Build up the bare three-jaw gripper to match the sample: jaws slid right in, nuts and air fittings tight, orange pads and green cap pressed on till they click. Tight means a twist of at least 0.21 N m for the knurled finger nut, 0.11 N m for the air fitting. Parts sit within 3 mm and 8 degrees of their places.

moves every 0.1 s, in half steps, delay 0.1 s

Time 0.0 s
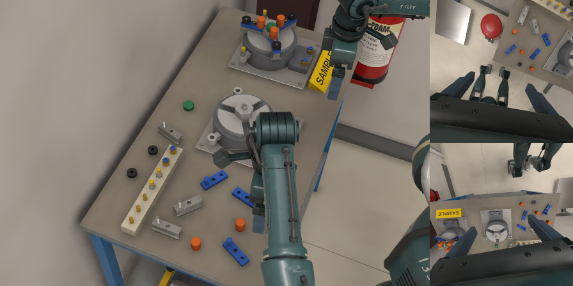C552 R567715463501600500476500403110e636684481 L524722387500600500524500597110e531687315

hold
L497500489
L491500471e498496469
L488500451e503486449
L484500437e504488436
L482500430
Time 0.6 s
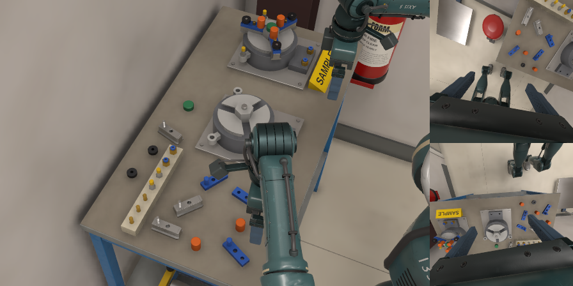C552 R567715463501600500476500403110e636684481 L522722380500600500524501597110e531686309

L482500430
L484500437
L486500447
L491500465
L495500485
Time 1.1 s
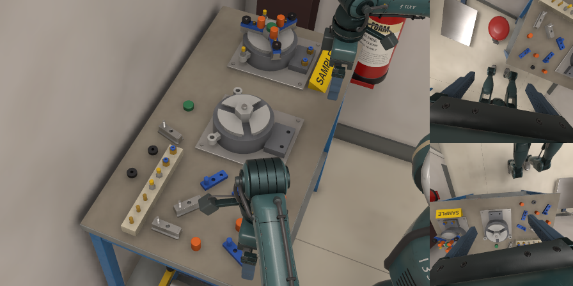C552 R567715463501600500476500403110e636684481 L518722363500600500524500597110e531687293

L500500497
hold
hold
B500499504
B500495515
B500490529
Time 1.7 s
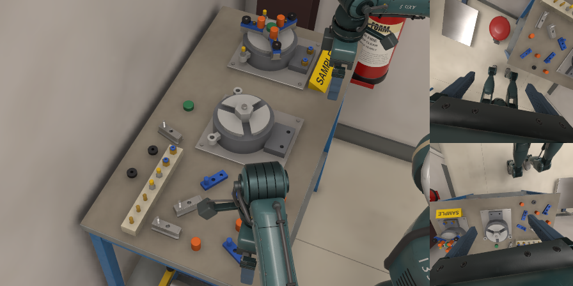C552 R567715463501600500476500403110e636684481 L518722362500600500524500597110e531688291

B501484544
B501480556
B501477566
B501475572
B502473576
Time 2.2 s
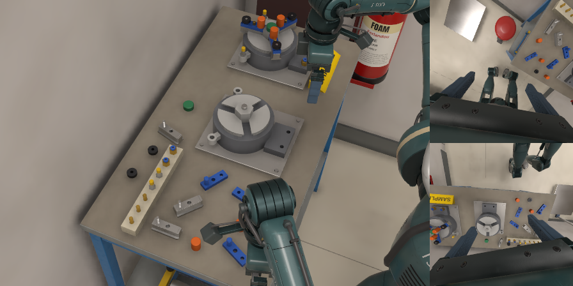C552 R552715460501600500492500400110e617684490 L520722353500600499508500600110e545688285

B502474575
B502475572
B502477565
B501480557
B501485545
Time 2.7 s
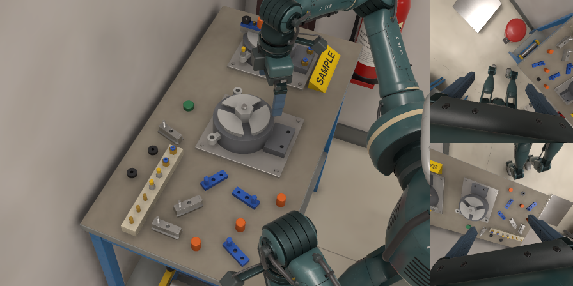C552 R529715451501600500519500402110e583684496 L526722339500600500481500598110e568688280

B500490532
B500494517
hold
hold
hold
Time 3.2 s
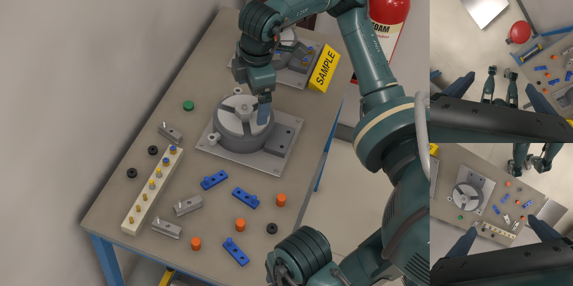C552 R521715446501600500529500404110e571684496 L530722334500600500471500596110e577688280

hold
hold
hold
hold
R499502504500502500500
R498502511497504500500
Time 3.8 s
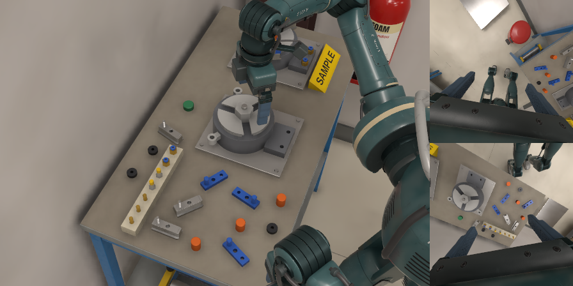C552 R521715446501600500528500404110e571684496 L530722334500600500471501596110e577688280

R495504520496506502500e511512512
R492508527493508502500e515514513
R490512534493510502500e516520518
R491516540492512500500e515530522
R488520543490514502500e517534523
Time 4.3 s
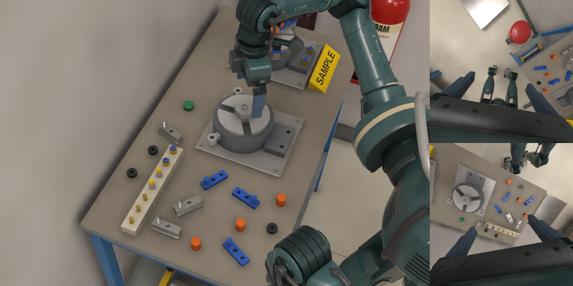C552 R519718452499600495521496402110e573687499 L530722334500600500471500596110e577688280

R487526545489514501500e515540525
R487534545489514501500e514544523
R487542542487512499500e511552523
R484548539486512498500e505556521
R482552532486510498500e500560518
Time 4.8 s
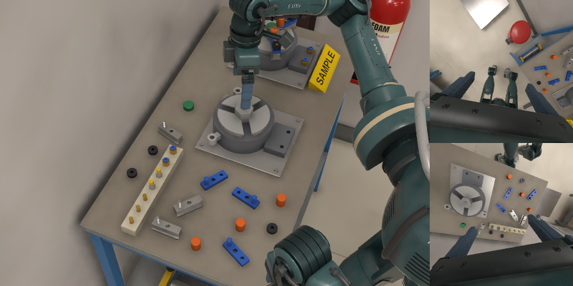C552 R516726463498599484510484402110e577699506 L530722334500600500471500596110e577688280

R479560524487506496500
R477564511487504496500e486562509
R473566500488500495500e478562504
R471566487488496495500e466558499
R468566476491494495500
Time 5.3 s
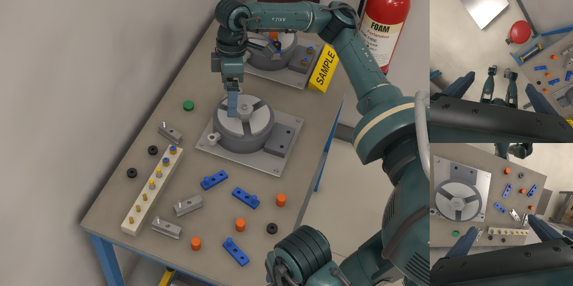C552 R510740467500596473505473404110e574715509 L530722334500600500471500596110e577688280

R466562464496490496500e453552487
R467558456498488496500e448544480 Le501496499
R465550449501486499500e447532479
R463540445504484501500e445522475
R466534442507482501500e442514469
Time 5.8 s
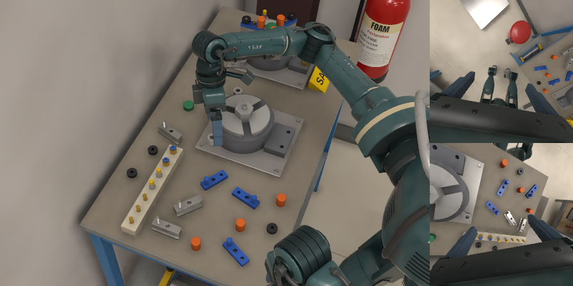C552 R500757456507595470514469406110e562728505 L530722334500600499471501596110e577687280

R467528444509482502500e447506469
R470522446512482505500e449498467
R472516450514482505500e452488467
R472508456516484506500e454482467
R474502463515486508500e460478469
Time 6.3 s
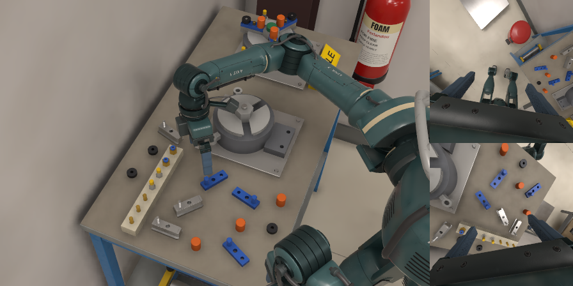C552 R493763442509598481531479407110e548728496 L530722334500600499471501596110e577687280

R477500469515486508500e466480472
R479498476515488508500e472478475 Le501500499
R482496481515490508500e478478477
R484496485513492506500e484482482
R488496489510494507500e488484486
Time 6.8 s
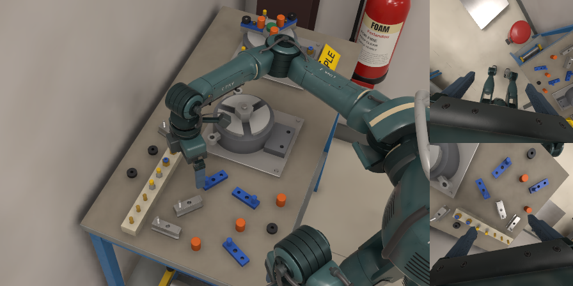C552 R487763435503600495542494409110e540723489 L530722334500600500471501596110e577687280

R491496492507496504500e492488490
R494498495504498501500e494490492
R497498497
hold
hold
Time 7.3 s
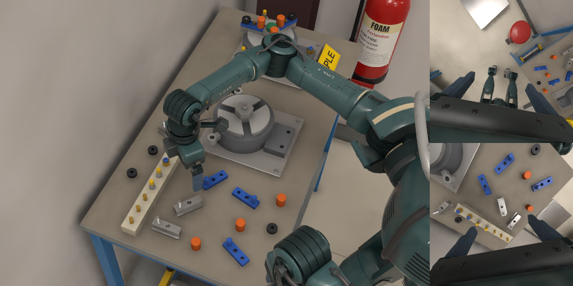C552 R485762433501600500544500410110e537720486 L530722334500600500471501596110e577687280

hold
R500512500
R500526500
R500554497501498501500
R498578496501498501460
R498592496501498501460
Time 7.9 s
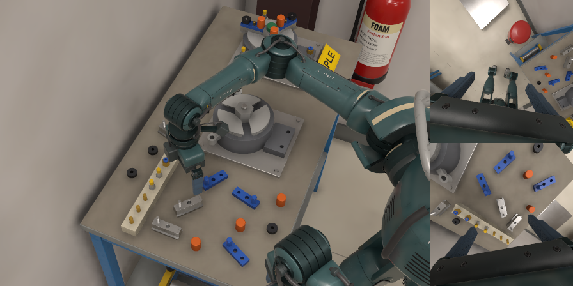C552 R485767433501600500545500411110e537721486 L530722334500600500471501596110e577687280

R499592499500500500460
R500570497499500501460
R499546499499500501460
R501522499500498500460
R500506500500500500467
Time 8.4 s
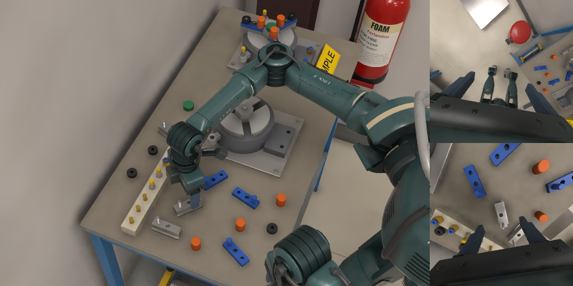C552 R485786432500600500545500411075e537728486 L530722334500600500471501596110e577687280

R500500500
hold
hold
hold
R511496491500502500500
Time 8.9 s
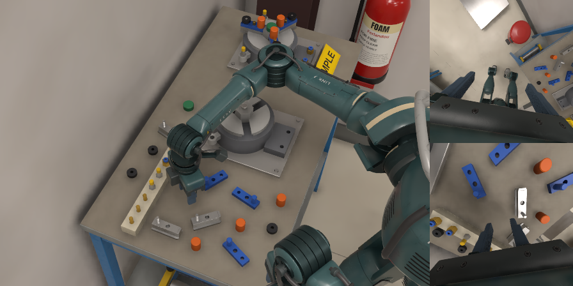C552 R485788432500600500545500411038e537728486 L530722334500600500471501596110e577687280

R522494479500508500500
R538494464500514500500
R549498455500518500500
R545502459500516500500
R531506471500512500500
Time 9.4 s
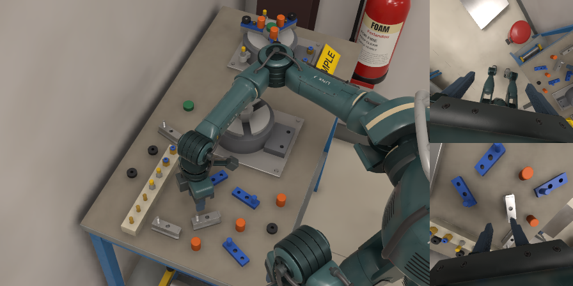C552 R492787426500600501537501407038e537728486 L530722334500600500471501596110e577687280

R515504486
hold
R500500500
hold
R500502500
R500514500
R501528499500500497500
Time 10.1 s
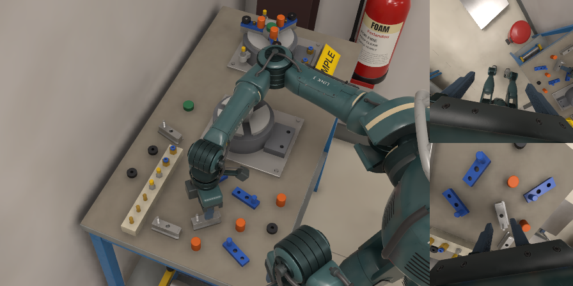C552 R496788422500600501532501405038e537729486 L530722334500600500471501596110e577687280

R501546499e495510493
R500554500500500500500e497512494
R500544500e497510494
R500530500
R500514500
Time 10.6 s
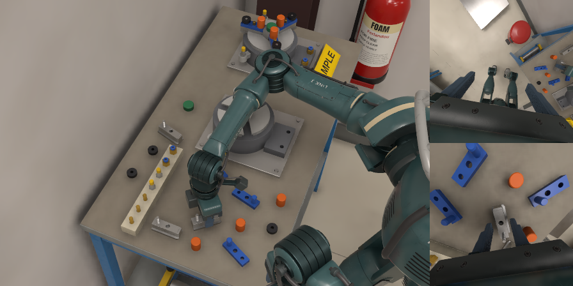C552 R496799422501600501532500405038e536731484 L530722334500600500471501596110e577687280

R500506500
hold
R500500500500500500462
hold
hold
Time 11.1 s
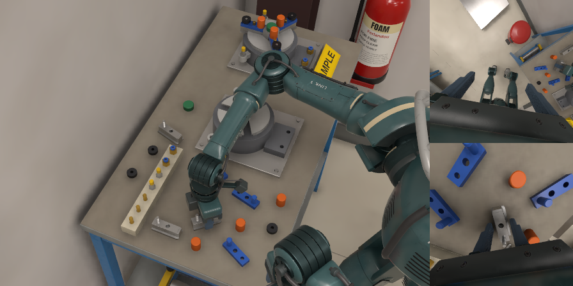C552 R496801422501600501532500405036e536732484 L530722334500600500471501596110e577687280

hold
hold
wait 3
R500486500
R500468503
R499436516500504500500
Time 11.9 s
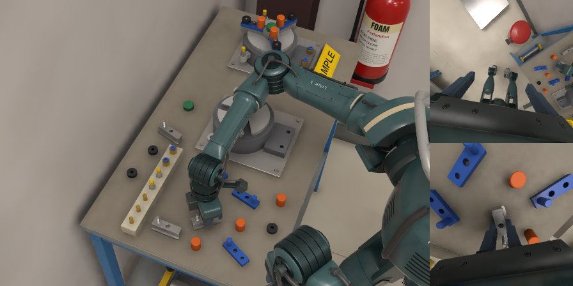C552 R497800422501600501532500405020e536732484 L530722334500600500471501596110e577687280

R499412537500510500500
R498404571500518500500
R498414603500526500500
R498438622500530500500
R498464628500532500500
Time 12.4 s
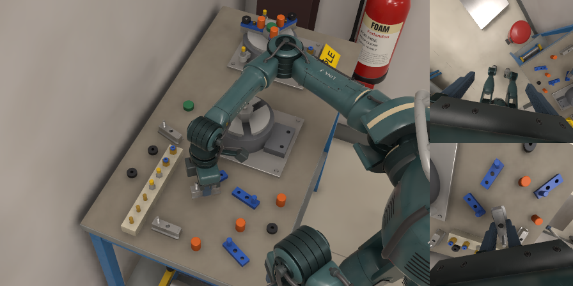C552 R496780436501600500521500402020e544726493 L530722334500600500471500596110e577687280

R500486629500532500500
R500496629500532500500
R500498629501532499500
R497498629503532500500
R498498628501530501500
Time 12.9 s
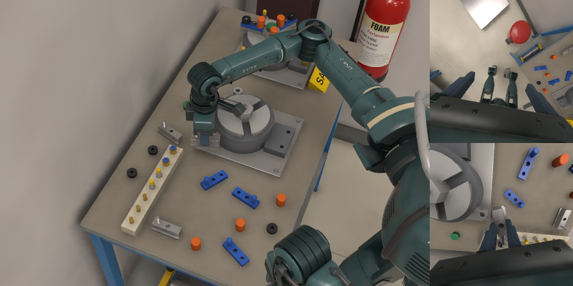C552 R495775470501600500492500400020e561725505 L530722334500600500471500596110e577687280

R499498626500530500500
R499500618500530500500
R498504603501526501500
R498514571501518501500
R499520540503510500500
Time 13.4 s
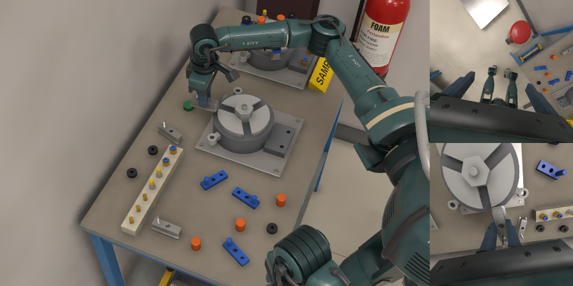C552 R495776501501600500466500406020e569724508 L530722334500600500471501596110e577687280

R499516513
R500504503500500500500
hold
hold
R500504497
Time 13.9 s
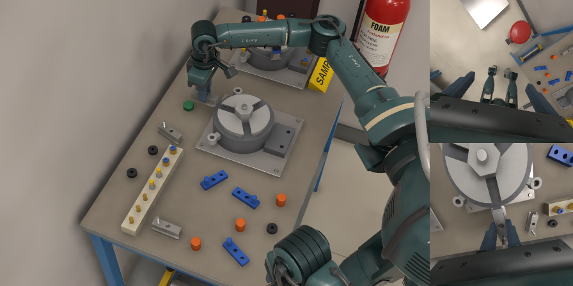C552 R495779506501600500462501408020e570724508 L530722334500600500471501596110e577687280

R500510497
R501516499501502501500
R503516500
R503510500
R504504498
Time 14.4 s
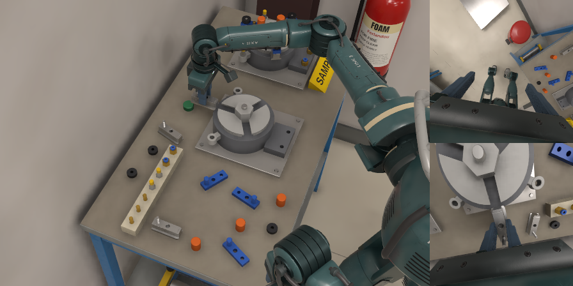C552 R495782506500600501461501408020e570724508 L530722334500600500471501596110e577687280

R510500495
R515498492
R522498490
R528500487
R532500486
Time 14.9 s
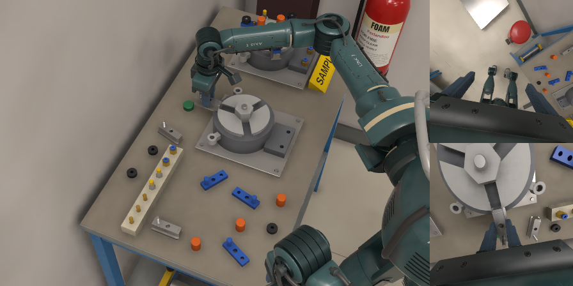C552 R498783505500600501461501408020e573724509 L530722334500600500471501596110e577687280

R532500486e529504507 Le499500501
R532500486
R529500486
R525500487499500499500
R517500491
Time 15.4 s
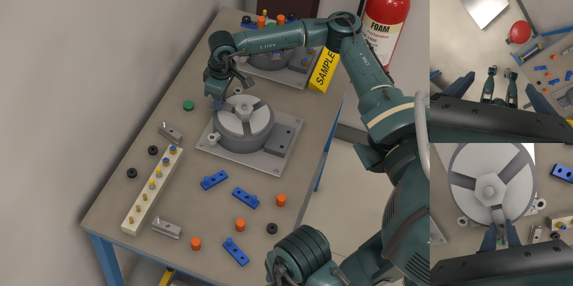C552 R506783501500600501461501408020e581724511 L530722334500600500471501596110e577687280

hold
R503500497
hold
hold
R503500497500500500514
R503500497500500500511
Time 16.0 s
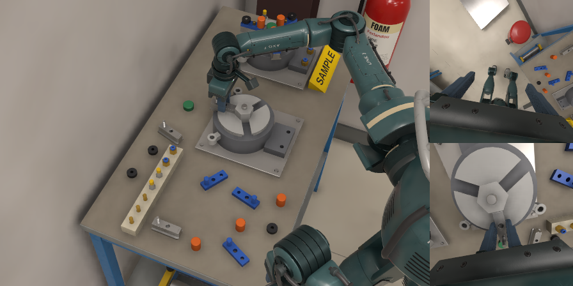C552 R508783501500600501461501408020e582724511 L530722334500600499471501596110e577687280

hold
hold
hold
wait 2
R500486500
R500470500
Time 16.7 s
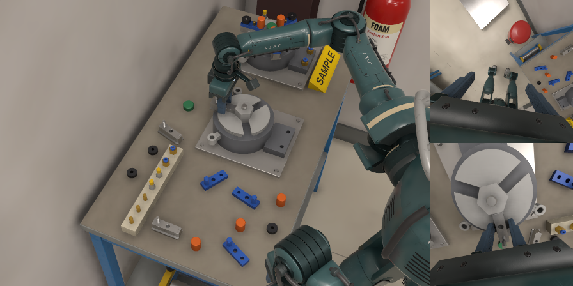C552 R508783500500600501461501408031e582724512 L530722334500600500471501596110e577687280

R497446500
R493436499500502500507
R476446494500506500500
R460468491500510500500
R443488486500512500500
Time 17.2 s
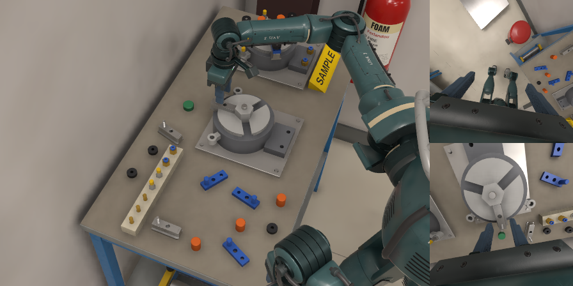C552 R506771500500600500459500409038e580724511 L530722334500600500471501596110e577687280

R433496485500514500500
R428500484500516500500
R427504483500516500500
R427522483500516500500
R428542484501516501500
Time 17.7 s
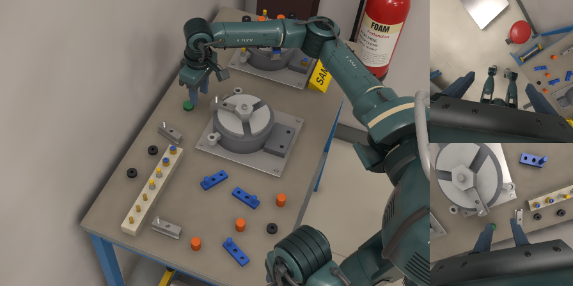C552 R489769496501600500448500415038e563724505 L530722334500600499471501596110e577687280

R431566484501514501500
R435580485501514501500e440512462
R450570490501510501500
R467546495500506503500
R486524498
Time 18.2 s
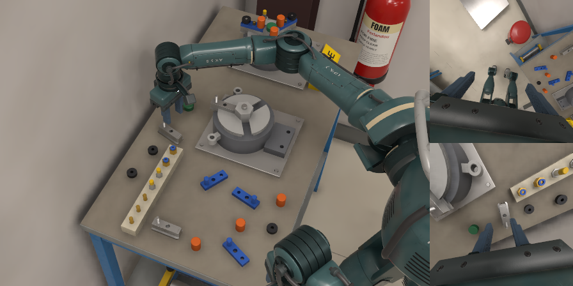C552 R472785491501600501437501422038e547727496 L529722334500600499471501596110e577687280

hold
R500500500500500500500
hold
hold
R500514500
R500528500
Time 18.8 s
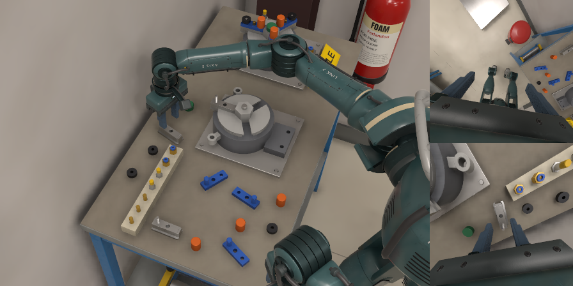C552 R470788491500600500437500423038e545728494 L530722334500600500471501596110e577687280

R501546499
R500554500
R501546501
R500530500
R500514500
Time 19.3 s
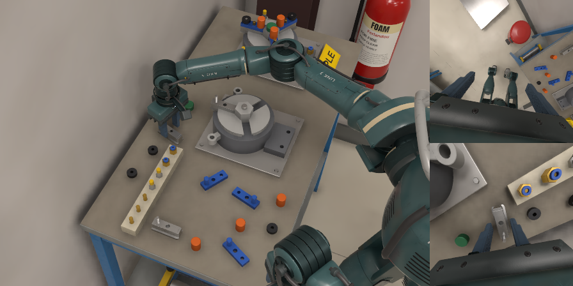C552 R471799491500600500437501423038e545731493 L530722334500600500471501596110e577687280

R500506500
hold
R500500500500500500462
hold
hold
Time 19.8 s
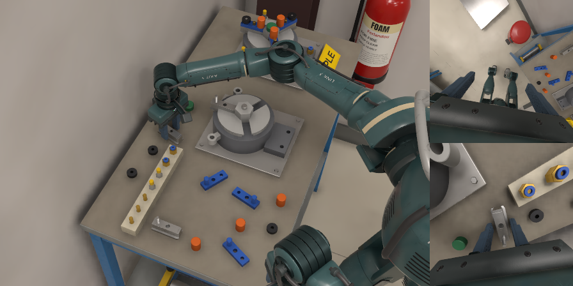C552 R471801491500600500437500423032e545732493 L530722334500600500471501596110e577687280

hold
hold
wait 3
R500486500
R500468500
R500436500
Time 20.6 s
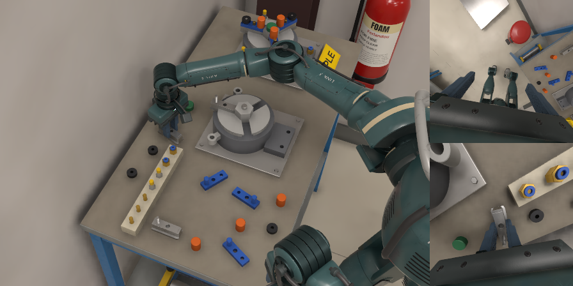C552 R471800491501600500437501423020e545731493 L530722334500600500471501596110e577687280

R503410500
R509396502500506500500
R522396506500516500500
R555404514500538500500
R586416524500560500500
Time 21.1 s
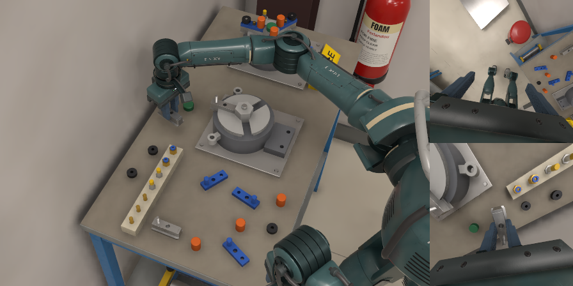C552 R473778492500600501433501426020e548726496 L529722334500600500471501596110e577687280

R609444531499576499500
R619470532499584499500
R624490533499586499500
R625498532499586499500e619504535
R626500533499586499500e620510525
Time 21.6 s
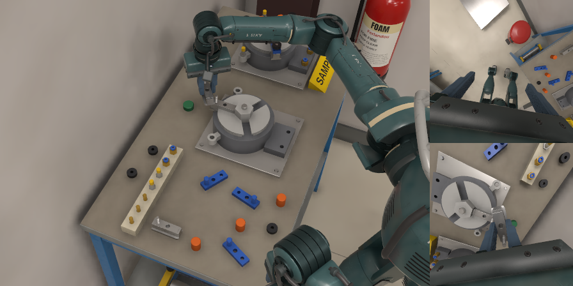C552 R499765500500600501402500483020e573724509 L530722334500600500471501596110e577687280

R626502533499588499500e624510515
R624506533499588499500e623510501
R622516532499586499500e624500491
R609540528499576499500e615490483
R588558522499560499500
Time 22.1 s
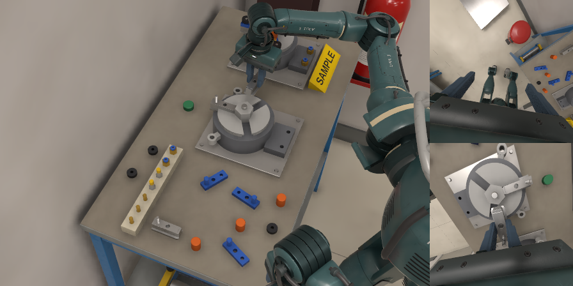C552 R532767509500600501418500557020e606726512 L530722334500600500471501596110e577688280

R555556514500538497500
R526538507501518499500
R509520502500506500500
hold
hold
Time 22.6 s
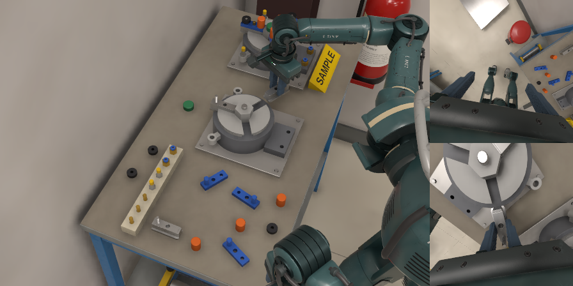C552 R545779512501600500440500580020e620724509 L530722334500600500471501596110e577687280

hold
R499504499
R500510500
R500516500503500500500
R500516500
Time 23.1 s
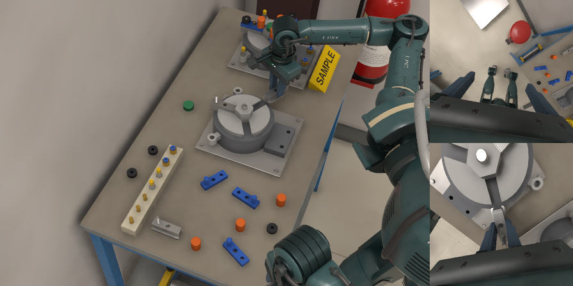C552 R545780512501600500440500580020e620724509 L530722334500600500471501596110e577687280

R499510499
R496504499
R491500495
R488498489
R481498485
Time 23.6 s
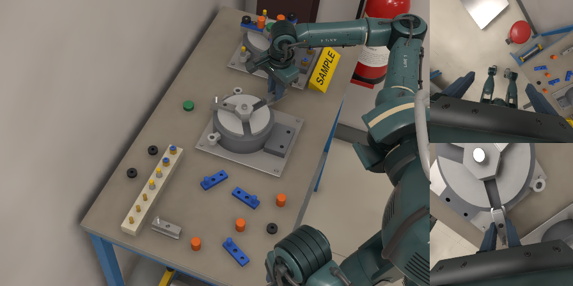C552 R543783511501600501440500580020e619724509 L530722334500600500471501596110e577687280

R476498481e474504508
R472498480e472508507
R471498479
R473498479
R475498480
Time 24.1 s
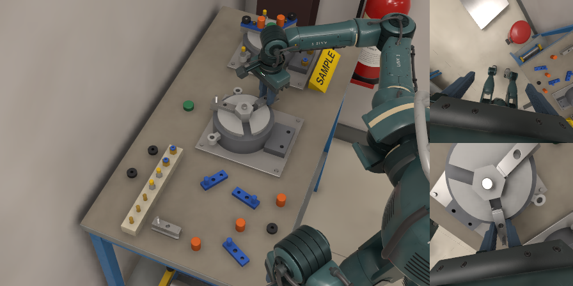C552 R537783507501600501440500580020e612725511 L530722334500600500471501596110e577688280

R479498484
R485498489
R493498493
hold
hold
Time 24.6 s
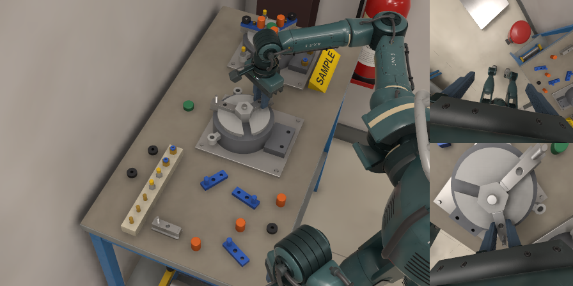C552 R533783504501600501440500580020e608724512 L530722334500600499471501596110e577688280

hold
R497500497499500501514
R497500497499500501511
hold
hold
hold
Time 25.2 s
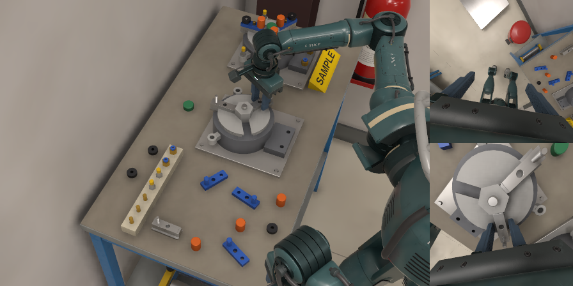C552 R533783503500600501440500580031e607725512 L530722334500600500471501596110e577688280

hold
R500486500
R500470500
R497450497
R494440489500504500507e485502502
R477452466500512500500e466506505
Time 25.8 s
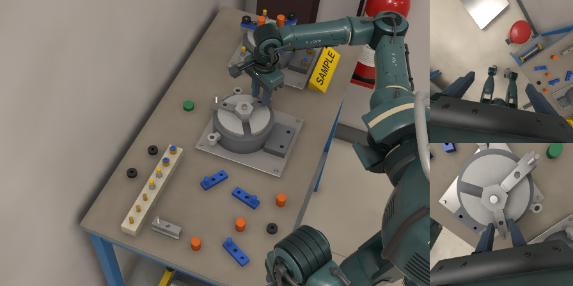C552 R533777503500600501440500580031e607724512 L530722334500600500471501596110e577688280

R459472441500520500500
R439490418499528499500
R431498403499532499500
R427504396500536500500
R427508396500536500500
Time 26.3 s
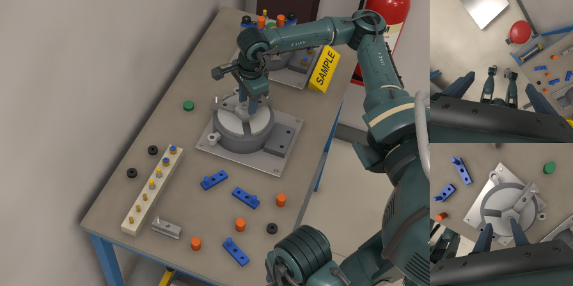C552 R521770487501600501456500590038e591724513 L530722334500600499471501596110e577687280

R425516395500536500500
R427524396500536500500
R427530396500536500500
R427532396499536501500e394504447
R428532398499536501500e401504440
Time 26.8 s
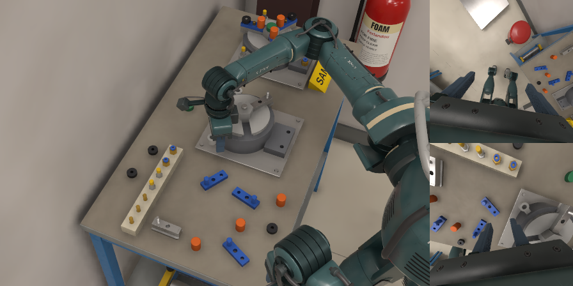C552 R502775459501600501487499599038e561725505 L530722334500600499471501596110e577687280

R427530396500538503500e402504430
R425530398501536501500
R425530398500536500500
R430530402499534501500
R433528407500532503500
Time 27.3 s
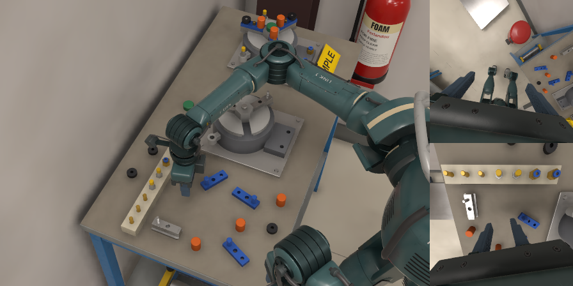C552 R483783432502600501520498598038e536727485 L530722334500600500471501596110e577688280

R450522430500526503500
R467514456499516501500
R484506482499508501500
hold
hold
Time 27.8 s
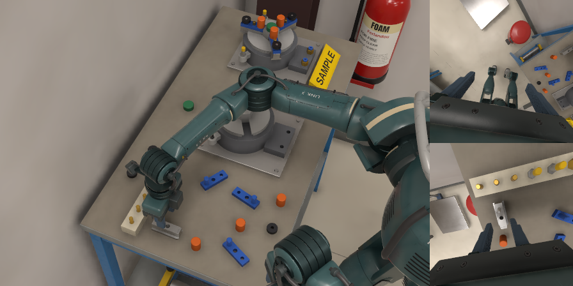C552 R472788416501600501539499592038e525729468 L530722334500600499471501596110e577688280

hold
hold
R499514501
R499528501
R501546501
R500552500
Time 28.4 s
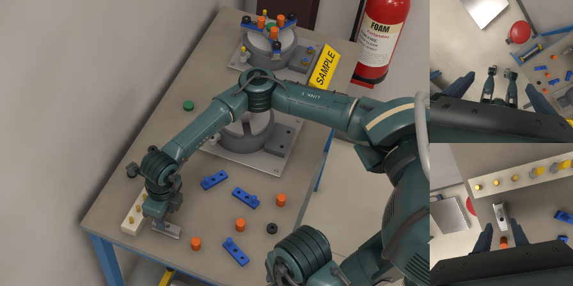C552 R472791416501600501539499592038e526731468 L530722334500600500471501596110e577688280

R500546500
R500528500
R500514500
R500506500
hold
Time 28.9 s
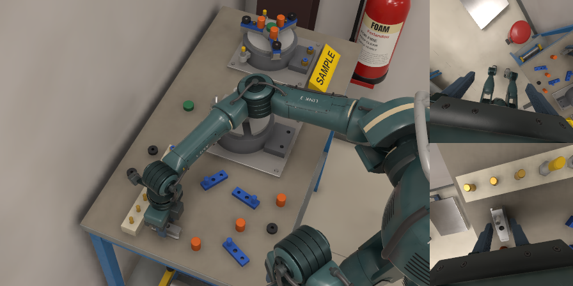C552 R472800416501600501539499592038e526735467 L530722334500600500471501596110e577688280

hold
R500500500500500500462
hold
hold
hold
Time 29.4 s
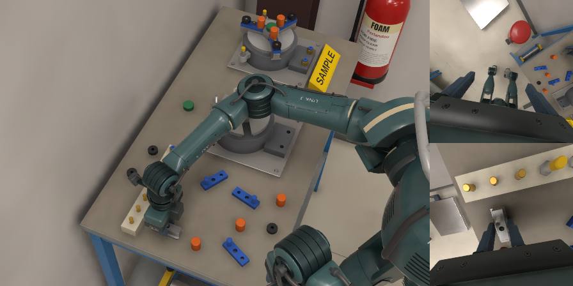C552 R472801416501600501539499592023e526735467 L530722334500600500471501596110e577688280

hold
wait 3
R500484500
R501466501500498500500
R512436511499486501500
R530414527500466500500
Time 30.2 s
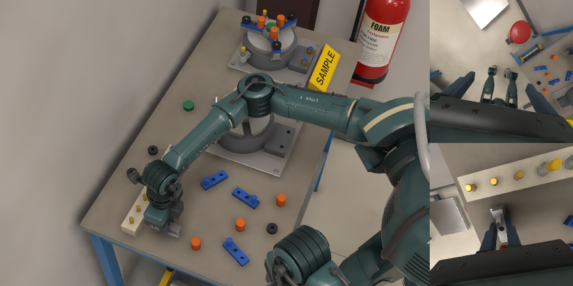C552 R472798416501600501538499592020e526734468 L529722334500600500471501596110e577688280

R555408552500438500500
R577420572500414500500
R592448586500398500500
R597472590501392499500
R597490590501390499500
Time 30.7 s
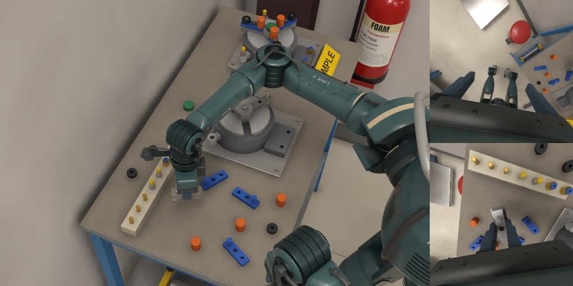C552 R487779431499600501480499598020e538726487 L530722334500600500471500596110e577688280

R598496591500388497500
R601498591500388497500
R598500588500390500500
R591500585500398500500
R580500575501410499500
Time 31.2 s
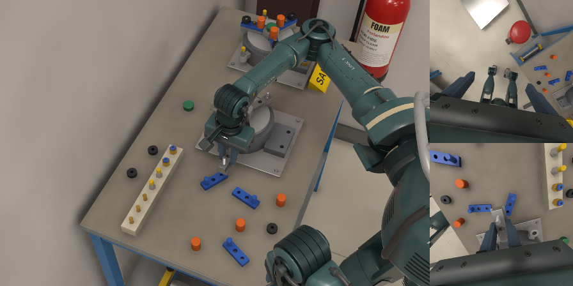C552 R512777454499600500407499536020e566725507 L530722334500600500471500596110e577688280

R555506550501438499500
R531510528501464499500e544502510
R512508511500484497500
hold
R500498500500500500500
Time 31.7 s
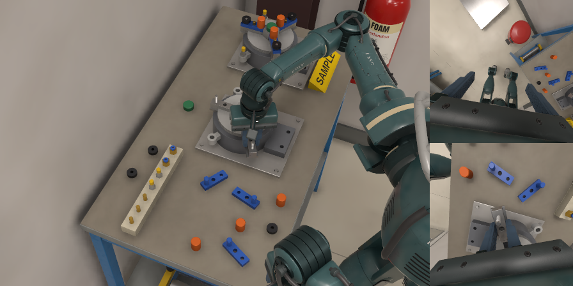C552 R525779466500600501401500487020e584724512 L530722334500600500471501596110e577688280

hold
R500500500
R501506501
R501510501500502500500
R501514501
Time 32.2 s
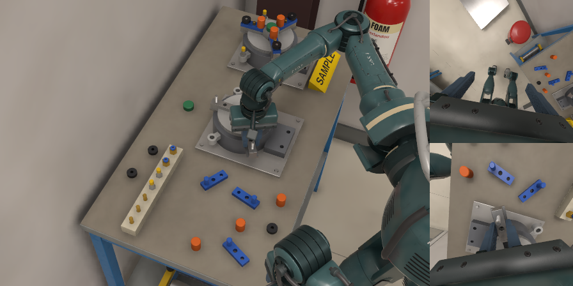C552 R525780466500600500401500487020e584724512 L530722334500600500471501596110e577688280

R500516500
R501512501501500501500
R500506503
R499500510
R498500517
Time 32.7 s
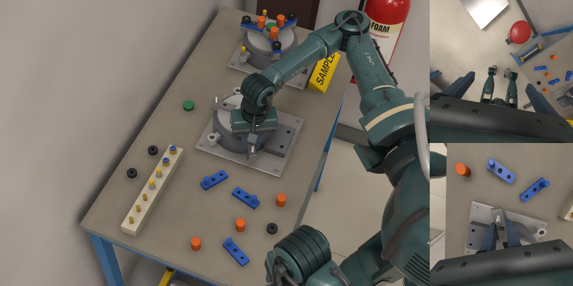C552 R525783466500600501401500488020e585724512 L530722334500600500471501596110e577688280

R497500524
R497500530
R496500534
R496500534
R496500534
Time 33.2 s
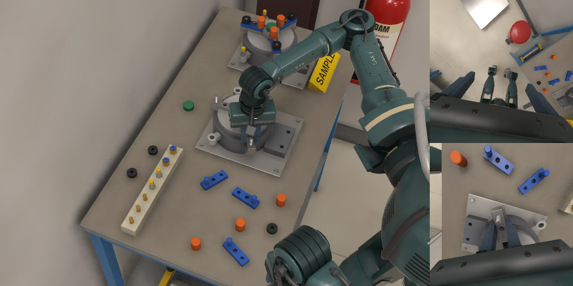C552 R524783472500600501401500488020e588723512 L530722334500600500471500596110e577688280

R496500534
R497502527
R500502518
R499502510
hold
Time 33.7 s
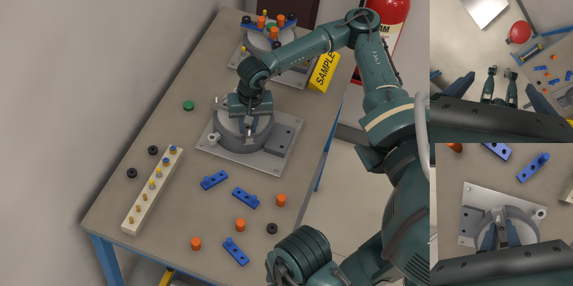C552 R523783480500600501401500488020e591722512 L530722334500600500471500596110e577688280

hold
R500502503500500500515
R500502503500500500511
hold
hold
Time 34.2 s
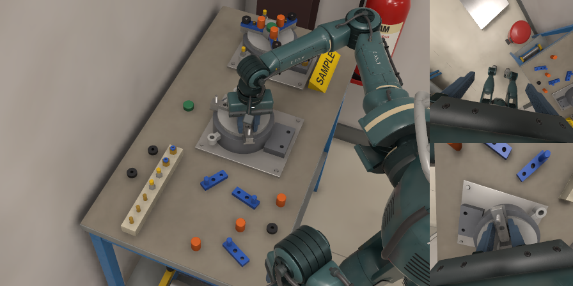C552 R523783481500600500401500488032e591722512 L530722334500600500471501596110e577688280

hold
hold
R500484500
R500468500e501508501
R499446499e501510501
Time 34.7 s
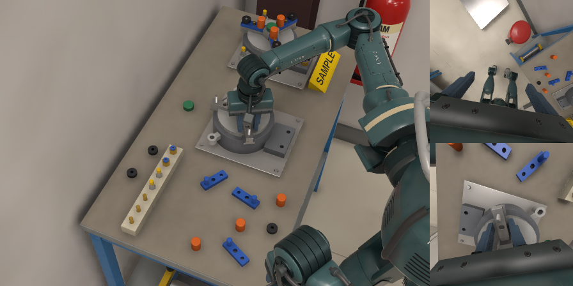C552 R523782481500600501401500488031e591722512 L530722334500600500471501596110e577688280

R500436494500500500509
R497446476500496500500
R495468452501490499500
R490488421501484499500
R488498400500480500500
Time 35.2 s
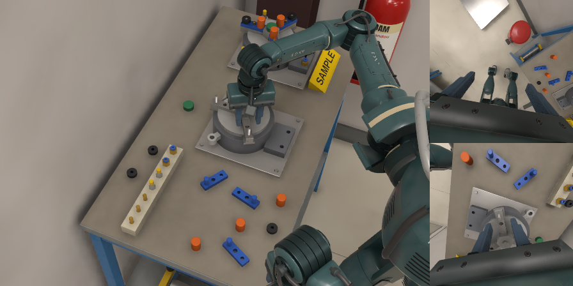C552 R523769474500600501401500483040e588724512 L530722334500600499471501596110e577687280

R487502389500476500500
R487506386500476500500
R487518386499476499500
R486528387497478500500
R486538387499478501500e401508448
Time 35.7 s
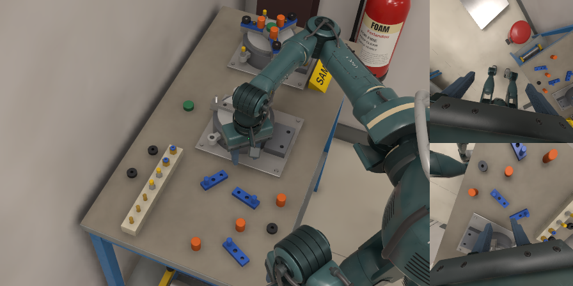C552 R519772445500600501407501463040e565724506 L530722334500600499471501596110e577687280

R487544386500476500500e402508441
R487546386500476500500
R487546389497476500500
R489544390497478500500
R489540399500480500500
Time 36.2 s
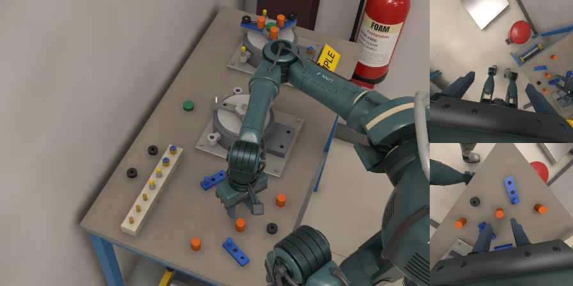C552 R517782418500600501416500446040e540728489 L530722334500600499471501596110e577687280

R490530424499484501500
R493520451499490501500
R497510479
R498502493500498500500
hold
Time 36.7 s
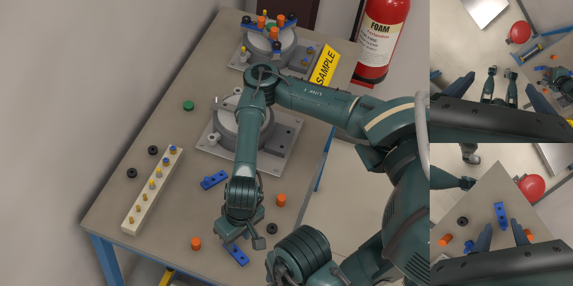C552 R515789400500600501423500436040e529732474 L530722334500600499471501596110e577687280

hold
R499514501
R499528501499498499500
R500538503
R500538503
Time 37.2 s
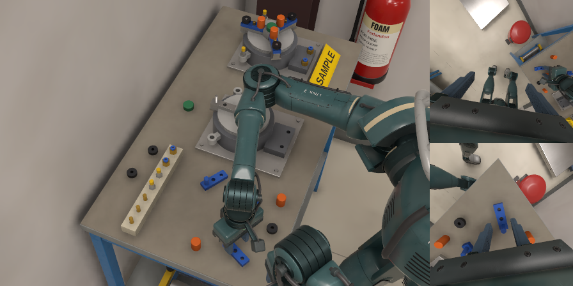C552 R515793400500600500424500435040e529733474 L530722334500600500471501596110e577687280

R500540500
R500538500e500508497
R500532500
R500524500
R500514500
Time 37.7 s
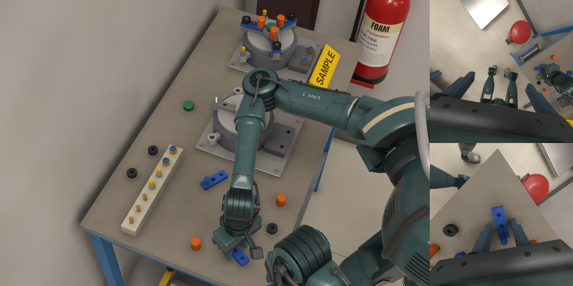C552 R515802401501600500424501435040e529736474 L530722334500600500471501596110e577687280

hold
R500500500
R500500500500500500460
hold
hold
hold
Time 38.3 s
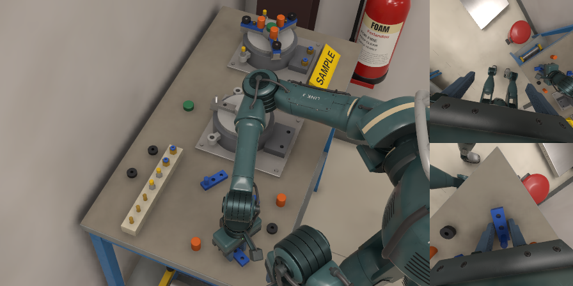C552 R515803400500600500424500435027e529737474 L530722334500600500471501596110e577687280

hold
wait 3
R500486500
R500468503
R502438515500504500500
R505416534500508500500
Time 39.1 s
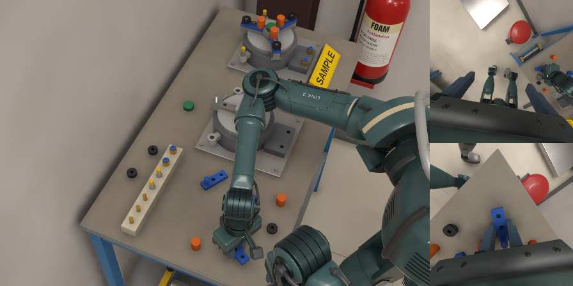C552 R515800401500600500424500435024e529736474 L530722334500600500471501596110e577687280

R508402566500514500500
R510400593500520500500
R513404611500522500500
R514418615501524499500
R515446618501524499500
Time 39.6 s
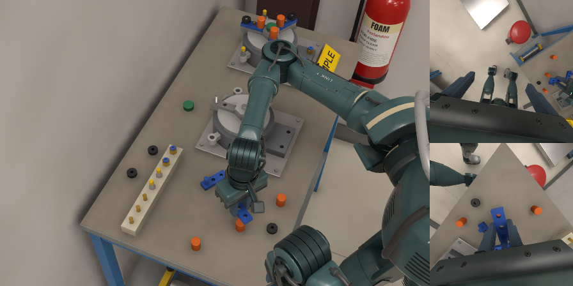C552 R517776419500600500416499446024e541726491 L530722334500600500471500596110e577687280

R513472620501524499500
R513490620503526500500
R515498618503526500500
R513500617500524500500
R513500617500524500500e596500530
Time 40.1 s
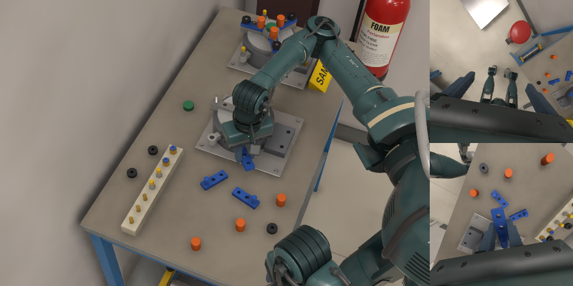C552 R520769450500600500406500466024e568724507 L530722334500600500471500596110e577687280

R513504614500524500500e587504520
R513506606500522500500e574506513
R508512580503516500500
R505516551503510500500
R503512524
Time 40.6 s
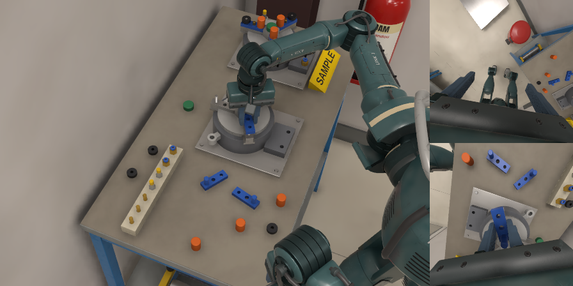C552 R523770477500600500401500485024e589724512 L530722334500600500471500596110e577687280

R502504507500502500500
R500500500
hold
hold
R499502499
R500506497
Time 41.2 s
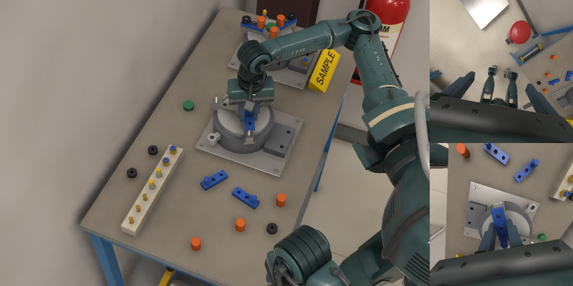C552 R523771481500600500401500488024e591724513 L530722334500600500471501596110e577687280

R501508499
R500508500
R500510500
R500514500
R500516500
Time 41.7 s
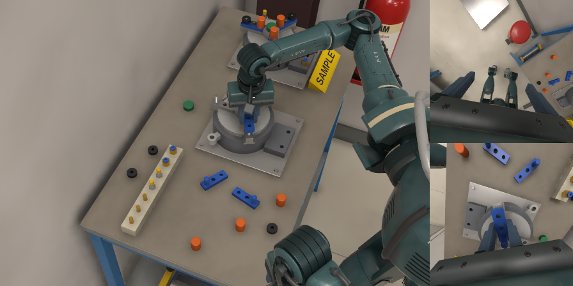C552 R523774480500600500401500488024e591724513 L530722334500600500471501596110e577687280

R500518500
R500520500
R500520500
R500516500
R500510500
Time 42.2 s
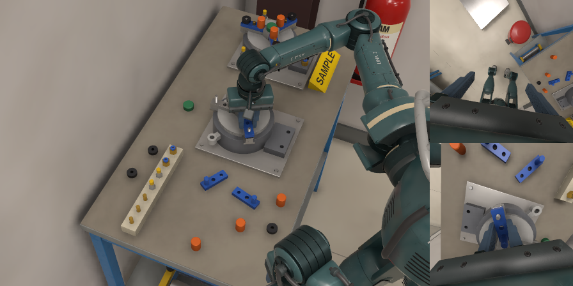C552 R523779480500600500401500488024e591723513 L530722334500600500471501596110e577687280

R500506500
hold
hold
R500502500500500500514
R500502500500500500511
hold
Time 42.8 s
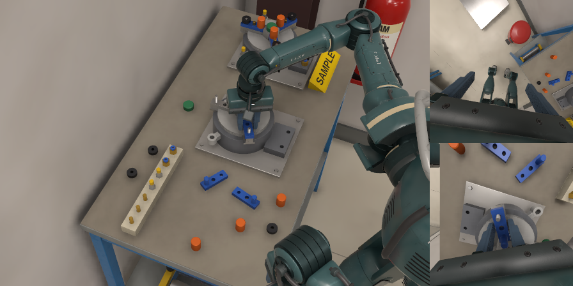C552 R523780480500600500401500487029e591723513 L530722334500600500471501596110e577687280

hold
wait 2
R500486500
R499470499
R496454496500506500500
R491448489500514500505
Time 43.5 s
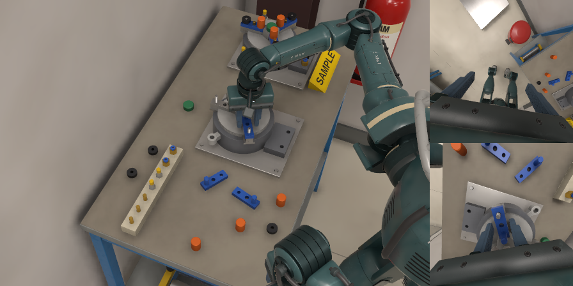C552 R523776480500600500401500488035e591723513 L530722334500600500471501596110e577687280

R479462473500530500500
R465482455500548500500
R455496446501560499500
R450504442500566500500
R452526440500570500500
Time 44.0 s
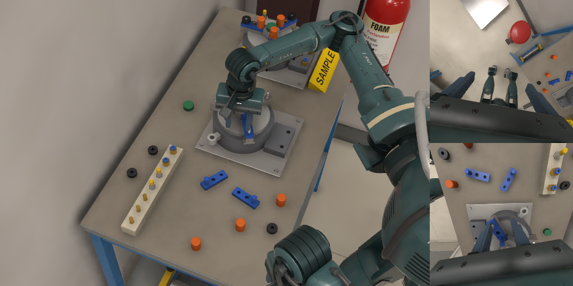C552 R515769470501600501403500526040e580723511 L530722334500600499471501596110e577687280

R452548440500570500500
R452570440500568500500
R456582444499564501500
R467570459499548501500
R479546473499532501500e468506485
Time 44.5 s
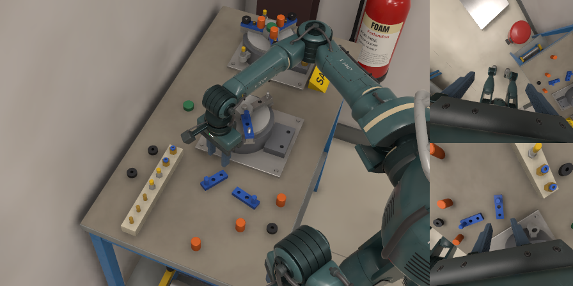C552 R503785455501600501434500575040e561726505 L530722334500600499471501596110e577687280

R489522488e485498492
R496506496501504501500
hold
R500500500500500500500
R501502501
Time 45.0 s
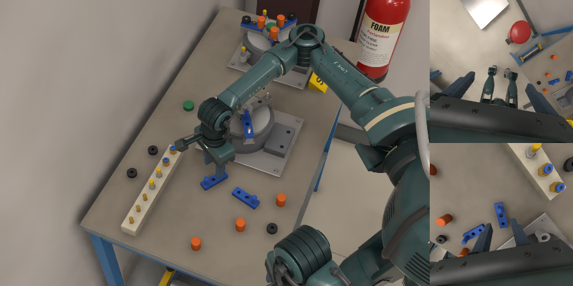C552 R501789453501600501442500582040e557727502 L530722334500600500471501596110e577687280

R501512501
R503526500499500501500
R503536500
R501538501
R499538501
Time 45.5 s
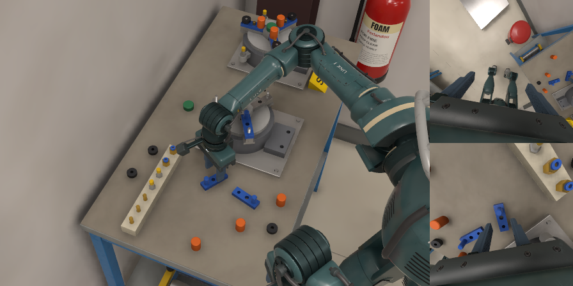C552 R502795453500600500442500582040e557727503 L530722334500600500471501596110e577687280

R500538500
R500532500
R500522500
R500514500
hold
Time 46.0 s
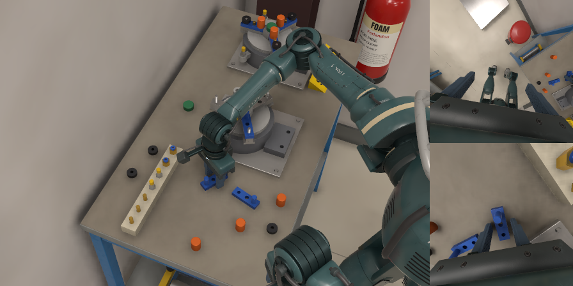C552 R502802453500600500442500582040e556729502 L530722334500600500471501596110e577687280

R500502500
R500500500500500500460
hold
hold
hold
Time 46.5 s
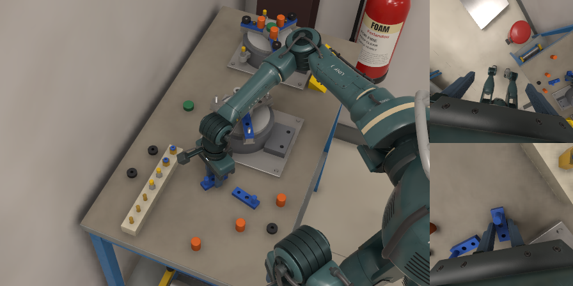C552 R502803453500600500442500582024e556729502 L530722334500600500471501596110e577687280

hold
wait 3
R500486500
R500468500
R500438500
R501416501
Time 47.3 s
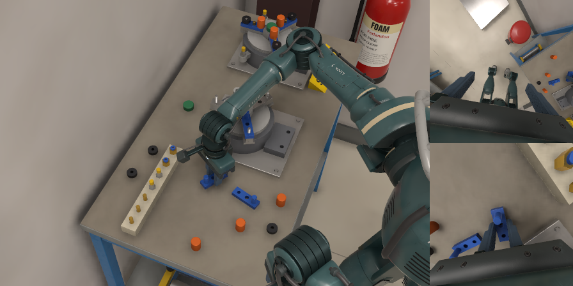C552 R502800453500600500442500582024e557729502 L530722334500600500471501596110e577687280

R506400511
R515398525
R529400545
R542408564
R549432577
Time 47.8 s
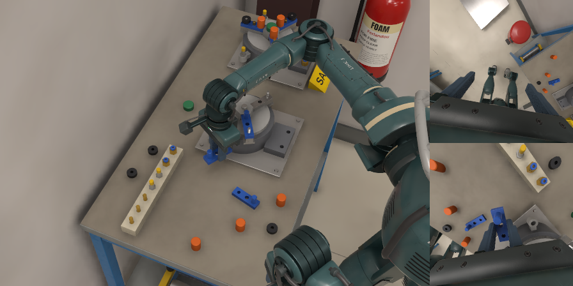C552 R505776458500600500442500582024e563725506 L530722334500600500471501596110e577687280

R552458579501498499500
R552482579e580504521
R552494582500498500500e582508517
R552500582499498499500e581508514
R551500581e578504506
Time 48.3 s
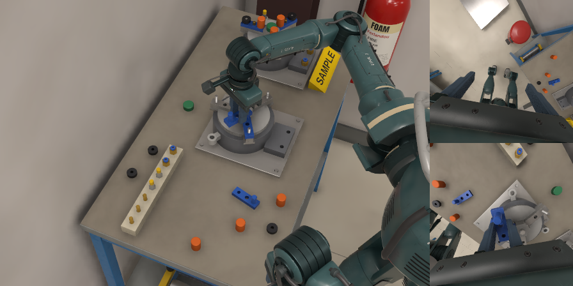C552 R518765479500600500441500581024e584724512 L530722334500600500471500596110e577688280

R551502581501498499500
R549502580
R545508570
R535518556
R522526536
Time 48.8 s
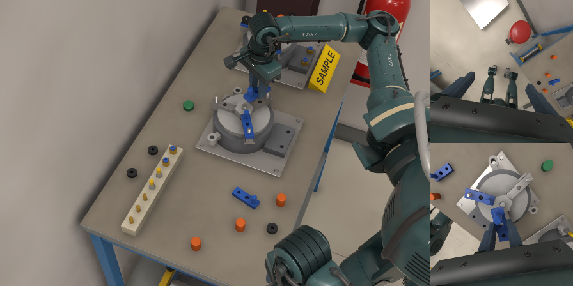C552 R530766499500600500440500580024e603725512 L530722334500600500471501596110e577688280

R509530517
R504520504500498500500e508506500
Re504506501
hold
hold
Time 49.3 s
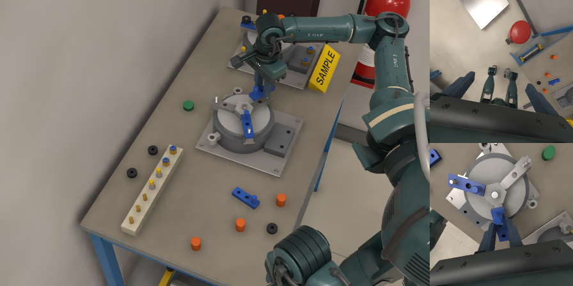C552 R534771504501600500439501580024e608725512 L530722334500600500471501596110e577688280

R497502500
R497506500501502501500
R499508499
R499510499
R500512500
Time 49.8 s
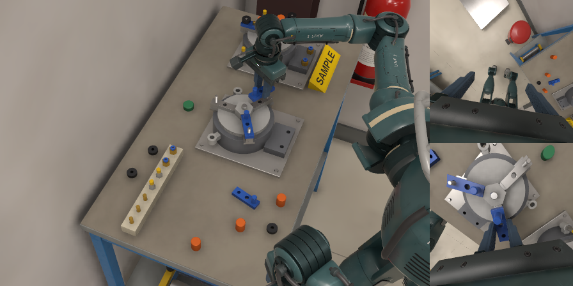C552 R533772504500600500440500580024e608725512 L530722334500600500471501596110e577688280

R500514500
R500516500
R500518500
R500520500
R500518500
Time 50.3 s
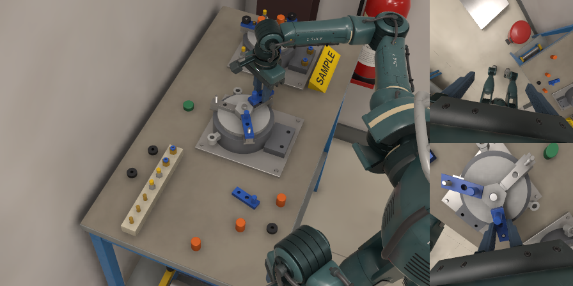C552 R533776504500600500440500580024e608725512 L530722334500600500471501596110e577688280

R500518500
R500518500
hold
hold
hold
R500506500501500499500
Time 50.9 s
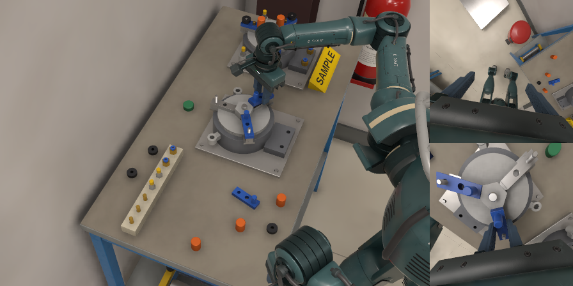C552 R533778504500600500440499580024e609725512 L530722334500600500471500596110e577688280

R500500500503500497500
R500494500507500493500
R500492500511500485500e469500507
R500490500512500484500
R499490501511500485500
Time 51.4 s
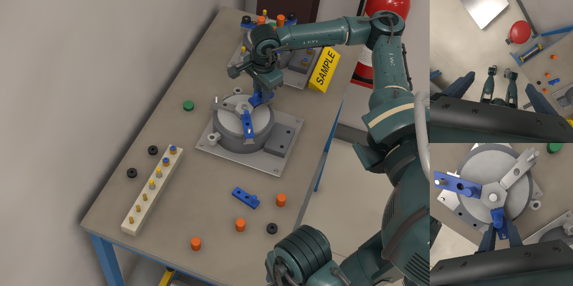C552 R533777504507600506440499580024e605724512 L530722334500600500471501596110e577688280

R500494500507500490500
hold
hold
hold
R501500501
R504502501500498497500
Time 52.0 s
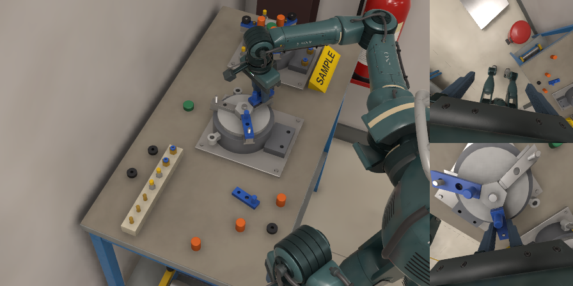C552 R533776504512599510440499580024e601724512 L530722334500600500471501596110e577687280

R503504500
R500508500
R500512500
R500514500
R499512499
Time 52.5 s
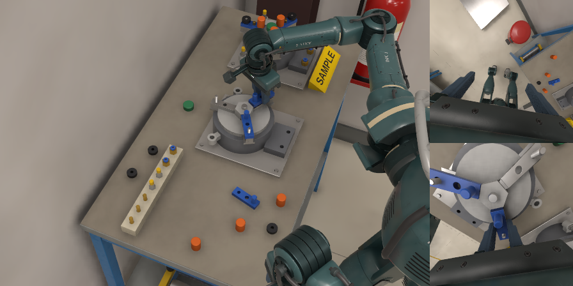C552 R534778504514599510439500580024e601723512 L530722334500600500471501596110e577687280

R499508499
hold
R500502500
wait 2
R500502500500500500515
R500502500500500500511
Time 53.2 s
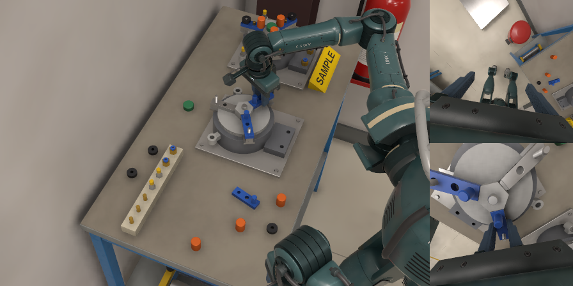C552 R534780504513599510439500580024e601723512 L530722334500600500471500596110e577687280

hold
hold
hold
hold
R500486500
R500468500
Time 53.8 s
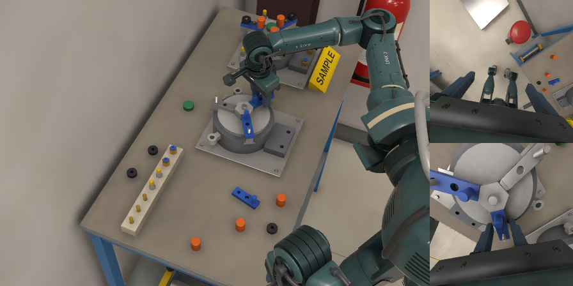C552 R534780504513599510439500580035e601723512 L530722334500600500471501596110e577687280

R499446499499500501500
R497436494496504504505e501488499
R495448476496514504500e500482500
R493470454497526506500e490480499
R486488426497542506500
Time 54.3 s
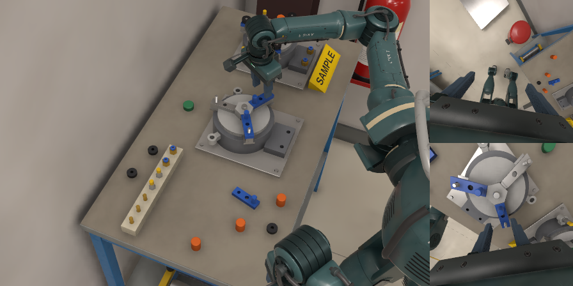C552 R533767501511599507445500584040e601721512 L530722334500600499471501596110e577687280

R481496405497554506500
R479500392497562506500
R480502391497564506500
R482506392497564506500
R480514393500562506500
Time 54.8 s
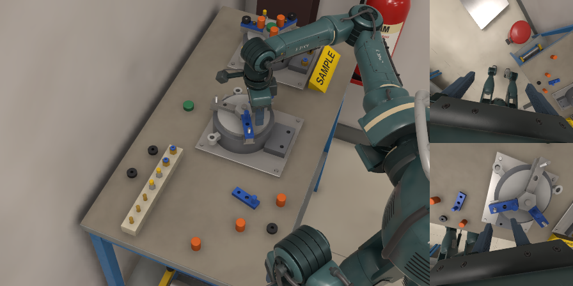C552 R528766475507600501492499600040e591720512 L530722334500600499471501596110e577687280

R479536392500564506500
R479562395500562506500
R481584399500562506500
R482588406502558507500
R486572426502544504500
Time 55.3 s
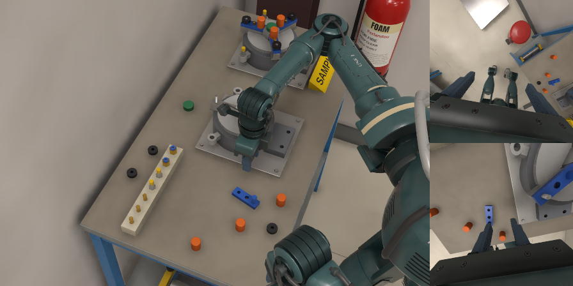C552 R524778450502600500541499591040e571724509 L530722334500600499471501596110e577687280

R492546452500528503500
R496522480499514501500
hold
hold
R499500501500500500500
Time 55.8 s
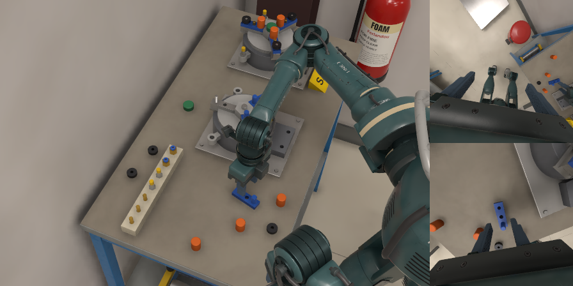C552 R522789439500600500561500579040e560728504 L530722334500600499471501596110e577687280

R499502499
R499514499
R499526499
R499534501500502500500
R499538501
R500540500
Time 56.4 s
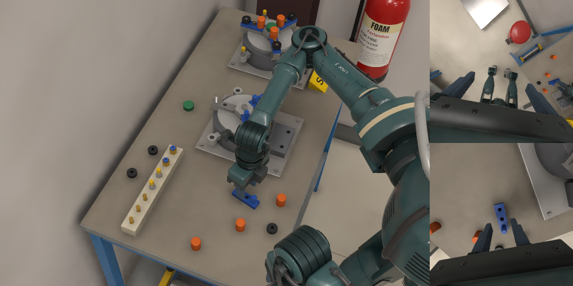C552 R522794439500600500562500579040e559730504 L530722334500600500471501596110e577687280

R500538500
R500532500
R500524500
R500514500
hold
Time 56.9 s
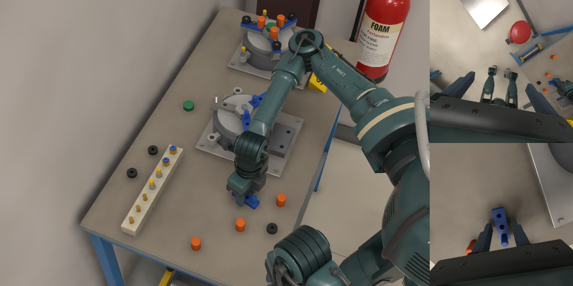C552 R522802439500600500562500579040e558732503 L530722334500600500471501596110e577687280

hold
R500500500500500500460
hold
hold
hold
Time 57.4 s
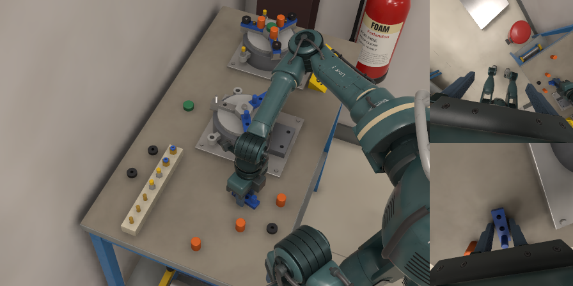C552 R522803439500600500562500579029e558732503 L530722334500600500471501596110e577687280

hold
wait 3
R500486500
R499468504
R495438520500496500500
R491416540500494500500
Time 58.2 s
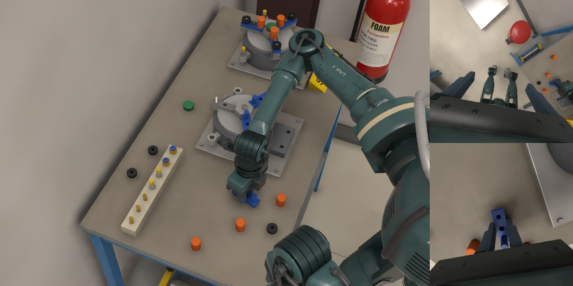C552 R522800439500600500562500579024e559731503 L530722334500600500471501596110e577687280

R486402566500492500500
R482398583501490499500
R479400592501490499500
R478410593500488500500
R479434595500488500500e537492512
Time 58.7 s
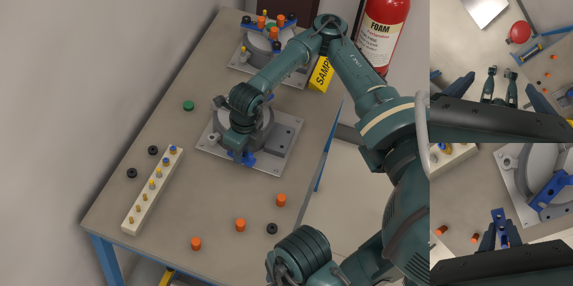C552 R518778454500600501556499583024e572723509 L530722334500600500471500596110e577687280

R479458595500488500500e529500510
R479480595501488499500
R478494596501488501500
R478502596501488501500
R478502593501490501500
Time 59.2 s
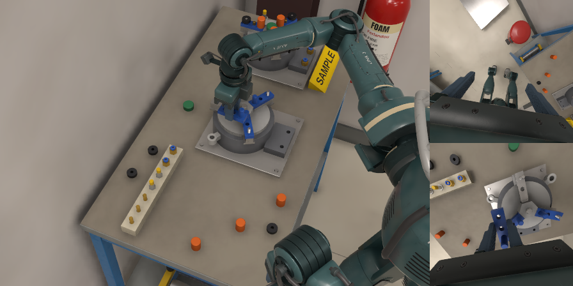C552 R512765481501600500546500589024e580722511 L530722334500600500471500596110e577687280

R481510580503490500500
R485518565501492501500
R491526540
R495530520500498500500
R497520506
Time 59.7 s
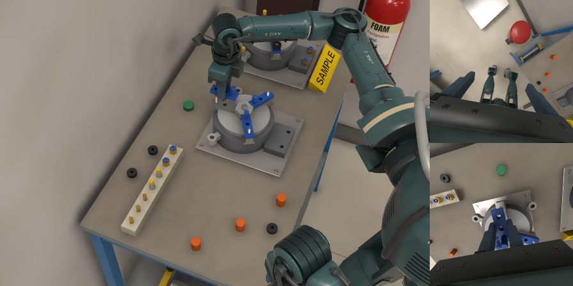C552 R507769500500600500540500592024e582721511 L530722334500600500471501596110e577687280

hold
hold
hold
R503502500
R504506498
R503508500
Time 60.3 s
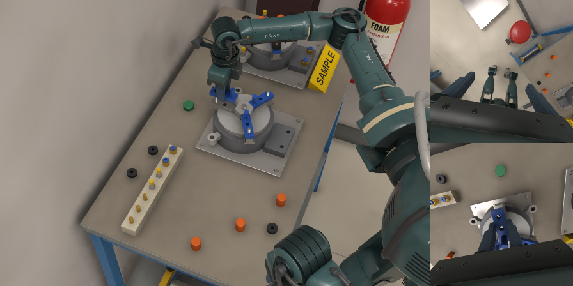C552 R507772501501600500539499592024e582721511 L530722334500600500471501596110e577687280

R500508500
R500510500
R499514499500498500500
R500516500
R500518500
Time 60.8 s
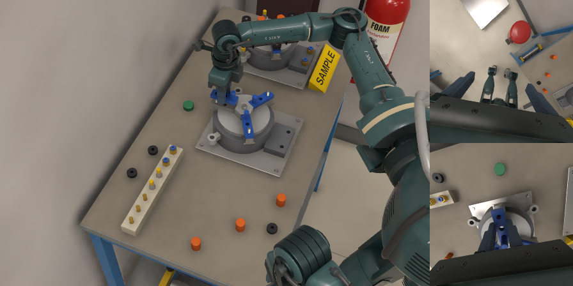C552 R508774501501600500539499592024e582721511 L530722334500600500471501596110e577687280

R500520500
R500520500
R500516500
R500510500
hold
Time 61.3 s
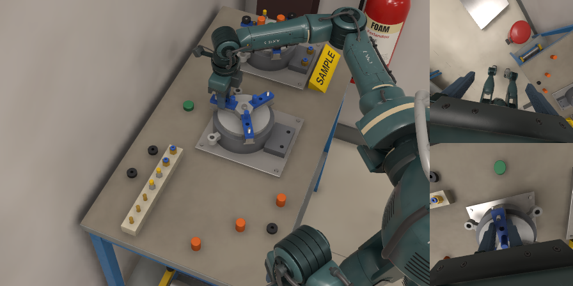C552 R508779501501600500538499592024e582721511 L530722334500600500471501596110e577687280

hold
R500502500500500500515
R500502500500500500511
hold
hold
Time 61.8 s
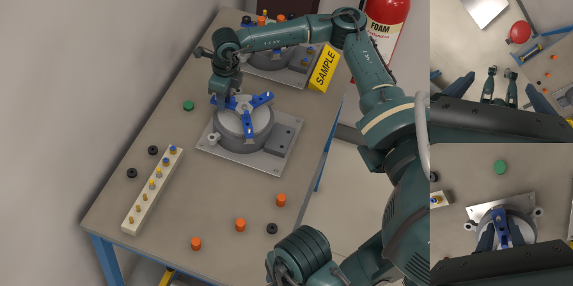C552 R508780501501600500538499592034e582721511 L530722334500600500471501596110e577687280

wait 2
R500486500
R499470499
R498452496
R492448488500500500487
R474462466
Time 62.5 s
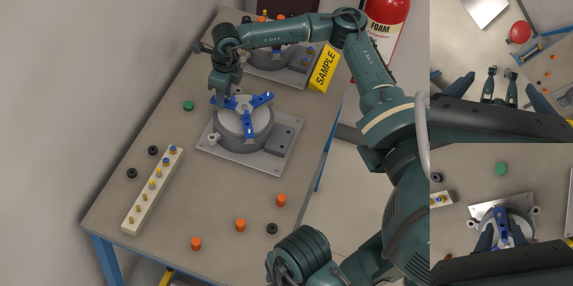C552 R507774500501600500538499592035e582721511 L530722334500600500471501596110e577687280

R453482442
R435498417
R424504402
R421514396
R420526395e401516448 Le501500499
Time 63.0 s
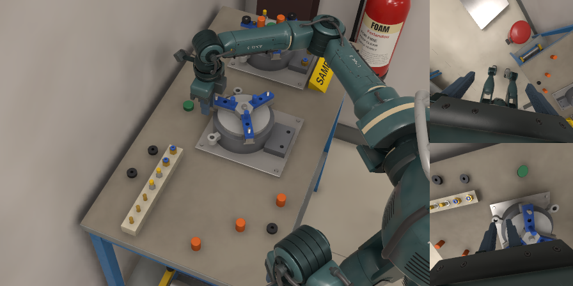C552 R495770484501600501538499592022e566725507 L530722334500600499471501596110e577687280

R421536396
R420540395
R420546395
R420548395
R422546398
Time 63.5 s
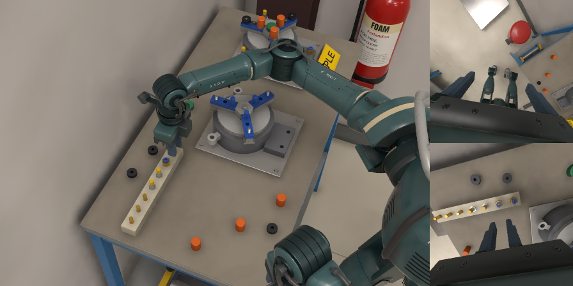C552 R474779456501600501538499592022e541730490 L530722334500600499471501596110e577687280

R429542406501502501500
R445532429
R464522454
R482510481
R494504495
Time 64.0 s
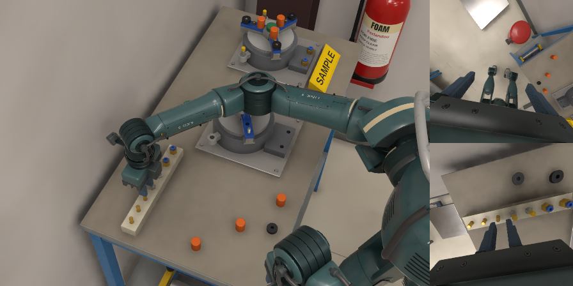C552 R459787436501600501539498592022e526734468 L530722334500600500471501596110e577687280

hold
hold
hold
R500512503
R500524503497498500500
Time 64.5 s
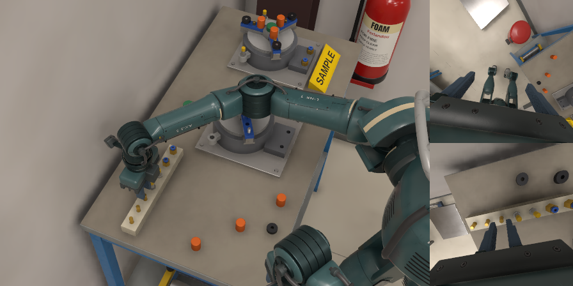C552 R458788434500600501539499592022e525734467 L530722334500600500471501596110e577687280

R500528503
R500522500
R500514500
hold
hold
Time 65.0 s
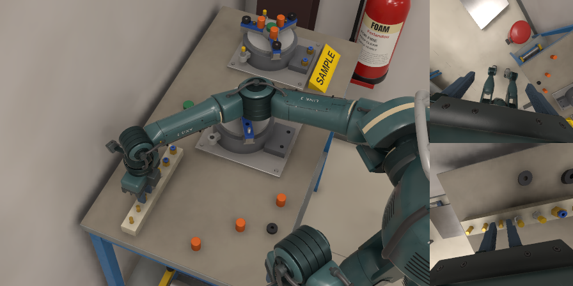C552 R458794435500600500538500592022e526736467 L530722334500600500471501596110e577687280

R499500499500500500478
hold
hold
hold
hold
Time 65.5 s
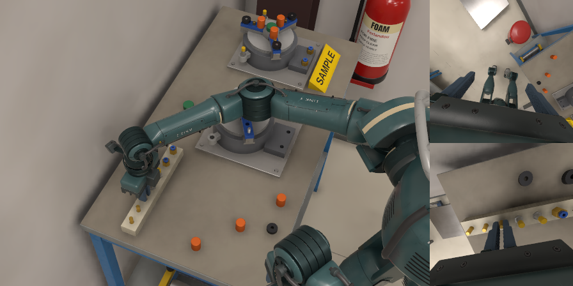C552 R458794434500600500538500592009e526736466 L530722334500600500471501596110e577687280

hold
R500486500
R501468501
R506438508
R515416519
R535404545
R556408569
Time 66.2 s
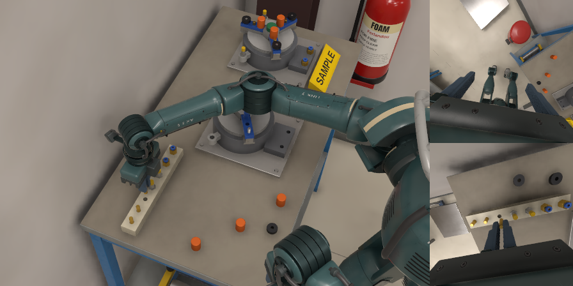C552 R458785436500600500538500592009e526732470 L530722334500600500471501596110e577687280

R568430589
R576454598
R579478601
R582494601
R580500602
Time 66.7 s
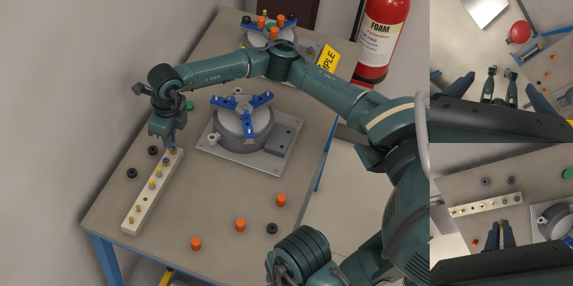C552 R476766458500600500538500592009e542727491 L530722334500600500471500596110e577687280

R580502602
R579502601
R580502599
R576502598
R570506590
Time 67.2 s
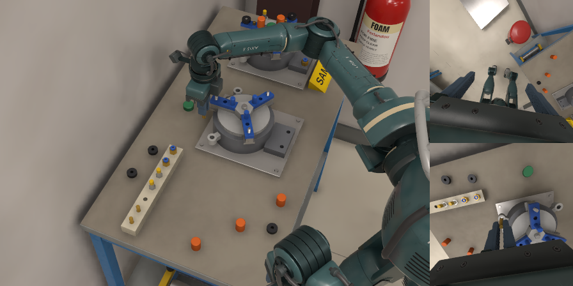C552 R496767485500600500538500592009e567724507 L530722334500600500471500596110e577687280

R553512567e565494518
R533514544
R515510522
R506506508501502499500
hold
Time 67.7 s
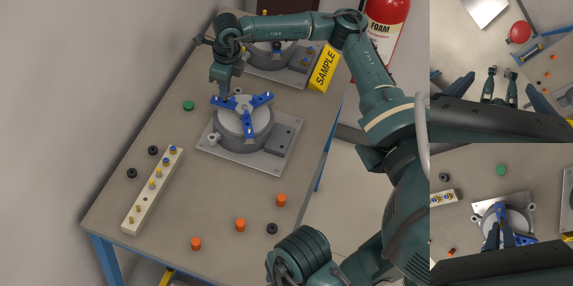C552 R508769501500600500538500592009e582722511 L530722334500600500471500596110e577687280

hold
R500502497
R500504497501500501500
R500508497
R499510499
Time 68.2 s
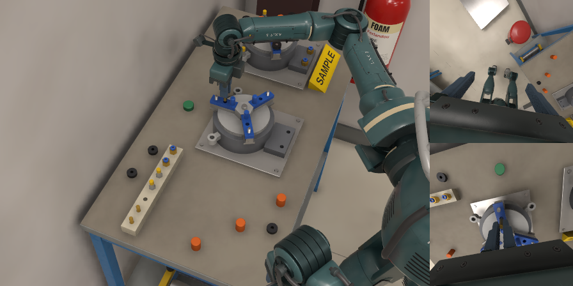C552 R508770500501600501539499592009e582722511 L530722334500600500471501596110e577687280

R500512500
R500512500
R500514500
R500516500
R500518500
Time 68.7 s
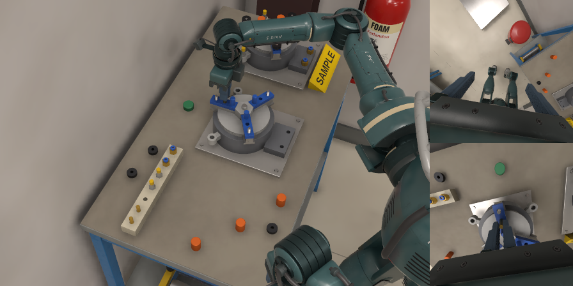C552 R508773500500600501539499592009e583722512 L530722334500600500471501596110e577687280

R500518500
R500514500
R500510500
hold
R500502500
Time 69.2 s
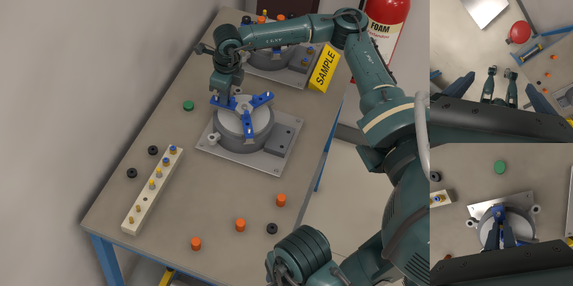C552 R508777500500600501539499592009e583722512 L530722334500600500471501596110e577687280

hold
hold
R500500500500500500515
R500500500500500500512
hold
hold
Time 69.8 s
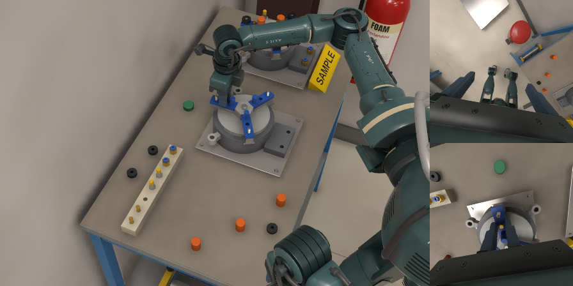C552 R508777500500600501539499592021e583722512 L530722334500600500471501596110e577687280

hold
hold
R500486500
R500470500
R499454499
R497448494
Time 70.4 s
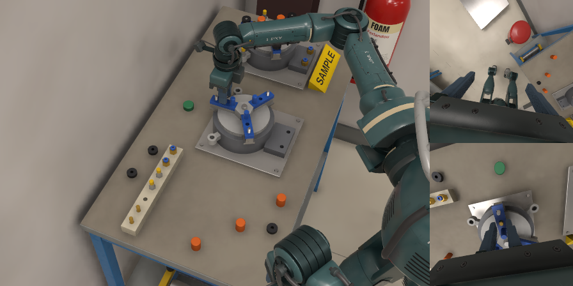C552 R508773500500600501539499592021e583722512 L530722334500600500471501596110e577687280

R483464477500506500500
R467484456500514500500
R445496429500522500500
R432500409500528500500
R424506396500532500500
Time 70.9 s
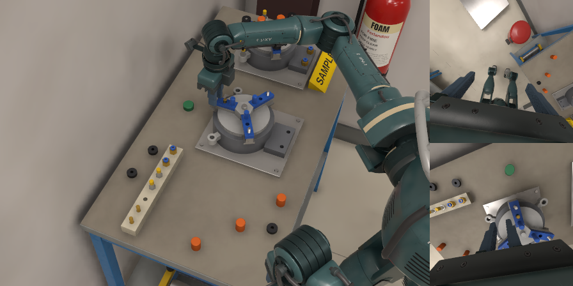C552 R500766489500600501549499587021e574723510 L530722334500600499471501596110e577687280

R422512395500532500500e400514456
R422524395500532500500e402512447
R424534396500532500500e409514440
R424542396500532500500e413514432
R421546396500532500500e415518421
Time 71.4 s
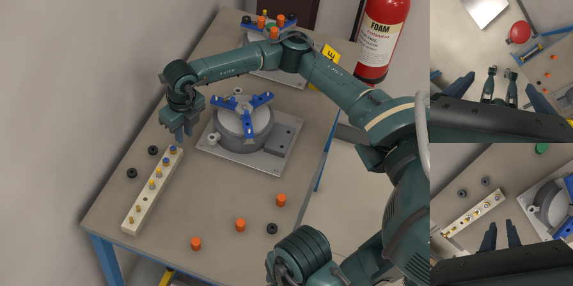C552 R480772461501600501572499569021e549727497 L530722334500600499471501596110e577687280

R421546396499532501500
R422548395499530501500
R425546400500530503500
R430542407501528501500
R447532431501522501500
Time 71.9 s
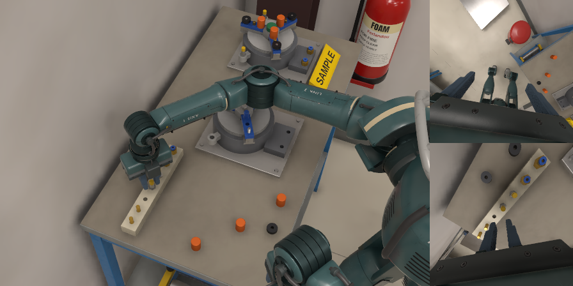C552 R460784434501600501589499546021e528732472 L530722334500600499471501596110e577687280

R465520455499514501500
R482510481
hold
R499500501501500501500
hold
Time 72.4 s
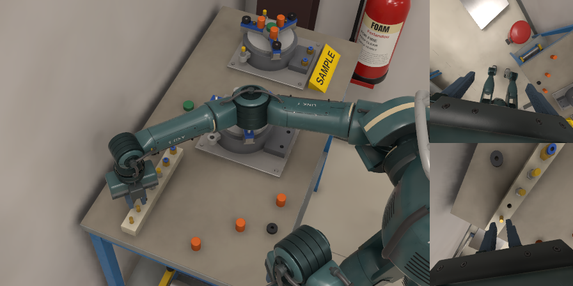C552 R454788426501600501592499538021e522733458 L530722334500600499471501596110e577687280

R500502500
R501514501
R500524503500502500500
R500526503
R500522500
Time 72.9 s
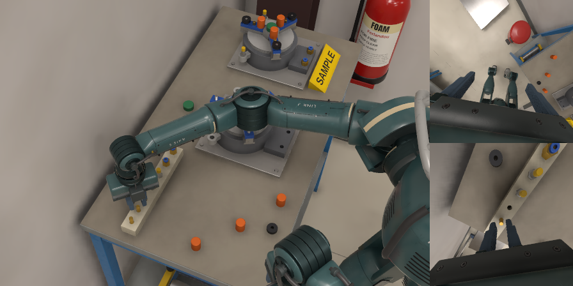C552 R454791426500600501593499537021e522734458 L530722334500600500471501596110e577687280

R500514500
R500506500
hold
R500500500499500501479
hold
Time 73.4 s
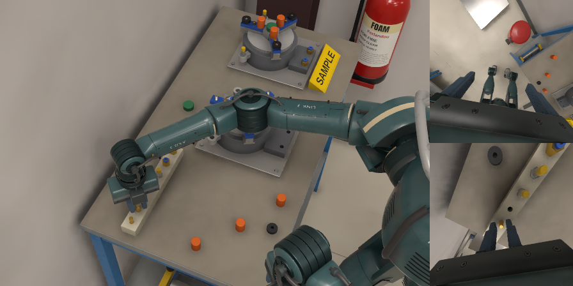C552 R454794426500600501593499537021e522736458 L530722334500600500471501596110e577687280

hold
hold
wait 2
R500486500
R501468501
R507438507
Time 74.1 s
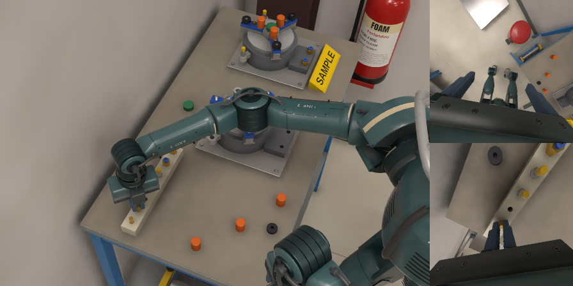C552 R454793426500600501593500537009e522736458 L530722334500600500471501596110e577687280

R519416515
R546404536
R574408558
R594430574
R605454581
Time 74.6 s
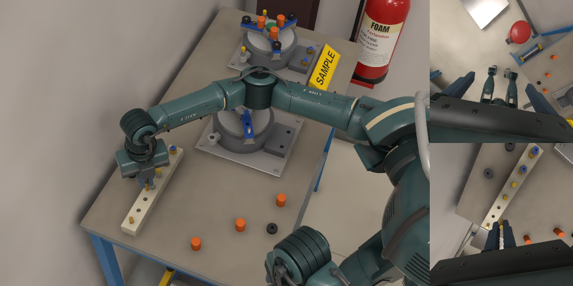C552 R460775431499600501593501537009e527728472 L530722334500600500471500596110e577687280

R606480582
R608494584
R608500584500502497500
R608502584
R609502585
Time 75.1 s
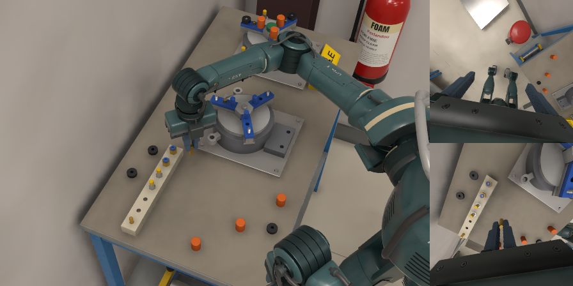C552 R487766453499600501593501537009e550726498 L530722334500600500471500596110e577687280

R608502584
R605504581e625480543
R597508574e622486529
R572512554
R547516537
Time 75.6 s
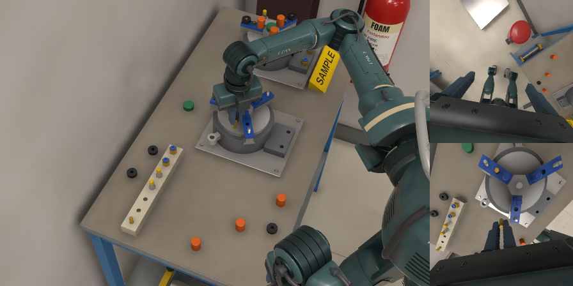C552 R517767476499600501593500536009e583722512 L530722334500600500471500596110e577687280

R524512519
hold
hold
hold
R497504500
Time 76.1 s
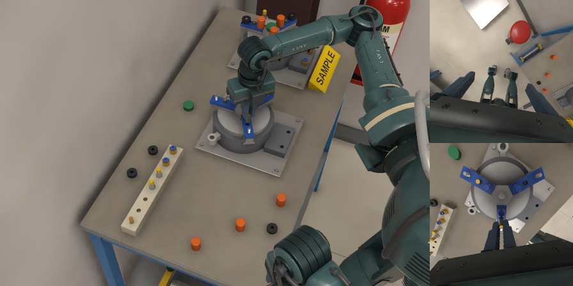C552 R523769481500600501593500537009e591721512 L530722334500600500471501596110e577687280

R497508500501500499500
R500510500
R500510500
R500512500
R500514500
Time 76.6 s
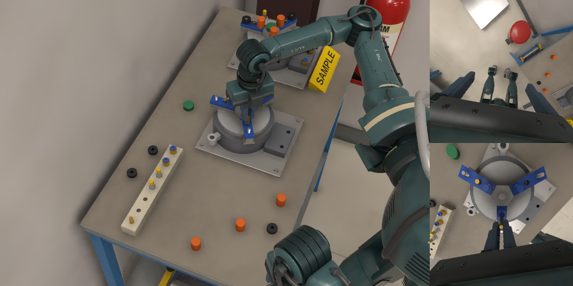C552 R523771481501600501593499537009e591721512 L530722334500600500471501596110e577687280

R500516500
R500516500
R500518500
R500516500
R500514500
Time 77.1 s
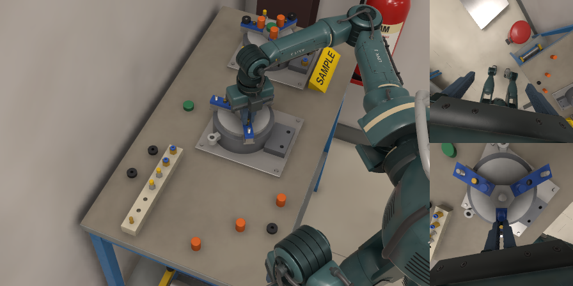C552 R523775481501600501593499537009e591720512 L530722334500600500471501596110e577687280

R500510500
R500506500
hold
hold
R500502500500500500515
R500502500500500500512
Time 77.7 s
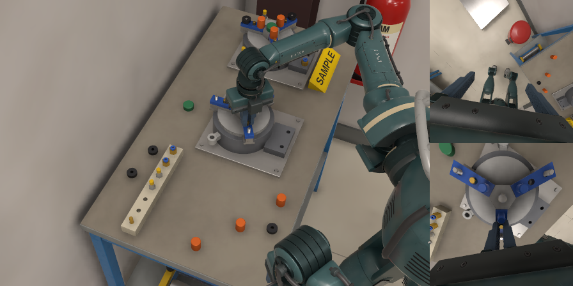C552 R523777481501600501593499537009e591720512 L530722334500600500471501596110e577687280

hold
hold
hold
hold
R500486500
R500470500
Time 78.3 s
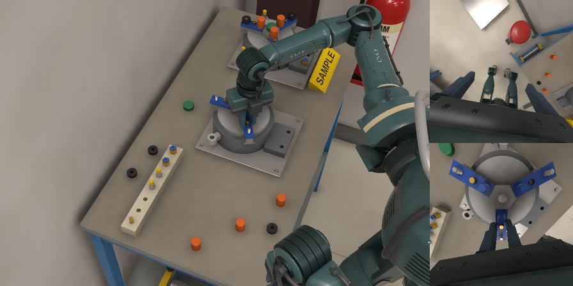C552 R523777481501600501593499537021e591720512 L530722334500600500471501596110e577687280

R499456499
R494454495
R476470481500498500500
R456490463499496499500
R428508440499492499500
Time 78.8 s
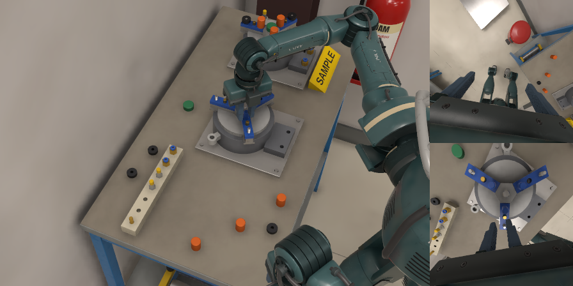C552 R520768479501600501593499537021e588720512 L530722334500600500471501596110e577687280

R408516423500490500500
R399526412500490500500
R398530410500490500500
R396534412501488501500e385524437
R396534412500488503500e390516425
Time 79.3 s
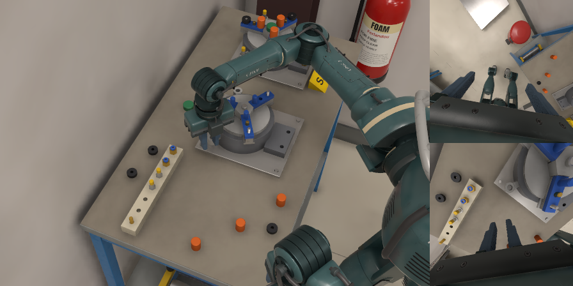C552 R496774457502600501589498545021e558726503 L530722334500600499471501596110e577687280

R395532411500488503500e396516415
R395532411500490503500
R395534411500490503500
R396534412499488501500
R399532417499488501500
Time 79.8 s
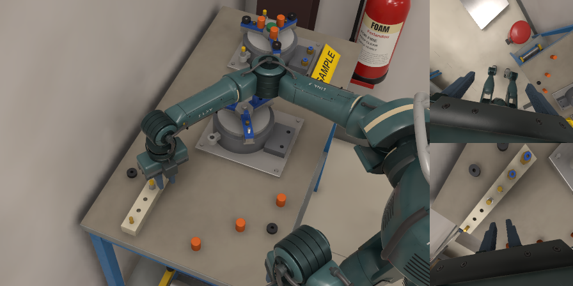C552 R469782434501600501584498554021e532731480 L530722334500600499471501596110e577688280

R407528424500490503500
R429522441
R451516461500496503500
R474508484500496503500
hold
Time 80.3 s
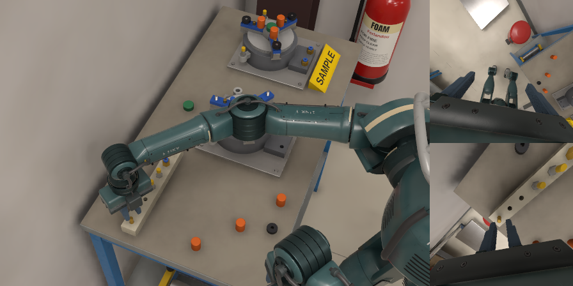C552 R451788418502600500580499560021e519732449 L530722334500600499471501596110e577688280

hold
hold
R499512499
R499524499501500501500
R500528500
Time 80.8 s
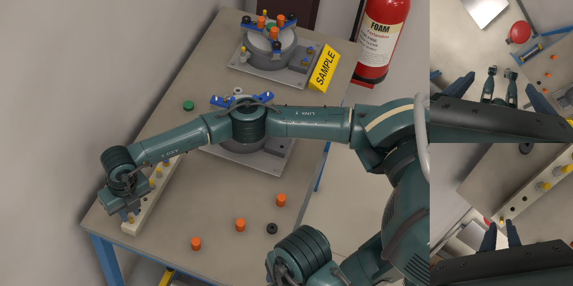C552 R450789418500600500580499560021e519733447 L530722334500600500471501596110e577688280

R500522500
R500512500
R500504500
hold
R500500500500500500479
hold
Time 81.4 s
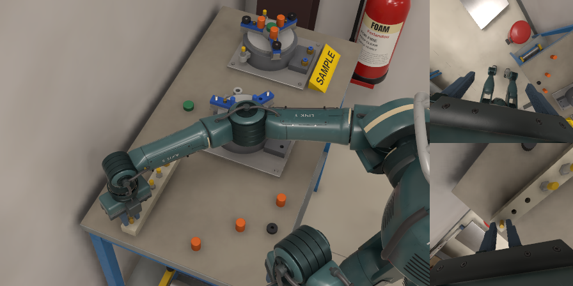C552 R450794418500600501580499560021e519735447 L530722334500600500471501596110e577688280

hold
R500500500
hold
hold
R500486500
R501468501
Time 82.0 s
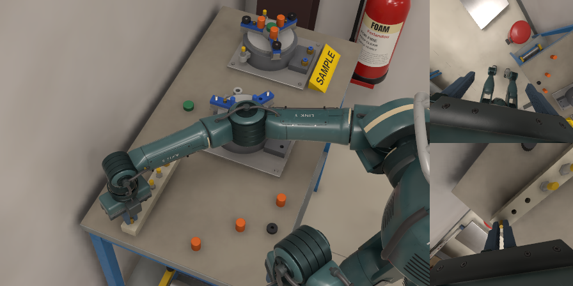C552 R450794418500600501580499560009e519735447 L530722334500600500471501596110e577688280

R507438507500498500500
R516416518500492500500
R539400543500482500500
R564398566499472499500
R582408585500464497500
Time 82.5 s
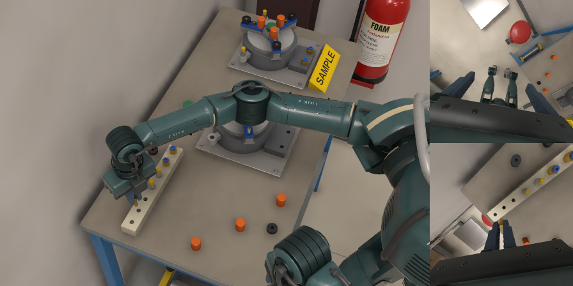C552 R456774424499600501574500567009e521728456 L530722334500600500471500596110e577688280

R591422593500458497500
R594450596501456499500
R596474597501456499500
R594492596500458497500
R593498597500458497500
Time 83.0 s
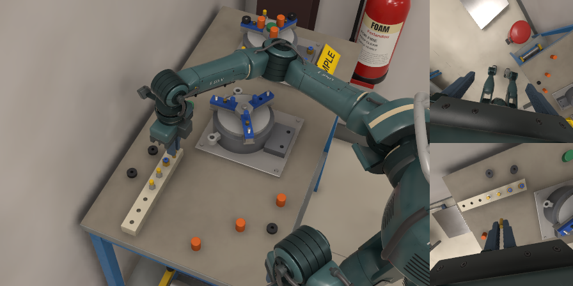C552 R479760448499600501544499590009e537724486 L530722334500600500471500596110e577688280

R594502596500456497500
R596502597500456497500
R593502597499456499500
R593502597500456500500
R594502596501458499500
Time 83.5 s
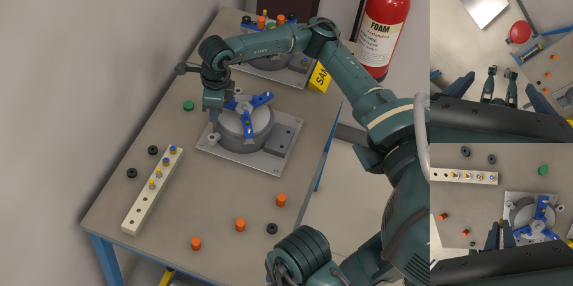C552 R503760473499600500507500600009e565724506 L530722334500600500471500596110e577688280

R594500596501458499500e620500528
R594500596500458497500e617506517
R588500590499458499500e611500506
R573500574500466500500e596482498
R554504554501474499500e568470494
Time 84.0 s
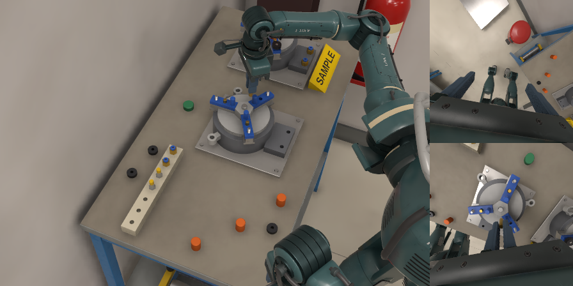C552 R527760498500600500470500595009e596724513 L530722334500600500471500596110e577688280

R529522531501486499500e542480495
R511538512
R500542503
R500536500
R500522500
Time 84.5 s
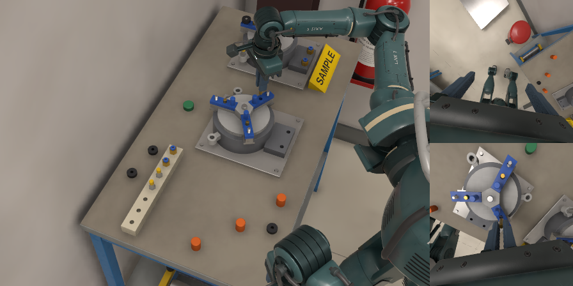C552 R532767503500600500462500592009e607720512 L530722334500600500471501596110e577688280

hold
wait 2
R501502499
R501506499
R501508499
R500510500
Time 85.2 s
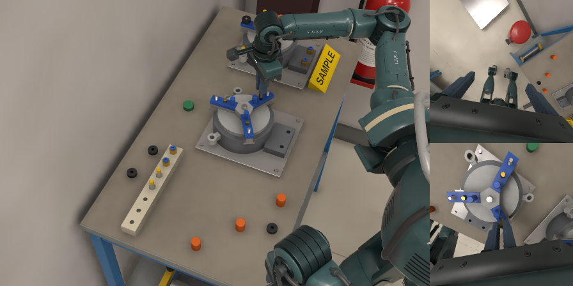C552 R533769503500600500462500593009e607720512 L530722334500600500471501596110e577688280

R500512500
R500514500
R500514500
R500516500
R500518500
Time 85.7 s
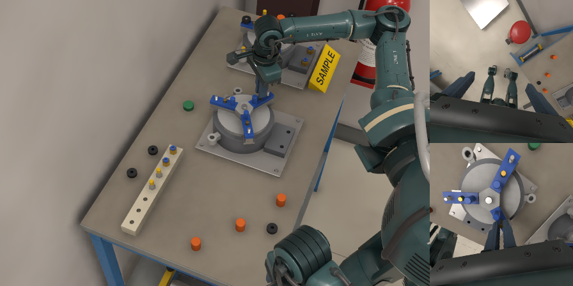C552 R533773503500600500462500593009e607720512 L530722334500600500471501596110e577688280

R500516500
R500514500
R500510500
R500506500
hold
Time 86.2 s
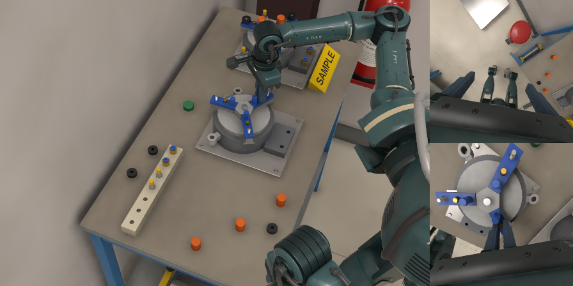C552 R533777503500600500462500593009e607720512 L530722334500600500471501596110e577688280

hold
hold
R500500500500500500515
R500500500500500500512
hold
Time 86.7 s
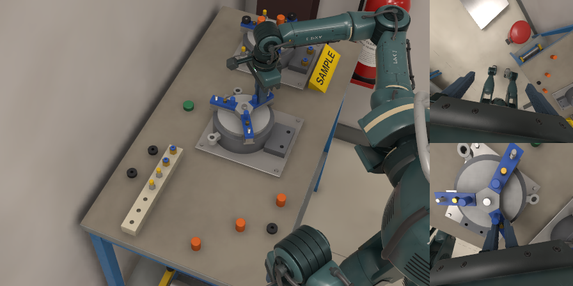C552 R533777503500600500462500593017e607720512 L530722334500600500471501596110e577688280

hold
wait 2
R500486500
R499470499500498500500
R496454499e492502500
R487448496501492499521e483508504
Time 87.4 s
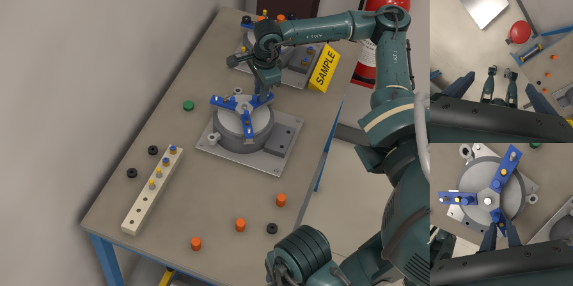C552 R533774503500600500462500592021e607719512 L530722334500600500471501596110e577688280

R463462488500476500500
R432480477500460500500
R406496467501444499500
R390500460500434500500
R382504458500428500500
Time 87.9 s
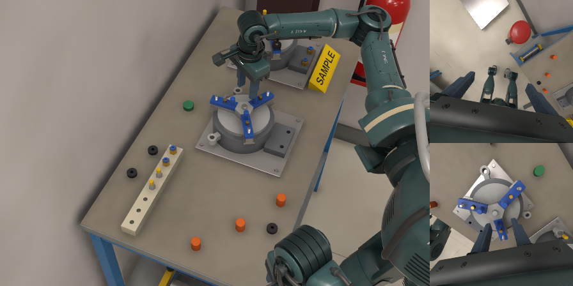C552 R520766499501600501439500579042e593721512 L530722334500600499471501596110e577688280

R383512459500428500500
R383528459501430501500
R382544458500430503500
R380558459500428503500
R382566461501428501500
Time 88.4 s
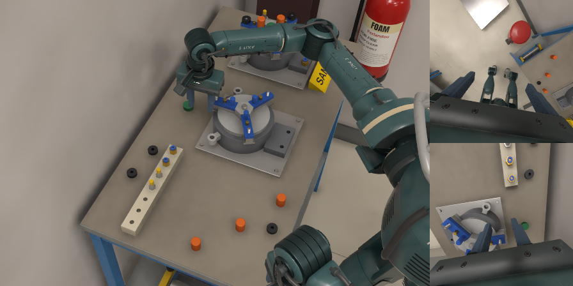C552 R489771487501600500403501526042e562726505 L530722334500600499471501596110e577688280

R386568462501430501500e398522425
R393564463501434501500
R419546473500452503500
R447532482500468503500
R474514496501484501500
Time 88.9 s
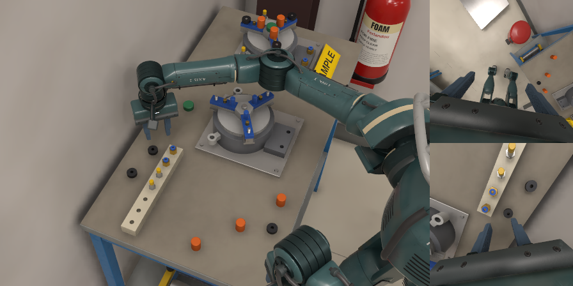C552 R462787477502600500405501468042e536732485 L529722334500600500471501596110e577688280

hold
hold
hold
R500514503500502503500
R499530504
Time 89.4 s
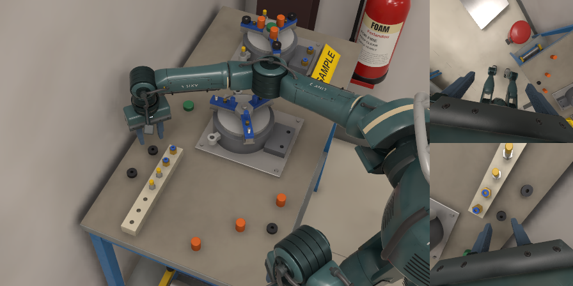C552 R459789476501600500408501462042e534733481 L530722334500600500471501596110e577688280

R500548503
R500556500
R500548500
R500530500
R500514500
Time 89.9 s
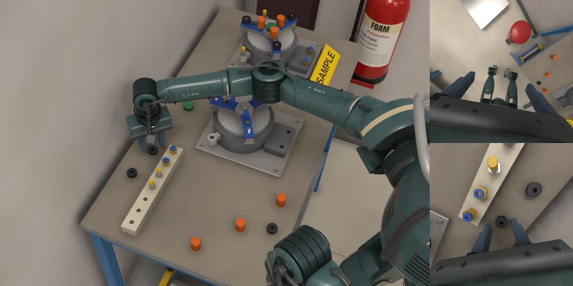C552 R459800477500600500407500462042e534737481 L530722334500600500471501596110e577688280

R500506500
hold
hold
R500500500501500501460
R500500500501500501460
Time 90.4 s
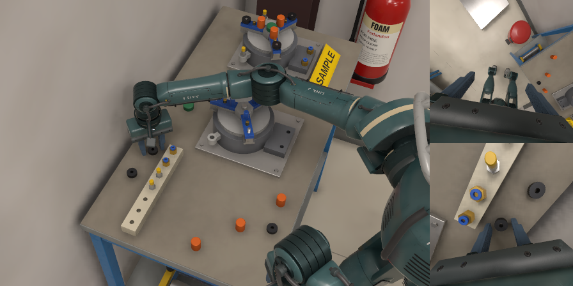C552 R459802477500600500407500462042e534738480 L530722334500600500471501596110e577688280

R500500500500502500460
R500500500
hold
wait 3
R500486500
R503468500500498500500
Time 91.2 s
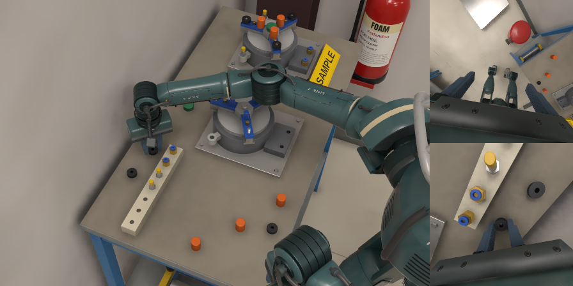C552 R459802477500600501407500463027e534738480 L530722334500600500471501596110e577688280

R514438499500488500500
R534414498500476500500
R564400498500456500500
R589398497499438499500
R606404496499426499500
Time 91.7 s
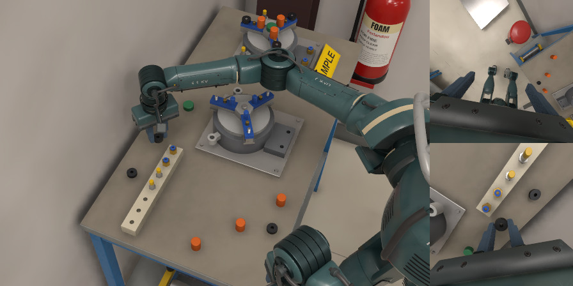C552 R466785476499600501415500448027e540732489 L530722334500600500471501596110e577688280

R613418494500422497500
R614446495500420497500
R614472495500418497500
R613490494500420497500
R613498494500420497500
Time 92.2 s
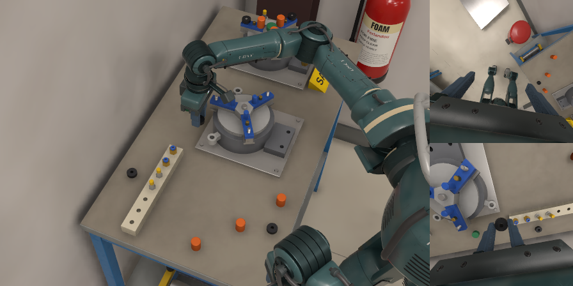C552 R494767476499600500468500405027e563726505 L530722334500600500471500596110e577688280

R610504494499422499500
R602508495499428499500
R579512496500444497500e569496513
R551516497500464497500e541502505
R523512499499482499500e524500503
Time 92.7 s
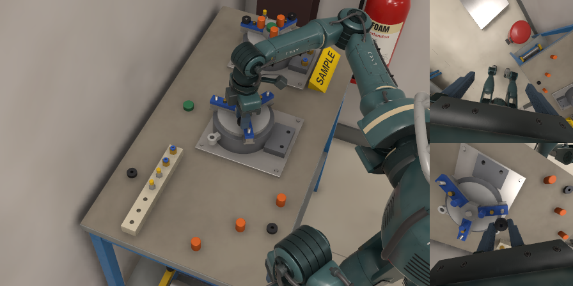C552 R521768475500600500531500405027e586722512 L530722334500600500471500596110e577688280

R508506500
hold
hold
R500502500501500499500
R499506499503500500500
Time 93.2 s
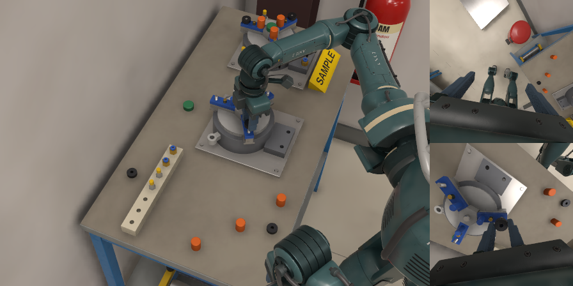C552 R524770475500600499538499408027e589722512 L530722334500600500471501596110e577688280

R499508499
R500510500
R500512500
R500512500
R500512500
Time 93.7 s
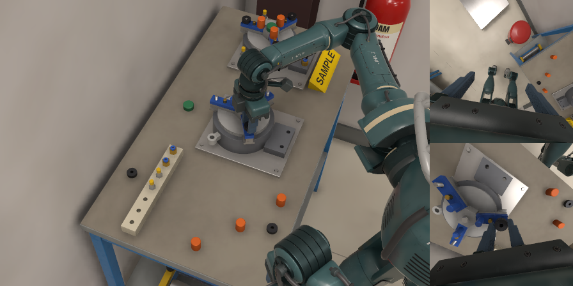C552 R523773474500600501538500408027e588722512 L530722334500600500471501596110e577688280

R500512500
R500508500
hold
hold
R500500500500546500500
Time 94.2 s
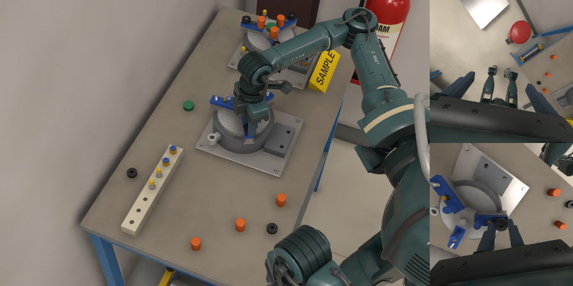C552 R524774474500600500538500408027e588722512 L530722334500600500471501596110e577688280

R500502500500594500500
R500502500501614499500
R500502500501616499500
R501502501500616500500e500504500
R501502501500618500500
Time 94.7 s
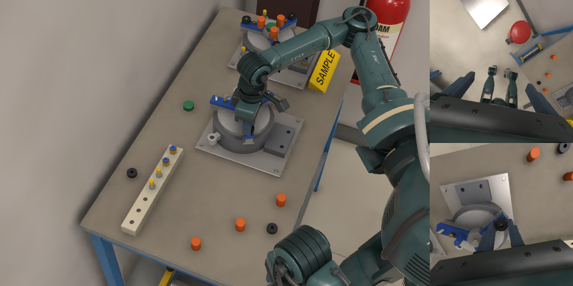C552 R524775475501600501456501410027e588721512 L530722334500600500471501596110e577688280

R501502501500618500500
R500502500500618500500
R500502500500618500500
R500502500500618500500e501504501
R500502500500616500500
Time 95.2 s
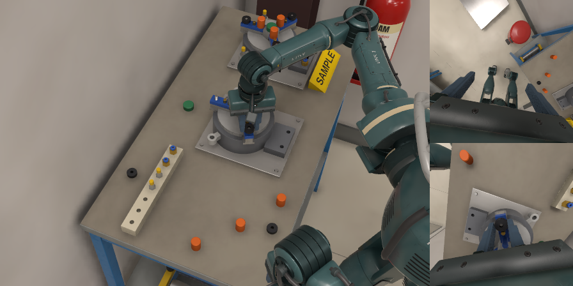C552 R524775475501600500400501494027e589721512 L530722334500600500471501596110e577688280

R501502499500618500500
R501502499500616500500
R501502499500618500500
R500502500500616500500e501504501
R500502500500618500500
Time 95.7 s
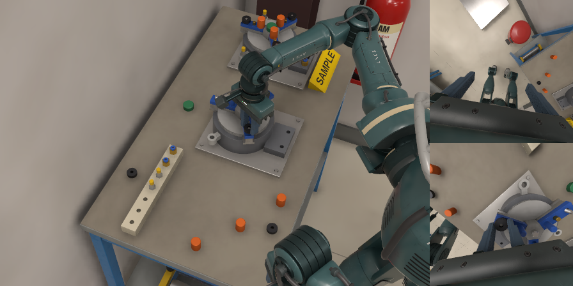C552 R524775475500600501446500584027e589721512 L530722334500600500471501596110e577688280

R499502499500618500500
R499502499500616500500
R499502499500616500500
R499502499500618500500e497504500
R499502499500618500500
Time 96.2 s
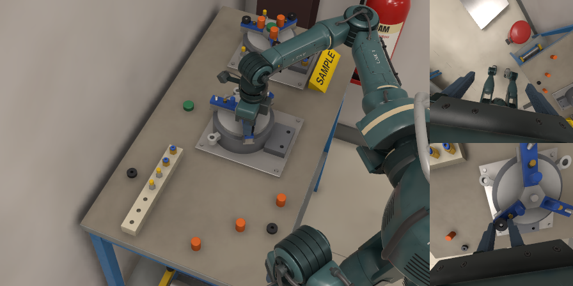C552 R524775474501600501546499589027e589720512 L530722334500600500471500596110e577688280

R500502500500618500500
R500502500500618500500
R500502500500618500500e501504501
R499502501500616500500
R499502501500616500500
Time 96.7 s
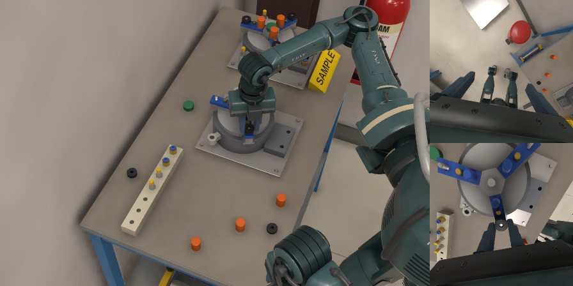C552 R524775474500600501600500504027e589721512 L530722334500600500471500596110e577688280

R499502501500618500500
R499502501500610500500
R500502500500572500500
hold
hold
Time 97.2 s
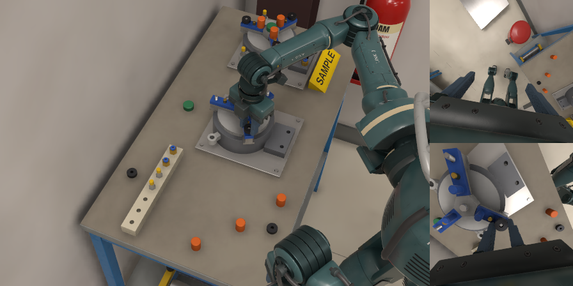C552 R524775474501600501569500428027e588720512 L530722334500600500471501596110e577688280

R500502500500500500500
hold
R500502500500500500515
R500502500500498500507
hold
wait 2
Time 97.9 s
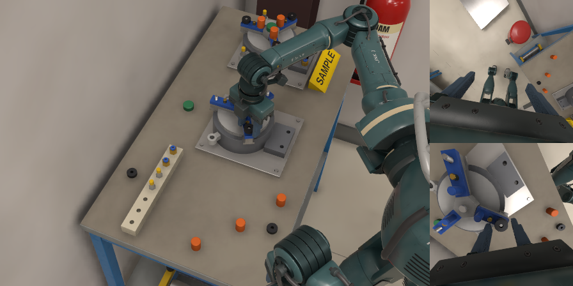C552 R524775474501600500569500428042e588720512 L530722334500600500471501596110e577688280

hold
hold
hold
R500498500500494500500
R500498500500454500500
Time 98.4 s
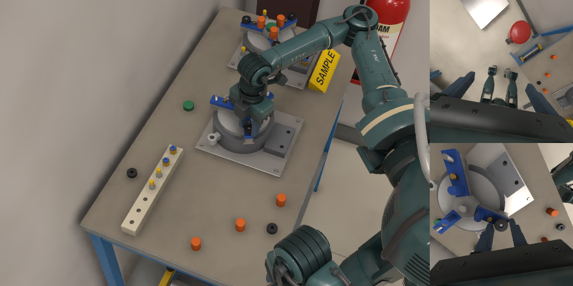C552 R524775474501600501570500428034e588720512 L530722334500600500471501596110e577688280

R501498501500410500500e500506500
R501498501500386500500
R500498500500382500500
R500498500500382500500
R500500500500384500500e500502500
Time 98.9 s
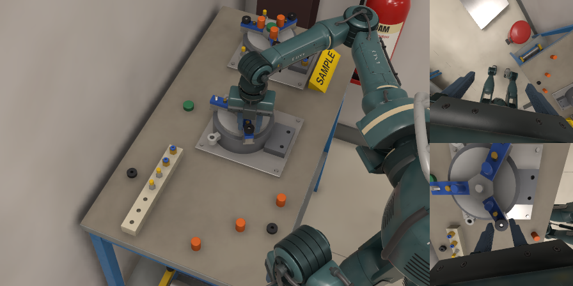C552 R524774474501600501600499495034e589720512 L530722334500600500471501596110e577688280

R500500500500382500500
R500500500500382500500
R500500500500382500500e501504501
R500500500500382500500
R500500500500382500500
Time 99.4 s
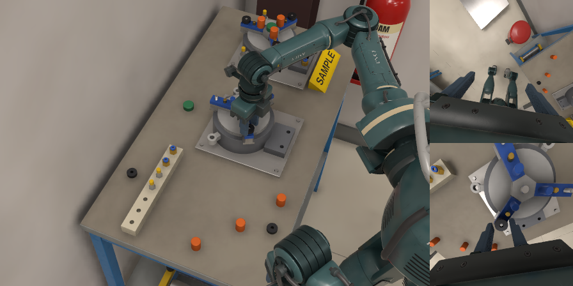C552 R524774474501600501562499578034e589721512 L530722334500600500471501596110e577688280

R500500500500382500500
R500500500499382501500
R500500500499382501500e504506501
R500500500500382500500
R500500500500382500500
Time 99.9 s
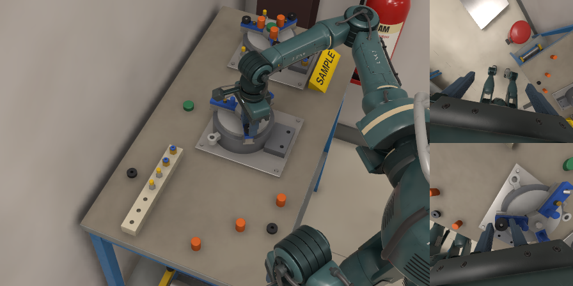C552 R524774474500600500452500588034e589721512 L530722334500600500471501596110e577688280

R500500500500384500500
R500500500500384500500
R500500500500382500500e497506500
R500500500500382500500
R500500500500382500500
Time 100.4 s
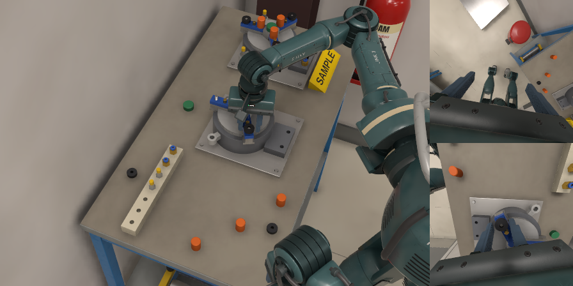C552 R524774474501600500400501501034e589721512 L530722334500600500471500596110e577688280

R501500501500382500500
R500500500500382500500
R500500500500382500500e497506500
R500500500500382500500
R500500500500384500500
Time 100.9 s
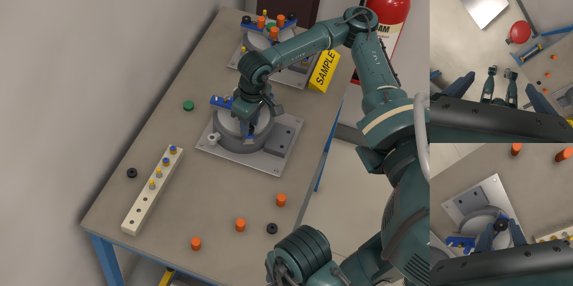C552 R524774474501600500451501413034e589722512 L530722334500600500471501596110e577688280

R500500500500384500500
R500500500500390500500
R500500500500430500500
R500500500500472500500
hold
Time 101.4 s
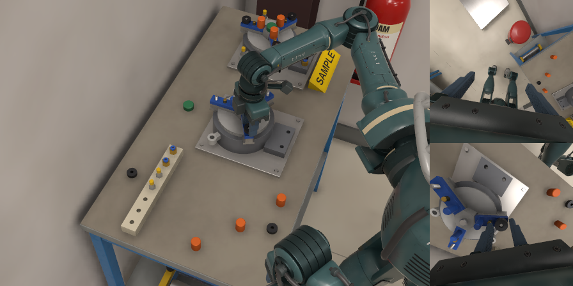C552 R524774474501600500540500408034e588721512 L530722334500600500471501596110e577688280

hold
R500500500500502500466
hold
hold
hold
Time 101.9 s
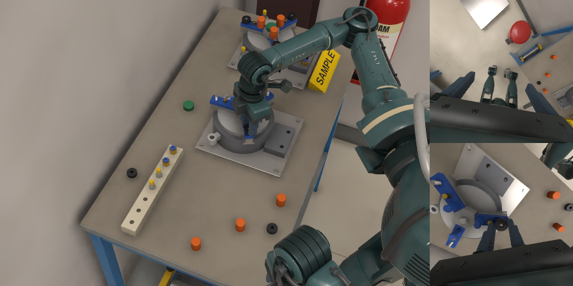C552 R524774474501600500542500409027e588721512 L530722334500600500471501596110e577688280

R500500500500508500500
R500500500500546500500e501504501
R500500500500590500500
R500500500500614500500
R500500500500618500500
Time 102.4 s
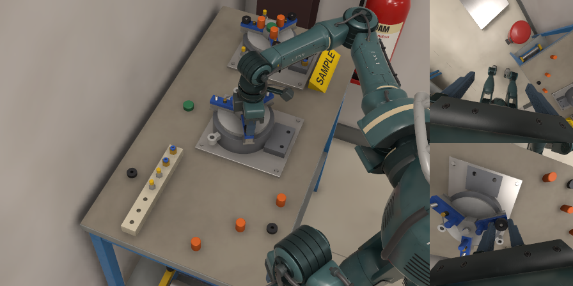C552 R524774474501600500511500401027e589722512 L530722334500600500471501596110e577688280

R500500500500618500500e500502500
R499500501500618500500
R499500501500618500500
R499500501501618499500
R499500501500618500500e501506501
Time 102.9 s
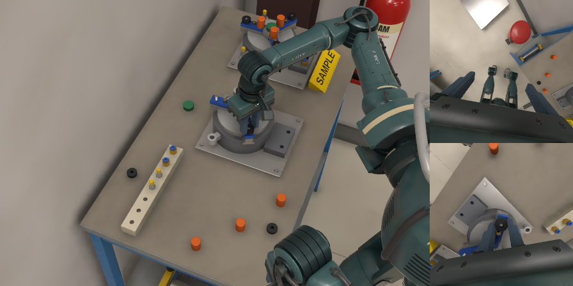C552 R524774474501600500413501451027e589721512 L530722334500600500471500596110e577688280

R500500500500618500500
R500500500500618500500
R500500500500618500500
R500500500500618500500
R500500500500618500500
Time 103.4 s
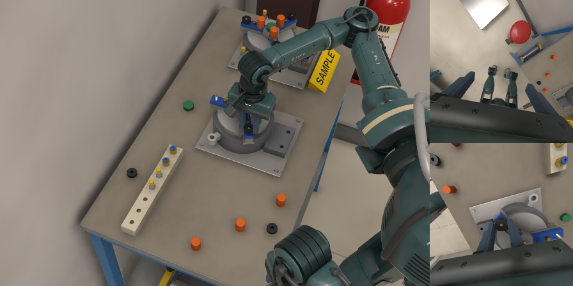C552 R524774474500600500415500552027e589721512 L530722334500600500471500596110e577688280

R500500500500618500500e501504501
R500500500500618500500
R500500500500618500500
R500500500500620500500
R500500500500620500500
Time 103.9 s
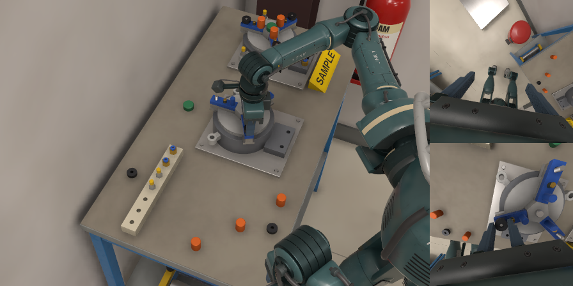C552 R524774474500600501504499600027e589721512 L530722334500600500471501596110e577688280

R500500500500618500500e497504500
R500500500500618500500
R500500500500618500500
R500500500500618500500
R500500500500618500500e501502501
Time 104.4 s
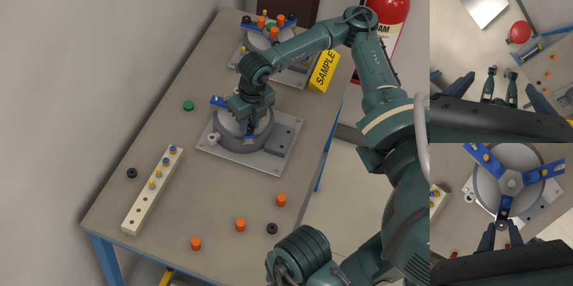C552 R524775475501600501589499545027e589721512 L530722334500600500471501596110e577688280

R500500500500620500500
R500500500500620500500
R500500500500618500500
R500500500500610500500e501504501
R500500500500570500500
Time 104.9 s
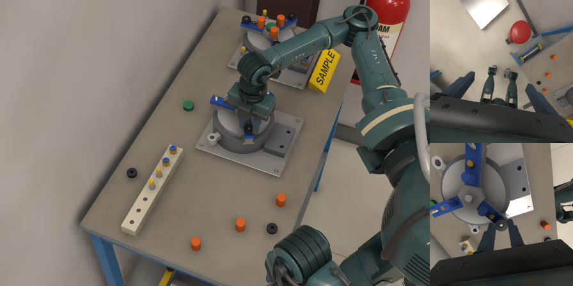C552 R524775475501600501583499444027e588720512 L530722334500600500471501596110e577688280

R500500500500528500500
hold
hold
R500500500500500500515
R500500500500500500507
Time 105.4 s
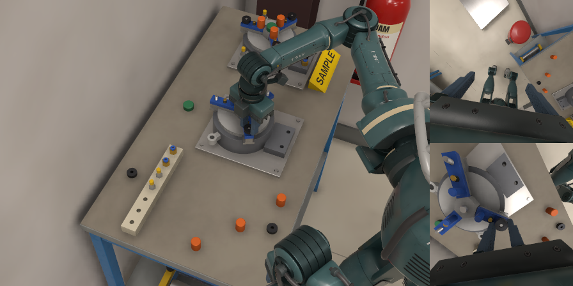C552 R524775475501600501568500427027e588721512 L530722334500600500471501596110e577688280

hold
hold
R500500500500492500500
R500500500500452500500
R500500500501410501500
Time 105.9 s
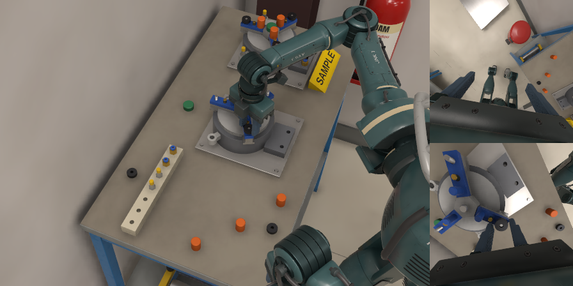C552 R524775474501600501570500428034e588721512 L530722334500600500471501596110e577688280

R500500500500388500500
R500498500500382500500
R500498500499382501500e503504500
R500500500499382501500
R500500500500382500500
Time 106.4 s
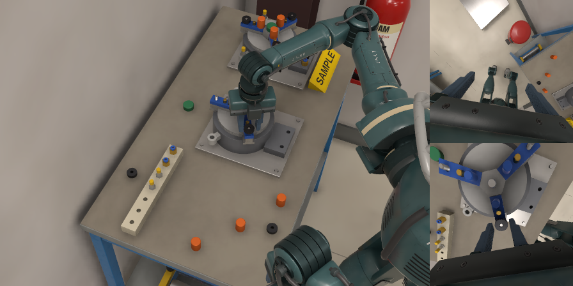C552 R524774475500600501599500514034e589721512 L530722334500600500471501596110e577688280

R500500500500382500500
R500500500500382500500
R500500500500384500500e501504501
R500500500500382500500
R499500499500380500500
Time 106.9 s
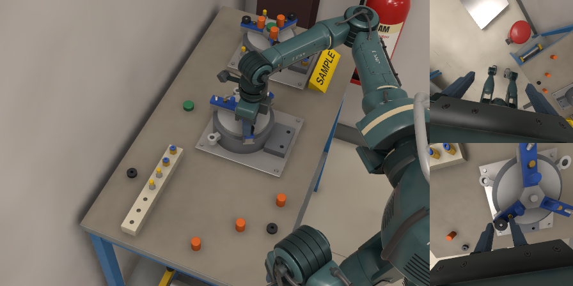C552 R524774475500600500536500593034e589721512 L530722334500600500471501596110e577688280

R500500500500382500500
R500500500500384500500e497506500
R500500500500382500500
R500500500500382500500
R501500501500382500500
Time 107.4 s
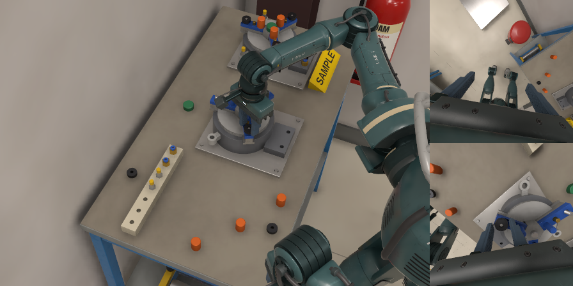C552 R524774474501600500428500569034e589721512 L530722334500600500471501596110e577688280

R500500500500382500500
R500500500500382500500e501504501
R500500500500382500500
R500500500500382500500
R500500500500382500500
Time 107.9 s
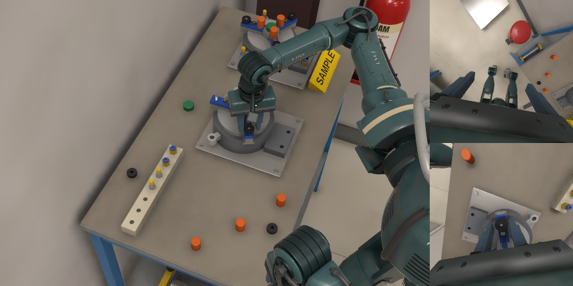C552 R524774474501600501404501470034e589721512 L530722334500600500471501596110e577688280

R500500500500384500500e501504501
R500500500500382500500
R500500500500382500500
R500500500500382500500
R500500500501382499500e499506501
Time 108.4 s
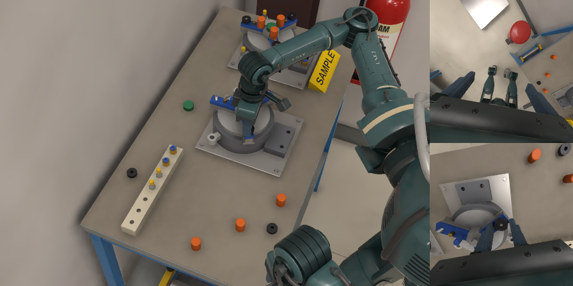C552 R524774474500600500479501402034e589721512 L530722334500600500471501596110e577688280

R500500500500390500500
R499500501500430500500
R500500500500472500500
R500500500
hold
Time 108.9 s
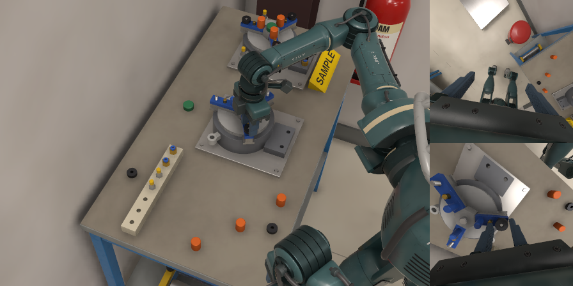C552 R524774475501600501541500409034e589722512 L530722334500600500471501596110e577688280

R500500500500502500466
hold
hold
hold
R500500500500508500500
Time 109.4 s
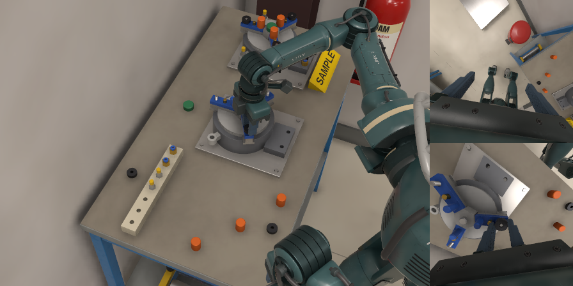C552 R524774475501600501541500409027e589722512 L530722334500600500471501596110e577688280

R500500500500546500500
R500500500500590500500
R500500500500614500500
R500500500500618500500e501502501
R500500500500618500500
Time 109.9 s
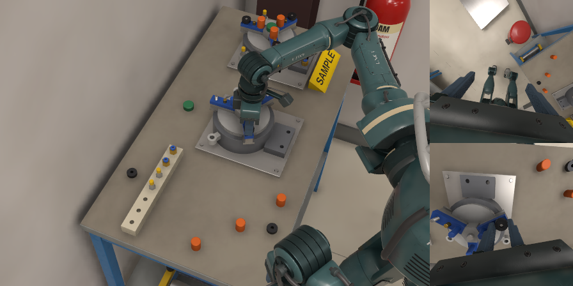C552 R524774475501600501478501402027e589721512 L530722334500600500471501596110e577688280

R500500500500618500500
R500500500500618500500
R500500500500618500500e501504501
R500500500500618500500
R500500500500618500500
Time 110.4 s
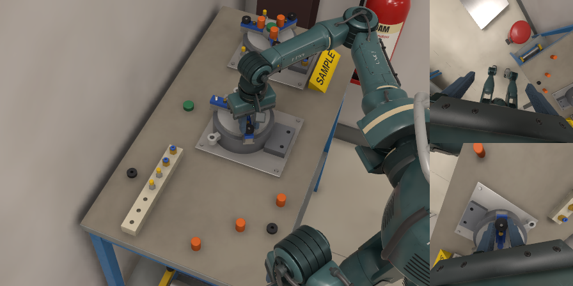C552 R524775474501600500408501462027e589721512 L530722334500600500471501596110e577688280

R500500500500618500500
R500500500500618500500
R500500500500618500500e501506501
R500500500500618500500
R500500500500618500500
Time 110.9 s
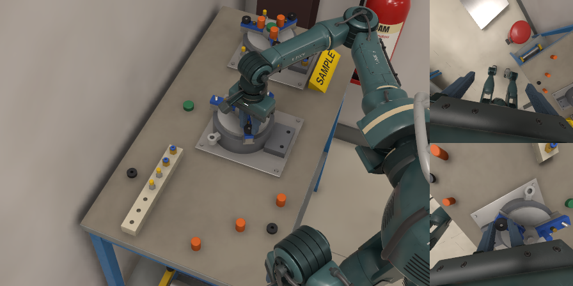C552 R524775474501600500429500570027e589721512 L530722334500600500471501596110e577688280

R500500500500618500500
R500500500500616500500
R500500500500618500500
R500500500500618500500e501504501
R500500500500618500500
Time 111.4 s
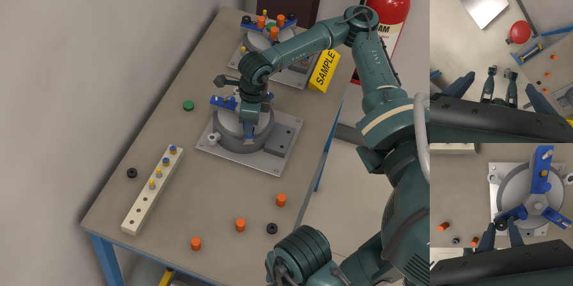C552 R524775475500600500526500597027e589720512 L530722334500600500471501596110e577688280

R500500500500618500500
R500500500500618500500
R500500500500618500500
R500500500500618500500e501502501
R500500500500618500500
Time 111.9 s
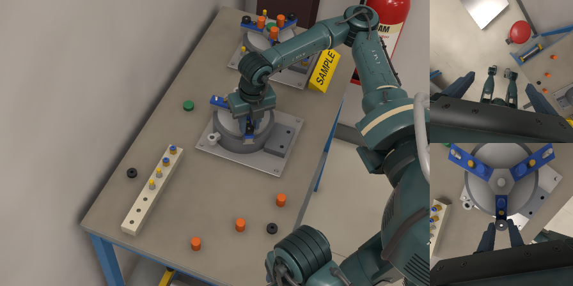C552 R524775475500600501597500524027e589720512 L530722334500600500471501596110e577688280

R500500500500616500500
R500500500500618500500
R500500500500610500500e501502501
R500500500500572500500
hold
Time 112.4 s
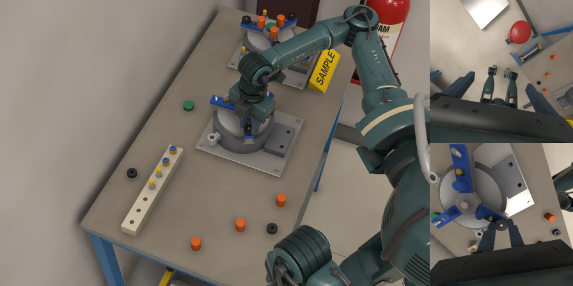C552 R524775475501600501577500436027e589720512 L530722334500600500471501596110e577688280

hold
hold
R500500500500500500515
R500500500500500500507
hold
hold
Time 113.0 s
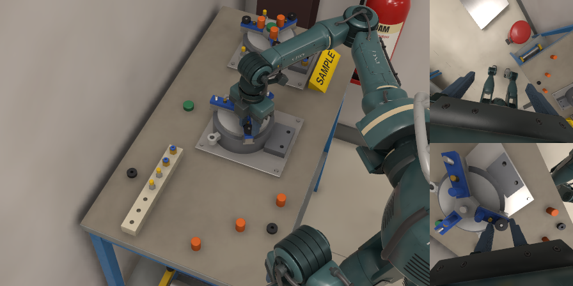C552 R524775475501600501568500427038e589720512 L530722334500600500471501596110e577688280

hold
hold
hold
hold
R500500500500478500500
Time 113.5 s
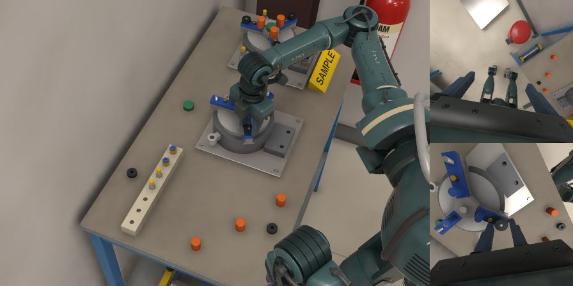C552 R524775475501600501568500427034e589720512 L530722334500600500471501596110e577688280

R500498500500440500500
R500498500500412500500
R500498500500402500500
R500498500500402500500e501506501
R500500500500402500500
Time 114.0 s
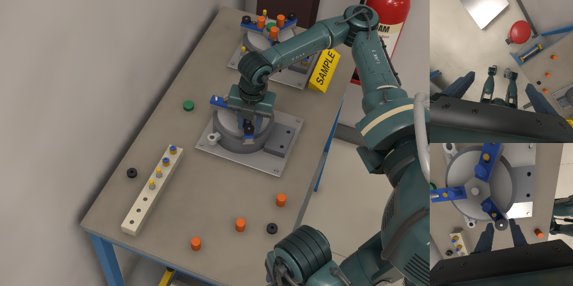C552 R524774475501600501596500473034e589720512 L530722334500600500471501596110e577688280

R500500500500400500500
R500500500500398500500
R500500500500400500500
R500500500500402500500e501506501
R500500500500422500500
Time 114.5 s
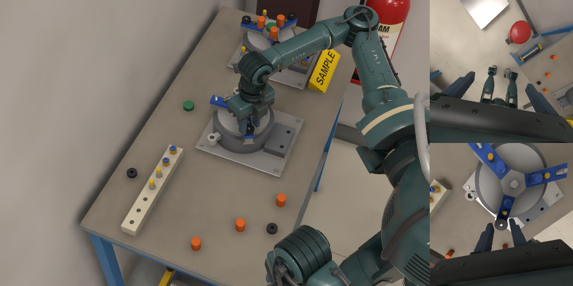C552 R524774475500600501575499566034e589720512 L530722334500600500471501596110e577688280

R500500500500460500500
R500506500500488500500
R500512500
R500514500
hold
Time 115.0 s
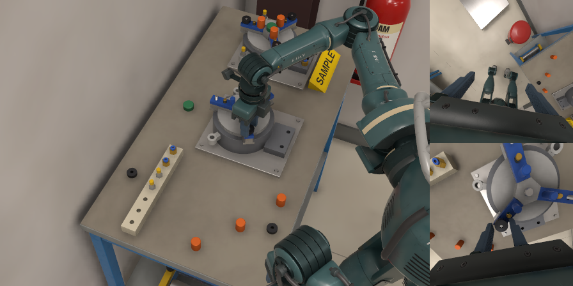C552 R524776475500600500555499584034e589721512 L530722334500600500471501596110e577688280

hold
R500500500
hold
R500500500500500500466
hold
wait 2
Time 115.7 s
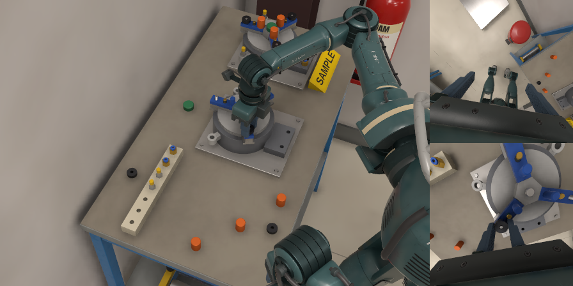C552 R524777475500600500555499584027e589721512 L530722334500600500471501596110e577688280

R500500500500526500500
R499500501500572500500
R499500501500606500500
R499500501500618500500
R499500501500620500500e501502501
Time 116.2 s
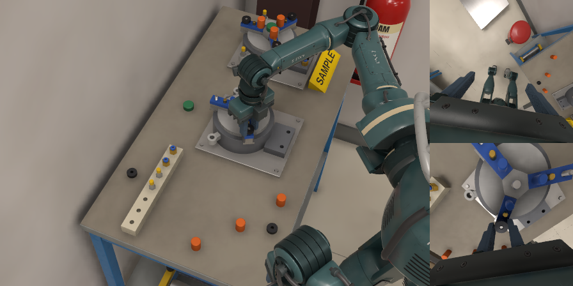C552 R524777475500600500585499553027e589720512 L530722334500600500471500596110e577688280

R499500501500618500500
R499500501500618500500
R499500501500618500500
R499500501500596500500e501504501
R499500501500550500500
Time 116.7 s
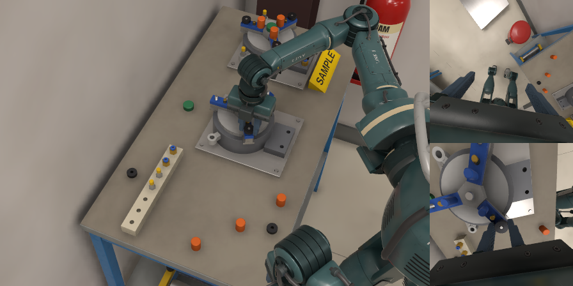C552 R524777475501600501587500451027e589720512 L530722334500600500471501596110e577688280

hold
hold
hold
R497500500501500501515
R497500500501500501507
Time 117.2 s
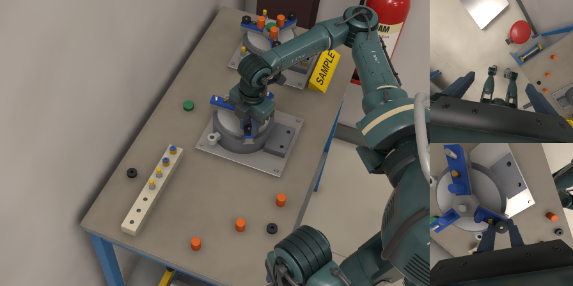C552 R524777475501600501574500433027e589721512 L530722334500600500471500596110e577688280

hold
hold
hold
hold
R500486500
R501472499
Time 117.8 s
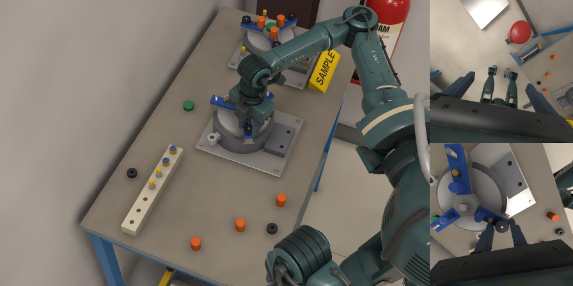C552 R524776475500600501574500433034e589721512 L530722334500600500471501596110e577688280

R501464493500492500500
R503468481500482500508
R506480454500456500500
R510492426499432499500
R515500409499414499500
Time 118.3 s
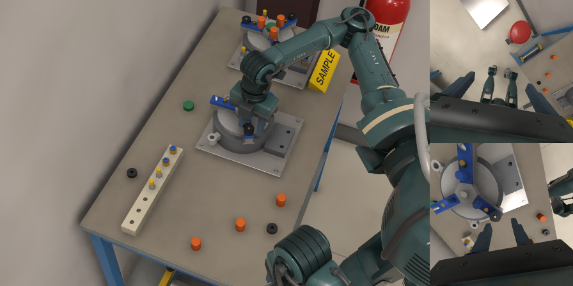C552 R525769468500600501587501451042e586721512 L530722334500600499471501596110e577688280

R519504398500404500500
R523516394500400500500
R524532393500400500500
R524548393499402499500
R526560394499402499500e406530458
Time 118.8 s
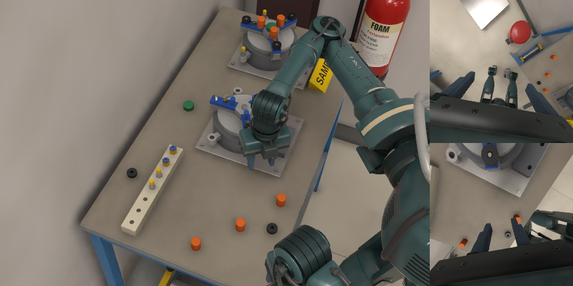C552 R530774441500600501593500536042e569725508 L530722334500600499471501596110e577688280

R527564398499404499500e407532448
R529558405499412501500
R524546425500432500500
R516530452500456500500
R506514478497480500500
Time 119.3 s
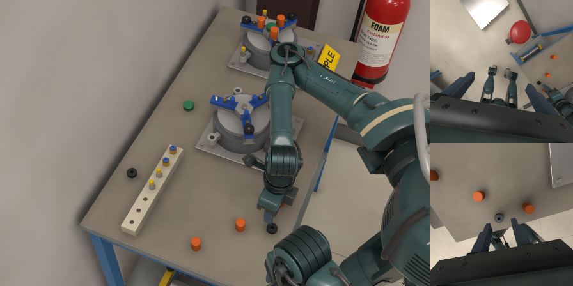C552 R537788418500600501544499590042e545734494 L530722334500600499471501596110e577688280

R503504494497494500500
R500500500
hold
R500502500
R500512500
R500528500501502501500
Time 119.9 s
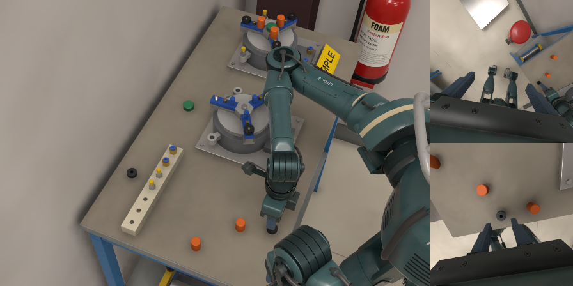C552 R538789417500600500539500592042e543735492 L530722334500600500471501596110e577688280

R499546499
R499554499
R499546501
R500530500500500500500
R500514500
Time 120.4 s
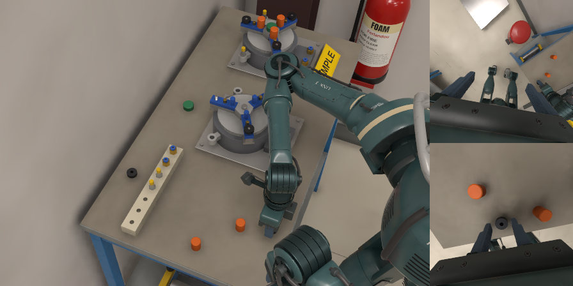C552 R538800417500600501540499592042e544740491 L530722334500600500471501596110e577688280

R500504500
hold
R500500500500500500460
R500500500500500500460
R500500500500500500460
hold
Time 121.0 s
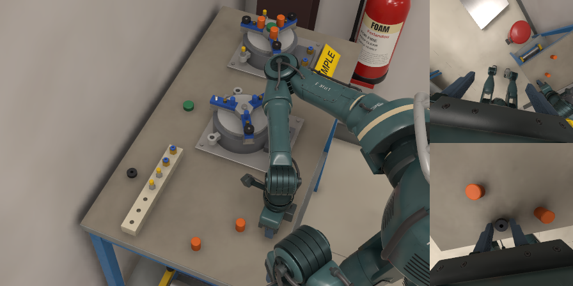C552 R538802416500600501540499592031e544740491 L530722334500600500471501596110e577688280

hold
hold
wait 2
R500486500
R499468504500496500500
R497440521500478500500
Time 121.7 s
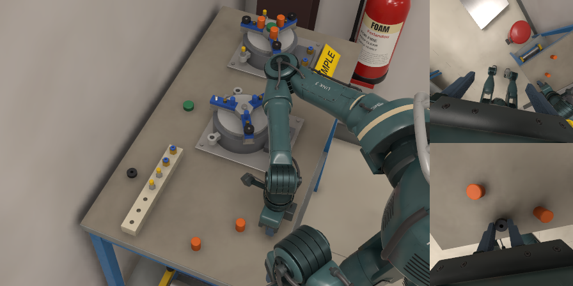C552 R538800416500600501539499592027e544740491 L530722334500600500471501596110e577688280

R495416541500458500500
R493402564500434500500
R493398582501416499500
R493400591501406499500
R494408594501402499500
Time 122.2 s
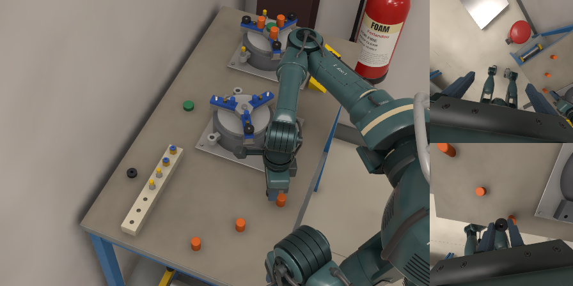C552 R536777431500600501488499599027e556729501 L530722334500600500471500596110e577688280

R494432594501400499500
R495456592501400499500
R496480591500402500500
R499494591500402500500e587496517
R500500589500400500500
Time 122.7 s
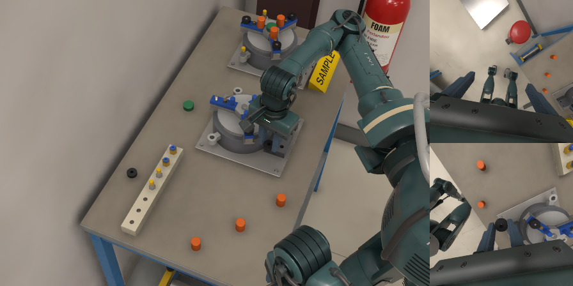C552 R534764455500600500415500553027e580722511 L530722334500600500471500596110e577688280

R500500589501402501500
R502500591501400501500
R505500588500400500500
R506500586501400499500e548504498
R506500586503402500500e542512498
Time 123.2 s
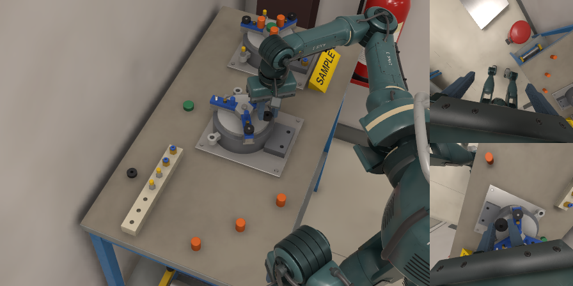C552 R535764479500600499405500468027e600722512 L530722334500600500471500596110e577688280

R506500586501400501500
R509502586500400500500
R510508582501404499500
R511516574503410500500e525506496
R509526556501432501500
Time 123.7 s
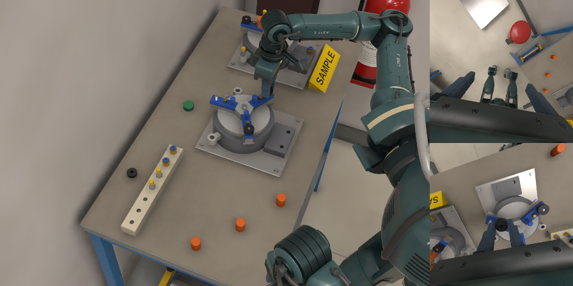C552 R537765500501600500464500407027e609723511 L530722334500600500471500596110e577688280

R505528537500456500500
R502518518500478500500
hold
R501500499
R501500499
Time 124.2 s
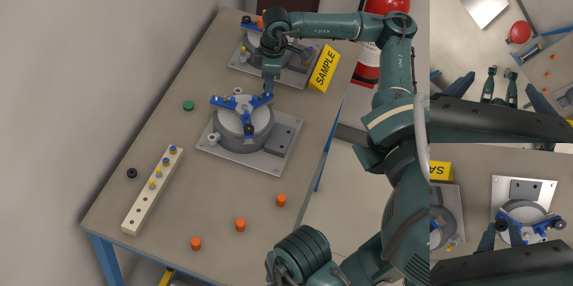C552 R538770507501600500491500400027e612724511 L530722334500600500471501596110e577688280

hold
R500504500501500499500
R501506499
R500508497
R501510499501500501500
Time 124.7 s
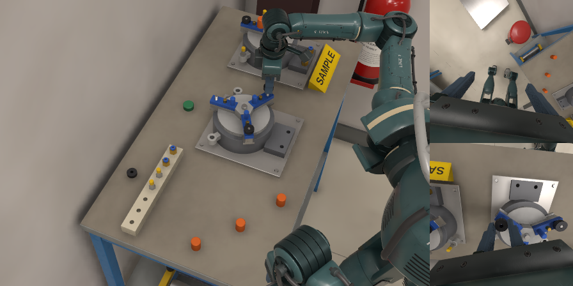C552 R538770507501600500491501400027e612724511 L530722334500600500471501596110e577688280

R500512500
R500514500
R500514500
R500512500
R500506500
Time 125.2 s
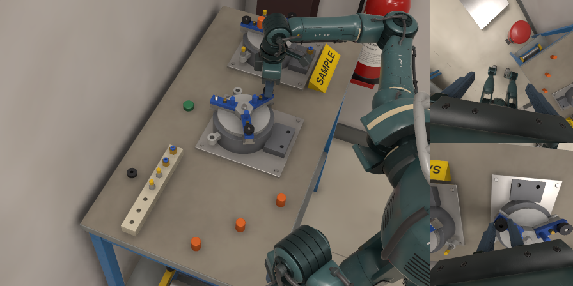C552 R538774507501600501491501400027e613724511 L530722334500600500471501596110e577688280

hold
hold
R499502499500546500500e499506501
R499502499500594500500
R499502499500616500500
R499502499500616500500e500498500
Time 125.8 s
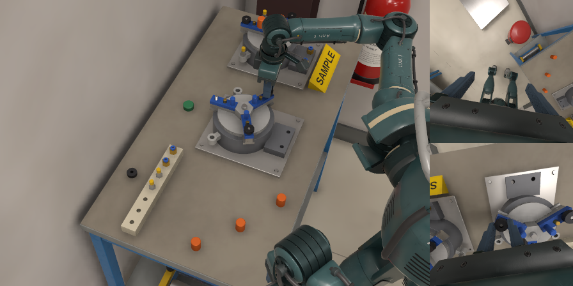C552 R538774507501600501460501408027e613724511 L530722334500600500471501596110e577688280

R499502499500618500500
R499502499500618500500e501506501
R499502499500616500500
R499502499499616501500
R499502499499616501500e503500500
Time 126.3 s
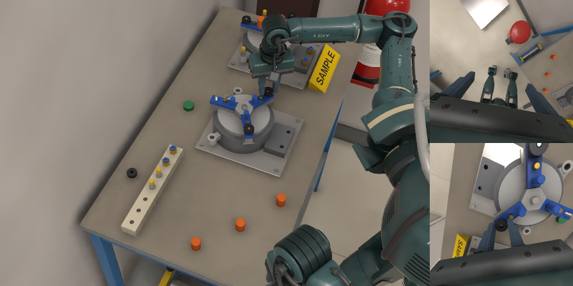C552 R538774507501600501401501490027e612724511 L530722334500600500471501596110e577688280

R499502499500618500500
R499502499500618500500
R499502499500618500500e503498500
R499502499499618501500
R499502499499616501500e503504500
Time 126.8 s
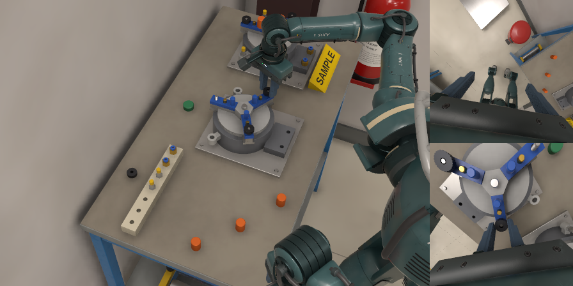C552 R538774507501600500442500582027e612722511 L530722334500600500471501596110e577688280

R500502500500616500500
R500502500500618500500
R500502500500618500500e503500500
R500502500500618500500
R500502500500618500500
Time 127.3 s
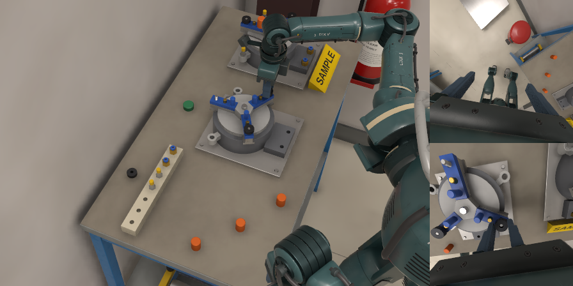C552 R538774507500600500532500595027e613722511 L530722334500600500471501596110e577688280

R500502500500618500500e500500500
R500502500500618500500
R500502500500616500500
R500502500500616500500e500498500
R500502500500618500500
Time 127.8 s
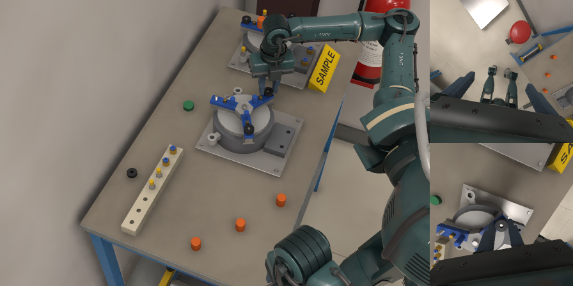C552 R538775507500600500598500518027e613721511 L530722334500600500471501596110e577688280

R500502500500618500500
R501502499500616500500e500498500
R501502499500618500500
R500502500500610500500
R500502500500570500500
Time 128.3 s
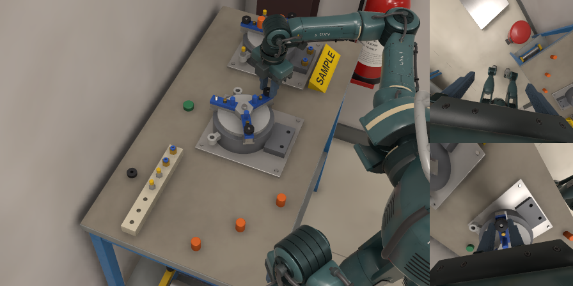C552 R538775507500600501556501417027e613720511 L530722334500600500471501596110e577687280

R500502500500528500500
hold
hold
R500502500500498500514
R500502500500498500507
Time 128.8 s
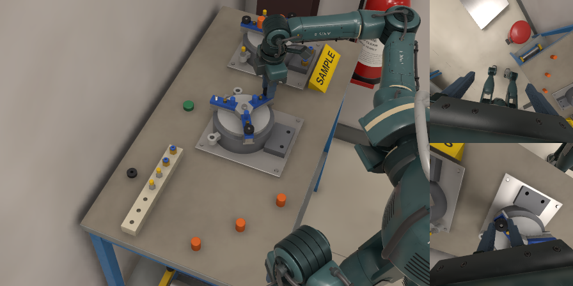C552 R538775507501600501527501404027e613719510 L530722334500600500471501596110e577688280

hold
hold
R500498500500492500500
R500498500500452500500e500508500
R500498500500410500500
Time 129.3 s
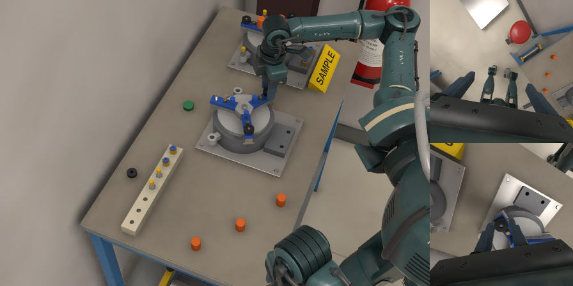C552 R538775507501600501530501404034e613719510 L530722334500600500471501596110e577688280

R500498500500388500500e500508500
R500498500500384500500
R500498500500382500500e500504500
R500498500500382500500
R500500500500382500500e497506500
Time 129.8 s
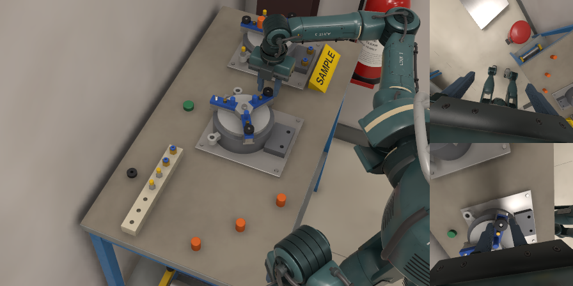C552 R538774507500600500594500467034e613721510 L530722334500600500471501596110e577688280

R500502500500380500500
R500502500500382500500e499510501
R500500500500382500500
R499500499500382500500
R500500500500382500500e500504500
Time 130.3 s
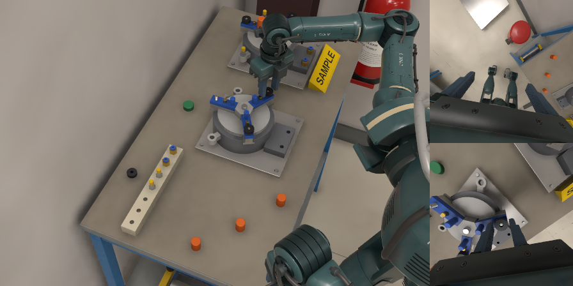C552 R538774507500600500574500567034e613722511 L530722334500600500471501596110e577687280

R500498500500382500500
R500500500500382500500e500506500
R500500500500382500500
R500500500500382500500e501508501
R500500500500382500500
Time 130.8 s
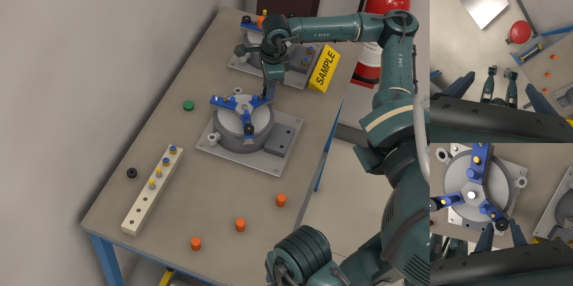C552 R538774507501600500477500597034e613722511 L530722334500600500471501596110e577689280

R500502500500382500500e500504500
R500502500500382500500
R500498500500382500500
R500498500500382500500e497502500
R500500500500382500500
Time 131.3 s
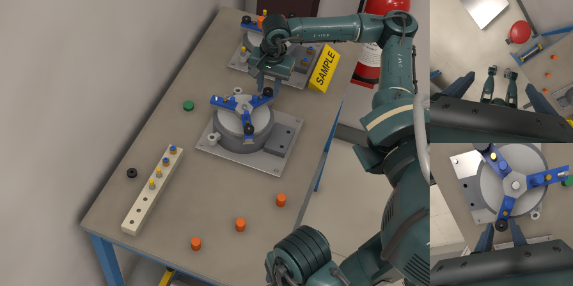C552 R538774507501600501404501528034e613723511 L530722334500600500471501596110e577688280

R500500500500382500500e497506500
R501500501500382500500
R500502500500382500500e497502500
R500500500501384499500
R500500500501382499500e499506501
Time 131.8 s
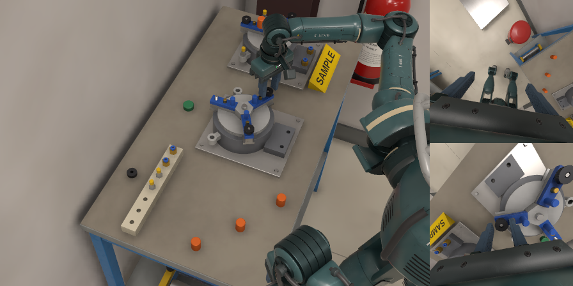C552 R538774507500600500429501429034e613724511 L530722334500600500471500596110e577688280

R500500500500390500500
R500500500500430500500
R500500500500472500500
R500500500
hold
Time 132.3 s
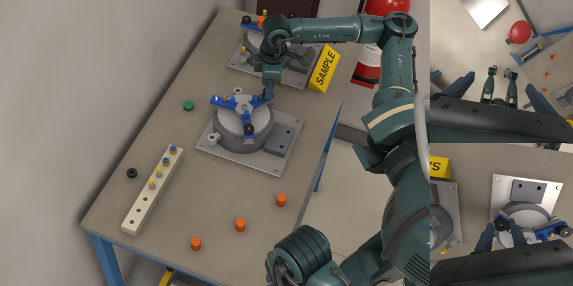C552 R538774507501600501496501400034e613724511 L530722334500600500471501596110e577688280

R500500500500500500466
R500500500
hold
hold
R500500500500508500500
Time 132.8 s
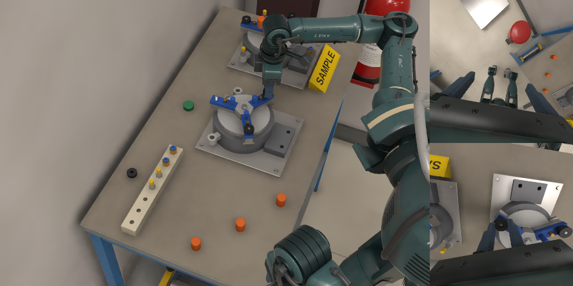C552 R538774507500600501496501400027e613724511 L530722334500600500471501596110e577688280

R500500500500548500500e497502500
R500500500500592500500
R499500499500614500500e499504501
R499500499500616500500
R499500499500616500500
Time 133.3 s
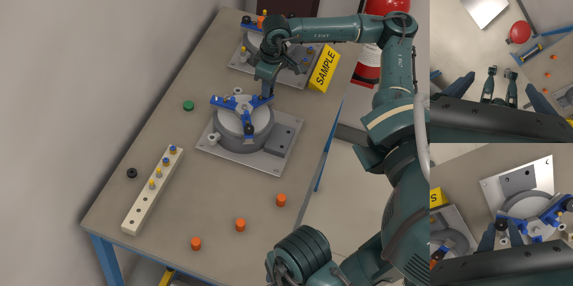C552 R538774507501600501445501417027e613724511 L530722334500600500471501596110e577688280

R500500500500618500500e500498500
R500500500500618500500
R499500501500618500500e500500500
R499500501500618500500
R500500500500618500500e500500500
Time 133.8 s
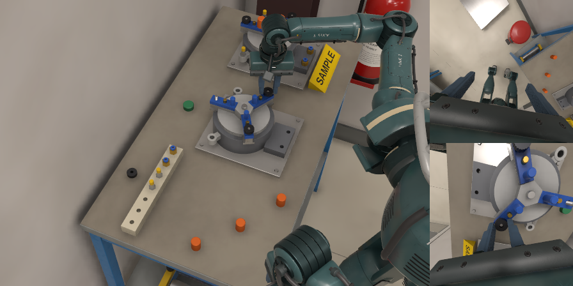C552 R538774507501600500400501507027e612723511 L530722334500600500471501596110e577688280

R500500500500618500500
R500500500500620500500e500500500
R500500500500618500500
R500500500500618500500e503498500
R500500500500618500500
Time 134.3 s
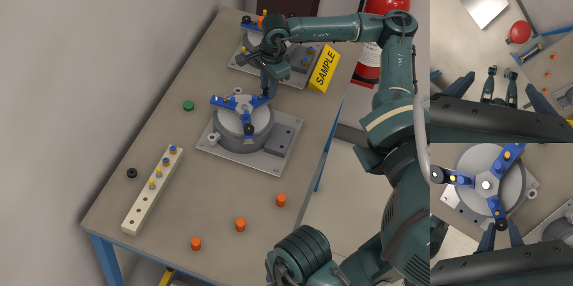C552 R538774507501600500458501591027e613722511 L530722334500600500471501596110e577688280

R500500500500618500500e503500500
R500500500500618500500
R501500501500620500500e503504500
R501500501500620500500
R500500500500618500500
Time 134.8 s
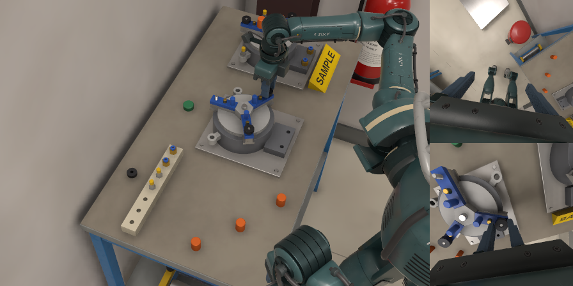C552 R538774507501600500550500587027e613722511 L530722334500600500471501596110e577688280

R500500500500618500500e500498500
R500500500500618500500
R501500499500618500500e500500500
R501500499500618500500
R500500500500618500500e500500500
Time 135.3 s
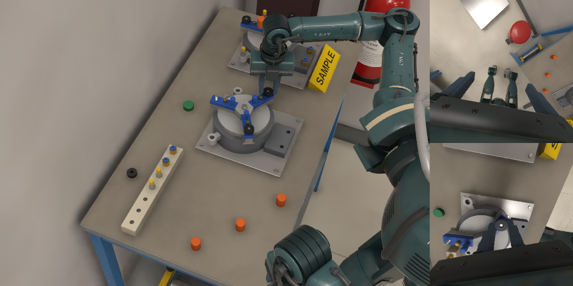C552 R538775507500600500599500488027e613721511 L530722334500600500471501596110e577688280

R500500500500618500500
R500500500500618500500
R500500500500610500500e500498500
R500500500500570500500
R500500500500528500500
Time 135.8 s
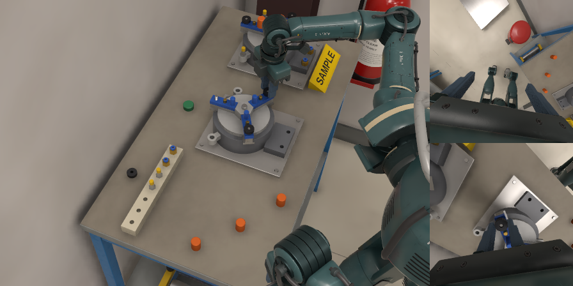C552 R538775507501600501539500408027e613720510 L530722334500600500471501596110e577688280

hold
hold
R499500499500500500515
R499500499500500500507
hold
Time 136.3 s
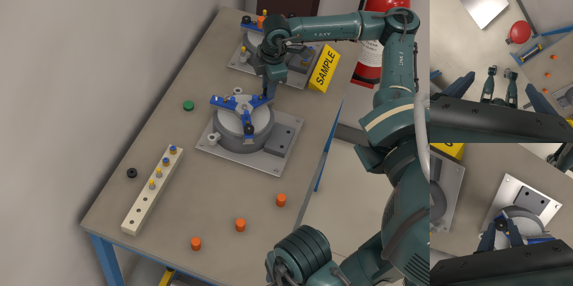C552 R538775507501600501528500404028e613720510 L530722334500600500471501596110e577688280

hold
R501500501500492500500
R501500501500452500500
R500500500500410500500
R500498500500388500500e497504500
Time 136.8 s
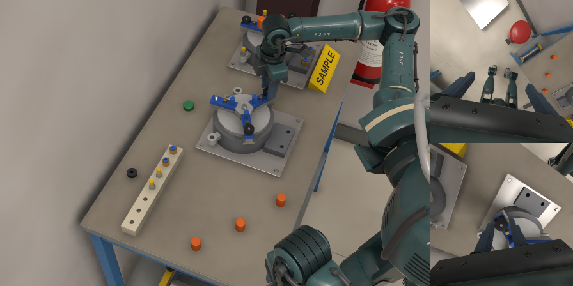C552 R538775507501600501540500408034e613720510 L530722334500600500471501596110e577688280

R500498500500384500500
R499500501500382500500e497506500
R499500501500380500500
R500500500501382499500e499510501
R500498500500382500500
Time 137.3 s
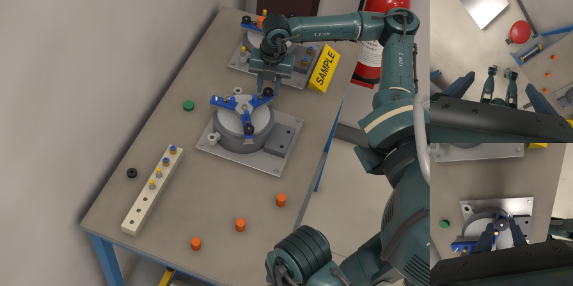C552 R538775507501600500599499488034e613721510 L530722334500600500471501596110e577689280

R500500500500382500500
R500502500500382500500e497504500
R501500499500382500500
R500500500500382500500e500504500
R500500500500382500500
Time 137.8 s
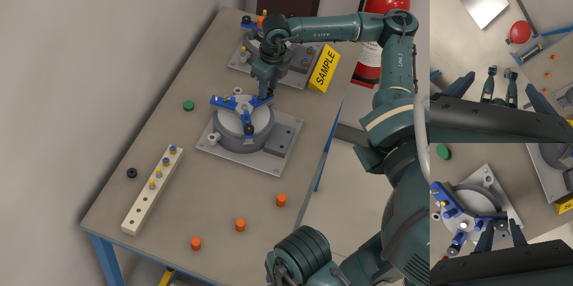C552 R538774507501600500558499581034e613722511 L530722334500600500471501596110e577688280

R500500500500382500500e500504500
R500500500500382500500
R500500500500384500500e501510501
R500500500500382500500
R500500500500382500500
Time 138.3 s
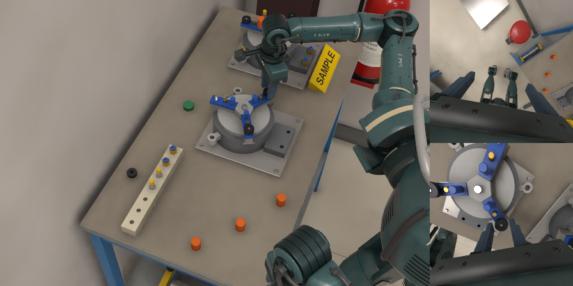C552 R538774507501600501458500591034e613723511 L530722334500600500471501596110e577688280

R500502500500382500500e500504500
R500500500500382500500
R500500500500382500500e500504500
R500498500500382500500
R500500500500382500500e497504500
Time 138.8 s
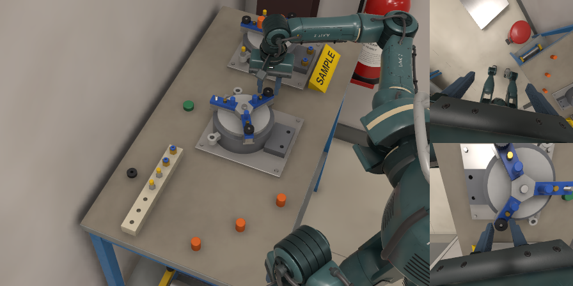C552 R538774507501600501400501506034e613723511 L530722334500600500471501596110e577688280

R500500500500382500500
R500500500500384500500e497504500
R500500500500384500500
R500500500500380500500e499508501
R500500500501390499500
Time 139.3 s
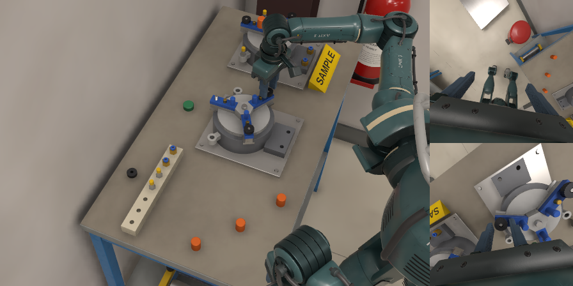C552 R538774507500600500446500416034e613724511 L530722334500600500471501596110e577688280

R500500500501428499500
hold
hold
hold
R500500500500500500466
hold
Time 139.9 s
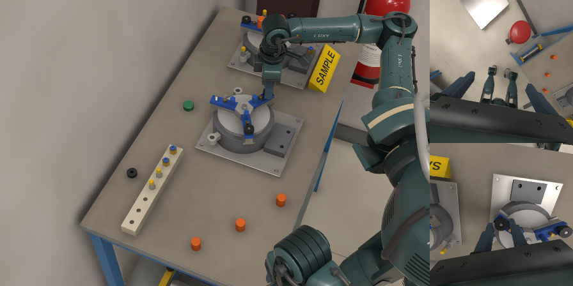C552 R538774507501600501495501400034e612724511 L530722334500600500471501596110e577688280

hold
hold
R500500500500526500500
R500500500499570501500e500504500
R500500500499604501500
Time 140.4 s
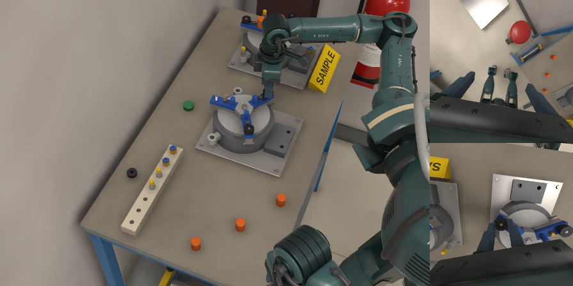C552 R538774507501600501489501401027e612724511 L530722334500600500471501596110e577688280

R500500500500616500500e500500500
R500500500500618500500
R500500500500620500500e500500500
R500500500500618500500
R500500500500618500500e500498500
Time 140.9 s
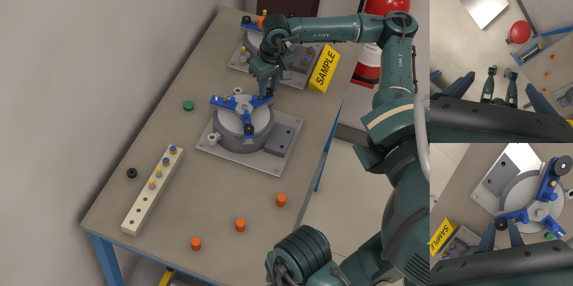C552 R538774507501600500410501455027e613724511 L530722334500600500471501596110e577688280

R500500500500618500500
R500500500500618500500e500500500
R499500499500618500500
R499500499500618500500e500500500
R500500500500618500500
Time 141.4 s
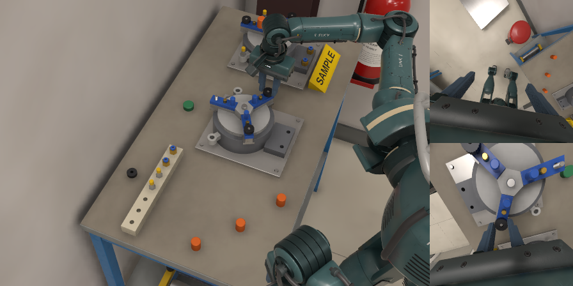C552 R538774507501600500418501557027e613723511 L530722334500600500471501596110e577688280

R500500500500618500500e500500500
R500500500500618500500
R500500500501618501500e500502500
R500500500501618501500
R499500501500618500500e500498500
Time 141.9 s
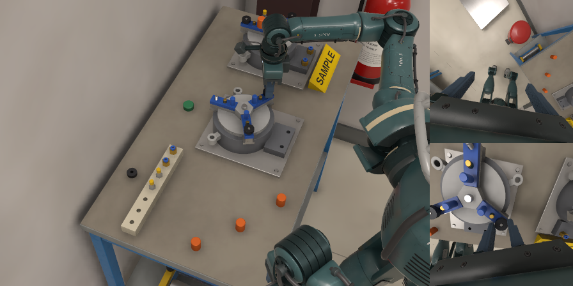C552 R538775507501600500510500600027e613722511 L530722334500600500471501596110e577688280

R500500500500618500500
R500500500500618500500e497500500
R500500500500618500500
R500500500500618500500e497498500
R500500500500618500500
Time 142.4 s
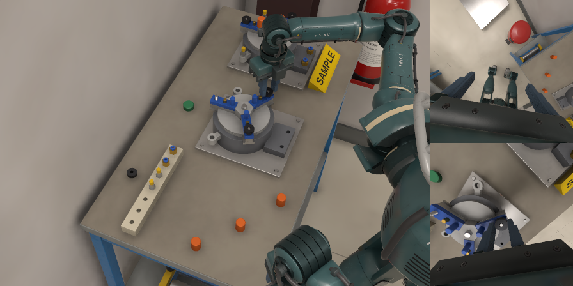C552 R538775507501600501592499540027e613722511 L530722334500600500471501596110e577688280

R500500500500618500500e500498500
R500500500500618500500
R500500500500618500500e500498500
R500500500500618500500
R500500500500616500500e500498500
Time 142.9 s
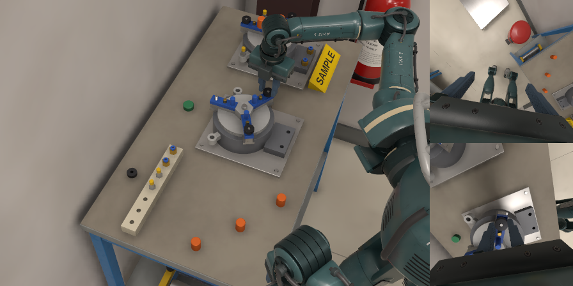C552 R538775507501600501579500439027e613720510 L530722334500600500471501596110e577688280

R500500500500592500500
R500500500500548500500
hold
hold
R500500500500500500515
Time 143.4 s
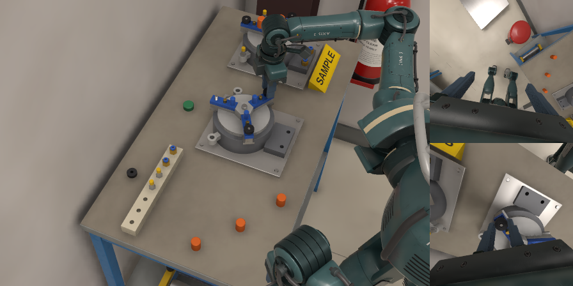C552 R538775507501600500528500404027e613720510 L530722334500600500471501596110e577688280

R500500500500500500507
hold
hold
R500500500500492500500
R500500500500452500500e501510501
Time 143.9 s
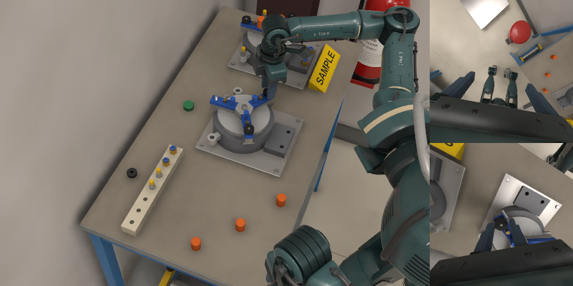C552 R538775507501600500528500404034e613720510 L530722334500600500471501596110e577688280

R500498500499408501500
R499498499499384501500
R500498500500378500500e500504500
R500498500500380500500
R500498500500378500500e497506500
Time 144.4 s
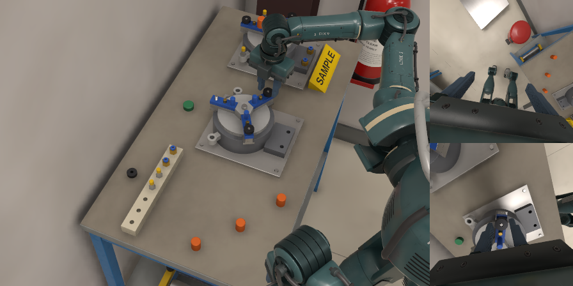C552 R538774507501600500581499441034e613721511 L530722334500600500471501596110e577688280

R500500500500378500500
R500500500500378500500e499508501
R500500500500378500500
R500500500500378500500e500502500
R500502500500380500500
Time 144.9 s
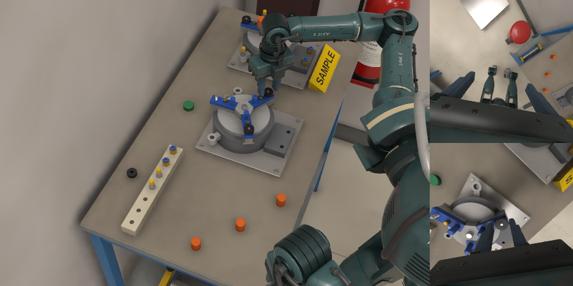C552 R538774507501600500584499555034e613722511 L530722334500600500471501596110e577687280

R500498500500380500500e500506500
R500498500500380500500
R500500500500378500500e500504500
R500502500500378500500
R500500500500378500500e503504500
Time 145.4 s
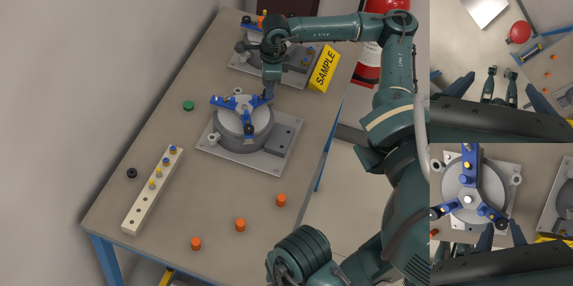C552 R538774507501600501491499600034e612722511 L530722334500600500471501596110e577688280

R500500500500378500500
R500500500500378500500e500506500
R500500500500380500500
R500500500500388500500e500504500
R500500500500428500500
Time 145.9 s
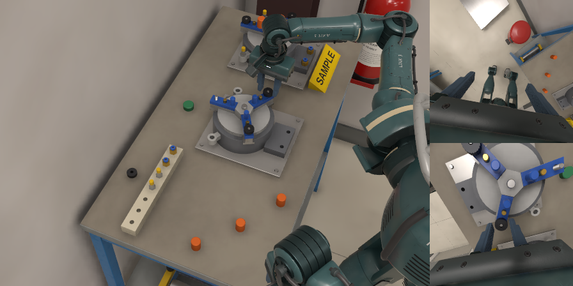C552 R538774507500600501407500537034e613723511 L530722334500600500471501596110e577688280

R500502500500470500500
R500510500
R500516500
R500512500
hold
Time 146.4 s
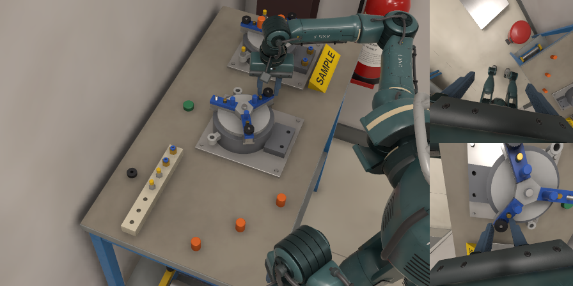C552 R538776507500600501400500505034e613723511 L530722334500600500471501596110e577688280

hold
R500500500499500499466
hold
R500500500500500500500
hold
R500500500500508500500
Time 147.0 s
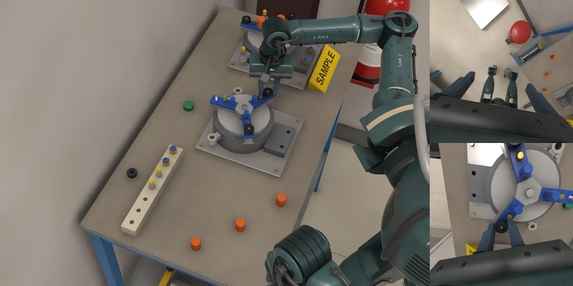C552 R538776507501600501400501505027e613723511 L530722334500600500471501596110e577688280

R499500501500548500500e501506501
R499500501500590500500
R499500501501614501500
R500500500501618501500e500502500
R500500500500618500500
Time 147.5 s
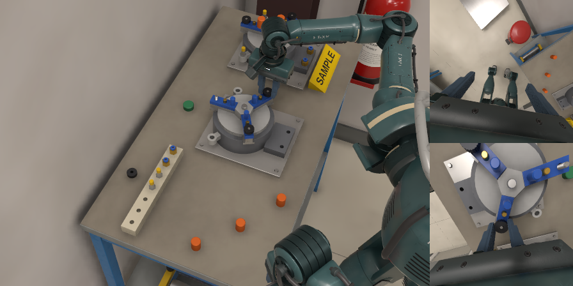C552 R538776507501600501417500556027e613723511 L530722334500600500471501596110e577688280

R500500500500618500500
R500500500500618500500e500498500
R499500501500610500500
R500500500500572500500
hold
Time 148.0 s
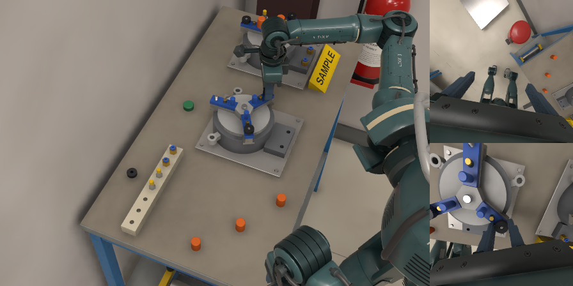C552 R538776507501600500505500600028e612723511 L530722334500600500471501596110e577688280

hold
R500500500
R500500500500502500514
R500500500500502500507
hold
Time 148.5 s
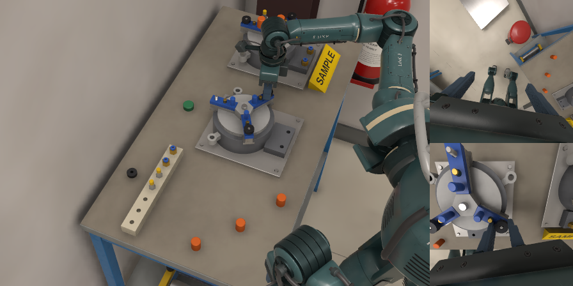C552 R538776507501600500518499598031e613722511 L530722334500600500471501596110e577688280

hold
hold
hold
R500486500
R500470500
R497454497500498500500e493504502
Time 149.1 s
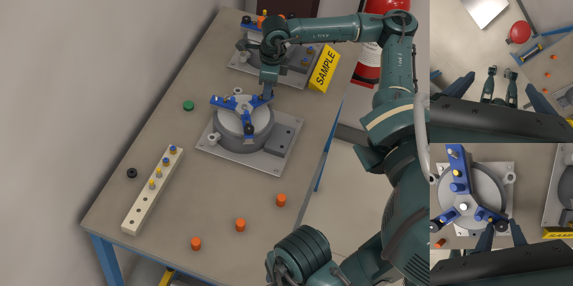C552 R538775507501600501519499598034e612722511 L530722334500600500471501596110e577688280

R490450493500494500508
R464464481500484500500
R437484468500474500500
R411498455500464500500
R398500446500458500500
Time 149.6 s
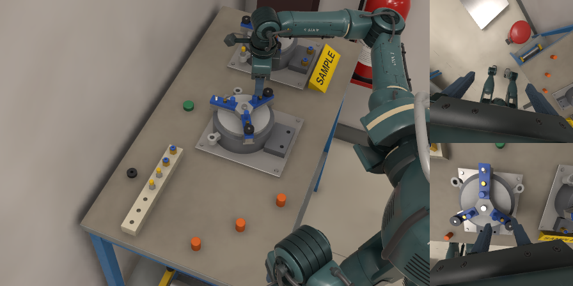C552 R528766502501600501505499600042e604722512 L530722334500600500471501596110e577688280

R391500442500454500500
R389500441500454500500
R391500442500454500500
R391502442500454503500
R391504442500454503500
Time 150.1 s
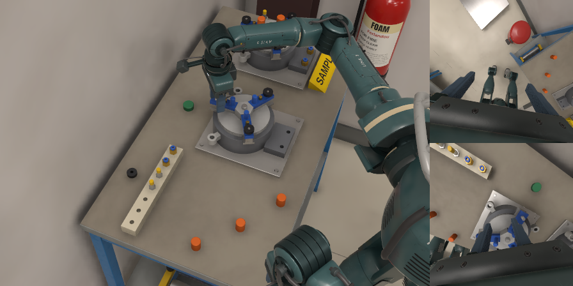C552 R500766487502600500464500593042e573724509 L530722334500600499471501596110e577688280

R389510443500454503500e393510449
R389526443500454500500e398508440
R389544443500454500500e403508429
R391558445500454503500
R392564443500454503500
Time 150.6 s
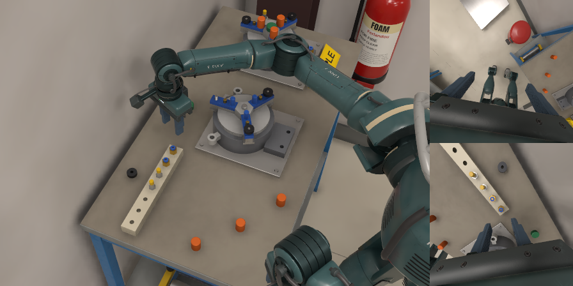C552 R472773471502600500429501571042e545727494 L530722334500600499471501596110e577688280

R404560451500458503500
R413554456500464503500
R426546466500470503500
R443536473501478501500
R465520485503486503500
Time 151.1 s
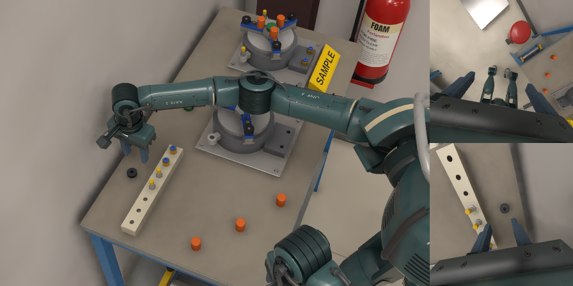C552 R450787459502600499410502543042e525731467 L530722334500600499471501596110e577688280

R484508497
R494500503500498503500
hold
hold
R499514501
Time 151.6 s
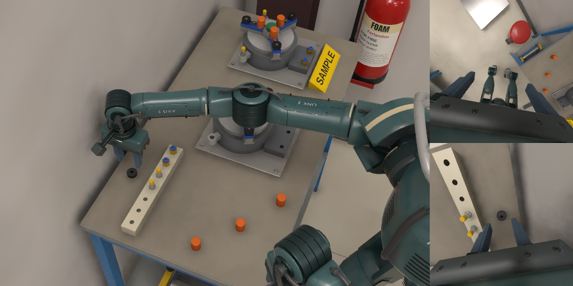C552 R446789457501600500408501539042e521731457 L530722334500600500471501596110e577688280

R497530503503500500500
R499548501
R499556499
R500546500
R500530500
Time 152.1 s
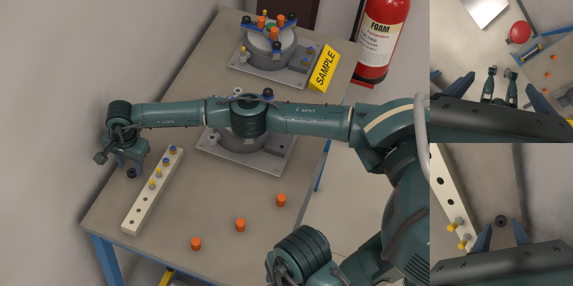C552 R446799458501600501408500539042e520735453 L530722334500600500471501596110e577688280

R500514500
R499506501
hold
hold
hold
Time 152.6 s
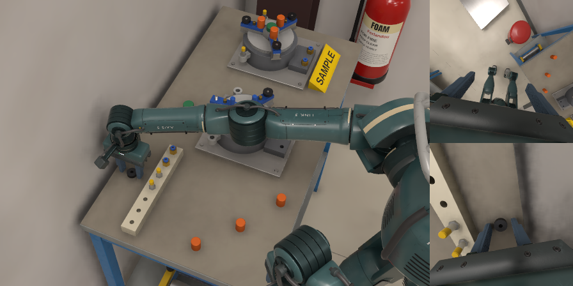C552 R446802458500600501408500539042e520736448 L530722334500600500471501596110e577688280

R500500500500500500460
R500500500500500500460
R500500500500500500462
hold
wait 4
R500486500e504496522
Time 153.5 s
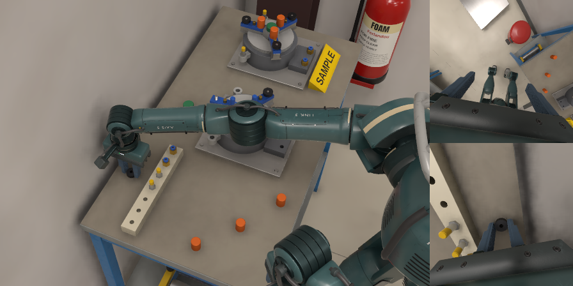C552 R446802458500600501408500539027e520736448 L530722334500600500471501596110e577688280

R501470501500498500500
R509450508500490500500
R519438515499482499500
R530428524499472499500
R549420539497454500500
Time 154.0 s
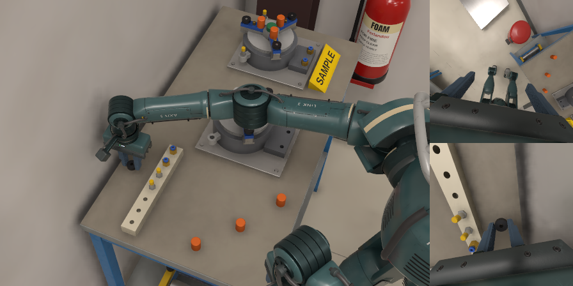C552 R447794459500600502406500535027e523733461 L530722334500600500471500596110e577688280

R568416553500434500500
R584416565500420500500
R593420570499410499500
R597440577500404497500
R599466578500402497500
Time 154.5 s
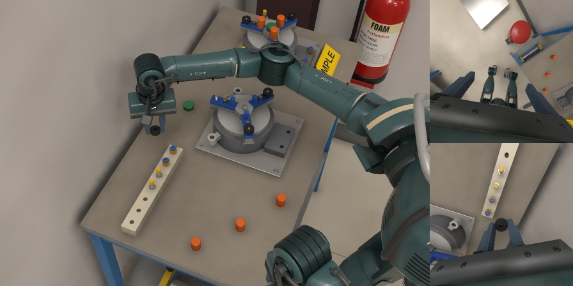C552 R466772474499600501404499473027e539726488 L530722334500600500471500596110e577688280

R599486578500402497500
R599496578499400499500
R596500576499404499500
R592502575500408497500
R572510557501428499500
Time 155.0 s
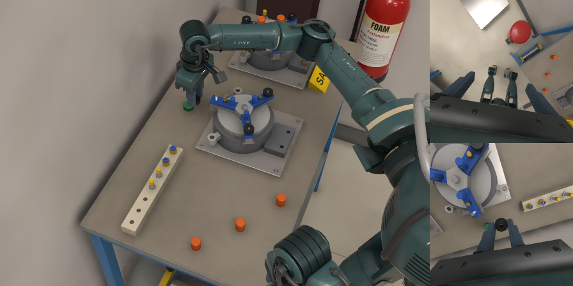C552 R491767494500600500459500409027e565725506 L530722334500600500471500596110e577688280

R547518537500452500500
R524516519499474499500
hold
hold
R500500500
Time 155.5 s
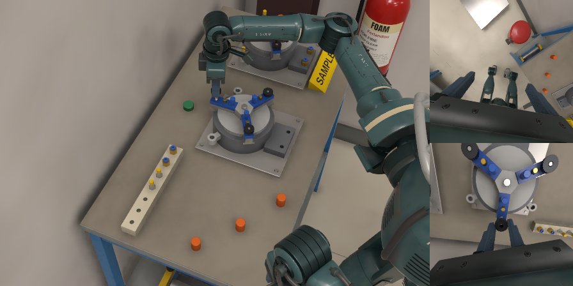C552 R502770503500600500497500400027e576724510 L530722334500600500471500596110e577688280

hold
R500504500503500500500
R501506499
R501508499
R503510500
R500512500
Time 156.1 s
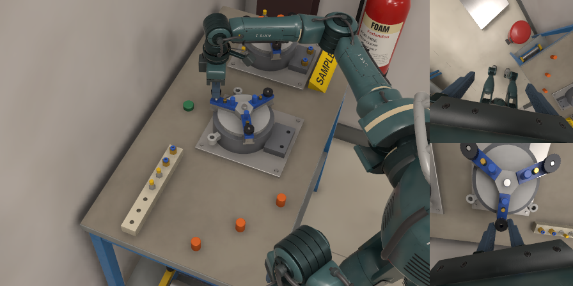C552 R502771503501600501497501400027e577724510 L530722334500600500471501596110e577688280

R500514500
R500512500
R500512500
R500508500
hold
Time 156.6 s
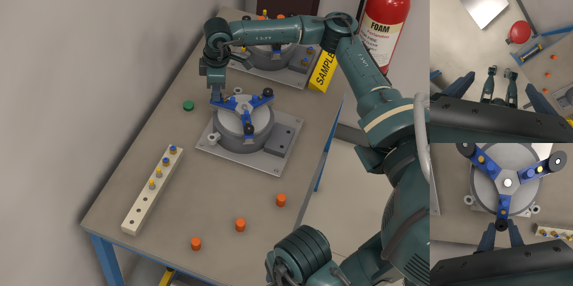C552 R502774503501600501497501400027e577724510 L530722334500600500471501596110e577688280

hold
R500502500500546500500
R500502500500594500500
R500502500501616499500
R500502500501616499500
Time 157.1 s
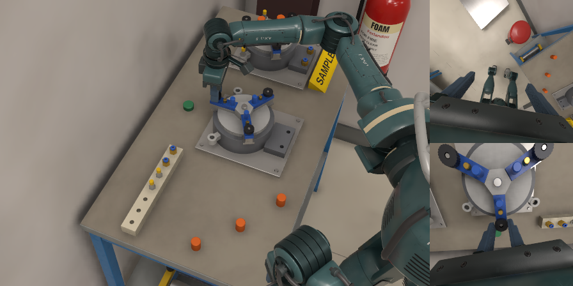C552 R502774503500600501466501406027e577724510 L530722334500600500471501596110e577688280

R500502500500618500500
R500502500500618500500e499504501
R500502500500616500500
R500502500500616500500
R500502500500618500500
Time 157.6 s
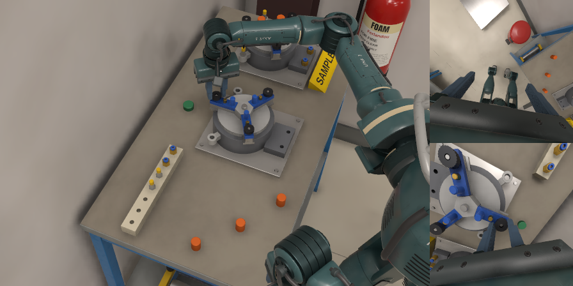C552 R503774503501600501401501484027e577724510 L530722334500600500471501596110e577688280

R500502500500618500500
R501502499499618499500
R501502499499616499500
R501502499499616499500e500506500 Le499500499
R500502500500616500500
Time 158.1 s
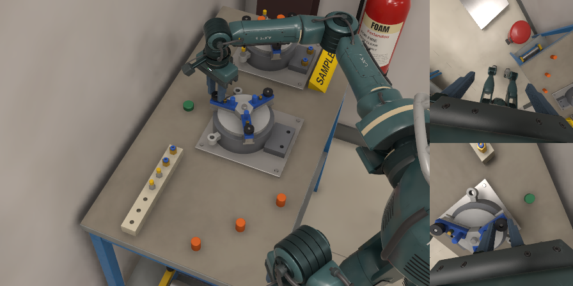C552 R503775503501600500438501578027e577724510 L530722334500600500471501596110e577688280

R499502499500618500500
R500502500499618499500
R500502500499618499500
R499502499500616500500
R499502499500616500500
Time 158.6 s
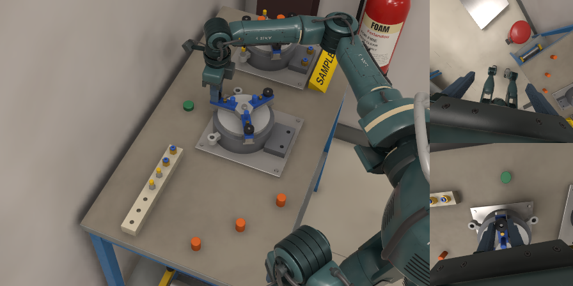C552 R503775503501600500537500593027e577724510 L530722334500600500471500596110e577688280

R499502499500618500500
R500502500500618500500
R500502500500618500500e501504501
R500502500500618500500
R500502500500616500500
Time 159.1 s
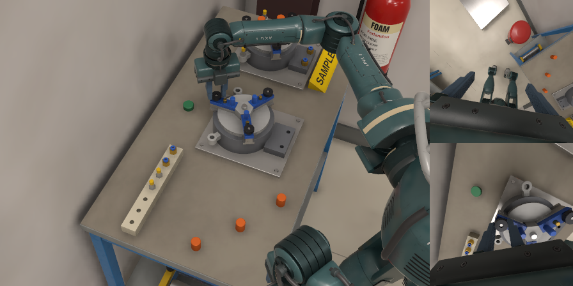C552 R503775503500600500599500513027e577724510 L530722334500600500471500596110e577688280

R500502500500618500500
R500502500500616500500
R500502500500618500500
R500502500500610500500
R500502500500570500500
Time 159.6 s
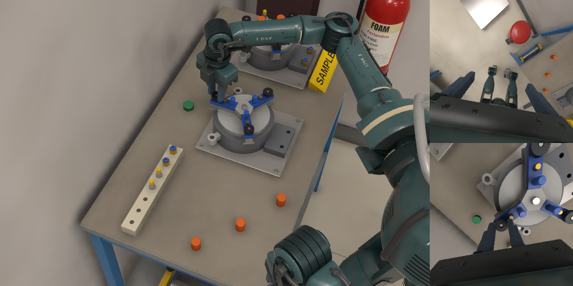C552 R503775503500600501568500427027e577724510 L530722334500600500471500596110e577688280

R500502500500528500500
hold
hold
R500502500500498500515
R500502500500498500507
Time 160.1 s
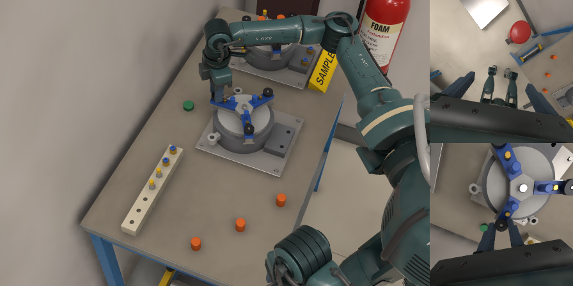C552 R503775503500600501532501405027e577724510 L530722334500600500471501596110e577689280

hold
hold
R500500500500492500500
R500498500500452500500
R500498500500410500500
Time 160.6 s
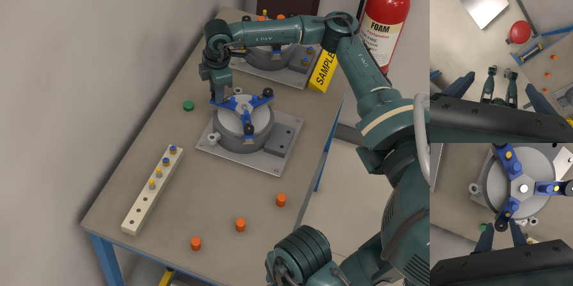C552 R503775503501600501534501406034e577724510 L530722334500600500471501596110e577689280

R500498500500388500500
R500498500500384500500
R500498500500382500500
R500500500500382500500
R500500500500382500500
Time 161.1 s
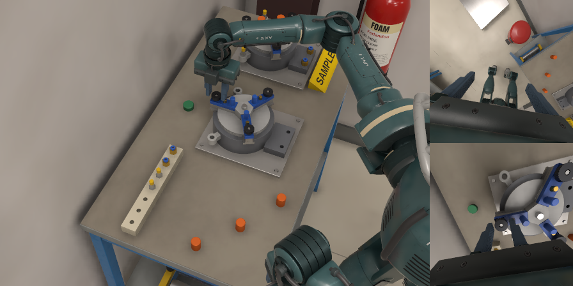C552 R503775503500600500596500472034e577723510 L530722334500600500471501596110e577689280

R499500499500382500500
R499500499500382500500
R500500500500380500500
R500500500499382501500e499504501
R500500500499384501500
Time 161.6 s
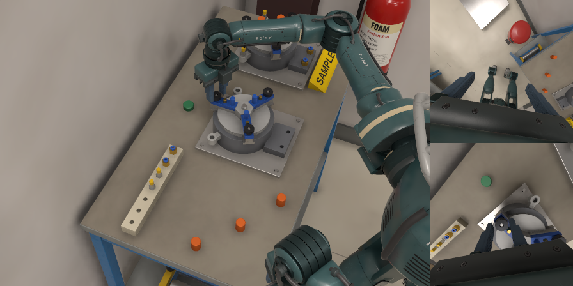C552 R502775503501600500570499571034e577723510 L530722334500600500471501596110e577689280

R500500500500382500500
R501500501500382500500
R500500500500382500500
R500500500500382500500
R500500500500382500500
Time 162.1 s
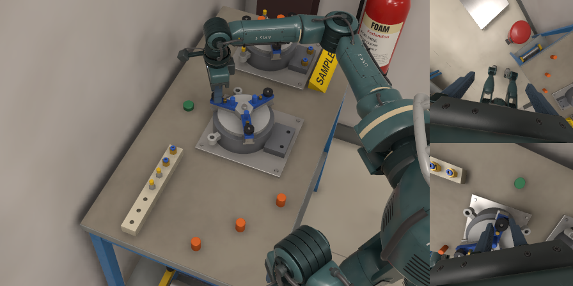C552 R503775503501600499473501596034e577723510 L530722334500600500471501596110e577689280

R500500500500382500500
R500500500500382500500
R500500500500382500500
R500500500500382500500e501506501
R501500501500384500500
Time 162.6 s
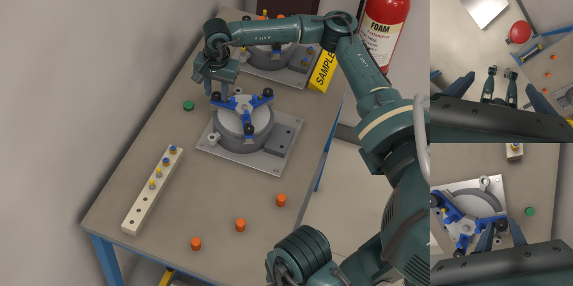C552 R503775503502600500406501533034e577723510 L530722334500600500471501596110e577689280

R500500500500382500500
R500500500500382500500
R500500500500382500500
R500500500500382500500
R500500500500382500500
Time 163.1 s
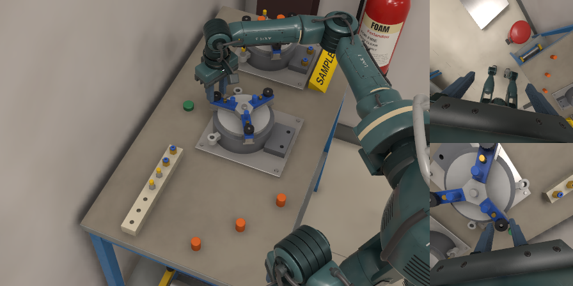C552 R503775503501600501433501426034e577723510 L530722334500600500471501596110e577689280

R500500500500390500500
R500500500500430500500
R500500500500472500500
hold
hold
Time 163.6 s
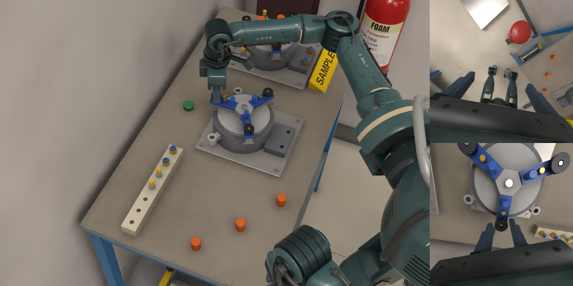C552 R503775503500600501500501400034e577723510 L530722334500600500471501596110e577689280

R500500500500500500466
hold
hold
hold
R500500500500508500500
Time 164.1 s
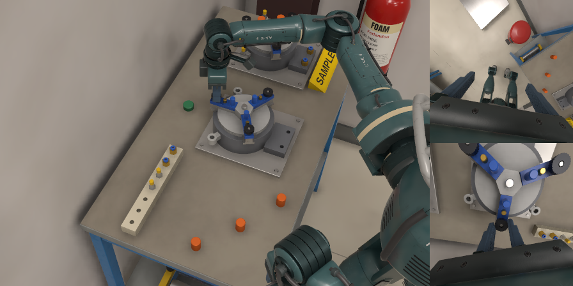C552 R503775503500600501501501400027e577723510 L530722334500600500471501596110e577689280

R500500500500548500500
R500500500500592500500
R500500500500614500500
R500500500500616500500
R500500500500618500500
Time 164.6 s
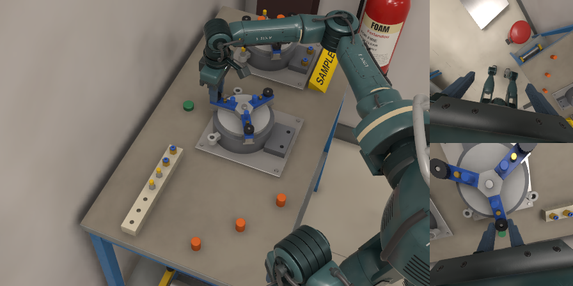C552 R503775503501600501449501414027e577723510 L530722334500600500471501596110e577689280

R500500500500618500500
R500500500500618500500
R500500500500618500500
R500500500500618500500
R500500500500618500500
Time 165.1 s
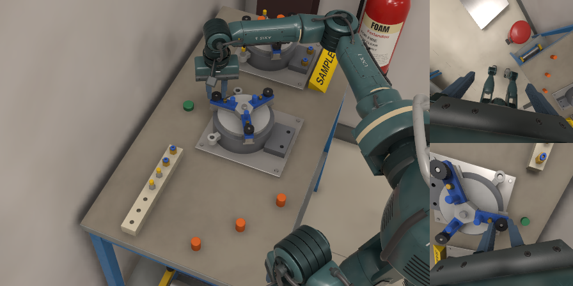C552 R503775503501600501400501502027e577722510 L530722334500600500471501596110e577689280

R500500500500618500500
R500500500500618500500e499504501
R500500500500618500500
R500500500500618500500
R500500500500618500500
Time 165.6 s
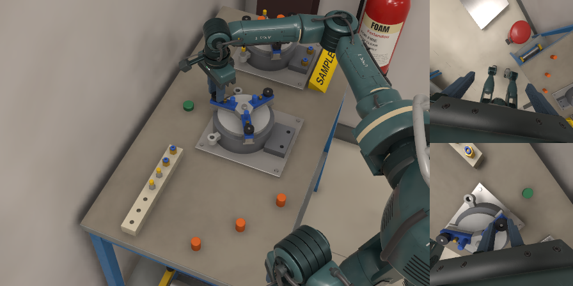C552 R503775503501600500454501589027e577723510 L530722334500600500471501596110e577689280

R500500500500618500500
R500502500500616500500
R500502500500618500500
R500502500500618500500e501502501
R500502500500618500500
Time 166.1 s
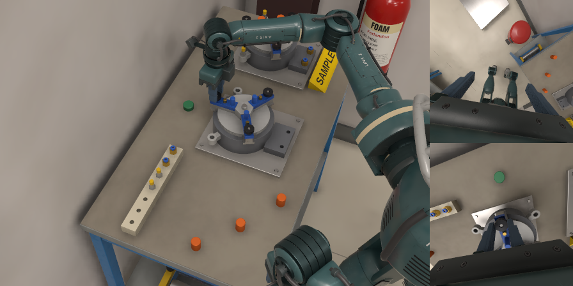C552 R503775503501600500555500584027e577722510 L530722334500600500471501596110e577689280

R500502500500618500500
R500502500500618500500
R500502500500618500500
R500502500500618500500
R500502500500620500500e499504501
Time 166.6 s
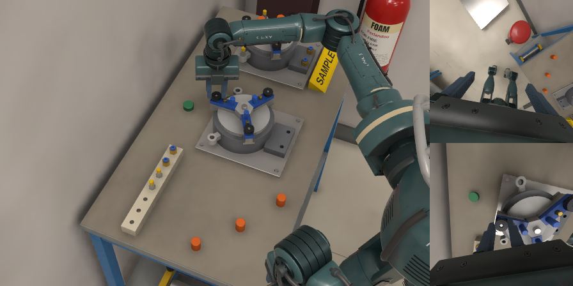C552 R503775503500600500600500493027e578722510 L530722334500600500471501596110e577689280

R500502500500618500500
R500502500500618500500
R500502500500610500500
R500502500500572500500
hold
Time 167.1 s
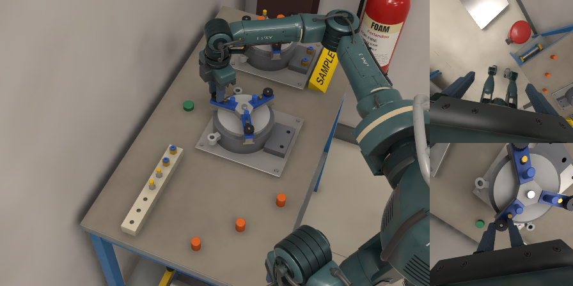C552 R503775503500600501544501410027e577722510 L530722334500600500471501596110e577689280

hold
hold
R500500500500500500515
R500500500500500500507
hold
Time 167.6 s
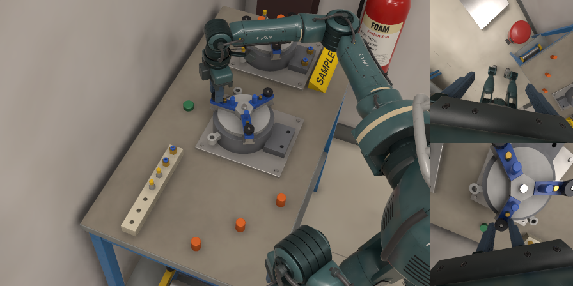C552 R503775503500600501533501405033e577722510 L530722334500600500471501596110e577689280

hold
R500500500500474500500
R500500500500430500500
R500498500500396500500
R500498500500384500500
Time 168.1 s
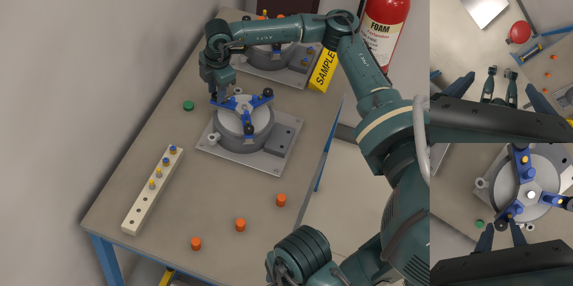C552 R503775503500600501561500421034e578722510 L530722334500600500471501596110e577689280

R499498499501382499500
R499498499501382499500
R500500500500382500500e497510503
R500500500500382500500
R497500500500382500500
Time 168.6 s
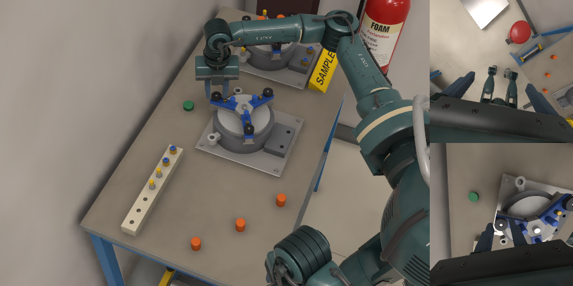C552 R503775503501600500599499514034e577723510 L530722334500600500471501596110e577689280

R500502500500382500500
R500500500500382500500
R501500501500382500500
R500500500500384500500
R500500500500382500500
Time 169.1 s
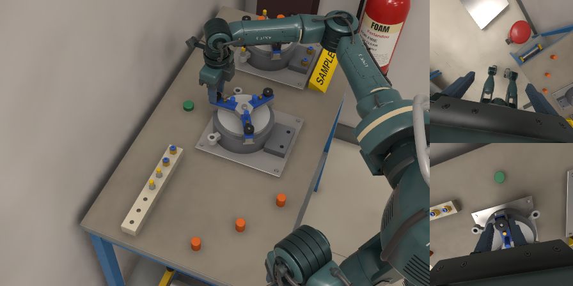C552 R503775503501600500535499594034e577723510 L530722334500600500471501596110e577689280

R500500500500382500500
R500500500500382500500
R500500500500382500500
R500500500500382500500
R500500500500382500500
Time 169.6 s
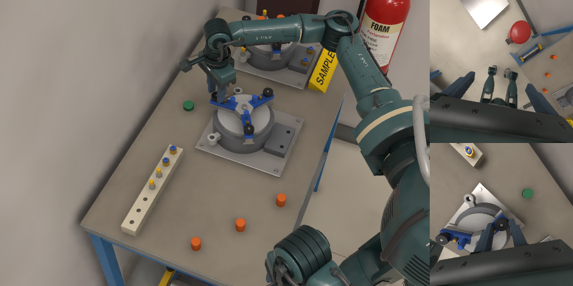C552 R503775503501600500435500576034e577722510 L530722334500600500471501596110e577689280

R500500500500384500500
R500500500500382500500
R500500500499382499500
R500500500499380499500e496508502
R500500500500382500500
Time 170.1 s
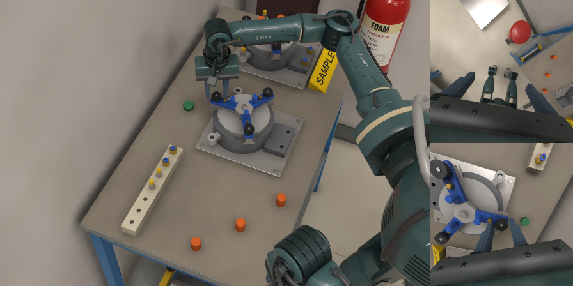C552 R503775503501600500400501491034e577722510 L530722334500600500471501596110e577689280

R499500499500382500500
R500500500500382500500
R500500500500384500500
R501500501500384500500
R500500500500408500500
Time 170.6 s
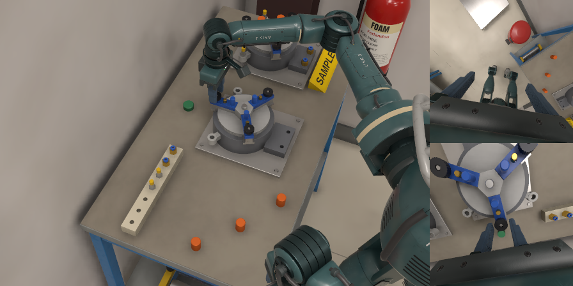C552 R503775503501600500469501405034e577723510 L530722334500600500471501596110e577689280

R500500500500452500500
hold
R500500500
hold
R500500500500500500466
hold
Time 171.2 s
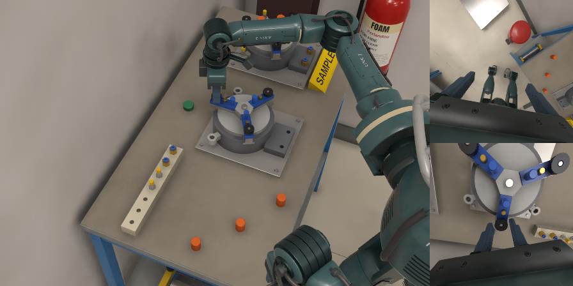C552 R503775503501600500500500400034e577723510 L530722334500600500471501596110e577689280

hold
hold
R500500500500526500500
R500500500500572500500
R500500500500604500500
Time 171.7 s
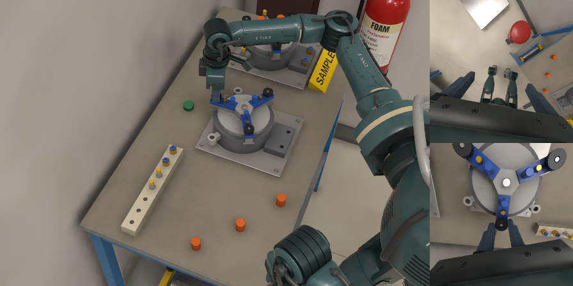C552 R503775503501600500494500400027e577723510 L530722334500600500471501596110e577689280

R500500500500616500500
R500500500500618500500
R500500500500618500500
R500500500500618500500e499504501
R500500500500618500500
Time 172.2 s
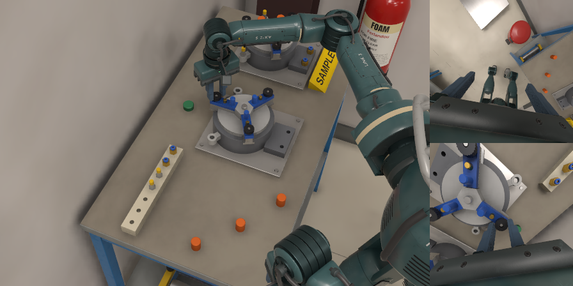C552 R503775503501600500408501461027e577722510 L530722334500600500471501596110e577689280

R500500500500618500500
R500500500500616500500
R500500500500618500500
R500500500500618500500
R500500500500618500500
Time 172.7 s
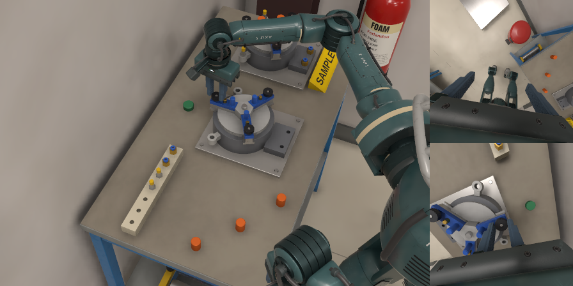C552 R503775503501600500415501553027e577722510 L530722334500600500471501596110e577689280

R500500500500618500500
R500500500500618500500e500508503
R500500500500618500500
R500500500500618500500
R500500500500618500500
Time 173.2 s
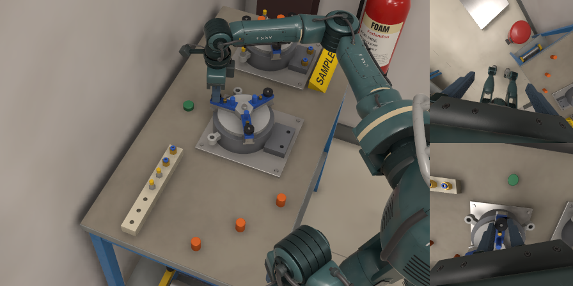C552 R503775503500600500505500600027e577723510 L530722334500600500471501596110e577689280

R500500500500620500500
R500500500500618500500
R500500500500618500500
R500500500500618500500
R500500500500618500500
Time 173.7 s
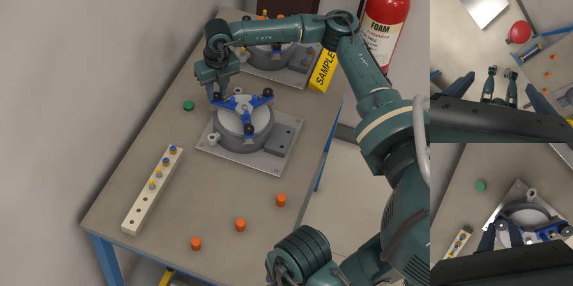C552 R503775503501600501594499534027e577722510 L530722334500600500471501596110e577689280

R500500500500618500500
R500500500500618500500
R500500500500618500500
R500500500500620500500
R500500500500618500500e501504501
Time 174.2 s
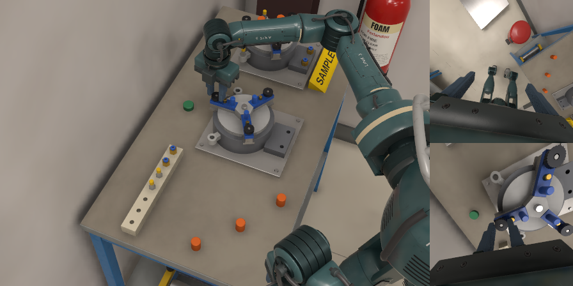C552 R503775503501600501576500434027e577722510 L530722334500600500471501596110e577689280

R500500500500592500500
R500500500500548500500
hold
hold
hold
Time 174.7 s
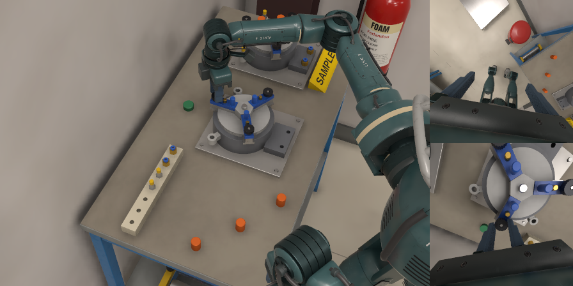C552 R503775503501600501532500405027e577723510 L530722334500600500471501596110e577689280

R500500500500500500515
R500500500500500500507
hold
hold
R500500500500474500500
R500498500500432500500
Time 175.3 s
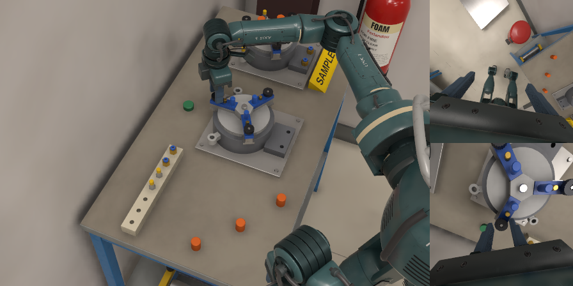C552 R503775503501600501532500405034e577723510 L530722334500600500471501596110e577689280

R500498500499400501500
R501498499499388501500
R501498499500386500500
R500498500500386500500
R500500500500386500500
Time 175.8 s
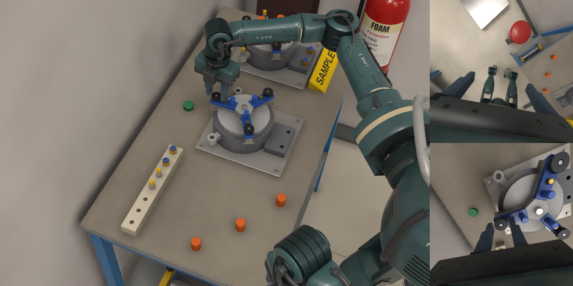C552 R503774503501600500591499459034e577722510 L530722334500600500471501596110e577689280

R500500500500386500500e499504501
R500500500500386500500
R499500499500388500500
R500500500500386500500
R500500500500386500500
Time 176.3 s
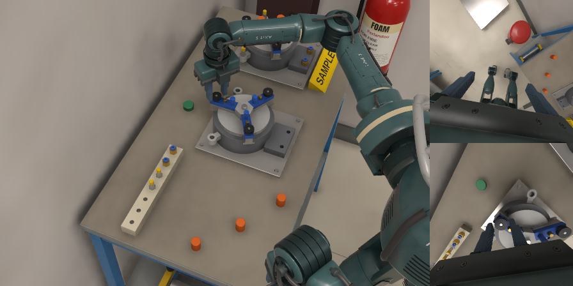C552 R503774503501600500588499548034e577722510 L530722334500600500471501596110e577689280

R500500500500386500500
R500500500500386500500
R500500500499386501500
R500500500499388501500e503506503
R500500500500412500500
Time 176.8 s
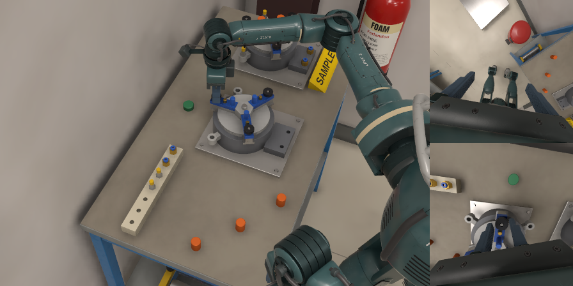C552 R503774503501600500494500600034e577722510 L530722334500600500471501596110e577689280

R499500499500454500500
R500506500
R500512500
R501514501
hold
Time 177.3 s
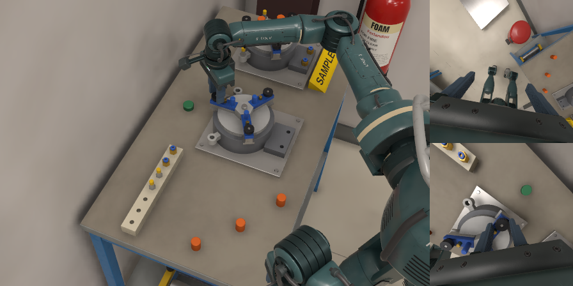C552 R503776503501600500455500589034e577723510 L530722334500600500471500596110e577689280

R500502500
hold
hold
R500500500500500500466
hold
hold
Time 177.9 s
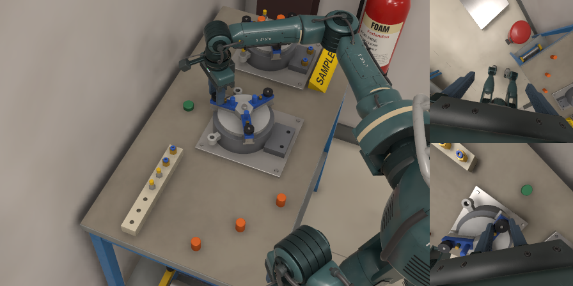C552 R503777503501600500455500589029e577723510 L530722334500600500471501596110e577689280

hold
R500500500500526500500
R500500500500570500500
R501500499500604500500
R501500499500616500500
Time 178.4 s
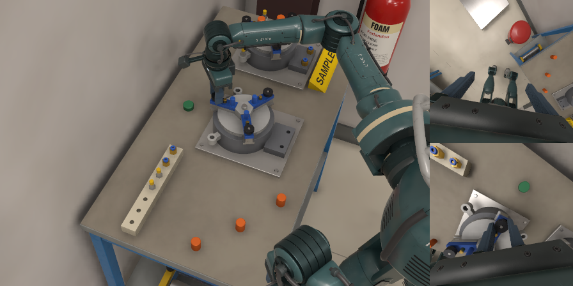C552 R503777503501600500476500597027e577723510 L530722334500600500471501596110e577689280

R501500499500616500500
R500500497500618500500
R499500499500620500500
R499500499500618500500
R499500499500592500500
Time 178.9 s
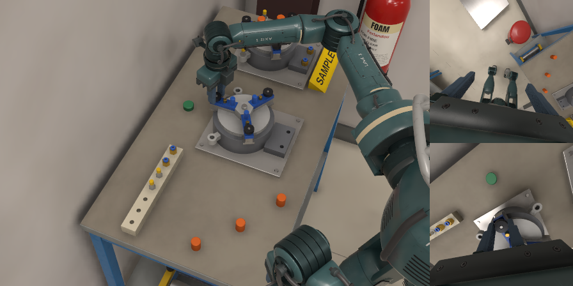C552 R503777503500600500565499576027e577722510 L530722334500600499471501596110e577689280

R500500497499548501500
hold
hold
hold
R499500499499500499514
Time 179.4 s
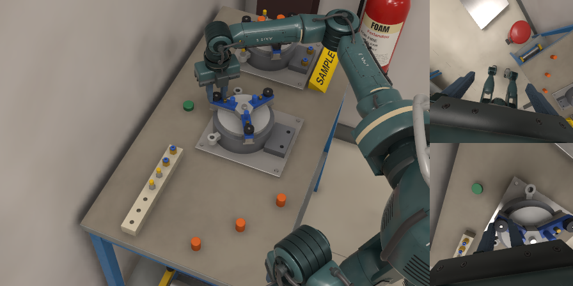C552 R503777503500600501594500533027e578722510 L530722334500600500471501596110e577689280

R499500499499500499507
hold
hold
hold
hold
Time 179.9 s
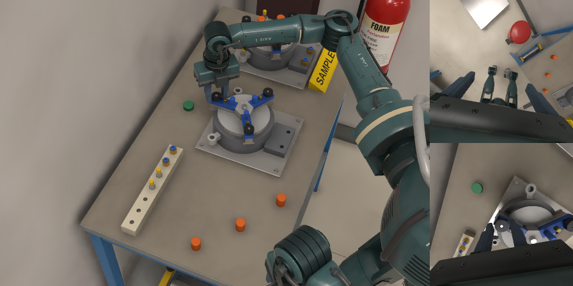C552 R503777502501600500594499533034e577722510 L530722334500600500471501596110e577689280

R500486500
R500472500
R496464496500496500500
R488468486500490500500
R471480469500476500500
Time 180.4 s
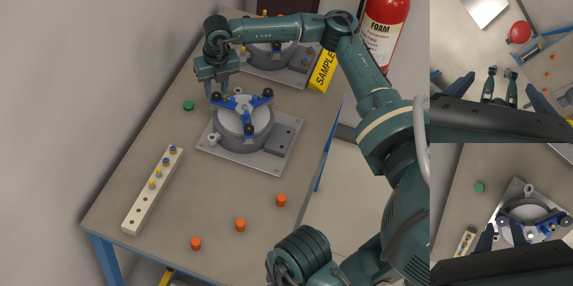C552 R502771502501600500594499535034e577722510 L530722334500600500471501596110e577689280

R454494453500464500500
R442500439501454499500
R436506434500450500500
R434522433500448500500e430526467
R434544433501448501500
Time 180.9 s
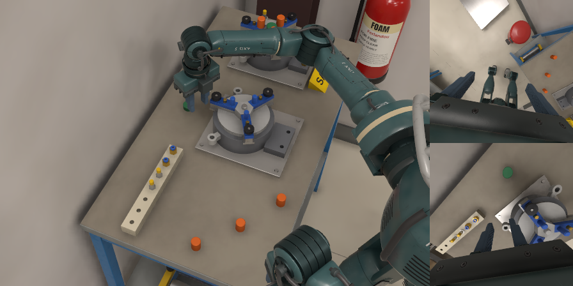C552 R490770490501600500578499563034e562729505 L530722334500600499471501596110e577689280

R436566434501448501500
R443582438500452500500
R456570453500464500500
R470548470500478500500
R485522487500490503500
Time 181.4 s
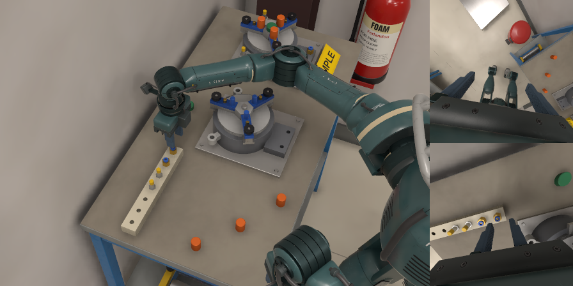C552 R475787473502600501543499591034e547737494 L529722334500600499471501596110e577689280

hold
hold
hold
R500512500499500499500e503492500 Le498490496
R501526501499498499500
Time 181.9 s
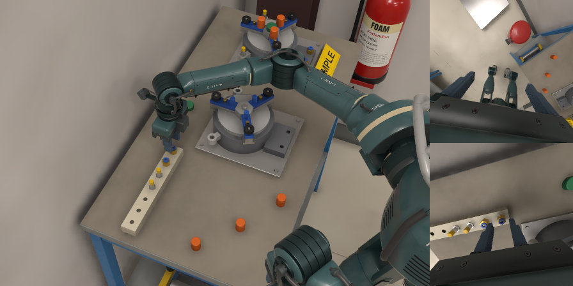C552 R473789472500600501540499592034e545738493 L530722334500600500471501596110e577689280

R501528501
R501522501
R499516499
R500518500
R500514500
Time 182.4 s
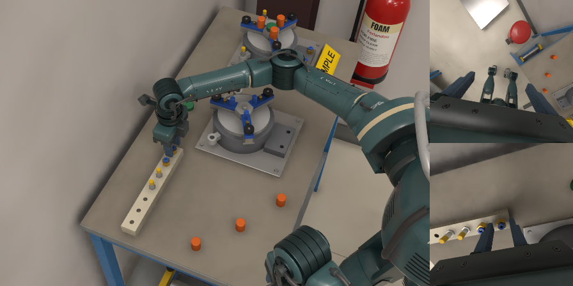C552 R474795472501600500539499592034e545738493 L530722334500600500471500596110e577688280

R500506500
hold
R500500500500500500466
hold
hold
hold
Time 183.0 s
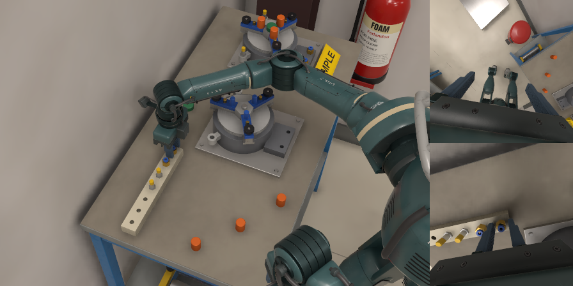C552 R474796472501600500539499592029e545739493 L530722334500600500471501596110e577688280

hold
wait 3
R500486500
R503468500500496500500
R518438500500478500500
R536416502500456500500
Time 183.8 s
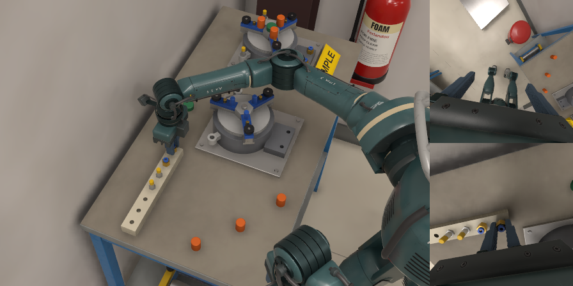C552 R474793472501600500538499592018e546738493 L530722334500600500471501596110e577688280

R557400503500430500500
R572402503499412499500
R582420504499402499500
R584442506499398499500
R585470504501396499500
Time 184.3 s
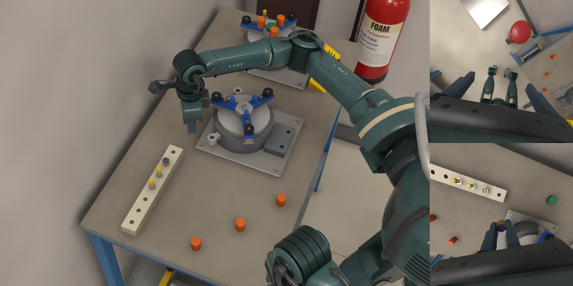C552 R489770473500600500476500597018e556729502 L530722334500600500471500596110e577688280

R585488504501396499500
R585500504499396499500
R582500504499398499500
R582502504500398497500e577472519
R582500504500398497500
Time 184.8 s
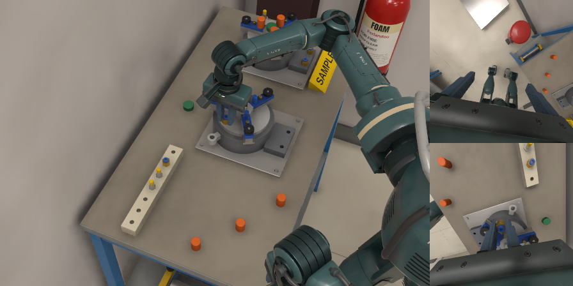C552 R511766474500600501408500538018e576720510 L530722334500600500471501596110e577688280

R582500504499398499500
R585502504499398499500
R585508504499398499500
R582518504501400499500e589484494
R575546503501406499500e579490490
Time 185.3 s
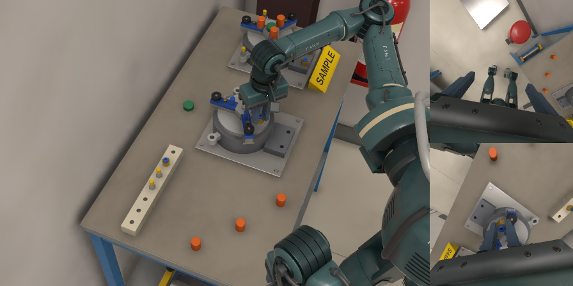C552 R533767476500600501414501450018e598713512 L530722334500600500471500596110e577688280

R567572504500416500500e569492487
R545588503499442499500e539494492
R526588502500466500500
R511570499500486500500
R503544500500496500500
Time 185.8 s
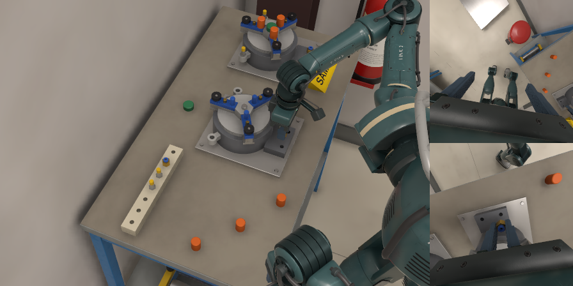C552 R547785476500600501459501409018e612711510 L530722334500600500471500596110e577688280

R500520500
hold
R500500500
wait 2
R500502500
R500506500
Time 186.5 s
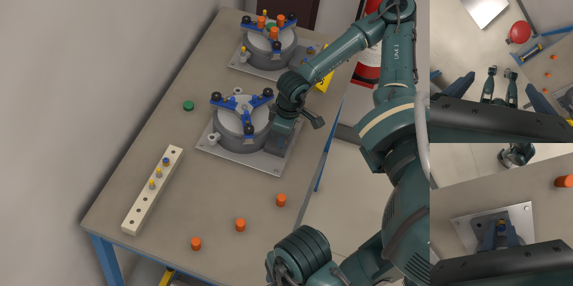C552 R548791476500600501461501408018e610711510 L530722334500600500471501596110e577688280

R500510500
R500512500
R500512500
R500512500
hold
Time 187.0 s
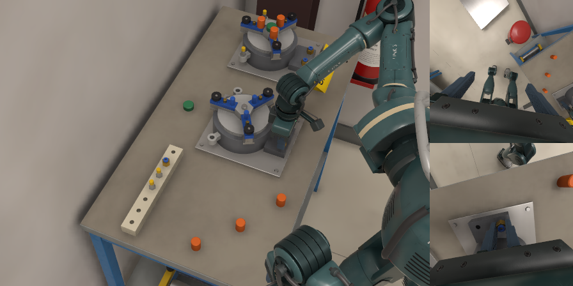C552 R548793476500600501461501408018e609711510 L530722334500600500471501596110e577688280

hold
R499502501500546500500e501508501
R499502501500594500500
R499502501500618500500
R500502500500620500500e504508501
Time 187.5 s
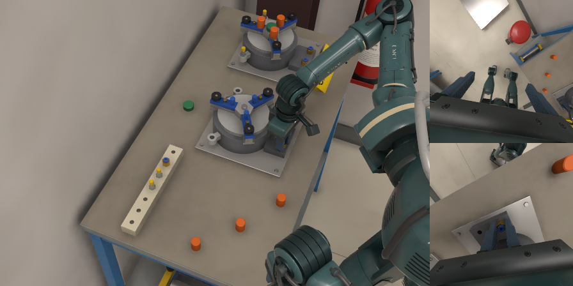C552 R548794476501600500434501425018e608712510 L530722334500600500471500596110e577688280

R500502500500620500500
R500502500500620500500
R500502500500620500500e500508500
R500502500500620500500
R501502501500620500500e507510501
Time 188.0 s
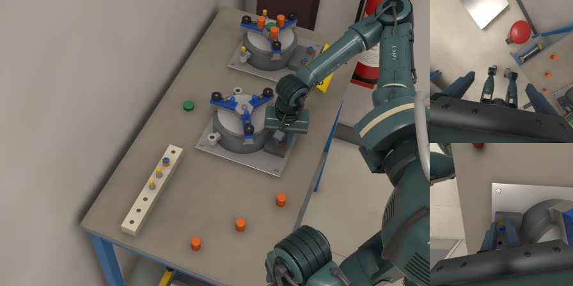C552 R548794476501600500402501522018e609713511 L530722334500600500471500596110e577688280

R501502501500618500500
R501502501500618500500
R500502500500618500500e500508500
R500502500500620500500
R500502500500620500500e504510501
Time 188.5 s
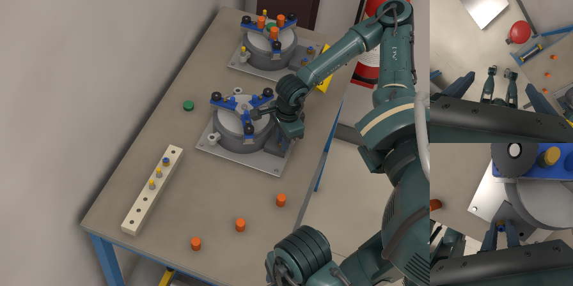C552 R548794476501600500472500596018e610715511 L530722334500600500471500596110e577688280

R501502501500618500500
R501502501500618500500e506508500
R500502500500620500500
R500502500500620500500e504510501
R500502500500618500500
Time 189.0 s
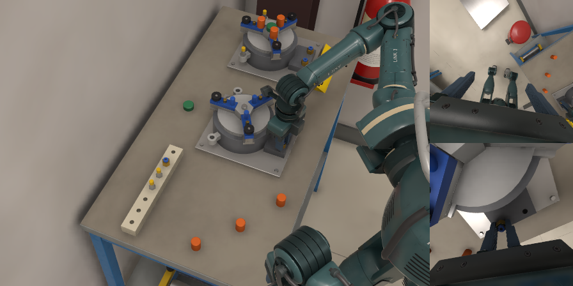C552 R548794476500600500572500570018e610717511 L530722334500600500471500596110e577688280

R500502500500620500500e500508500
R500502500500618500500
R500502500500618500500e504508501
R500502500500620500500
R500502500500610500500e504510501
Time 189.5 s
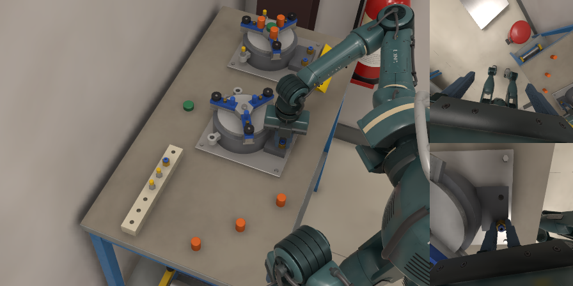C552 R548794476500600500596500471018e611719511 L530722334500600500471500596110e577688280

R500502500500572500500
hold
hold
hold
R500502500500500500515
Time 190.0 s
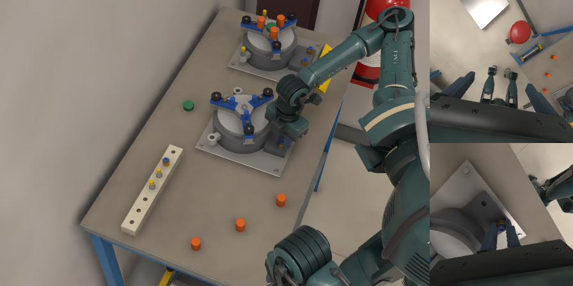C552 R548794476500600500567500426018e611720511 L530722334500600500471500596110e577688280

R500502500500500500510
R500502500
hold
hold
hold
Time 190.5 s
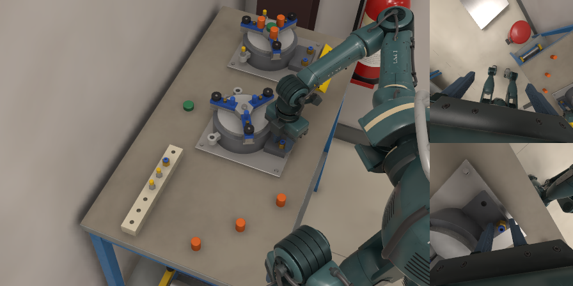C552 R548795476500600500567500426033e611720511 L530722334500600500471501596110e577688280

hold
hold
R500500500500474500500
R500500500500428500500e500496500
R500500500500392500500
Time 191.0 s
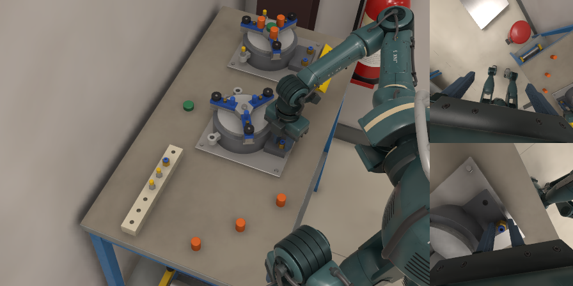C552 R548795476500600500576500436028e611720511 L530722334500600500471501596110e577688280

R500500500500380500500e496496499
R500498500500380500500
R500500500500380500500
R500500500500380500500e497492500
R500500500500378500500
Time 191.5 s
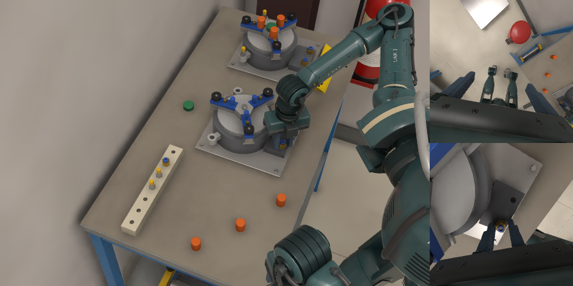C552 R548795476501600500593499536028e611717511 L530722334500600500471501596110e577688280

R499500501500378500500e501494501
R500500500500378500500
R500500500500380500500e500496500
R500500500500380500500
R500500500500378500500e501494501
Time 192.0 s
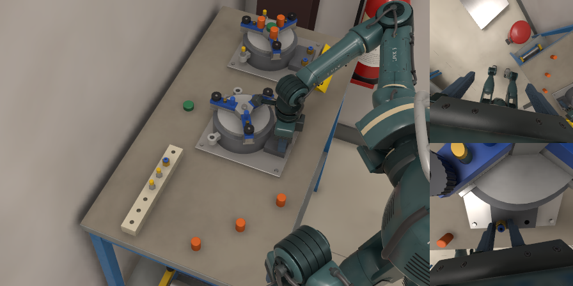C552 R548795476501600500522500598028e610716511 L530722334500600500471501596110e577688280

R500500500500378500500
R500500500500380500500e500496500
R500500500500380500500
R500500500500380500500
R500500500500378500500e496494499
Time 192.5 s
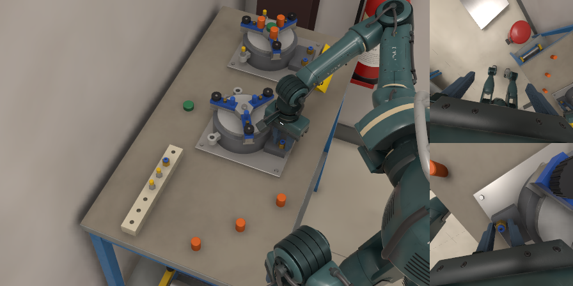C552 R548795476501600501423500564028e609714511 L530722334500600500471501596110e577688280

R500500500500378500500
R500500500500380500500e500498500
R500500500499378499500
R500500500499378499500
R500500500500378500500e499494499
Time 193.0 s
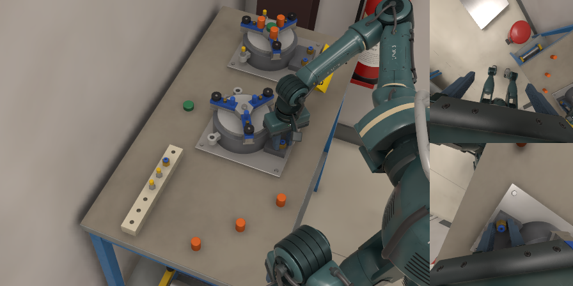C552 R548794476501600500412501452028e609712511 L530722334500600500471501596110e577688280

R500500500501380501500
R500500500500406500500
R500500500500450500500
hold
hold
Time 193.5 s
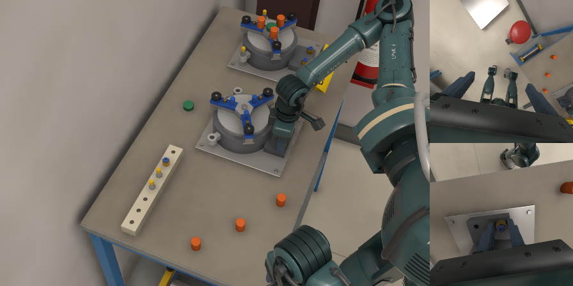C552 R548795476500600500470500405028e608711510 L530722334500600500471500596110e577688280

hold
R500500500500500500472
hold
hold
hold
hold
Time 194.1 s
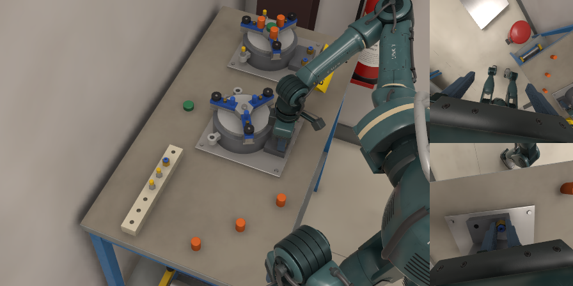C552 R548795476500600500470500405018e608711510 L530722334500600500471501596110e577688280

hold
R500500500500528500500e500508500
R500500500500574500500
R500500500500608500500e506510503
R501500501500618500500
R501500501500620500500
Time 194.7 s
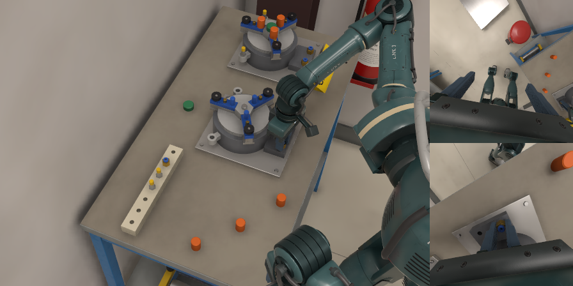C552 R548795476500600500432501427018e608712510 L530722334500600500471501596110e577688280

R501500501500620500500e503508500
R500500500500620500500
R500500500500622500500
R500500500500622500500e504506501
R501500501500622500500
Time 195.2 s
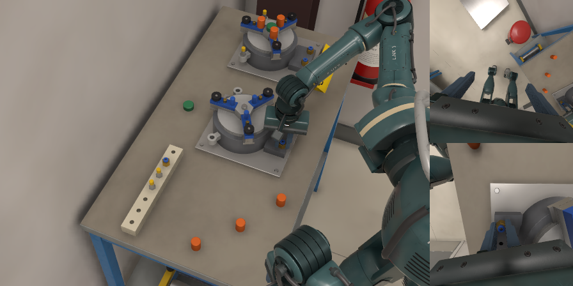C552 R548795476501600500404500527018e609713511 L530722334500600500471501596110e577688280

R500500500500620500500e504510501
R500500500500620500500
R500500500500622500500e504508501
R500500500500622500500
R500500500500622500500e504506501
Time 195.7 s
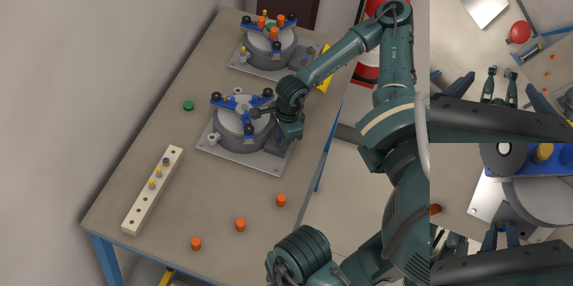C552 R548795476501600500479500598018e609715511 L530722334500600500471500596110e577688280

R500500500500620500500
R500500500500622500500e503512500
R500500500500622500500
R500500500500622500500
R500500500500622500500e503510500
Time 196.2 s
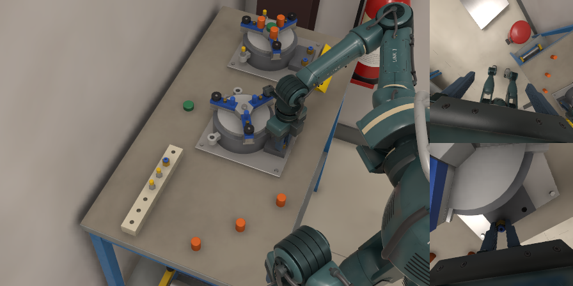C552 R548795476501600500577499563018e610717511 L530722334500600500471501596110e577688280

R500500500500622500500
R500500500500620500500
R500500500500620500500e503510500
R500500500500622500500
R500500500500596500500
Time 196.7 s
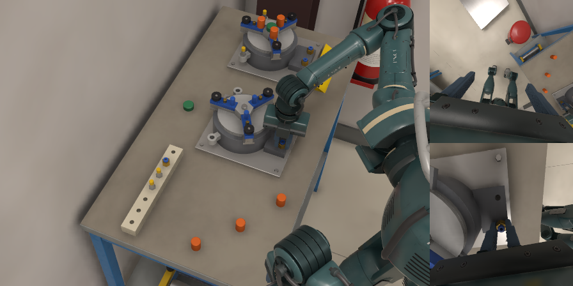C552 R548795476501600500596500471018e611719511 L530722334500600500471500596110e577688280

R500500500500548500500
R500500500500514500500
hold
hold
R500500500500500500515
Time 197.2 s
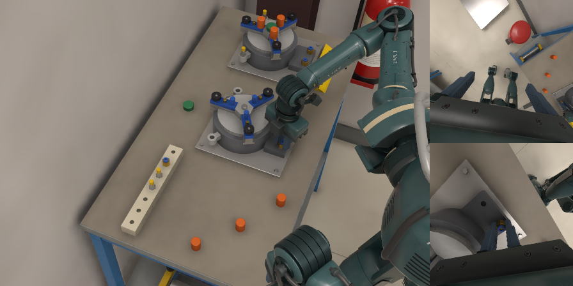C552 R548795476500600500567500425018e611720511 L530722334500600500471501596110e577688280

R500500500500500500510
hold
hold
R500500500500474500500e500504500
R500500500500428500500
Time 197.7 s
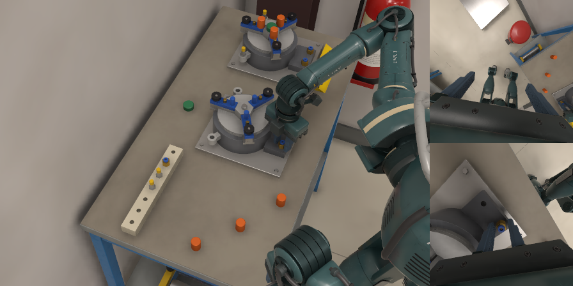C552 R548795476500600500567500425028e611720511 L530722334500600500471501596110e577688280

R500500500500392500500e497494500
R500500500501380501500
R500500500501378501500e499496499
R500500500500380500500
R500498500500378500500
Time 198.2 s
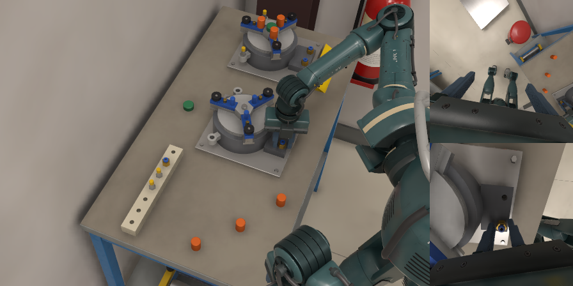C552 R548795476500600501600500504028e611718511 L530722334500600500471501596110e577688280

R500498500500378500500e496492499
R500500500500380500500
R500502500500380500500e497496500
R500500500500380500500
R500500500500378500500e496496499
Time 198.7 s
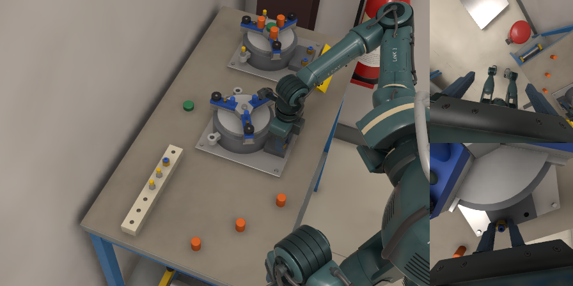C552 R548795476500600500543500590028e610716511 L530722334500600500471501596110e577688280

R500500500500378500500
R500500500500378500500e500498500
R501500501500378500500
R500500500500378500500
R500500500500378500500e497494500
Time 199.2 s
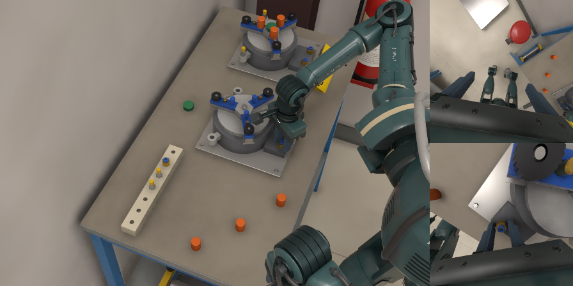C552 R548795476501600500440500580028e609715511 L530722334500600500471501596110e577688280

R500500500500380500500
R500500500500380500500
R500500500500380500500e500496500
R500500500499380499500
R500500500500378500500
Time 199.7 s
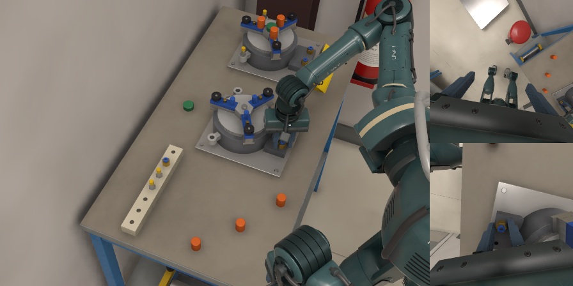C552 R548795476501600500401501484028e609713511 L530722334500600500471501596110e577688280

R500500500500378500500e496494499
R500500500500380500500
R499500501500406500500
R500500500500452500500
hold
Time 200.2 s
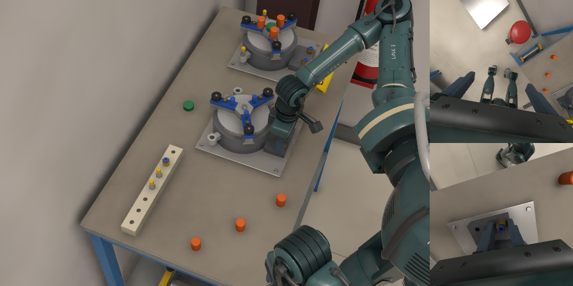C552 R548795476501600500463500407028e608711510 L530722334500600500471501596110e577688280

hold
hold
R500500500500500500472
hold
hold
hold
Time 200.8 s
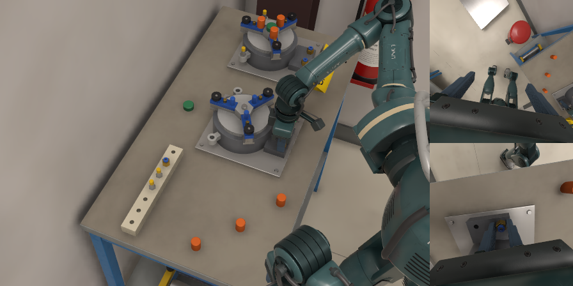C552 R548795476501600500469500405019e608711510 L530722334500600500471501596110e577688280

hold
hold
R500500500500526500500e500508500
R500500500500572500500
R501500501500606500500e507508501
R501500501500618500500
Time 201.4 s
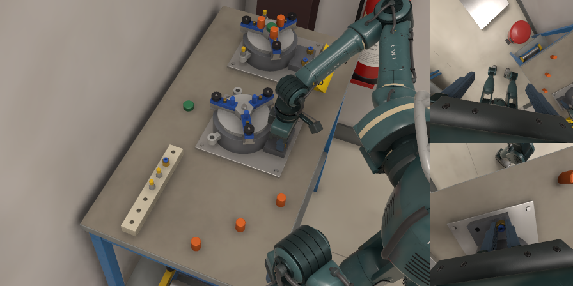C552 R548795476501600500448501414018e608712510 L530722334500600500471501596110e577688280

R501500501500620500500
R500500500500622500500e504508501
R500500500500622500500
R501500501500620500500
R501500501500620500500e501508499
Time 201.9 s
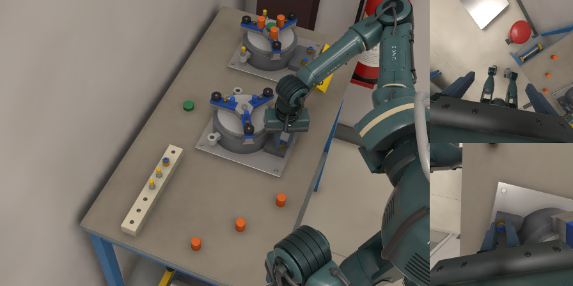C552 R548795476501600500400501506018e609713511 L530722334500600500471501596110e577688280

R501500501500620500500
R500500500500620500500e504510501
R500500500500622500500
R500500500500622500500e504508501
R500500500500622500500
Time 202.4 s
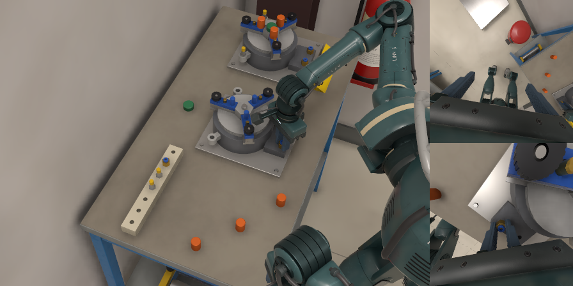C552 R548795476500600500458500591018e610715511 L530722334500600500471500596110e577688280

R500500500500622500500e504508501
R500500500500622500500
R500500500500620500500e504510501
R500500500500620500500
R500500500500620500500
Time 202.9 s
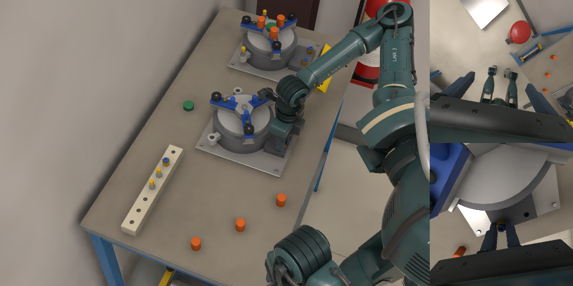C552 R548795476500600500562499579018e610717511 L530722334500600500471501596110e577688280

R500500500500622500500e504506501
R500500500500622500500
R500500500500620500500e504510501
R500500500500620500500
R500500500500622500500e503514500
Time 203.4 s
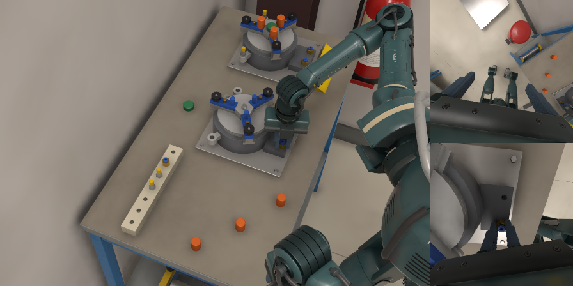C552 R548795476500600501598500483018e611719511 L530722334500600500471500596110e577688280

R500500500500596500500
R500500500500548500500
hold
hold
R500500500500500500514
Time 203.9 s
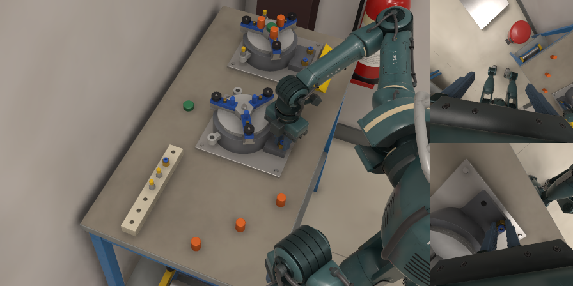C552 R548795476501600501567500426018e611720511 L530722334500600500471500596110e577688280

R500500500500500500510
hold
hold
R500500500500492500500
R500500500500454500500
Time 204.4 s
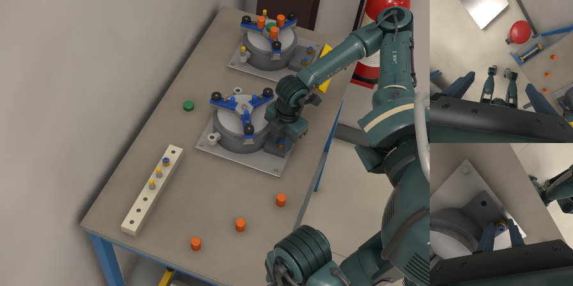C552 R548795476501600501567500426028e611720511 L530722334500600500471501596110e577688280

R500500500500412500500e501494501
R500500500500388500500
R500500500499384501500e501494499
R500500500499384501500
R500500500500384500500e500496500
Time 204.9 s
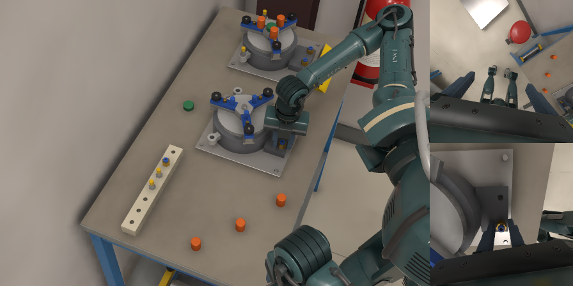C552 R548795476500600500600500491028e611719511 L530722334500600500471501596110e577688280

R500500500500384500500
R500500500500384500500
R500500500500384500500e497494500
R500500500500384500500
R500500500500384500500
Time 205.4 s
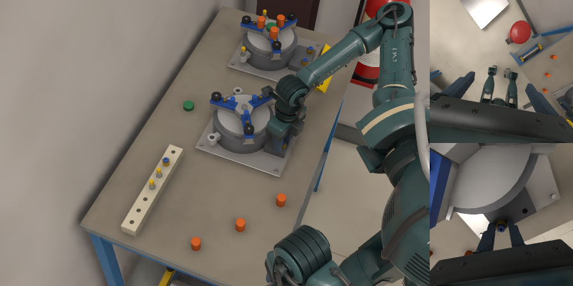C552 R548795476501600500558500582028e610717511 L530722334500600500471500596110e577688280

R500500500500384500500e497494500
R500500500499384501500
R501500501500384500500
R501500501500384500500e496496499
R499500499500384500500
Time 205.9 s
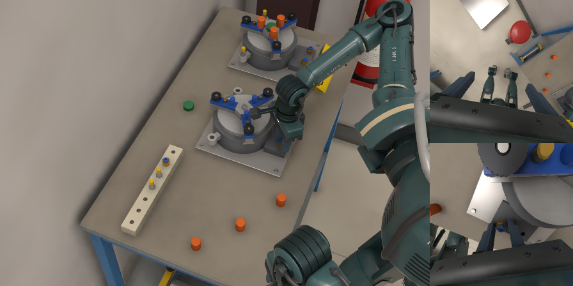C552 R548795476501600500459500591028e609714511 L530722334500600500471501596110e577688280

R500500500500386500500e497498500
R500500500500384500500
R500500500500382500500
R500500500500392500500e499494499
R500500500500432500500
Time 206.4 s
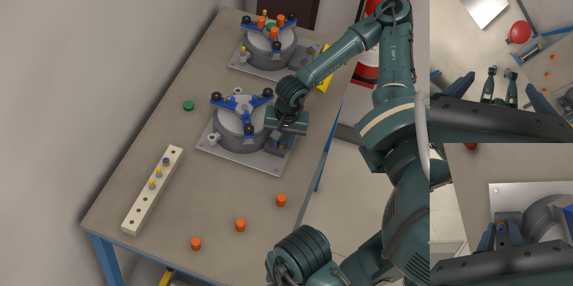C552 R548795476501600501400501509028e608713511 L530722334500600500471501596110e577688280

R500500500500472500500
hold
hold
R500500500500502500472
hold
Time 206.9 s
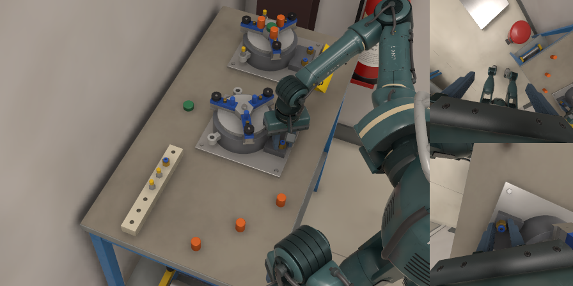C552 R548795476501600501402501478028e608713511 L530722334500600500471500596110e577688280

hold
hold
R500500500500508500500
R500500500500548500500
R500500500500592500500e506506503
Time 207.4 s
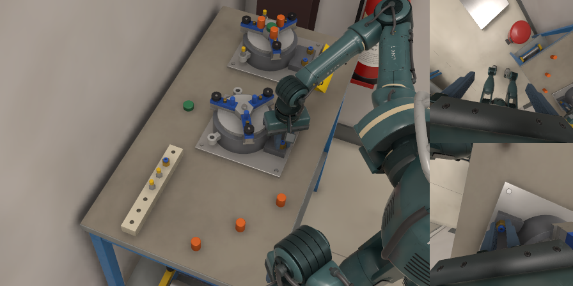C552 R548795476501600501402501480018e608713511 L530722334500600500471501596110e577688280

R500500500500614500500
R500500500500618500500e504510501
R500500500500620500500
R500500500500620500500
R500500500500620500500e504506501
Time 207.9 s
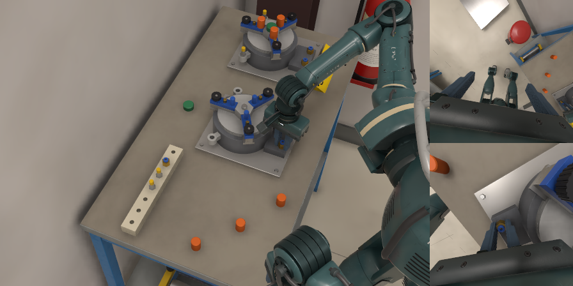C552 R548795476501600500427501569018e609714511 L530722334500600500471501596110e577688280

R500500500500620500500
R500500500500618500500e507510501
R500500500500620500500
R500500500500620500500e506512500
R500500500500620500500
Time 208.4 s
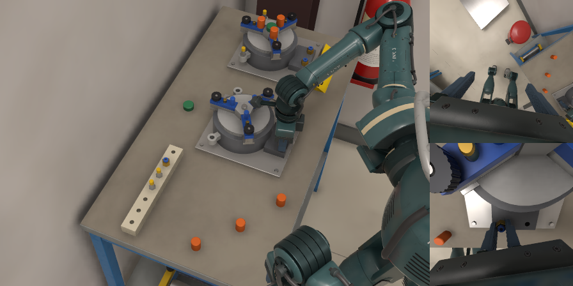C552 R548795476501600500527500596018e610716511 L530722334500600500471501596110e577688280

R500500500500618500500
R500500500500620500500e503506500
R500500500500620500500
R500500500500612500500e503510500
R500500500500574500500
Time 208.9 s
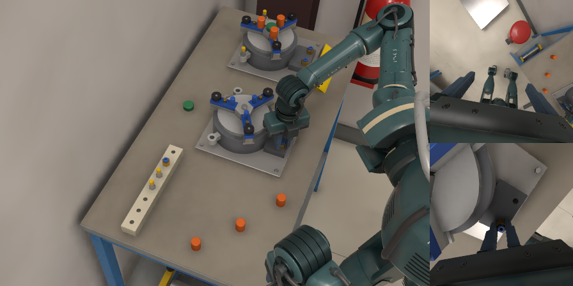C552 R548795476500600500597500523018e611718511 L530722334500600500471501596110e577688280

hold
hold
R500500500500502500500
hold
R500500500500502500514
R500500500500502500510
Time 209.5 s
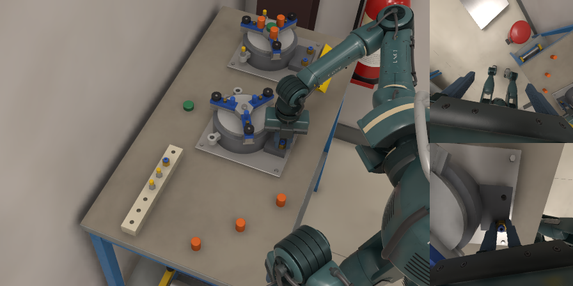C552 R548795476500600500600500491020e611719511 L530722334500600500471501596110e577688280

hold
hold
hold
hold
R500486500
R500470500
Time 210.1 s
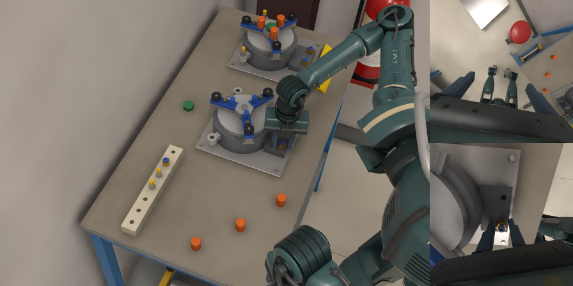C552 R548795476500600500600500490030e611719511 L530722334500600500471501596110e577688280

R500448500
R500434500e517506496
R500424500e515510498
R500424500
R500424500
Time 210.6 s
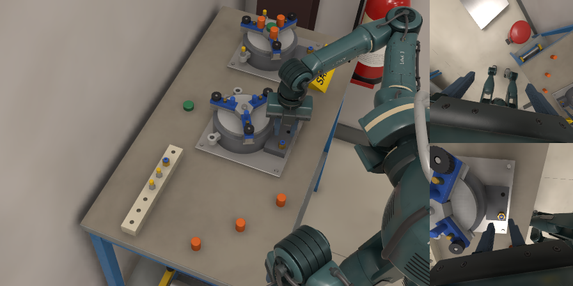C552 R547779476500600500600500490030e615719510 L530722334500600500471501596110e577688280

R500428500
R500440500
R499458501
R499480501
hold
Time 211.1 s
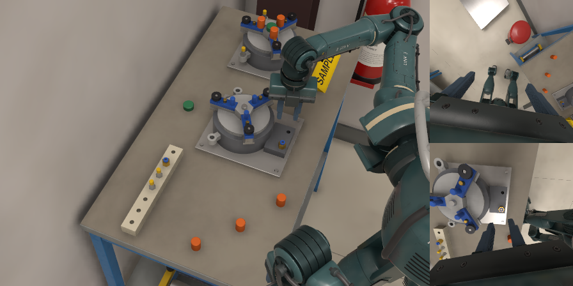C552 R547764476500600500599500490030e614719510 L530722334500600500471501596110e577688280

hold
R500500500
B496496500
B490488500
B483479500
B478473500
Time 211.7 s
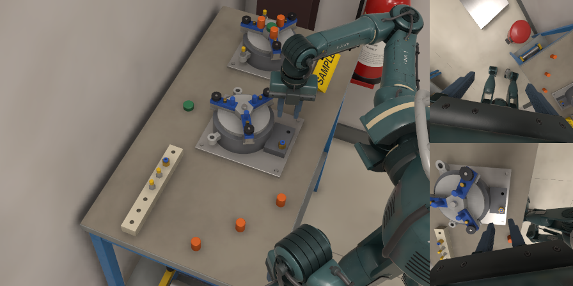C552 R548764477500600500600500490030e615719513 L530722335500600500471500596110e578688282

B475470500
B475470500
B478474500
B483480500
B490488500
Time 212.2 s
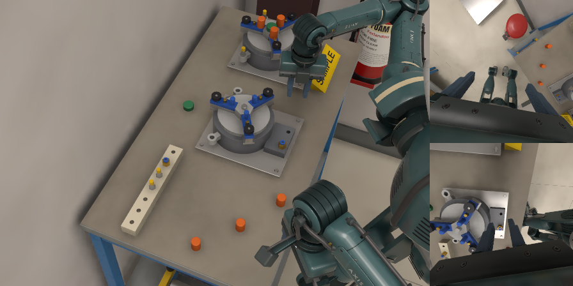C552 R556764496500600500600500490030e622719530 L538722354500600499471501596110e586688299

hold
hold
hold
hold
hold
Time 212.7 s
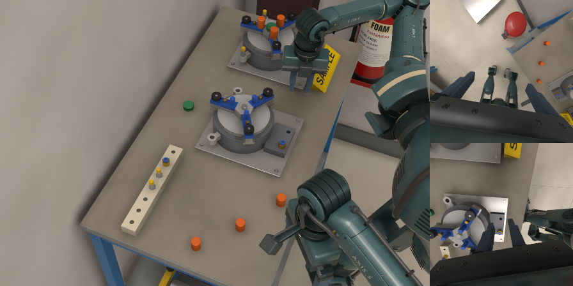C552 R557764500500600500599500490030e624719534 L540722357500600500471500596110e587688303

hold
hold
R484500494500488500500
R465500485500474500500
R435500474500452500500
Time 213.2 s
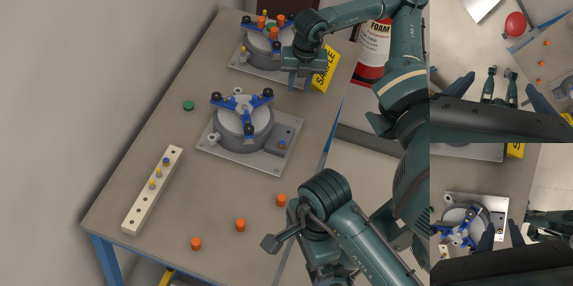C552 R555764499500600500600500496030e622719534 L540722357500600500471500596110e587688303

R410500462500434500503
R394500456500420500500
R389500453500416500500
R387500452501416501500
R387502452500416503500
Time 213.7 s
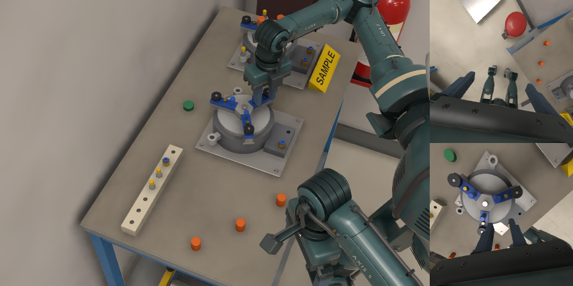C552 R534764490501600500587499550033e592721535 L540722357500600499471501596110e587688303

R389508453499416501500
R387514455499416501500e393518452
R386532454500414503500e401516443
R386548454500414503500e409518437
R386564454500414503500e411522428
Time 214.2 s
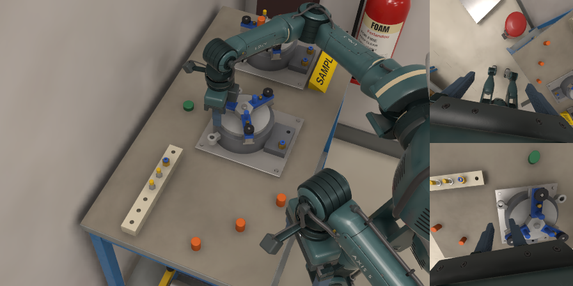C552 R502769475501600500520500598033e562727523 L540722357500600499471501596110e587688303

R387568455500416503500
R390568458502418504500
R397564461500424503500
R422548470500442503500
R449530481500462503500
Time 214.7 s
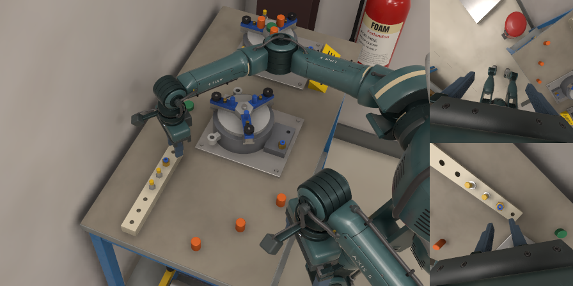C552 R474786464502600500450501586033e541733501 L540722357500600499471501596110e587688303

R476514494500482503500
hold
R497500503
hold
hold
R500514500501500501500
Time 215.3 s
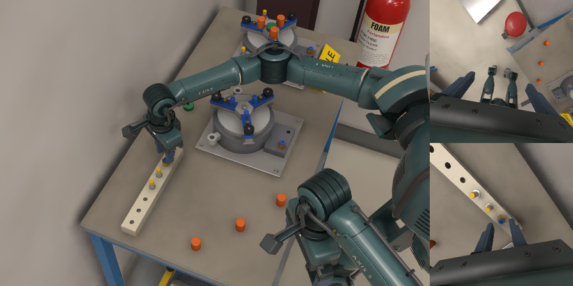C552 R470788462501600500440500580033e537734494 L540722357500600500471501596110e587688303

R500526500
R500528500
R499520499
R500518500
R500520500
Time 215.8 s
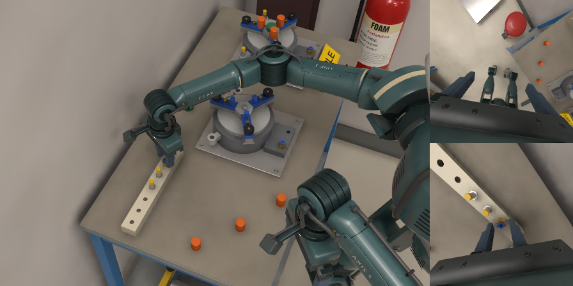C552 R469793462500600501440499580033e537736494 L540722357500600500471501596110e587688303

R500514500
R500506500
hold
R500500500500500500467
hold
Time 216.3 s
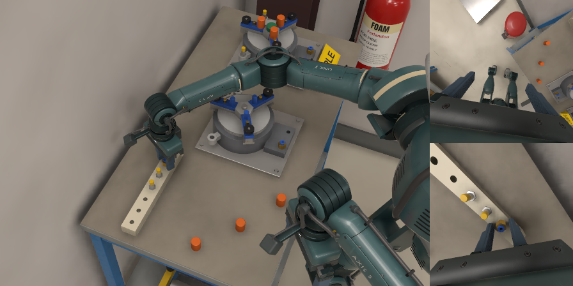C552 R469796462500600501440499580033e537737493 L540722357500600500471501596110e587688303

hold
R500500500
hold
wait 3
R500486500
R501468501
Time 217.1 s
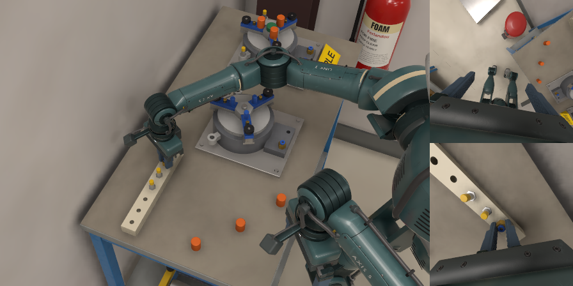C552 R469796462500600501440499580018e537737493 L540722357500600500471501596110e587688303

R514438505499490501500
R534416510500476500500
R562400521500456500500
R588398528500438500500
R605408533499426499500
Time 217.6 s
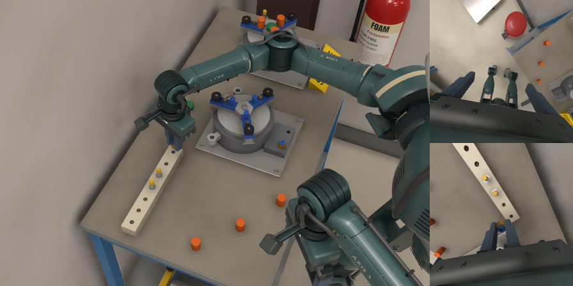C552 R478777465499600501423499564018e541731502 L540722357500600500471500596110e587688303

R609426534500420497500
R611456535500420497500
R612480537501420499500
R614494535501420499500
R612498534500418497500
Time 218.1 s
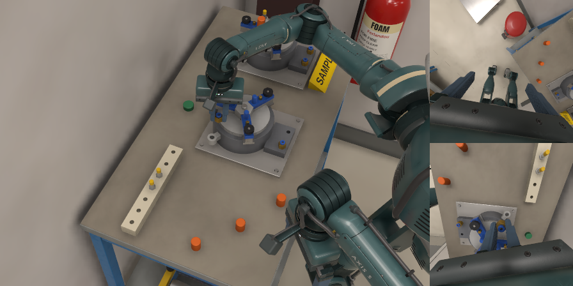C552 R504763473499600500400499506018e560726521 L540722357500600500471500596110e587688303

R612500534500418497500
R611504535500420497500
R614516535500420497500
R609534534500420497500
R602562533500426497500e623486516
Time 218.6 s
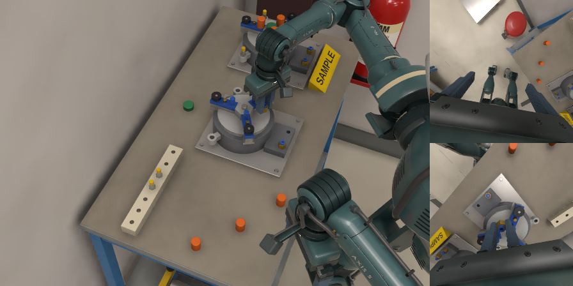C552 R536765483499600500426500433018e587723534 L540722357500600500471500596110e587688303

R592584529500434497500e615490507
R563594519500454500500
R534590510500474500500
R514570505
R504546501
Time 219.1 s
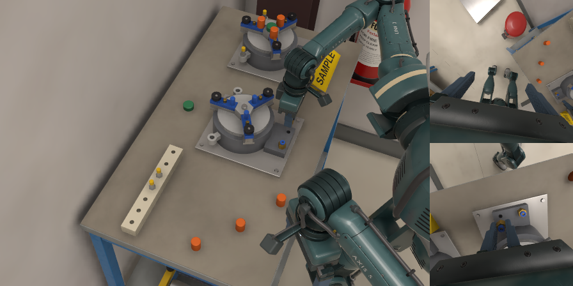C552 R553787489501600500461500408018e610719536 L540722357500600500471501596110e587688303

R500522500
R500506500
hold
hold
R500502500
R500506500501498501500
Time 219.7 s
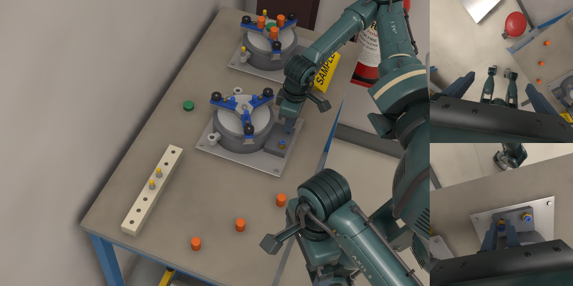C552 R553791489501600500461500408018e610718536 L540722357500600500471501596110e587688303

R500510500
R500510500
R500512500
R500512500
R500508500
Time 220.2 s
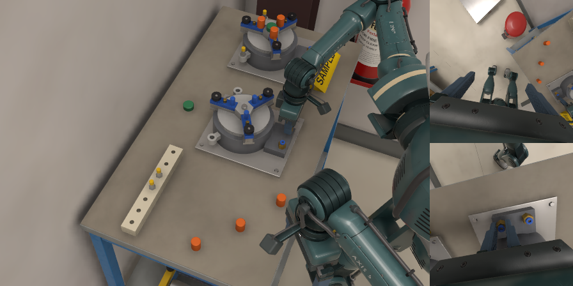C552 R553793489500600500462500408018e609718536 L540722357500600500471501596110e587688303

hold
hold
R500500500500546500500
R500500500500592500500e500506500
R500500500500612500500
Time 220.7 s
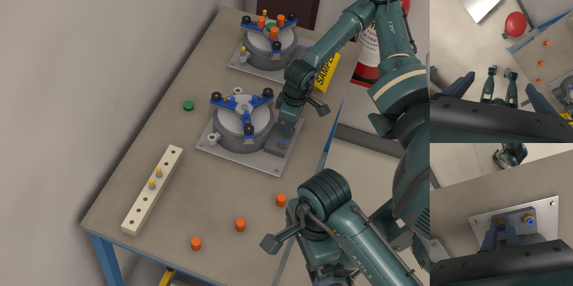C552 R553794489500600500451500413018e608718536 L540722357500600500471501596110e587688303

R500502500500614500500e500510500
R500502500500616500500
R500502500500616500500
R500502500500614500500e501506501
R500502500500614500500
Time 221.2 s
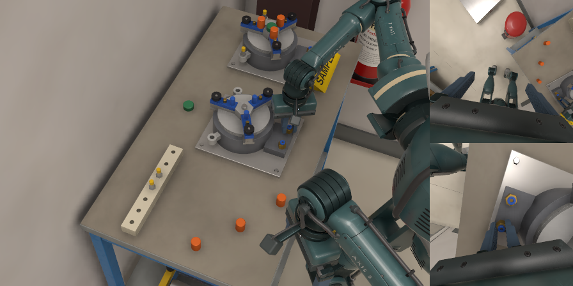C552 R553794489500600501400500496018e608720536 L540722357500600500471500596110e587688303

R500502500500614500500
R500502500500616500500e501502501
R500502500500614500500
R500502500500614500500e500508500
R500502500500614500500
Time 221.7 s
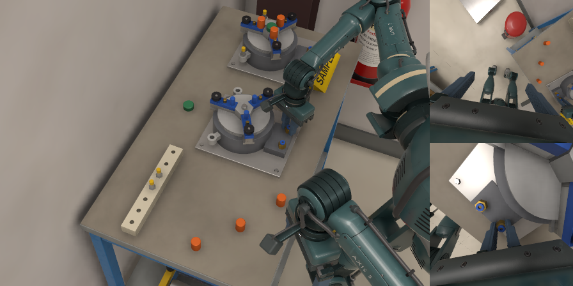C552 R553794489501600501446500584018e608721536 L540722357500600500471501596110e587688303

R500502500500616500500
R500502500500616500500e504508501
R500502500500614500500
R500502500500614500500
R500502500500614500500e500502500
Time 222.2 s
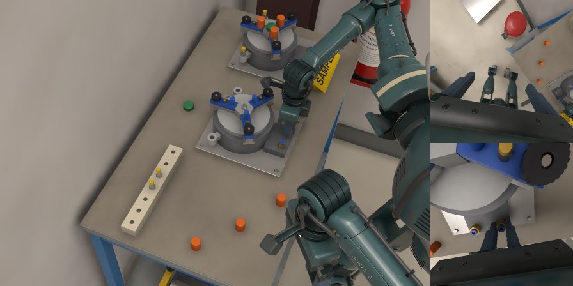C552 R553794489501600500544499590018e609722536 L540722357500600500471500596110e587688303

R500502500500616500500
R500502500500614500500e504508501
R500502500500614500500
R500502500500614500500
R500502500500614500500e501504501
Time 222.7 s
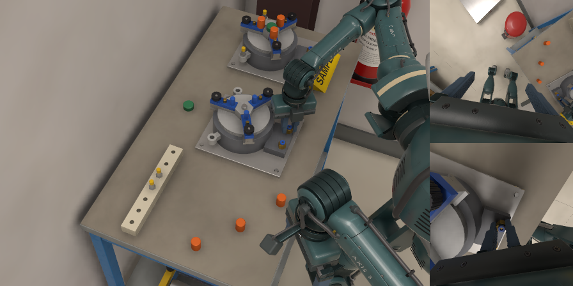C552 R553794489501600500600499508018e610723536 L540722357500600500471500596110e587688303

R500502500500608500500
R500502500500568500500
R500502500500526500500
R500502500500504500500
hold
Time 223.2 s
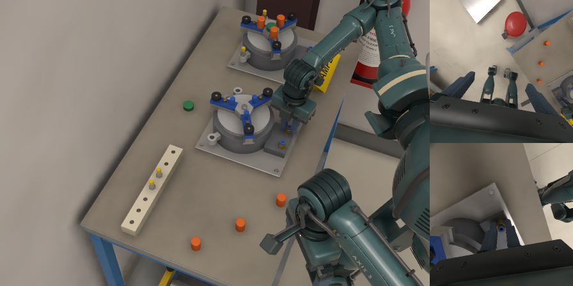C552 R553794489500600500580500441018e610724536 L540722357500600500471501596110e587688303

R500502500500500500514
R500502500500500500510
hold
hold
R500500500500490500500
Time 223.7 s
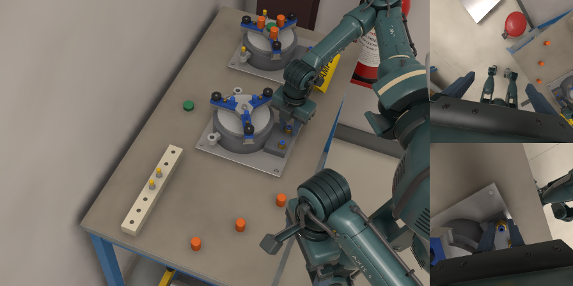C552 R553794489500600500580500440028e610724536 L540722357500600500471501596110e587688303

R500500500500450500500e497504500
R499500499500408500500
R499500499500386500500
R500500500500380500500e496496499
R500498500500378500500
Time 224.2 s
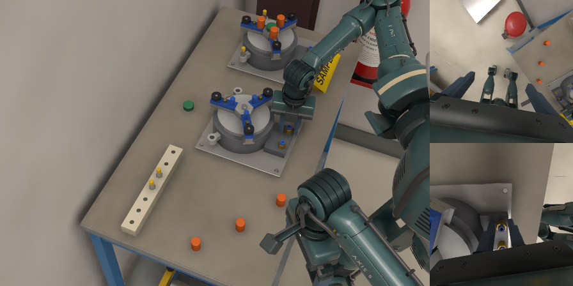C552 R553794489501600500600499490028e609723536 L540722357500600500471501596110e587688303

R500498500500378500500
R500500500500378500500e497498500
R500502500500380500500
R500500500500380500500
R500500500500378500500e501498501
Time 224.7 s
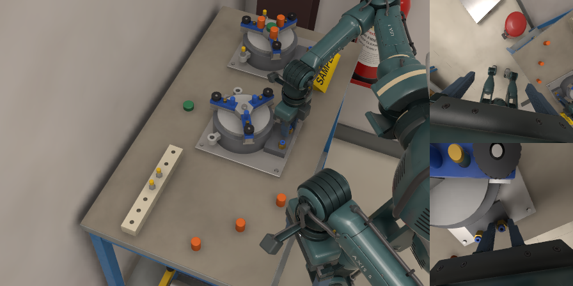C552 R553794489501600500554499584028e609722536 L540722357500600500471501596110e587688303

R500500500500378500500
R501500501500380500500
R500500500500378500500
R500500500500380500500e500498500
R500500500500378500500
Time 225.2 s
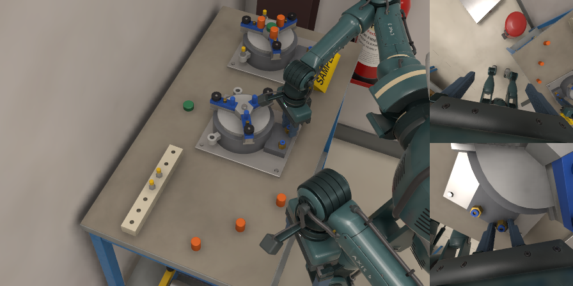C552 R553794489501600501450500587028e608720536 L540722357500600500471500596110e587688303

R500500500500378500500
R500500500500380500500e504498501
R500500500499380499500
R500500500499380499500
R500500500500380500500
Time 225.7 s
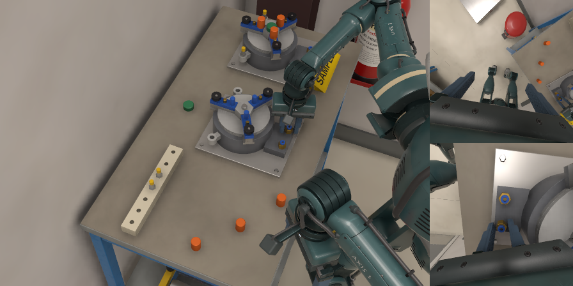C552 R553794489500600501400500496028e609720536 L540722357500600500471501596110e587688303

R500500500500378500500e500498500
R500500500500378500500
R499500501500378500500
R500500500500386500500e500498500
R500500500500428500500
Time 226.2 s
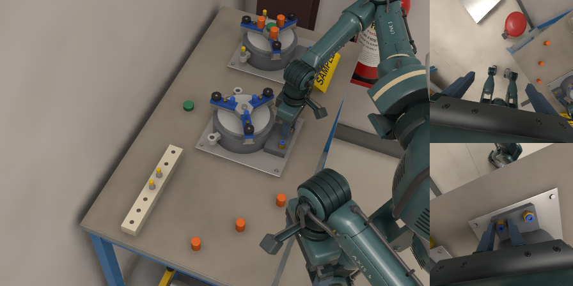C552 R553794489500600500458500409028e608718536 L540722357500600500471501596110e587688303

R500500500500472500500
hold
hold
R500500500500500500472
hold
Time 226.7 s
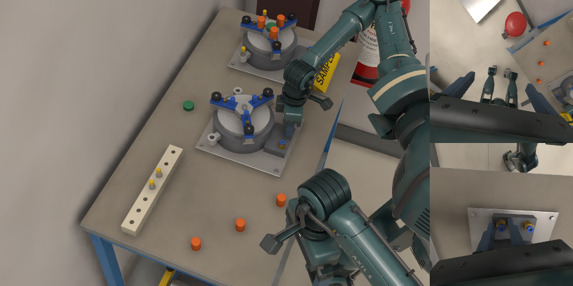C552 R553794489500600500489500401028e608718536 L540722357500600500471501596110e587688303

hold
hold
R500500500500508500500
R500500500500550500500
R500500500500594500500
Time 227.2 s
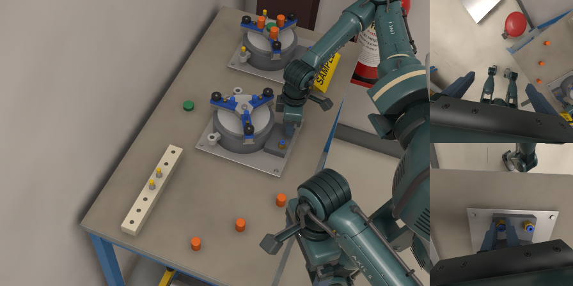C552 R553794489500600500483500401018e608718536 L540722357500600500471501596110e587688303

R500500500500616500500e500506500
R500500500500620500500
R501500499500620500500
R501500499500620500500e504510501
R501500499500622500500
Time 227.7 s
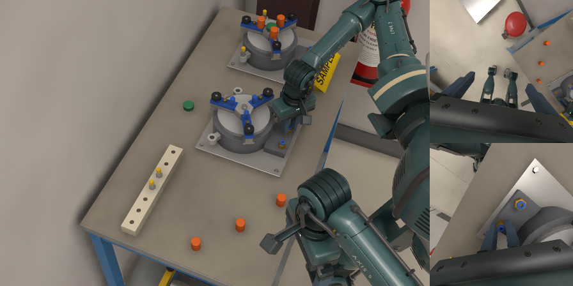C552 R553794489500600501407500464018e608719536 L540722357500600500471501596110e587688303

R501500499500622500500
R501500499500622500500
R501500499500622500500e501506501
R500500497500622500500
R499500499500620500500
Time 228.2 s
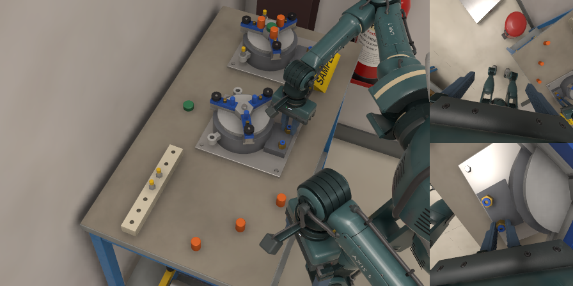C552 R553794489501600501426500567018e609720536 L540722358500600500471501596110e587688303

R499500499500622500500e501510501
R499500499500620500500
R499500499500622500500
R499500499500622500500
R499500499500622500500e500508500
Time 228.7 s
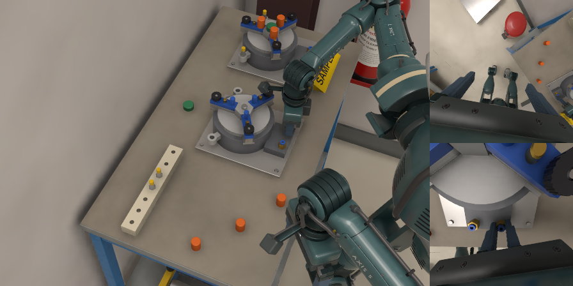C552 R553794489501600501514499599018e609722536 L540722357500600500471501596110e587688303

R499500499500620500500
R499500499500622500500
R500500500500622500500e504506501
R500500500500622500500
R500500500500622500500
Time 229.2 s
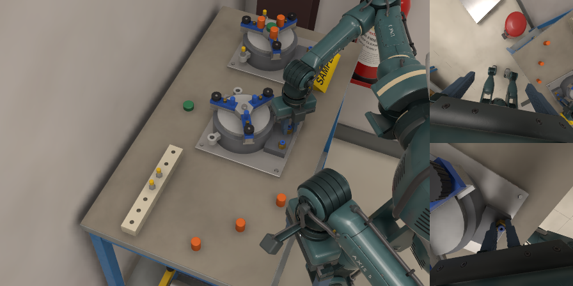C552 R553795489501600500598499522018e609723536 L540722357500600500471501596110e587688303

R500502500500622500500e500508500
R500502500500614500500
R500500500500572500500
hold
R500500500500504500500
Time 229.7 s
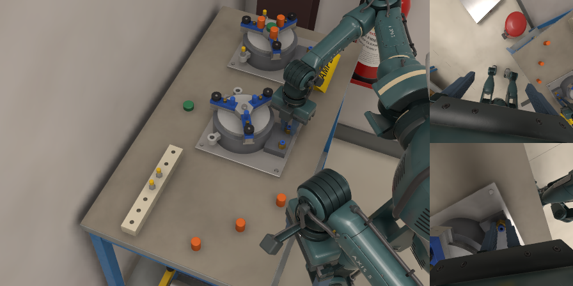C552 R553795489500600500581500441018e610724536 L540722357500600500471501596110e587688303

hold
R500500500500500500515
R500500500500500500510
hold
hold
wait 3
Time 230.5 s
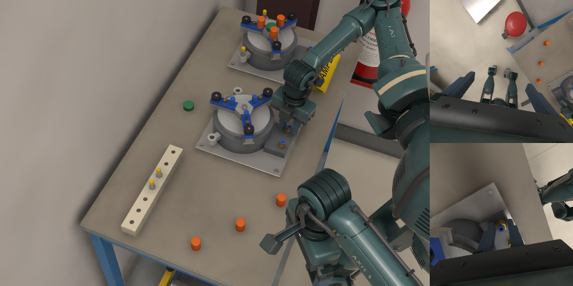C552 R553795489500600500580500439028e610724536 L540722357500600500471501596110e587688303

hold
R500500500500492500500
R500500500500452500500
R500500500501408499500e497500503
R500500500500384500500
R500500500500380500500
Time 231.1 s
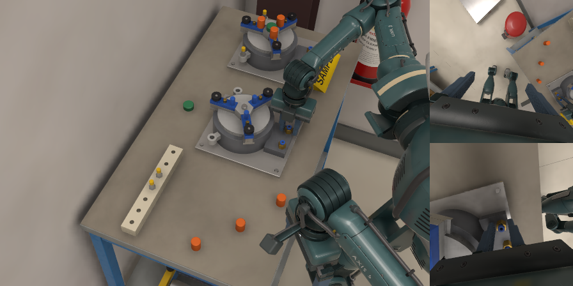C552 R553795489501600500595499469028e609724536 L540722357500600500471501596110e587688303

R501500501501378501500e499494499
R500500500501378501500
R500500500500380500500e500498500
R500500500500378500500
R500500500500378500500
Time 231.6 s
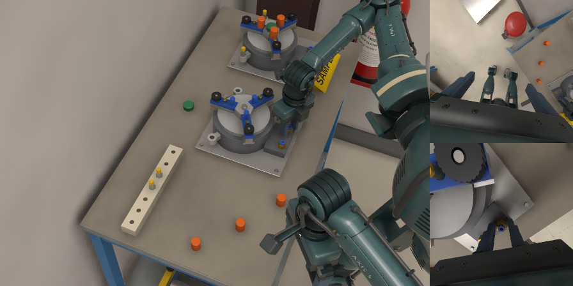C552 R553795489500600501572499570028e609722536 L540722357500600500471501596110e587688303

R500500500500378500500e500496500
R500500500500380500500
R500500500500380500500
R500500500500378500500e500500500
R499500499500380500500
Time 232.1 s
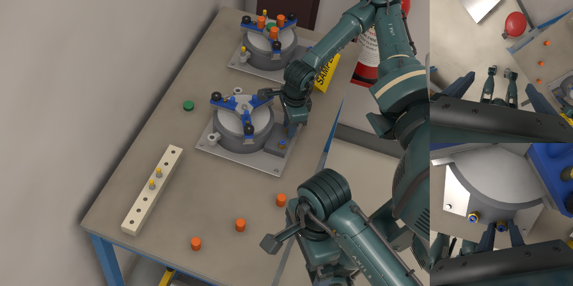C552 R553795489500600500471500596028e609721536 L540722357500600500471501596110e587688303

R499500501500380500500
R500500500500378500500
R500500500500378500500e500498500
R500500500500380500500
R500500500500380500500
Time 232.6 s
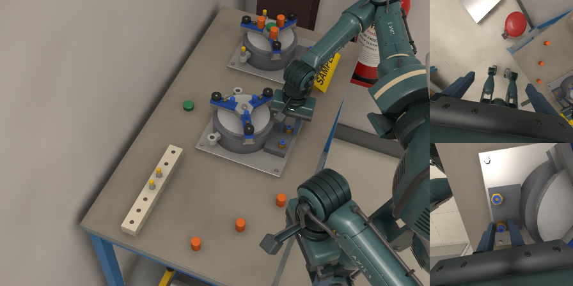C552 R553795489500600500402500519028e608720536 L540722357500600500471501596110e587688303

R501500501500380500500e497498497
R500500500500378500500
R500500500500380500500
R500500500500380500500e496496499
R500500500500386500500
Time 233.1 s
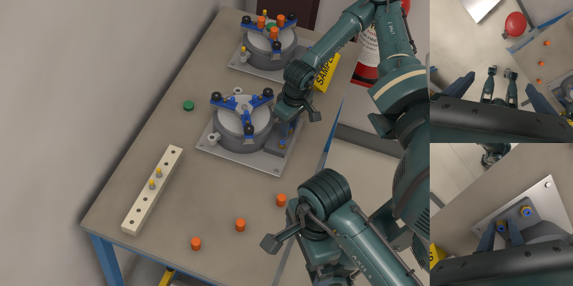C552 R553795489500600500430500429028e608718536 L540722357500600500471501596110e587688303

R500500500500426500500
hold
hold
hold
R500500500500500500472
hold
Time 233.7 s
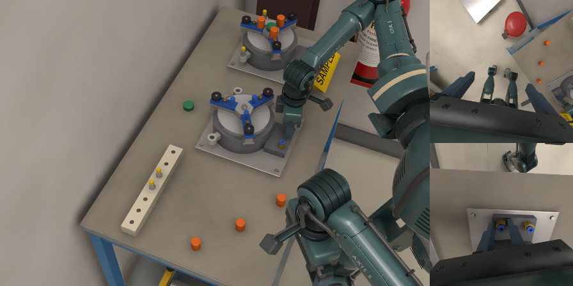C552 R553795489501600500487500401028e608718536 L540722357500600500471501596110e587688303

hold
hold
hold
hold
R500500500500526500500
R500500500500572500500e503508500
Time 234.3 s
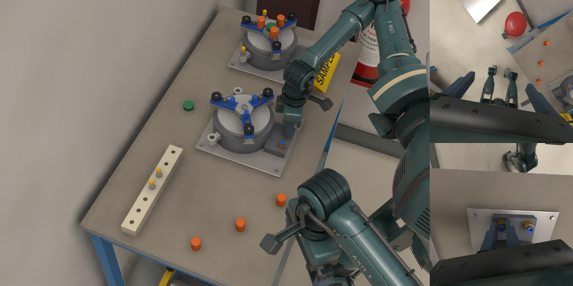C552 R553795489501600500487500401018e608718536 L540722357500600500471501596110e587688303

R500500500500608500500
R500500500500620500500
R500500500500620500500e499506499
R499500499500620500500
R499500499500622500500
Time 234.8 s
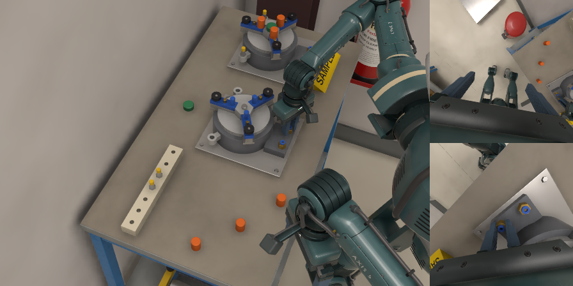C552 R553795489500600500416500446018e608719536 L540722357500600500471500596110e587688303

R499500501500622500500e504506501
R499500501500622500500
R499500501500622500500
R499500501500620500500e500504500
R499500501500620500500
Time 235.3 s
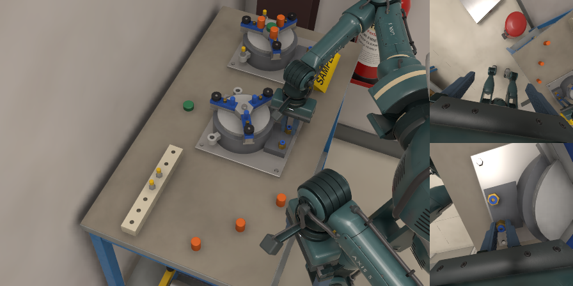C552 R553795489500600500408500540018e609720536 L540722357500600500471500596110e587688303

R499500501500620500500e504508501
R499500501500622500500
R499500501500622500500
R499500501500622500500e500508500
R499500501500622500500
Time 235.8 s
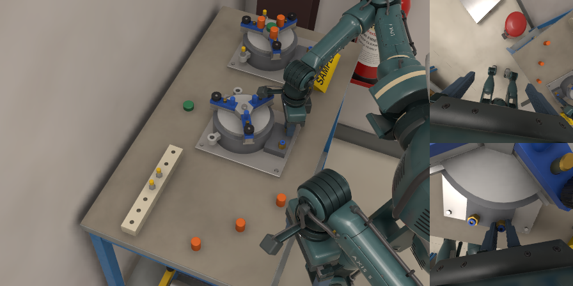C552 R553795489500600500504500600018e609721536 L540722357500600500471500596110e587688303

R499500501500622500500
R499500501500620500500e500504500
R499500501500622500500
R499500501500622500500e500508500
R500500500500620500500
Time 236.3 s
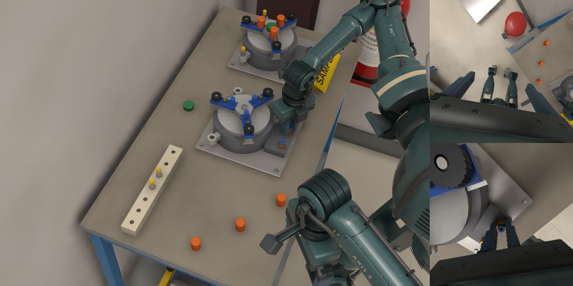C552 R553795489500600500591499542018e609723536 L540722357500600500471501596110e587688303

R500500500500622500500e501510501
R500500500500622500500
R500500500500596500500
R500500500500548500500
hold
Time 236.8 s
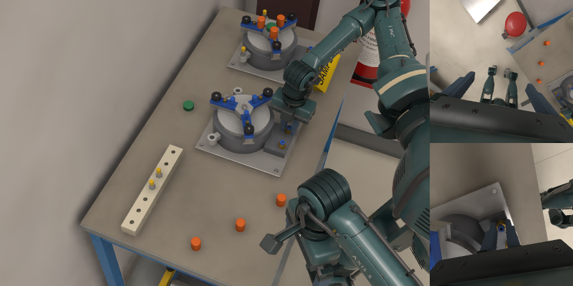C552 R553795489501600500583500445018e609724536 L540722357500600500471501596110e587688303

hold
hold
R500500500500500500515
R500500500500500500510
hold
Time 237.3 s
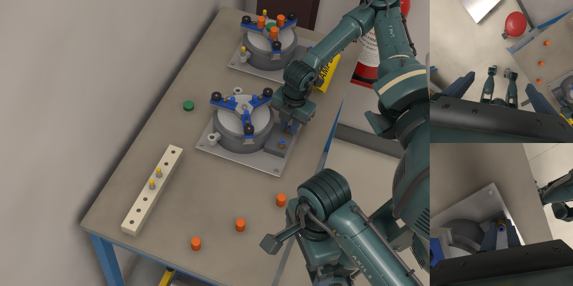C552 R553795489501600500580500440024e610724536 L540722357500600500471501596110e587688303

hold
R500500500500474500500
R500500500500430500500e500500500
R500500500500398500500
R500500500500386500500
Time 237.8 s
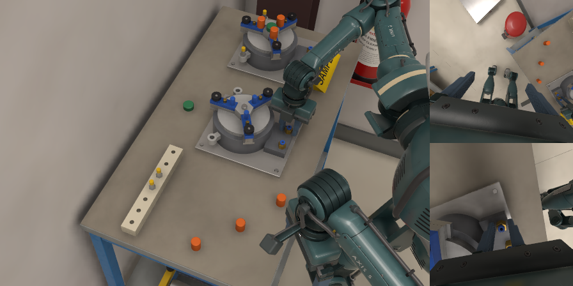C552 R553795489501600501587500451028e609724536 L540722357500600500471501596110e587688303

R500500500500384500500e501498501
R499500499499384501500
R499500501499384501500
R500500500500384500500e497496500
R500500500500384500500
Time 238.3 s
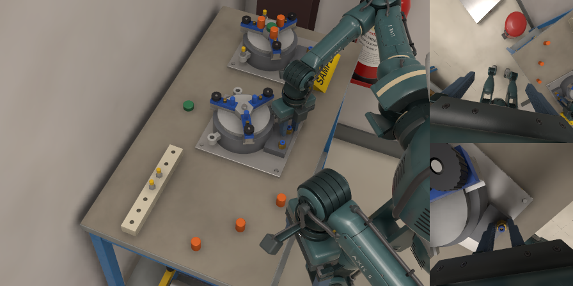C552 R553795489500600500582500558028e609722536 L540722357500600500471501596110e587688303

R500500500500384500500
R501500501500384500500e500496500
R500500500500384500500
R500500500500384500500
R500500500500384500500e501500501
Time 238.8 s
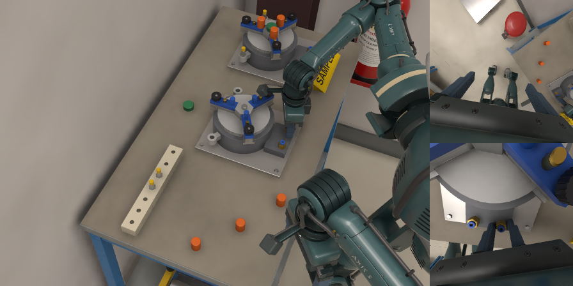C552 R553795489501600500501500600028e609721536 L540722357500600500471501596110e587688303

R500500500499384501500
R500500500499386501500
R500500500500384500500
R500500500500384500500e497496500
R500500500500384500500
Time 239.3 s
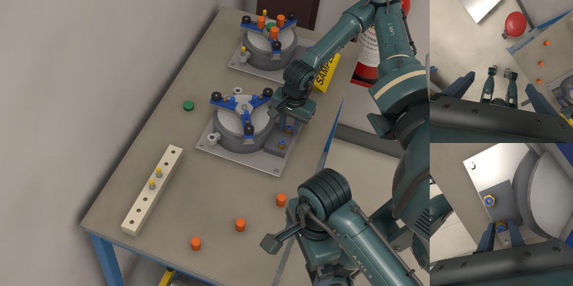C552 R553795489501600500409501542028e608720536 L540722357500600500471500596110e587688303

R500500500500384500500
R500500500500410500500e496498499
R500500500500454500500
R500500500500488500500
R500500500
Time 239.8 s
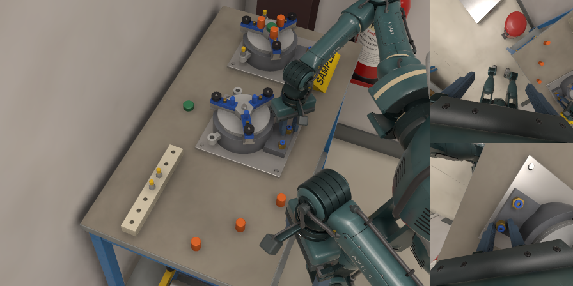C552 R553795489501600500408501462028e608719536 L540722357500600500471501596110e587688303

hold
R500500500500500500472
hold
hold
hold
hold
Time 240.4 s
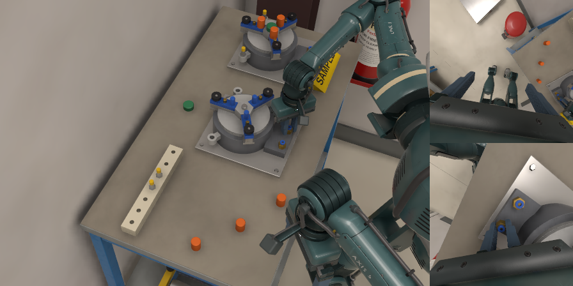C552 R553795489501600500408501461018e608719536 L540722357500600500471501596110e587688303

hold
R500500500500524500500
R500500500500568500500
R500500500500600500500e503508500
R500500500500610500500
R500500500500612500500
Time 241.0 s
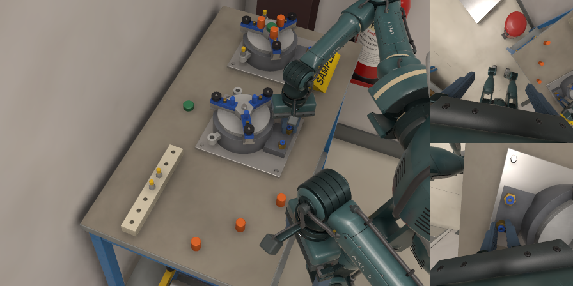C552 R553795489501600500400501501018e608720536 L540722357500600500471501596110e587688303

R500500500500612500500e503504500
R500500500500612500500
R500500500500612500500
R500500500500612500500e504506501
R500500500500612500500
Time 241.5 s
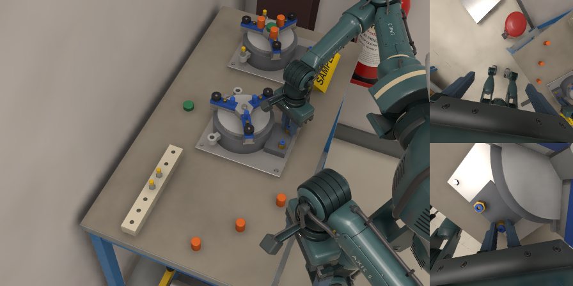C552 R553795489501600500439501580018e609720536 L540722357500600500471501596110e587688303

R500500500500612500500
R500500500500612500500e499506499
R500500500500612500500
R500500500500612500500
R500500500500612500500e500508500
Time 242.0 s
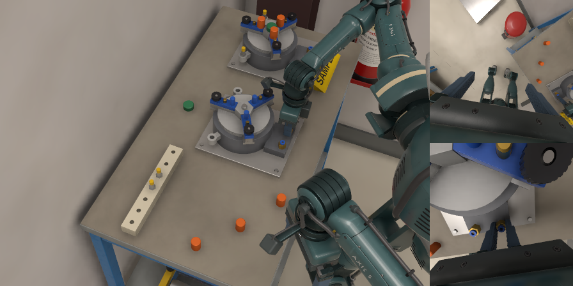C552 R553795489500600500535500594018e609722536 L540722357500600500471501596110e587688303

R500500500500612500500
R500500500500612500500
R499500499500612500500e499506501
R499500499500588500500
R499500499500546500500
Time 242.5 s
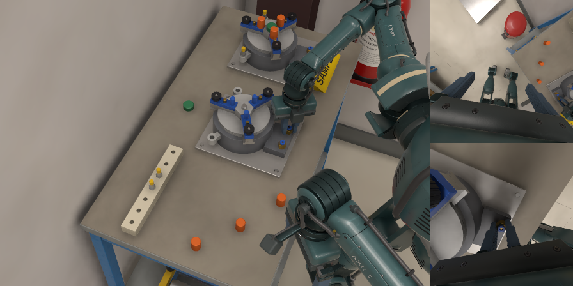C552 R553795489500600501599500511018e609723536 L540722357500600500471501596110e587688303

R500500500500516500500
hold
hold
R500500500500502500515
R500500500500502500510
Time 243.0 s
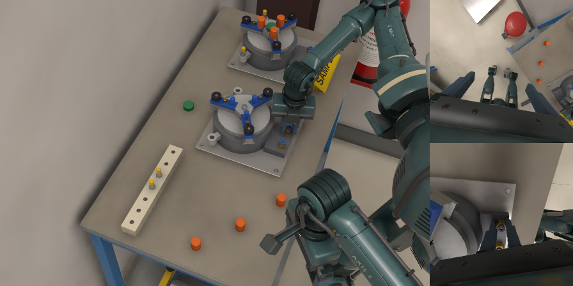C552 R553795489500600501600500491020e609724536 L540722357500600500471501596110e587688303

hold
hold
hold
hold
R500486500
R500468500
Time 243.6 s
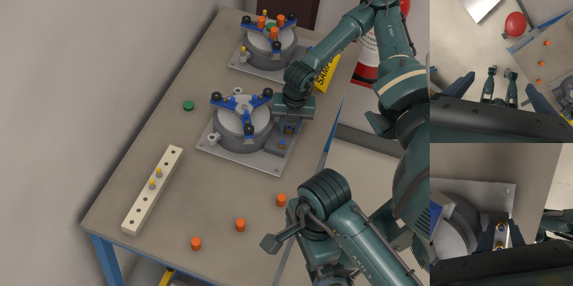C552 R553795489500600501599500490030e609724536 L540722357500600500471501596110e587688303

R500440500
R496418499500498500495e510510501
R484408494499496499500e483514501 Le500498500
R465412485499492499500
R435438468500484500500
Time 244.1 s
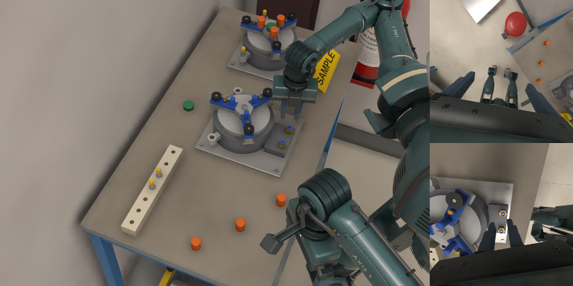C552 R551776488500600500600500492025e610725536 L540722357500600499471501596110e587687303

R405462452500478500500
R388484445500474500500
R384494444500474500500
R382500442500474500500
R382502442500472500500
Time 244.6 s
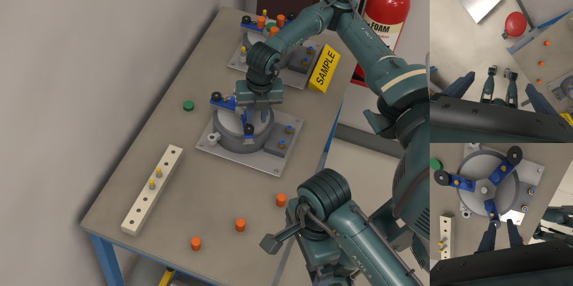C552 R525769475501600500599499512025e579724531 L540722357500600499471501596110e587687303

R382510442500472500500
R382518442500472503500e400500429 Le501500501
R382528442500472503500e410502424
R381536444500472503500e415506415
R379544443499474501500e419510405
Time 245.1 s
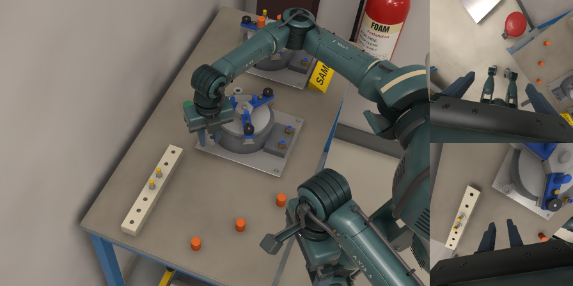C552 R498772462501600500594499534025e551724514 L540722357500600499471501596110e587687303

R381546444500474503500
R388544448500474503500
R398540451500476503500
R420532463500482503500
R442522475502486504500
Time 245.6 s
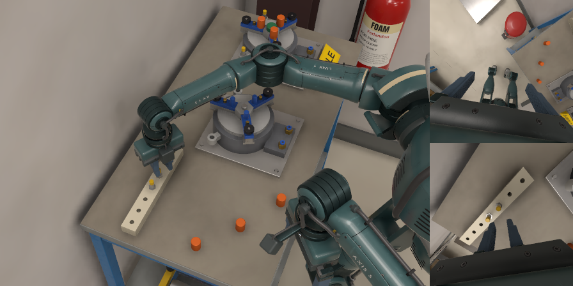C552 R467784446502600500583499556025e533727486 L540722357500600499471501596110e587687303

R468512490
hold
hold
R499500501500500500500
R499500499
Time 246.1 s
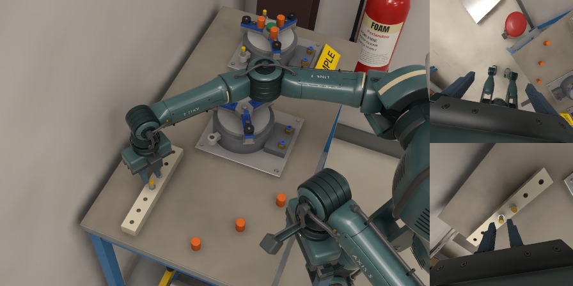C552 R462786443500600500580499560025e530728475 L540722357500600499471501596110e587687303

hold
R500500500
R500510500
R500524500501504501500
R500528500
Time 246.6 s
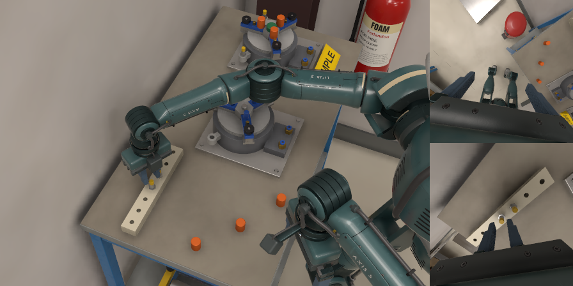C552 R461787443501600500580499560025e530729474 L540722357500600500471501596110e587687303

R500522500
R500518500
R500518500
R500514500
R500508500
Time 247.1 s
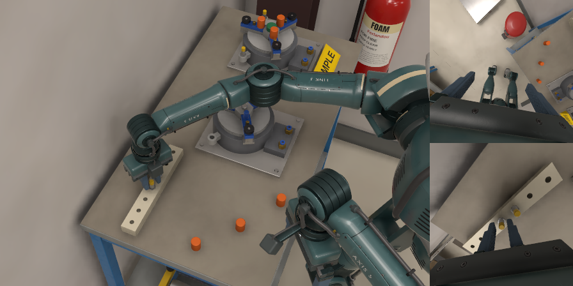C552 R461793443500600501581499558025e530731474 L540722357500600500471501596110e587687303

hold
hold
R500500500500500500475
hold
hold
hold
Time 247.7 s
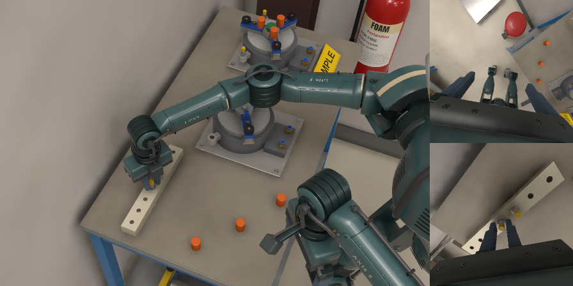C552 R462794443500600501581499558016e530732473 L540722357500600500471501596110e587687303

hold
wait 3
R500486500
R500468500
R499440501
R501422501
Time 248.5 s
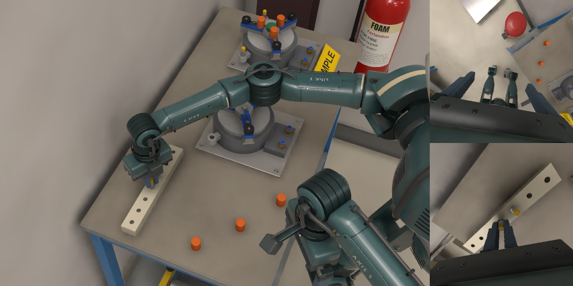C552 R461792443500600501581499558011e530731474 L540722357500600500471501596110e587687303

R512426511
R527446521
R548472543
R565490559499498499500
R577500572
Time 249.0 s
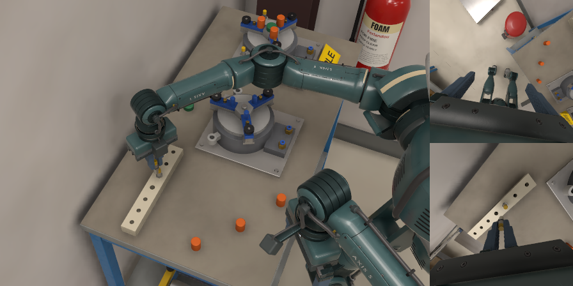C552 R466775448500600501581500558011e532724484 L540722357500600500471500596110e587687303

R582502574
R585502574
R585502574500498497500
R582504574
R574506567
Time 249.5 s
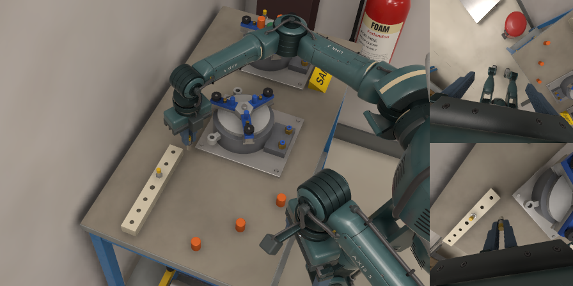C552 R485775465500600501581500559011e548725511 L540722357500600500471500596110e587687303

R556512551500498500500
R537516533
R518512516
R506506505
hold
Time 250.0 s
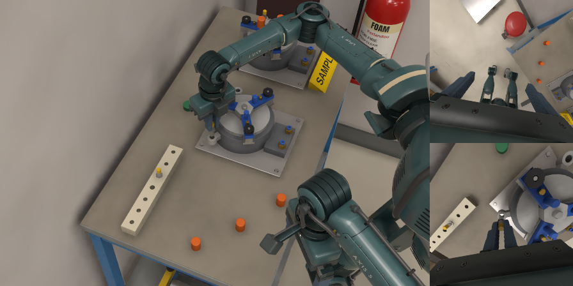C552 R500778479500600500580500560011e561726522 L540722357500600500471500596110e587687303

hold
R499504499501500499500
R500506500
R499510501
R499510501
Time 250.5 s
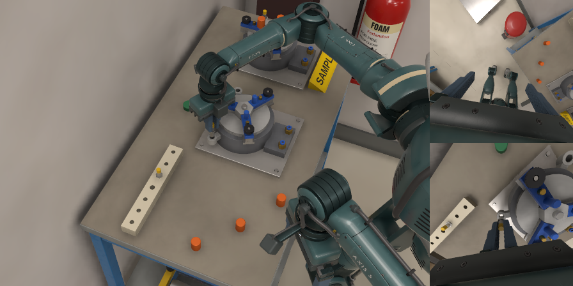C552 R500779478500600501580499560011e561726522 L540722357500600500471501596110e587687303

R500512500
R500514500
R500514500
R500514500
R500516500
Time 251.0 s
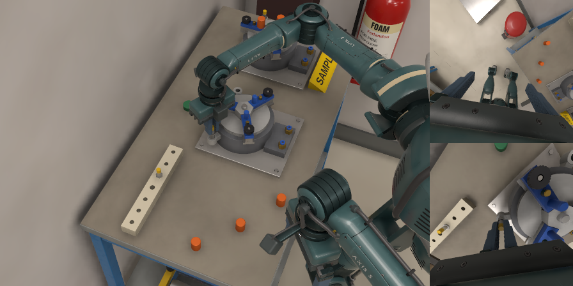C552 R500782479501600501580499560011e561727522 L540722357500600500471501596110e587687303

R500516500
R500514500
R500510500
hold
hold
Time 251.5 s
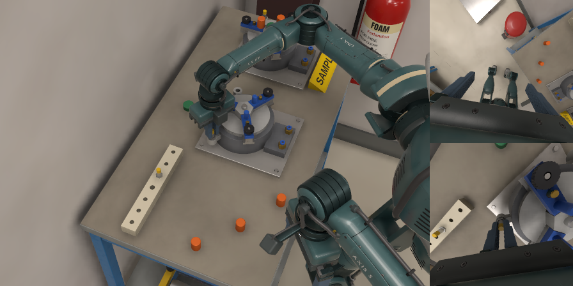C552 R500786479500600501580499560011e561727522 L540722357500600500471501596110e587687303

hold
R500502500500500500514
R500502500500500500512
hold
hold
hold
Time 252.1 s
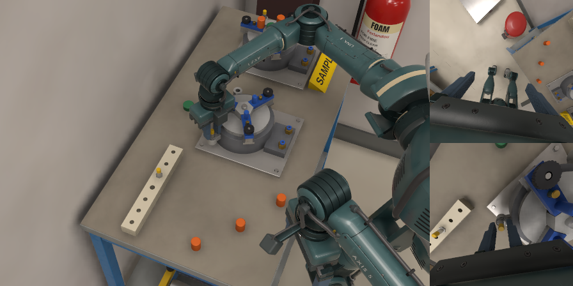C552 R500786479500600501580499560023e561727522 L540722357500600500471501596110e587687303

hold
R500486500
R499470499e497488500
R496456496e494484497
R488456492500500500503
R465470474
R437488454
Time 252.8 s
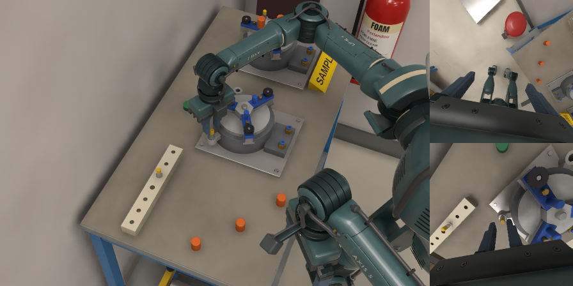C552 R499779478500600501580499560023e560725521 L540722357500600500471501596110e587687303

R412506434500498500500
R398518425
R394532421500498500500
R400542426500498500500
R423538444
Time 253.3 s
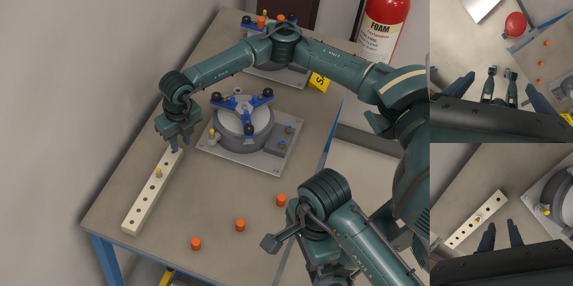C552 R480779463501600501579499561026e540726501 L540722357500600499471501596110e587687303

R450526463500498503500
R477514484
hold
R497502503
hold
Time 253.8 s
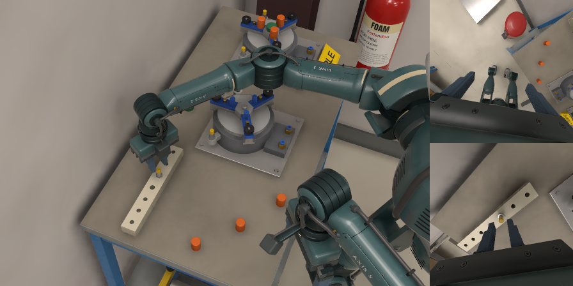C552 R466786452501600501578499562026e533729485 L540722357500600499471501596110e587687303

hold
hold
R500500500
R500508500500502500500
R500520500500506500500
R500526500500508500500
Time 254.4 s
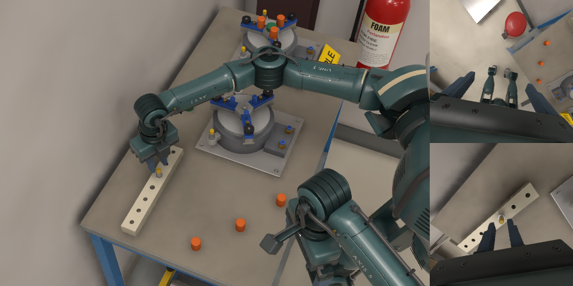C552 R465787453501600501578499562026e533729485 L540722357500600500471501596110e587687303

R500524500
R500520500
R500520500
R501516499
R501510499
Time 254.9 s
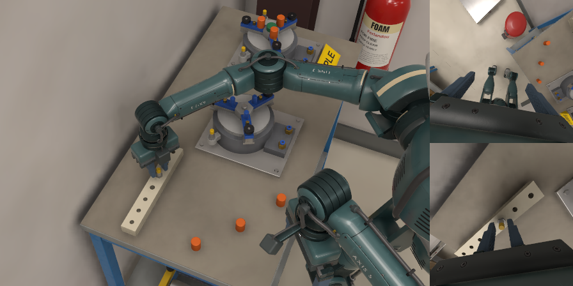C552 R465793453501600501581499559026e533732485 L540722357500600500471501596110e587687303

R500504500
hold
hold
R500500500500500500474
hold
hold
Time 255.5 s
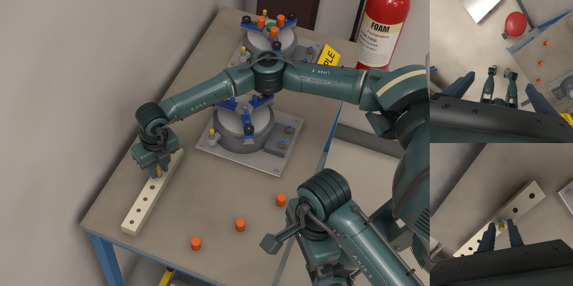C552 R465794453501600501581499559026e533732485 L540722357500600500471501596110e587687303

hold
hold
hold
R500486500
R500466500
R503438503
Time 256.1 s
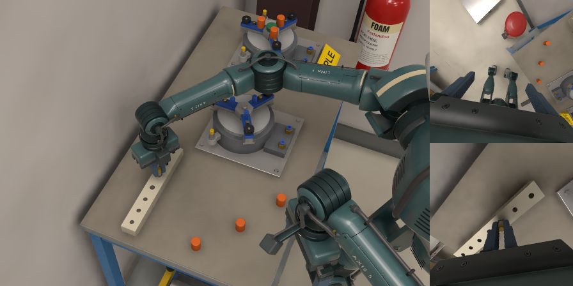C552 R465792453500600501581499559011e533732485 L540722357500600500471501596110e587687303

R508416510
R523400531
R539398552e532452564
R558410573
R570426587
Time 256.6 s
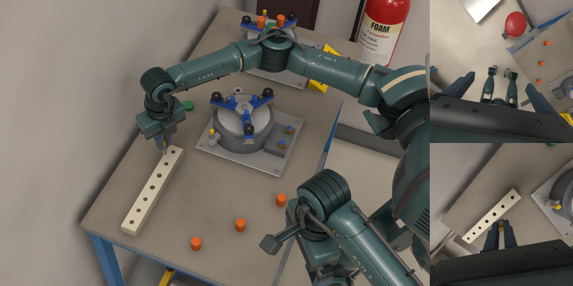C552 R471769460500600501581500559011e536723493 L540722357500600500471500596110e587688303

R574454594
R573478595
R574494597500498497500
R573500595
R573502595
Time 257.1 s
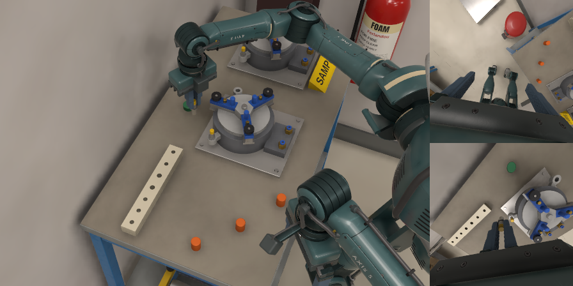C552 R490760485500600501580499560011e554720516 L540722357500600500471500596110e587688303

R574502594
R573500593
R573502593
R570518590
R565538586
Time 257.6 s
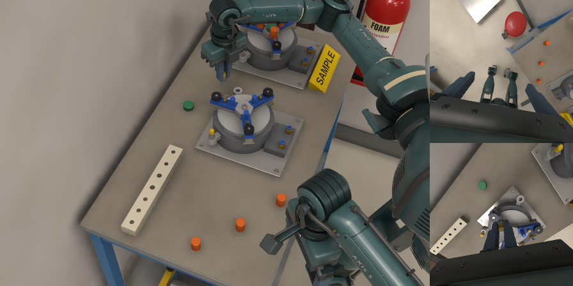C552 R507761507501600500580499560011e576724530 L540722357500600500471500596110e587688303

R549562565
R532576542
R515566519
R506544505
R500522500
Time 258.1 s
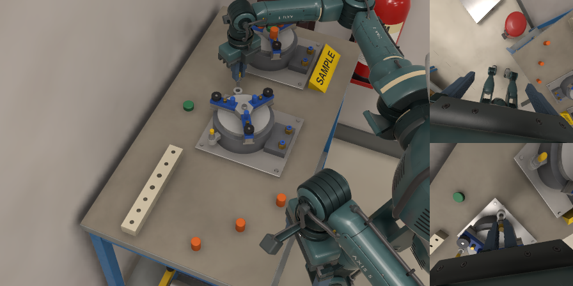C552 R518776522501600500580499560011e592725535 L540722357500600500471500596110e587688303

hold
hold
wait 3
R499498499
hold
hold
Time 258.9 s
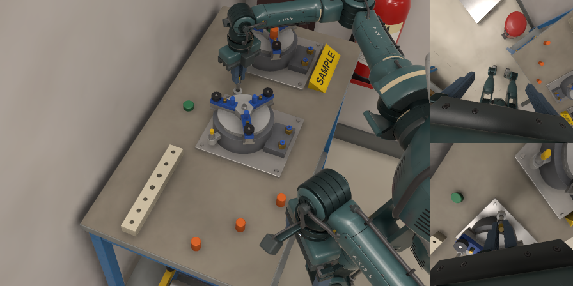C552 R518778522501600500580499560011e592725535 L540722357500600500471501596110e587688303

hold
R501504499501498501500
R503506500
R503510500
R500510500
R500512500
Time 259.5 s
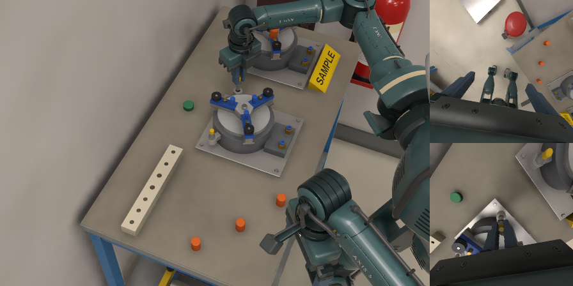C552 R518780522501600501580499561011e592725535 L540722357500600500471501596110e587688303

R500512500
R500514500
R500516500
R500516500
R500516500
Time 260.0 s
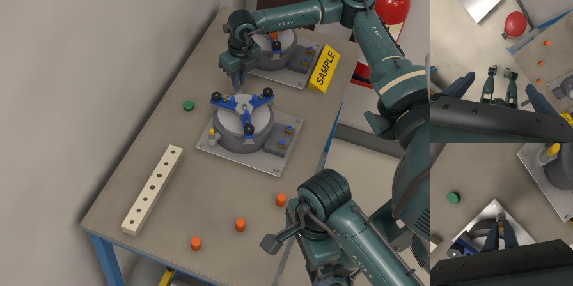C552 R518783522501600501579499561011e592725535 L540722357500600500471501596110e587688303

R500512500
R500510500
hold
hold
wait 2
R500502500500500500514
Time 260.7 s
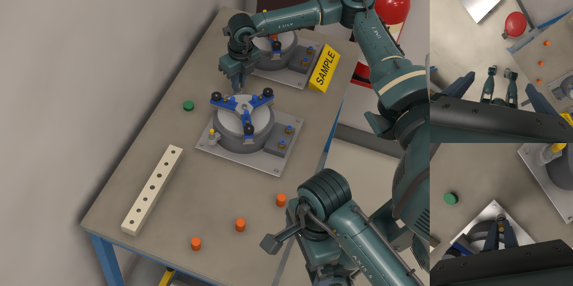C552 R518786522501600501579499561011e592725535 L540722357500600500471501596110e587688303

R500502500500500500512
hold
hold
hold
hold
R500484500
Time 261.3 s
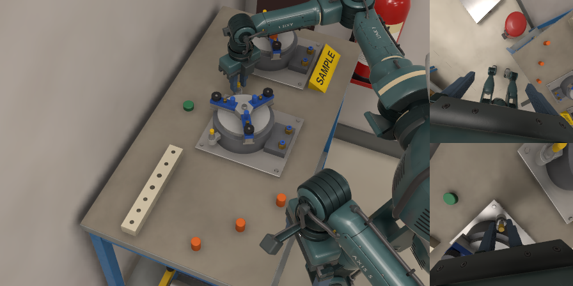C552 R518786522501600501579499561023e592725535 L540722357500600500471501596110e587688303

R500466500
R500440500
R500422497500500500515
R499422483
R498440460
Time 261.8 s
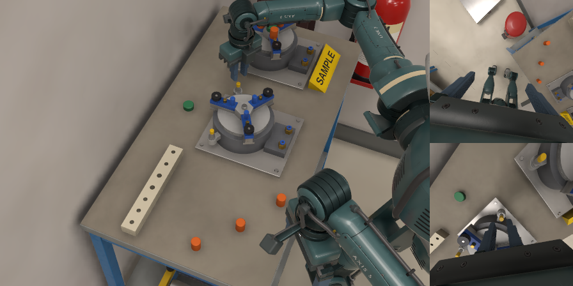C552 R518773521500600501580499561027e592725535 L540722357500600500471501596110e587688303

R498464425
R499486394
R499498375
R499502370
R497502368
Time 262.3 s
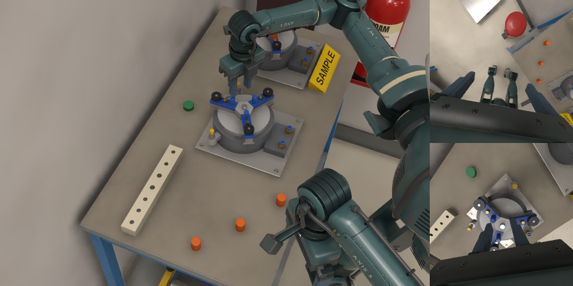C552 R518766497500600502580499561038e584724533 L540722357500600499471501596110e587688303

R499502367e425490470 Le499500499
R499504367
R497508368
R499528367
R497544368
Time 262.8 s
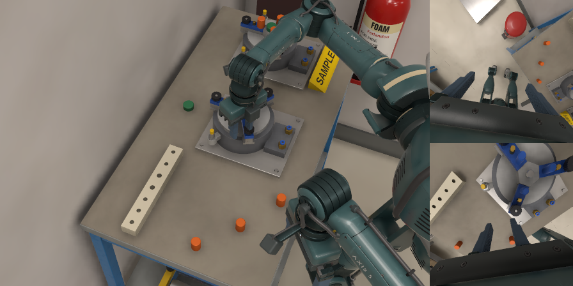C552 R518768463500600502579499561038e564722524 L540722357500600499471501596110e587688303

R497558368e415506426
R499566367e416510414
R499566373
R500562381
R498548409
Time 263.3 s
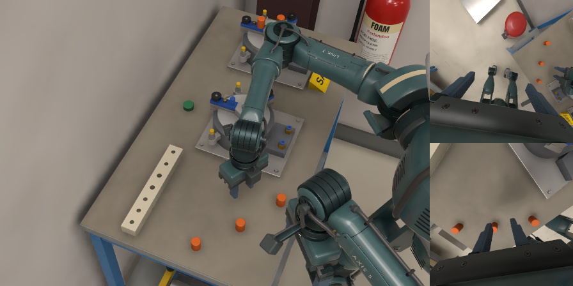C552 R518783429500600502579499561038e542725502 L540722357500600499471501596110e587688303

R497532441
R496514475
R498504493
hold
hold
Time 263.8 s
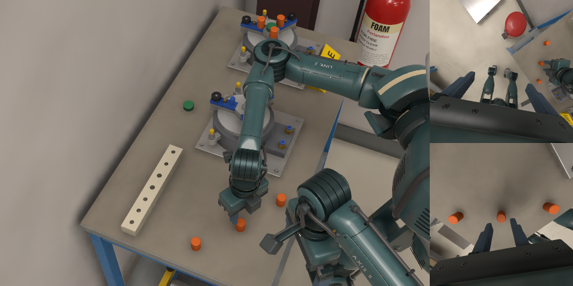C552 R518789418500600501580499561038e535728490 L540722357500600499471501596110e587688303

hold
hold
R499502501
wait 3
R500512500
R500526500497500500500
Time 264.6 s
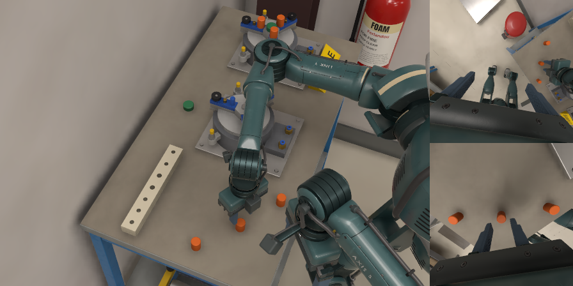C552 R518789418500600501579499561038e535729491 L540722357500600500471501596110e587688303

R500538500
R500540500
R501534499
R500526500
R500516500
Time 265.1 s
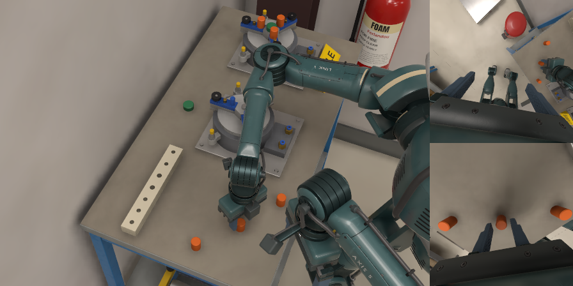C552 R518798418500600500579500561038e535732491 L540722357500600500471501596110e587688303

hold
R500500500
R500500500500500500462
hold
hold
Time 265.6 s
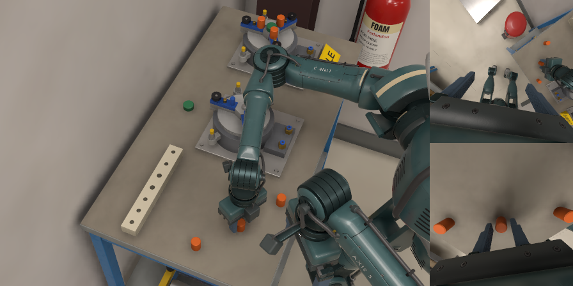C552 R518800418500600500579500561033e536733491 L540722357500600500471501596110e587688303

hold
hold
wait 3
R500486503
R500466506
R503438524
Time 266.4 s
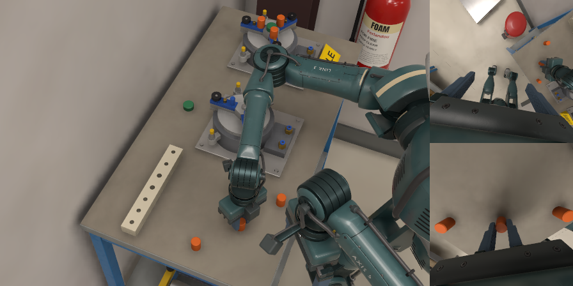C552 R518798418500600500579500561023e536733491 L540722357500600500471501596110e587688303

R507416549e522458547
R511402580e541452572
R515398603
R516400614
R516408617
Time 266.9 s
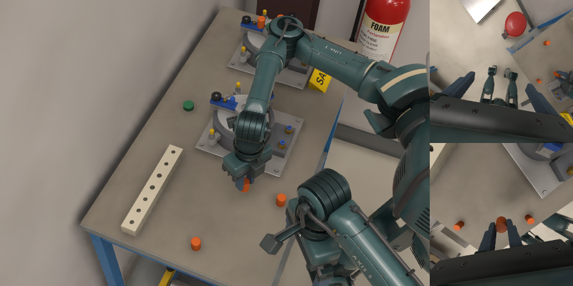C552 R520775436499600500580501561023e544723505 L540722357500600500471500596110e587687303

R516432617
R516458620
R516482620
R517494618
R516500617
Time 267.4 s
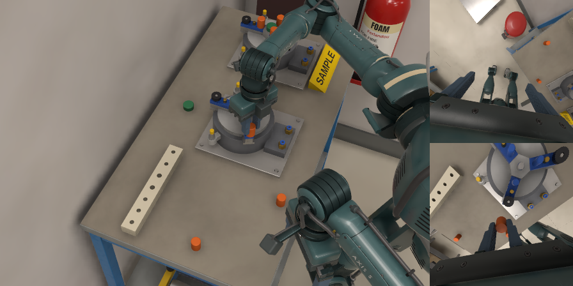C552 R524762464500600500580500561023e566721525 L540722357500600500471500596110e587687303

R514502615
R516504611e582514528
R514506604e573516520
R511512580e552512511
R505514551e533506505
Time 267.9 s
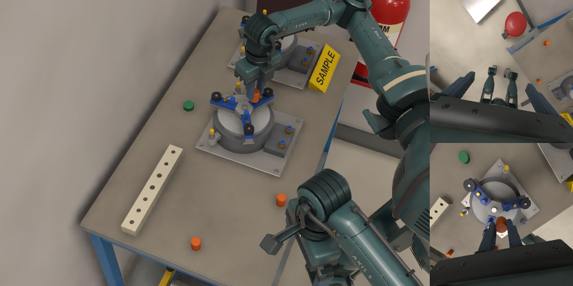C552 R528762493500600500579500561023e589725534 L540722357500600500471500596110e587688303

R503512524e516502501
Re506500500
hold
hold
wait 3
R500500497
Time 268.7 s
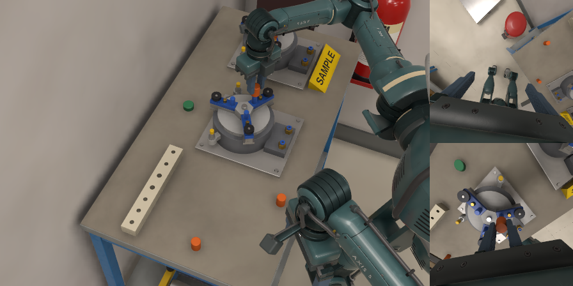C552 R528765500500600500580500561023e593726535 L540722357500600500471501596110e587688303

hold
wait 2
R501502501
R500506503503500500500
R500510503
R500510500
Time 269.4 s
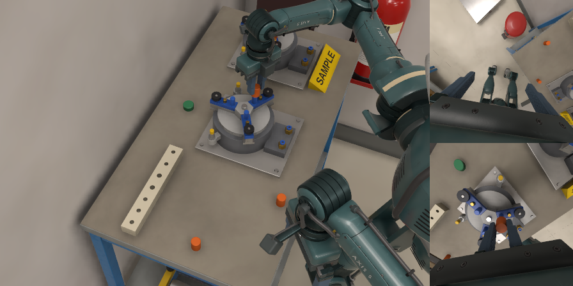C552 R528765500500600501580499561023e593725535 L540722357500600500471501596110e587688303

R500512500
R500514500
R500518500
R500520500
R500520500
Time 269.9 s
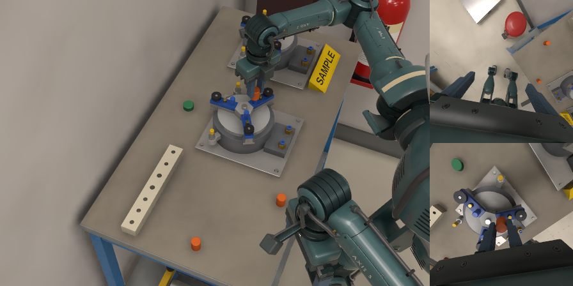C552 R528768500500600501579499561023e594725535 L540722357500600500471501596110e587688303

R500520500
R500522500
R500520500
R500514500
hold
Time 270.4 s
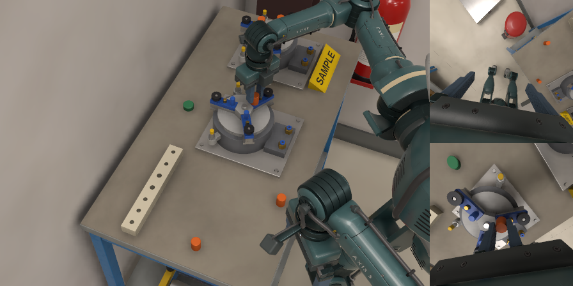C552 R528773500500600501579499561023e594725535 L540722357500600500471500596110e587688303

hold
R500506500499500499500
R500500500
R500498500
R500496500
hold
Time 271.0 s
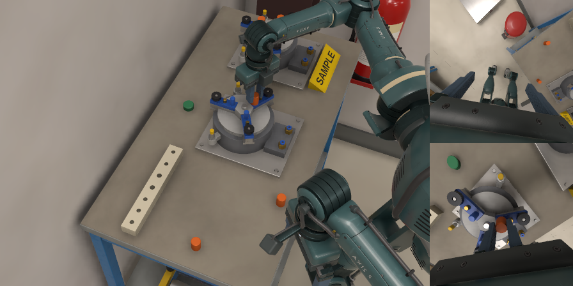C552 R528773500500600501580499561023e594725535 L540722357500600500471501596110e587688303

hold
R500496500500500500514
R500496500500500500512
hold
hold
hold
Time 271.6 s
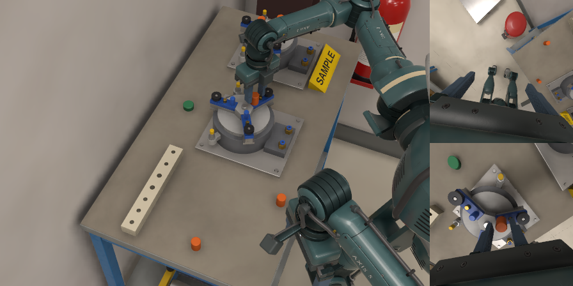C552 R528773500500600500579500561035e594725535 L540722357500600500471501596110e587688303

hold
R500486500
R501472499
R502462491
R506464478500498500503
R511476448500494500500
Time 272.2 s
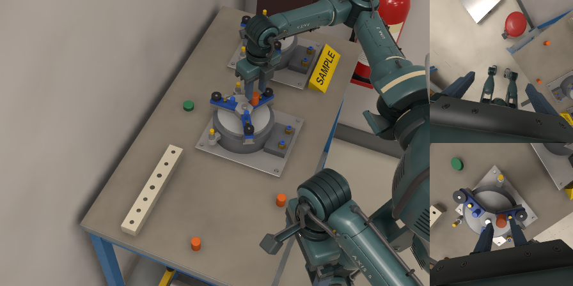C552 R528769500500600501580500561035e594725535 L540722357500600500471501596110e587688303

R519492420501490499500
R524506398501488499500
R527516387500488500500
R528532382500488500500
R529550384499486499500e423496471
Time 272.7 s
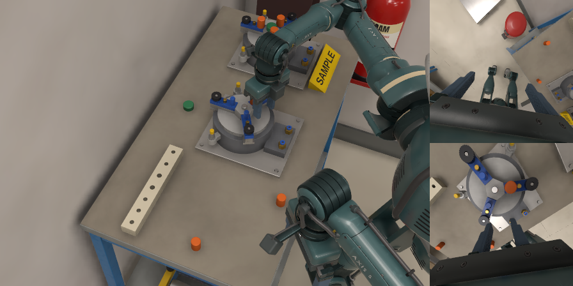C552 R534766479500600501574499567038e584724533 L540722357500600499471501596110e587688303

R529562384499486499500e415494463 Le501494499
R528566385497486500500e405498450
R525566388499488501500
R526564394500488500500
R520548421499490499500
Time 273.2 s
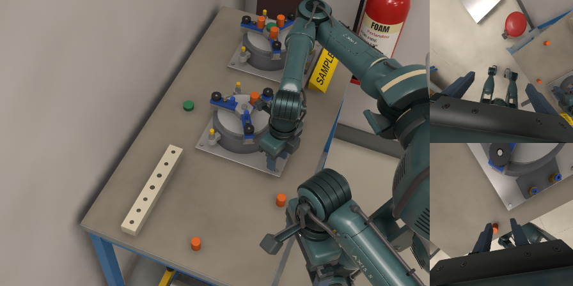C552 R541781449500600501566499575038e560724521 L540722357500600499471501596110e587687303

R513532447497494500500
R506514476
hold
hold
hold
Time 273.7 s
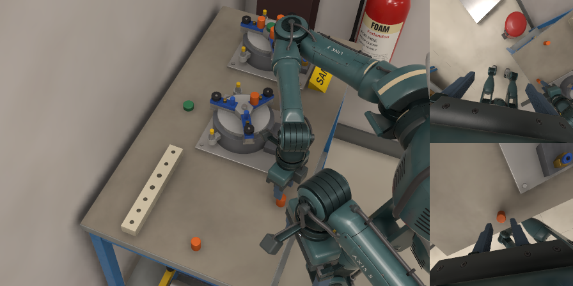C552 R545789436500600501562500579038e549728511 L540722357500600499471501596110e587687303

hold
R500514500500498500500
R499530499
R499540499
R500542500
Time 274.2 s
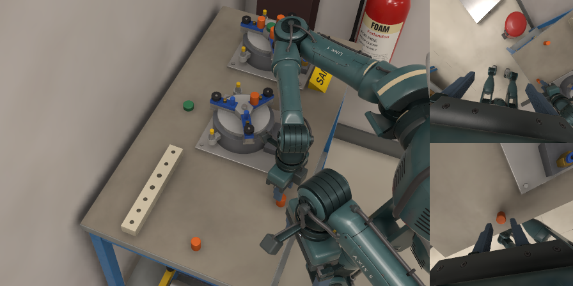C552 R545792436500600501561500579038e549729511 L540722357500600500471501596110e587687303

R501536501
R500526500e499506499
R500514500e497496497
R500506500e499496499
Re500502497
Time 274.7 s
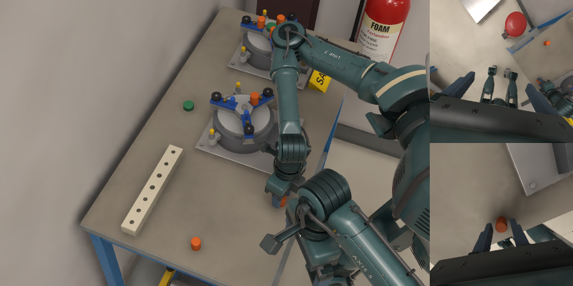C552 R545800436500600500561500579038e548731510 L540722357500600500471501596110e587687303

hold
hold
R500500500501500499462
hold
hold
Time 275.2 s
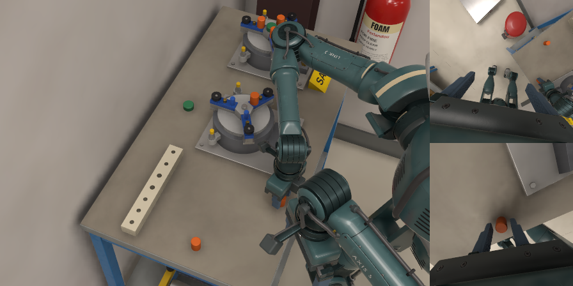C552 R545800436500600501561499579035e548732510 L540722357500600500471501596110e587687303

hold
hold
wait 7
R500486503
R497468506
R490440523
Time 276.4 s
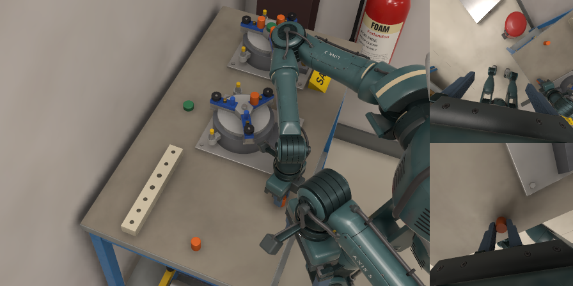C552 R545799436500600501561499579023e548731510 L540722357500600500471501596110e587687303

R482416543
R470400570
R462398590
R457400601
R457410601
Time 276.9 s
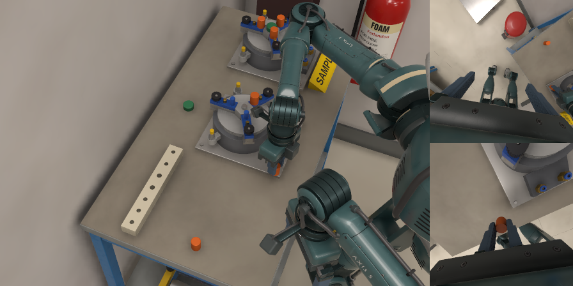C552 R539778450500600501561499579023e560724522 L540722357500600500471500596110e587687303

R457434601
R456458603
R456482600
R459498593
R471512571
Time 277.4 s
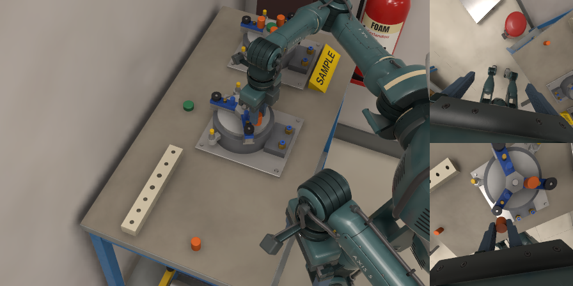C552 R527762476501600501561499579023e576723530 L540722357500600500471500596110e587687303

R481518548
R490516523
hold
hold
hold
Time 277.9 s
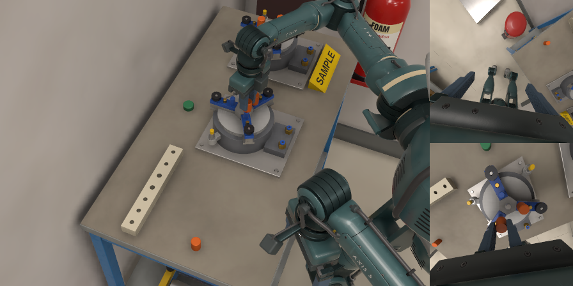C552 R523765487501600501561499579023e581724532 L540722357500600500471500596110e587687303

R499502499
R499504499499500501500
R499508499
R501510499
R501512499
R500514500
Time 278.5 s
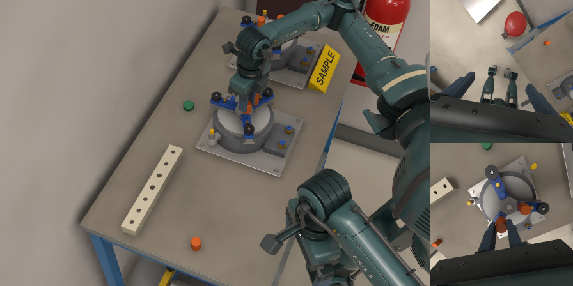C552 R522767486500600501561499579023e581724532 L540722357500600500471501596110e587687303

R500516500
R500520500
R500520500
R500522500
R500520500
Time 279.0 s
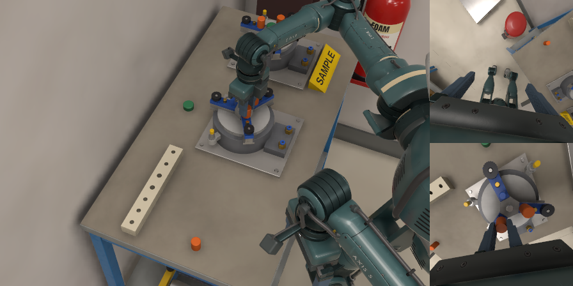C552 R522771486500600501561499579023e582724532 L540722357500600500471501596110e587687303

R500520500
R500514500
R500514500
hold
hold
R500506500
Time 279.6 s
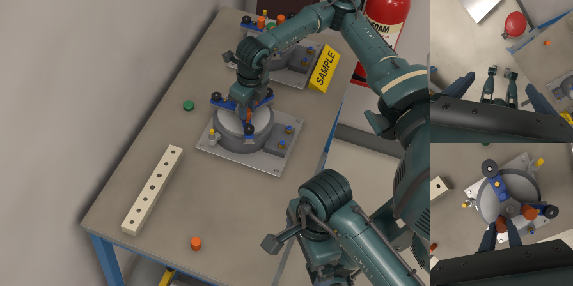C552 R522773486499600501561500579023e582724532 L540722357500600500471500596110e587687303

R500500500
R500498500
R500496500
hold
hold
R500496500499500499514
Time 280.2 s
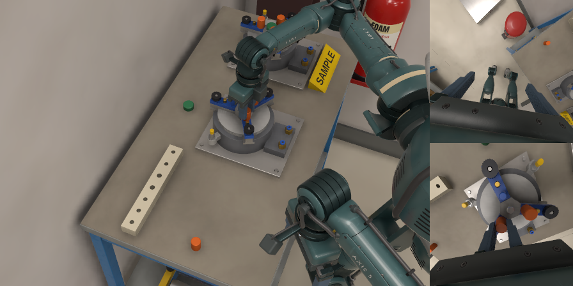C552 R522773486500600501561499579023e582724532 L540722357500600500471501596110e587687303

R500496500499500499512
R500498500500500500500
hold
hold
hold
R500486500
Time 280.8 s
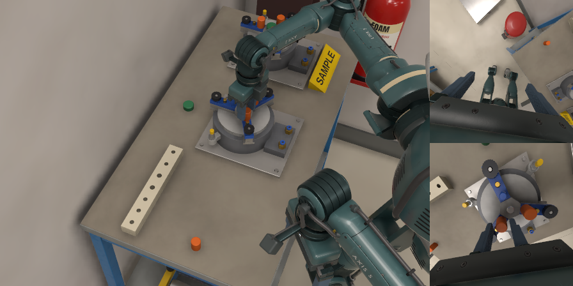C552 R522773486500600501561499579035e582724532 L540722357500600500471501596110e587687303

R500472500
R497462492
R492462479500500500503
R481476453
R469492427e432490468
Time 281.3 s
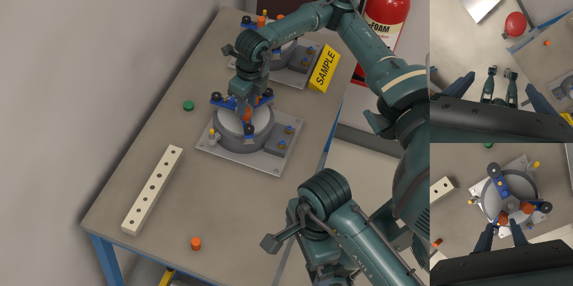C552 R522766484500600501561500579038e579724531 L540722357500600500471501596110e587687303

R461500406e416486456
R459502396e411482447
R459512393
R458520395
R456534393
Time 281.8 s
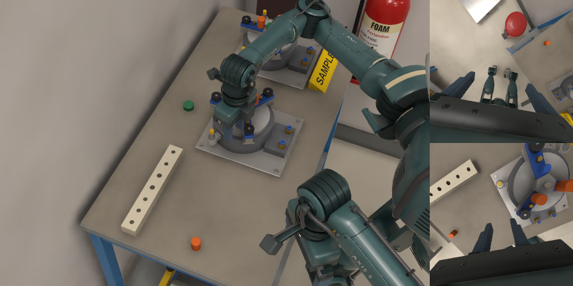C552 R513765463500600501561499579038e558721519 L540722357500600499471501596110e587688303

R456542393
R456548393
R458550392
R456550393
R458548395
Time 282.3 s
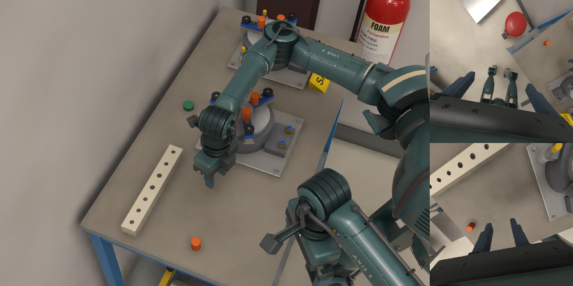C552 R501776432500600501561499579038e538723497 L540722357500600499471501596110e587687303

R458548397
R461544406
R471534428
R479522454
R489510479
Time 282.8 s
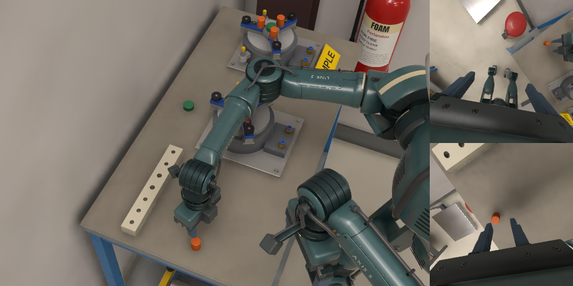C552 R492788407501600501561499579038e529728472 L540722357500600499471501596110e587687303

hold
hold
hold
hold
R499514501
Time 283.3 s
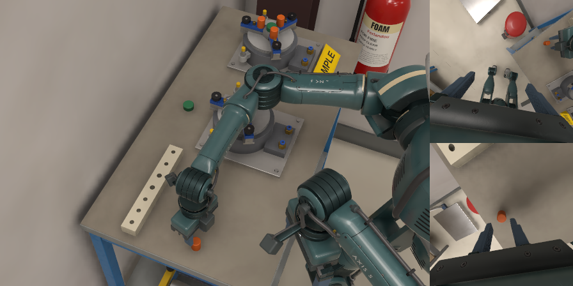C552 R491789405500600501561500579038e529729469 L540722357500600500471501596110e587687303

R499528501
R500540503
R500542500
R500536500
R500526500
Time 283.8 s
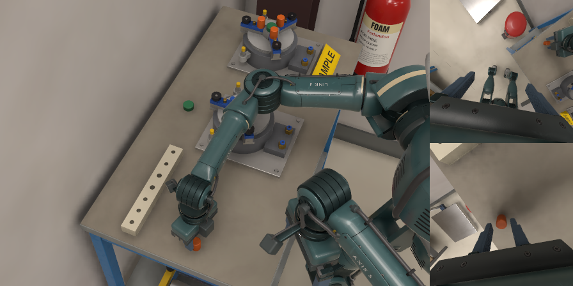C552 R491797405500600501561499579038e529732469 L540722357500600500471501596110e587687303

R499512501
R500506500
R500502500
hold
R500500500500500500462
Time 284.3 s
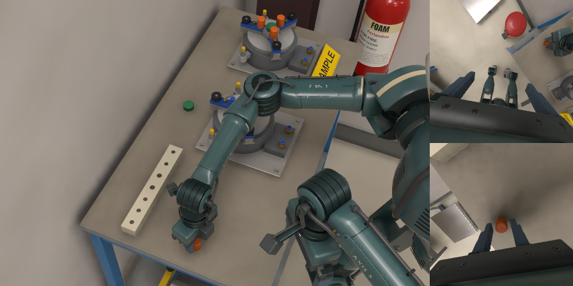C552 R490800405500600501561500579038e529734468 L540722357500600500471501596110e587687303

hold
hold
hold
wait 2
R500484500
R500466503
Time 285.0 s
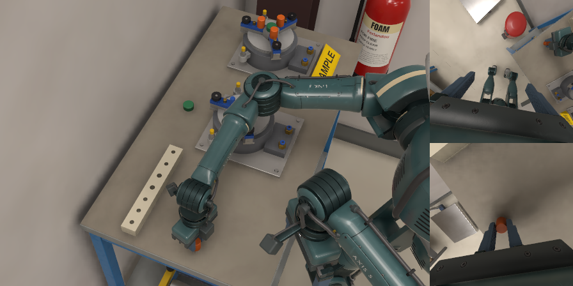C552 R490800405500600501561500579023e529734468 L540722357500600500471501596110e587687303

R504438517
R509416535e505452542
R518402567
R525398595
R527400613
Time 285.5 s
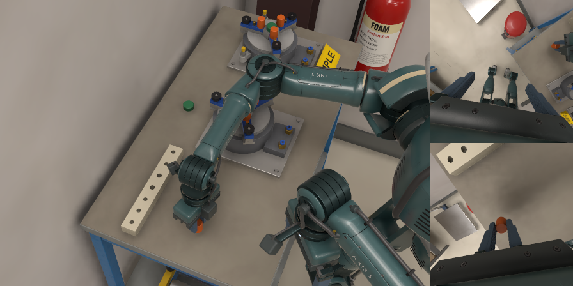C552 R492783412499600501561500579023e530725477 L540722357500600500471500596110e587687303

R530408619
R532432620
R530460619
R529484620
R532496620
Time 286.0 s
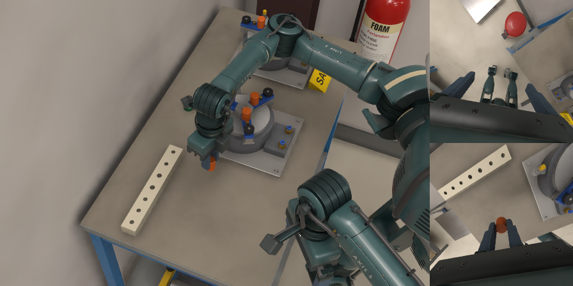C552 R499763443499600500561500579023e543718503 L540722357500600500471500596110e588687303

R532498620
R532500620
R529500617
R529502617
R530506616
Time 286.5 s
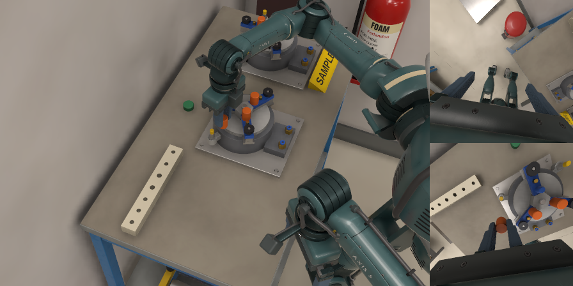C552 R506762471500600500561500579023e562722523 L540722357500600500471500596110e588687303

R528510606
R520512580
R513512552
R505508524
R500502508
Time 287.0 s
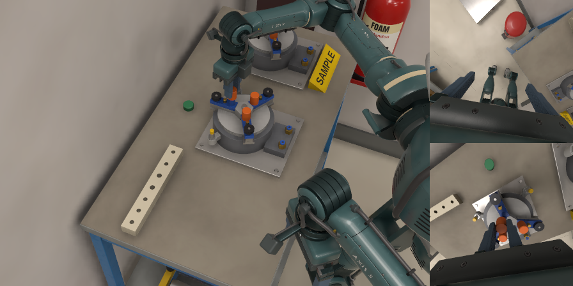C552 R513764497500600500561500579023e579724531 L540722357500600500471500596110e588687303

hold
R500500500
hold
R501504499
R501506499
R500510500
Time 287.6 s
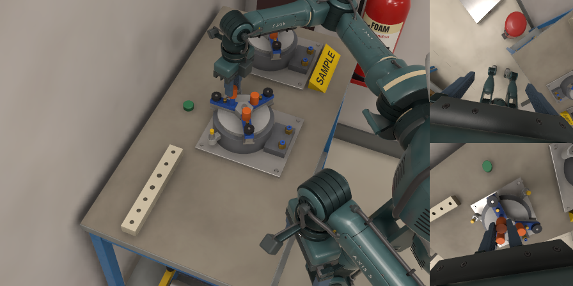C552 R513765498500600501561499579023e579724531 L540722357500600500471501596110e587687303

R500510500
R500512500
R500514500
R500518500
R500520500
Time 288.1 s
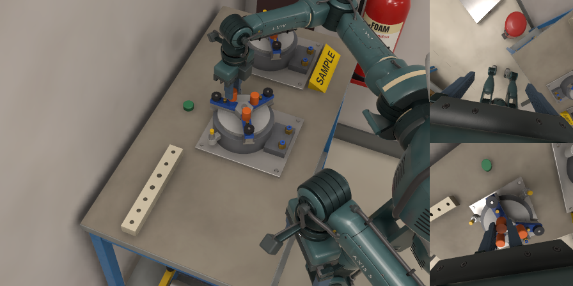C552 R513768498500600501561499579023e580724532 L540722357500600500471501596110e587687303

R500520500
R500520500
R500520500
R500520500
R500514500
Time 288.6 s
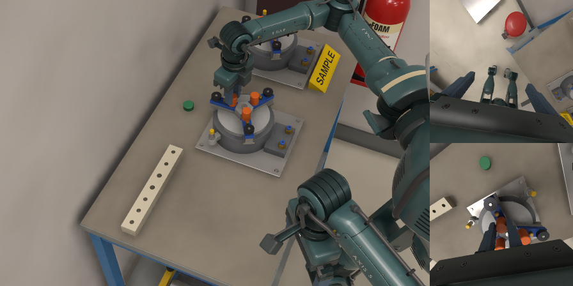C552 R513773498500600501561499579023e580725532 L540722357500600500471501596110e587687303

R500514500
hold
hold
R500508500
R500500500
R500498500
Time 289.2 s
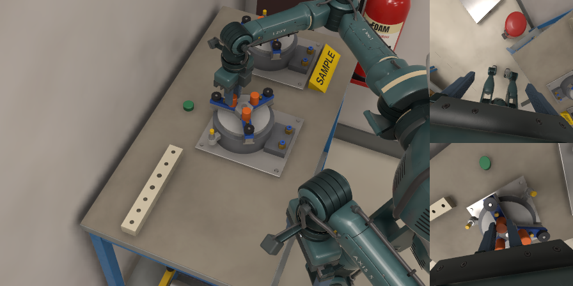C552 R513773498500600501561499579023e580725532 L540722357500600500471500596110e587687303

R500496500
hold
hold
R500498500500500500515
R500498500500500500512
hold
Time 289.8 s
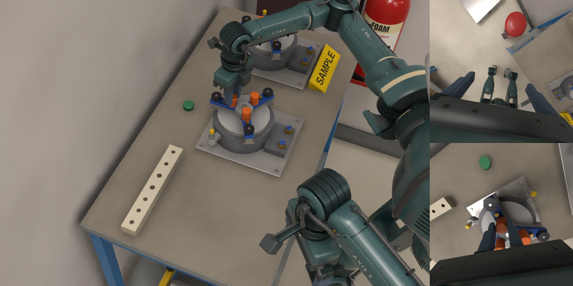C552 R513773498500600500561499579029e580725532 L540722357500600500471501596110e587687303

hold
hold
hold
R500486500
R496470502500504500500
R485462508500512500500
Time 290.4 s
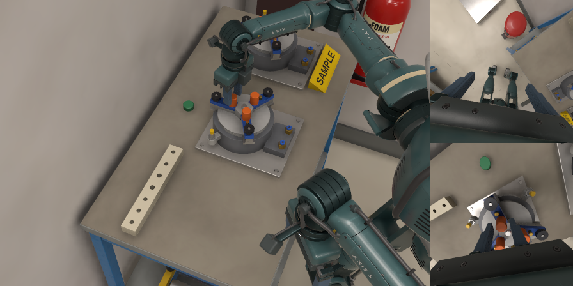C552 R513771498501600500561499579035e580725532 L540722357500600500471501596110e587687303

R471464517500522500510
R453476528500534500500
R438492536500544500500
R433508539500548500500e458492478
R430518542500550500500e456492477
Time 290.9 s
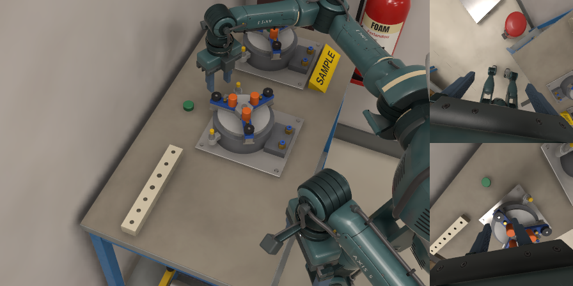C552 R502765505501600500581499559045e573724529 L540722357500600500471501596110e587687303

R430542542501552501500e455496473
R431570540501550501500e453502471
R440586537501544501500e455510473
R451592531501536501500
R470574519501522501500
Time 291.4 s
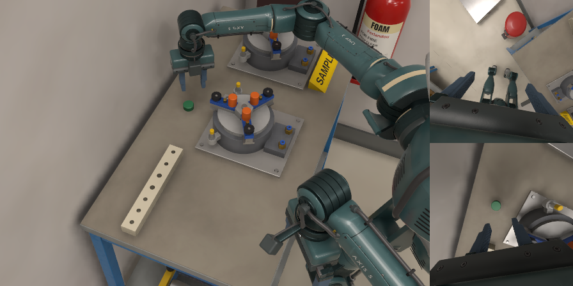C552 R485780515501600500598499520045e561723522 L540722357500600500471501596110e587687303

R486548509501510501500
R497524503
hold
R500502500500500500500
hold
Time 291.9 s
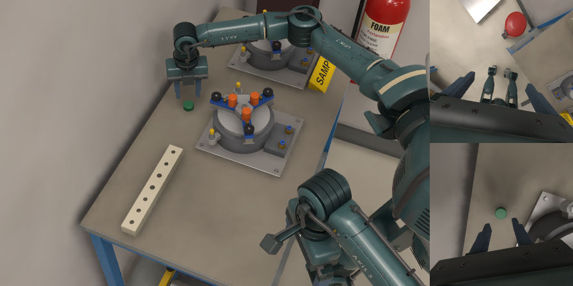C552 R483789516501600501599499513045e557726519 L540722357500600500471501596110e587687303

hold
R500512500
R500526500
R500536500
R500538500
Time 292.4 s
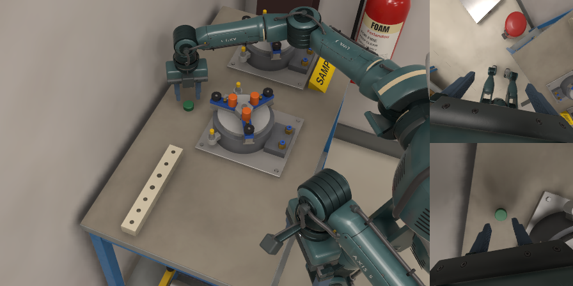C552 R482793516501600500599499512045e557727519 L540722357500600500471501596110e587687303

R500538500
R500538500
R500532500
R500524500
R500512500
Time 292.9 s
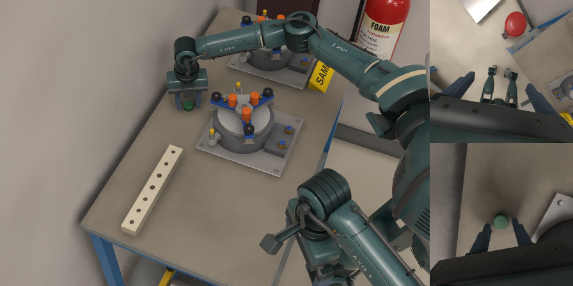C552 R483802516501600500599499513045e556730518 L540722357500600500471501596110e587687303

R500506500
hold
R500500500500500500460
R500498500500500500460
R500498500500500500460
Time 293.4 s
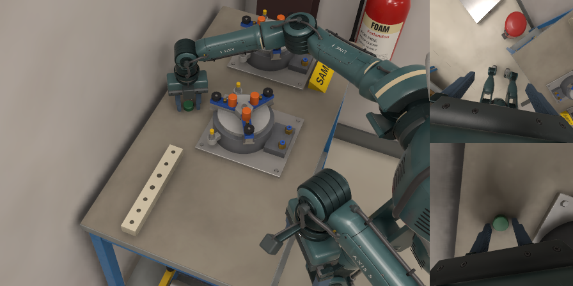C552 R483803516501600500599499513040e555731517 L540722357500600500471501596110e587687303

R500500500500500500465
hold
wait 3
R500486500
R500468500
R500440500
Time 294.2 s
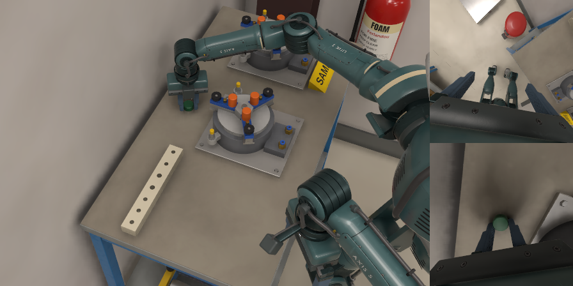C552 R483802516501600500599499513031e556730517 L540722357500600500471501596110e587687303

R501416499
R507402495
R517398491
R537398477
R559404464
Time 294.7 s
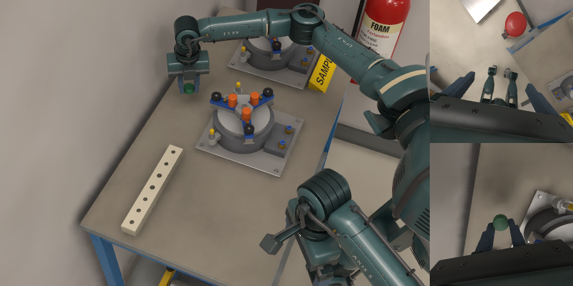C552 R484781515501600501599499512031e559725520 L540722357500600500471501596110e587687303

R578426455
R587452449
R589476446
R588492447499500499500
R587502449
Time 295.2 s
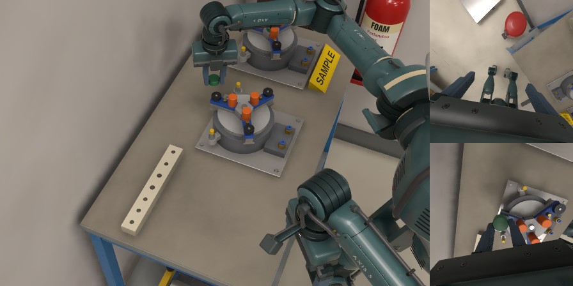C552 R503764504500600501599500512031e573723529 L540722357500600500471501596110e587687303

R580508451
R560516463
R540522474
R519518488
R507510495
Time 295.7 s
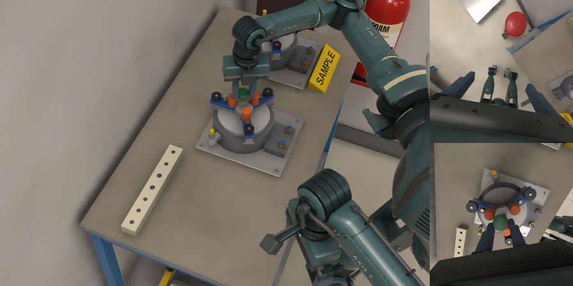C552 R521766494500600501599500512031e584724533 L540722357500600500471501596110e587687303

hold
hold
R499506499
R500514497
R501522499
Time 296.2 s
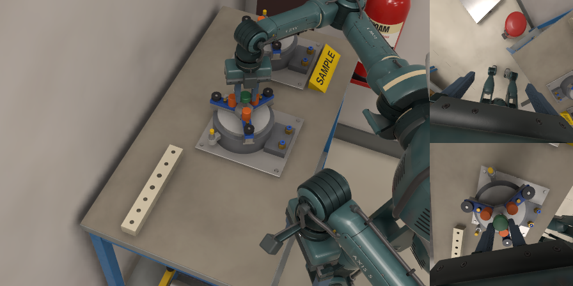C552 R522767493500600501599500512031e584724533 L540722357500600500471501596110e587687303

R500526500
R500524500
R500520500
R500516500
R500516500
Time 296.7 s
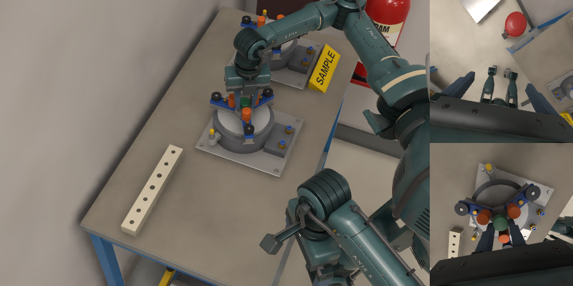C552 R522773493500600501599500512031e585725533 L540722357500600500471501596110e587687303

R500520500
R500524500
R500518500
hold
hold
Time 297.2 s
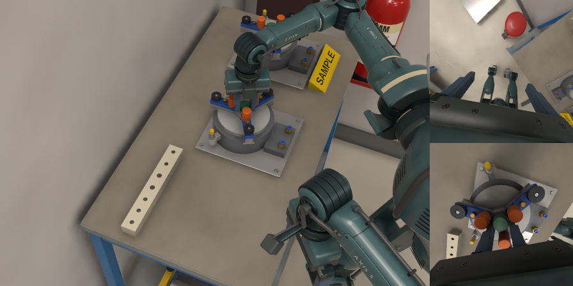C552 R522776493500600501599500512031e585725533 L540722357500600500471500596110e587687303

R500508500
R500500500
R500498500
hold
R499496499
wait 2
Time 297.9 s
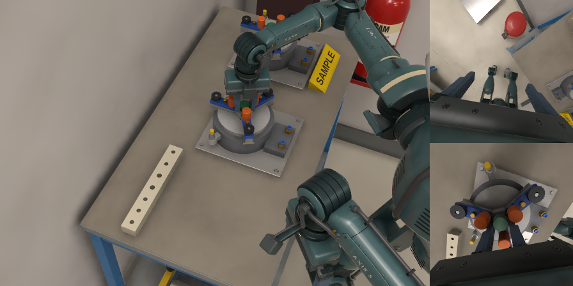C552 R522776493500600501599500512031e585725533 L540722357500600500471501596110e587687303

R500496500500500500515
R500496500500500500512
hold
hold
hold
hold
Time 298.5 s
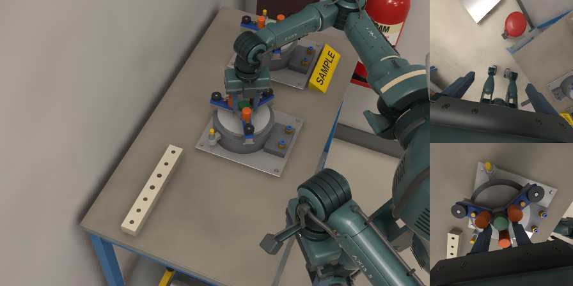C552 R522776493500600501599500512043e585725533 L540722357500600500471501596110e587687303

R501486499
R500468497500500500537
R501440493500494500500
R501418484500484500500
R504412463501462499500
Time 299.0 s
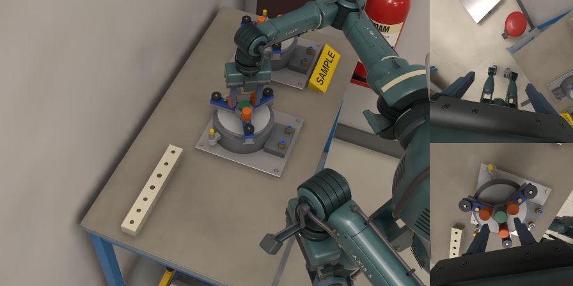C552 R522767492500600501599500515058e584724533 L540722357500600500471501596110e587687303

R507424442501442499500
R509450424500424500500
R510474417499416499500e449484476
R510490415499414499500e451482474
R510498415500414500500e449484473
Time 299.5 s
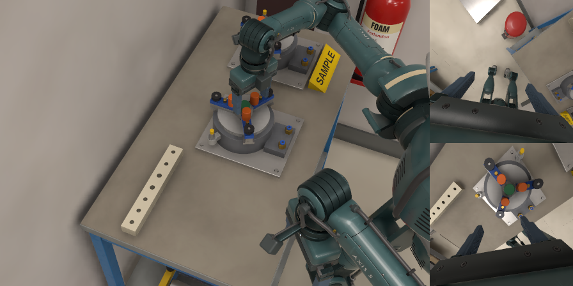C552 R524752475500600501573499569080e573722529 L540722357500600499471501596110e587687303

R510504417500416500500e449488470
R507506423500422500500e452488470
R507508442500442500500
R504506463500462500500
R502504483499482499500
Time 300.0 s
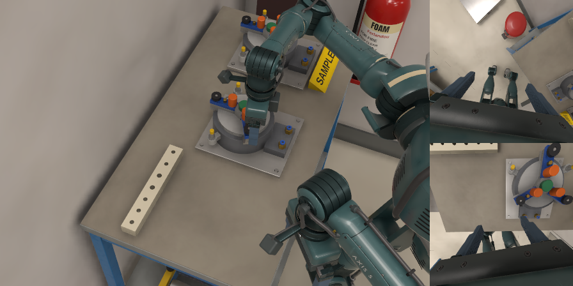C552 R526754457500600502516499599080e560718521 L540722357500600500471501596110e587687303

hold
hold
R500500500
hold
hold
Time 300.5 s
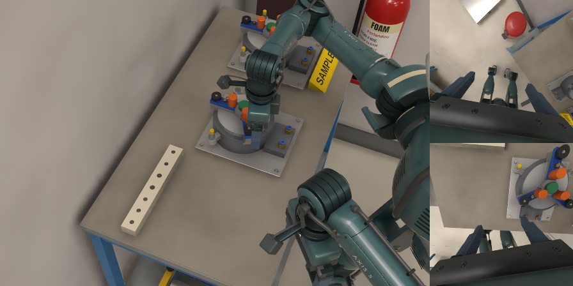C552 R526754455501600501511499599080e559718520 L540722357500600500471501596110e587687303

hold
hold
hold
hold
hold
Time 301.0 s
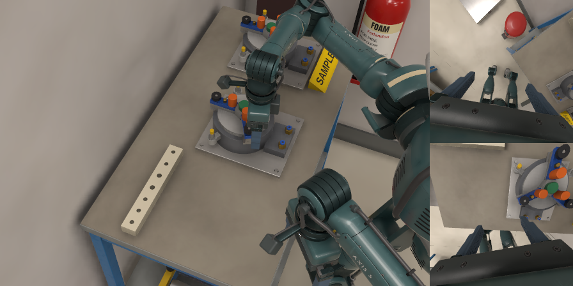C552 R526754455501600501511499599080e559718520 L540722357500600500471501596110e587687303

done
